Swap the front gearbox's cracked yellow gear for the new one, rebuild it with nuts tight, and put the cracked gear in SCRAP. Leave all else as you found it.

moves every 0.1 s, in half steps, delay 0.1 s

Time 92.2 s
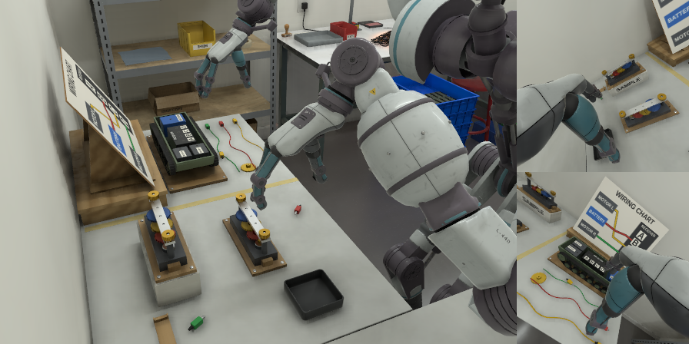C533 R475625567500600500412500453119t521486652i530630654m506630655e568487607 L514620428499600500589501546119t521514652i530370654m506370654e598629365

hold
Li499500500m500502500
Li497500500m500524498
Li494500500m500554482
Li493500499m502567454
Lm503550448
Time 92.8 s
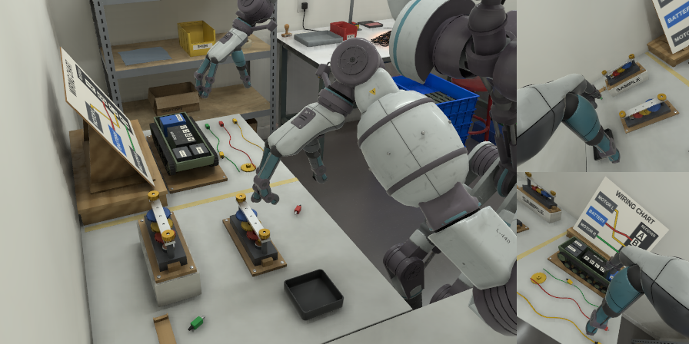C533 R475625567500600500412500453119t521486652i530630654m506630655e568487607 L514619428499600500589501547096t521514652i524372653m506423636e598629365

Lm502522462
hold
Lm500502492
Lm500501494
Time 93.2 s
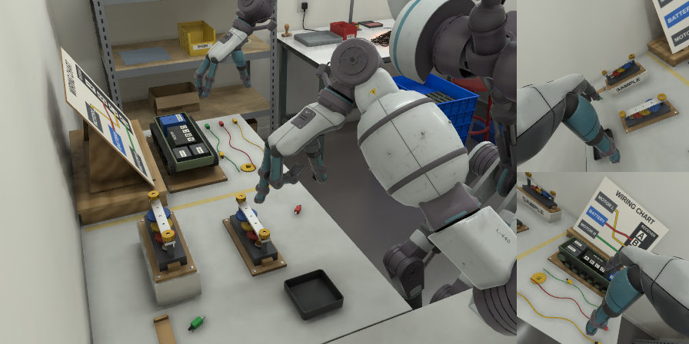C533 R475625567500600500412500453119t521486652i530630654m506630655e568487607 L514619428499600500589501546083t521514652i522374654m508445598e598629365

Ri499500500m500498500
Ri497500500m500476498
Ri494500500m501446482
Ri493500499m502433454
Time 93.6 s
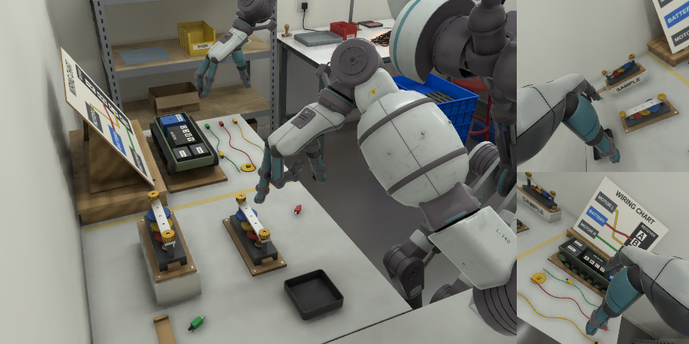C533 R475625567500600500412501453116t521486652i528629654m506616654e568487607 L514619428499600500589501546083t521514652i522374654m508446593e598629365

Rm502450448
Rm502478462
hold
Rm501498492
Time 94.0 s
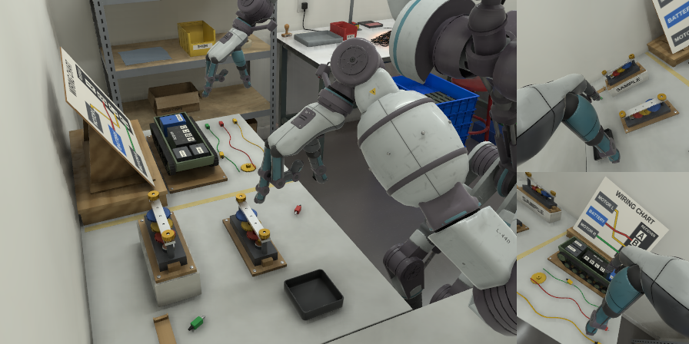C533 R475625567500600500412500453083t521486652i522625654m508555599e568487607 L514619428499600500589501546083t521514652i522374654m508446593e598629365

Rm500499494
Le504484491
Le510462475
Le516442465
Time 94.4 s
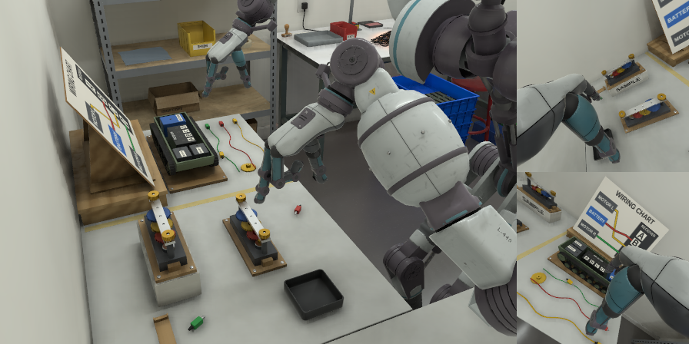C533 R475625567500600500412501453083t521486652i522625654m508554593e568487607 L513620428499600500589501547083t521514652i522375654m508446593e599628365

Le518438464
Le518436466
L500498500e517436469
Le516440473
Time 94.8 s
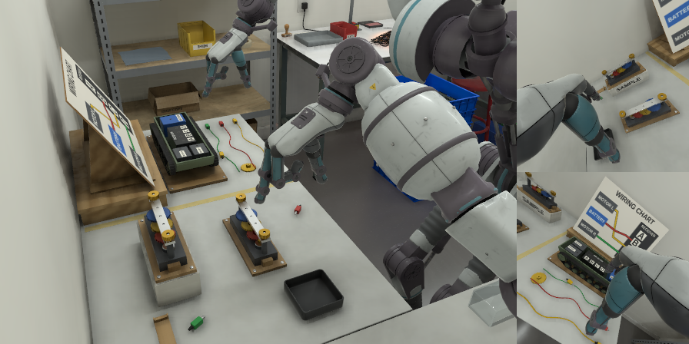C533 R475625567500600500412501453083t521486652i522625654m508554593e568487607 L514620428499600500589501546083t521514652i522375654m508446593e602616358

hold
hold
hold
L499500498
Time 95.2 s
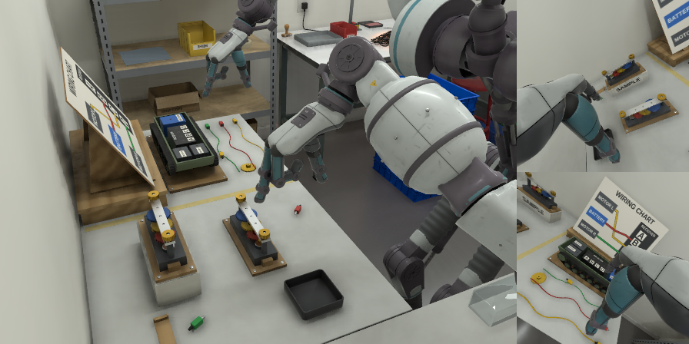C533 R475625567500600500412500453083t521486652i522625654m508554593e568487607 L514619428499600500589501546083t521514652i522375654m508446593e603608355

hold
Rt500501500i499499500 Lt500499500i499501500
R501500487t500504501i499495500 L496502501500502500500t500496501i499505500
R503502470500498500500t500507501i500493500e494502500 L492508502500504500500t500493501i500507500
R505502464t500509501i500493499e494504500 L490510501500506500500t500491501i500507499
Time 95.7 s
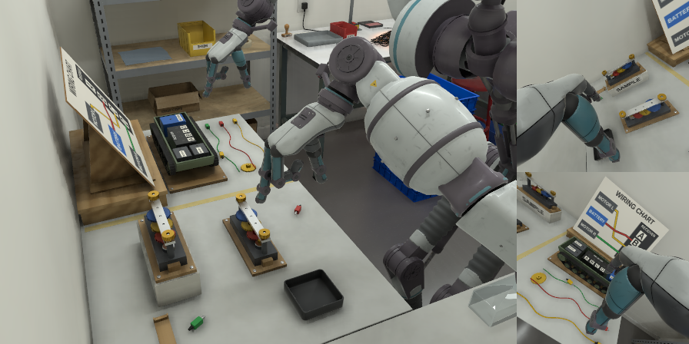C533 R475625566500600500412500453077t521489652i521619656m508554593e567487606 L513620428499600500589501546077t522511652i521381656m508446593e603608355

R504502468t500510501i500494499 L492508500t500490501i500506499
R504500474498498501500t500511500i500493499 L494506500500504500500t500489500i500507499e503494497
R502500477t500511500i500492500 L494506502500506500500t500489500i500508500e505496497
R502502477500498500500t500511500i500490496e494502500 L494504500t500489500i500510496
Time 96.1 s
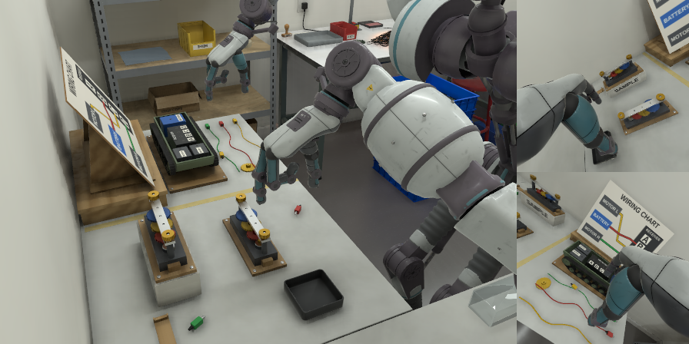C533 R476625559500600500413500451060t522502653i522611655m508554593e566487605 L511622428500600500590500543060t522498653i522389655m508446593e604608355

R504502476500498500500t500509499i501489491e493502496 L494504502501504502500t500491499i501511491
R504502468500496500500t500510493i500495495e491502496 L492508500501506502500t500490493i500505495
R505500447498492499500t501509488i501496492 L484514502500512500500t501491488i501504492
R505504455t501504498i500498499m500500499 L480520501500516500500t501496498i500502499m500500499
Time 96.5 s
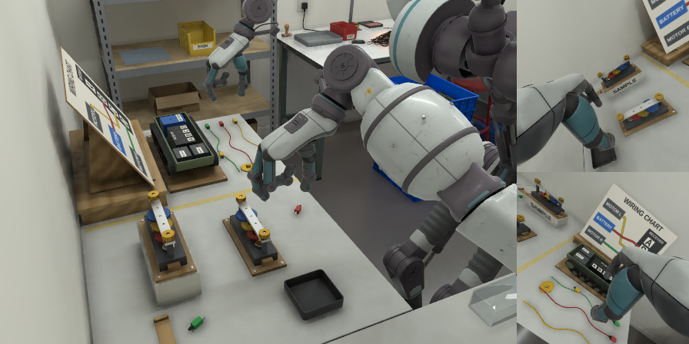C533 R477626554500600500414500450041t522515650i522599648m508554593e564488604 L510623428499600500592501539041t522485650i522401648m508446593e604609355

Rt499501505i501493495m500500497 L484514502t499499505i501507495m500500497
R499500498t500499501i500500498m500501500 L494506500t500501501i500500498m500499500
R501498502t500502495i500501500m500500501 Lt500498495i500499500m500500501
Rt500505495i500500501m501500500 Lt500495495i500500501m501500500
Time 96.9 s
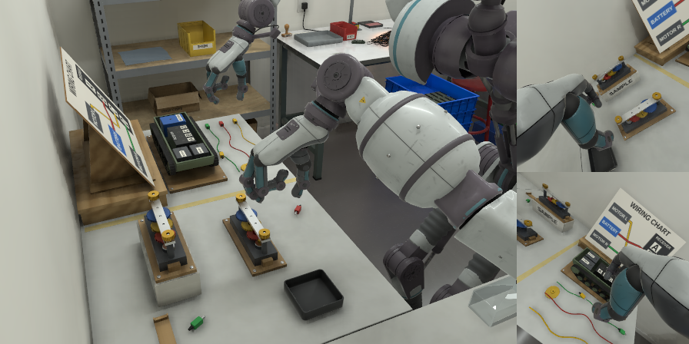C533 R477626549501600499415501448037t522518649i523595643m508554592e563488603 L507625429499600500594501533037t522482649i523405643m508446592e605610355

Rt500508497i501494500m500500496 Lt500492497i501506500m501500496
Rt500508499i501492499m500499496 Lt500492499i501508499m500501496
Rm500500496 Lm500500496
R500498500498500501500t500494499i499506500m500500504 Lt500506499i499494500m500500504
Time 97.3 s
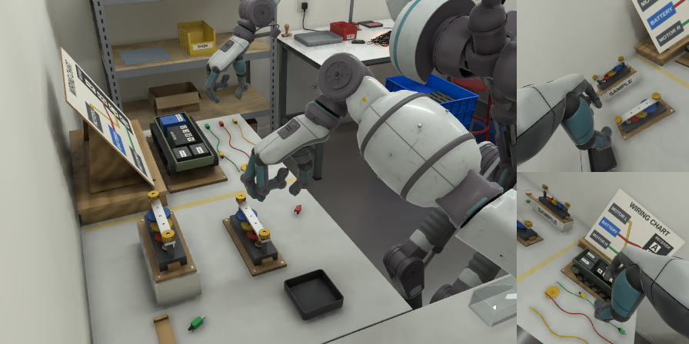C533 R477626550501600499415500448026t522526645i524590644m509554589e563488603 L507625429499600500594501533026t523474645i524410644m509446589e605610355

R498496501497500503500t500495500i500504500m500500503 Lt500505500i500496500m500499503
R498494501497500505500t500493497i499507499m500500504 Lt500507497i499493499m500500504
R496490499495498505500
R496486499493498506500
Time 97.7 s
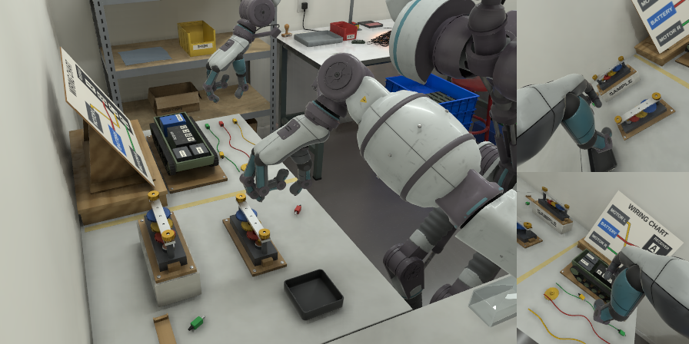C533 R477625549499600497415498448034t523520643i523595643m509554592e564489606 L507625429499600500594501533034t523480643i523405643m509446592e605610355

R494484500492498508500i500501500 Li500499500
R494482500492500510500
R492480500491500513500
R490476501491500515500e522522546
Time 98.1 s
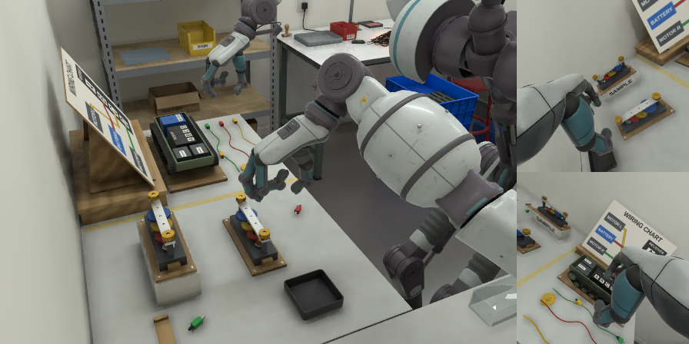C533 R475622549494600493416491447036t523519641i523597643m509554592e567490611 L507625429499600500594501533036t523481641i523403643m509446592e605610355

R490474501489498515500e525528556
R490474501488500516500e525532558
R488472501488500518500e525536558
R488472501489500520500e524540560
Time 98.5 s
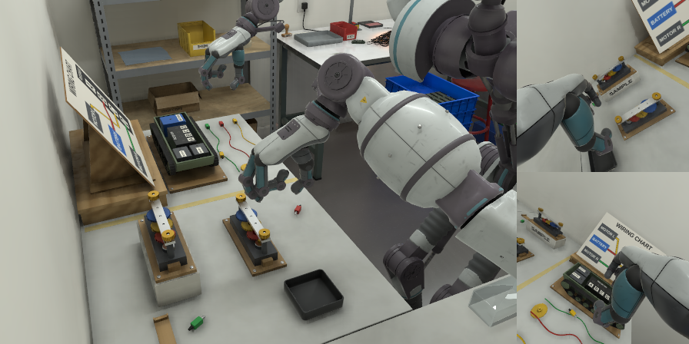C533 R472616549482597484418476448036t523519641i523597643m509554592e573497623 L507625429499600500594501533036t523481641i523403643m509446592e605610355

R488470503490502519500e524544562
R488470503490502519500e524548562
R488472503490504519500e522554560
R488474503491504521500e520560561
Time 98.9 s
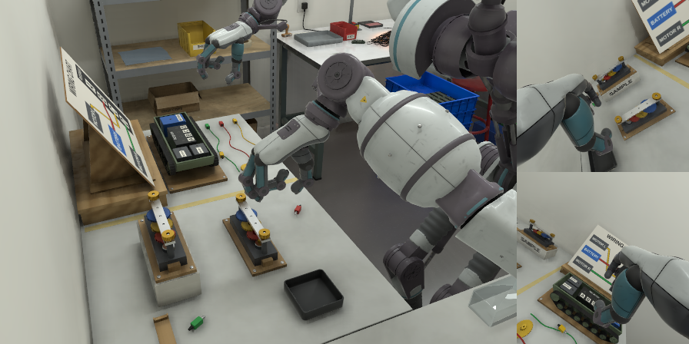C533 R469610549469593478421462451036t523519641i523597643m509554592e578507636 L507625429499600500594501533036t523481641i523403643m509446592e605610355

R488474501493504520500e518564560
R490476501494506518500e513570557
R490478501494506516500e510574555
R491482498496506516500e507576552
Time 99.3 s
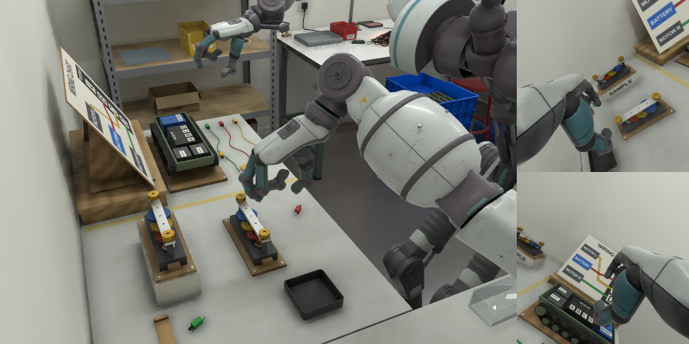C533 R467605549458587475425451455036t523519641i523597643m509554592e580516644 L507625429499600500594501533036t523481641i523403643m509446592e605610355

R493486496498506515500e500580548
R494490491499506511500e495584543
R493494489498506509500e487588538
R492500486499508504500e477594533
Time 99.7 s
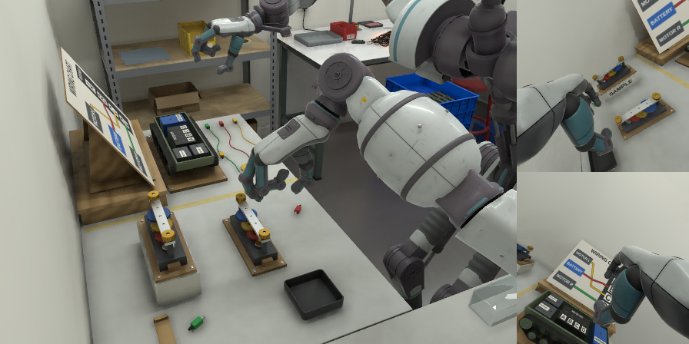C533 R465601548448581475429442460036t522519641i523597643m509554592e580537656 L507625429499600500594501533036t523481641i523403643m509446592e605610355

R489504482499508502500e470594526
R488514478499508496500e459596517
R485520475498508492500e454596512
R486526471499508488500e445592502
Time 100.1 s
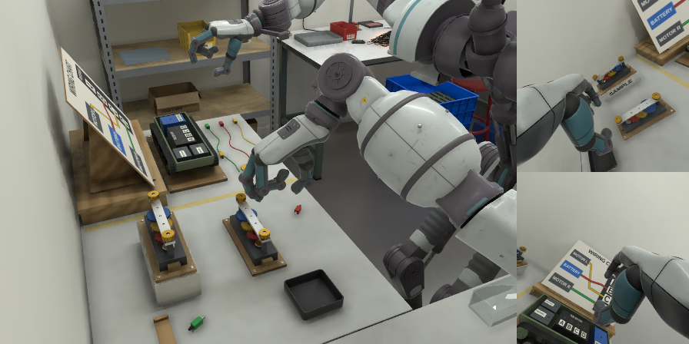C533 R462603544447581477427442465036t522519641i523597643m509554592e572556660 L507625429499600500594501533036t523481641i523403643m509446592e605610355

R489528464498508486500e438588493
R491532459500506484500e437580487
R496534453501504481500e435572482
R501534450503500481500e433566472
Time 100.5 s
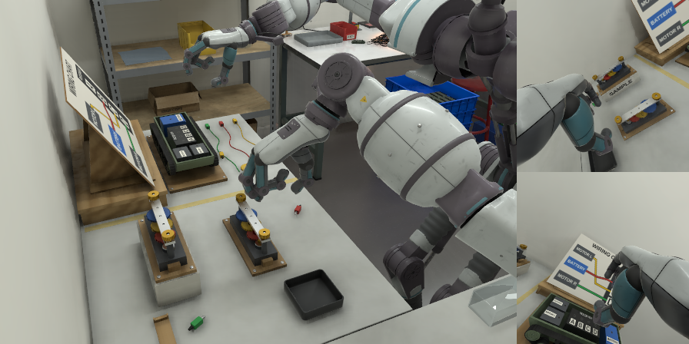C533 R460609537454586478419450469036t522519641i523597643m509554592e560572658 L507625429499600500594501533036t523481641i523403643m509446592e605610355

R506532445505498480500e434562468
R512528443507494480500
R518526442509492479500
R521520439510490481500e436544459
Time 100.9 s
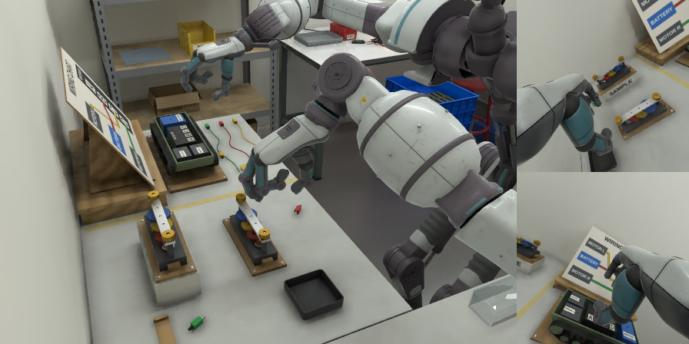C533 R463616526468593481414463465036t522519641i523597643m509554592e547584651 L507625429499600500594501533036t523481641i523403643m509446592e605610355

R528520439510488481500e439534456
R530514441510486483500e443526455
R533514444510486483500e447524456
R532508448511486485500e449520453
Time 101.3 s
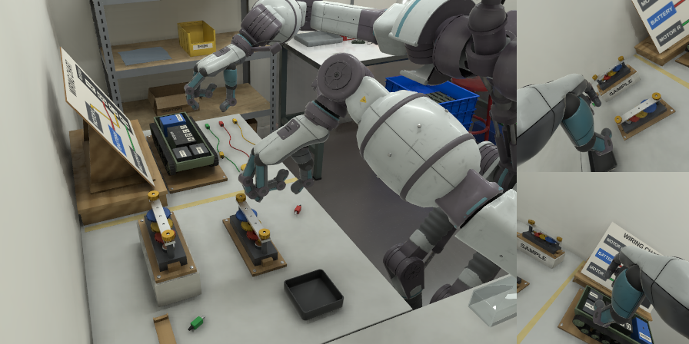C533 R469620514481597485413477456036t522519641i523597643m509554592e535591642 L507625429499600500594501533036t523481641i523403643m509446592e605610355

R533506452511484487500e453514454
R532504457511484487500e455514456
R531498459510484489500e463508462
R530500465510486489500e466506463
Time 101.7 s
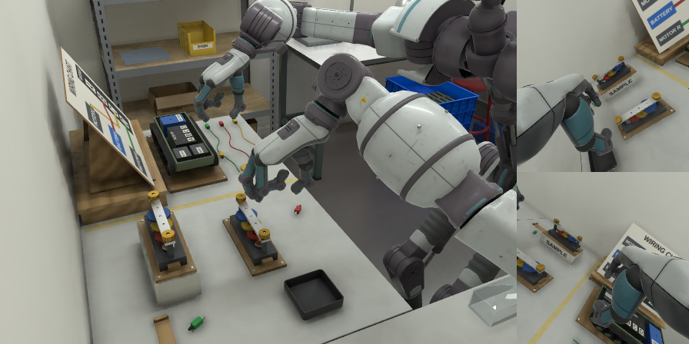C533 R476621505492599492417489445036t522519641i523597643m509554592e526593634 L507625429499600500594501533036t523481641i523403643m509446592e605610355

R527498470508488492500e471502466
R525502475509488494500e474504470
R519498478507490494500e479502476
R514498484507492494500e483500482
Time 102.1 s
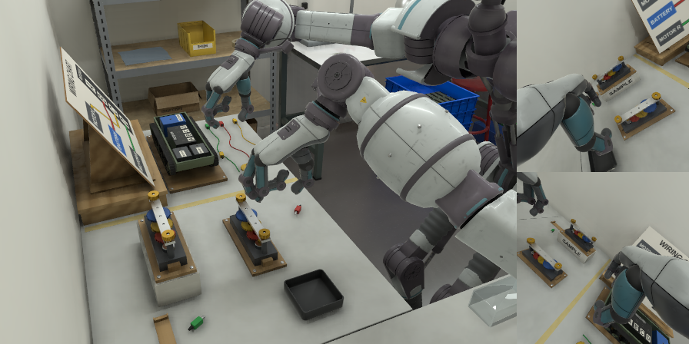C533 R481621499497600497422496438036t522519641i523597643m509554592e521594628 L507625429499600500594501533036t523481641i523403643m509446592e605610355

R512498489503494497500
R509500494503496497500
R505500497
hold
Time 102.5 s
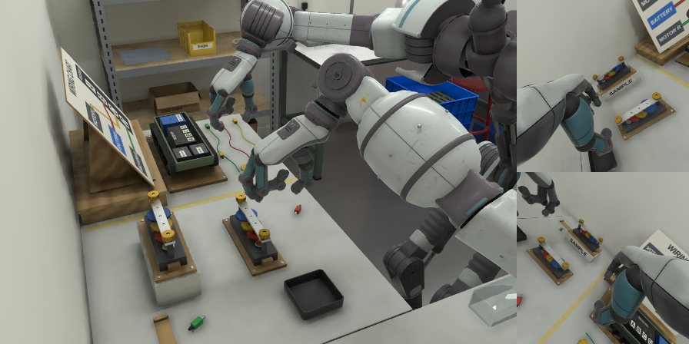C533 R484621497500600500424500435036t522519641i523597643m509554592e519594625 L507625429499600500594501533036t523481641i523403643m509446592e605610355

hold
R501502489 L498504501500502500500
R503504479500498500500 L494506502500504500500
R504510466 L488510501502508499500
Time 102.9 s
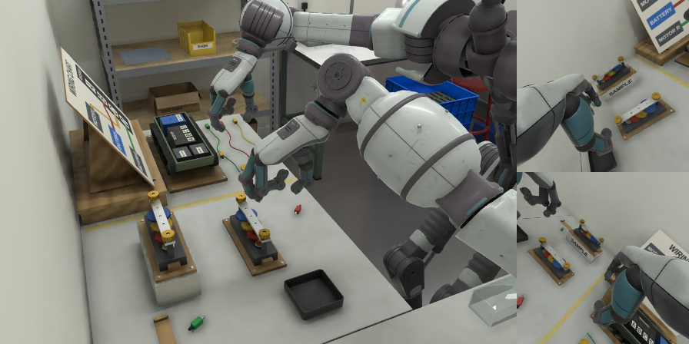C533 R484621496500600500424500435036t522519641i523597643m509554592e518594625 L507625429499600500595501532036t523481641i523403643m509446592e605610355

R504512460500496500500 L484512500502510499500
R508516450 L484518500500512500500
R507516447501496502500 L484520502500514500500
R508516442500496500500 L486522502500516500500
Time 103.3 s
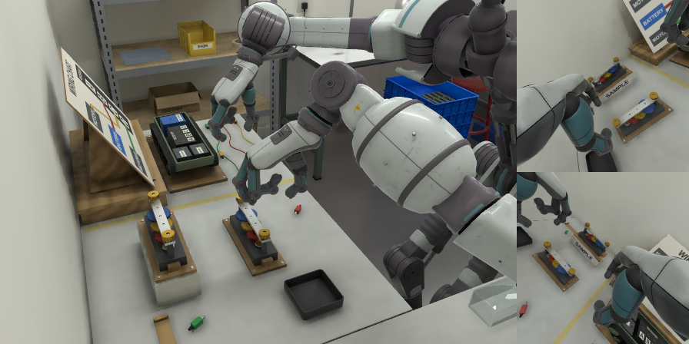C533 R485623487500600500426500433036t522519641i523597643m509554592e514597618 L504628429500600500597500525036t523481641i523403643m509446592e605611355

R507514440498496501500 L488524501500516500500
R509516440498496501500e472512447 L492526500500516500500
R508518442501494502500 L494526500500516500500
R508518442 L496526499500516500500
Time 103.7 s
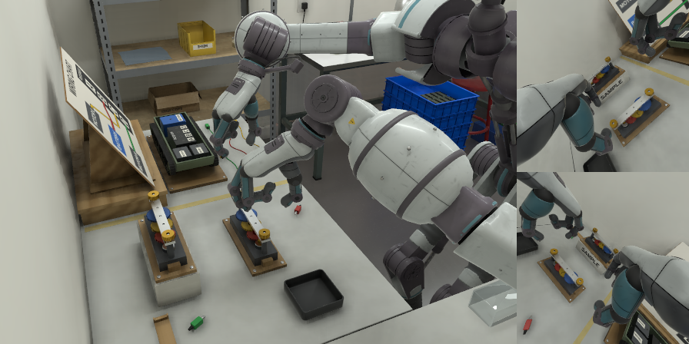C533 R487627474500600500428500430036t522519641i523597643m509554592e506601604 L502634429500600500599500513036t523481641i523403643m509446592e607615355

R506522445500496500500 L496526501502516499500
R506534451498496501500 L498528501502514499500e517508494
R506544461498496501500 L500528500500514500500
R504548476498496501500 L500524500501514502500
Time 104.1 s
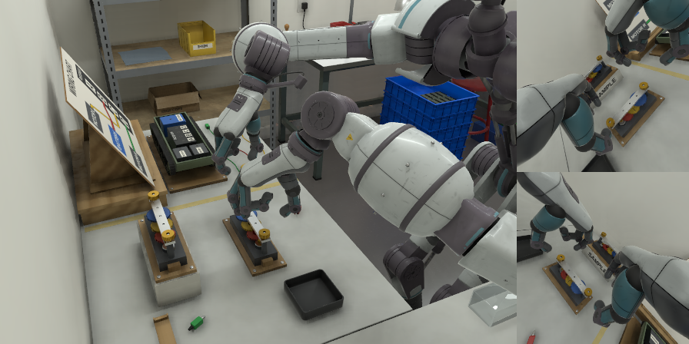C533 R488633464500600500430500428036t522519641i523597643m509554592e503605595 L501639429501600500600499502036t523481641i523403643m509446592e609617354

R503548487500496500500 L500522500502512499500
R501542496 L500518500502508499500
R500534500 L500516500500506500500
R500522500e504504507 L500512500
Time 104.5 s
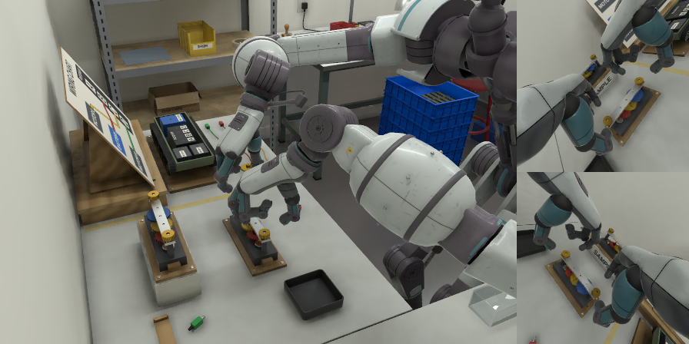C533 R488642462500600500432500427036t522519641i523597643m509554592e503610595 L501643430501600500600499495036t523481641i523403643m509446592e611619354

R500514500 L500506500
hold
hold
hold
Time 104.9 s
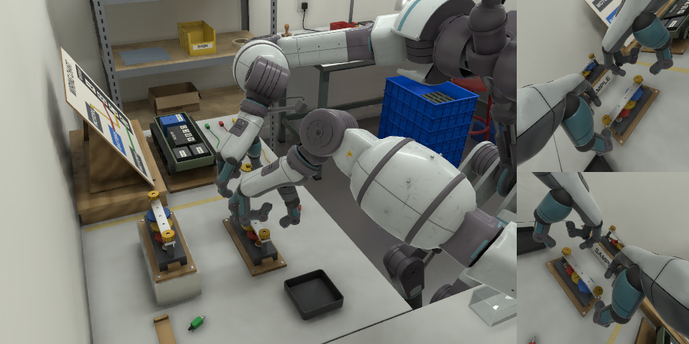C533 R488644462500600500432500427036t522519641i523597643m509554592e504610595 L501644430501600500600499495036t523481641i523403643m509446592e611619354

R504502501 L505500505
R532512502500498500500 L528504522
R557524504 L551508538501500502500
R548528502 L543516532
R521526501 L520520513
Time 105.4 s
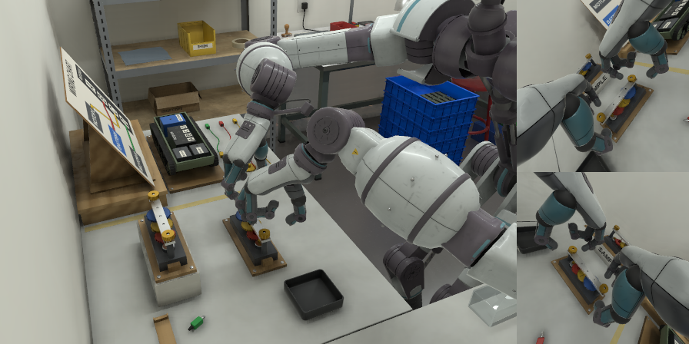C533 R495647462500600500432500426036t522519641i523597643m509554592e505612596 L508645435499600500600501495036t523481641i523403643m509446592e614621353

R500522500500500500500 L502522499
R496520501 L497518497
R498512501 L498512499
R502508499 L500506500
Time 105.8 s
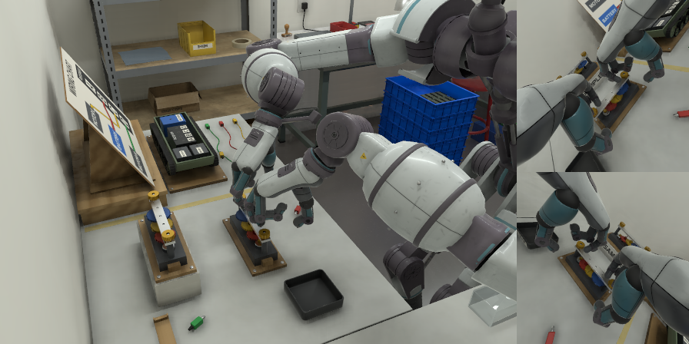C533 R496651462500600500432499426036t522519641i523597642m509554592e505614596 L509649435500600500600500495036t523481641i523403643m509446592e615623354

R502506499 L501504502
R500502500i500501501 L500504500
L500504500
hold
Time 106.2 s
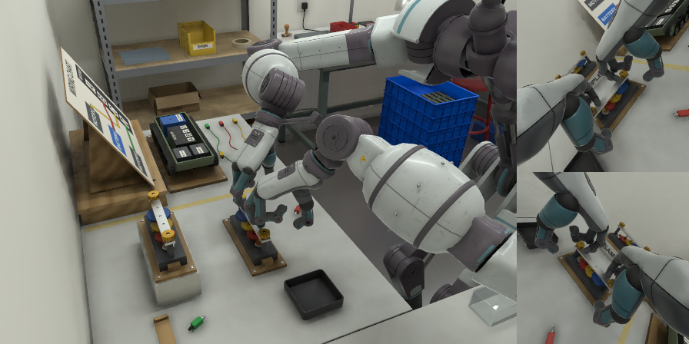C533 R496651463499600499432499426036t522519641i523597643m509554592e505614596 L509650435500600500600500495036t523481641i523403643m509446592e615623354

L500502500
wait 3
Ri499501501
hold
R500504500 L498502501
L498504501
hold
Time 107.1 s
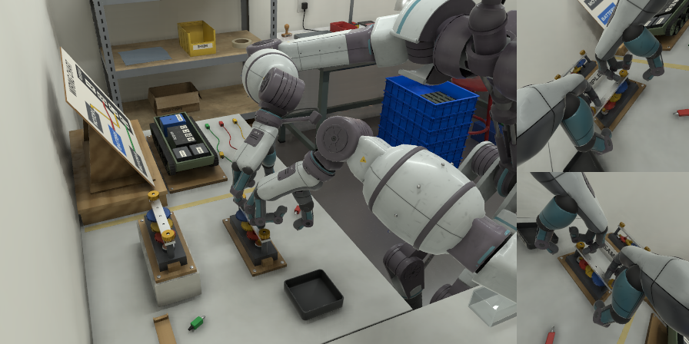C533 R496651463499600499432499426036t523519641i523597643m509554592e505614596 L509650435500600500600500495036t523481641i523403643m509446592e615624354

L500504500
hold
Ri500501501
hold
L499504498
Li500499501
R501504502
R499502504 L500502494
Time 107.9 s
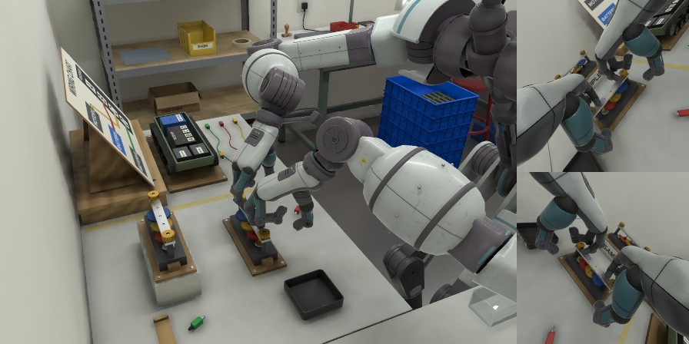C533 R496650463499600499432499426036t523519641i523598644m509554592e505614597 L509650435499600500600501495036t523481641i523403643m509446592e616624354

R498498507 L499500490
R496498509 L500498485
R496500509i499500499 L503500487
R497500511i500499499 L503500489
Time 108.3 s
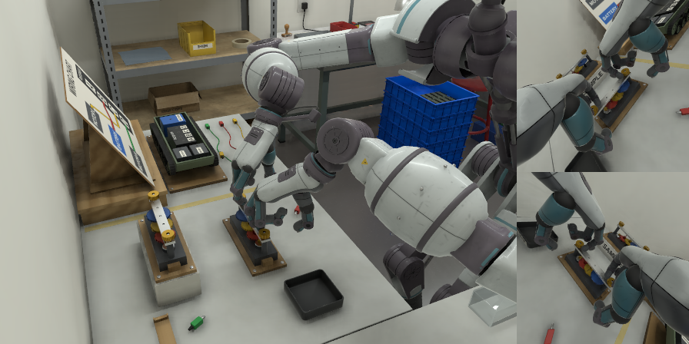C533 R496650464500600500432499426037t523519641i523599644m509554592e506613598 L509650433499600501600501494037t523481641i523402644m509446592e617623353

R499500511 L501500487i499501500
R501500512 L495500487
R505500511i499495499 L492500486
R505500513i498493499 L492502484i498503499
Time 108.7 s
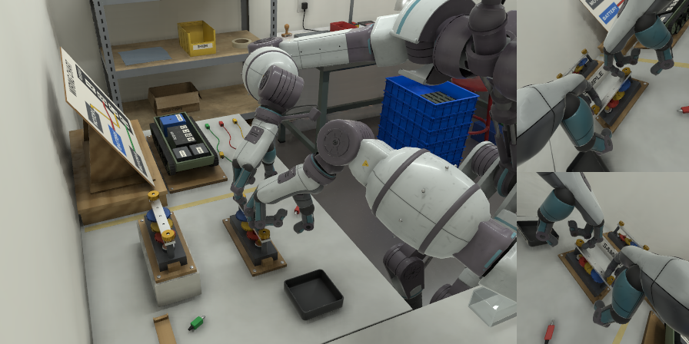C533 R497650465500600500433500426039t523519641i524603644m509554592e506613599 L508650432500600501600500493037t523481641i524401644m509446592e617623353

R504500515i498491498 L494502483
R503500518 L497502482i498505499
R501500520i497491498 L500500484i498507499
R497500521i497492499 L502500485i499508499
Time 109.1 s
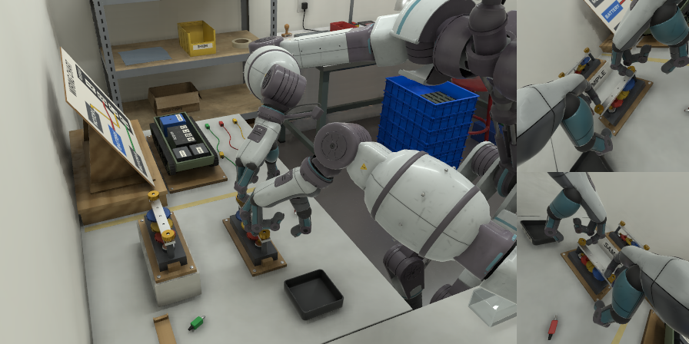C533 R499650467500600500434500425036t523519641i524596642m509554592e507613602 L507650429500600500600500494039t523481641i522398644m509446592e618623352

R492500519 L505500488i499509499
R489504515i497501501 L505502488i500510498
R491504513i497504501 L505502488i500511498
R490504511i496506502 L507500488i500511498
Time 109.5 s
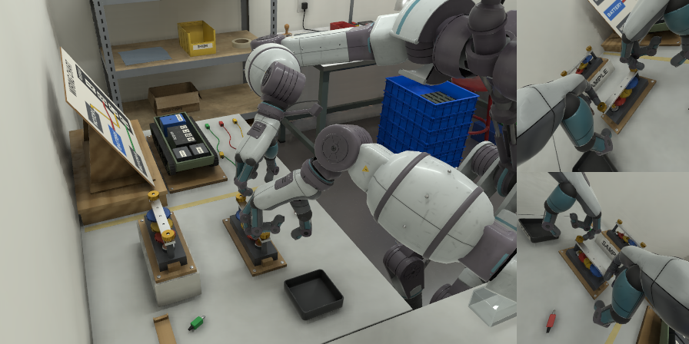C533 R497650470499600499433499426032t522519641i524589642m509554592e509612605 L507650426500600500600500495038t523481641i522399643m509446592e620623352

R488504509i496508502 L511500493i500511499
R488506509i496509502 L514500496
R486506510i495511502 L514500498i500510499
R485506506i495512501 L515500500
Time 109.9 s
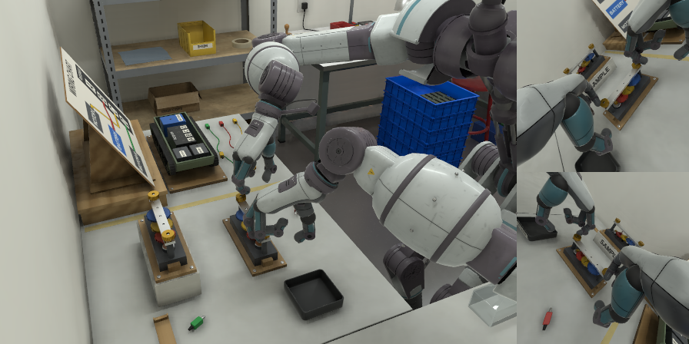C533 R496649472499600499433499426033t522519641i524591642m509554592e510611607 L509650424500600500600500496036t523481641i523403643m509446592e622622350

R484506502i495513501 L516502504
R485506498i495513501 L514502507
R484506494i495513501 L511502503i499501499
R485506489i495512501 L510504506500502500500i498499499
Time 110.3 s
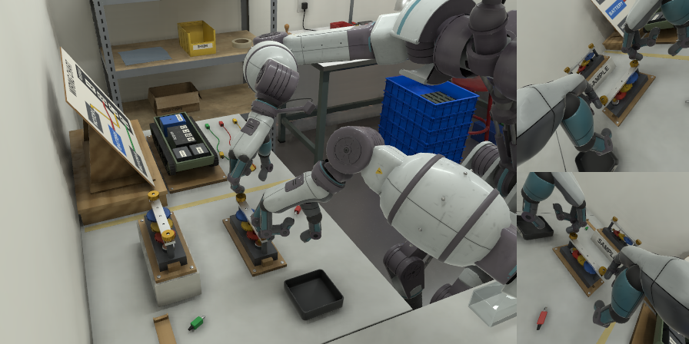C533 R493649473499600499432499427036t523519641i523597643m509554592e510611607 L512649425499600500600501495032t522481641i524411642m509446592e624622350

R488506487 L508504506i498497500
R493506487 L508504508i497495501
R496502491i497500499 L508504508i497495501
Ri498497499 Li497495501
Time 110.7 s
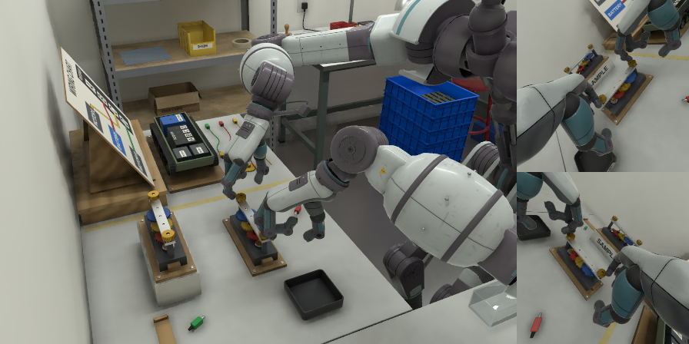C533 R491650471500600500432500427041t523519641i521607644m509554592e509612605 L513650425499600500600501495034t522481641i523407642m509446592e625623350

Ri498495499 Li497495500
Ri498494499 Li497496500
Ri498493499 Li497495501
R499500496i499492499 L498504509
R496500491i499492499 L498504517
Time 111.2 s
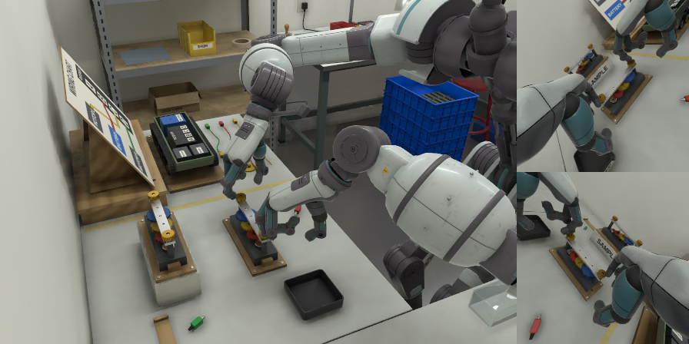C533 R491650470500600500432500427039t523519641i522603644m509554592e509612604 L514650426499600500600501496035t523481641i523405643m509446592e626623349

R498500484i499492499 L498504525i497494501
R504500483i499493499 L497506530e479500507
R510500481i499493499e492498484 L491508527i497491501e475500508
R514500482 L485508521i497489501e473502509
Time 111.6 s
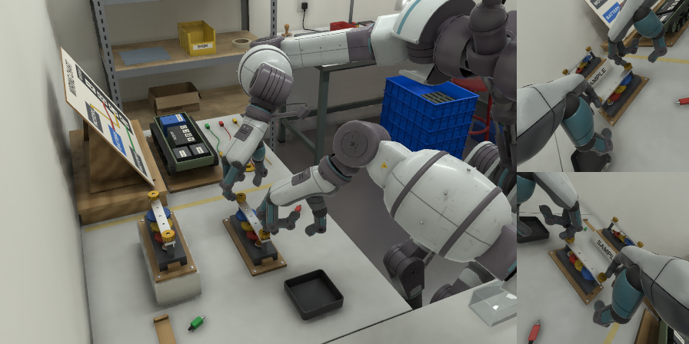C533 R491650468500600500432500427038t523519641i522600644m509554592e507612601 L514649430498600500600502495034t523481641i523408642m509446592e623623350

R519500485i499492499 L478508512i496488501e474502511
R522502488i499491498 L476508502i496487501
R522502496i500489498 L476506494i496486502
R521504503i500488498 L476506488i496485502
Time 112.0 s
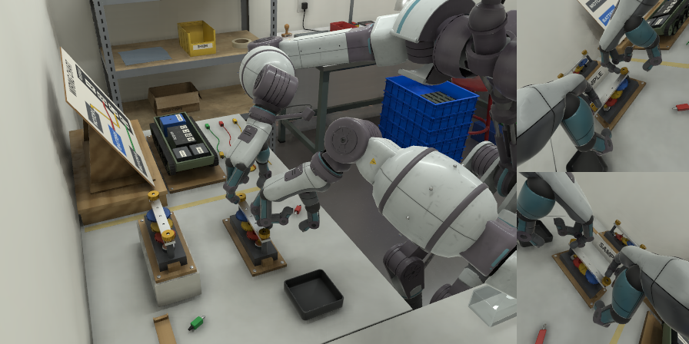C533 R494650465500600500432499427039t523519641i522603644m509554592e506613599 L511649433498600500600502493034t522481641i523407642m509446592e619623352

R519502510i500486497 L478506479i496485502
R519502516i500484497 L483506473
R514502523i500484497 L494500479i498501500
R509500529i500487498 L500496484i501508499
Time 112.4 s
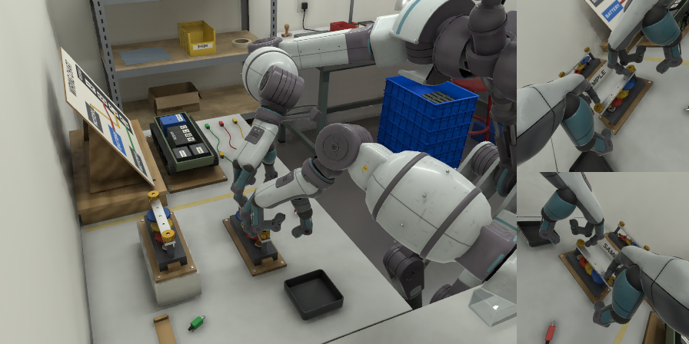C533 R498650466500600500433500426034t523519641i523592642m509554592e507613600 L507650428499600501600501494042t523481641i521392644m509446592e619623352

R499500529 L502498485i501510499
R491502523i498500500 L504500483i501509499
R488502516i498505501 L512502484i501509499
R485502514i497508502 L520500489i501509499
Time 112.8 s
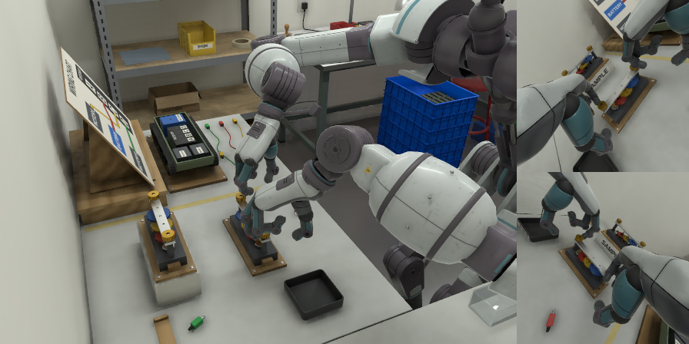C533 R497650471499600499433499426031t522519641i524586641m509554592e509612605 L508650426499600500600501495039t523481641i522398644m509446592e621622351

R485502512i497510502 L524500496
R480504509i496512502 L523500502i501509498
R478504502i496513502 L520500511i501508498
R478504493i496513502 L515502517i501506499
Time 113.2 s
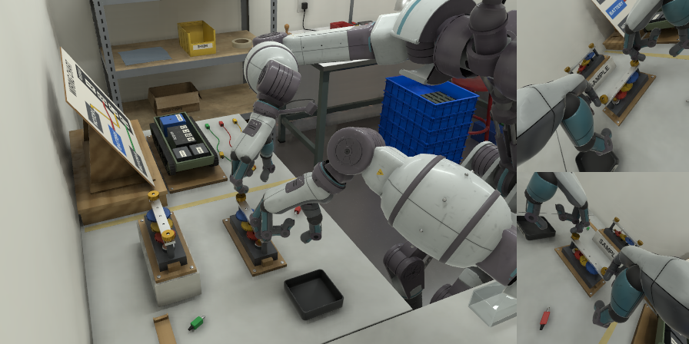C533 R494649472499600499433499426033t522519641i524589641m509554592e510611607 L512650425499600500600501495035t523481641i523405642m509446592e624622350

R480506487i496514502 L509504520i500502500
R483506482i496514502 L506506521i500499501
R488506476i496514502 L499506521i499497501
R494506477 L495506520i499495501
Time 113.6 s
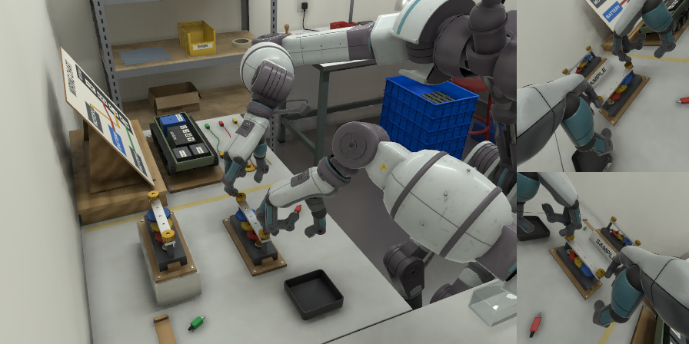C533 R491650470500600499432499427040t523519641i522604644m509554592e508612604 L514649429498600500600502495033t522481641i524410642m509446592e624623350

R501502479i499499500 L490506519i499493502
R506500484i501493499 L484508517i498492502e475498508
R511500485i501492499e492500484 L478508512i498490502
R513502486i501493499e493498487 L476508502i498488502
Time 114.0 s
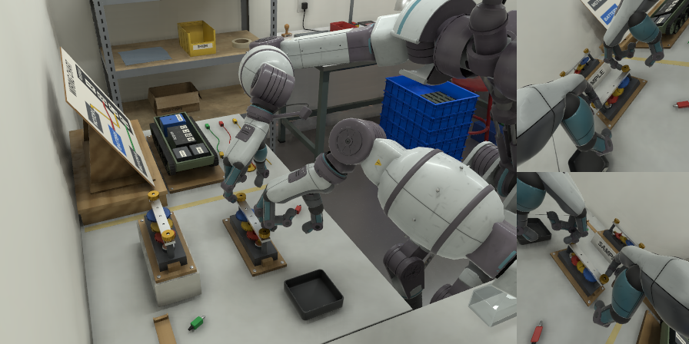C533 R492650467500600500432500427039t523519641i522603644m509554592e507613600 L512649432498600500600502495032t522481641i524411642m509446592e620623352

R516502490i501493499 L476508494i498486502
R519502495i501492498 L478508485i497485502
R521500501i501490498 L482506478i497485502
R520500507i502488498 L489504472
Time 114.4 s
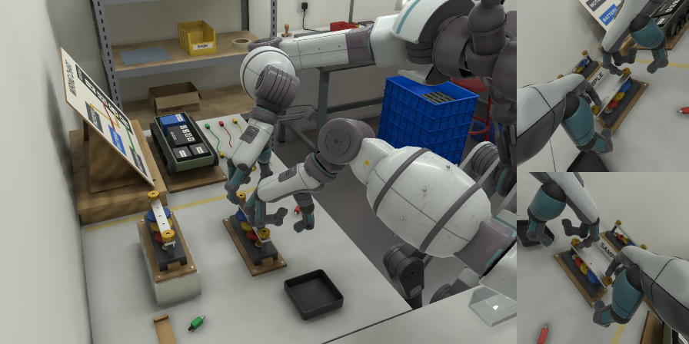C533 R494650465500600500432500427040t523519641i522604643m509554592e506613599 L508650431499600500600501494040t522481641i522396644m509446592e618623352

R521500515i502487498 L498500478i498499501
R516500523i501487499 L501498481i500505500
R509500527 L505498486i501508499
R498500525 L509500487
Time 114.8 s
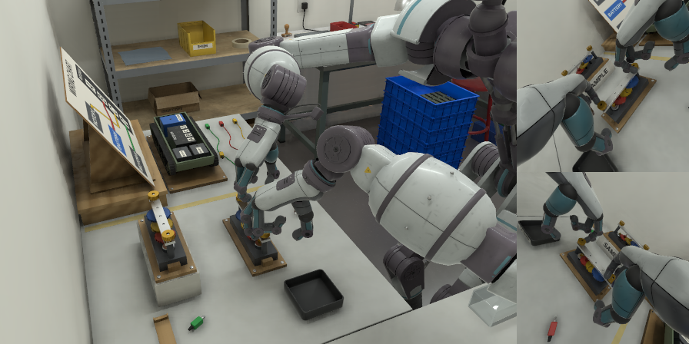C533 R498650467500600500433500426034t523519641i525593642m509554592e507613600 L508650426499600500600501495040t523481641i522396644m509446592e620623351

R491502523 L514502490i501507499
R487504520i498502500 L519500493i501508499
R484504517i497505501 L522500498i501509499
R481504515i497508502 L524500506i501510499
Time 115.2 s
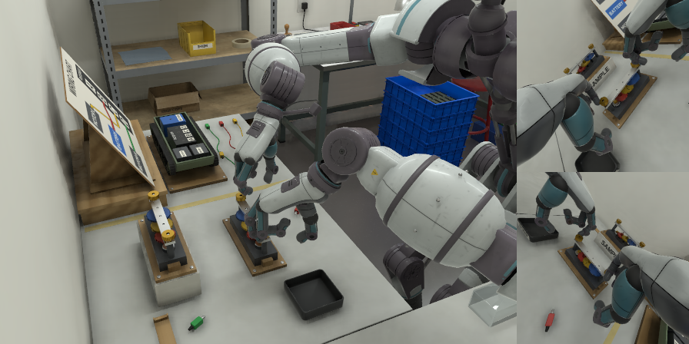C533 R496649471499600499433499426031t522519641i524587641m509554592e509612606 L511650424499600500600501495038t523481641i522399643m509446592e624622350

R480506509i497510502 L520500513i501509499
R476506504i497512502 L514502521
R476506496i497513502 L506504523
R479506489i496514502 L502506524i500499500
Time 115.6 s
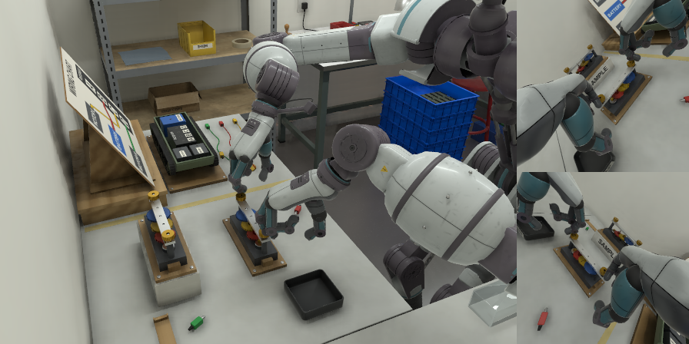C533 R493649473499600499432499426033t522519641i524590642m509554592e510611607 L514649427499600500600502495033t523481641i524409642m509446592e625623350

R485506481i496514502 L495506522i499496501
R488508476i496514502 L490506519i499494501e479498507
R494508477 L485506514i499493501
R501502479i498502500 L482506509i498491502
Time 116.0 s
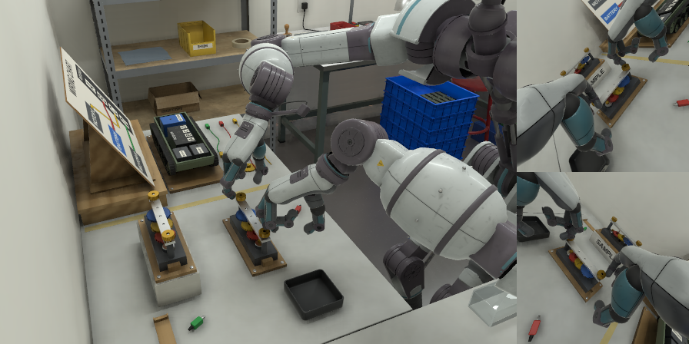C533 R491650469500600500432500426040t523519641i521605644m509554592e508612603 L513649431498600500600502495032t522481641i524411641m509446592e622623351

R506500484i500494499 L476506504i498489502
R509500485i501492499 L475508498i498487503
R511502487e493498489 L473508491i497485503
R515502488i501492499 L477508481i497484503
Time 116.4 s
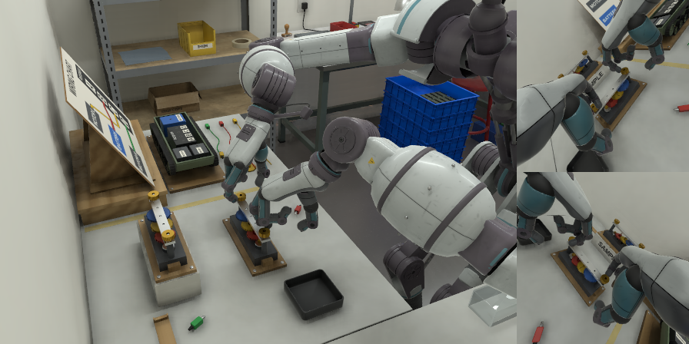C533 R492650466500600500432499427039t523519641i522604644m509554592e506613600 L509649433498600500600502493035t522481641i524406643m509446592e618623353

R521502493i501491498 L485506473i497487502
R525500500i501490498 L495500474i498495500
R523500509i501490499 L501498479i500504499
R519500518i501490499 L504498483i501508499
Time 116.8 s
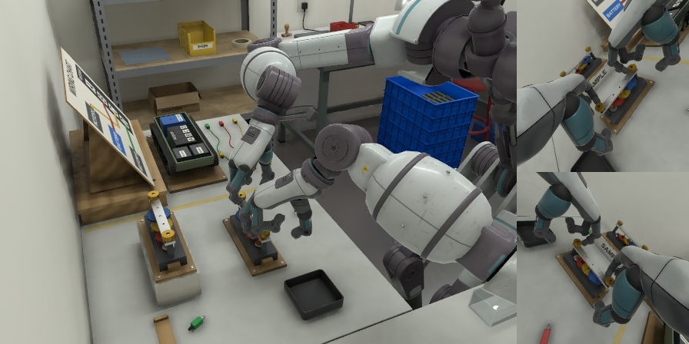C533 R496650465500600500432500426038t523519641i523601643m509554592e506613599 L507650427499600500600501495040t523481641i521395644m509446592e619623352

R512500522i501490499 L507500486i501508499
R507502525i500490498 L514500490i501507499
R502502522i499495499 L513500495i501506499
Ri498497500 L510500497i501507499
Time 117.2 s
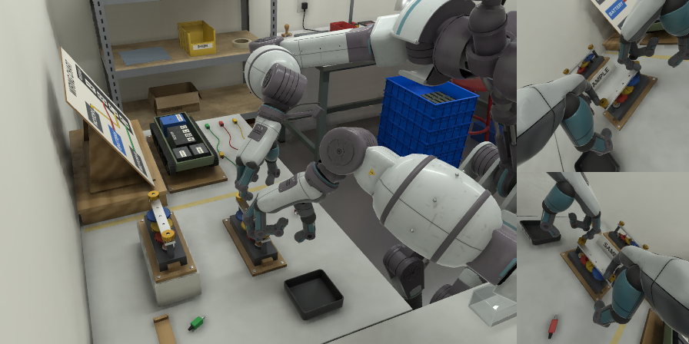C533 R498650468499600500433499426033t522519641i525590641m509554592e508613602 L509650425499600500600501495038t523481641i522399643m509446592e622623350

Ri497502501 Li501507499
R495504505i497504501 Li501508499
Ri497506501
Ri497508501 Li501507499
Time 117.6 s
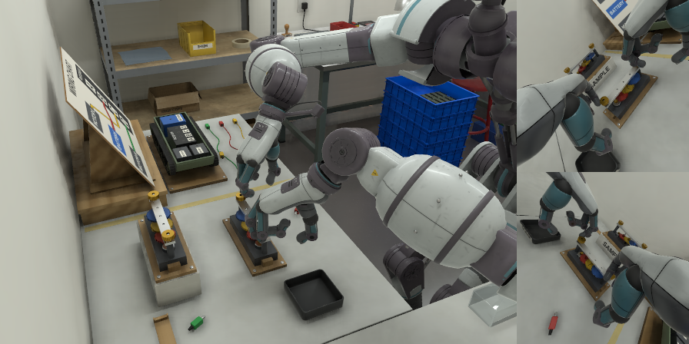C533 R498650468499600499433499426032t522519641i524589642m509554592e508612603 L510650424499600500600501495037t523481641i523402643m509446592e623623350

Ri497509502
R492504508i497510502 L504500507
R487504514i497511502 L512500505
R482504517i497512502 L519500508
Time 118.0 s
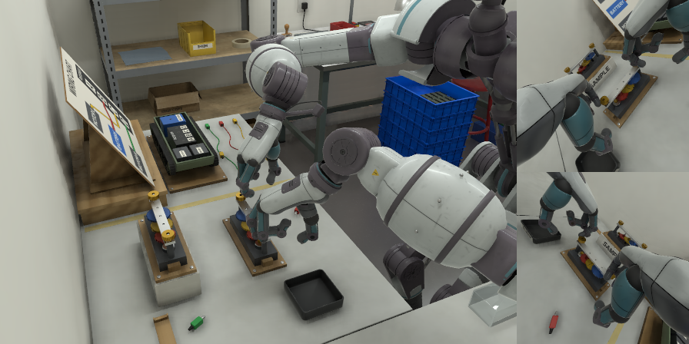C533 R499649469499600499433499425033t522519641i524591642m509554592e508612604 L511650424499600500600501496036t523481641i523404643m509446592e623623350

R476506521i496513502 L520500513
R473508517i496515502 L513502517i500501500e503496497
R471508509i496515501 L505504519
R471510501i496516501 L502506522i499497501
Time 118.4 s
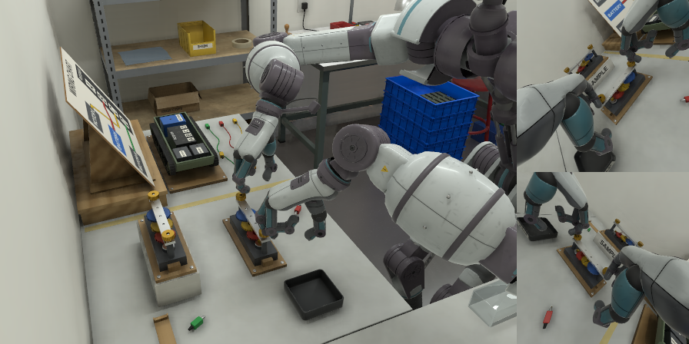C533 R495649473499600499433498426034t523519641i523593643m509554592e510611607 L514649427498600500600502495033t522481641i524409642m509446592e625622349

R473510492i496516501 L498506523i499495501
R478510485i496516501 L493508520i499493501
R484510479i497512501 L486508518i499492502
R489506480i498504500 L480508511i498490502
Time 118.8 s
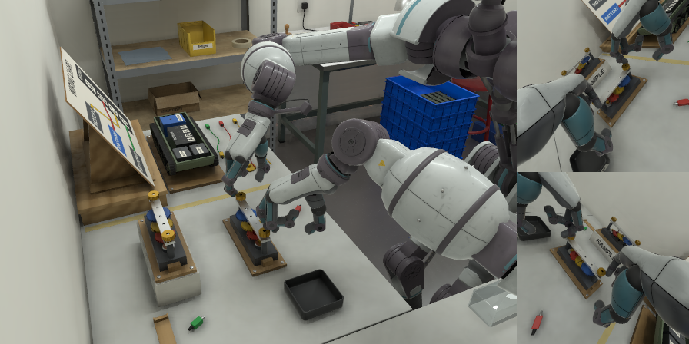C533 R491650471499600499432499427041t523519641i521608644m509554592e509612606 L514649431498600500600502495033t522481641i524410641m509446592e623623350

R493502481i500494500e491498480 L477508506i498488502
R499500482i501489499e491498482 L475508500i498486503
R504500483i501489499e492500484 L473508492i497485503
R510504483i501493499 L476508486i497485503
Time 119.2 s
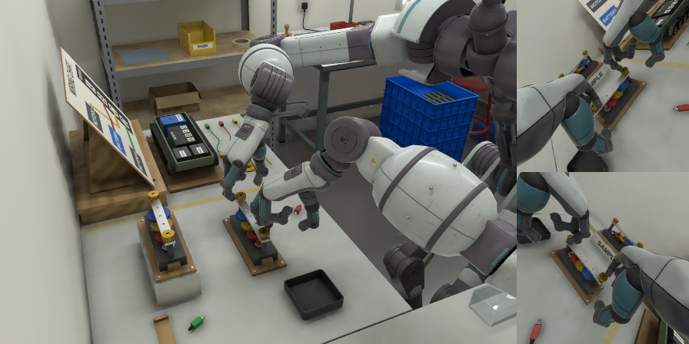C533 R491650468500600500432500427039t523519641i522603644m509554592e507612602 L511649433498600500600502494034t522481641i524407643m509446592e619623352

R514502484i501493499 L482506478i497489501
R520500489i501493499 L492502475i498497500
R524498496i501493499 L498500478i500504499
R524500504i501493499 L501498481i501508499
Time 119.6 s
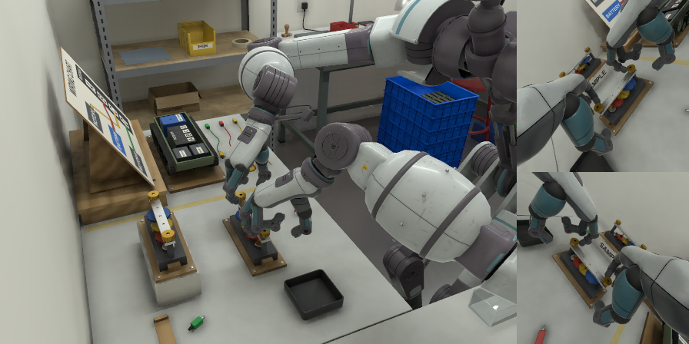C533 R494650465500600500432500427038t523519641i522601643m509554592e506613599 L507650428499600500600501495040t523481641i521395644m509446592e619623352

R521500511i501492499 L506498484i501508499
R517502516i501491499 L511498487i501507499
R514500521i500490499 L516498492i501506499
R508500525i499490498 L522498496i501507499
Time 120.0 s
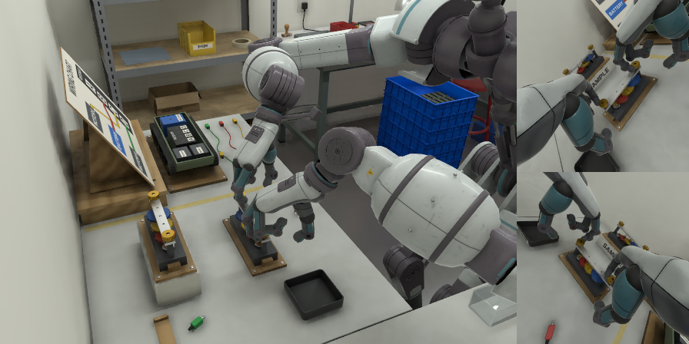C533 R497650466500600500433500426037t523519641i525598643m509554592e507613600 L509650425499600500600501495038t523481641i522400644m509446592e622623350

R501500529 L523500502
R491502527i498496499 L521500509i501507499
R484502525 L517500516
R479506522i497504501 L511502520e500496500
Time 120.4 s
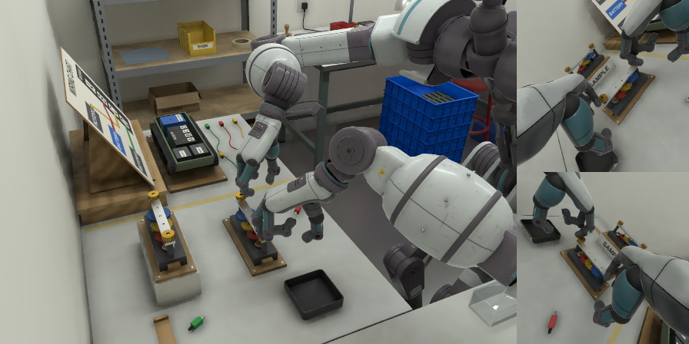C533 R498649469499600499433499425032t522519641i525588641m509554592e508612603 L513649425499600500600501495035t523481641i523405643m509446592e625623350

R477506516i497506502 L506506523e492498502
R478508510i497509502 L500506525i500498500
R478508502i496510502 L496508526i499496501
R476508496i496511502 L489508521i499494502
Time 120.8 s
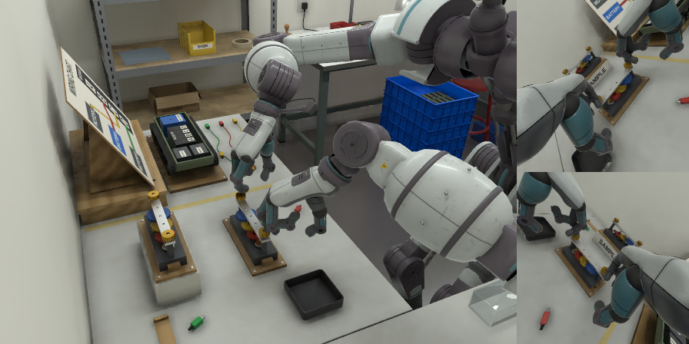C533 R494649473499600499432499426032t522519641i524589642m509554592e510611607 L514649429498600500600502495033t522481641i524410641m509446592e623623350

R479508489i496512502 L484508517i499492502
R483508482i496513502 L480508509i498491502
R488506478 L475508500i498489502
R494504479e490500478 L476506494i498488502
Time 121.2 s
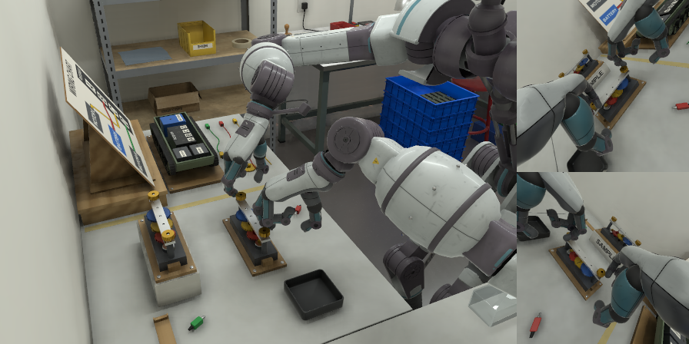C533 R491650470500600499432499427039t523519641i522603644m509554592e508612604 L511649433498600500600502494033t522481641i524409642m509446592e619623352

R501502479i498500500e491498482 L474506488i497487502
R506502482i498498500 L478508481i497489502
R510500483i500495499 L488506478
R515500486i501494499 L496502478i499500500
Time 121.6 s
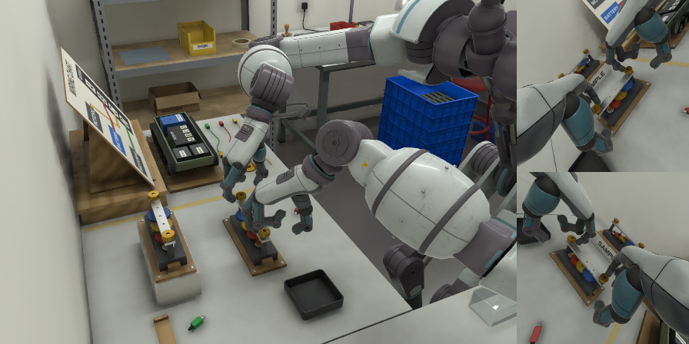C533 R491650467500600500432500426039t523519641i522603644m509554592e507612601 L508650431499600500600501494040t523481641i522395644m509446592e618623353

R518498491 L499498480i500505499
R520500497i501495499 L503498481i501507499
R519500503i501494499 L508498483i501507499
R517502510i500493499 L513498488i501506499
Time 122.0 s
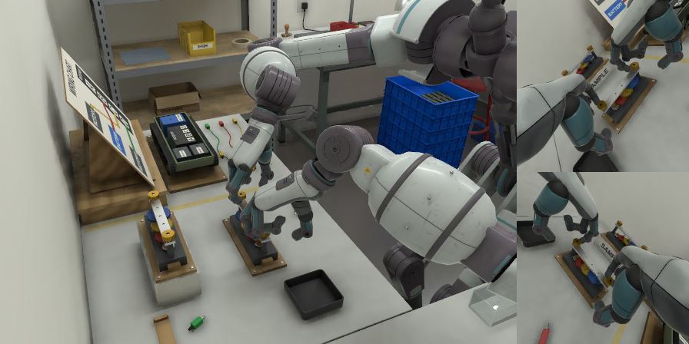C533 R495650465500600500432500426038t523519641i523601644m509554592e506613599 L508650426499600500600501495038t523481641i522399644m509446592e621622351

R515500517i500493499 L519498495i501506499
R512500522i499493499 L523500500i501506499
R507500525 L522500505
R498500525 L518500512
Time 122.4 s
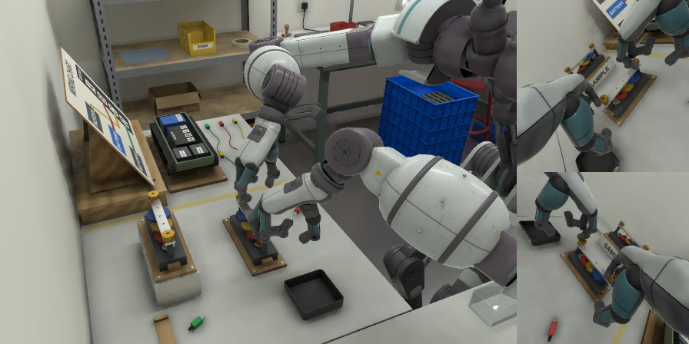C533 R499650467499600500433500426034t523519641i524593643m509554592e507613601 L512650424499600500600501495035t523481641i523404643m509446592e625622350

R488502524i498500500 L513500517
R481502523i497503500 L508502525
R477504523i497506501 L504504530
R475506517i496509501 L498506532i500499500
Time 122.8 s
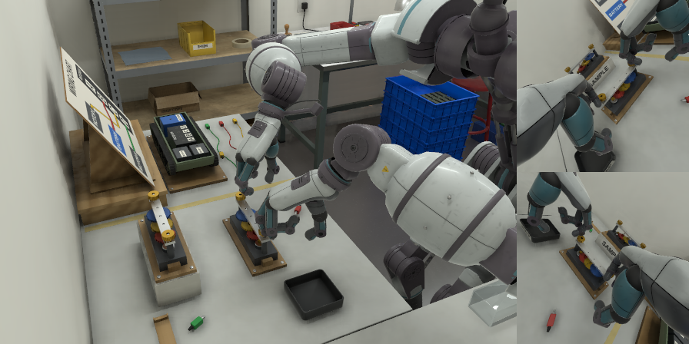C533 R497649470499600500433499425032t522519641i524589641m509554592e509612604 L514649426498600500600502497035t523481641i523406642m509446592e625623350

R474508511i496511502 L494508533i499496501e477500508
R474508505i496512502 L486510526i499493502
R474508496i496512502 L479510516i498491502
R480508487i496510501 L476508504i498491502
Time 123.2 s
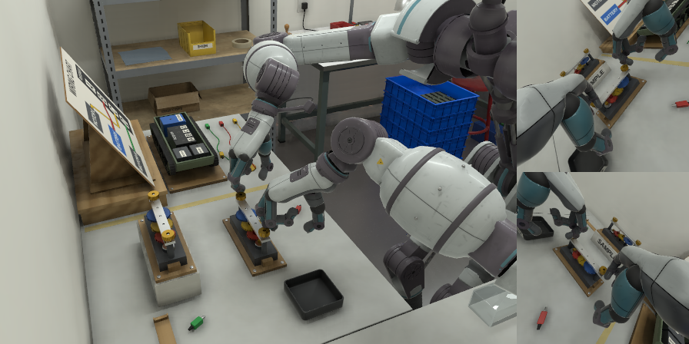C533 R493649473499600499432499426037t522519641i523598643m509554592e510611607 L513649433498600500600502495034t522481641i524408642m509446592e620623352

R485506481i497506500e490498484 L476508496i498491501
R489502480i498502500 L475506492
R488502478i498499500 L475504490i498492501
R489500474i500496500 L472504487i498497501
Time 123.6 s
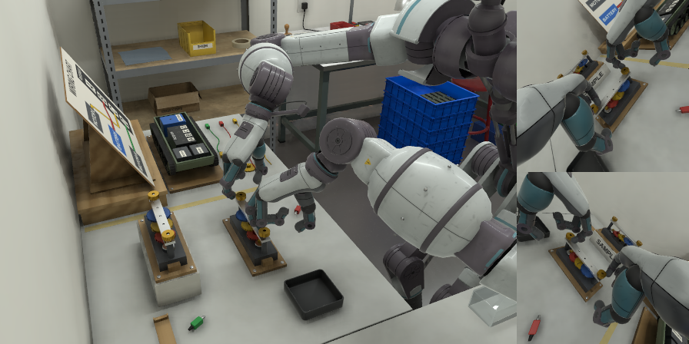C533 R490650469500600500432500426039t523519641i522604644m509554592e507612603 L508649432499600500600501494039t523481641i522398643m509446592e617624353

R490500468i500494499 L471502483i499500501
R493500473i501495499 L474500486i500504500
R496500485 Li501505499
R499500496i500499500
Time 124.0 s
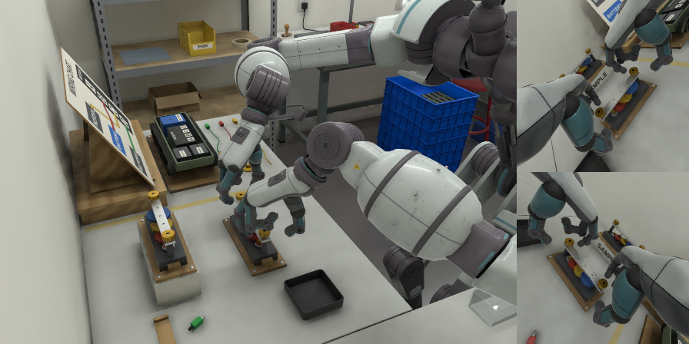C533 R488650464500600500432500426036t523519641i523598643m509554592e505613598 L503650429500600500600500495037t523481641i522401644m509446592e615623354

hold
Li500501500
R497500497t501504494i501496494 L495498497t501496494i501504494
R491498490t502505492i502495492 L484496494t502495492i502505492
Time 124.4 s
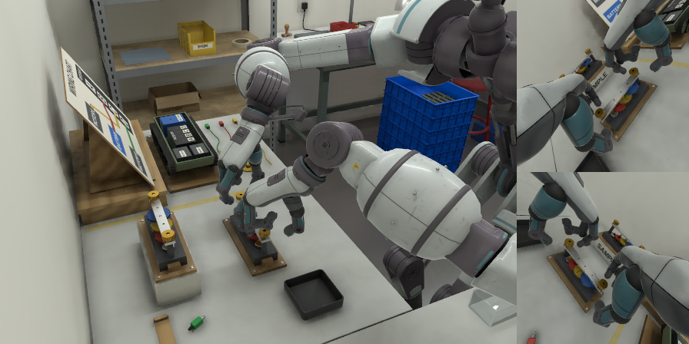C533 R488650464500600500432500426035t523520640i523596642m509554592e505613597 L503650429499600500600501495035t523480640i523404642m509446592e615623354

R489498488i502495493 L481496492t501495493i501505493
R494500491t501504496i501496497 L488500495499498498500t501496497i501504497
R498504499t500503499i501496500 L496504499t500497499i501504499
R500506500t500503500i501495500 L501506502i500505500e500496500
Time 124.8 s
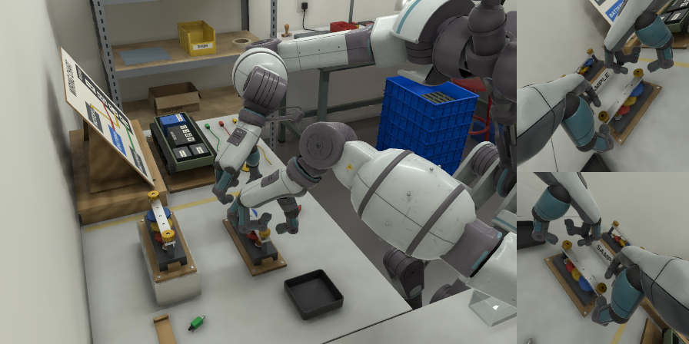C533 R487650462500600500432500426026t524526633i525590635m509554592e505613596 L501649428500600500600500496026t524474634i525410635m509446592e613623355

R501508502i500495500 L500508500t500498500i501505500
R500506500t500503500i500495500 L500506500t500498500i500505500
R500506500t500504500i500495500 L500506500t500495500i501505500
R500504500t500504500i501495500 L500504500i500505500
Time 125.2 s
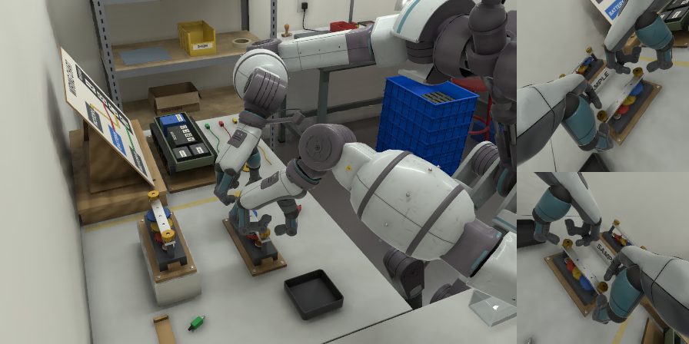C533 R487651462500600500432500426020t524529633i525584635m509554592e505614596 L501651429500600500600500496020t524472634i525416635m509446592e613623354

R500504500t500504500i501495500 L500504500t500496500i500505500
Rt500503500i501495500 Lt500497500i500505500
Rt500503500i501495500 Lt500497500i501505500
Rt500503500i500495500 Lt500497500i501505500
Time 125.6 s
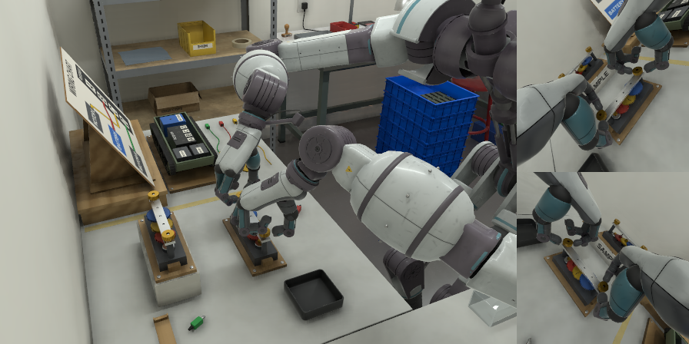C533 R487651462500600500432500426013t524533634i526579635m509554592e505614596 L501651429500600500600500496013t524467634i526421635m509446592e613623355

Rt500504500i499500500 Lt500496500i500502500
Rt500504500 Lt500496500i500499500
Rt500504500 L502500499t500499500
Rt500500499i501497499 Lt500499499i500504499
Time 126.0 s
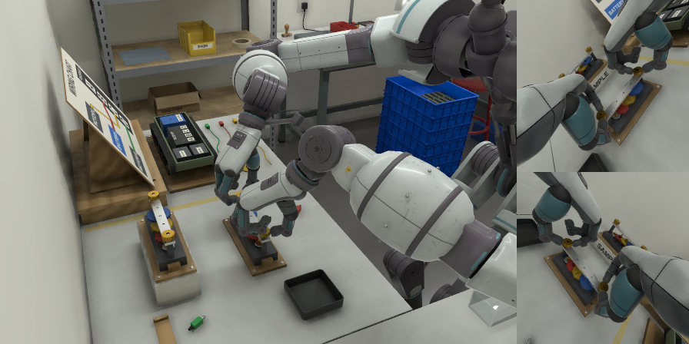C533 R487651462500600500432500426009t524536634i526578636m509554592e505614596 L501651429500600500600500496009t524464634i526422636m509446592e613623355

Rt500502498i501493498m500500497 Lt500497498i501507498m500500497
Rt500504497i501491496m500499496 Lt500495497i501509497m500501496
Ri501492497
Rt500506498m500500496 Lt501493498i502508497m500500496
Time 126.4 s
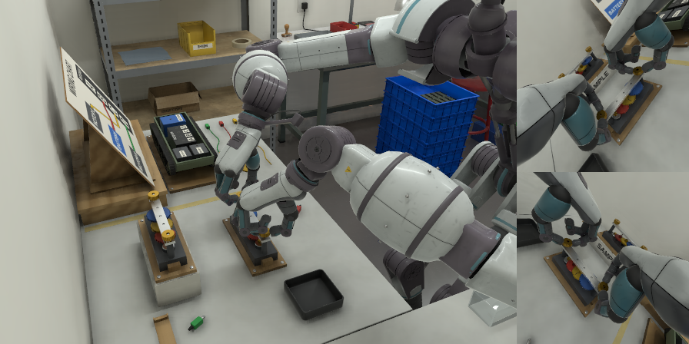C533 R487652462500600500432500426007t524537633i527575635m509553589e505614596 L500651428500600500600500496007t524463633i526425635m509447589e613623354

Rm500500496 Li501507497m500500496
Rt501506498m500500496 Lm500500496
Ri501493497m500500496 Lm500500496
L502498499
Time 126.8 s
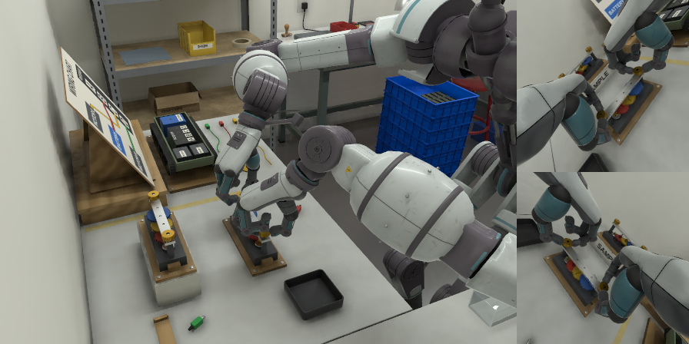C533 R487652462500600500432500426007t524537633i526576635m509553584e505614596 L501651428500600500600500496007t524463633i526425635m509447584e613623354

R502496499m500500496 L502496499m500500496
R502492499 L502494499
R502490501 L502492499
R501490502m500501498 L502488501m500498498
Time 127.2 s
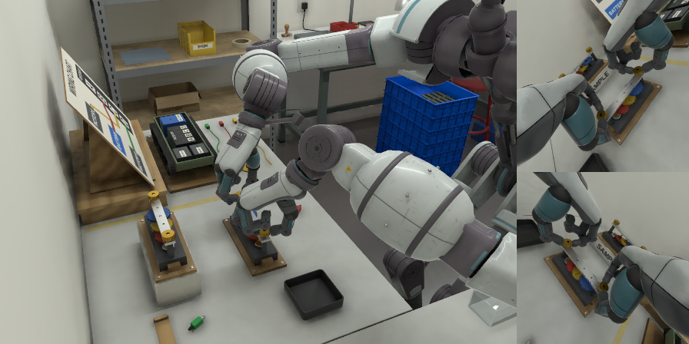C533 R487651462500600500432500426007t524537633i527575635m509553581e505614596 L501651428500600500600500496007t524463633i526425635m509447581e613623354

R500488500 L501486502
R500490500 L500488500
Rm500502499
hold
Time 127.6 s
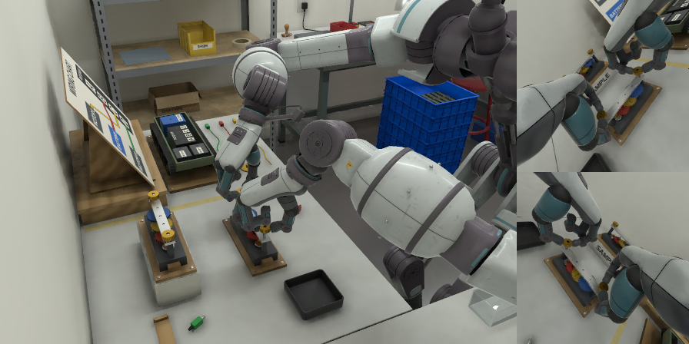C533 R487649462500600500432500426008t524537633i527575635m509556578e505613596 L501648428500600500600500496008t524463633i526425635m509445579e613622354

R500500500
hold
R500494500 L501496502
R500488500 L501488502
R505482503 L506482500
R513480509 L517478502
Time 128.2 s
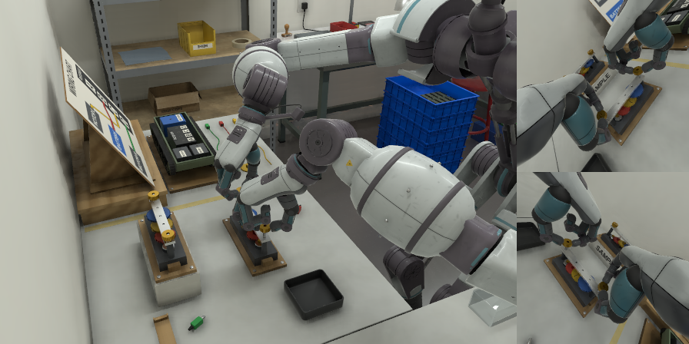C533 R487647462500600500432500426008t524537633i527575635m509556578e504612596 L501647429500600500600500496008t524463633i526425635m509445579e613621354

R528482522 L534482504
R544486534e510486532 L553488507
R559494545e515486544 L575496510e546496478
R569498552e521488550 L588498514e556494475
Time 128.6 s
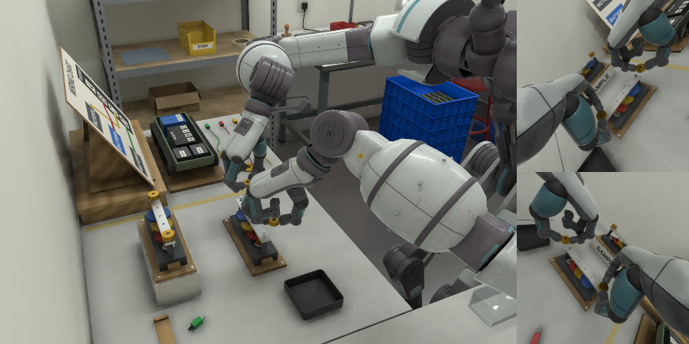C533 R493644467499600500432499426008t524537633i527575635m509556578e507610602 L509644430500600500600500496008t524463633i526425635m509445579e619621351

R572510554e526494553 L592508513e562498478
R567528551e530500550 L588526512e563508481
R550556541e529514540 L568554509
R526578522e524526527 L538578505
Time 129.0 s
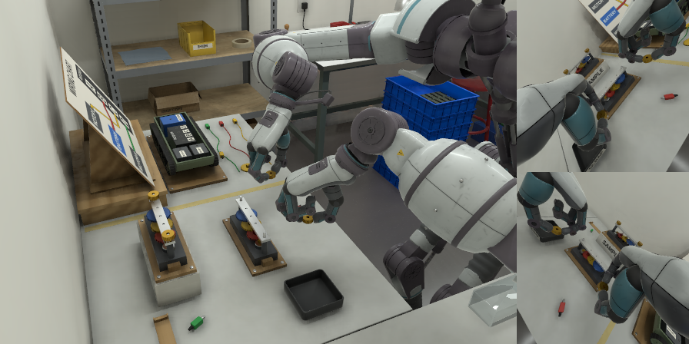C533 R508648477499600499432499426008t524537633i527575635m509556578e512610612 L527647432499600500600501496008t524463633i526425635m509445579e631622347

R510588508e518532512 L515588500
R501586502e514530505 L502586499
R500568500 L500570500
R502554501 L501554502
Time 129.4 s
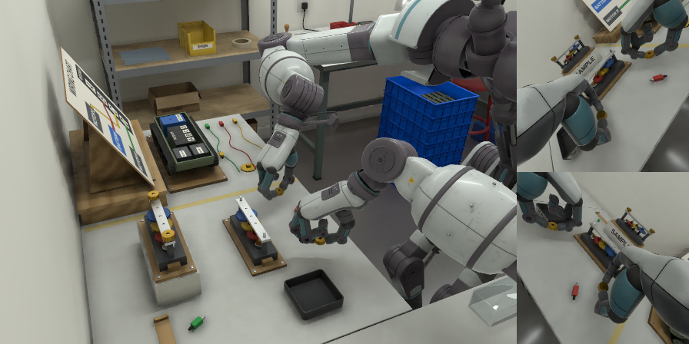C533 R510665479500600500432500426008t524537633i527575635m509556578e515616614 L530664432500600500600500496008t524463633i526425635m509445579e637629349

R500536500 L502536499
R500522500 L500520500
L499510498
R500502500
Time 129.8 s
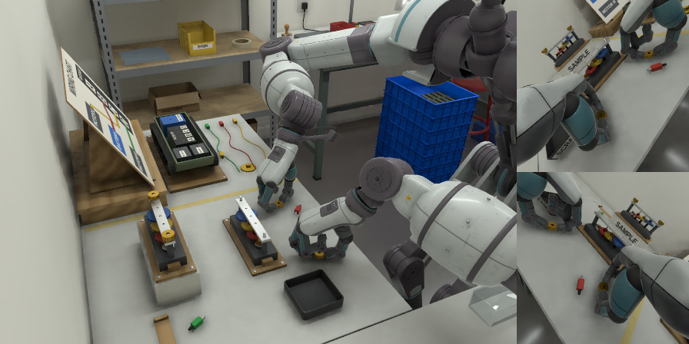C533 R510671479500600500432500426008t524537633i527575635m509556578e516618614 L530671432500600500600500496008t524463633i526425635m509445579e638632349

R500502500
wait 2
Rt500503499i500497499 Lt500497499i500504499
Rt500500501i500499500 Lt500500501i500501500
Rt500499500i500501500 Lt500501500i500499500
hold
Rt500499500i500501500 Lt500501499i500499499
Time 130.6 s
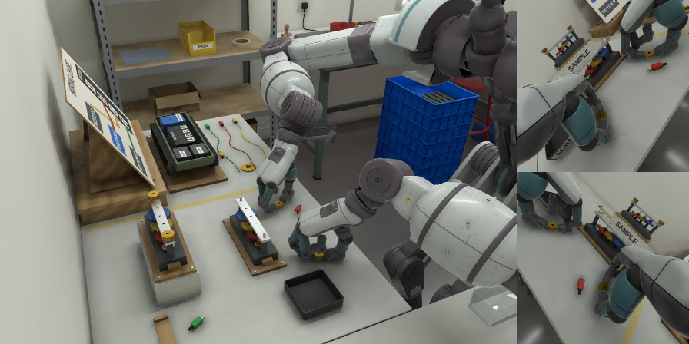C533 R510671479500600500432500426010t524535633i526577635m509556578e516618614 L530671432500600500600500496010t524464633i526423635m509445579e638632349

R500502500t500498500i500501500 Lt500501500i500499500
Rt500494500i499505500m500500501 Lt500506500i499495500m500500501
Rt500494500i499509500m500499506 Lt500507500i499491500m500501506
Rt500497500i499509500m500499507 Lt500504500i499491500m500500507
Rt500501500i499507500m500500507 Lt500499500i499493500m500500507
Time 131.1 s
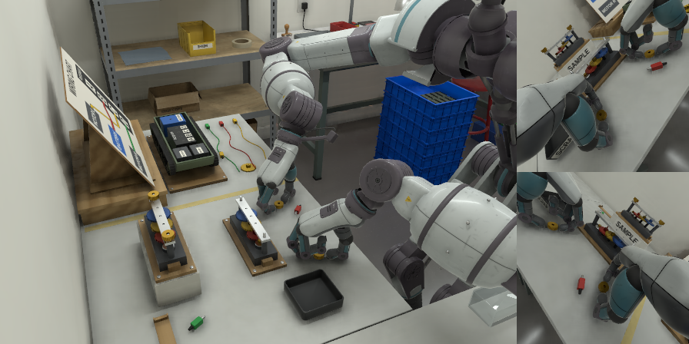C533 R510671479500600500432500426020t524530633i526584635m509555583e516619614 L530671432500600500600500496020t524471633i525415635m509445584e638632349

R500494500t500503500i499504500m500500507 L500492500t500497500m500500507
R500480500m500500506 L500480500m500501506
R500466500500504500500i500499500m500499506 L498468501498498501500i500502500m500500505
R500456500500508500500i500497500 L498462501498492501500i500503500
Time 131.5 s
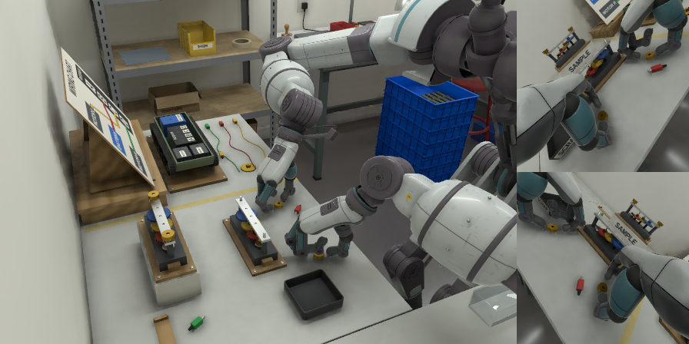C533 R510668479500600500432500427018t524532633i525588635m509555591e516617614 L530668432500600500600500496018t524468633i525412635m509446591e638630349

R500444500500512500500e485480483 L500452500500486500500i500503500
R499426498502516499500e477476477 L501442498500480500500i500502500
R497412490502520499500e470476462 L502432485500474500500
R490404476502524499500e459480438 L504428466500472500500
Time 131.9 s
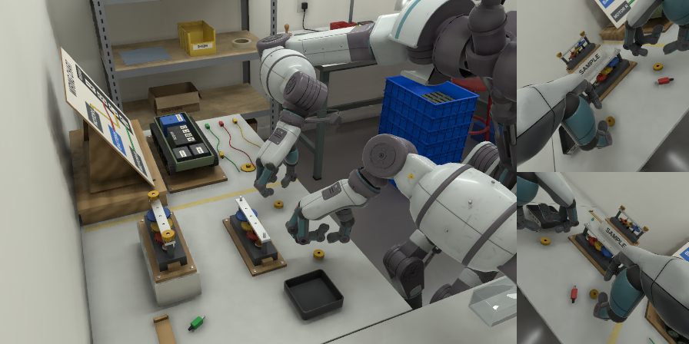C533 R510656479500600500426500433017t524532633i525585635m509554593e514614612 L530658432499600500600501507017t524468633i525415635m509445592e634629349

R479418450502526499500e449490408 L508436444500472500500
R469450419502526499500e445502382 L511452425498470499500
R459480399502526499500 L512470420499472498500
R455496392502526499500 L509478430499476498500e531474484
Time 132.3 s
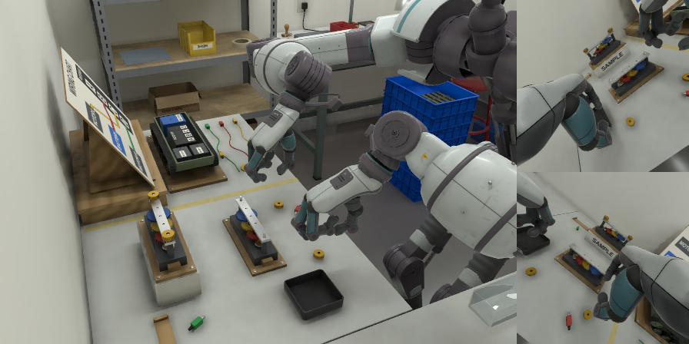C533 R504642465501600500414500450017t524532633i525585635m509554593e502613589 L532646418500600500596500529017t524468633i525416635m509445592e637621346

R460498401502522501500 L506484445500482500500e529476486
R468500415501520502500 L505488462498490501500
R475500436501514502500 L505492478
R482502453 L502496491
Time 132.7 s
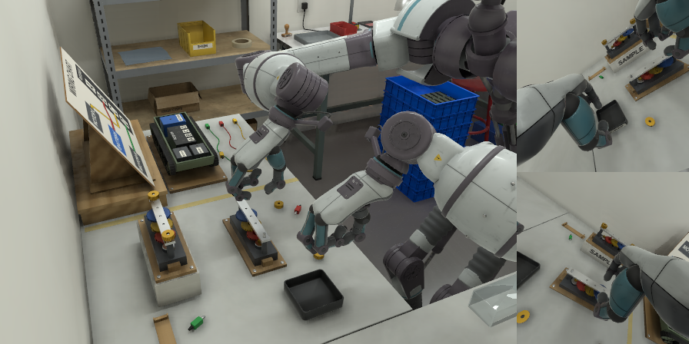C533 R497642448501600501407501462017t524532633i525585635m509554593e497615567 L533643409500600500593500537017t524468633i525416635m509445592e642618344

R486500471499502502500
hold
hold
hold
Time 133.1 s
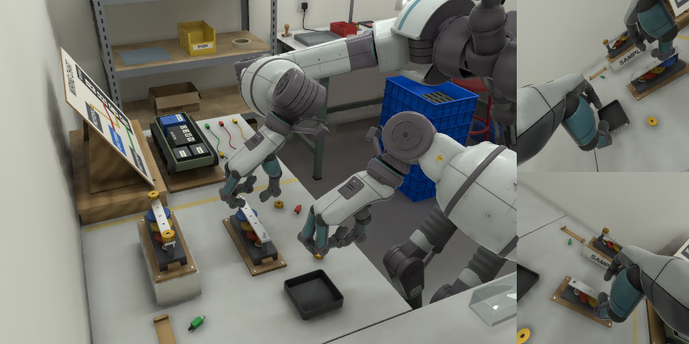C533 R495642444500600500407500463017t524532633i525585635m509554593e497615564 L533643409500600499593500537017t524468633i525416635m509445592e642617343

hold
Rt500499502i500501503m500500501
Rt500492511i499510513m499501514
Rt500476519i501527519m498512538
Rt499464518i502536516m497547556
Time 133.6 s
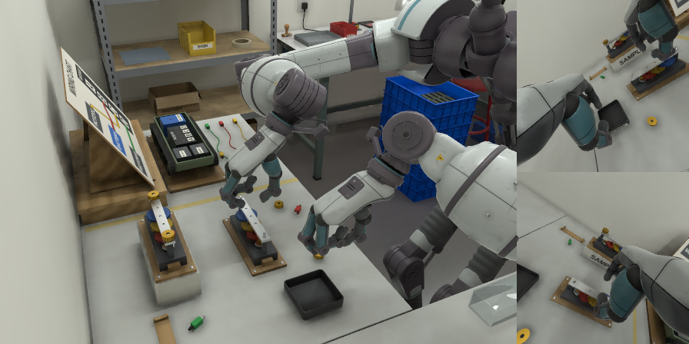C533 R495642444500600500407500463024t524528640i525591644m508554601e497616564 L533643409500600499593500537017t524468633i525416635m509445592e642617343

Rt499464509i505531506m498572546
Rt498477501i504515500m499563523
Rt498489497i503507498m500531502
Rm500511499
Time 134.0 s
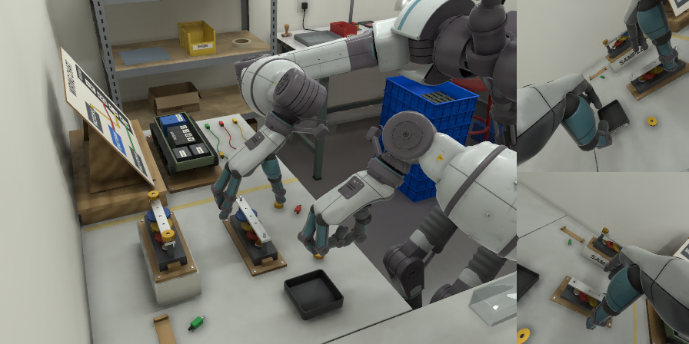C533 R495642444500600500407500463116t523489653i529627654m506624655e497616564 L533643409500600499593501537017t524468633i525416635m509445592e642617343

Rt499498499
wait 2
Rm500501500
Rt500507502i500496501m500499500 Lt500502500i500498500
R500504500t500511502i500492501m500495500 Lt500505500i499495500
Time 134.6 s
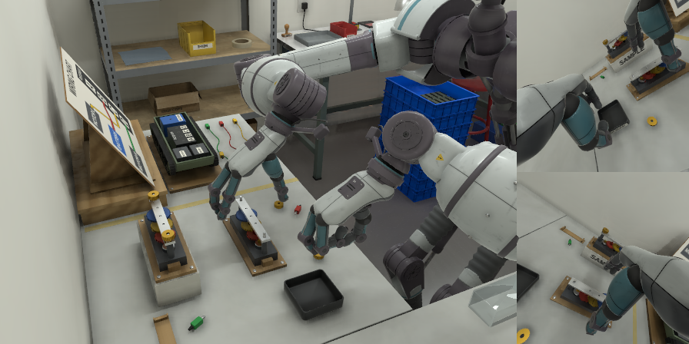C533 R495642444500600500407500463119t521486652i530630653m506630655e497616564 L533643409500600499593500537017t524468633i525416635m509445592e642617343

R500508500t500513501i500490501m500492500 Lt500507500i499493500
R500512500t500512500i500490500m500490500
R500512500t500511500i500490500m500489500
R498514501t500511500i500490500m500489500
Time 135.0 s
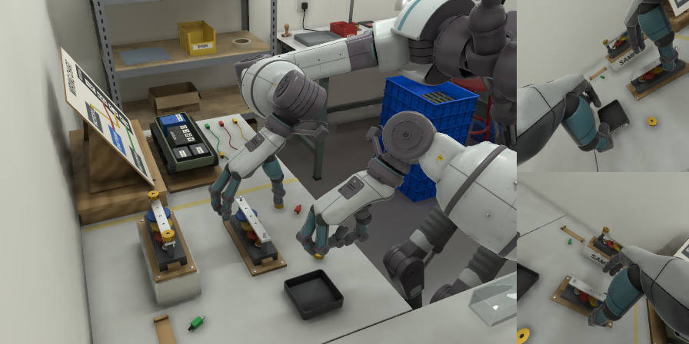C533 R495644444500600500407500463097t522502653i530617655m506621654e497617564 L533643409500600499593500537027t524474633i525409635m509445592e642617343

R498514501t500511500i500489500m500489500
R498514501t500511500i500489500m500489500
R500514500t500511500i500489500m500489500e501500504
R500514500t500510500i500489500m500489500
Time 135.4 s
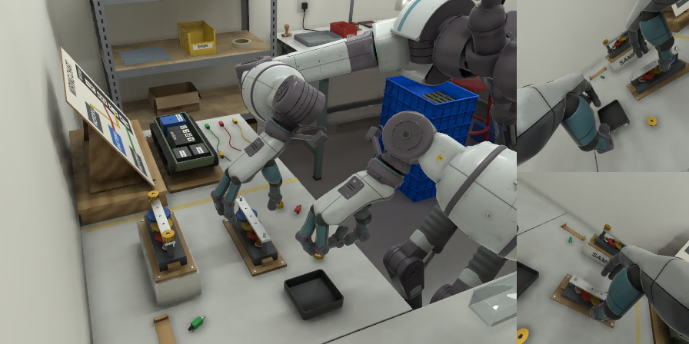C533 R494646444500600500407500463073t521513653i530605655m506608654e498618565 L533643409500600499593500537027t524475633i525408635m509445592e642617343

R500512500t500508500i500489500m500489500
R500512500t500508500i500489500m500489500
R498510501500498500500t500508500i500495500m500489500
R498510501t500502500i500495500m500495500
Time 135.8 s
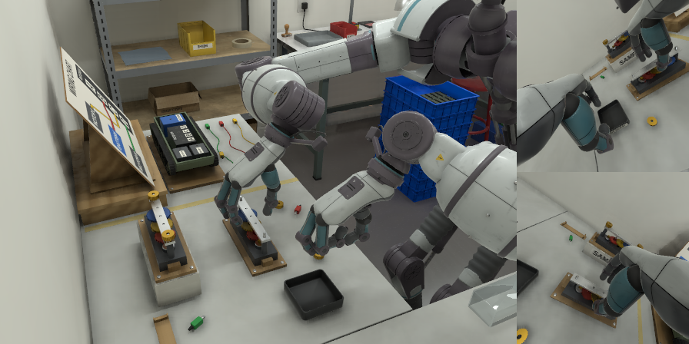C533 R494649444500600500407500463046t521525653i530590655m506593655e498618565 L533643409500600499593500537027t524475633i525408635m509445592e642617343

R500510500t500502500i500497500m500495500
R500510500i500498500m500499500
R500508500t500505499i500496499m500498499
R500506500t500501500i500499500m500499500
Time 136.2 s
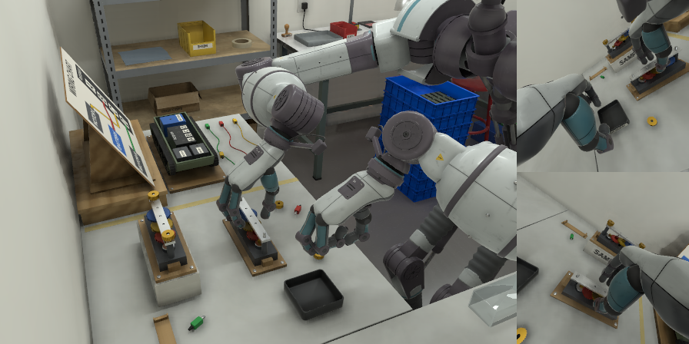C533 R494651444500600500407500462039t521528653i529587655m506587655e498619566 L533643409500600499593500537027t524475633i525408635m509445592e642617343

R500506500t500502500i500498500
Rt500499500i500501500
hold
hold
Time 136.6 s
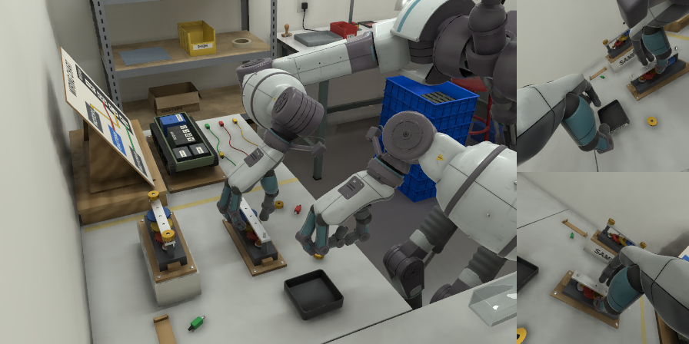C533 R494652444500600500407500462036t521530653i529585654m506587655e499620566 L533643409500600499593500537027t524475633i525408635m509445592e642617343

Rt500502500i500498500m500497500
R498498501t500504500i500497500m500495500
Ri500497500m500495500
Rt500504500i500496500m500495500
Rt500503500m500495500
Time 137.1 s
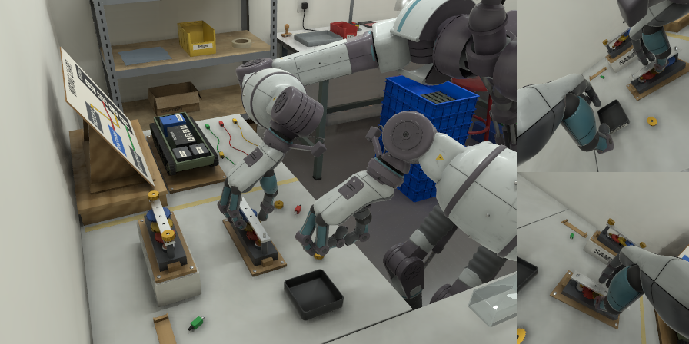C533 R494652444500600500407500462030t522532653i529583654m506582655e499620566 L533643409500600499593501537027t524475633i525408635m509445592e642617343

Rt500503500i500496500m500495500
Rt500503500i500496500m500495500
Rt500503500m500495500
Rt500504500i500496500m500495500
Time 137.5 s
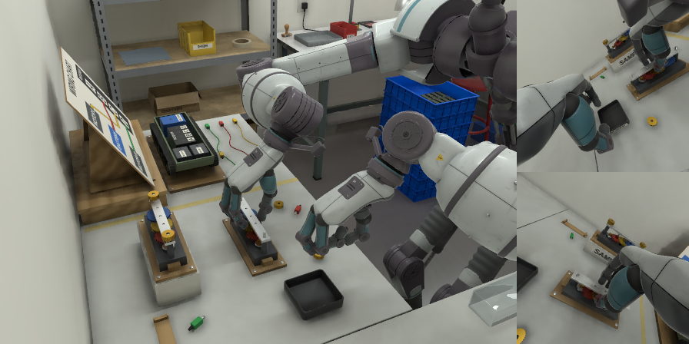C533 R494652444500600500407500462020t522536653i529578654m506576655e499620566 L533643409500600499593500537027t524475633i525408635m509445592e642617343

Rt500499500i500496500m500499499
Rm500500499
Ri500496500
Rt500504500i500499500m500499500
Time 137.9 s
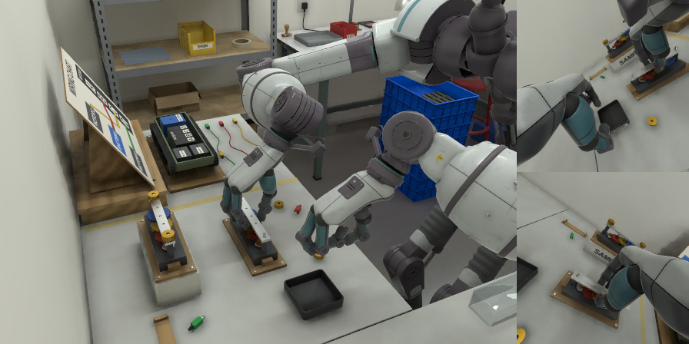C533 R494652444500600500407500462019t522535653i529574654m506575654e499620566 L533643409500600499593500537027t524475633i525408635m509445592e642617344

Rt500511498i500496498m500496499
Rt501517496i500492497m500494498
Rt501518494i500490496m500494497
Rt501517495i500489496m500493497
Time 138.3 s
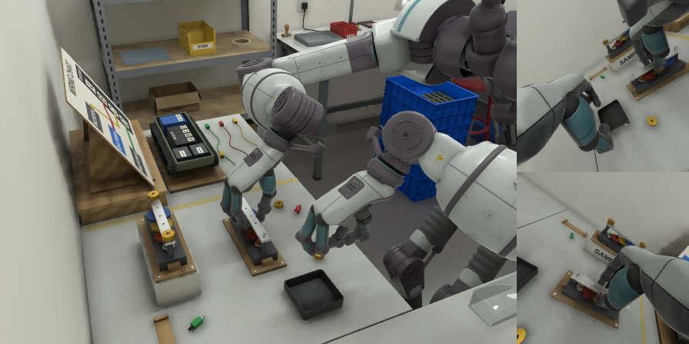C533 R494652444500600500407500462015t522539653i530574654m506574654e499620566 L533643409500600499593501537027t524475633i525408635m509445592e642617344

hold
hold
R500496500i500489497 Lt500502500i500499500
R500494500
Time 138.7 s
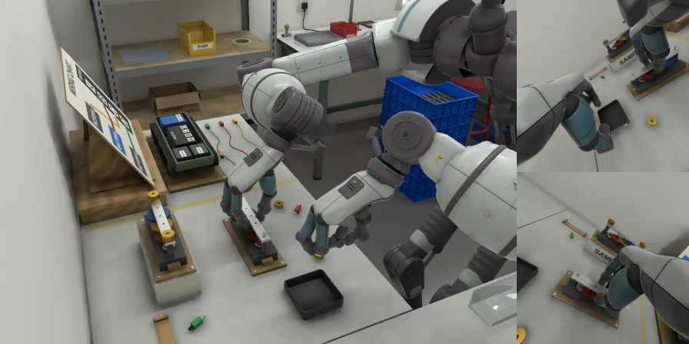C533 R494652444500600500407500462015t522538653i530573654m505574654e499620566 L533643409500600499593500537028t524475633i525408635m509445592e642617343

R500490500
R500488500
R500486500
R500484500
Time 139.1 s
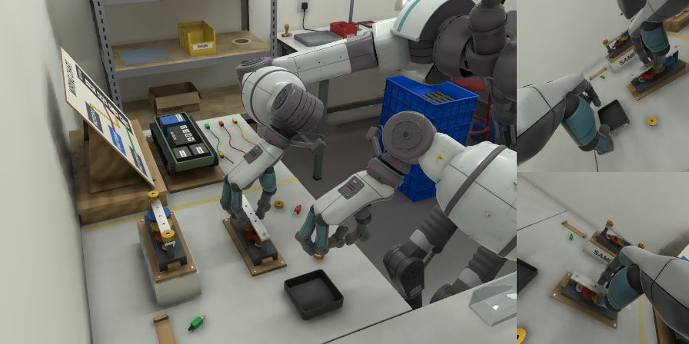C533 R494649444500600500407500462015t522538653i530573654m505574654e498619566 L533643409500600499593500537030t524476633i524408635m509445592e642617343

R500480500
R500474500 L499500502
R501466502e493480498 L487500514
R498458507e492474502 L472500528
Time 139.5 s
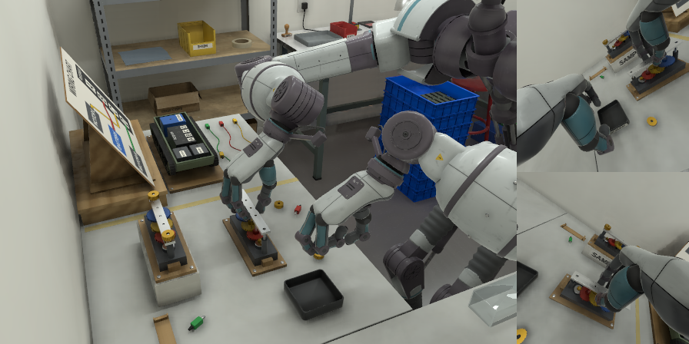C533 R494644444500600500407500462015t522538653i530573654m505574654e497616565 L533643410500600499593501537030t524476633i524408635m509445592e641618344

R485458529e496474526 L456500546
R473464555e503478559 L445500558
R460474583e511480590 L434500573
R455484598e520482608 L424500582500500500500
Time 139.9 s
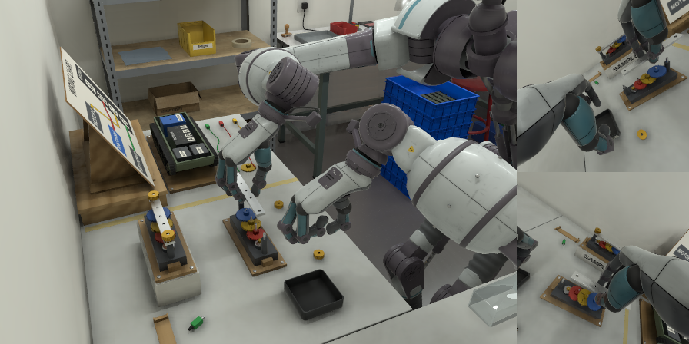C533 R489637454500600500407500462015t522538653i530573654m505574654e498611575 L522643420500600500593500537030t524476633i524408635m509445592e624621349

R450490604e526480617 L421500585
R450490604498500501500 L420500583
R452492603 L422500582500500500500
R452490603 L422500582e401502565
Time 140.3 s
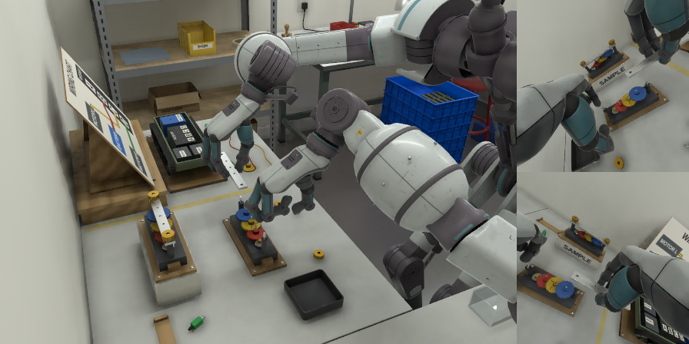C533 R480635475500600500407499462015t522538653i530573654m505574654e504608598 L506643438501600500593499537030t524476633i524408635m509445592e601624362

R452490603 L427504579e413498562
R450488604 L433508569e426500558
R452490601 L453522549e454510545
R452490601 L471536530e478518528
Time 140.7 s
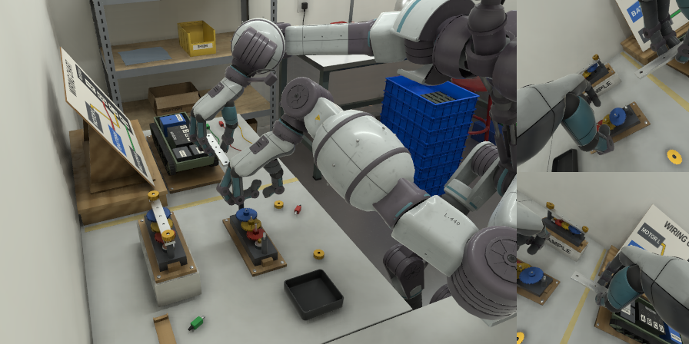C533 R470633496500600500407500462015t522538653i530573654m505574654e514602618 L493645452501600500593499537030t524476633i525407635m509445592e585624374

R452490601 L489536513e497518511
R452490601 L497528503
R452488603
R452490603
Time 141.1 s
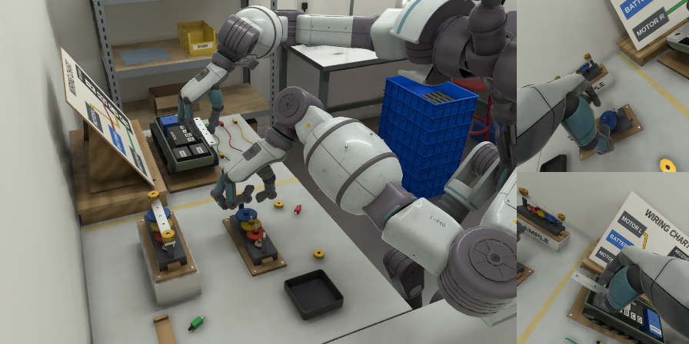C533 R460631517500600500408500462015t522538653i530573654m505574654e526596633 L491651453500600500593500537030t524476633i524407635m509445592e585627375

R452490603
R452492603
R452490601 L500502500
R453488597499502502500
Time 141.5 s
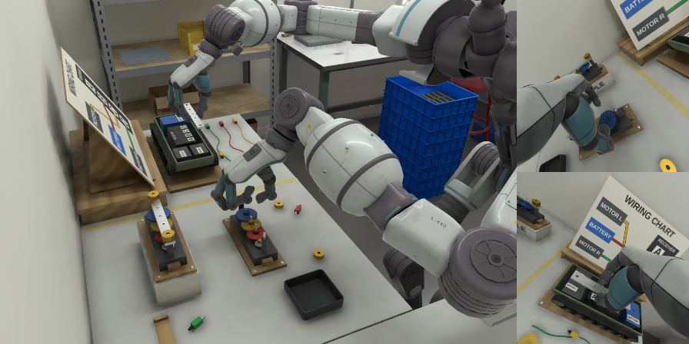C533 R450629538500600500408500462015t522538653i530573654m505574654e537590644 L491651453500600500593500537030t524476633i524407635m509445592e585627375

R460492585
R469496570
R476496552
R482496536
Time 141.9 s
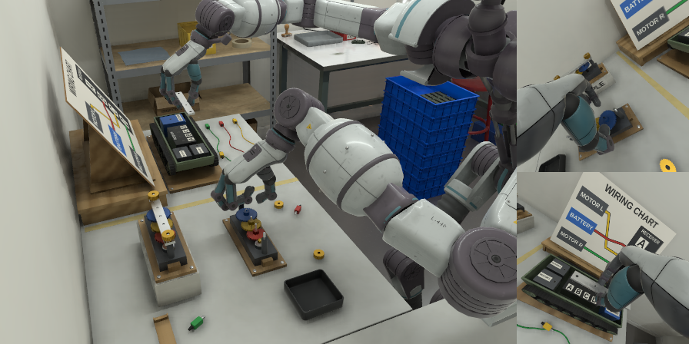C533 R444628552499600499407499463015t522538653i530573654m505574654e543586649 L491651454500600500593500537030t524476633i524407635m509445592e585627375

R490498519
hold
hold
hold
L500508500
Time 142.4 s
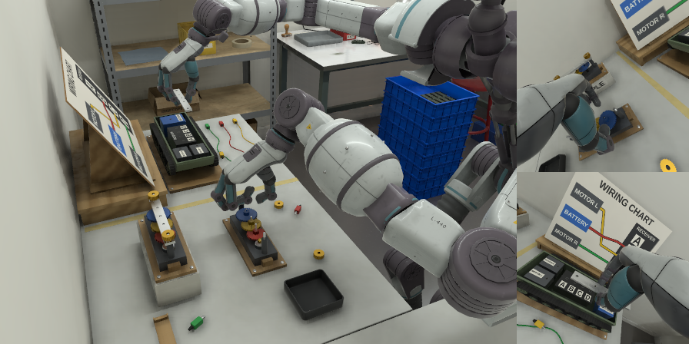C533 R442628555499600499407499463015t522538653i530573654m505574654e544586649 L491651453500600500593500537030t524476633i524407635m509445592e585627375

L499518498
L499528498
L499532498
L500526500500498500500
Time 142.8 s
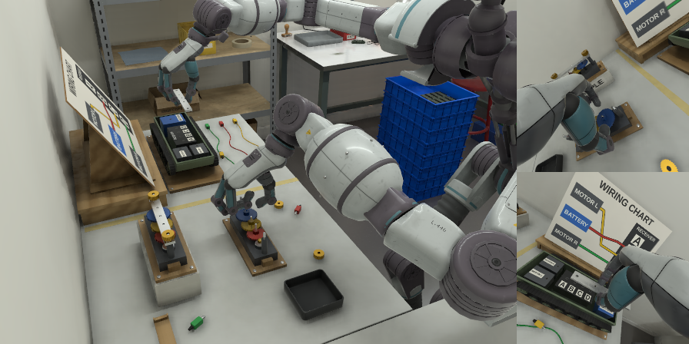C533 R442628555499600499407499463015t522538653i530573654m505574654e544586649 L491656453500600500593500537030t524476633i525407635m509445592e587630375

L500514500
hold
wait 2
Lt500496500i500503500
Lt500495500i500505500
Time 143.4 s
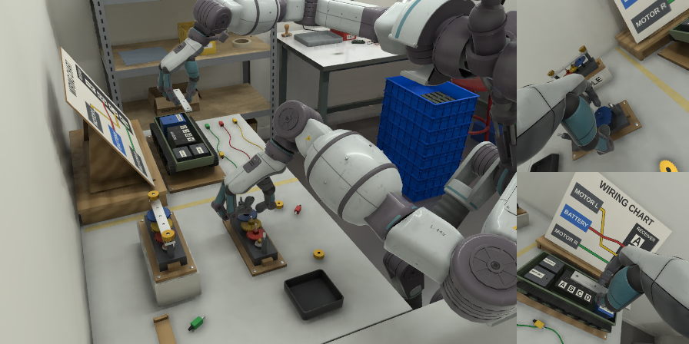C533 R442628555499600499407499463015t522538653i530573654m505574654e544586649 L491657453500600500592500538030t524476633i524408635m509445592e587631376

hold
Lt500498500i501505500
Lt500501500i500501500
Lt500498499i500503499m500501499
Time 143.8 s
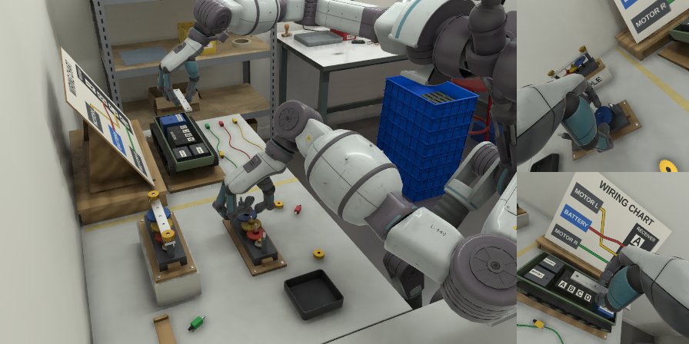C533 R442628555499600499407499463015t522538653i530573654m505574654e544586649 L491657453500600500592500538024t524473633i525412635m509445592e587631375

Lt501494498i501505498m500501496
Lt501492498i501506498
Lm500500496
Lt500492498i501508498m500500496
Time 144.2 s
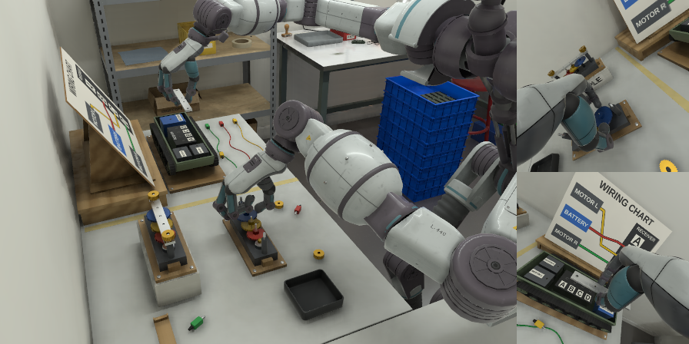C533 R442628555499600499407499463015t522538653i530573654m505574654e544586649 L491657453500600500592500538023t524473634i525413635m509446589e587631375

Lt500494498i501506498m500500496
Lt500495499i501505499m500500496
Rt502517495i499489496m501493497 Lt500494498i501506498m500500496
Lt500493498i501507498m500500496
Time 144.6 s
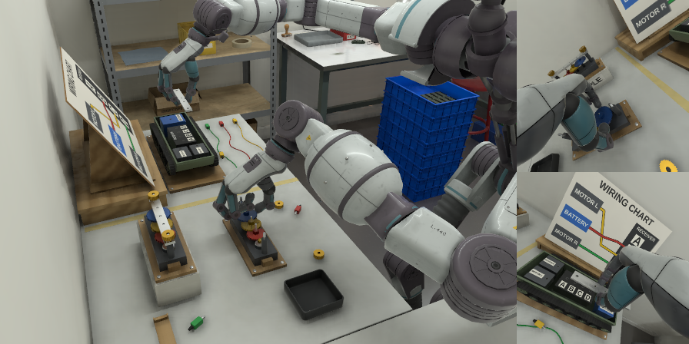C533 R442628555499600499407499463015t522538653i530573654m505574654e544586649 L491657453500600500592500538023t524473634i525413635m509446584e587631375

L500502500m500500496
Lt500492497i501508497m500499497
hold
Lm500498499
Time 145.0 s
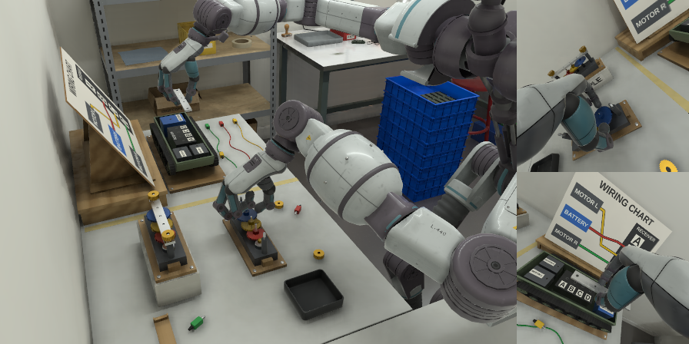C533 R442628555499600499407499463014t522538653i529573654m506573654e544586649 L491657453500600500592500538024t524473634i525412635m509444579e587631375

Lm500499499
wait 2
L500498500
L500494500
L500488500
L500484500t500494498i501506498
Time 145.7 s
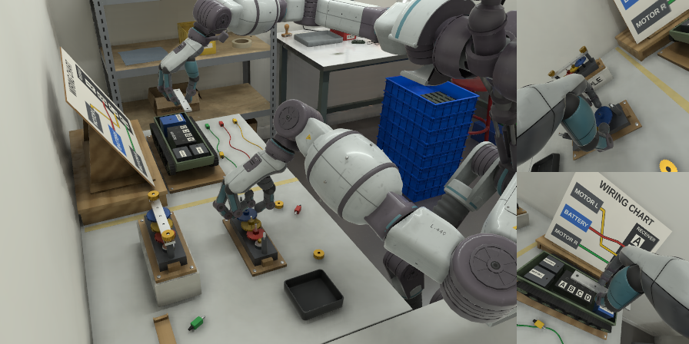C533 R442628555499600499407499463014t522538653i529573654m506573654e544586649 L491656453500600500592500538024t524473634i525412635m509444578e587630375

L500480500t500497499i501504499e495486497
L500480500m500500501e497484495
L498480499
L502478499m500500502
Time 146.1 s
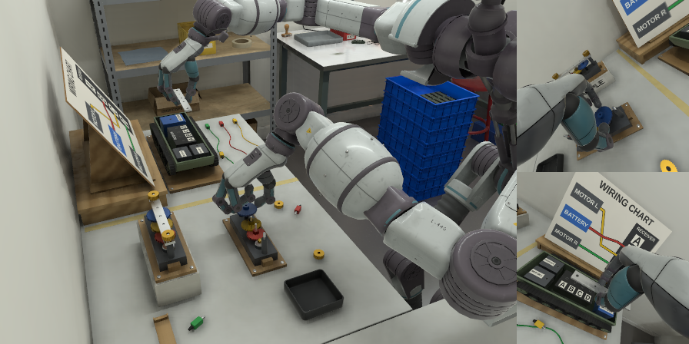C533 R442628555499600499407499463014t522538653i529573654m506573654e544585649 L491653453500600500592500538024t524473634i525412635m509444579e586628375

L506470500
L522466498
L548472494
L576482491e538502465
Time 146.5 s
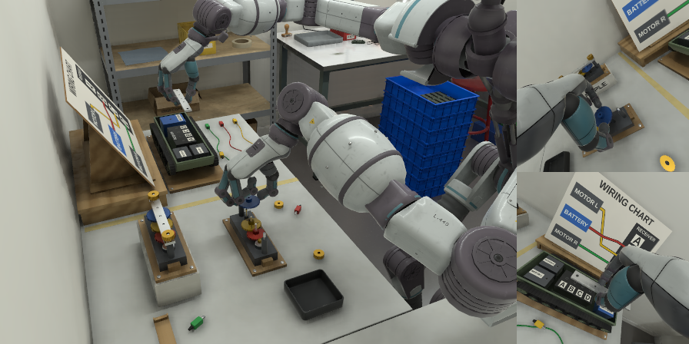C533 R442628555499600499407499463014t522538653i529573654m506573654e544585649 L494647453500600500592500538024t524473634i525412635m509444580e585626374

L596492488t500496499e551506458
L604502487t500495498i500505498m500500499e557508458
L607510489501502498500i500506498e562514461
L591532491t500494498i501507498e562522467
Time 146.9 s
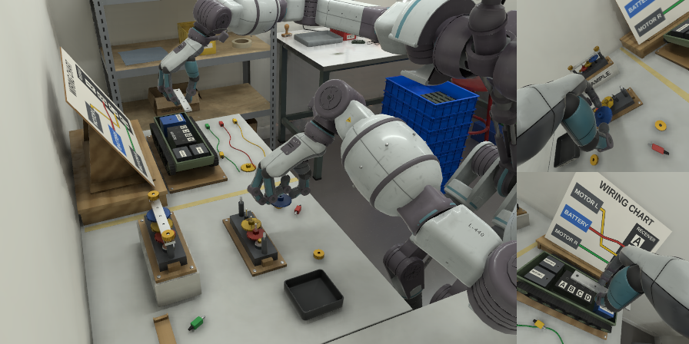C533 R442628555499600499407499463014t522538653i529573654m506573654e544585649 L516646450499600500593501538024t524473634i525412635m509444580e598628365

L564564492499500498500t500493498m500500499e559534479
L536588495t500492497i501508497e549540489
L516590498t500495498i501506498e540540496
L504576501t500497499i500504499e529534501
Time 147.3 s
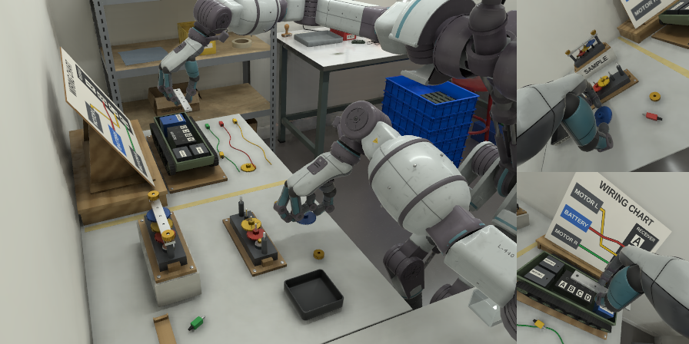C533 R442628555499600499407499463014t522538653i529573654m506573654e544585649 L525661449500600500593500537024t524473634i525412635m509444579e608635362

L500560500m500500501e523526502
L502542499e516518500
L502524499i501504499
L500510500
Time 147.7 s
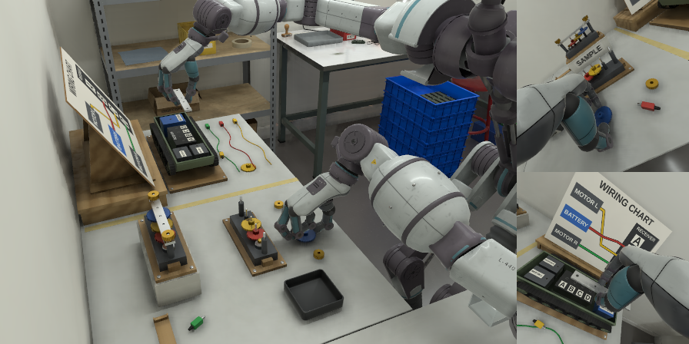C533 R442628555499600499407499463014t522538653i529573654m506573654e544585649 L525670449500600500593500537024t524473634i525412636m509444580e611638363

Lm500501501
L500500500
hold
hold
Lt500498499i500502499
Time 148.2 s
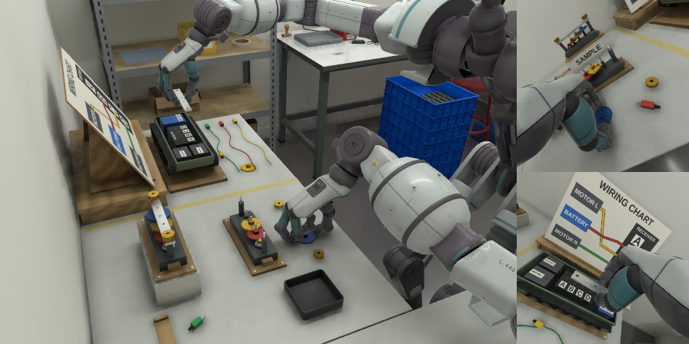C533 R442628555499600499407499463014t522538653i529573654m506573654e544585649 L525671449500600500593500538023t524473634i525412636m509445581e612639363

Lt501500500i500501500
Lt500501500i500499500
hold
Lt500502500i500498500
Lt500503500i500496500m500500503
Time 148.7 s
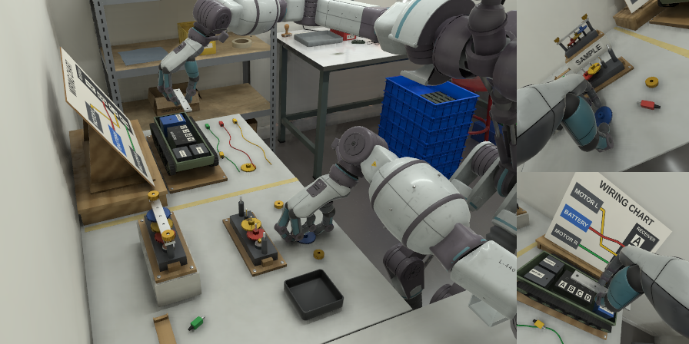C533 R442628555499600499407499463014t522538653i529573654m506573654e544585649 L525671449500600500593500538025t524473634i525411636m509445581e612639363

Lt500502500i499497500m500501507
Lm500500507
L500494500m500500507
L500482500m500500506
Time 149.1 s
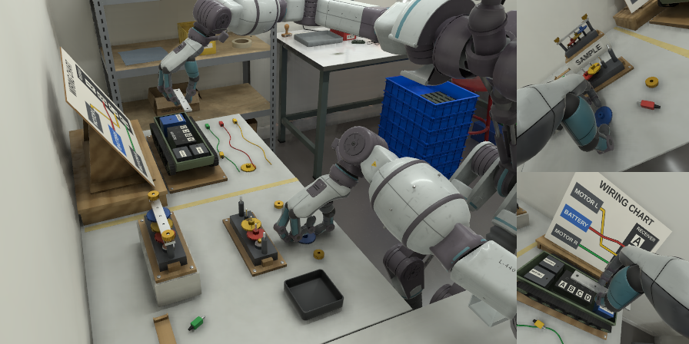C533 R442628555499600499407499463014t522538653i529573654m506573654e544585649 L525671449500600500593500538028t524476634i524408636m509446587e612639363

L500470500
L500460500
L498446501
L498428501e474464494
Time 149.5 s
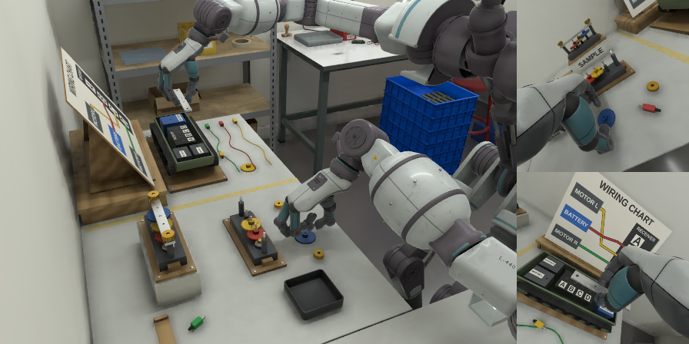C533 R442628555499600499407499463014t522538653i529573654m506573654e544585649 L525664449500600500593500538028t524476634i524408636m509446592e609636363

L489414499e464454497
L472406497e453450502
L443422496e447458512
L412454494e445468520
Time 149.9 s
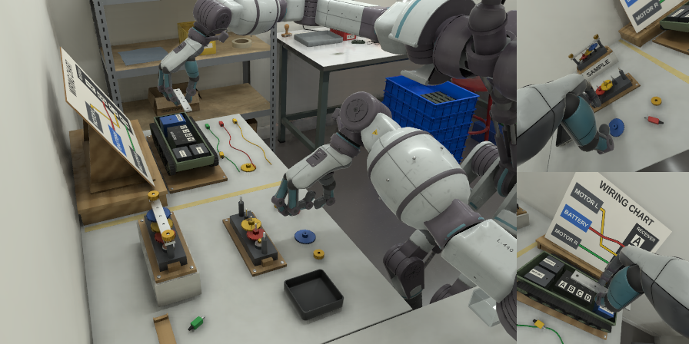C533 R442628555499600499407499463014t522538653i529573654m506573654e544586649 L522647449499600500593500537028t524476634i524408636m509446592e601627363

L392488489e453482525
L387508488e458492528
L404530490e471504524
L436554492e490520517
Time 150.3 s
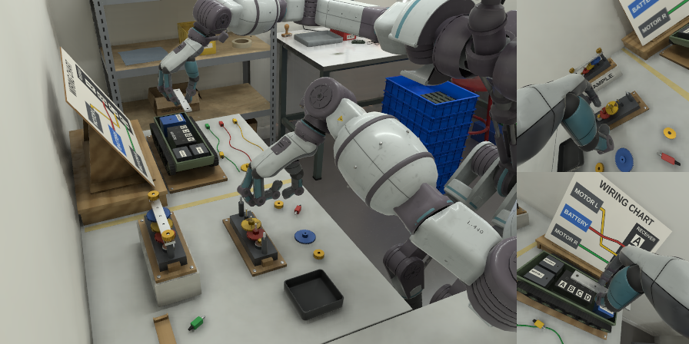C533 R442628555499600499407499463014t522538653i529573654m506573654e544585649 L503644447501600500593499537028t524476634i524408636m509446592e593624368

L467570494e508532508
L489564499e515532502
L498550501
L500530500
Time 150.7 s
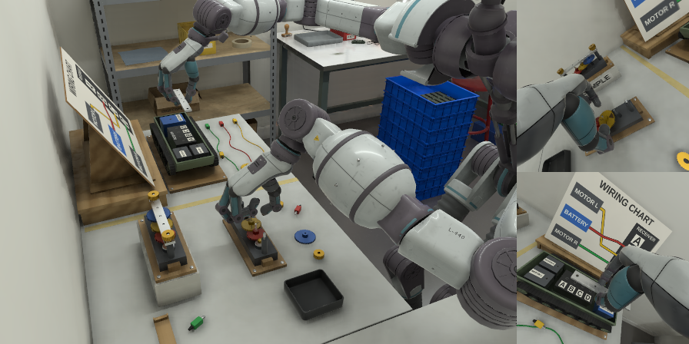C533 R442628555499600499407499463014t522538653i529573654m506573654e544586649 L494656446501600500593499538028t524476634i524408636m509446592e592630370

L500516500
L502506499
hold
hold
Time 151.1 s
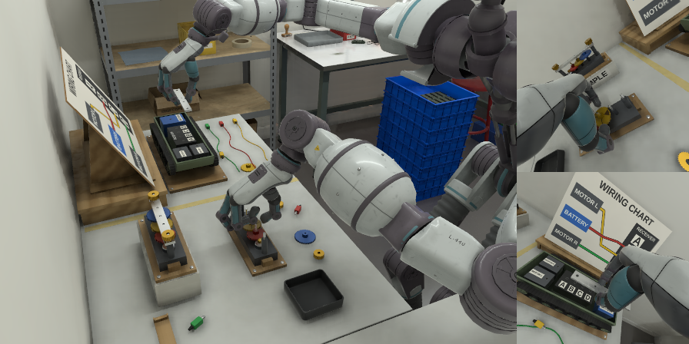C533 R442628555499600499407499463014t522538653i529573654m506573654e544586649 L494659446500600500593500537028t524476634i524408636m509446592e593631370

hold
Lt500496500i500502500
Lt500494500i501504500
hold
Li501505500
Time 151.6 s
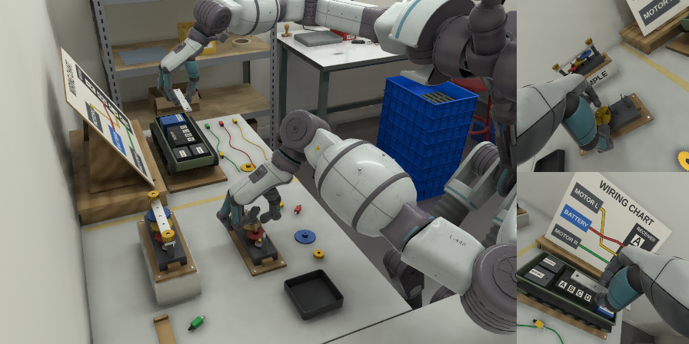C533 R442628555499600499407499463014t522538653i529573654m506573654e544586649 L494659446500600500593500538023t524472634i525411636m509446592e593631370

Lt500502500i500505500
Rt500517495i500490496m501494498 Lt500501499i500502499
Lt500499498i500503498m500500498
Lm500500496
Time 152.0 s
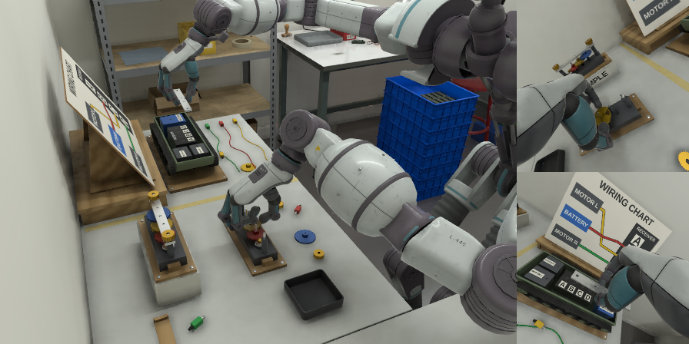C533 R442628555499600499407499463015t522538653i529573654m506574654e544586649 L494659446500600500593500538022t524472633i525414635m509446592e593631370

Lt500496499i500503499
Lm500500496
Lt500496500i500504500m500500497
Li501505499m500500497
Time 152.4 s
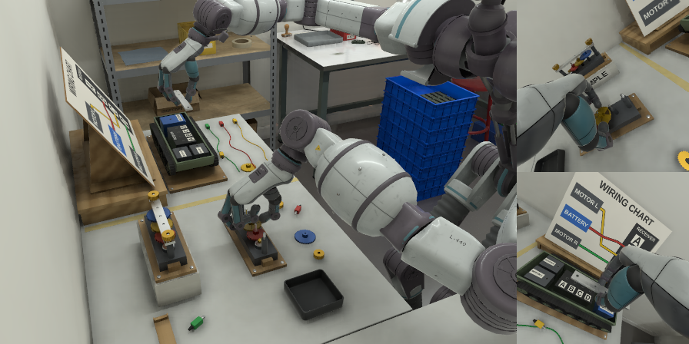C533 R442628555499600499407499463015t521538653i529573654m507574655e544586649 L494659446500600500593500537020t524471633i525414635m509446588e593631370

Lt501495499i501506499m500500497
Lt501494498i501506498m500500497
hold
Lt500492498i501507498m500499497
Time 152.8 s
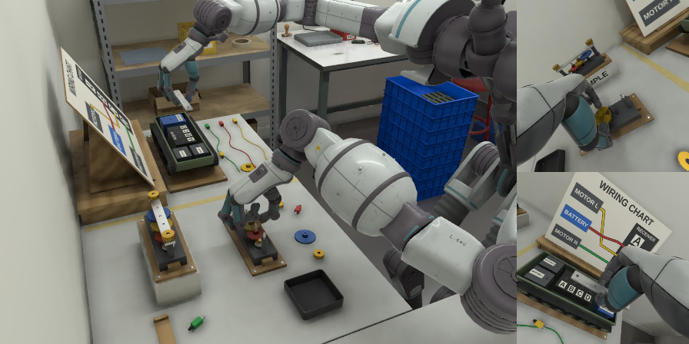C533 R442628555499600499407499463015t521538653i529573654m507574655e544586649 L494659446500600500593500538020t524471634i525414635m509446584e593631370

hold
Lt500492497i501508497m500499497
Rt502517495i500490497m500493497
hold
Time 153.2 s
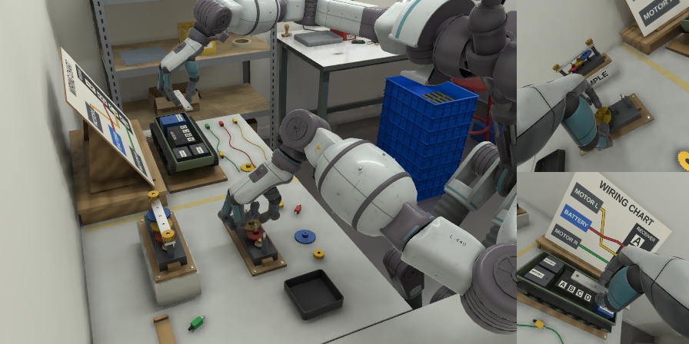C533 R442628555499600499407499463015t521538653i529573654m507574655e544586649 L494659446500600500593500538021t524471634i525414635m509445581e593631370

L500502500m500500498
L500498500
L500494500
L500488500t500493498i501507498
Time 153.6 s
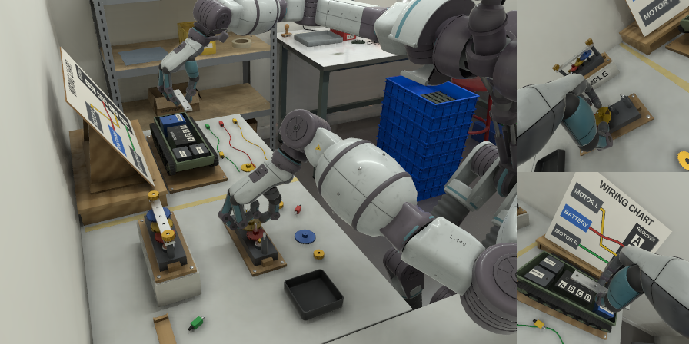C533 R442628555499600499407499463015t522538653i530573654m506574654e544586649 L494659446500600500593500538021t524471634i525414635m509445579e593631370

L500484500t500496499i501505499
L500482500i501504499m500500501
L498482501
L498482501
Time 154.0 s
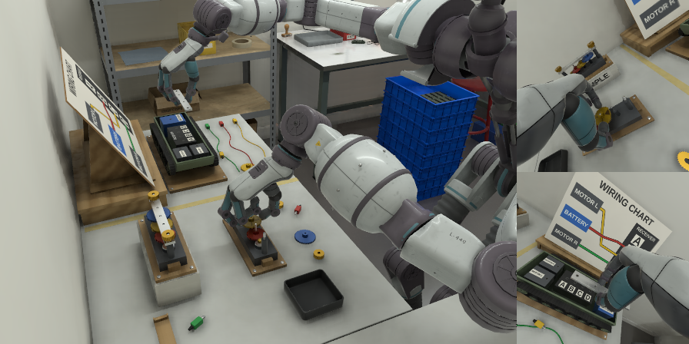C533 R442628555499600499407499463015t522538653i530573654m506574654e544586649 L494656446500600500593500538021t524471634i525414636m509445579e592629370

L500484500m500500501
L500484500i500505498
L500478500500504500500i500504498
L500466500500508500500e496478493
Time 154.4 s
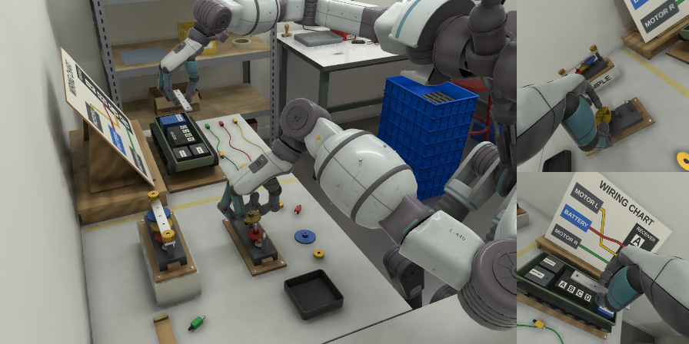C533 R442628555499600499407499463015t522538653i530573654m506574654e544586649 L494652446500600500593500537021t524471634i525414636m509445580e592628370

L506458490500514500500e507470480
L518454475500520500500
L533462452502526499500
L548476432502532499500
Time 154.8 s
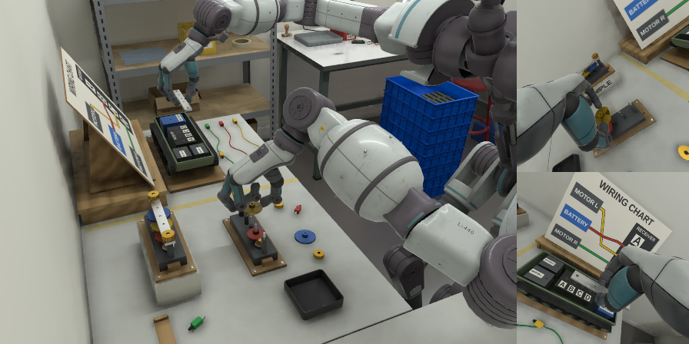C533 R442628555499600499407499463015t522538653i530573654m506574654e544586649 L495645444500600500596500529021t524471634i525414635m509445580e593623367

L557492417502534499500t501495498i501505499e610486430
L562498412502536499500t501494498i501506498m500500499e619484432
L560498412502536499500t501493498e621482440
L561502416502538499500i501507497e619482448
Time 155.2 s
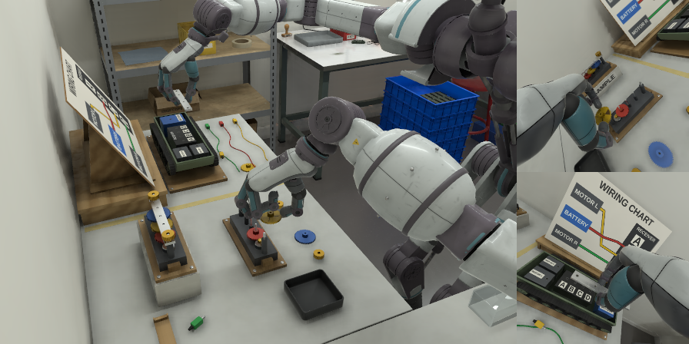C533 R442628555499600499407499463015t522538653i530573654m506574654e544586649 L507642427500600500600500502020t524470634i525414636m509445580e619619351

L558502415502536499500t500492497i501508497e617478455
L560508414502536499500
L553522424502534499500i501509497
L541546442501532498500
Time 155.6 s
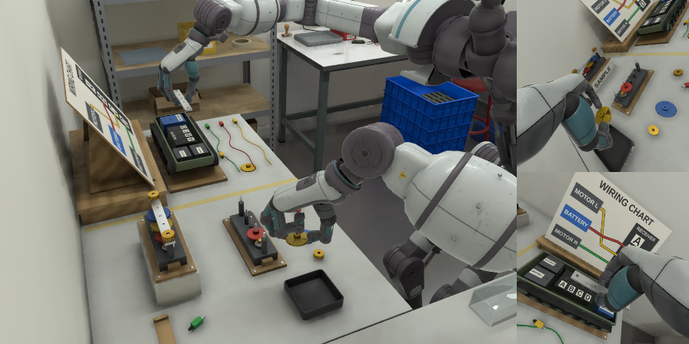C533 R442628555499600499407499463015t522538653i530573654m506574654e544586649 L519643410499600500597501477020t524470634i525414635m509445579e641616343

Rt503517495m500492497 L524560465501526498500
L511560485501520498500
L503548497502512499500
L500532500
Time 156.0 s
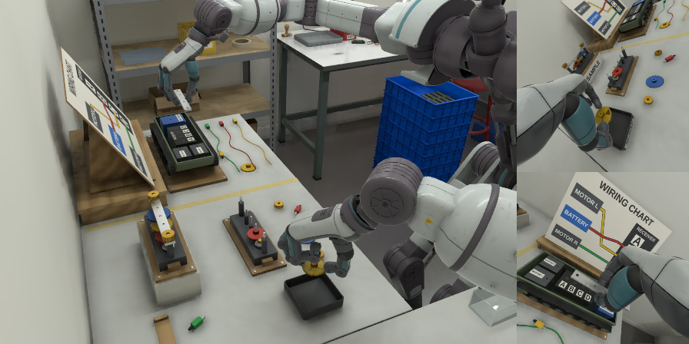C533 R442628555499600499407499463014t523538653i530574654m506573654e544586649 L524654404500600500592500460020t524470634i525414636m509445579e648619343

L500518500t501493498i501508498m500500499
Lt501495498i501505498
Lt501496499
Li501504498m500500501
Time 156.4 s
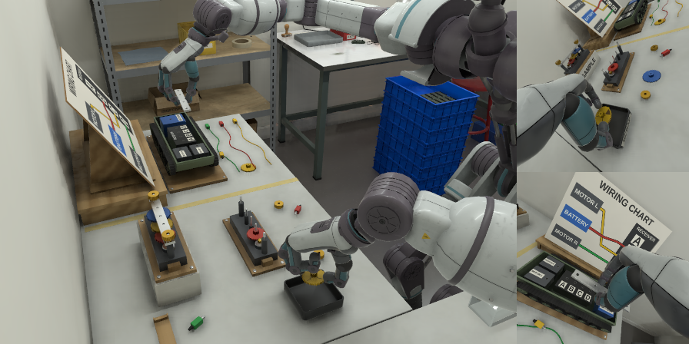C533 R442628555499600499407499463014t523538653i530574654m506573654e544586649 L524657404500600501591500460020t524470634i525414636m509445578e649620343

Lt500496499m500500502
L498506501498500501500
L496518501
L497532503e499506502
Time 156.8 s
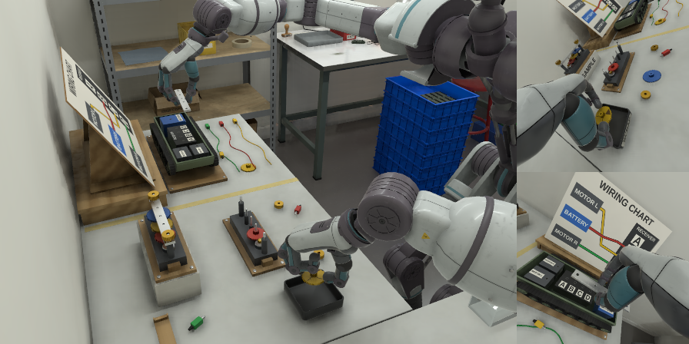C533 R442628555499600499407499463014t523538653i530574654m506573654e544586649 L523658404500600500591500460020t524470634i525414636m509445580e648620343

L499540502
Rt500517495m500494497 L500536500
L502526499498500501500
L500512500
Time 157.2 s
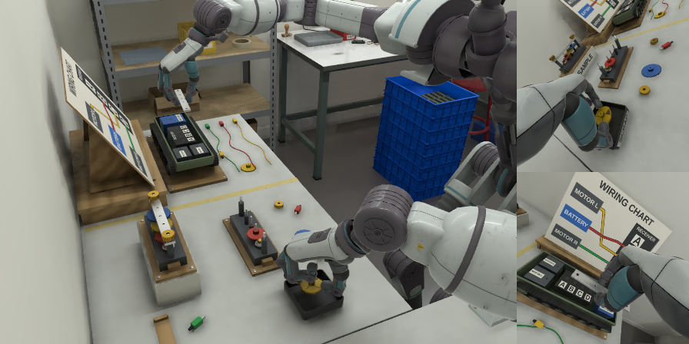C533 R442628555499600499407499463014t523538653i530574654m506573654e544586649 L523665404500600500591500460020t524470634i525414636m509445580e649622344

hold
hold
L499500498
hold
hold
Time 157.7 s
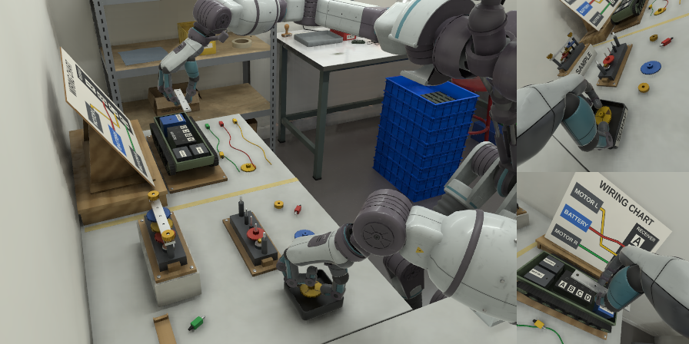C533 R442628555499600499407499463014t523538653i530574654m506573654e544586649 L523666404500600499591500460020t524470634i525414636m509445580e649622344

Lt500497499i500503499
Lt500499500i500501500
Lt500501500i500499500
hold
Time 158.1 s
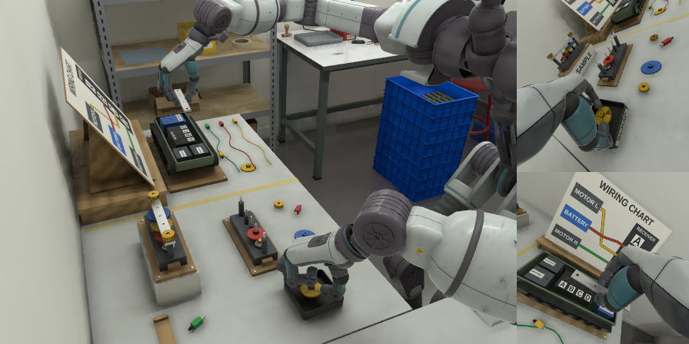C533 R442628555499600499407499463014t523538653i530574654m506573654e544586649 L523666404500600499591500460020t524470634i525414636m509445580e649622344

Lt500502500i500498500
Lt500504500i499496500m500501505
Lt500504500i499495500m500501508
Lm500501509
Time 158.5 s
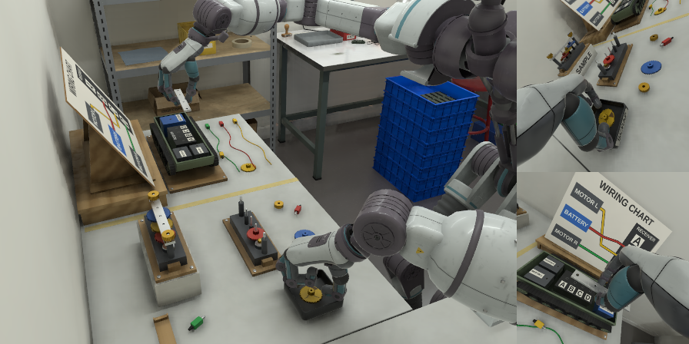C533 R442628555499600499407499463014t523538653i530574654m506573654e544586649 L523666404500600499591500460026t524474634i525410636m509446585e649622344

Li500498499m500500507
Lm500500505
L500498500
L500488500
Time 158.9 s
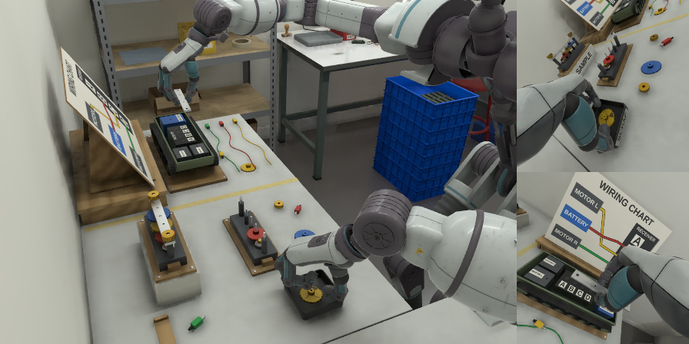C533 R442628555499600499407499463014t523538653i530574654m506573654e544586649 L523666404500600499591500460027t524475634i525409635m509446592e649622344

L500476500
L500464500
L501454502
Rt499517495 L501438502500502500500
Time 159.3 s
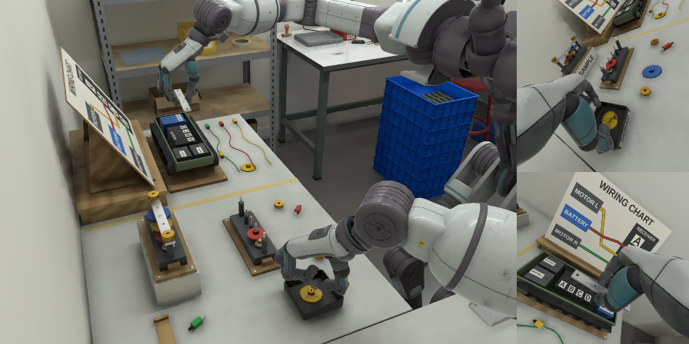C533 R442628555499600499407499463014t523538653i530574654m506573654e544586649 L523660404500600499591500460027t524475634i525408635m509446592e648621344

L499422502500506500500
L494412518502506499500e470466495
L490414540501506498500
L479438570499508498500
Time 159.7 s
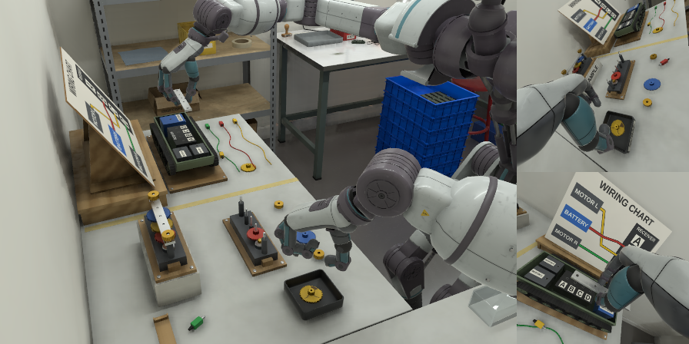C533 R442628555499600499407499463014t522538653i530573654m506573654e544586649 L522645406499600500590500457027t524475634i525408635m509446592e645616343

L473472594500510500500
L468494607500510500500
L468498609500508500500e411510529
L468498609500508500500e408508534
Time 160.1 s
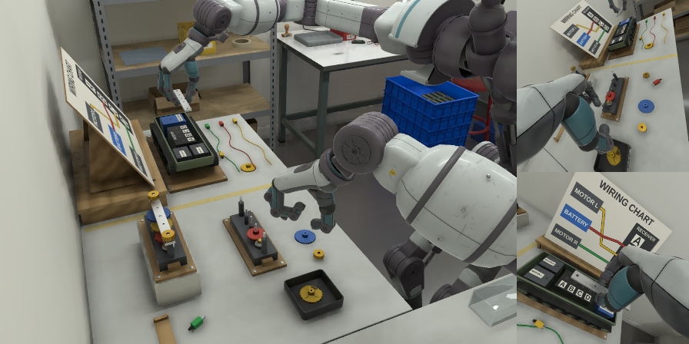C533 R442628555499600499407499463014t522538653i530573654m506573654e544585649 L517639425500600499587500451027t524475634i525408635m509446592e630616346

L470500609502510499500e411510538
L471502611502510499500e410512544
L470500609500510500500
L470500609501510502500
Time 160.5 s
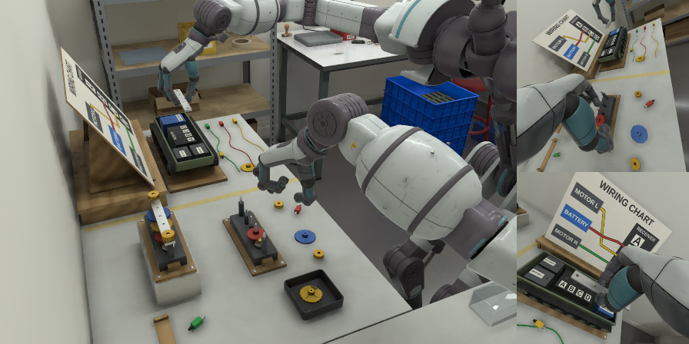C533 R442628555499600499407499463014t522538653i530573654m506573654e544586649 L511639448501600500584499446027t524475634i525408635m509446592e611618354

L468500609501510502500
L470500609501510502500
L470500609500510500500e417500563
L470500609500510500500e421498564
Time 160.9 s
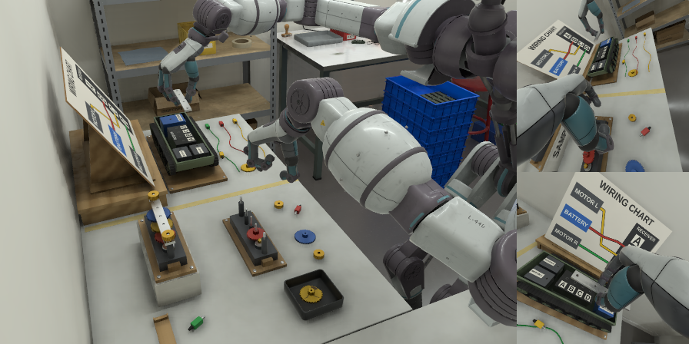C533 R442628555499600499407499463014t522538653i530573654m506573654e544585649 L504639472501600499579499439027t524475634i525408635m509446592e589619369

L468500609502510501500e423498570
L468500609502510501500
L470498607501508502500
L470498609501508502500
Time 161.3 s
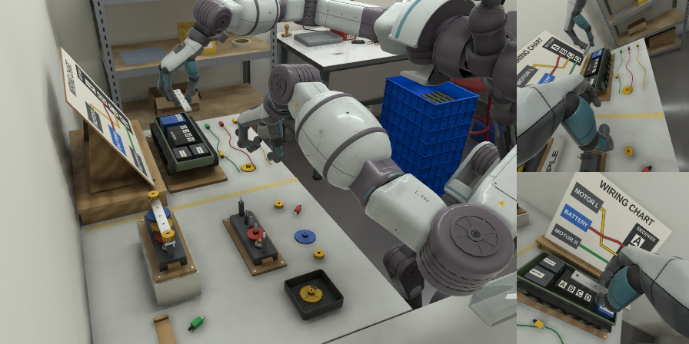C533 R442628555499600499407499463014t522538653i530573654m506573654e544586649 L498639495501600500575499434027t524475634i525408635m509446592e573619384

L470500609501508502500
L470502609501508502500e441490583
L472506606501508502500
L474530591502508501500
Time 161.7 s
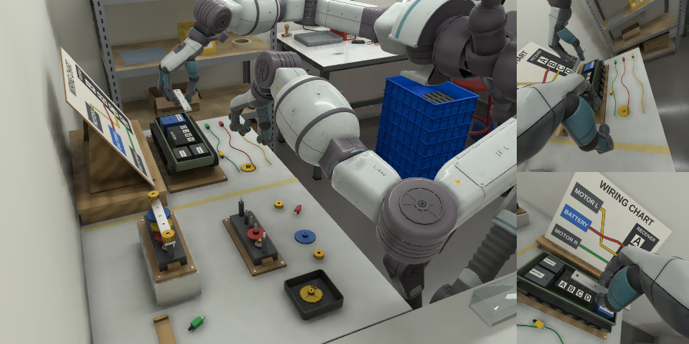C533 R442628555499600499407499463014t522538653i530573654m506573654e544586649 L493639514501600499571499430027t524475634i525408635m509446592e564618397

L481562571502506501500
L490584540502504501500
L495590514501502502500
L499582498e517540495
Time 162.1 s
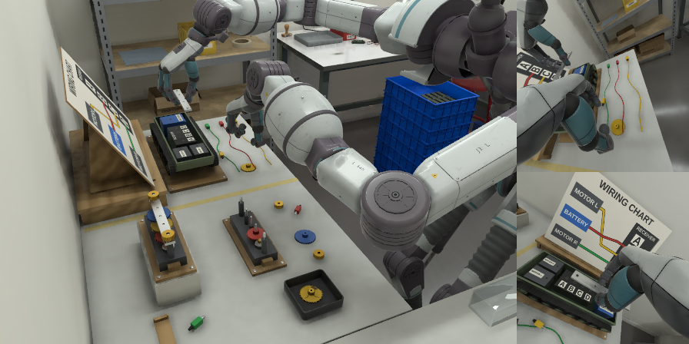C533 R442628555499600499407499463014t522538653i530573654m506573654e544585649 L489653527501600500568499427028t524475634i525408635m509446593e560625410

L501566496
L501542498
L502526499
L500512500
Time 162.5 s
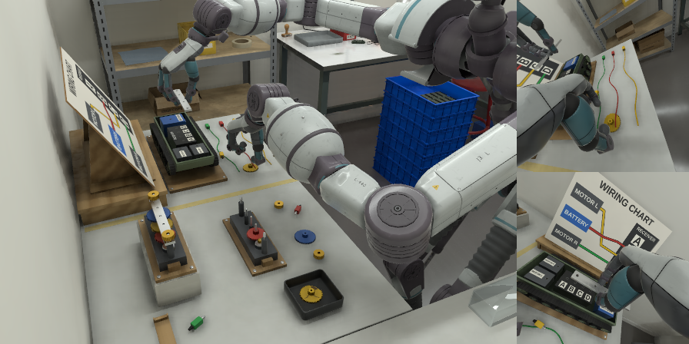C533 R442628555499600499407499463014t522538653i530573654m506573654e544586649 L489664527500600500569500427028t524475634i525408635m509446593e562630409

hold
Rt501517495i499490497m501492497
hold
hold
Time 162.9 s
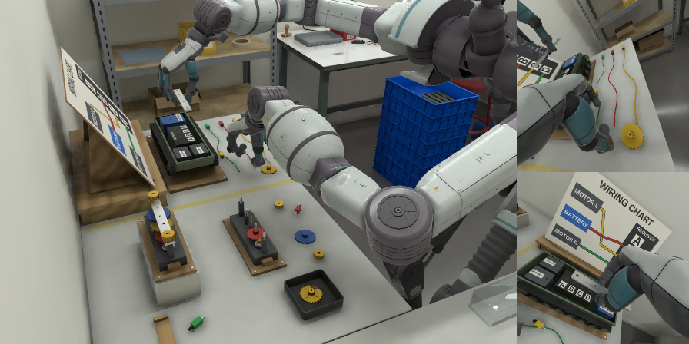C533 R442628555499600499407499463014t522538653i529574654m506573654e544586649 L489664527500600500569500427028t524475634i525408635m509446593e562630409

hold
L514498496500496500500
L529496492500492500500
L546494488500486500500
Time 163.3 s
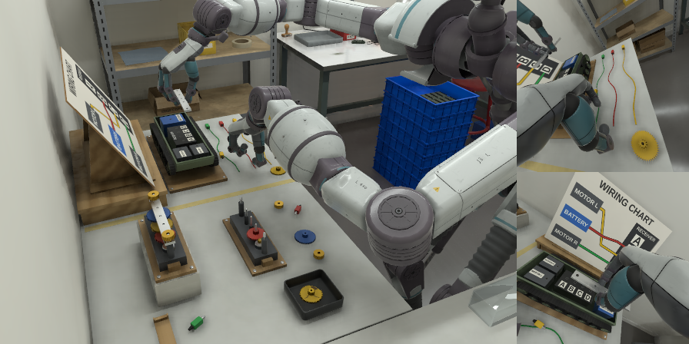C533 R442628555499600499407499463014t522538653i529573655m507573654e544586649 L491664526500600500570500428028t524475634i525408635m509446593e562631408

L558492483500482500500
L566490483500480500500
L568492482500480500500
L558498485498480499500
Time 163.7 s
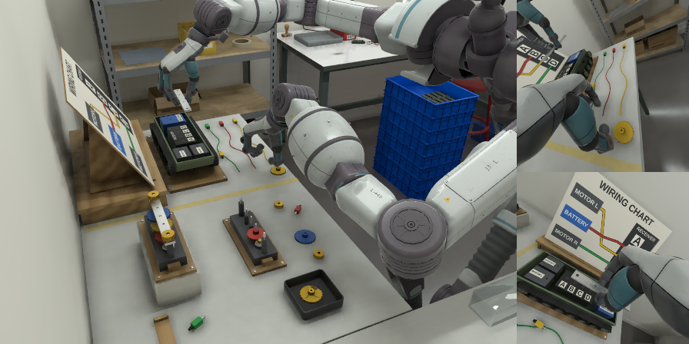C533 R442628555499600499407499463014t522538653i529573655m507573654e544586649 L505662523499600501579501439028t524475634i525408635m509446593e568635402

L545506488498482499500
L525510493
L510512499500496500500e503502497
L500508500
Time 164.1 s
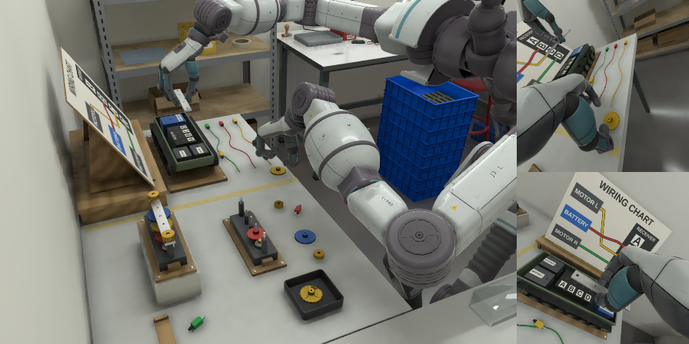C533 R442628555499600499407499463014t522538653i529573655m507573654e544586649 L511663521499600500584501446028t524475634i525408635m509446593e570637400

L500504500
hold
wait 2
L502504501499498498500
L505508503
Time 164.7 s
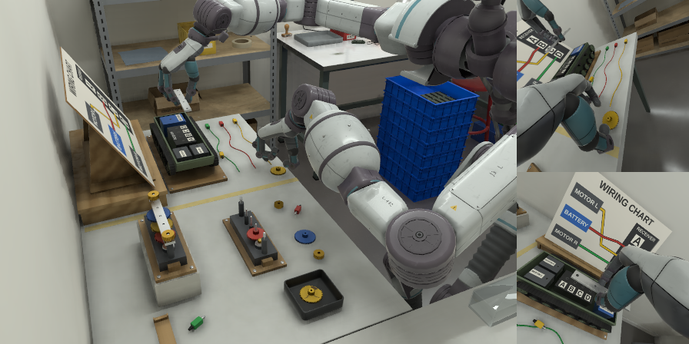C533 R442628555499600499407499463014t522538653i529573655m507573654e544586649 L511664521500600500584501446028t524475634i525408635m509446593e570637400

L507510504
L507510502
L504510501
L500512500
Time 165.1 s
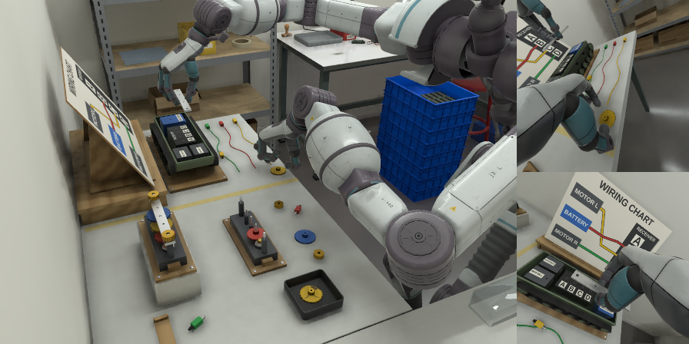C533 R442628555499600499407499463014t522538653i529573655m507573654e544586649 L512666521500600500585500447028t524475634i525408635m509446593e571638400

L500512500
L500512500
L500512500
L500510500
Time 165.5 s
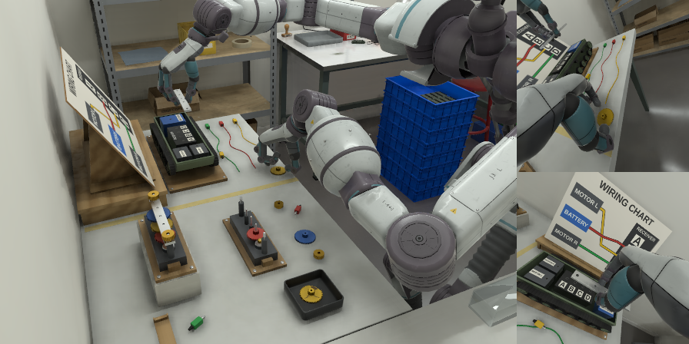C533 R442628555499600499407499463014t522538653i529573655m507573654e544586649 L512668521500600500585500447028t524475634i525408635m509446593e571639400

L500508500
L500506500
L500506500
L500506500
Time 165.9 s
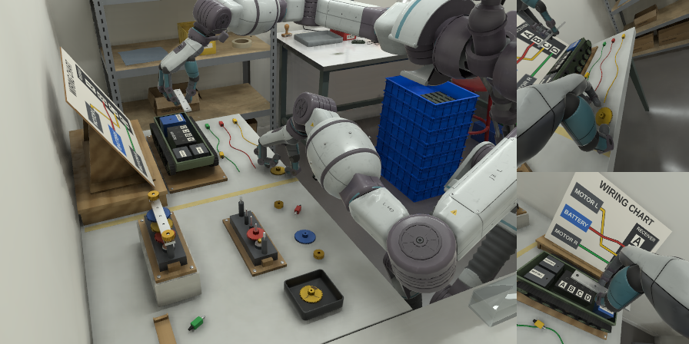C533 R442628555499600499407499463014t522538653i529573655m507573654e544586649 L512670522500600500585500447028t524475634i525408635m509446593e572640400

L500506500
L500506500
L500506500
L500500500
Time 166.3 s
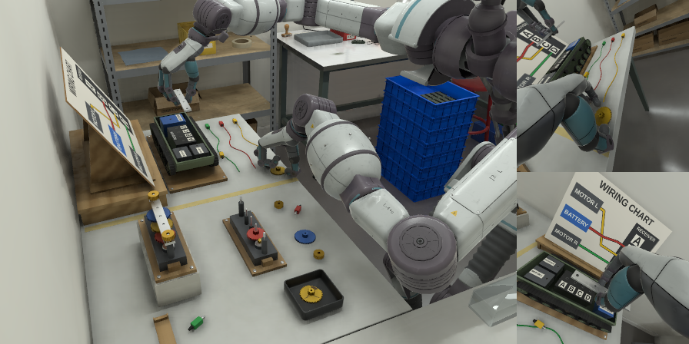C533 R442628555499600499407499463014t522538653i529573655m507573654e544586649 L512671522500600500585500447027t524475634i525409634m509446593e572641400

Li500500501
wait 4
Lt500498499i500502500
Lt500494499i500505500
hold
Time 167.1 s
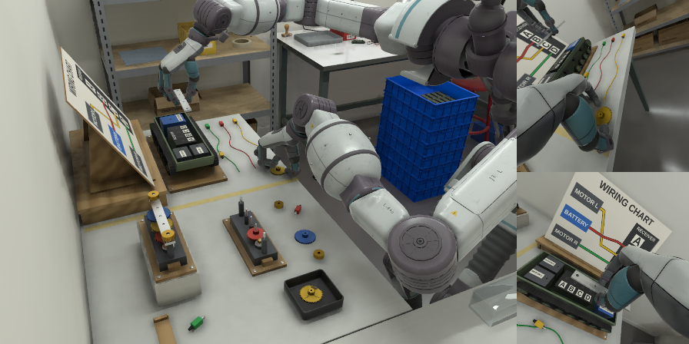C533 R442628555499600499407499463014t522538653i529573655m507573654e544586649 L512671522500600500585500447025t524473633i525410635m509446593e572641400

Lt500496500i501505500
Li501505500
Lt500501500i500502500
Lt500499499i500502499m500500498
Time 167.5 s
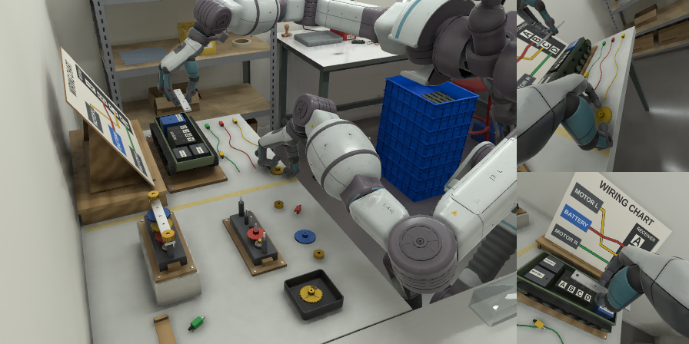C533 R442628555499600499407499463014t522538653i529573655m507573654e544586649 L512671522500600500585500447020t524471634i526414635m509446593e572641400

Lm500500496
Lt501496499i501503499
Lt501496499m500500496
Li501505499m500500496
Lt500495499m500500496
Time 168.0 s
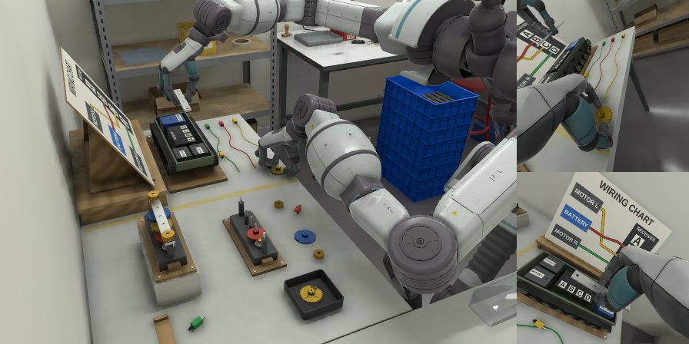C533 R442628555499600499407499463014t522538653i529573655m507573654e544586649 L512671522500600500585500447020t524471633i526414635m509446588e572641400

Lt500494498i500506498m500500496
hold
Lt501493498i501507498m500499497
hold
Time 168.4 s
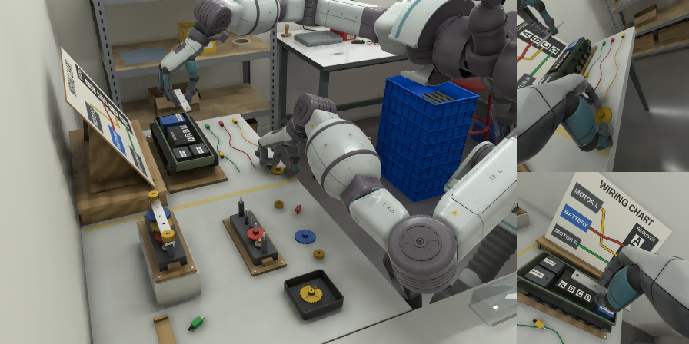C533 R442628555499600499407499463014t522538653i529573655m507573654e544586649 L512671522500600500585500447020t524471633i525414635m509445582e572641400

Lt500492497i501508498m500499497
hold
L500500500
L500496500
L500490500
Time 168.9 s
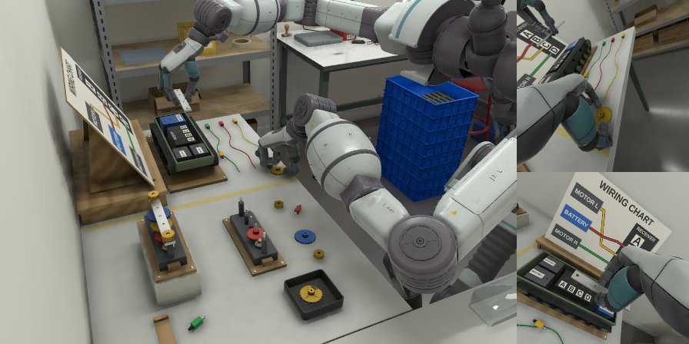C533 R442628555499600499407499463014t522538653i529573655m507573654e544586649 L512671522500600500585500447020t524470633i525414635m509444580e572641400

L500480500
L500472500t501493498m500500499
L500462500500496500500
L500452500498492501500
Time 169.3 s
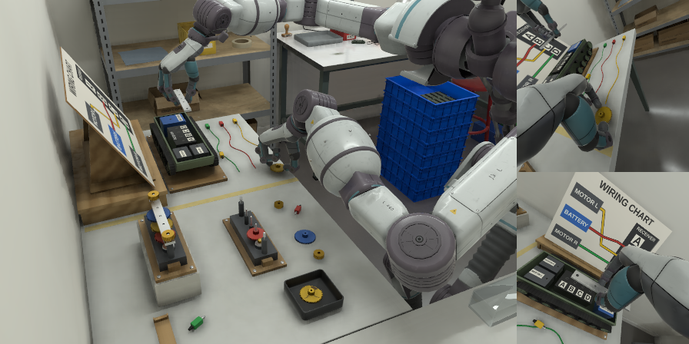C533 R442628555499600499407499463014t522538653i529573655m507573654e544586649 L512667522500600500585500447020t524470633i525414636m509444580e571639400

L500436500498488501500
L500420500499482498500e469460514
L497402495499476498500e465448515
L495398483500474500500e468446512
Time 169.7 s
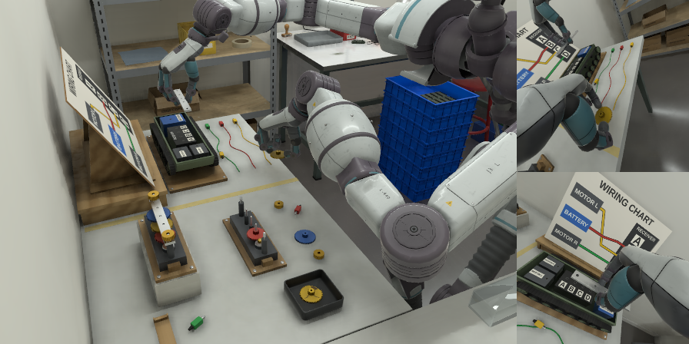C533 R442628555499600499407499463014t522538653i529573655m507573654e544586649 L512653521501600500590499456020t524470633i525414636m509444579e565631403

L487418452498472501500e487456489
L481450418498470501500e509472463
L475478395498468501500e527486443
L475492387500468500500e535488437
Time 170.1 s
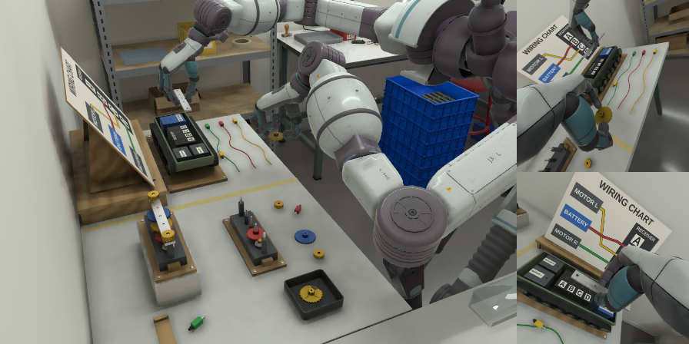C533 R442628555499600499407499463014t522538653i529573655m507573654e544586649 L509638510500600500597500475020t524470633i525414636m509444579e566625397

L474498385499468498500e538460422
L475500387498468499500e537454426
L473500387498466501500e539472436
L473502389498468501500e542494448
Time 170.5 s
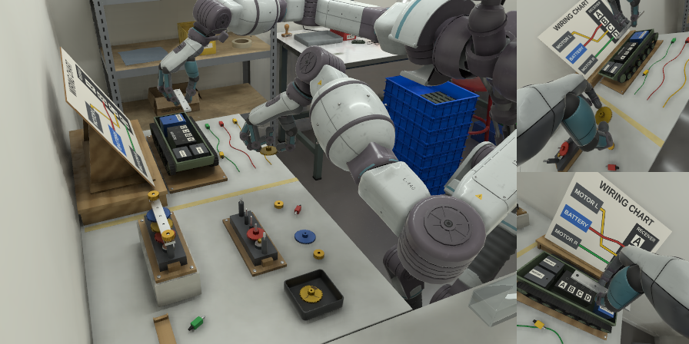C533 R442628555499600499407499463014t522538653i529573655m507573654e544586649 L504638487501600500600499498020t524470633i525414636m509444579e574619383

L473500387498468501500e541494452
L475500387498470501500e542494454
L475502387500472500500e542496456
L476506393500474500500e541498460
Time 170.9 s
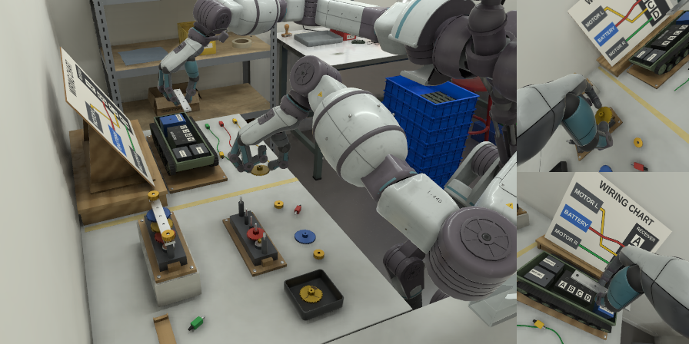C533 R442628555499600499407499463014t522538653i529573655m507573654e544586649 L498638464500600500598500520020t524470633i525414636m509444579e583618373

L479526410498476501500e536506472
L484548432498478501500e529518484
L492558463498486501500e523526492
L496554486498492501500e513526501
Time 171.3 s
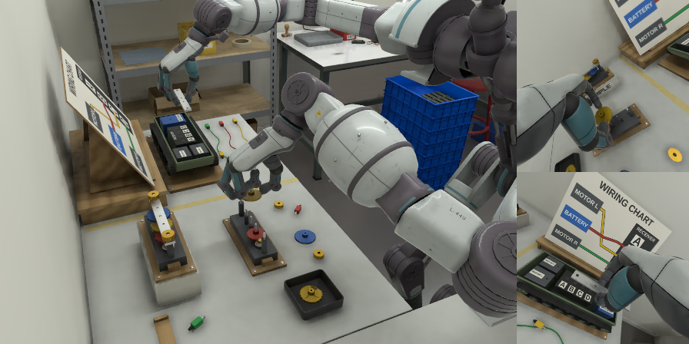C533 R442628555499600499407499463014t522538653i529573655m507573654e544586649 L494644447501600501593499536020t524470633i525414636m509444579e590621369

L500538500e507518502
L501522502
L501510502
hold
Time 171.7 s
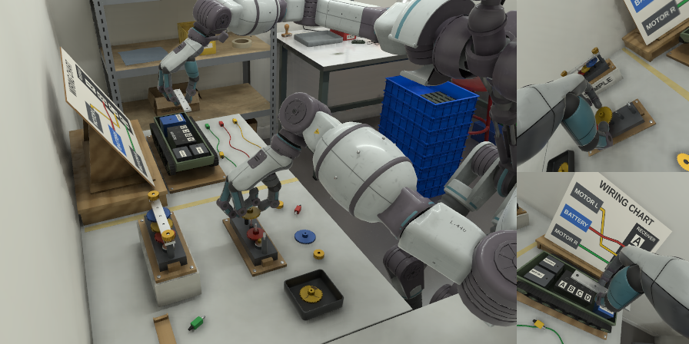C533 R442628555499600499407499463014t522538653i529573655m507573654e544586649 L494651446501600500593500538020t524470633i525414636m509444579e591624369

hold
L502504501
L504508501
L504510499
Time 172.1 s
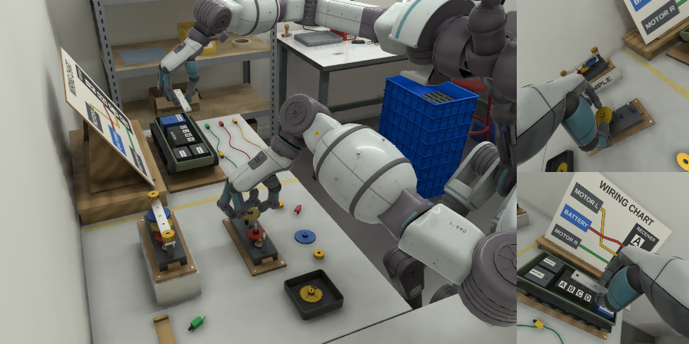C533 R442628555499600499407499463014t522538653i529573655m507573654e544586649 L494652446500600500593500538020t524470633i525414636m509444579e591625369

L499508498
L499506498
L500506500
hold
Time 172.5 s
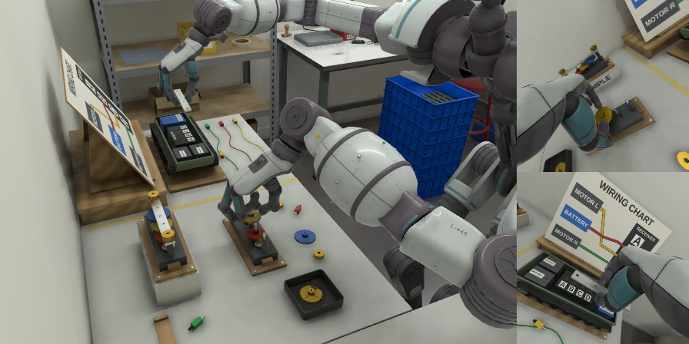C533 R442628555499600499407499463014t522538653i529573655m507573654e544586649 L494653446500600500593500538020t524470633i525414636m509444579e591625369

hold
hold
L500504500
L500510500
L500516500
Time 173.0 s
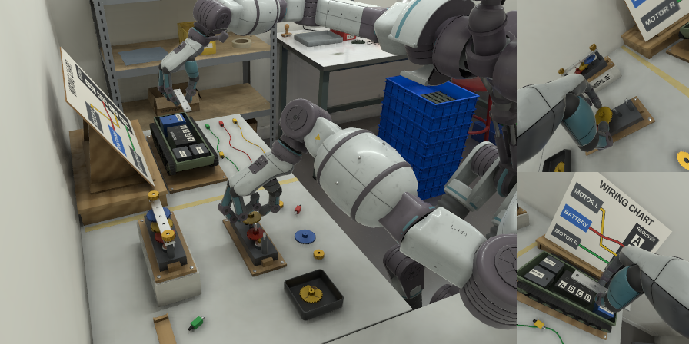C533 R442628555499600499407499463014t522538653i529573655m507573654e544586649 L494654446500600500593500538020t524470633i525414636m509444579e592626369

L500518500
L500518500
L500518500
L500514500
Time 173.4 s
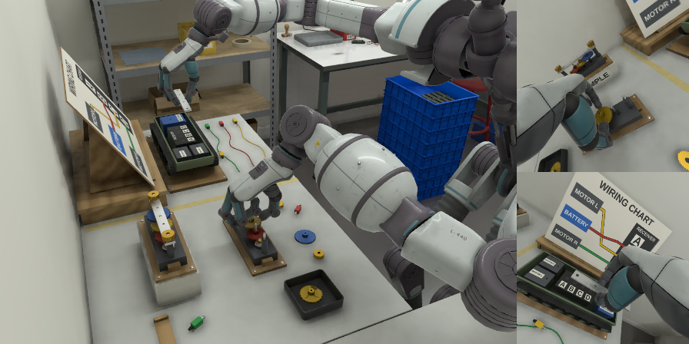C533 R442628555499600499407499463014t522538653i529573655m507573654e544586649 L494658446500600500593500538020t524470633i525414636m509444579e593628369

L500508500
hold
L500502500
hold
hold
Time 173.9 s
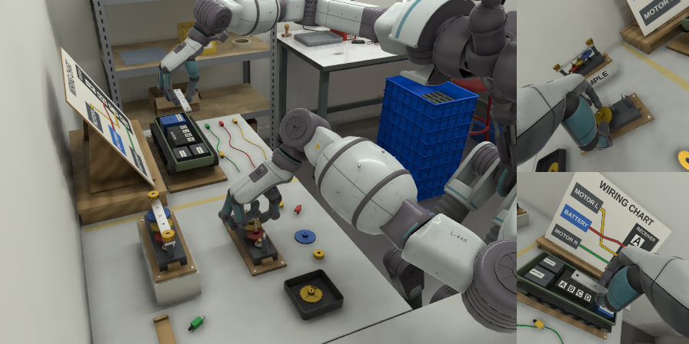C533 R442628555499600499407499463014t522538653i529573655m507573654e544586649 L494659446500600500593500538020t524470633i525414636m509444579e593628369

Lt500496499i501504499
Lt499500500i500501500
Lt500501500i500499500
hold
Lt501502500i500498500
Lt500502500
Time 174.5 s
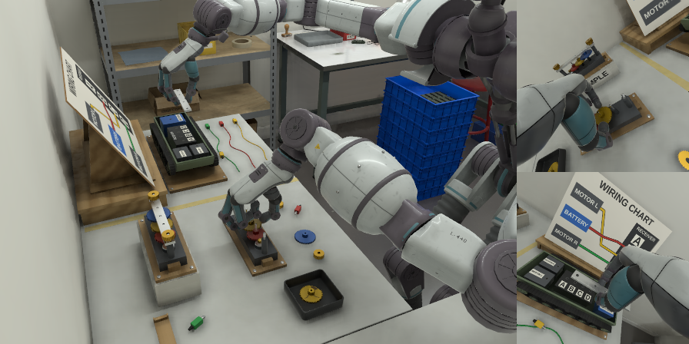C533 R442628555499600499407499463014t522538653i529573655m507573654e544586649 L494659446500600500593500538021t524471633i525414636m509444579e593628369

Lt500505500i499494500m500500501
Lm500501506
Lm500500507
Lm500500507
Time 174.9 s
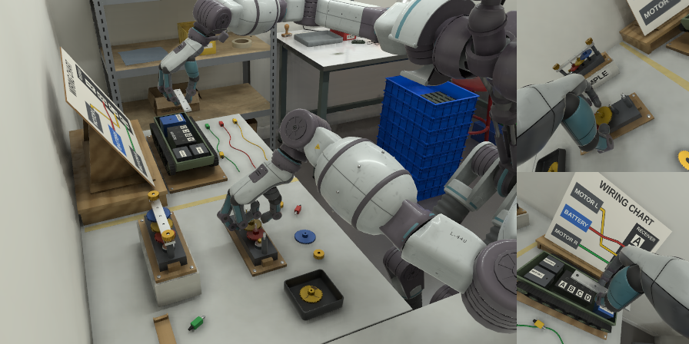C533 R442628555499600499407499463014t522538653i529573655m507573654e544586649 L494659446500600500593500538029t524476633i524408636m509445582e593628369

Rt502517495i501491497m499492496 L500494500m500500507
L500482500m500501506
L500470500m499501505e495482495
L500464500e493478496
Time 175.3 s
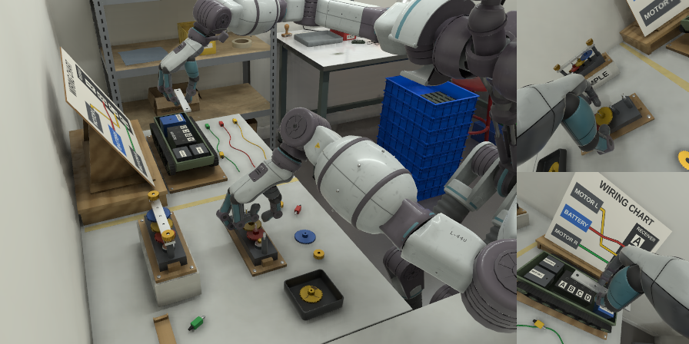C533 R442628555499600499407499463014t523538653i530574655m505573654e544586649 L494657446500600500593500538029t524476633i524407636m509446591e592627369

L506456500e492476494
L515446502e494476493
L538446505e505480486
L568464507e520490480
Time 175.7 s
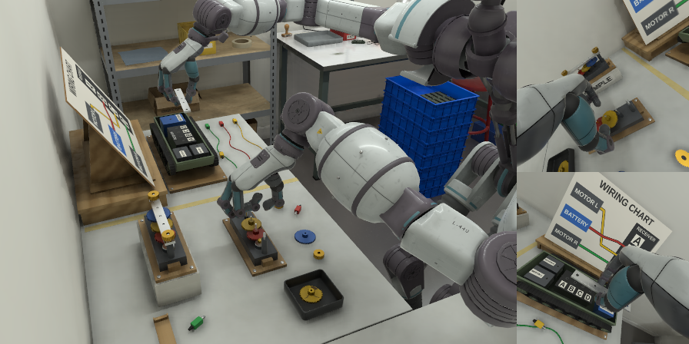C533 R442628555499600499407499463014t523538653i530574655m505573654e544586649 L496649446500600500593500538029t524476633i524407636m508446593e591623368

L589484510e533502475
L596494510e537506474
L593510509
Rt500517495m501493497 L585534509
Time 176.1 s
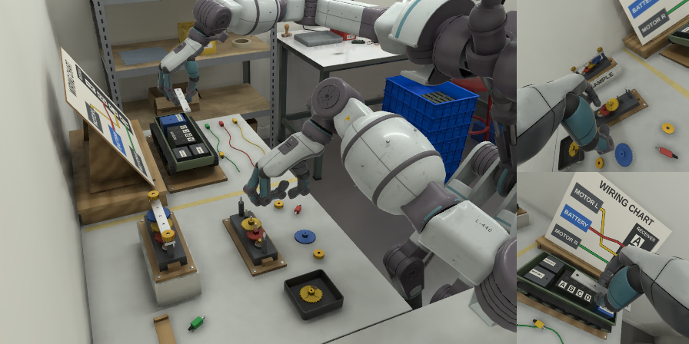C533 R442628555499600499407499463014t523538653i530574655m505573654e544586649 L514644448499600500593501538029t524476633i524407636m508446593e599623363

L562556509
L534572506e535536493
L513574501e528532497
L502564499e522526498
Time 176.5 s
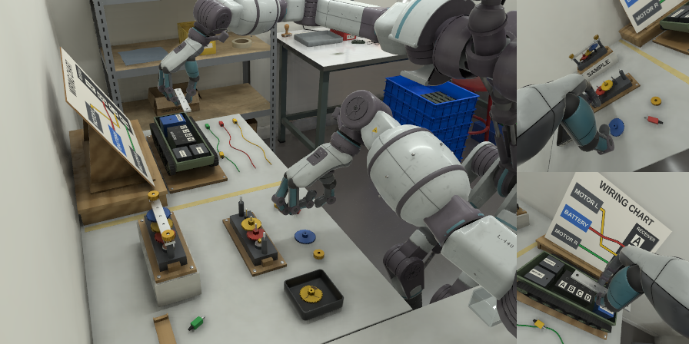C533 R442628555499600499407499463014t523538653i530574655m506573654e544586649 L525655449500600500593500538029t524476633i524407636m508446593e606630361

L500548500
L500530500
L502516501
L502506499
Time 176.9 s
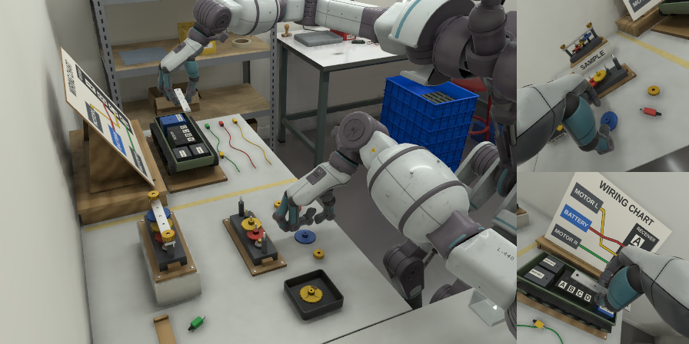C533 R442628555499600499407499463014t523538653i530574655m506573654e544586649 L525664449500600500593500538029t524476633i524407636m508446593e608633362

L500502500
hold
hold
L500504500
L500514500501502502500
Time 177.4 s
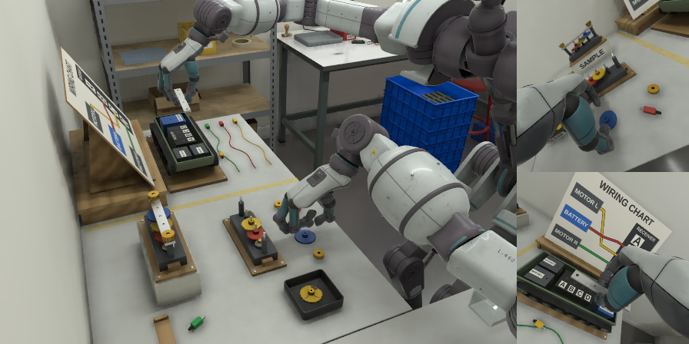C533 R442628555499600499407499463014t523538653i530574655m506573654e544586649 L525664449500600500593500538029t524476633i524407636m508446593e608633362

L500522500
L500526500
L499522498
Rt499517495 L500520500
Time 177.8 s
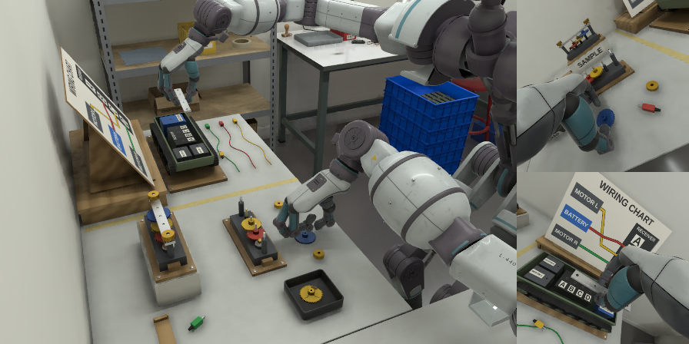C533 R442628555499600499407499463014t523538653i530574655m506573654e544586649 L525668449500600500593500537029t524476633i524407636m508446593e611636362

L500514500
L501510502
L500508500
hold
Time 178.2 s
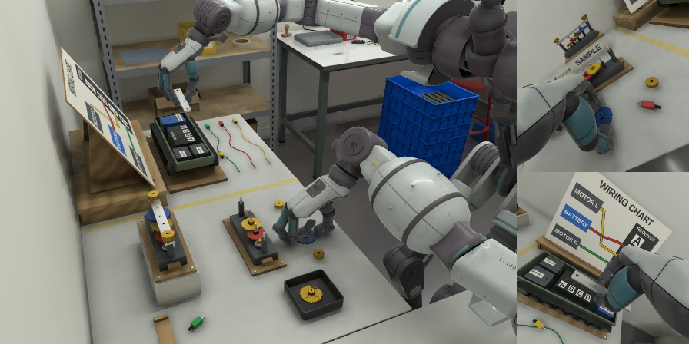C533 R442628555499600499407499463014t522538653i530573655m506573654e544586649 L525671449499600500593501537029t524476633i524407635m508446593e611637362

hold
L500504500
L500502500
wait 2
Lt500497500i501503500
Lt500495500i501505500
Lt500496500
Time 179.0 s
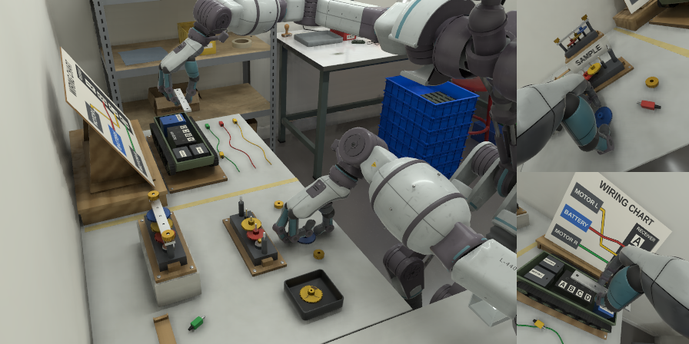C533 R442628555499600499407499463014t522538653i530573655m506573654e544586649 L525671449499600500593501537027t524475634i525409635m508446593e611637362

Lt500496500i500505501
Lt500500499i500501500
Lt500498499i500503499m501500498
Lm501500497
Lt500496499i500503499m500500496
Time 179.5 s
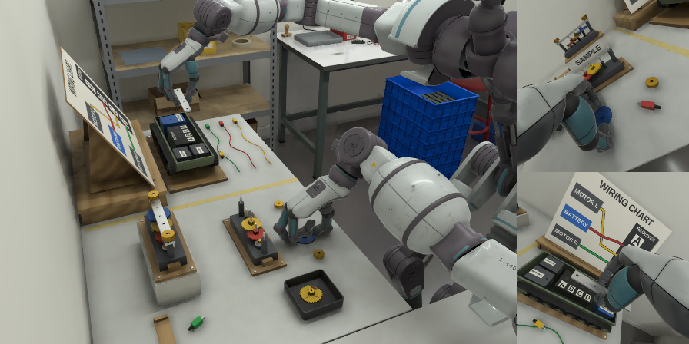C533 R442628555499600499407499463014t522538653i530573655m506573654e544586649 L525671449499600500593501537024t524473633i525412635m508446592e611637362

Lm500500496
hold
Li500504499m500500497
hold
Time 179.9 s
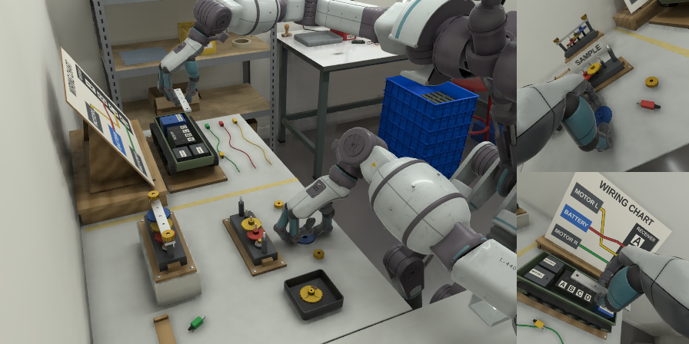C533 R442628555499600499407499463014t522538653i530573655m506573654e544586649 L525671449499600500593500537023t524473633i525412635m509446586e611637362

Lt501495499i501505499m500499497
hold
Lt500494499i501507499m500499497
Lt500493498i501507498m500500497
hold
Lt500492498i501508498m500500497
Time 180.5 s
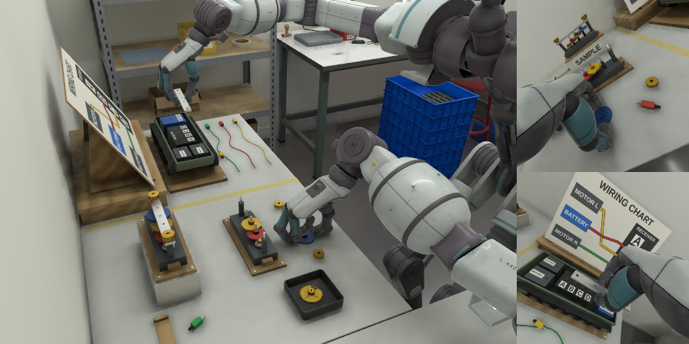C533 R442628555499600499407499463014t522538653i530573655m506573654e544586649 L525671449499600500593500537024t524473634i525412635m509445583e611637362

L500498500
L500494500
L500486500
L500476500t501493498i501507498m500499499
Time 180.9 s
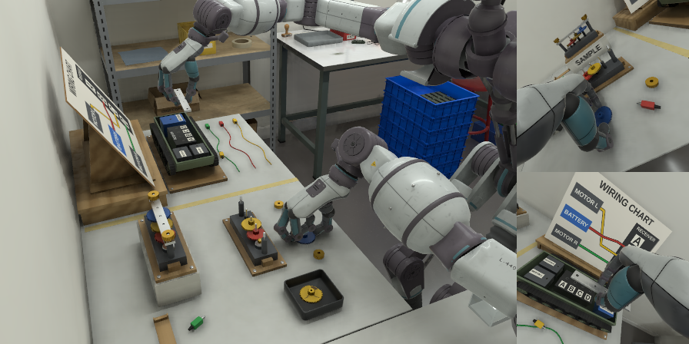C533 R442628555499600499407499463014t522538653i530573655m506573654e544586649 L525670449500600500593500537024t524473634i525412635m509445580e611637362

L500466500t501495498i501504498
L500460500t501496499i501503499
L500450500t500496499m500500501e481476499
L501436502e474466496
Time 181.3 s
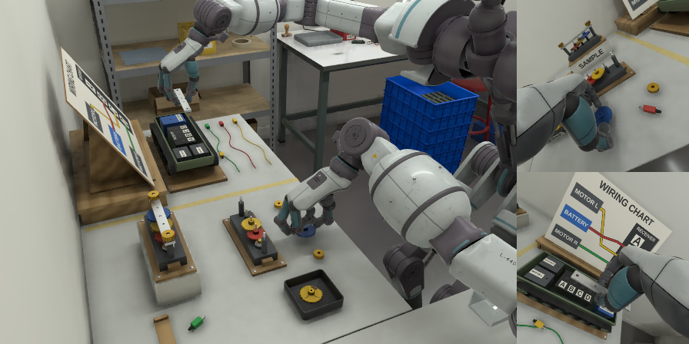C533 R442628555499600499407499463014t522538653i530573655m506573654e544586649 L525663449499600500593500537024t525472634i525412635m509444579e608634362

L492420502i500504499m500501501e467460500
L478412504e456456505
L454424506
L426454509m500500499
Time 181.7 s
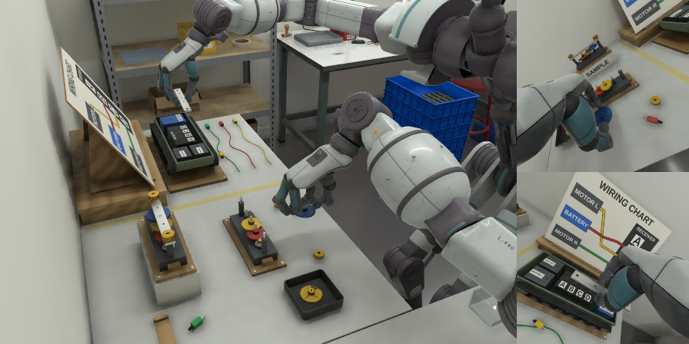C533 R442628555499600499407499463014t522538653i530573655m506573654e544585649 L523649449499600500593501537024t524472634i525412635m509445580e603627362

L404480511
L396494513m500499500e442486538
L402502511t500495498i501505498e449488536
L412512510i501506498e459494531
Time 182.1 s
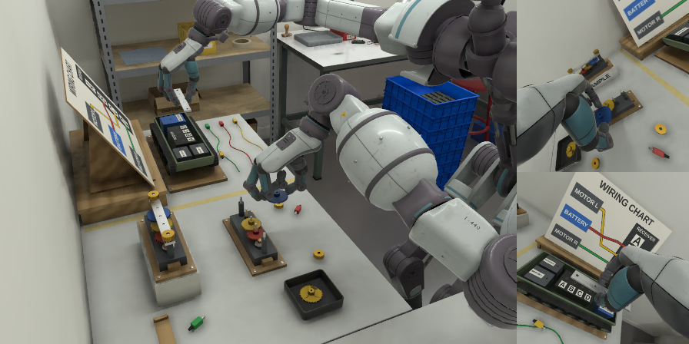C533 R442628555499600499407499463014t522538653i530573655m506573654e544586649 L503643452501600500593499537024t524472634i525412635m509444580e588622370

L434526507t500494498i501507498m500500499
L462536504t500493498
L484538500t500492498i501508497
L496528499
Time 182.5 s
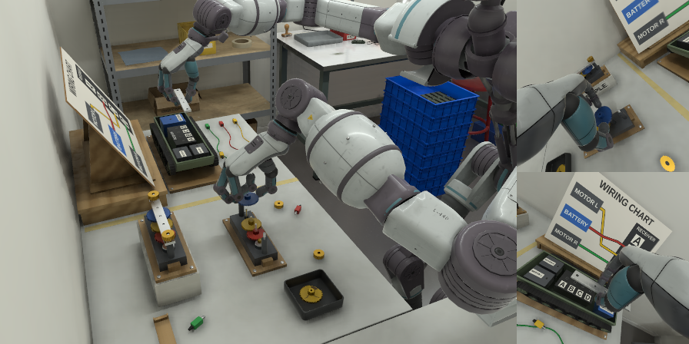C533 R442628555499600499407499463014t522538653i530573655m506573654e544586649 L491648453501600500593499537024t524472633i525412635m509444579e585624374

L500514500t501495499i501506498
Lt501497499i501504498
Lm500500501
Lt500497499
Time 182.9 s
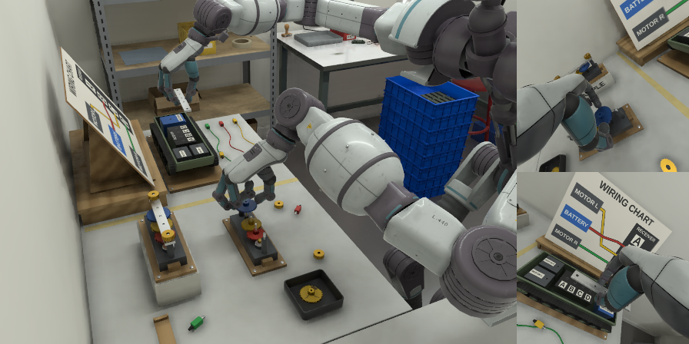C533 R442628555499600499407499463014t522538653i530573655m506573654e544586649 L491651453500600500593500537024t525472634i525412635m509444579e585625374

hold
L500504500
L502508499500498500500
L500512500
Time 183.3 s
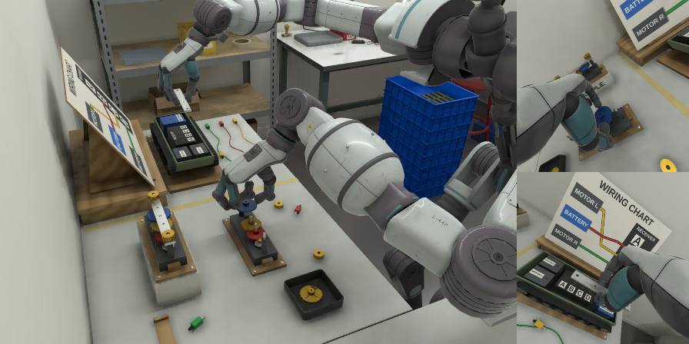C533 R442628555499600499407499463014t522538653i530573655m506573654e544586649 L491651453500600500593500537024t525473634i525412635m509444580e586626374

L499510498
L498508499
L499506498
Ri499490496m501493497 L500504500
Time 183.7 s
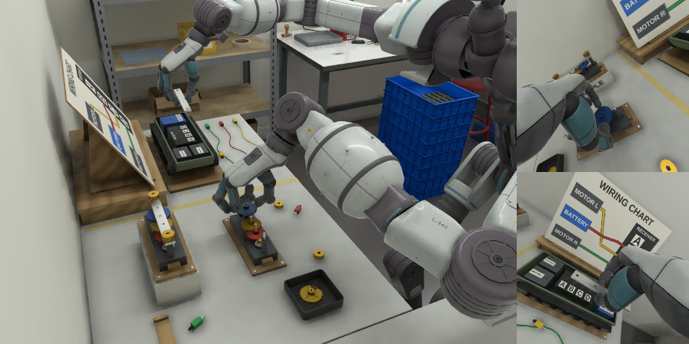C533 R442628555499600499407499463014t522538653i530573655m506573654e544586649 L491653453500600500593500538024t524473634i525412635m509444580e586627374

hold
hold
L500504500
L500508500
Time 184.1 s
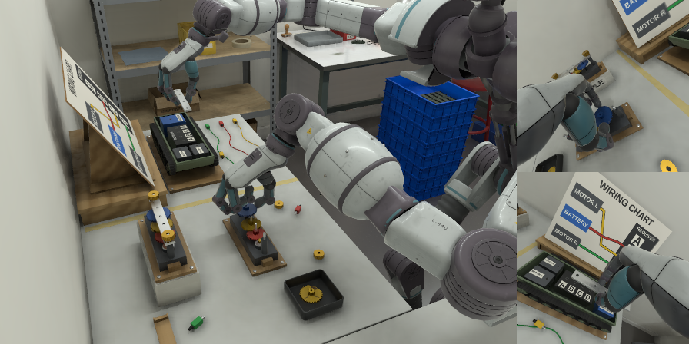C533 R442628555499600499407499463014t522538653i529573654m506573654e544586649 L491654453500600500593500538024t524473634i525412635m509444580e586627374

L500512500
L500512500
L500514500
L500512500
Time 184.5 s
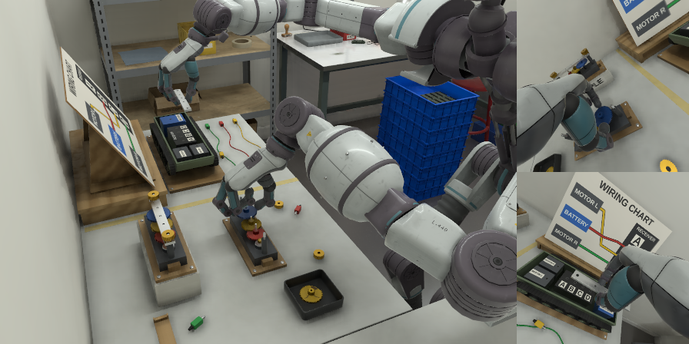C533 R442628555499600499407499463014t522538653i529573654m506573654e544586649 L491656453500600500593500538024t524473634i525412635m509444580e587628374

L500510500e503498497
L500506500
hold
hold
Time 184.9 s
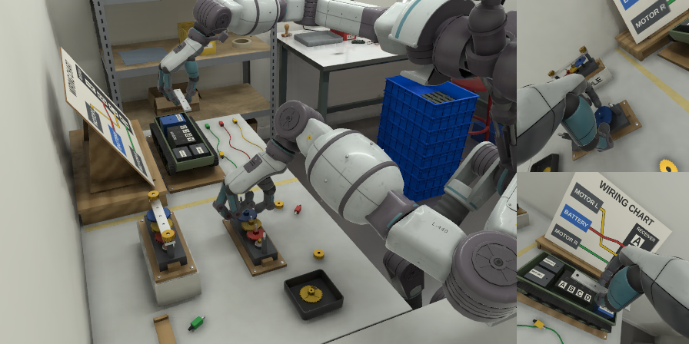C533 R442628555499600499407499463014t522538653i529573654m506573654e544586649 L491657453500600500593500538024t524473634i525412635m509444580e587628374

Lt500496498
hold
Lt500497499i500503499
Lt500499500i500501500
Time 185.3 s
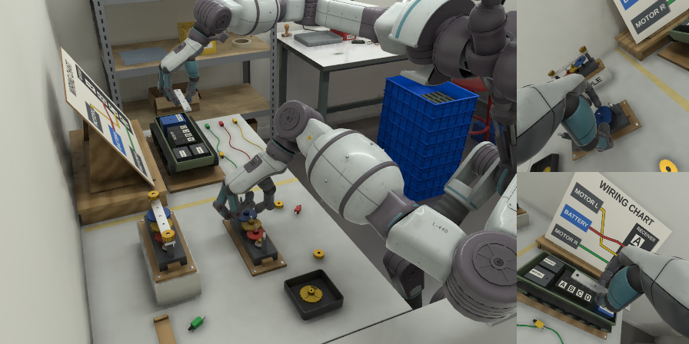C533 R442628555499600499407499463014t522538653i529573654m506573654e544586649 L491657453499600500593500538024t524473633i525412635m509444580e587628374

Lt500501500i500499500
hold
Lt500502500
Li500498500
Lt500502500
Lm500501503
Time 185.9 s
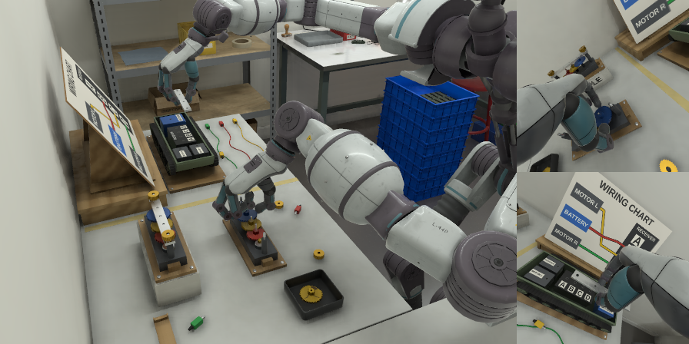C533 R442628555499600499407499463014t522538653i529573654m506573654e544586649 L491658453500600500593500538027t524474634i525410635m509444580e587628374

L500498500i500499500m500501507
L500488500m500500507
L500476500m500500508
L500464500m500500506
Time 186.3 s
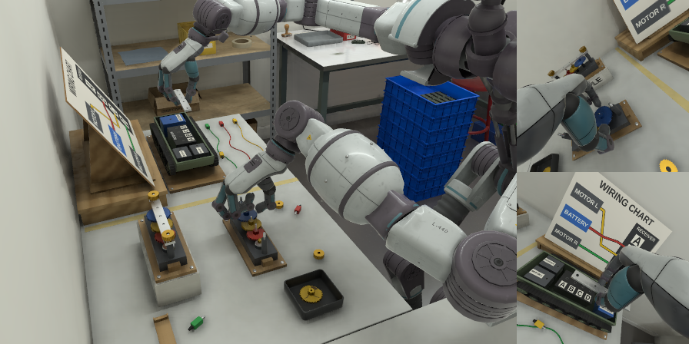C533 R442628555499600499407499463014t522538653i529573654m506573654e544586649 L491656453499600500593500538028t524475633i525409635m509445586e587627374

R501500498 L503458497m500501505
R508502483 L514450484
R516504467 L531448467e521472468
R525504446 L554464445m500500501e550480448
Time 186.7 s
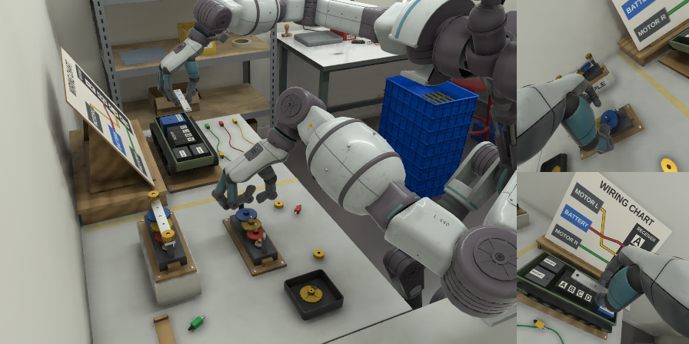C533 R443628553499600499407499463014t522538653i529573654m506573654e543586649 L493647451499600500593501538028t524475633i525409635m509446592e587623371

R532504432 L570484426e575490437
R539506413 L576496418e592496433
R544510406 L578498418e599496437
R547510401 L578498420e604492440
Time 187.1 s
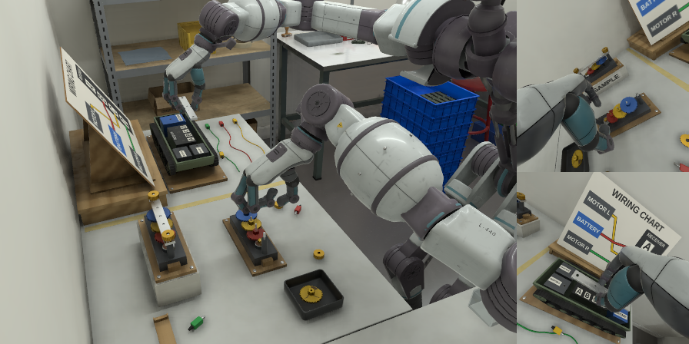C533 R450629538499600499407499463014t522538653i529573654m506573654e536591643 L507644437499600500593501538028t524475633i525409635m509446593e605622358

R547512401501500498500 L578500420e609490443
R547510401 L576500420e611486449
R545510402 L573498423e608482455
R545510402 L563498432e600478462
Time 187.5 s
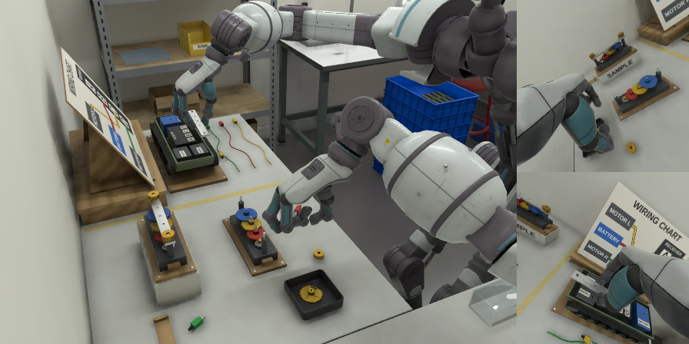C533 R458631521500600499407499463014t522538653i529573654m506573654e528596636 L520644423499600500593501538028t524475633i525409635m509446593e622620350

R547512401502498499500 L552500445
R547510403 L537500459
R545510402 L526500473
R545510402e449530414 L512500484
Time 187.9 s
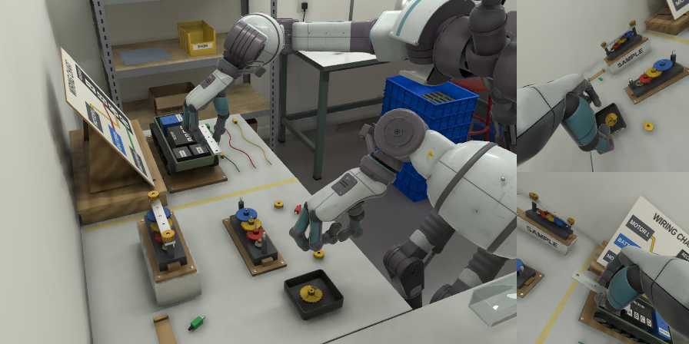C533 R469634499500600500407500462014t522538653i529573654m506573654e515606617 L532643410499600500593501538028t524475633i525409635m509446593e641616343

R545510402e452526409 L505500495
R547510403e455526404
R547510401e457526399
R547512401e463526396
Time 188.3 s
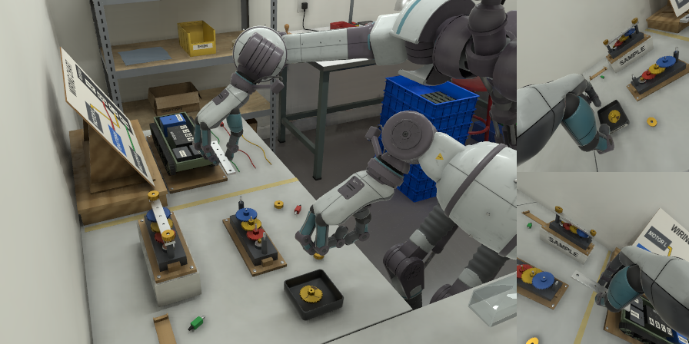C533 R478636479500600500407500462014t522538653i529573654m506573654e505611598 L533643409500600500593500538028t524475633i525409635m509446593e642616343

R547508401e467522395
R547510403e472520394
R545510404502500499500e476518393
R543514410e483518401
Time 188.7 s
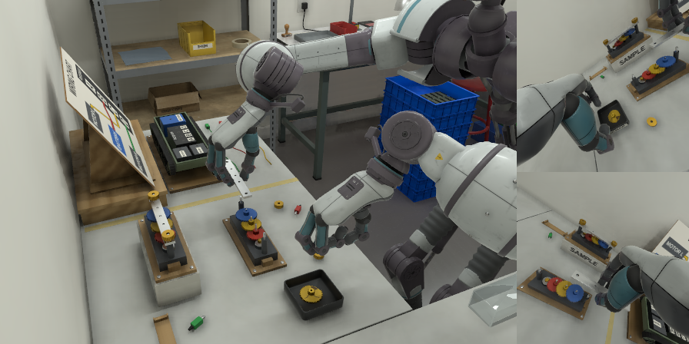C533 R487638459500600500407500462014t522538653i529573654m506573654e499616576 L533643409500600500593500538028t524475633i525409635m509446593e642616343

R538520424e489518418
R526532450
R511536472
R504532491
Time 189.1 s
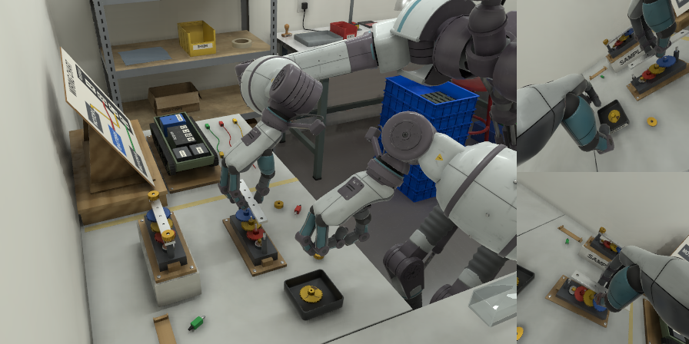C533 R494642445500600501407500463014t522538653i529573654m506573654e498620564 L533643409500600500593500538028t524475633i525409635m509446593e642616343

R500520500
R501508502
hold
Ri500491497
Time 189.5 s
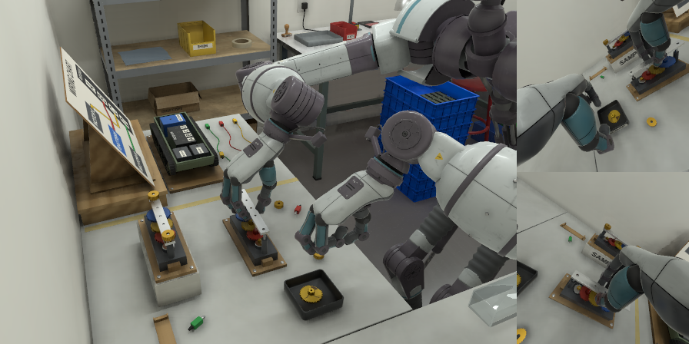C533 R494646445500600501407500462014t522538653i529573654m506573654e499621564 L533643409500600500593500538028t524475633i525409635m509446593e642616343

hold
Lt500498500i500501501
R499502498500496500500 Lt500495500i500505501
R499504498500494500500 Lt500495500i500505500
R500506500 Lt500495500i500505500
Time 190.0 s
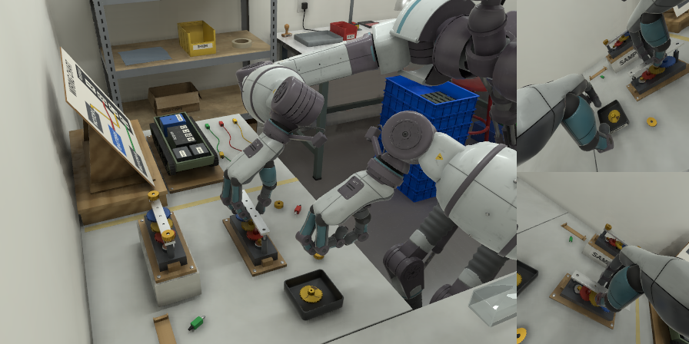C533 R494647444500600501408500460014t522538653i530573654m506573654e499621564 L533643409500600500593500538022t524472633i525413636m509446593e642616343

R500506500
R500506500 Li500502500
R500506500 Lt500498500
Lt500502499i501502499m500500499
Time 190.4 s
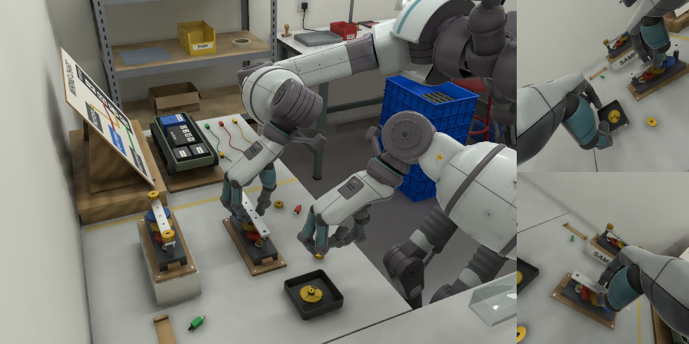C533 R494648444500600501408500460014t522538653i530573654m506573654e499622565 L533643409500600500593500538017t524469634i525415635m509446593e642616343

R500502500 Lt500499499i501504499m500500497
Lt500501500i500501500m500499500
Lt500497500i500502500m500500499
Lt499499501i499498501m500500502
R500504500 Lt500499500
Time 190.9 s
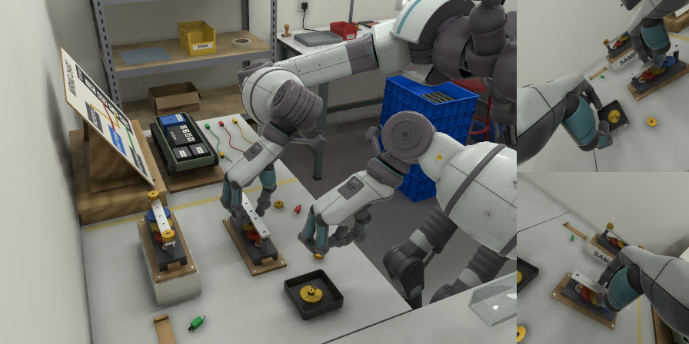C533 R494648444500600501408500460014t522538653i530573654m506573654e499622565 L533643409500600500593500538016t525468633i526418635m509445592e642616343

R500506500
R500508500 Li500499500
R500508500
R500510500
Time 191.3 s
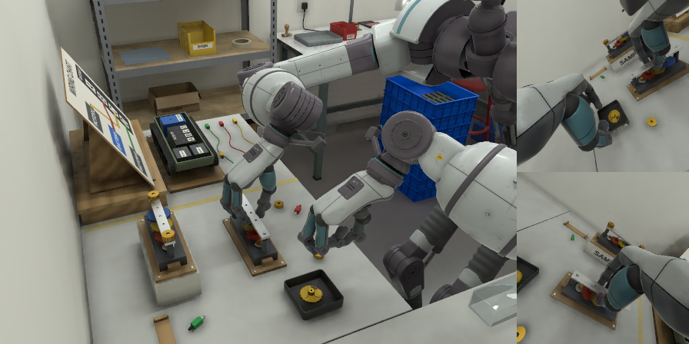C533 R494650444500600501408500460014t522538653i530573654m506573654e499623565 L533643409500600500593500538016t524467633i525416635m509446593e642616343

R500510500
R500508500
R500506500
hold
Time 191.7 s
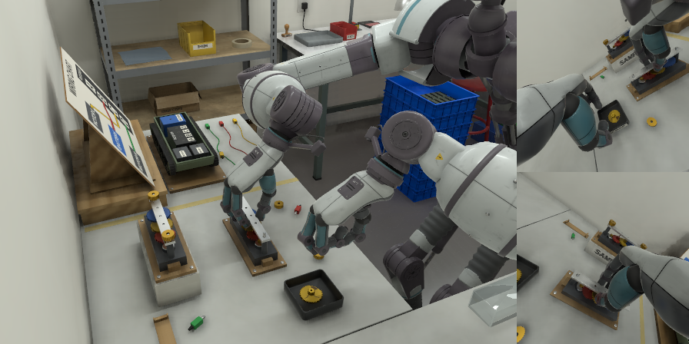C533 R494651444500600501408500460014t522538653i530573654m506573654e500624565 L533643409500600500593500538016t524467633i525416635m509446593e642616343

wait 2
Rt500509498i500496499m500496499
Rt501500500i500499500m500499500
Rt500499500i500501500m500501500
hold
Rt499500500i500501500m500501500
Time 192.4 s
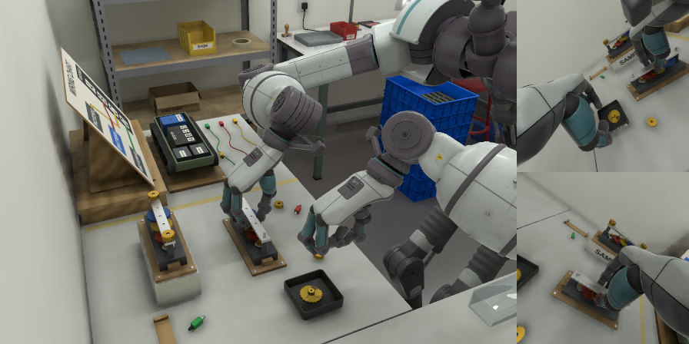C533 R494651444500600501408500460018t522536653i530575654m506574655e500624566 L533643409500600500593500538016t524467633i525416635m509446593e642616343

Rt500499500i500501500m500501500
Rt500496500i500506500m500506500
Rt500491500i500510500m500511500
Rt500493500i500510500
Rt499497500i500506500
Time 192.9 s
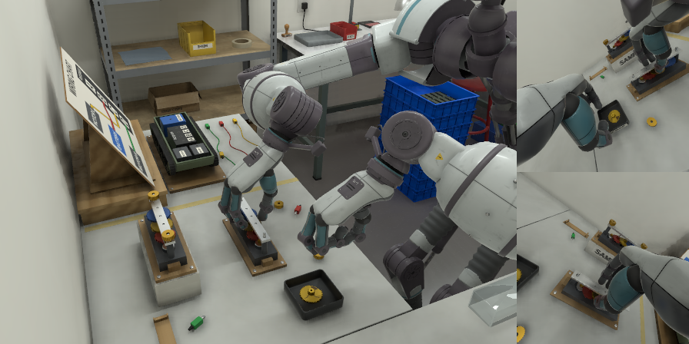C533 R494652444500600501408500460031t522530653i530582654m506582655e500624566 L533643409500600500593500538016t524467633i525416635m509446593e642616343

hold
Rm500501500
R500494500t500501500
R500480500
R500466500500498500500e492480502
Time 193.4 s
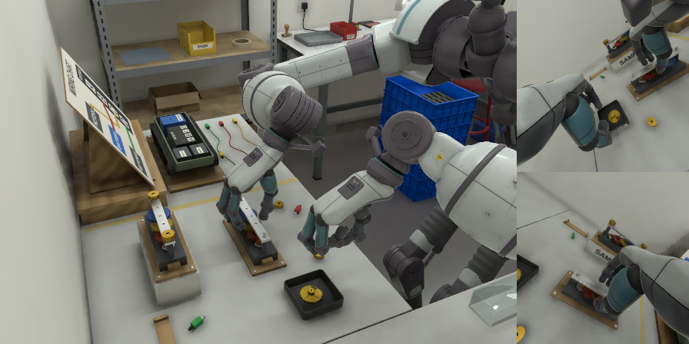C533 R494651444500600501408500460036t521529653i530586654m506586655e499623565 L533643409500600500593500538016t524467633i525416635m509446593e642616343

R502460501500492500500e493474504
R506460515500486500500e496476524
R518462537499480498500e500480549
R529470563498476499500e508482580
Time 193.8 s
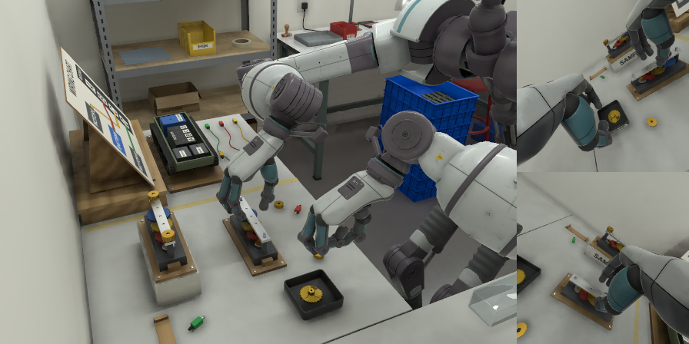C533 R495643446500600501411500454036t521530653i530586654m506586655e499618570 L533643409500600500593500538016t524467633i525416635m509446593e642616343

R536482584498472499500e519484605
R541492593500472500500e527484619
R543496594499472498500
R541498586499474498500
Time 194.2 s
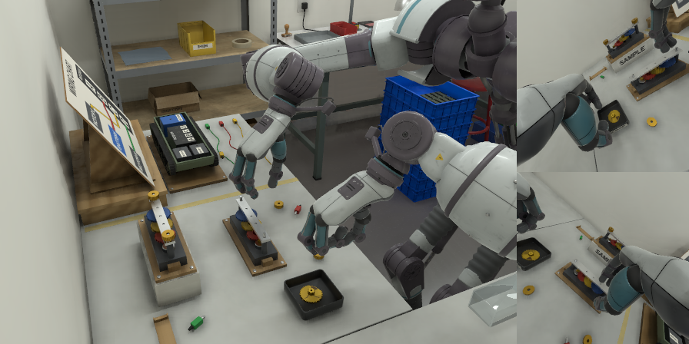C533 R503640462499600500422499438036t521530653i530586654m506586655e504615592 L533643409500600500593500538016t524467633i525416635m509446593e642616343

R534500574499476498500
R527500557499482498500
R519500541
R511500526
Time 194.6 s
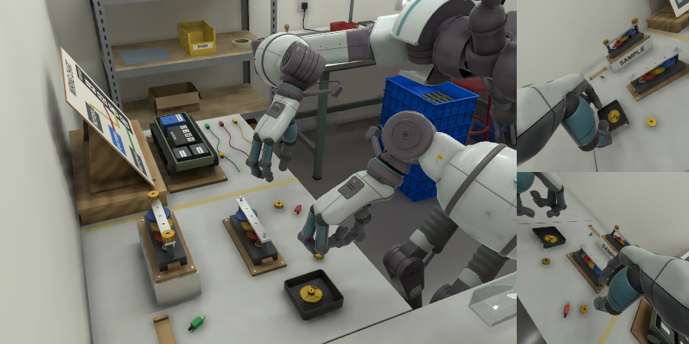C533 R509639476500600499432499427036t521530653i530586654m506586655e510612608 L533643409500600500593500538016t524467633i525416635m509446593e642616343

hold
hold
hold
R500500500t500499500i500502501m500499499
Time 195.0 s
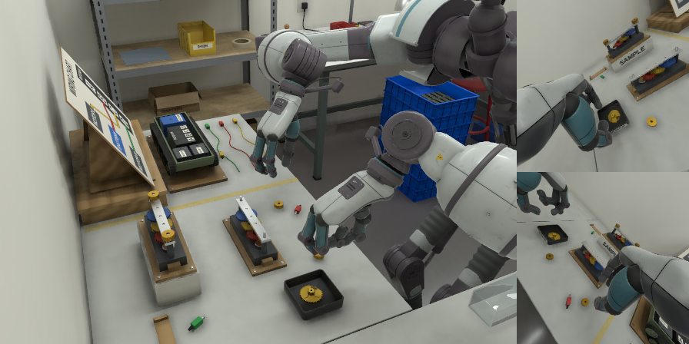C533 R510639478500600499432500427036t521530653i530586654m506586655e511611610 L533643409500600500593500538016t524467633i525416635m509446593e642616343

Rt500490502i499513503m500489493
Rt500475502i496528502m501474473
Rt500464499i493535498m502472454
Rt500466497i493530496m502482453
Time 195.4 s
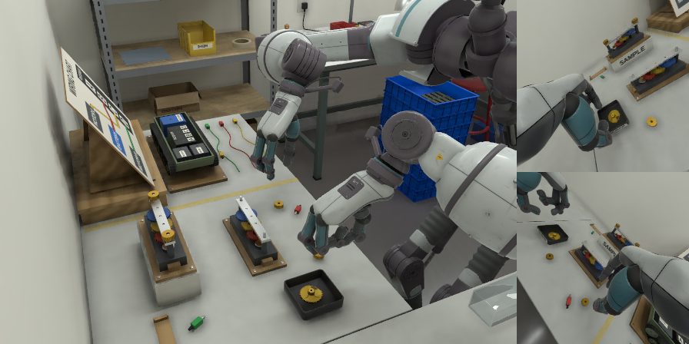C533 R510639479500600499432500427052t521514656i528606657m507567637e511611610 L533643409500600500593500538016t524467633i525416635m509446593e642616343

Rm501495470
Rm501497487
Rm500499492
hold
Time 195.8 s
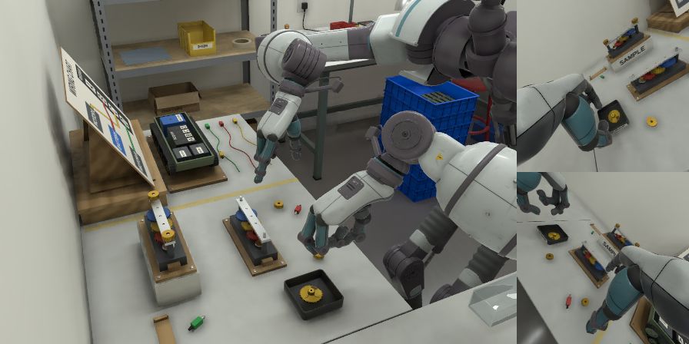C533 R510639479500600499432500427084t521487652i522629653m508555597e511611610 L533643409500600500593500538016t524467633i525416635m509446593e642616343

hold
hold
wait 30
R498514501t500505501i499495501 L498500517502506499500
R497532503t500510502i499489502 L495502536502512499500
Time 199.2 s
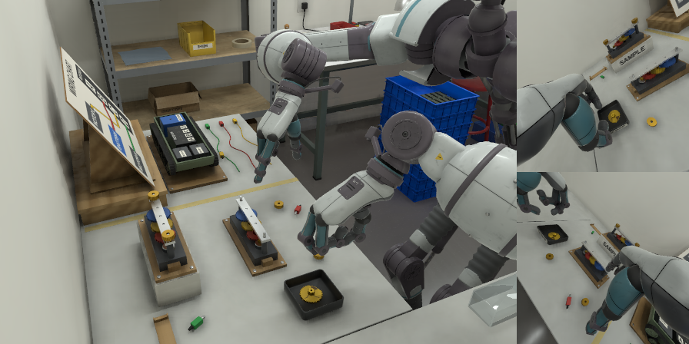C533 R510639478500600499432500427085t521486652i522629653m508555593e511612610 L533643409500600500593500538016t524467633i525416635m509446593e642616343

R497550505t500513502i500487502 L492502558500518500500
R497560503t500513501i500487501e514518513 L489504571500524500500
R499570502t500512500i500489500e513518511 L487516584500528500500
R498572501501500502500t500510500i500489500 L489534584500530500500
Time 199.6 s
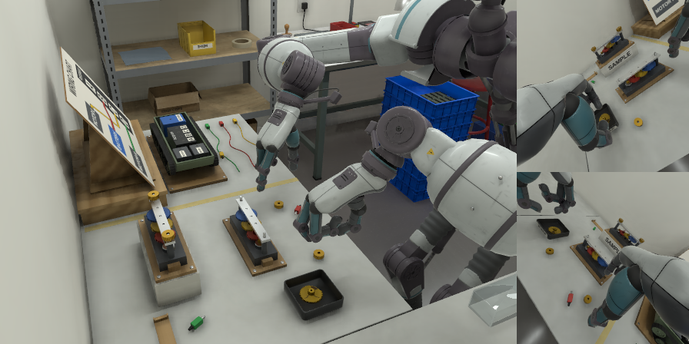C533 R510650479501600500432500427062t521501654i521613655m508555593e514615612 L532644421500600500597500524016t524467633i525416635m509446593e633619346

R500564500t500509499i500489494 L493558560500530500500e483528515
R500548500t500509496i501489489 L495572530502528499500e516526506
R502532499500498500500t501510489i502490484 L498570509502526499500e533522500
R502520499t502510483i503491486 L502558501502522501500e533518500
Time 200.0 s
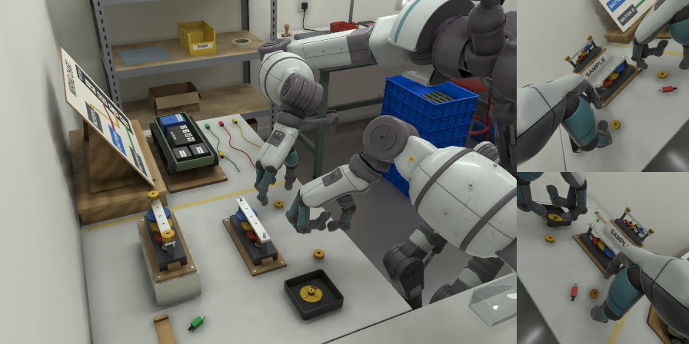C533 R509662479500600500432500427042t521514651i522598647m508555593e516619613 L530656432501600500600499504016t524467633i526416635m509446593e633625348

R500510500500500500500t502508484i502491491 L501540498501514502500
Rt502507490i502491497 L501526498
Rt501505496i501498499 L500512500502502499500
Rt500505499i500497500 L500504500
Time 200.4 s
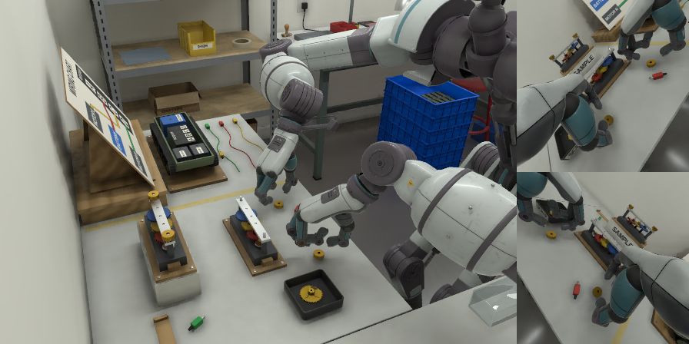C533 R510663479500600500432500426025t524525634i525586635m508555593e516620613 L530663432500600500600500495016t524467633i526416635m509446593e636627348

Rt500507500i500498500
Rt499498502i500497499
Rt500500499i500499500
R500502500t500502499 L500502500
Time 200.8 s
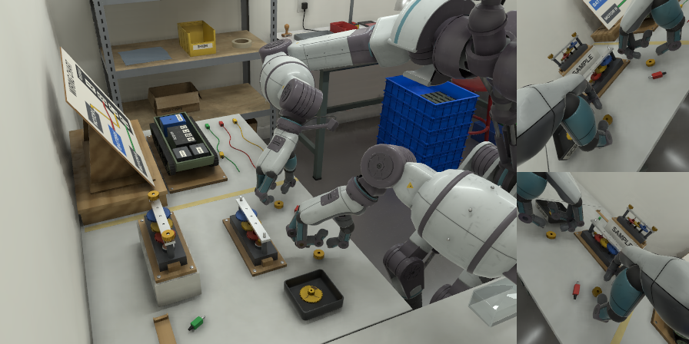C533 R510663479500600500432500426019t524530634i525585635m508555593e516620613 L530663432501600501600499495016t524467633i526416635m509446593e636626348

R502510499t501504498i501497500m500500499 L500510500
R502520501t500501500i500499500m500499500 L502520499498500501500
R502530501t500501500 L502532499
R501536502t500501500i500501500m500500501 L502536499
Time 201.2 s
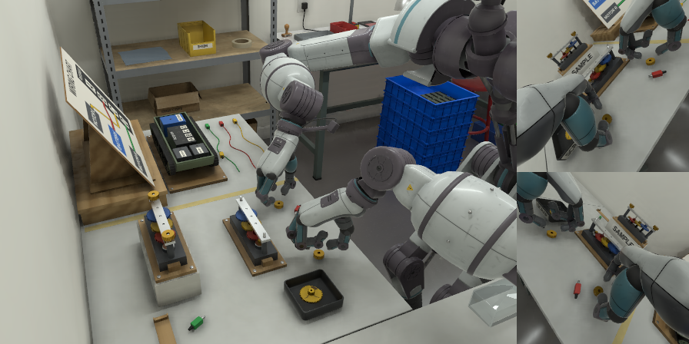C533 R510666479500600500432500426017t524531633i526583635m508554592e517621614 L530666432500600500600500495016t524467633i526416635m509446593e637628348

R500528500t500502500i500501500 L500528500501500502500
R500516500 L500514500
L500506500
hold
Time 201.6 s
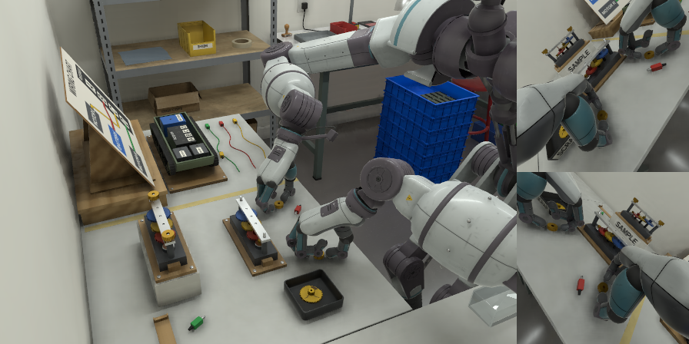C533 R510671479500600500432500426016t524532633i526584635m508554593e518623614 L530670432500600500600500495016t524467633i526416635m509446593e639630349

hold
hold
Rt500503500i500497500 Lt500497500i501504500
Rt500505500i500495500 Lt500495500i501505500
Li501505500
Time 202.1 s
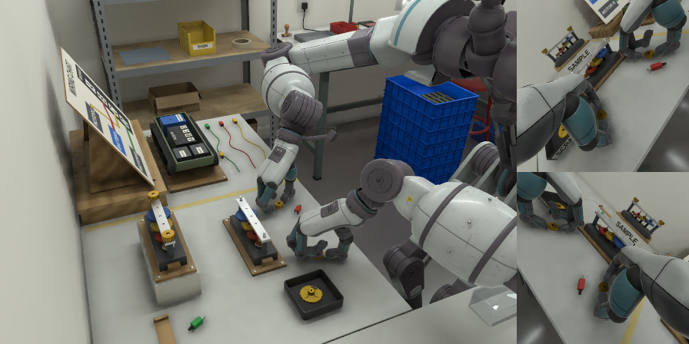C533 R510671479500600500432500426013t524534633i526582635m508554593e518623614 L530671432499600500600501495012t524465633i526419635m509446593e639630349

Ri501495500 Li500505500
Ri501495500 Li500505500
Rt500501500i501495500 Lt500503500i500501500
Rt500499499i500499499m500500499 Lt500500499i500502498m500500498
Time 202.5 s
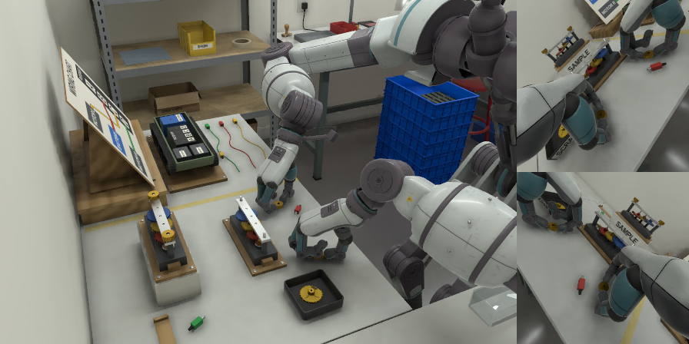C533 R510671479500600500432500426009t524537634i527577636m508554593e518623614 L530671432499600500600501495009t524463634i526423636m509446593e639630349

Rt500502498i500498498m500500496 Lt501497498i501504497m500501496
Rt501504497i501496497 Lt501495498
Rm500500496 Lt500494498i501505498m500500496
Rt501506499i501494499m500500496 Li501505499m500500496
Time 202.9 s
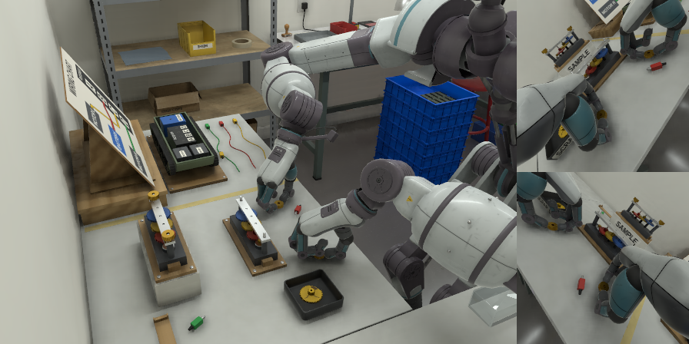C533 R510671479500600500432500426008t525537632i527576634m508554589e518623614 L530671432499600500600501495008t525463632i527424634m509446589e639630349

Rm500500496 Lm500500496
Rm500500496 Lt501494498m500500496
Rt500506498m501500496 Li501506498m500500496
Rm501500496 Lm500500496
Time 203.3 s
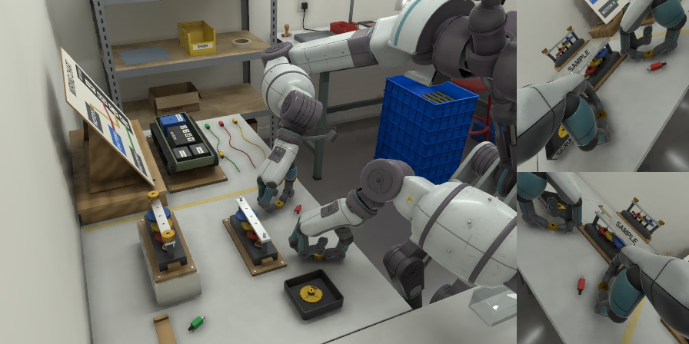C533 R510671479500600500432500426007t525537633i527576636m508555584e518623614 L530671432499600500600501495007t524463632i527424635m509446584e639630349

R500496500 L500496500
R500488500i501494497m500500496 L500488500m500499497
R500476500 L500478500
R500464500 L500468500
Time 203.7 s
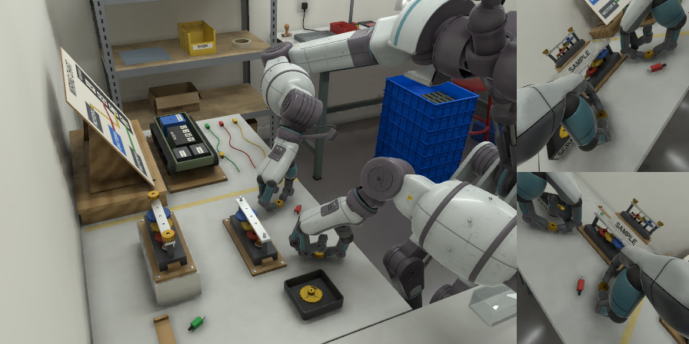C533 R510668479500600500432500426007t524538633i527576635m509555579e517622614 L530669432499600500600501495007t524463632i527424635m509445580e638629348

R500446500m500501499 L500454500m500499499e486474493
R500428500 L500438500
R492412494e478464485 L498422499
R481402484e470460473 L492412500
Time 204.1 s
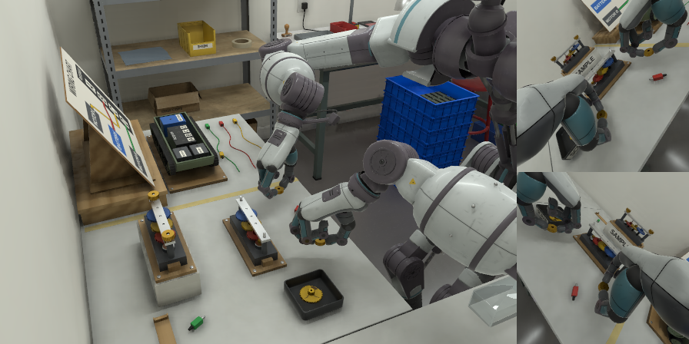C533 R510655479500600500432500426008t524537633i527576635m509556578e515617612 L530657432499600500600501495008t524463632i527424635m509444579e635624347

R458416467 L472418497
R433450449 L445438494
R417484437 L421464490
R416498437 L408484487
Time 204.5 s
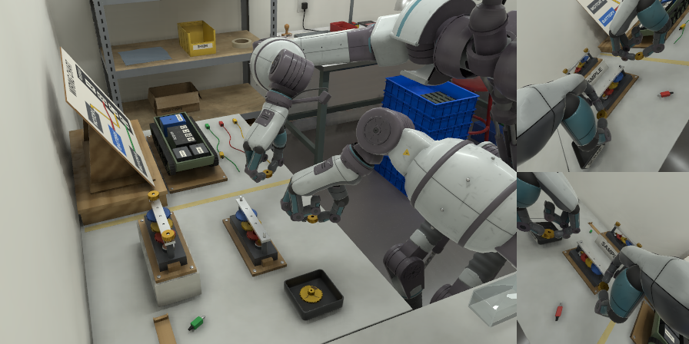C533 R498643470500600500432501426008t524537633i527576635m509556578e508614602 L521644431500600500600500495008t524463632i527424635m509444579e625619348

R433510449e479508452 L408496487e441494519
R454520465e489506472 L416502489
R474524480e496508486 L434510492
R490522492e503512495 L455520495
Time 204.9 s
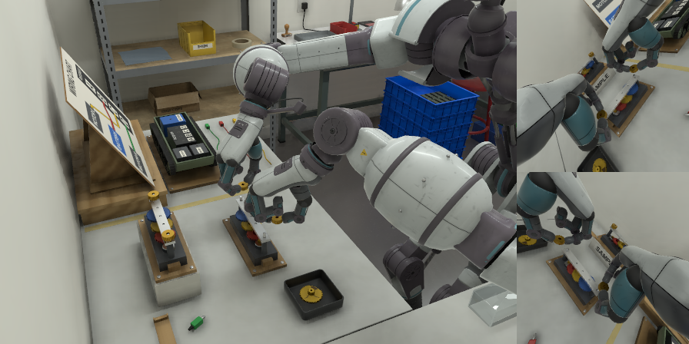C533 R487646462501600501432501426008t524537633i527576635m509556578e505616594 L504644429500600500600500495008t524463632i527424635m509444579e614618352

R498514499 L476526496
L491520498
L498512501
L500504500
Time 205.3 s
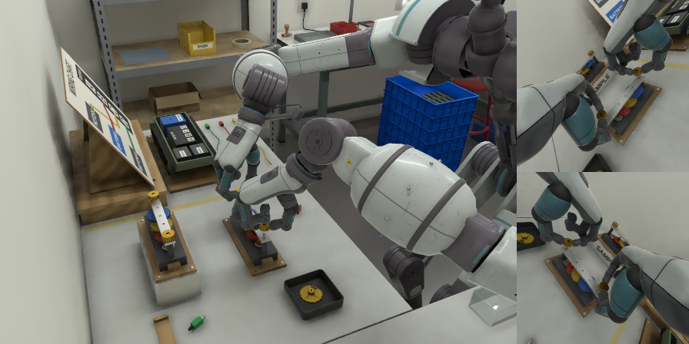C533 R487648462500600500432500427008t524537633i527576635m509556578e505617594 L500648428500600500600500495008t524463632i527424635m509444579e613620353

hold
Rt502506499
hold
R501502502 L502502499
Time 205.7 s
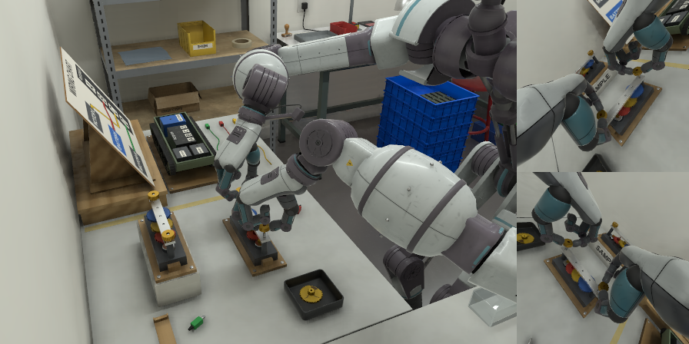C533 R487648462500600500432500427008t525537633i527576635m509556578e505617594 L500648428499600500600501495008t524463632i527424635m509444579e613620353

R503504503500502500500 L502506499
R502508501 L500510500
R500508500 L498510501499500498500
R498508499 L498508499
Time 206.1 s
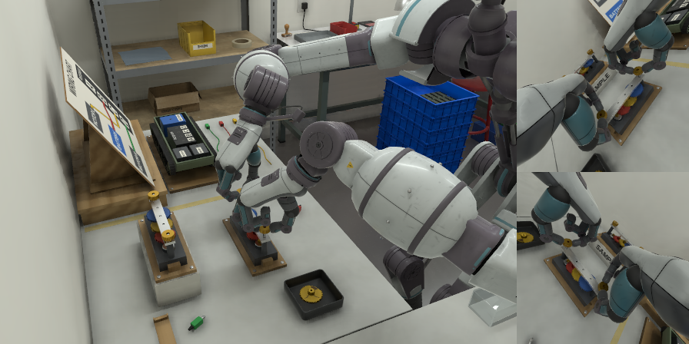C533 R487649462500600500432500427008t525537634i527576635m509556578e505618594 L501650428500600500600500495008t524463632i527424635m509444579e613621354

R498508501 L498506499
L500506500
hold
R500500500
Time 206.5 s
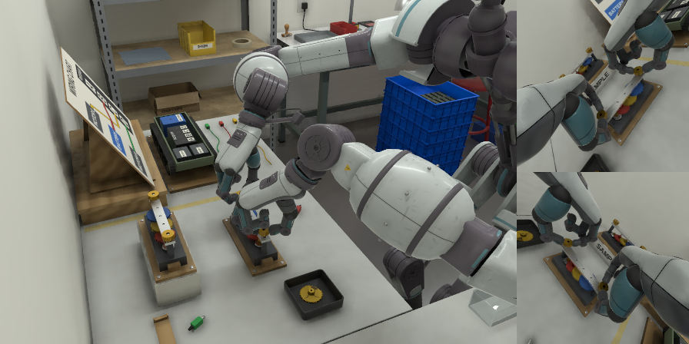C533 R487650462500600500432500427008t525537634i527576635m509556578e506618594 L500651428500600500600500495008t524463632i527424635m509444579e613621354

hold
hold
R500502500 L500502500
hold
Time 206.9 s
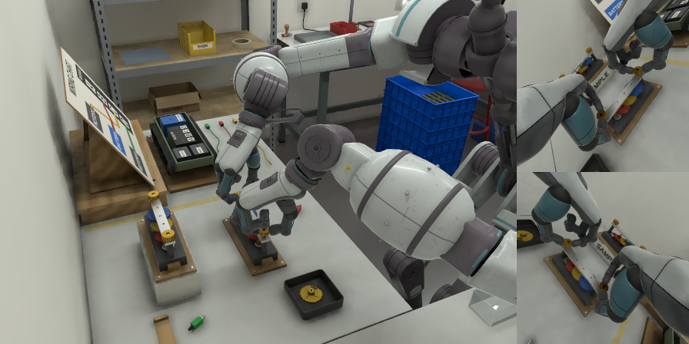C533 R487651462500600500432500427008t525537634i527576635m509556578e506618594 L500651428500600500600500495008t524463632i527424635m509444579e613621354

R500504500 L500504500
R500504500 L500504500
hold
hold
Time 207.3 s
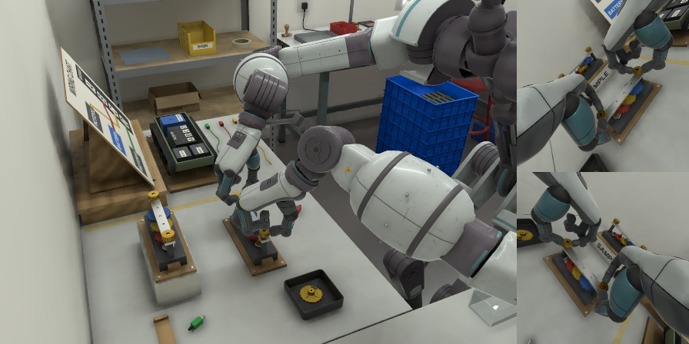C533 R487651462500600500432500427008t525538634i527576635m509556578e506619594 L500651428500600500600500495008t524463633i527424635m509444579e613622354

Rt500504498i500495498 Lt501496499i501505498
Rt500501499i500498499 Lt500499500i500502500
Rt500499500i500501500 Lt500501500i500499500
hold
Rt500499500i500501500 Li500499500
Rt500499500i500501500 Lt500501500i500499500
Rt500497500i500503500 Lt500503500i500497500
Rt500493500i499508499m500499504 Lt500508501i499491500m500501504
Rt500491501i499510499m500500507 Lt500511501i498488500m500500507
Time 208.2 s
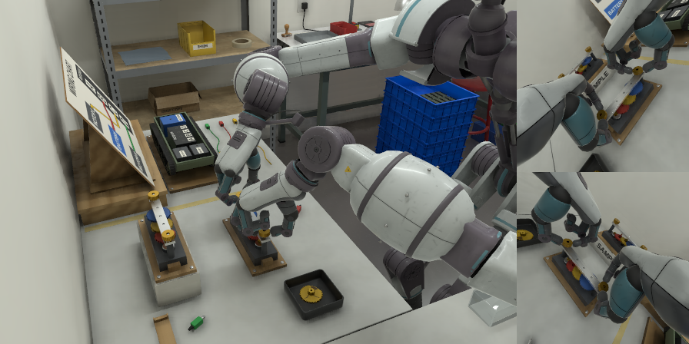C533 R487651462500600500432500427013t525534634i526580636m509556579e506619594 L500651428500600500600500495013t525466633i527421635m509444579e613622354

Rt499490501i498511499m500501509 Lt499510502i498488499m500500507
Rt498490506i498510505m500500508 Lt498509508i497490505m500500508
Rt496491509i497509508m499499506 Lt496507510i497492508m500501506
Rt497495506m499499505 Lt497504506m500501506
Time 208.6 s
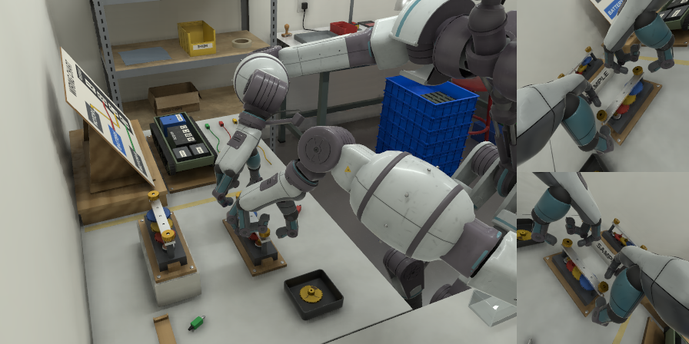C533 R487651462500600500432500427034t523521639i523595640m509555590e506619594 L500651428500600500600500495034t522480640i523405640m509445590e613622354

Lt497501501
Rt499500500i500500501m500500502
Lt500500499
Rt502500500 Lt503500500
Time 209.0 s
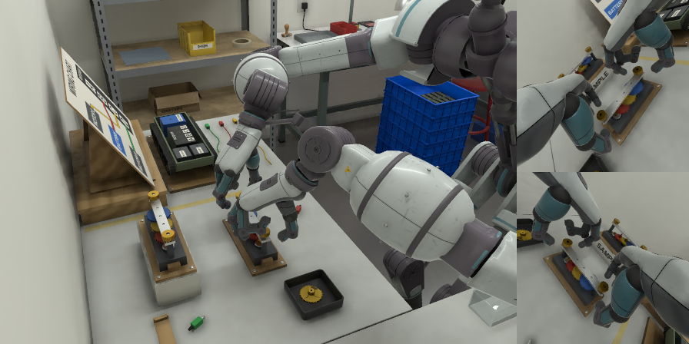C533 R487651462500600500432500427036t521519642i523597643m508554593e506619594 L500651428500600500600500495036t520481642i523403643m509446593e613622354

Rt502500500
hold
R502500501 L504498499
R519494508 L520492497
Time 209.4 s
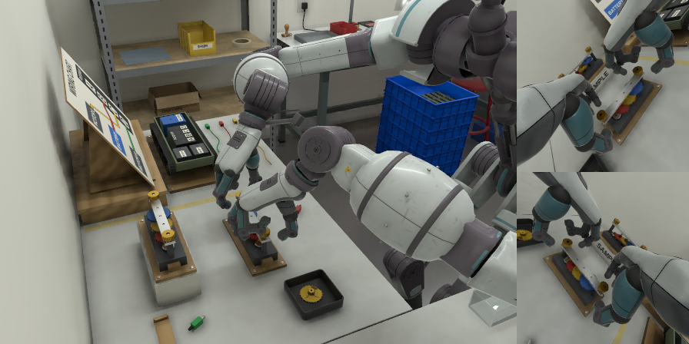C533 R487651462500600500432500427036t523519642i523597643m508554593e506619595 L500651428500600500600500495036t523481642i523403643m509446593e613622354

R533488516498498501500 L538486494501500502500
R527488524 L538488505
R508494529 L527494518
R492500527 L514500523
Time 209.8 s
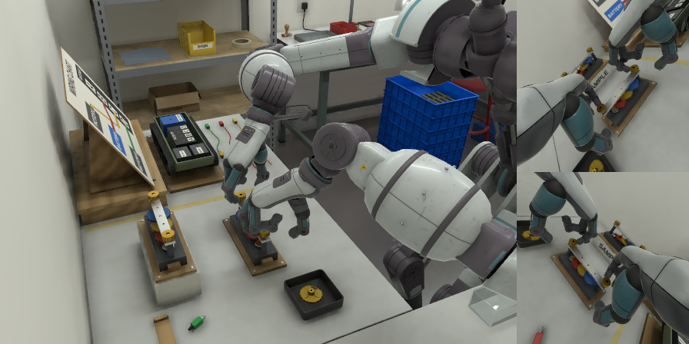C533 R492649465499600499432499427037t523519642i523599643m508554593e507618598 L507649428499600500600501495038t523481642i522399644m509446593e618621352

R492502525 L512502524
R501500520i500495500 L517500516i501507499
R509498518i500496500 L520500507i501508499
R514500513 L523500500i501509499
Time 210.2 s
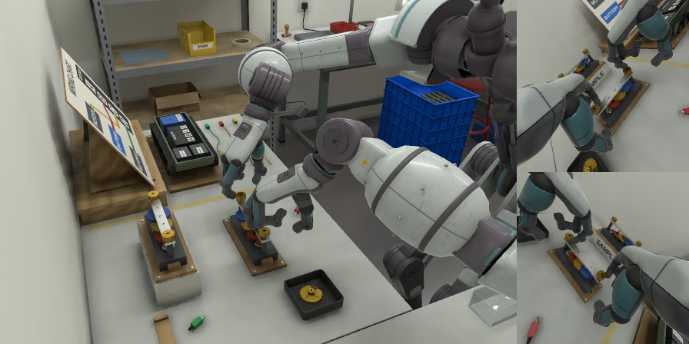C533 R490650471500600499432499427037t523519642i522599644m508554593e509617604 L509649433499600500600501495039t523481642i523398644m509446593e618622352

R515500511i501496499 L521500494i501510498
R519500508 L520500489
R521500503e500490508 L517500485i499506499
R522500496e498494499 L511500480i498502500
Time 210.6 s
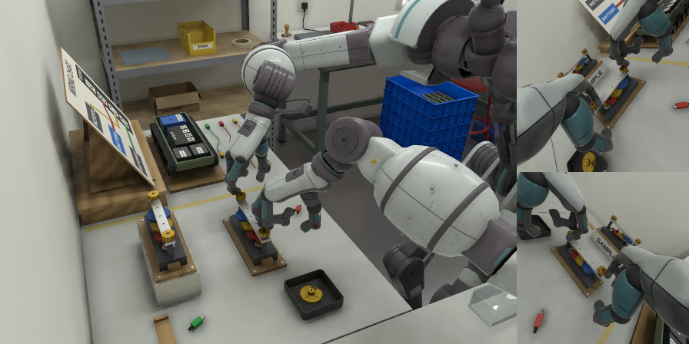C533 R493650473500600499432499427036t523519642i523596643m508554593e511616606 L513649432499600500600501494034t523481642i524407642m509446593e621622351

R520500489 L506502476i498500500
R518504483 L500504475i498497501
R516506481 L496506476i498495501e511490493
R511508479i499504501 L492506477i498493501
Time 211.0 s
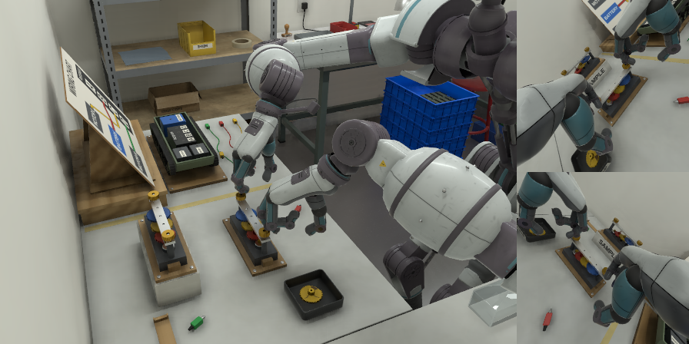C533 R497649471499600499432498427033t523519642i524591642m508554593e510616605 L515649429499600500600501494033t523481642i524410642m509446593e624622350

R507508478i499506502 L486506477i498492502
R498508478i499508502 L481506484i497491502
R491508480i498509502 L477508491i497490502
R483508484i498510502 L475508498i497489502
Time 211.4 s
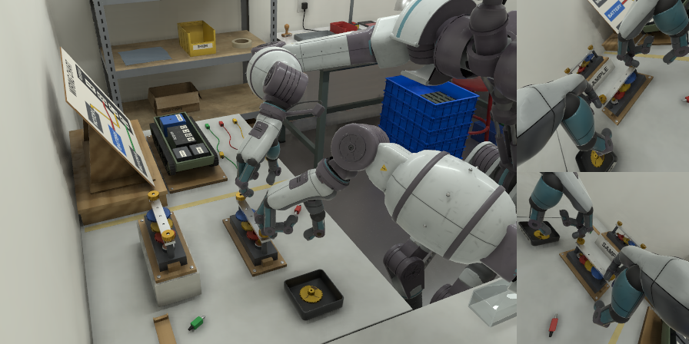C533 R498649467499600499432498426034t523519642i524591642m508554593e508617600 L513649425499600500600501495033t523481642i524409642m509446593e625620349

R478508487i498511502 L474508503i497488502
R475508490i498512502 L473508509i497487501
R472506495i497512502 L477508514
R472504503 L485504521
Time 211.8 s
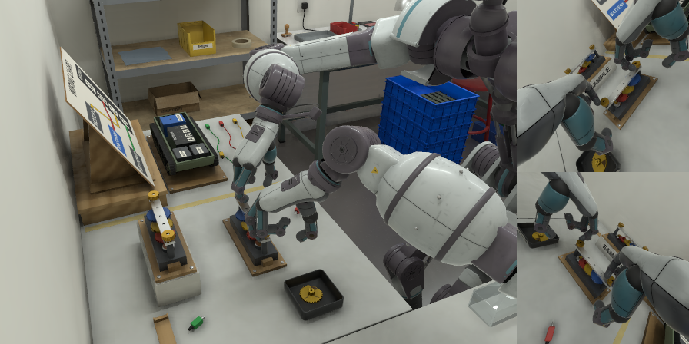C533 R495650464500600499433499426039t523519642i523603644m508554593e507618598 L508650426499600500600501495040t523481642i522396644m509446593e621621350

R478500510i498502500 L493500520i500502500
R485498512i500499500 L499498519i501506500
R488500511i501494499 L503498518i501507499
R491502513i501493499 L505500517i501507499
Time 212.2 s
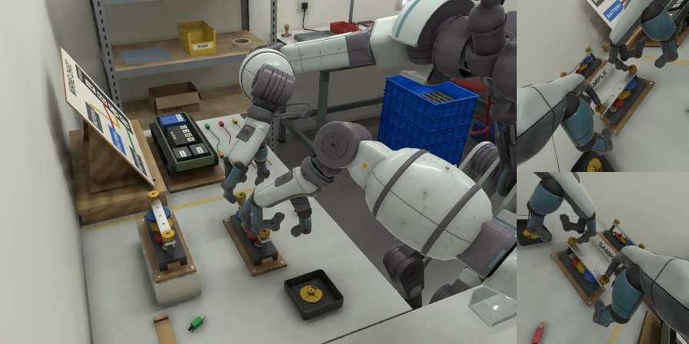C533 R491650467500600499432499426039t523519642i522604644m508554593e508617600 L507649429499600500600501495039t523481642i522397644m509446593e618621352

R494502518i501494499 L508500516i501508499
R501500520i501494499 L516500512i501509499
R507498519 L521498509i501509499
R514498515i501495499 L523500502i501510499
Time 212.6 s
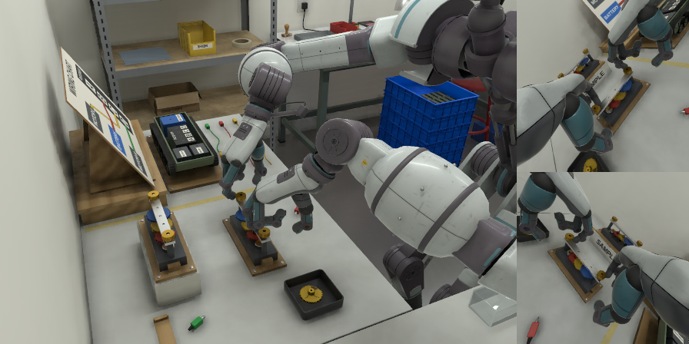C533 R490650471500600499432500427037t523519642i522599643m508554593e509617604 L509650433499600500600501494038t523481642i523399644m509446593e617622352

R515498511 L521500494
R519500508i501495499 L520500489i500507499
R521498503 L519500485
R522500496 L513502478
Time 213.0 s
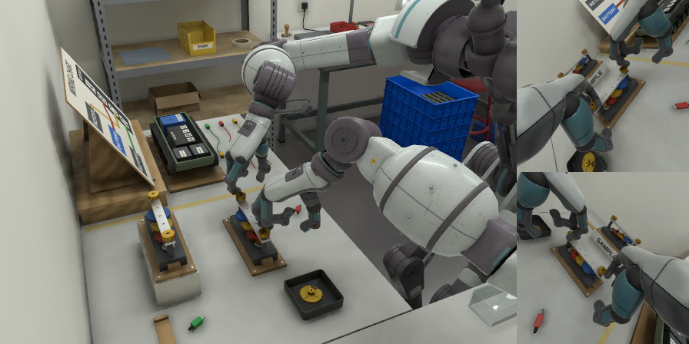C533 R493650473500600499432499427035t523519642i523595642m508554593e511616606 L513649432499600500600501494033t523481642i524408642m509446593e621622351

R520500489 L506502476i499499500
R518502483i500501501e492500484 L502504475i498497500
R515504479i500503501 L498506476i498495501e511490493
R511504479i499506502 L492506475i498493501
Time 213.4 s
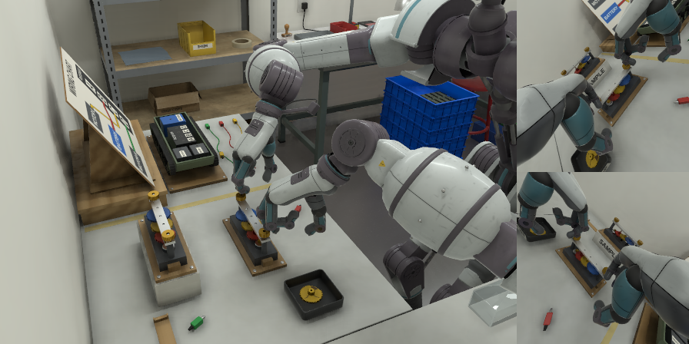C533 R497649471499600499432499427033t523519642i524591642m508554593e510616605 L514649429499600500600501494033t523481642i524410642m509446593e623622350

R505506478i499508502 L488506478i498492502
R497506480i499509502 L483506484i497490502
R491508480i499510502 L479506491i497490502
R485508481i498511502 L476508496i497489501
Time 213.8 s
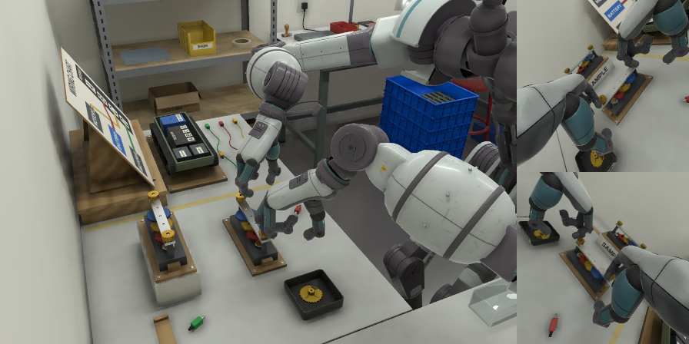C533 R498649467499600499432499426034t523519642i524591642m508554593e508618600 L513649425499600500600501495033t523481642i523409642m509446593e624620349

R479508485i498512502 L474508503499500498500i497488501
R475506490i498511502 L473508509i497487501
R472506497i498509501 L477508516i498490501
R474502505i498504500 L487504520i498496501
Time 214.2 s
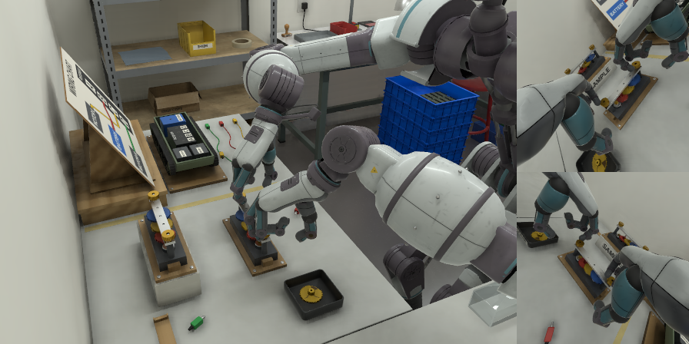C533 R494650465500600500433500426040t523519642i522604645m508554593e507618598 L508650426499600500600501495040t523481642i522396644m509446593e620621350

R482498509i499500499 L494498518i500503500
R488496511i500496499 L500498516i501507500
R488500511i501494499 L503500518i501507499
R489502515i501493499 L505502517i501507499
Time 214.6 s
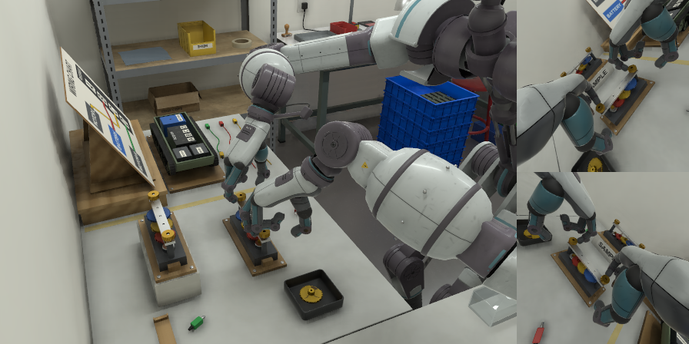C533 R492650467500600499432499426040t523519642i522604644m508554593e508618599 L507650429500600500600500495039t523481642i522397644m509446593e618621352

R492500519i501493499 L509500518i501508499
R501498520i501494500 L516500514i501509499
R508498516i501494500 L521500509i501509499
R514500513 L523500500i501509499
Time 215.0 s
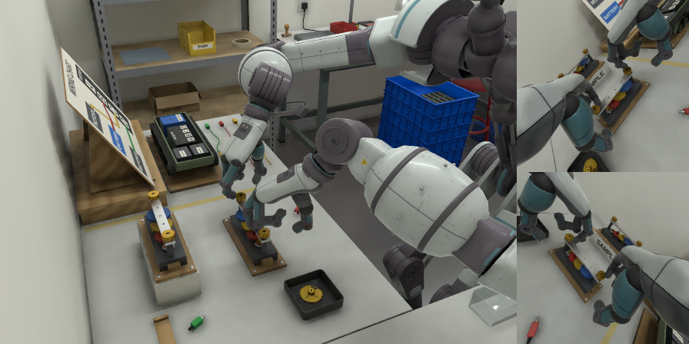C533 R490650471500600499432499427037t523519642i522598643m508554593e509617604 L509650433500600500600500494038t523481642i523400644m509446593e617622352

R517500510i501495499 L523500494i501509499
R519500508 L522500488i500507499
R520500505 L517500485
R515500500i500498500 L511502487i499501500
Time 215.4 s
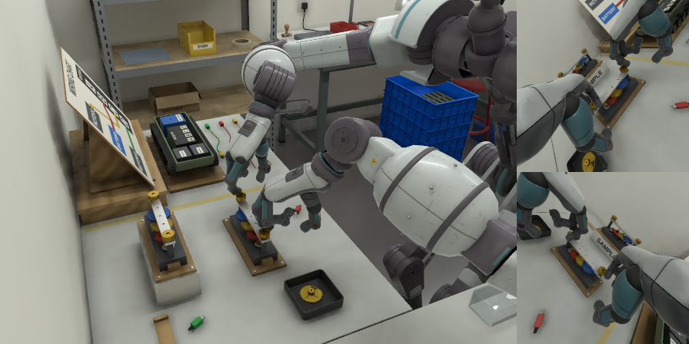C533 R493650473500600499432499427035t523519642i523594643m508554593e511616606 L513649432499600500600501494033t523481642i524409642m509446593e621622351

Ri500499500 Li499498500
Ri500501501 Li498497500
Ri500502501 Li498496501
R503502495i499503501 L498504494i498494501
R508504492i499504501e496498493 L499502488i498493501
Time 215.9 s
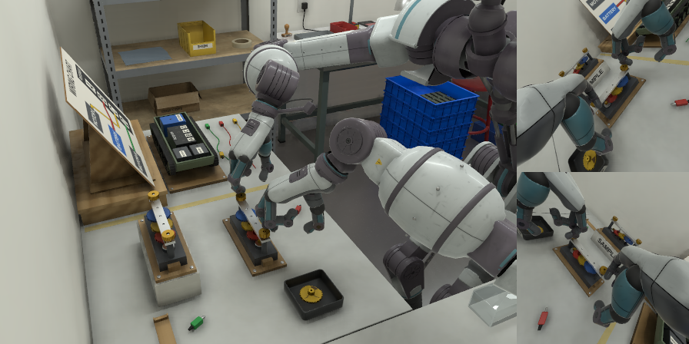C533 R494649473499600499432499427035t523519642i523593643m508554593e511616606 L514649431499600500600501494033t523481642i524409642m509446593e622622350

R513504488e494496491 L499504480i498493501
R516504483i499504500 L499504473i498492501
R515504479i499505500 L497506472i497490501
R512506474i499506501 L491506473e509490494
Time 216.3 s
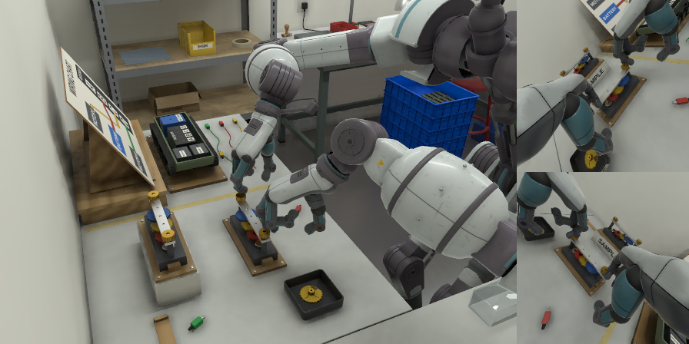C533 R497649472499600499431498427034t523519642i523593643m508554593e510616605 L515649429499600500600501494034t523481642i523408642m509446593e624621349

R506508476i499508501 L485508475i497489502
R496508478i499509502 L481508482i497489502
R489508480i499510502 L477508491i497489502
R483508482i498511502 L475508498i497489501
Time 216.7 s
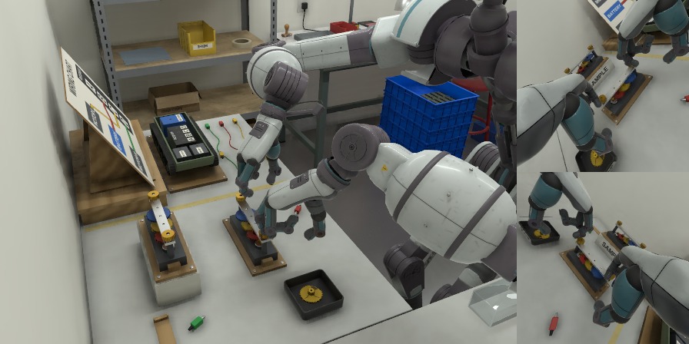C533 R499649468499600499432498427034t523519642i523593642m508554593e509617601 L513649425499600500600501495035t523481642i523406643m509446593e625620349

R478508485i498511502 L474508503i497488501
R473506492i497510501 L476508510
R474504496 L481504513i499497500
R476500504 L488500516i500505500
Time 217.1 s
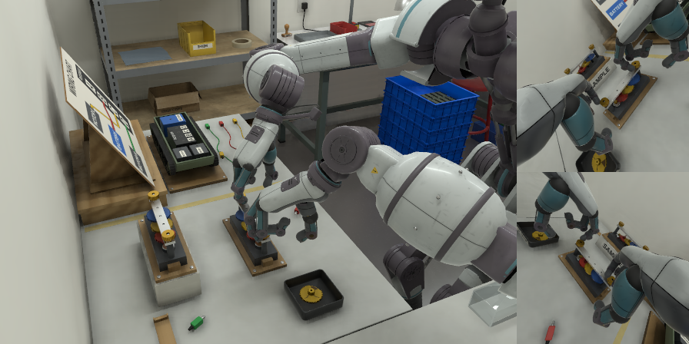C533 R495650465500600499433499426040t523519642i522604644m508554593e507618598 L508650426499600500600501495041t523481642i521394644m509446593e620621351

R482498509i499498499 L496500516i501508499
R486498510i501494499 L501500518i501508499
R488500511i501493499 L501500520i501506499
R489500515i501492500 L506500521i501507499
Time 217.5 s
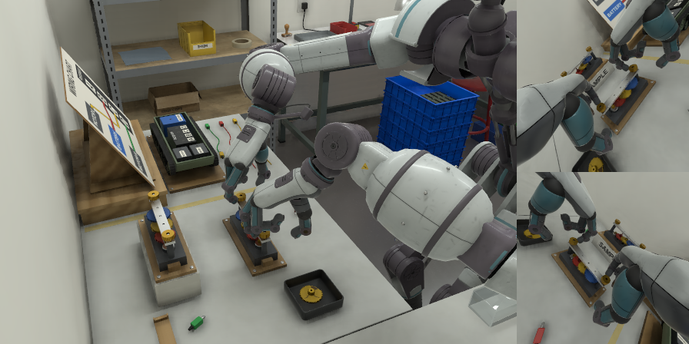C533 R491650466500600499432499426039t523519642i522603643m508554593e508617600 L507650429500600500600500495039t523481642i522397644m509446593e617621352

R493500520i501493500 L511500518i501507499
R501498520 L518498512i501508499
R509498518i501495499 L520498507i501509499
R514500513i501495499 L523500500
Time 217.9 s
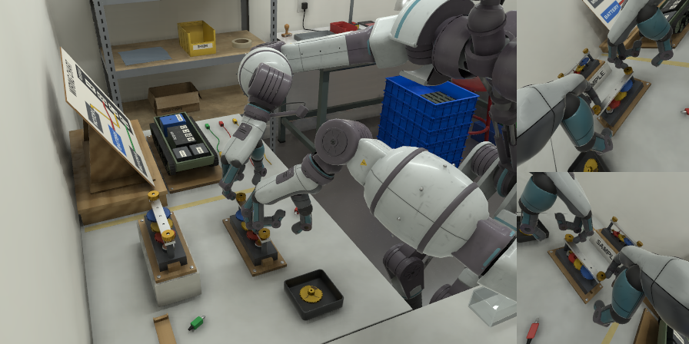C533 R490650470500600499432500427037t523519642i522598644m508554593e509616604 L509650432500600500600500495038t523481642i523398643m509446593e617622352

R517500510 L524500496i501510499
R520500507 L522500488i500508499
R521500503 L519500485
R520502497i500499500 L511502480i499502500
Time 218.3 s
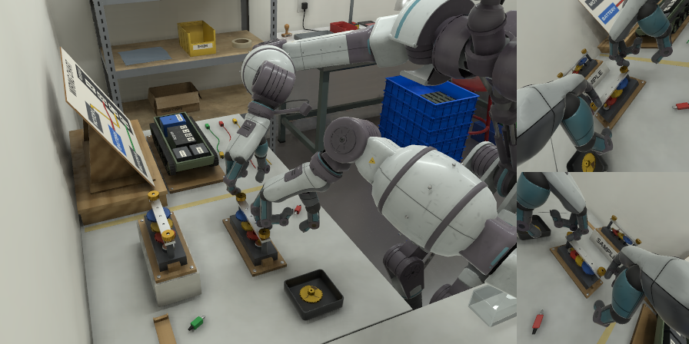C533 R493650473500600499432499427035t523519642i523595643m508554593e511616606 L513650432499600500600501494033t523481642i524408643m509446593e621622351

R520502491 L507502478i498498500
R519502485i500502500 L502504475i498496501e514490492
R516504481i499504501 L498504476i498494501
R511504479i499506501 L494506477i498493501
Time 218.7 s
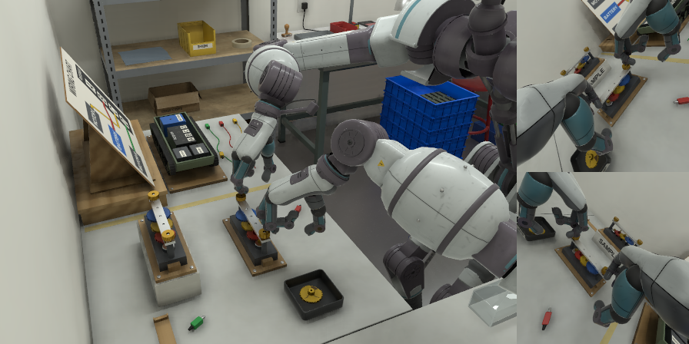C533 R497649472499600499432499427034t523519642i524591642m508554593e510617604 L514649429499600500600501494033t523481642i524410642m509446593e624620349

R505504478i499507501 L488506478i498492501
R498506478i499508501 L483506484i498491501
R491506480i499509502 L479506491i498491501
R485506481i498510502e491500480 L477506498i497490501
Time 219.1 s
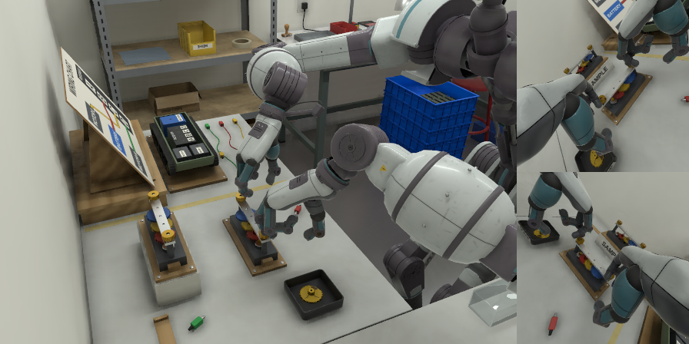C533 R498649468499600499432499426034t523519642i524591642m508554593e508618600 L513649425499600500600501495034t523481642i523408642m509446593e624620349

R479506485i498512502e492496484 L476506502i497489502
R475506490i497511502 L475508508i497487502
R472506497i497510501 L477508516
R474504505 L485506521i498495500
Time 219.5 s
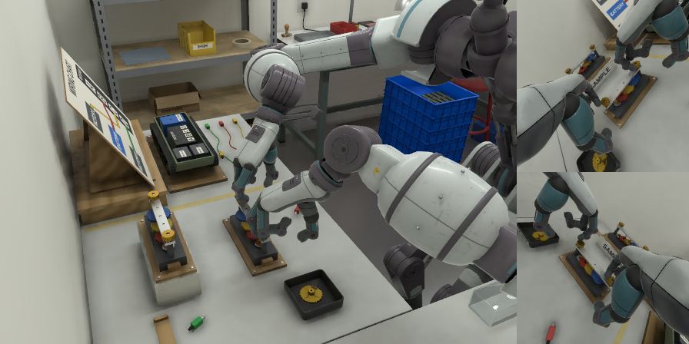C533 R495650464500600499433499426039t523519642i523602644m508554593e507618598 L509649425499600500600501495039t523481642i522397644m509446593e621621350

R479500507i499500500 L492500519i500502500
R484496502i500498500 L493498512i501506499
R486498493i501495500 L487498507i501507499
R490500492i501494499 L486500504
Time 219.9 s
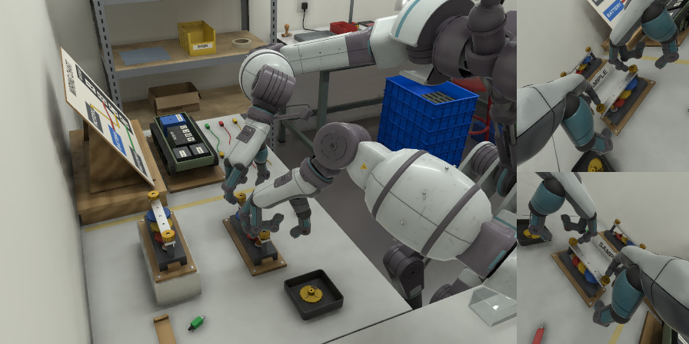C533 R492650466500600499432499426040t523519642i522604644m508554593e507618599 L507650429500600500600500495039t523481642i522398644m509446593e618621352

R495502495i501495499 Li501503500
Li500501500
hold
hold
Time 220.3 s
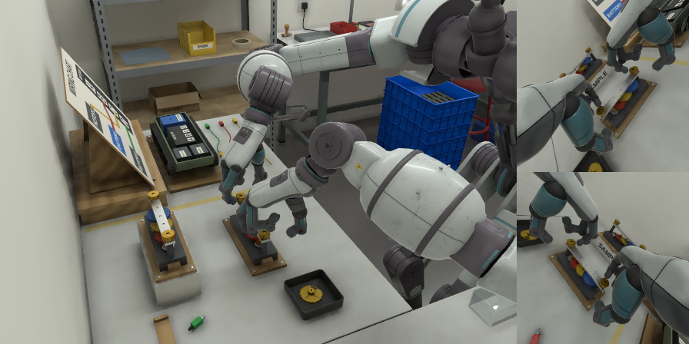C533 R490650464500600499432500427037t523519642i523598643m508554593e507618598 L505650429500600500600500495036t523481642i523403643m509446593e616621352

hold
R499502502 L502502501
R500500508 L505502505
R499500513 L508500506
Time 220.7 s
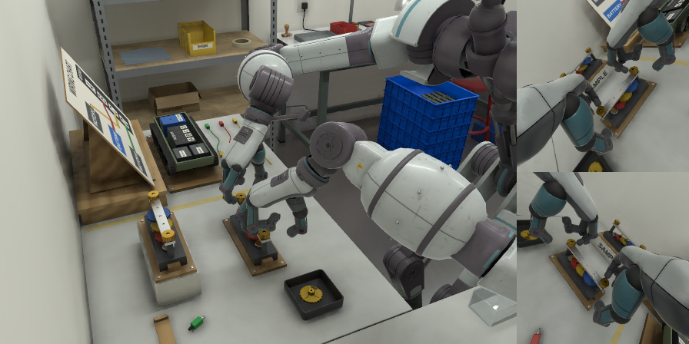C533 R490650465500600499432500427037t523519642i523598643m508554593e507618598 L505650429500600500600500495036t523481642i523403643m509446593e617622352

R499500513 L510500508
R499500513502502499500 L511500510
R501500512 L511500510
R501500512i500498500 L510500508i501504500
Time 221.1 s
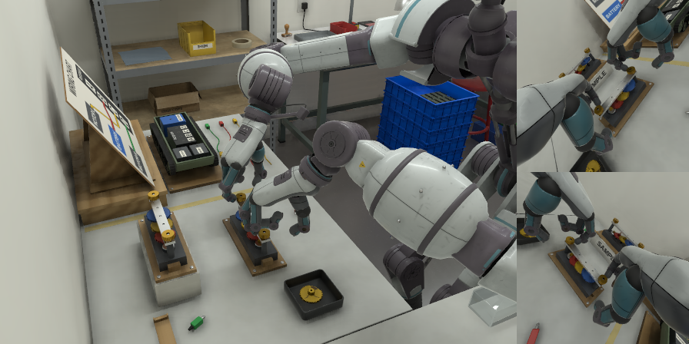C533 R490650467500600500432500427037t523519642i523599643m508554593e508617600 L507650431499600500600501495038t523481642i522399643m509446593e617622352

R503500512 L512500507i501505500
R505500513i500497500 L514500505i501506499
R507500513 L515500502i501507499
R509500510 L516502500i500508499
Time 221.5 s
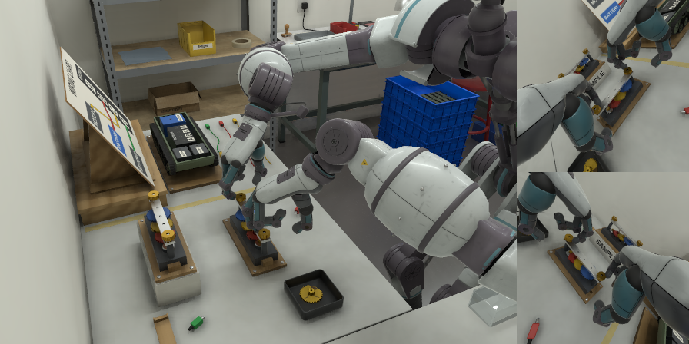C533 R490650470500600500431500427037t523519642i522599643m508554593e509617603 L509650432499600500600501494038t523481642i523398644m509446593e617622352

R510500508i500496500 L518502497i500509499
R512500507 L517500495i499509499
R512498507 L516500492i499508499
R514498505i501496499 L514500490e511492493
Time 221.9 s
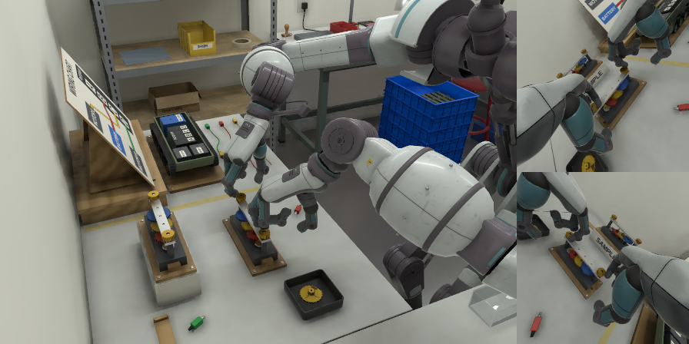C533 R492650472500600500431500427037t523519642i522598644m508554593e510616605 L512650433499600500600501494035t523481642i524405643m509446593e619622352

R513500501 L511502487
R514502496i500498499 L509502485i498499500
R515502494 L506502484i498497500
R516502492 L504504484i498496500
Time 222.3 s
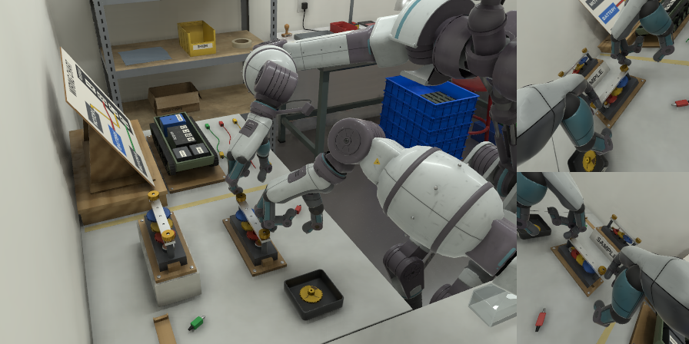C533 R493650473500600500431500428035t523519642i523595643m508554593e510616606 L514649431499600500600501494033t523481642i524409642m509446593e622621350

R515502488i500501500 L502504483i498495500
R513502486 L499504482i498494501
R511504485i499505501 L497504480i497493501
R508504483i499507502e493498487 L495506483i497492501
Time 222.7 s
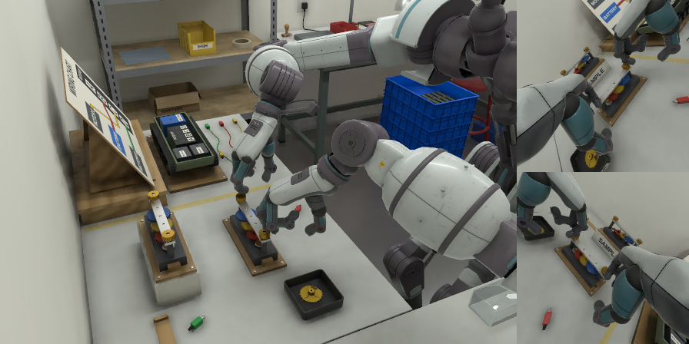C533 R497649472499600500431499428034t523519642i524592642m508554593e510617604 L515649429499600500600501494034t523481642i523408642m509446593e624621349

R504506483i499508502 L494506483i497492501
R502506483i499509502 L492506484i497491501
R500508484i498510502 L490508484i497491501
R496508485i498511502 L486508487i497491502
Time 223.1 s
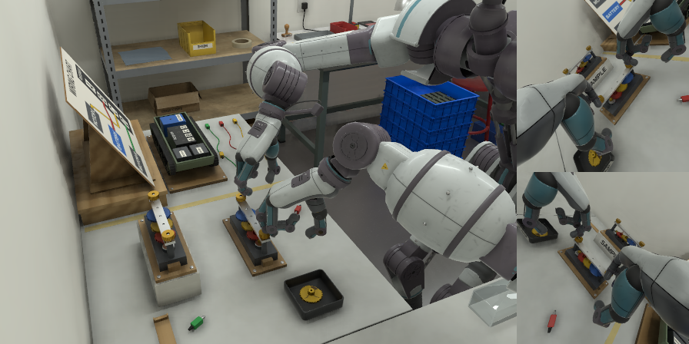C533 R498649469499600499431499427034t523519642i523592642m508554593e509617602 L514649426499600500600501494035t523481642i523406642m509446593e625620349

R492508486i498512502 L483506492i497491502
R486508487i498513502 L481506497i497491502
R482508488 L479508499i497490501
R481506490i498513501 L480508501
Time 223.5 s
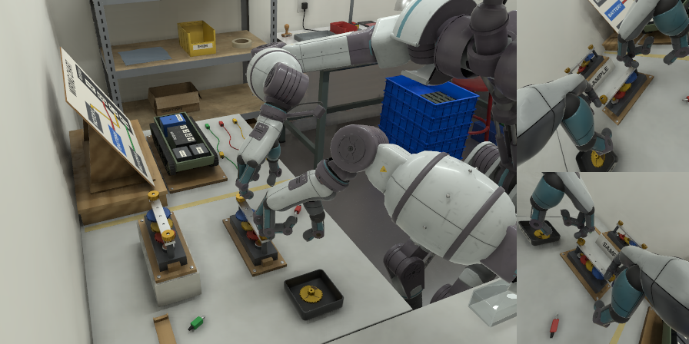C533 R499649467499600500432499427035t523519642i524595643m508554593e508618599 L512649425499600500600501495034t523481642i523406643m509446593e624620349

R478506493i497512501 L478508504i497488501
R478506493 L479510506i497487501
R481504497 L482508511i497491501
R484500502i499499500 L490502511i498498500
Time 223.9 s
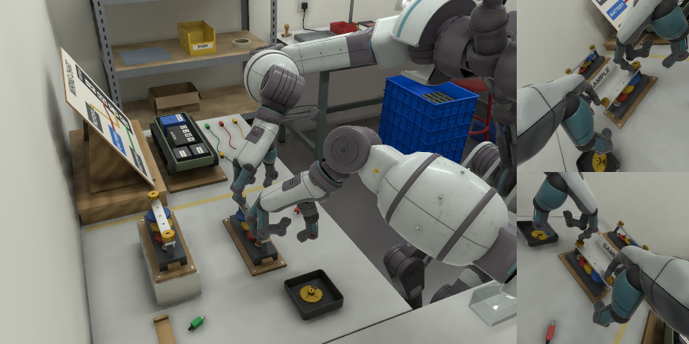C533 R495650465500600500432500427041t523519642i522606644m508554593e507618598 L509650425499600500600501495040t523481642i521395644m509446593e621621350

R488498503i500497500 L494498510i501506499
R488498503i500495499 L496500509i501509499
R488500503i500493499 L496500509i501508499
R487500507i500493499 L499500513i501507499
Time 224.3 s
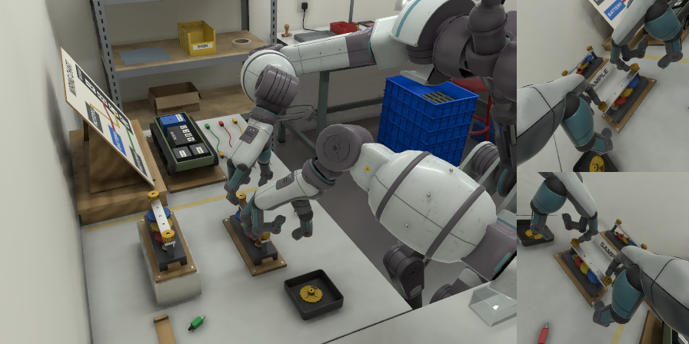C533 R493650465500600500432500427040t523519642i522605644m508554593e507618598 L507650427500600500600500495039t523481642i522397644m509446593e619621351

R490500509i500493499 L502500516i501507499
R492498510i500494499 L503500518i501507499
R495500512i500494499 L506500517i501508499
R497500513i500494499 L508500516
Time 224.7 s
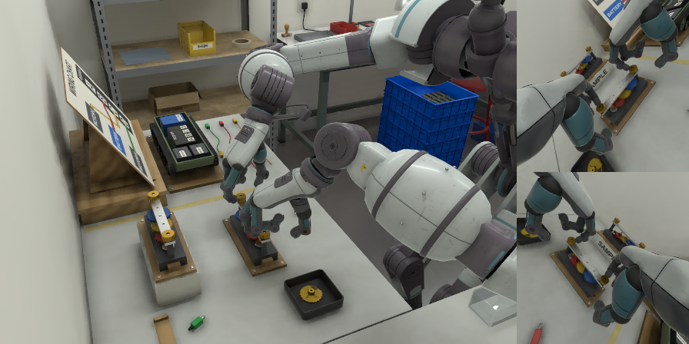C533 R491650467500600500432500427038t523519642i522600643m508554593e508617600 L507650429500600500600500495038t523481642i522399643m509446593e617622352

R499500513i500494499 L512500515i502510499
R502498514i500494499 L514498513
R505498513 L514498507i502511499
R509500512 L517500502e509494494
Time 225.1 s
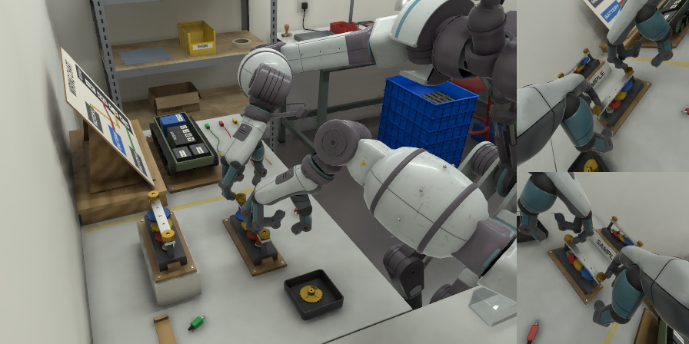C533 R490650469500600500431500427036t523519642i523597643m508554593e509617602 L508650432500600500600500495037t523481642i524401644m509446593e617622353

R511500510 L518500497i500509498
R512500507i500496500 L518500497i499510498
R514498507 L517500494
R514500507 L514500492i498503500
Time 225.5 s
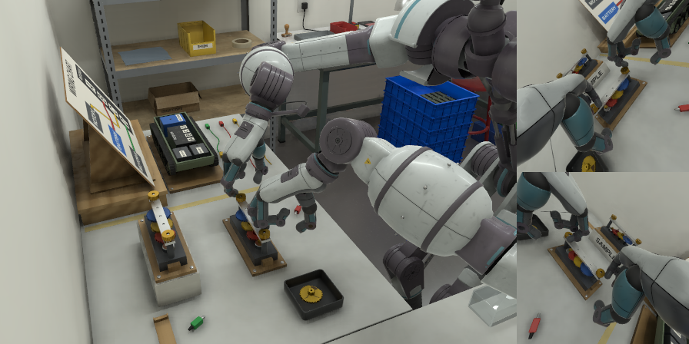C533 R491650472500600500431500428036t523519642i523596643m508554593e510617604 L511650433500600500600500494033t523481642i524408642m509446593e619622351

R514500505i500498500 L514500490i498500500
R515502500 L512502489i498497501
R515502496i499500500 L507502486i498496501
R517502494e497496497 L504502484i498495501
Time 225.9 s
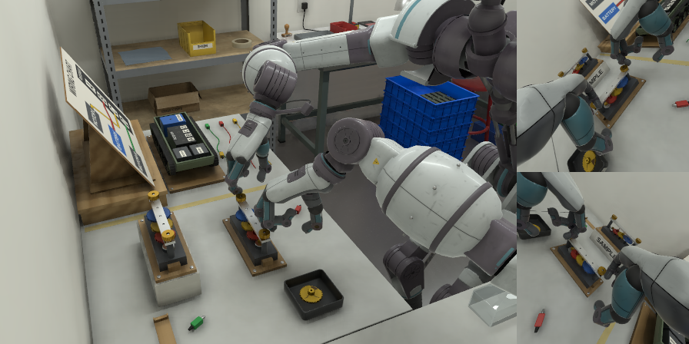C533 R493650473500600500431500428035t523519642i523595643m508554593e510616605 L513650432499600500600501494033t523481642i524410642m509446593e621621351

R516502492i499501500 L504502484i498494501
R513502488i499502500 L504504483i498493501
R513504486i499503500 L499506482i498493501
R511506485i499505501 L497506480i498492501
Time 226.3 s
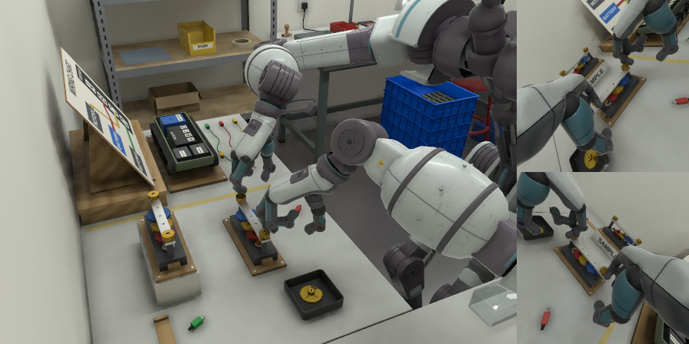C533 R496649472499600500431499428034t523519642i523593642m508554593e510616605 L515649430499600500600501494034t523481642i523407642m509446593e624621349

R509506485i498506501 L495506481i497492501
R506506484i498507501 L493506481i497491501
R504508483i498508501 L489508482i497491501
R503508481i498509502 L487508483i497490501
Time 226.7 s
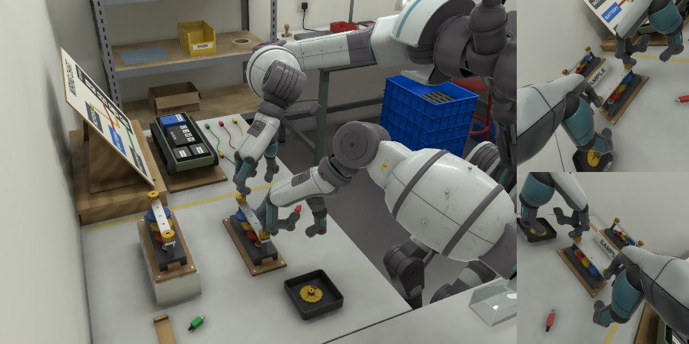C533 R498649470499600500431499428034t523519642i523593642m508554593e509617603 L514649427499600500600501494034t523481642i523406642m509446593e625621349

R499508482i498510502 L485508483i497489501
R494508483i498511502 L483508490
R490508484i498512502 L482508494i497488502
R488508485i497515502 L481508499i497488502
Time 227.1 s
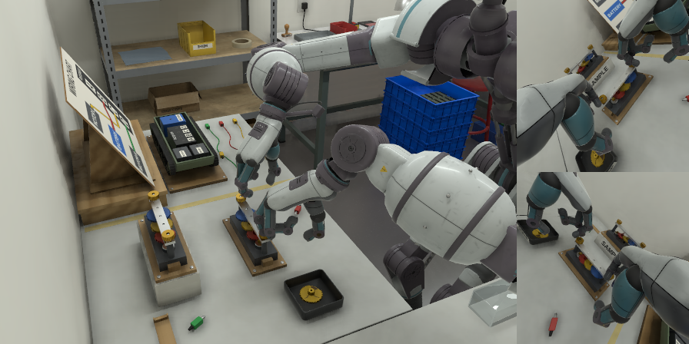C533 R498649468499600500431499427033t523519642i524590642m508554593e508618600 L513649425499600500600501495035t523481642i523406642m509446593e625621349

R485506483i497518502 L480508501
R481506484i497520502 L478508504i496486502
R479506483i496523502 L477508506i496484502
R476506486i496526502 L475510507i496482502
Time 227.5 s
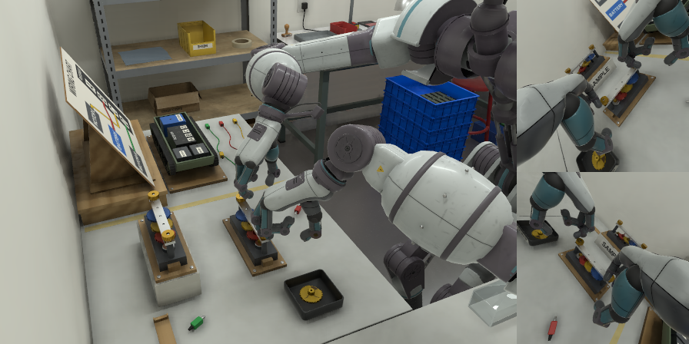C533 R498649467499600500431500427031t523519642i524587642m508554593e508618599 L511649425499600500600501495033t523481642i523408642m509446593e623621349

R494506502i495529502 L498508499499500498500i496481502
Ri495532502 Li497489500
Ri495533502 Li498499499
Ri495531501 Li501510499
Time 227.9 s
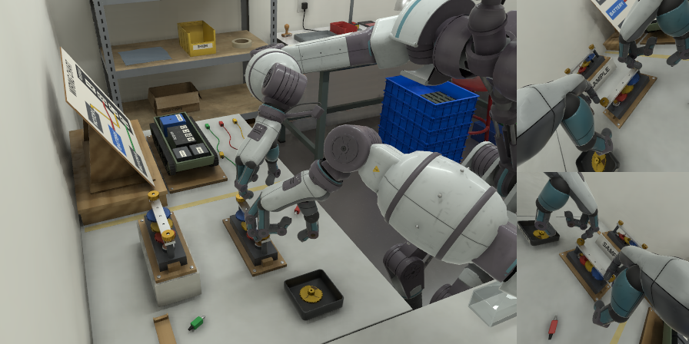C533 R498649467499600500432499427033t523519642i524591642m508554593e508618600 L511649425499600500600501496043t523481642i521389644m509446593e623621350

Ri495532501 Li502513499
Ri495532500
R492506494i495533500 Li501509499
R507506496502504499500i495534500 Li501508499
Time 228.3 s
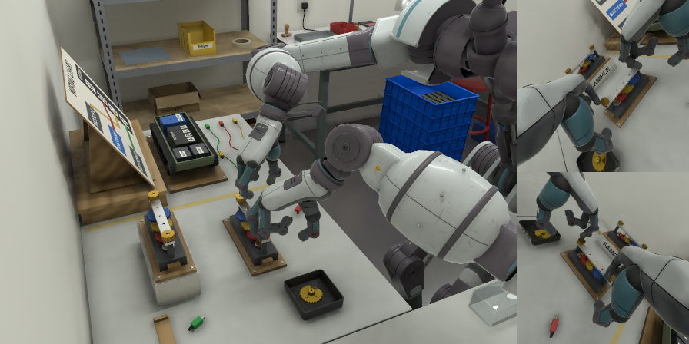C533 R499649467499600500432499426034t523519642i523593642m508554593e508618600 L511649425499600499600501496038t523481642i522398644m509446593e623621350

R509506494i495534500 Li501508499
R495508483 Li501507499
R483506484i497510498 Li501506500
Ri502481501
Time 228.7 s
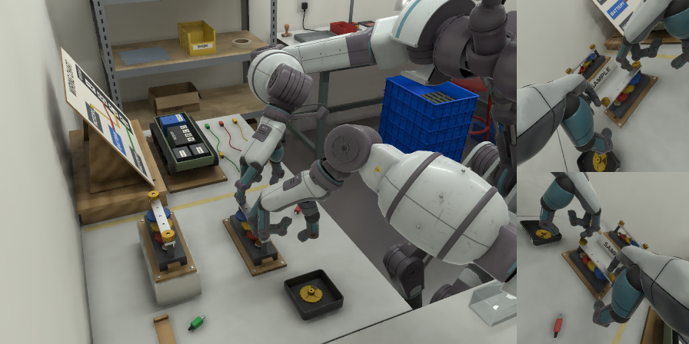C533 R499650465499600500431500427051t523519642i519626643m508554593e507619597 L510649424499600500600501496035t523481642i523405642m509446593e623621349

Ri503473501 Li500501501
Ri503476500 Li500499500
Ri502485499 Li500499500
Rt499500500i501493499 Li500498500
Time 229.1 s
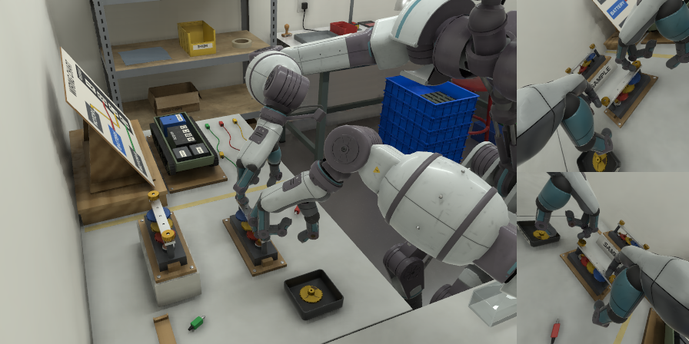C533 R499650465500600501431500428038t523519642i522600643m508554593e507619597 L510649424499600500600501496035t523481642i523406643m509446593e623621349

Ri500498500
R494500500t500500499 L497502505i500497500
R490500501t501500500 L493504506
R487500499 L489504507i500496501
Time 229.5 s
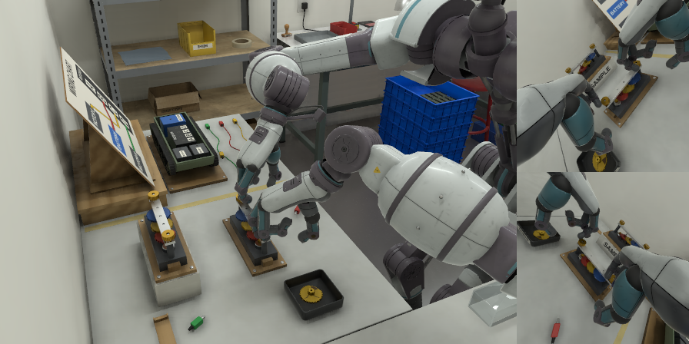C533 R498650465500600501431500428035t522519641i523596643m508554593e507619597 L510649424499600500600501496035t523481642i523406643m509446593e623621350

R486500502i500502500 L487504507i499495501
R482502503 L487506507i499493502
R480502503i499505501 L486506510i499491502
R478502504 L484508510i499489502
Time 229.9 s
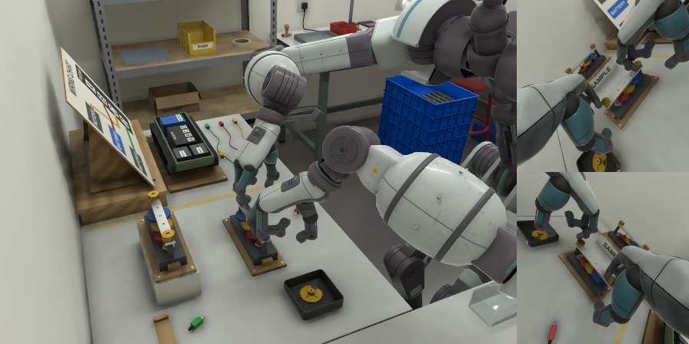C533 R497650465500600501432500427034t523519642i525592642m508554593e507619597 L509649424499600500600501496033t523481642i524409642m509446593e622621350

R477502506i497509501 L485508514i498487502
R475502508i496511501 L486508518i498486502
R472502511i495513501 L485508522i498485502
R469502514i494514502 L486508526i498484502
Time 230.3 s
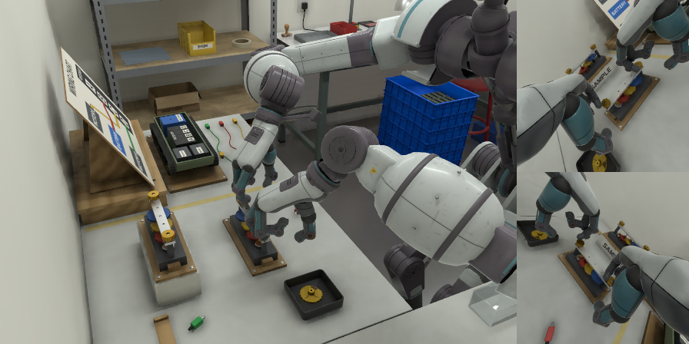C533 R496650464500600501433500426033t523519642i525590642m508554593e507619597 L508649425498600500600502497034t523481642i523407643m509446593e620622351

R493504504500500500500i494516502 L495504497499500498500i499492500 B500500500
Ri493517502 Li500501500
Ri492517501 Li501507499
Li501509499
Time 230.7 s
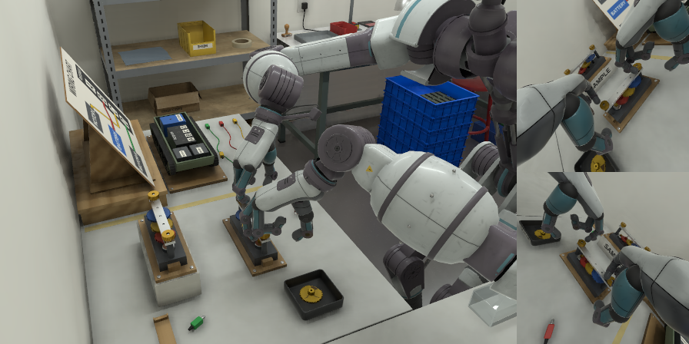C533 R496650465499600501435500424039t523519642i522603644m508554593e507619598 L508650425499600500600501497040t523481642i521394644m509446593e620622351

Ri496503499 L498500501
Ri499495499
Ri501490499
Ri501490499 Li500501500
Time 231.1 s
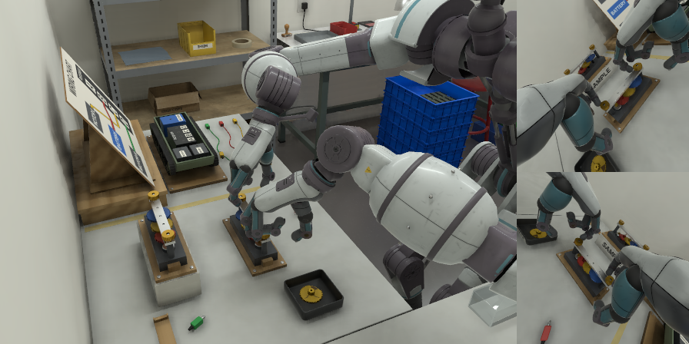C533 R495650465500600501433500426041t523519642i521607644m508554593e507619597 L507650425499600500600501497037t523481642i522402643m509446593e621622351

Ri501489499 L502500506i500502500
Ri501489499 L501500510
Ri502488499 L502500514499502498500i500501500
Ri502487498 L502500516499504498500
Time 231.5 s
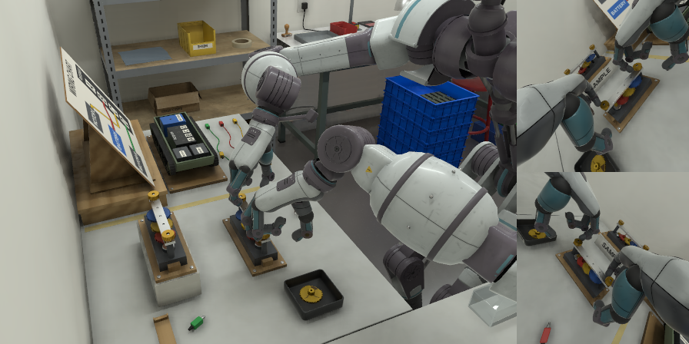C533 R494650465499600501433500426039t523519642i522604644m508554593e507619597 L507650426499600500600501497037t523481642i522402643m509446593e620622351

Ri502486498 L501500518
Ri502485498 L502500522i501503500
Ri502485498 L504498522i501505499
Ri502484497 L507498519i501506499
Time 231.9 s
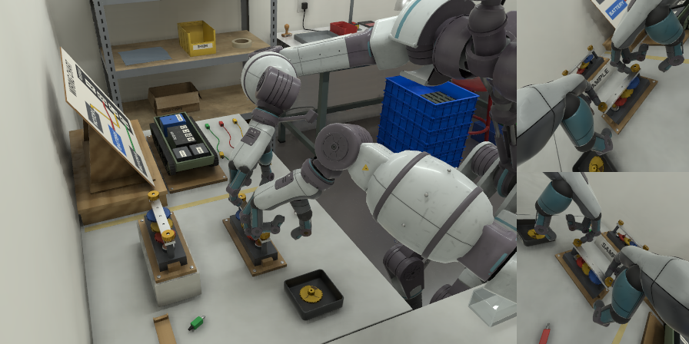C533 R494651464499600501433500426039t523519642i522603644m508554593e507619597 L507650428500600500600500496038t523481642i522398644m509446593e618622352

Ri502483497 L508498516i501508499
L512498515
Ri503482496 L516498512i502510499
Ri503481496 L517500510i502511498
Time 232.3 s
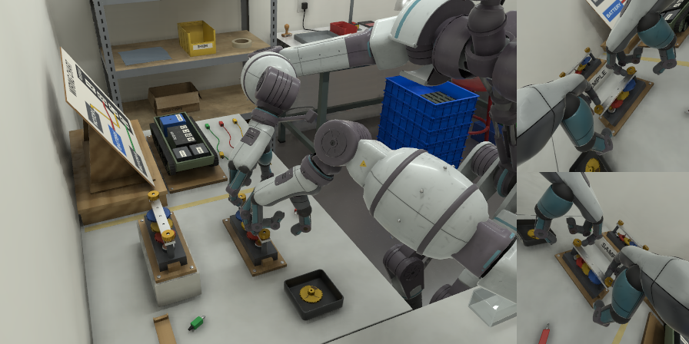C533 R494651464499600501433500426038t523519642i522602644m508554593e507619597 L508650431500600500600500496039t523481642i522397644m509446593e617623353

Ri503481496 L519500510i502513498
Ri503480496 L520500507i502515498
L521498501i501515498
Ri503479495 L522498498i501516498
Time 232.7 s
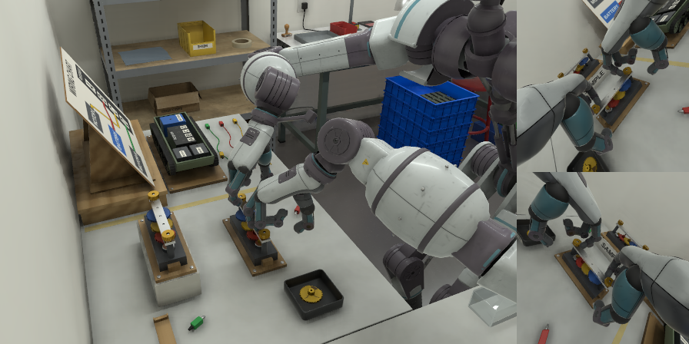C533 R494651464499600500433500426038t523519642i522601644m508554593e507619597 L509650432500600500600500495039t523481642i524398644m509446593e618623352

Ri503478495 L521498493i500513498
L518498489i499507499
Ri504477494 L514498490i498500500
R514500505499498498500i504476494 L511500493i498497501
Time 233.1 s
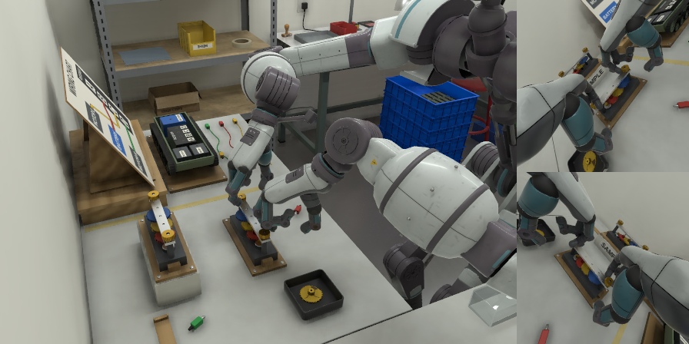C533 R494651464499600501432500426038t523519642i522601644m508554593e507619597 L513650431499600500600501495031t523481642i524414641m509446593e621623351

R514500505 L508498492i498494501
Ri504476494 L506500490i497493501
Ri504475493 L505500486i497492501
Ri504474493 L503500487i497491501
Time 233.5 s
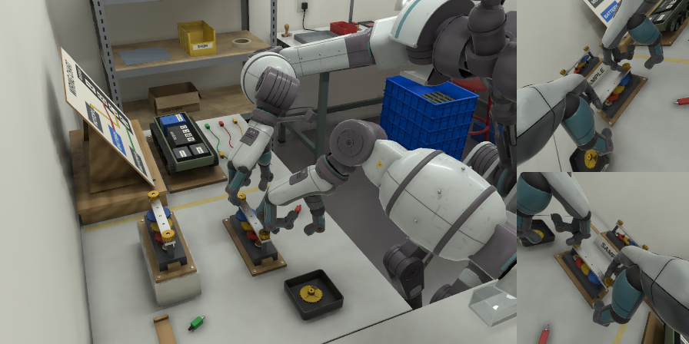C533 R494651464500600500432500427038t523519642i522601644m508554593e507619597 L514650430499600500600501495032t523481642i524411642m509446593e623623350

L500500485i497490502
Ri504473492 L498502486i497490502e505490495
L498502486i497489502
Ri505472492 L495502487i497489502
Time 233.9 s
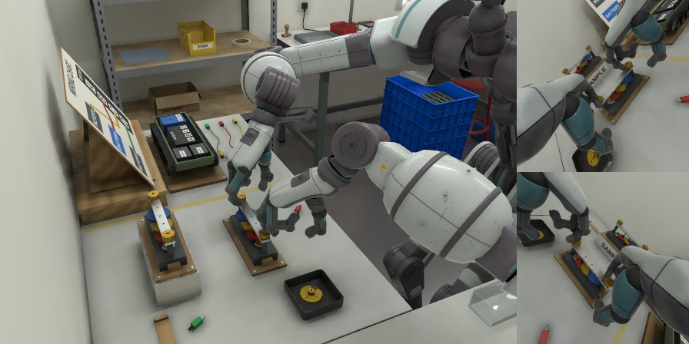C533 R494651464500600500432500427038t523519642i522600644m508554593e507619597 L514649427499600500600501495033t523481642i523408642m509446593e624622349

L491504490i497488501
Ri505471491 L490504494i497489501
L489504497
L487504499i497488501
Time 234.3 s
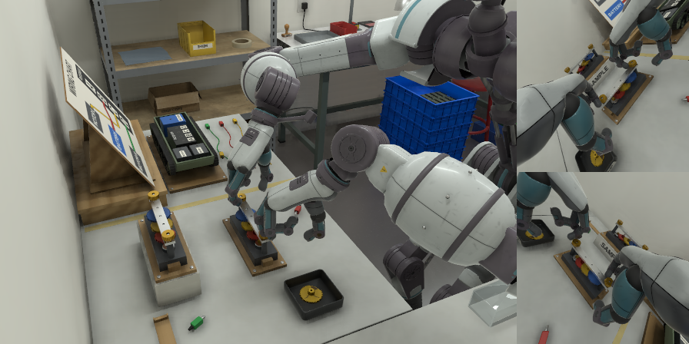C533 R494651464499600500432500427037t523519642i522600644m508554593e507619597 L513649425499600500600501495035t523481642i523405643m509446593e625621349

Ri505471491 L486502504
Ri505471490 L487502505i497490501
L489500507
Ri505471490 Li499501500
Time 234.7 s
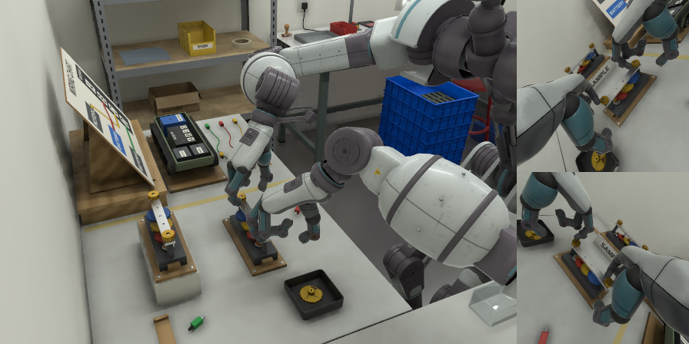C533 R493651464500600500432500427037t523519642i522599643m508554593e507620597 L510650424500600500600500496041t523481642i521394644m509446593e623621350

Ri505471490 Li501507499
Li501509499
Ri505470490
R517498508 Li501506499
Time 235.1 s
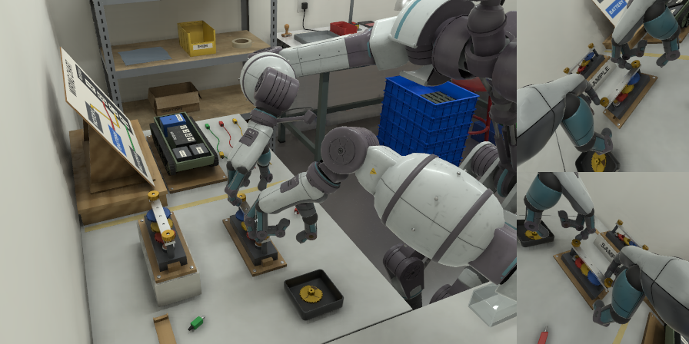C533 R493651464500600500432500427037t523519642i522599643m508554593e507619597 L509650424500600500600500496038t523481642i522398644m509446593e622621350

L505496503i501506499
R511494501499500498500 L503492497i501506499
R505488495499502498500 L502488491
R505474497 L502476491
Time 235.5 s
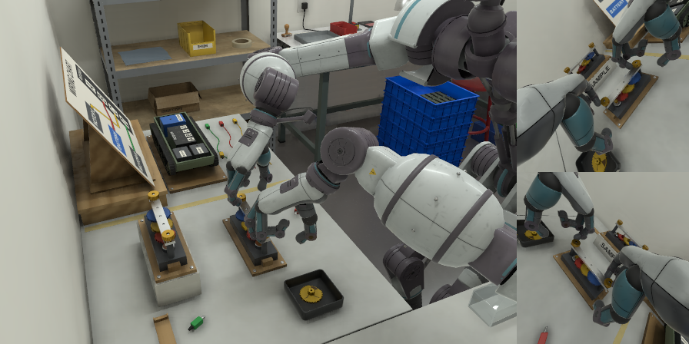C533 R493651463500600500431500428035t523519642i523596643m508554593e506620595 L509650424500600500600500496036t523481642i523404643m509446593e623621350

R510460499 L503464495i500499501
R508452506i503481492 L502454501i500498501
R507448511i500498499 L505448503
R503448520i497519507e497470513 L519442495
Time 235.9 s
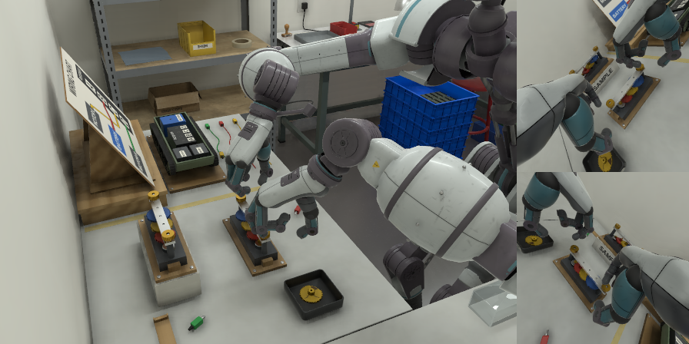C533 R494643463500600500431500428023t523519642i527571634m508554593e505617594 L510642423499600500600501495036t523481642i523404643m509446593e621617349

R504446532i496523508e501464529 L537436484
R510442555t498500500i497518505 L560432476
R517446574t499500500i498510502 L577436472e564458469
R518448584 L576442474
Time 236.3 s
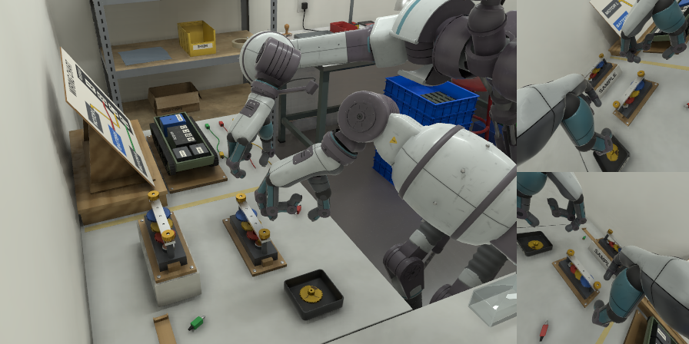C533 R495633471500600500431500427035t522519642i523595643m508554593e507609603 L518630419499600500600501495036t523481642i523403643m509446593e630610344

R518452584 L562452478
R513462573t501500500 L543468483
R509468560 L529478486
R507478542 L514488492
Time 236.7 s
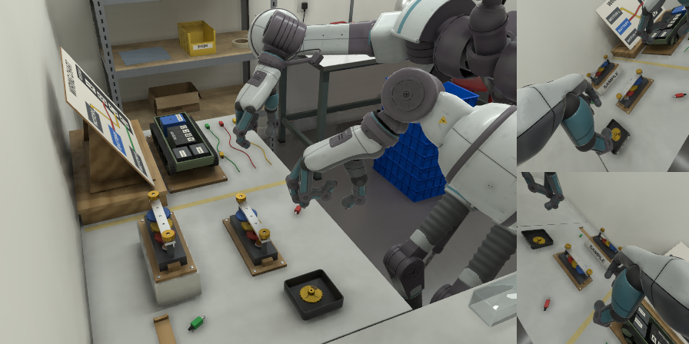C533 R499623487500600500431500427036t523519642i523597643m508554593e515602618 L530621415499600499600501495036t523481642i523403643m509446593e639605341

R506484530 L505496497
R502492516
hold
hold
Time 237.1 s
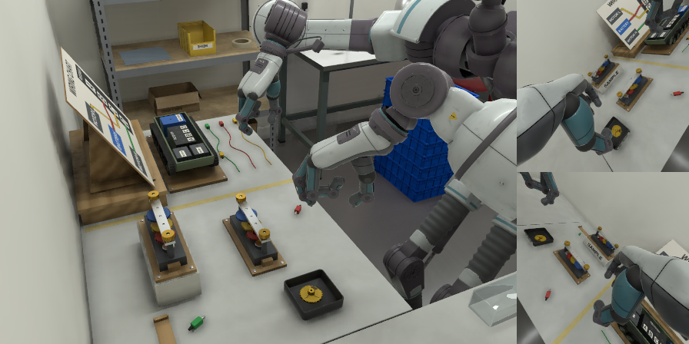C533 R500620493500600500431500427036t523519642i523597643m508554593e517600622 L532620415500600500600500495036t523481642i523403643m509446593e639605341

hold
hold
hold
hold
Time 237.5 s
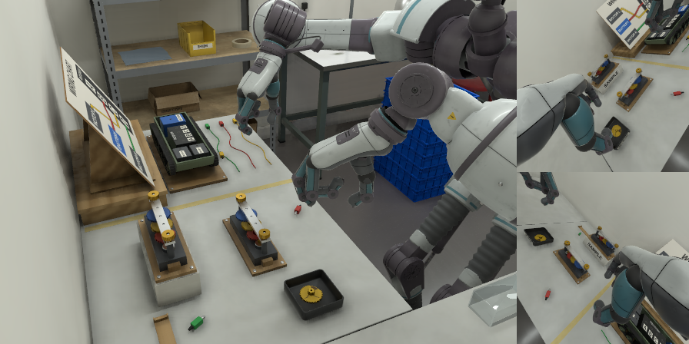C533 R499620493500600500431500427036t523519642i523597643m508554593e517600622 L531620414500600500600500495036t523481642i523403643m509446593e639605341

hold
hold
hold
hold
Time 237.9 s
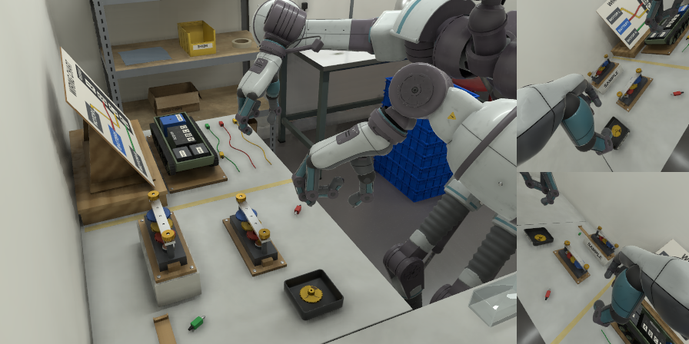C533 R499620493500600500431501427036t523519642i523597643m508554593e517600622 L531620414500600500600500495036t523481642i523403643m509446593e639605341

hold
hold
hold
hold
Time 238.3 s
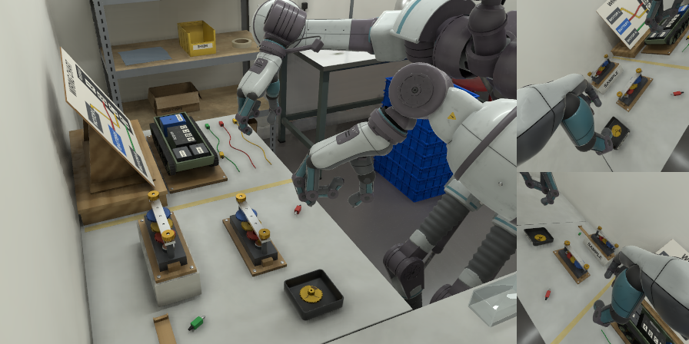C533 R499620493500600500431501427036t523519642i523597643m508554593e517600622 L531620414500600500600500495036t523481642i523403643m509446593e639605341

done
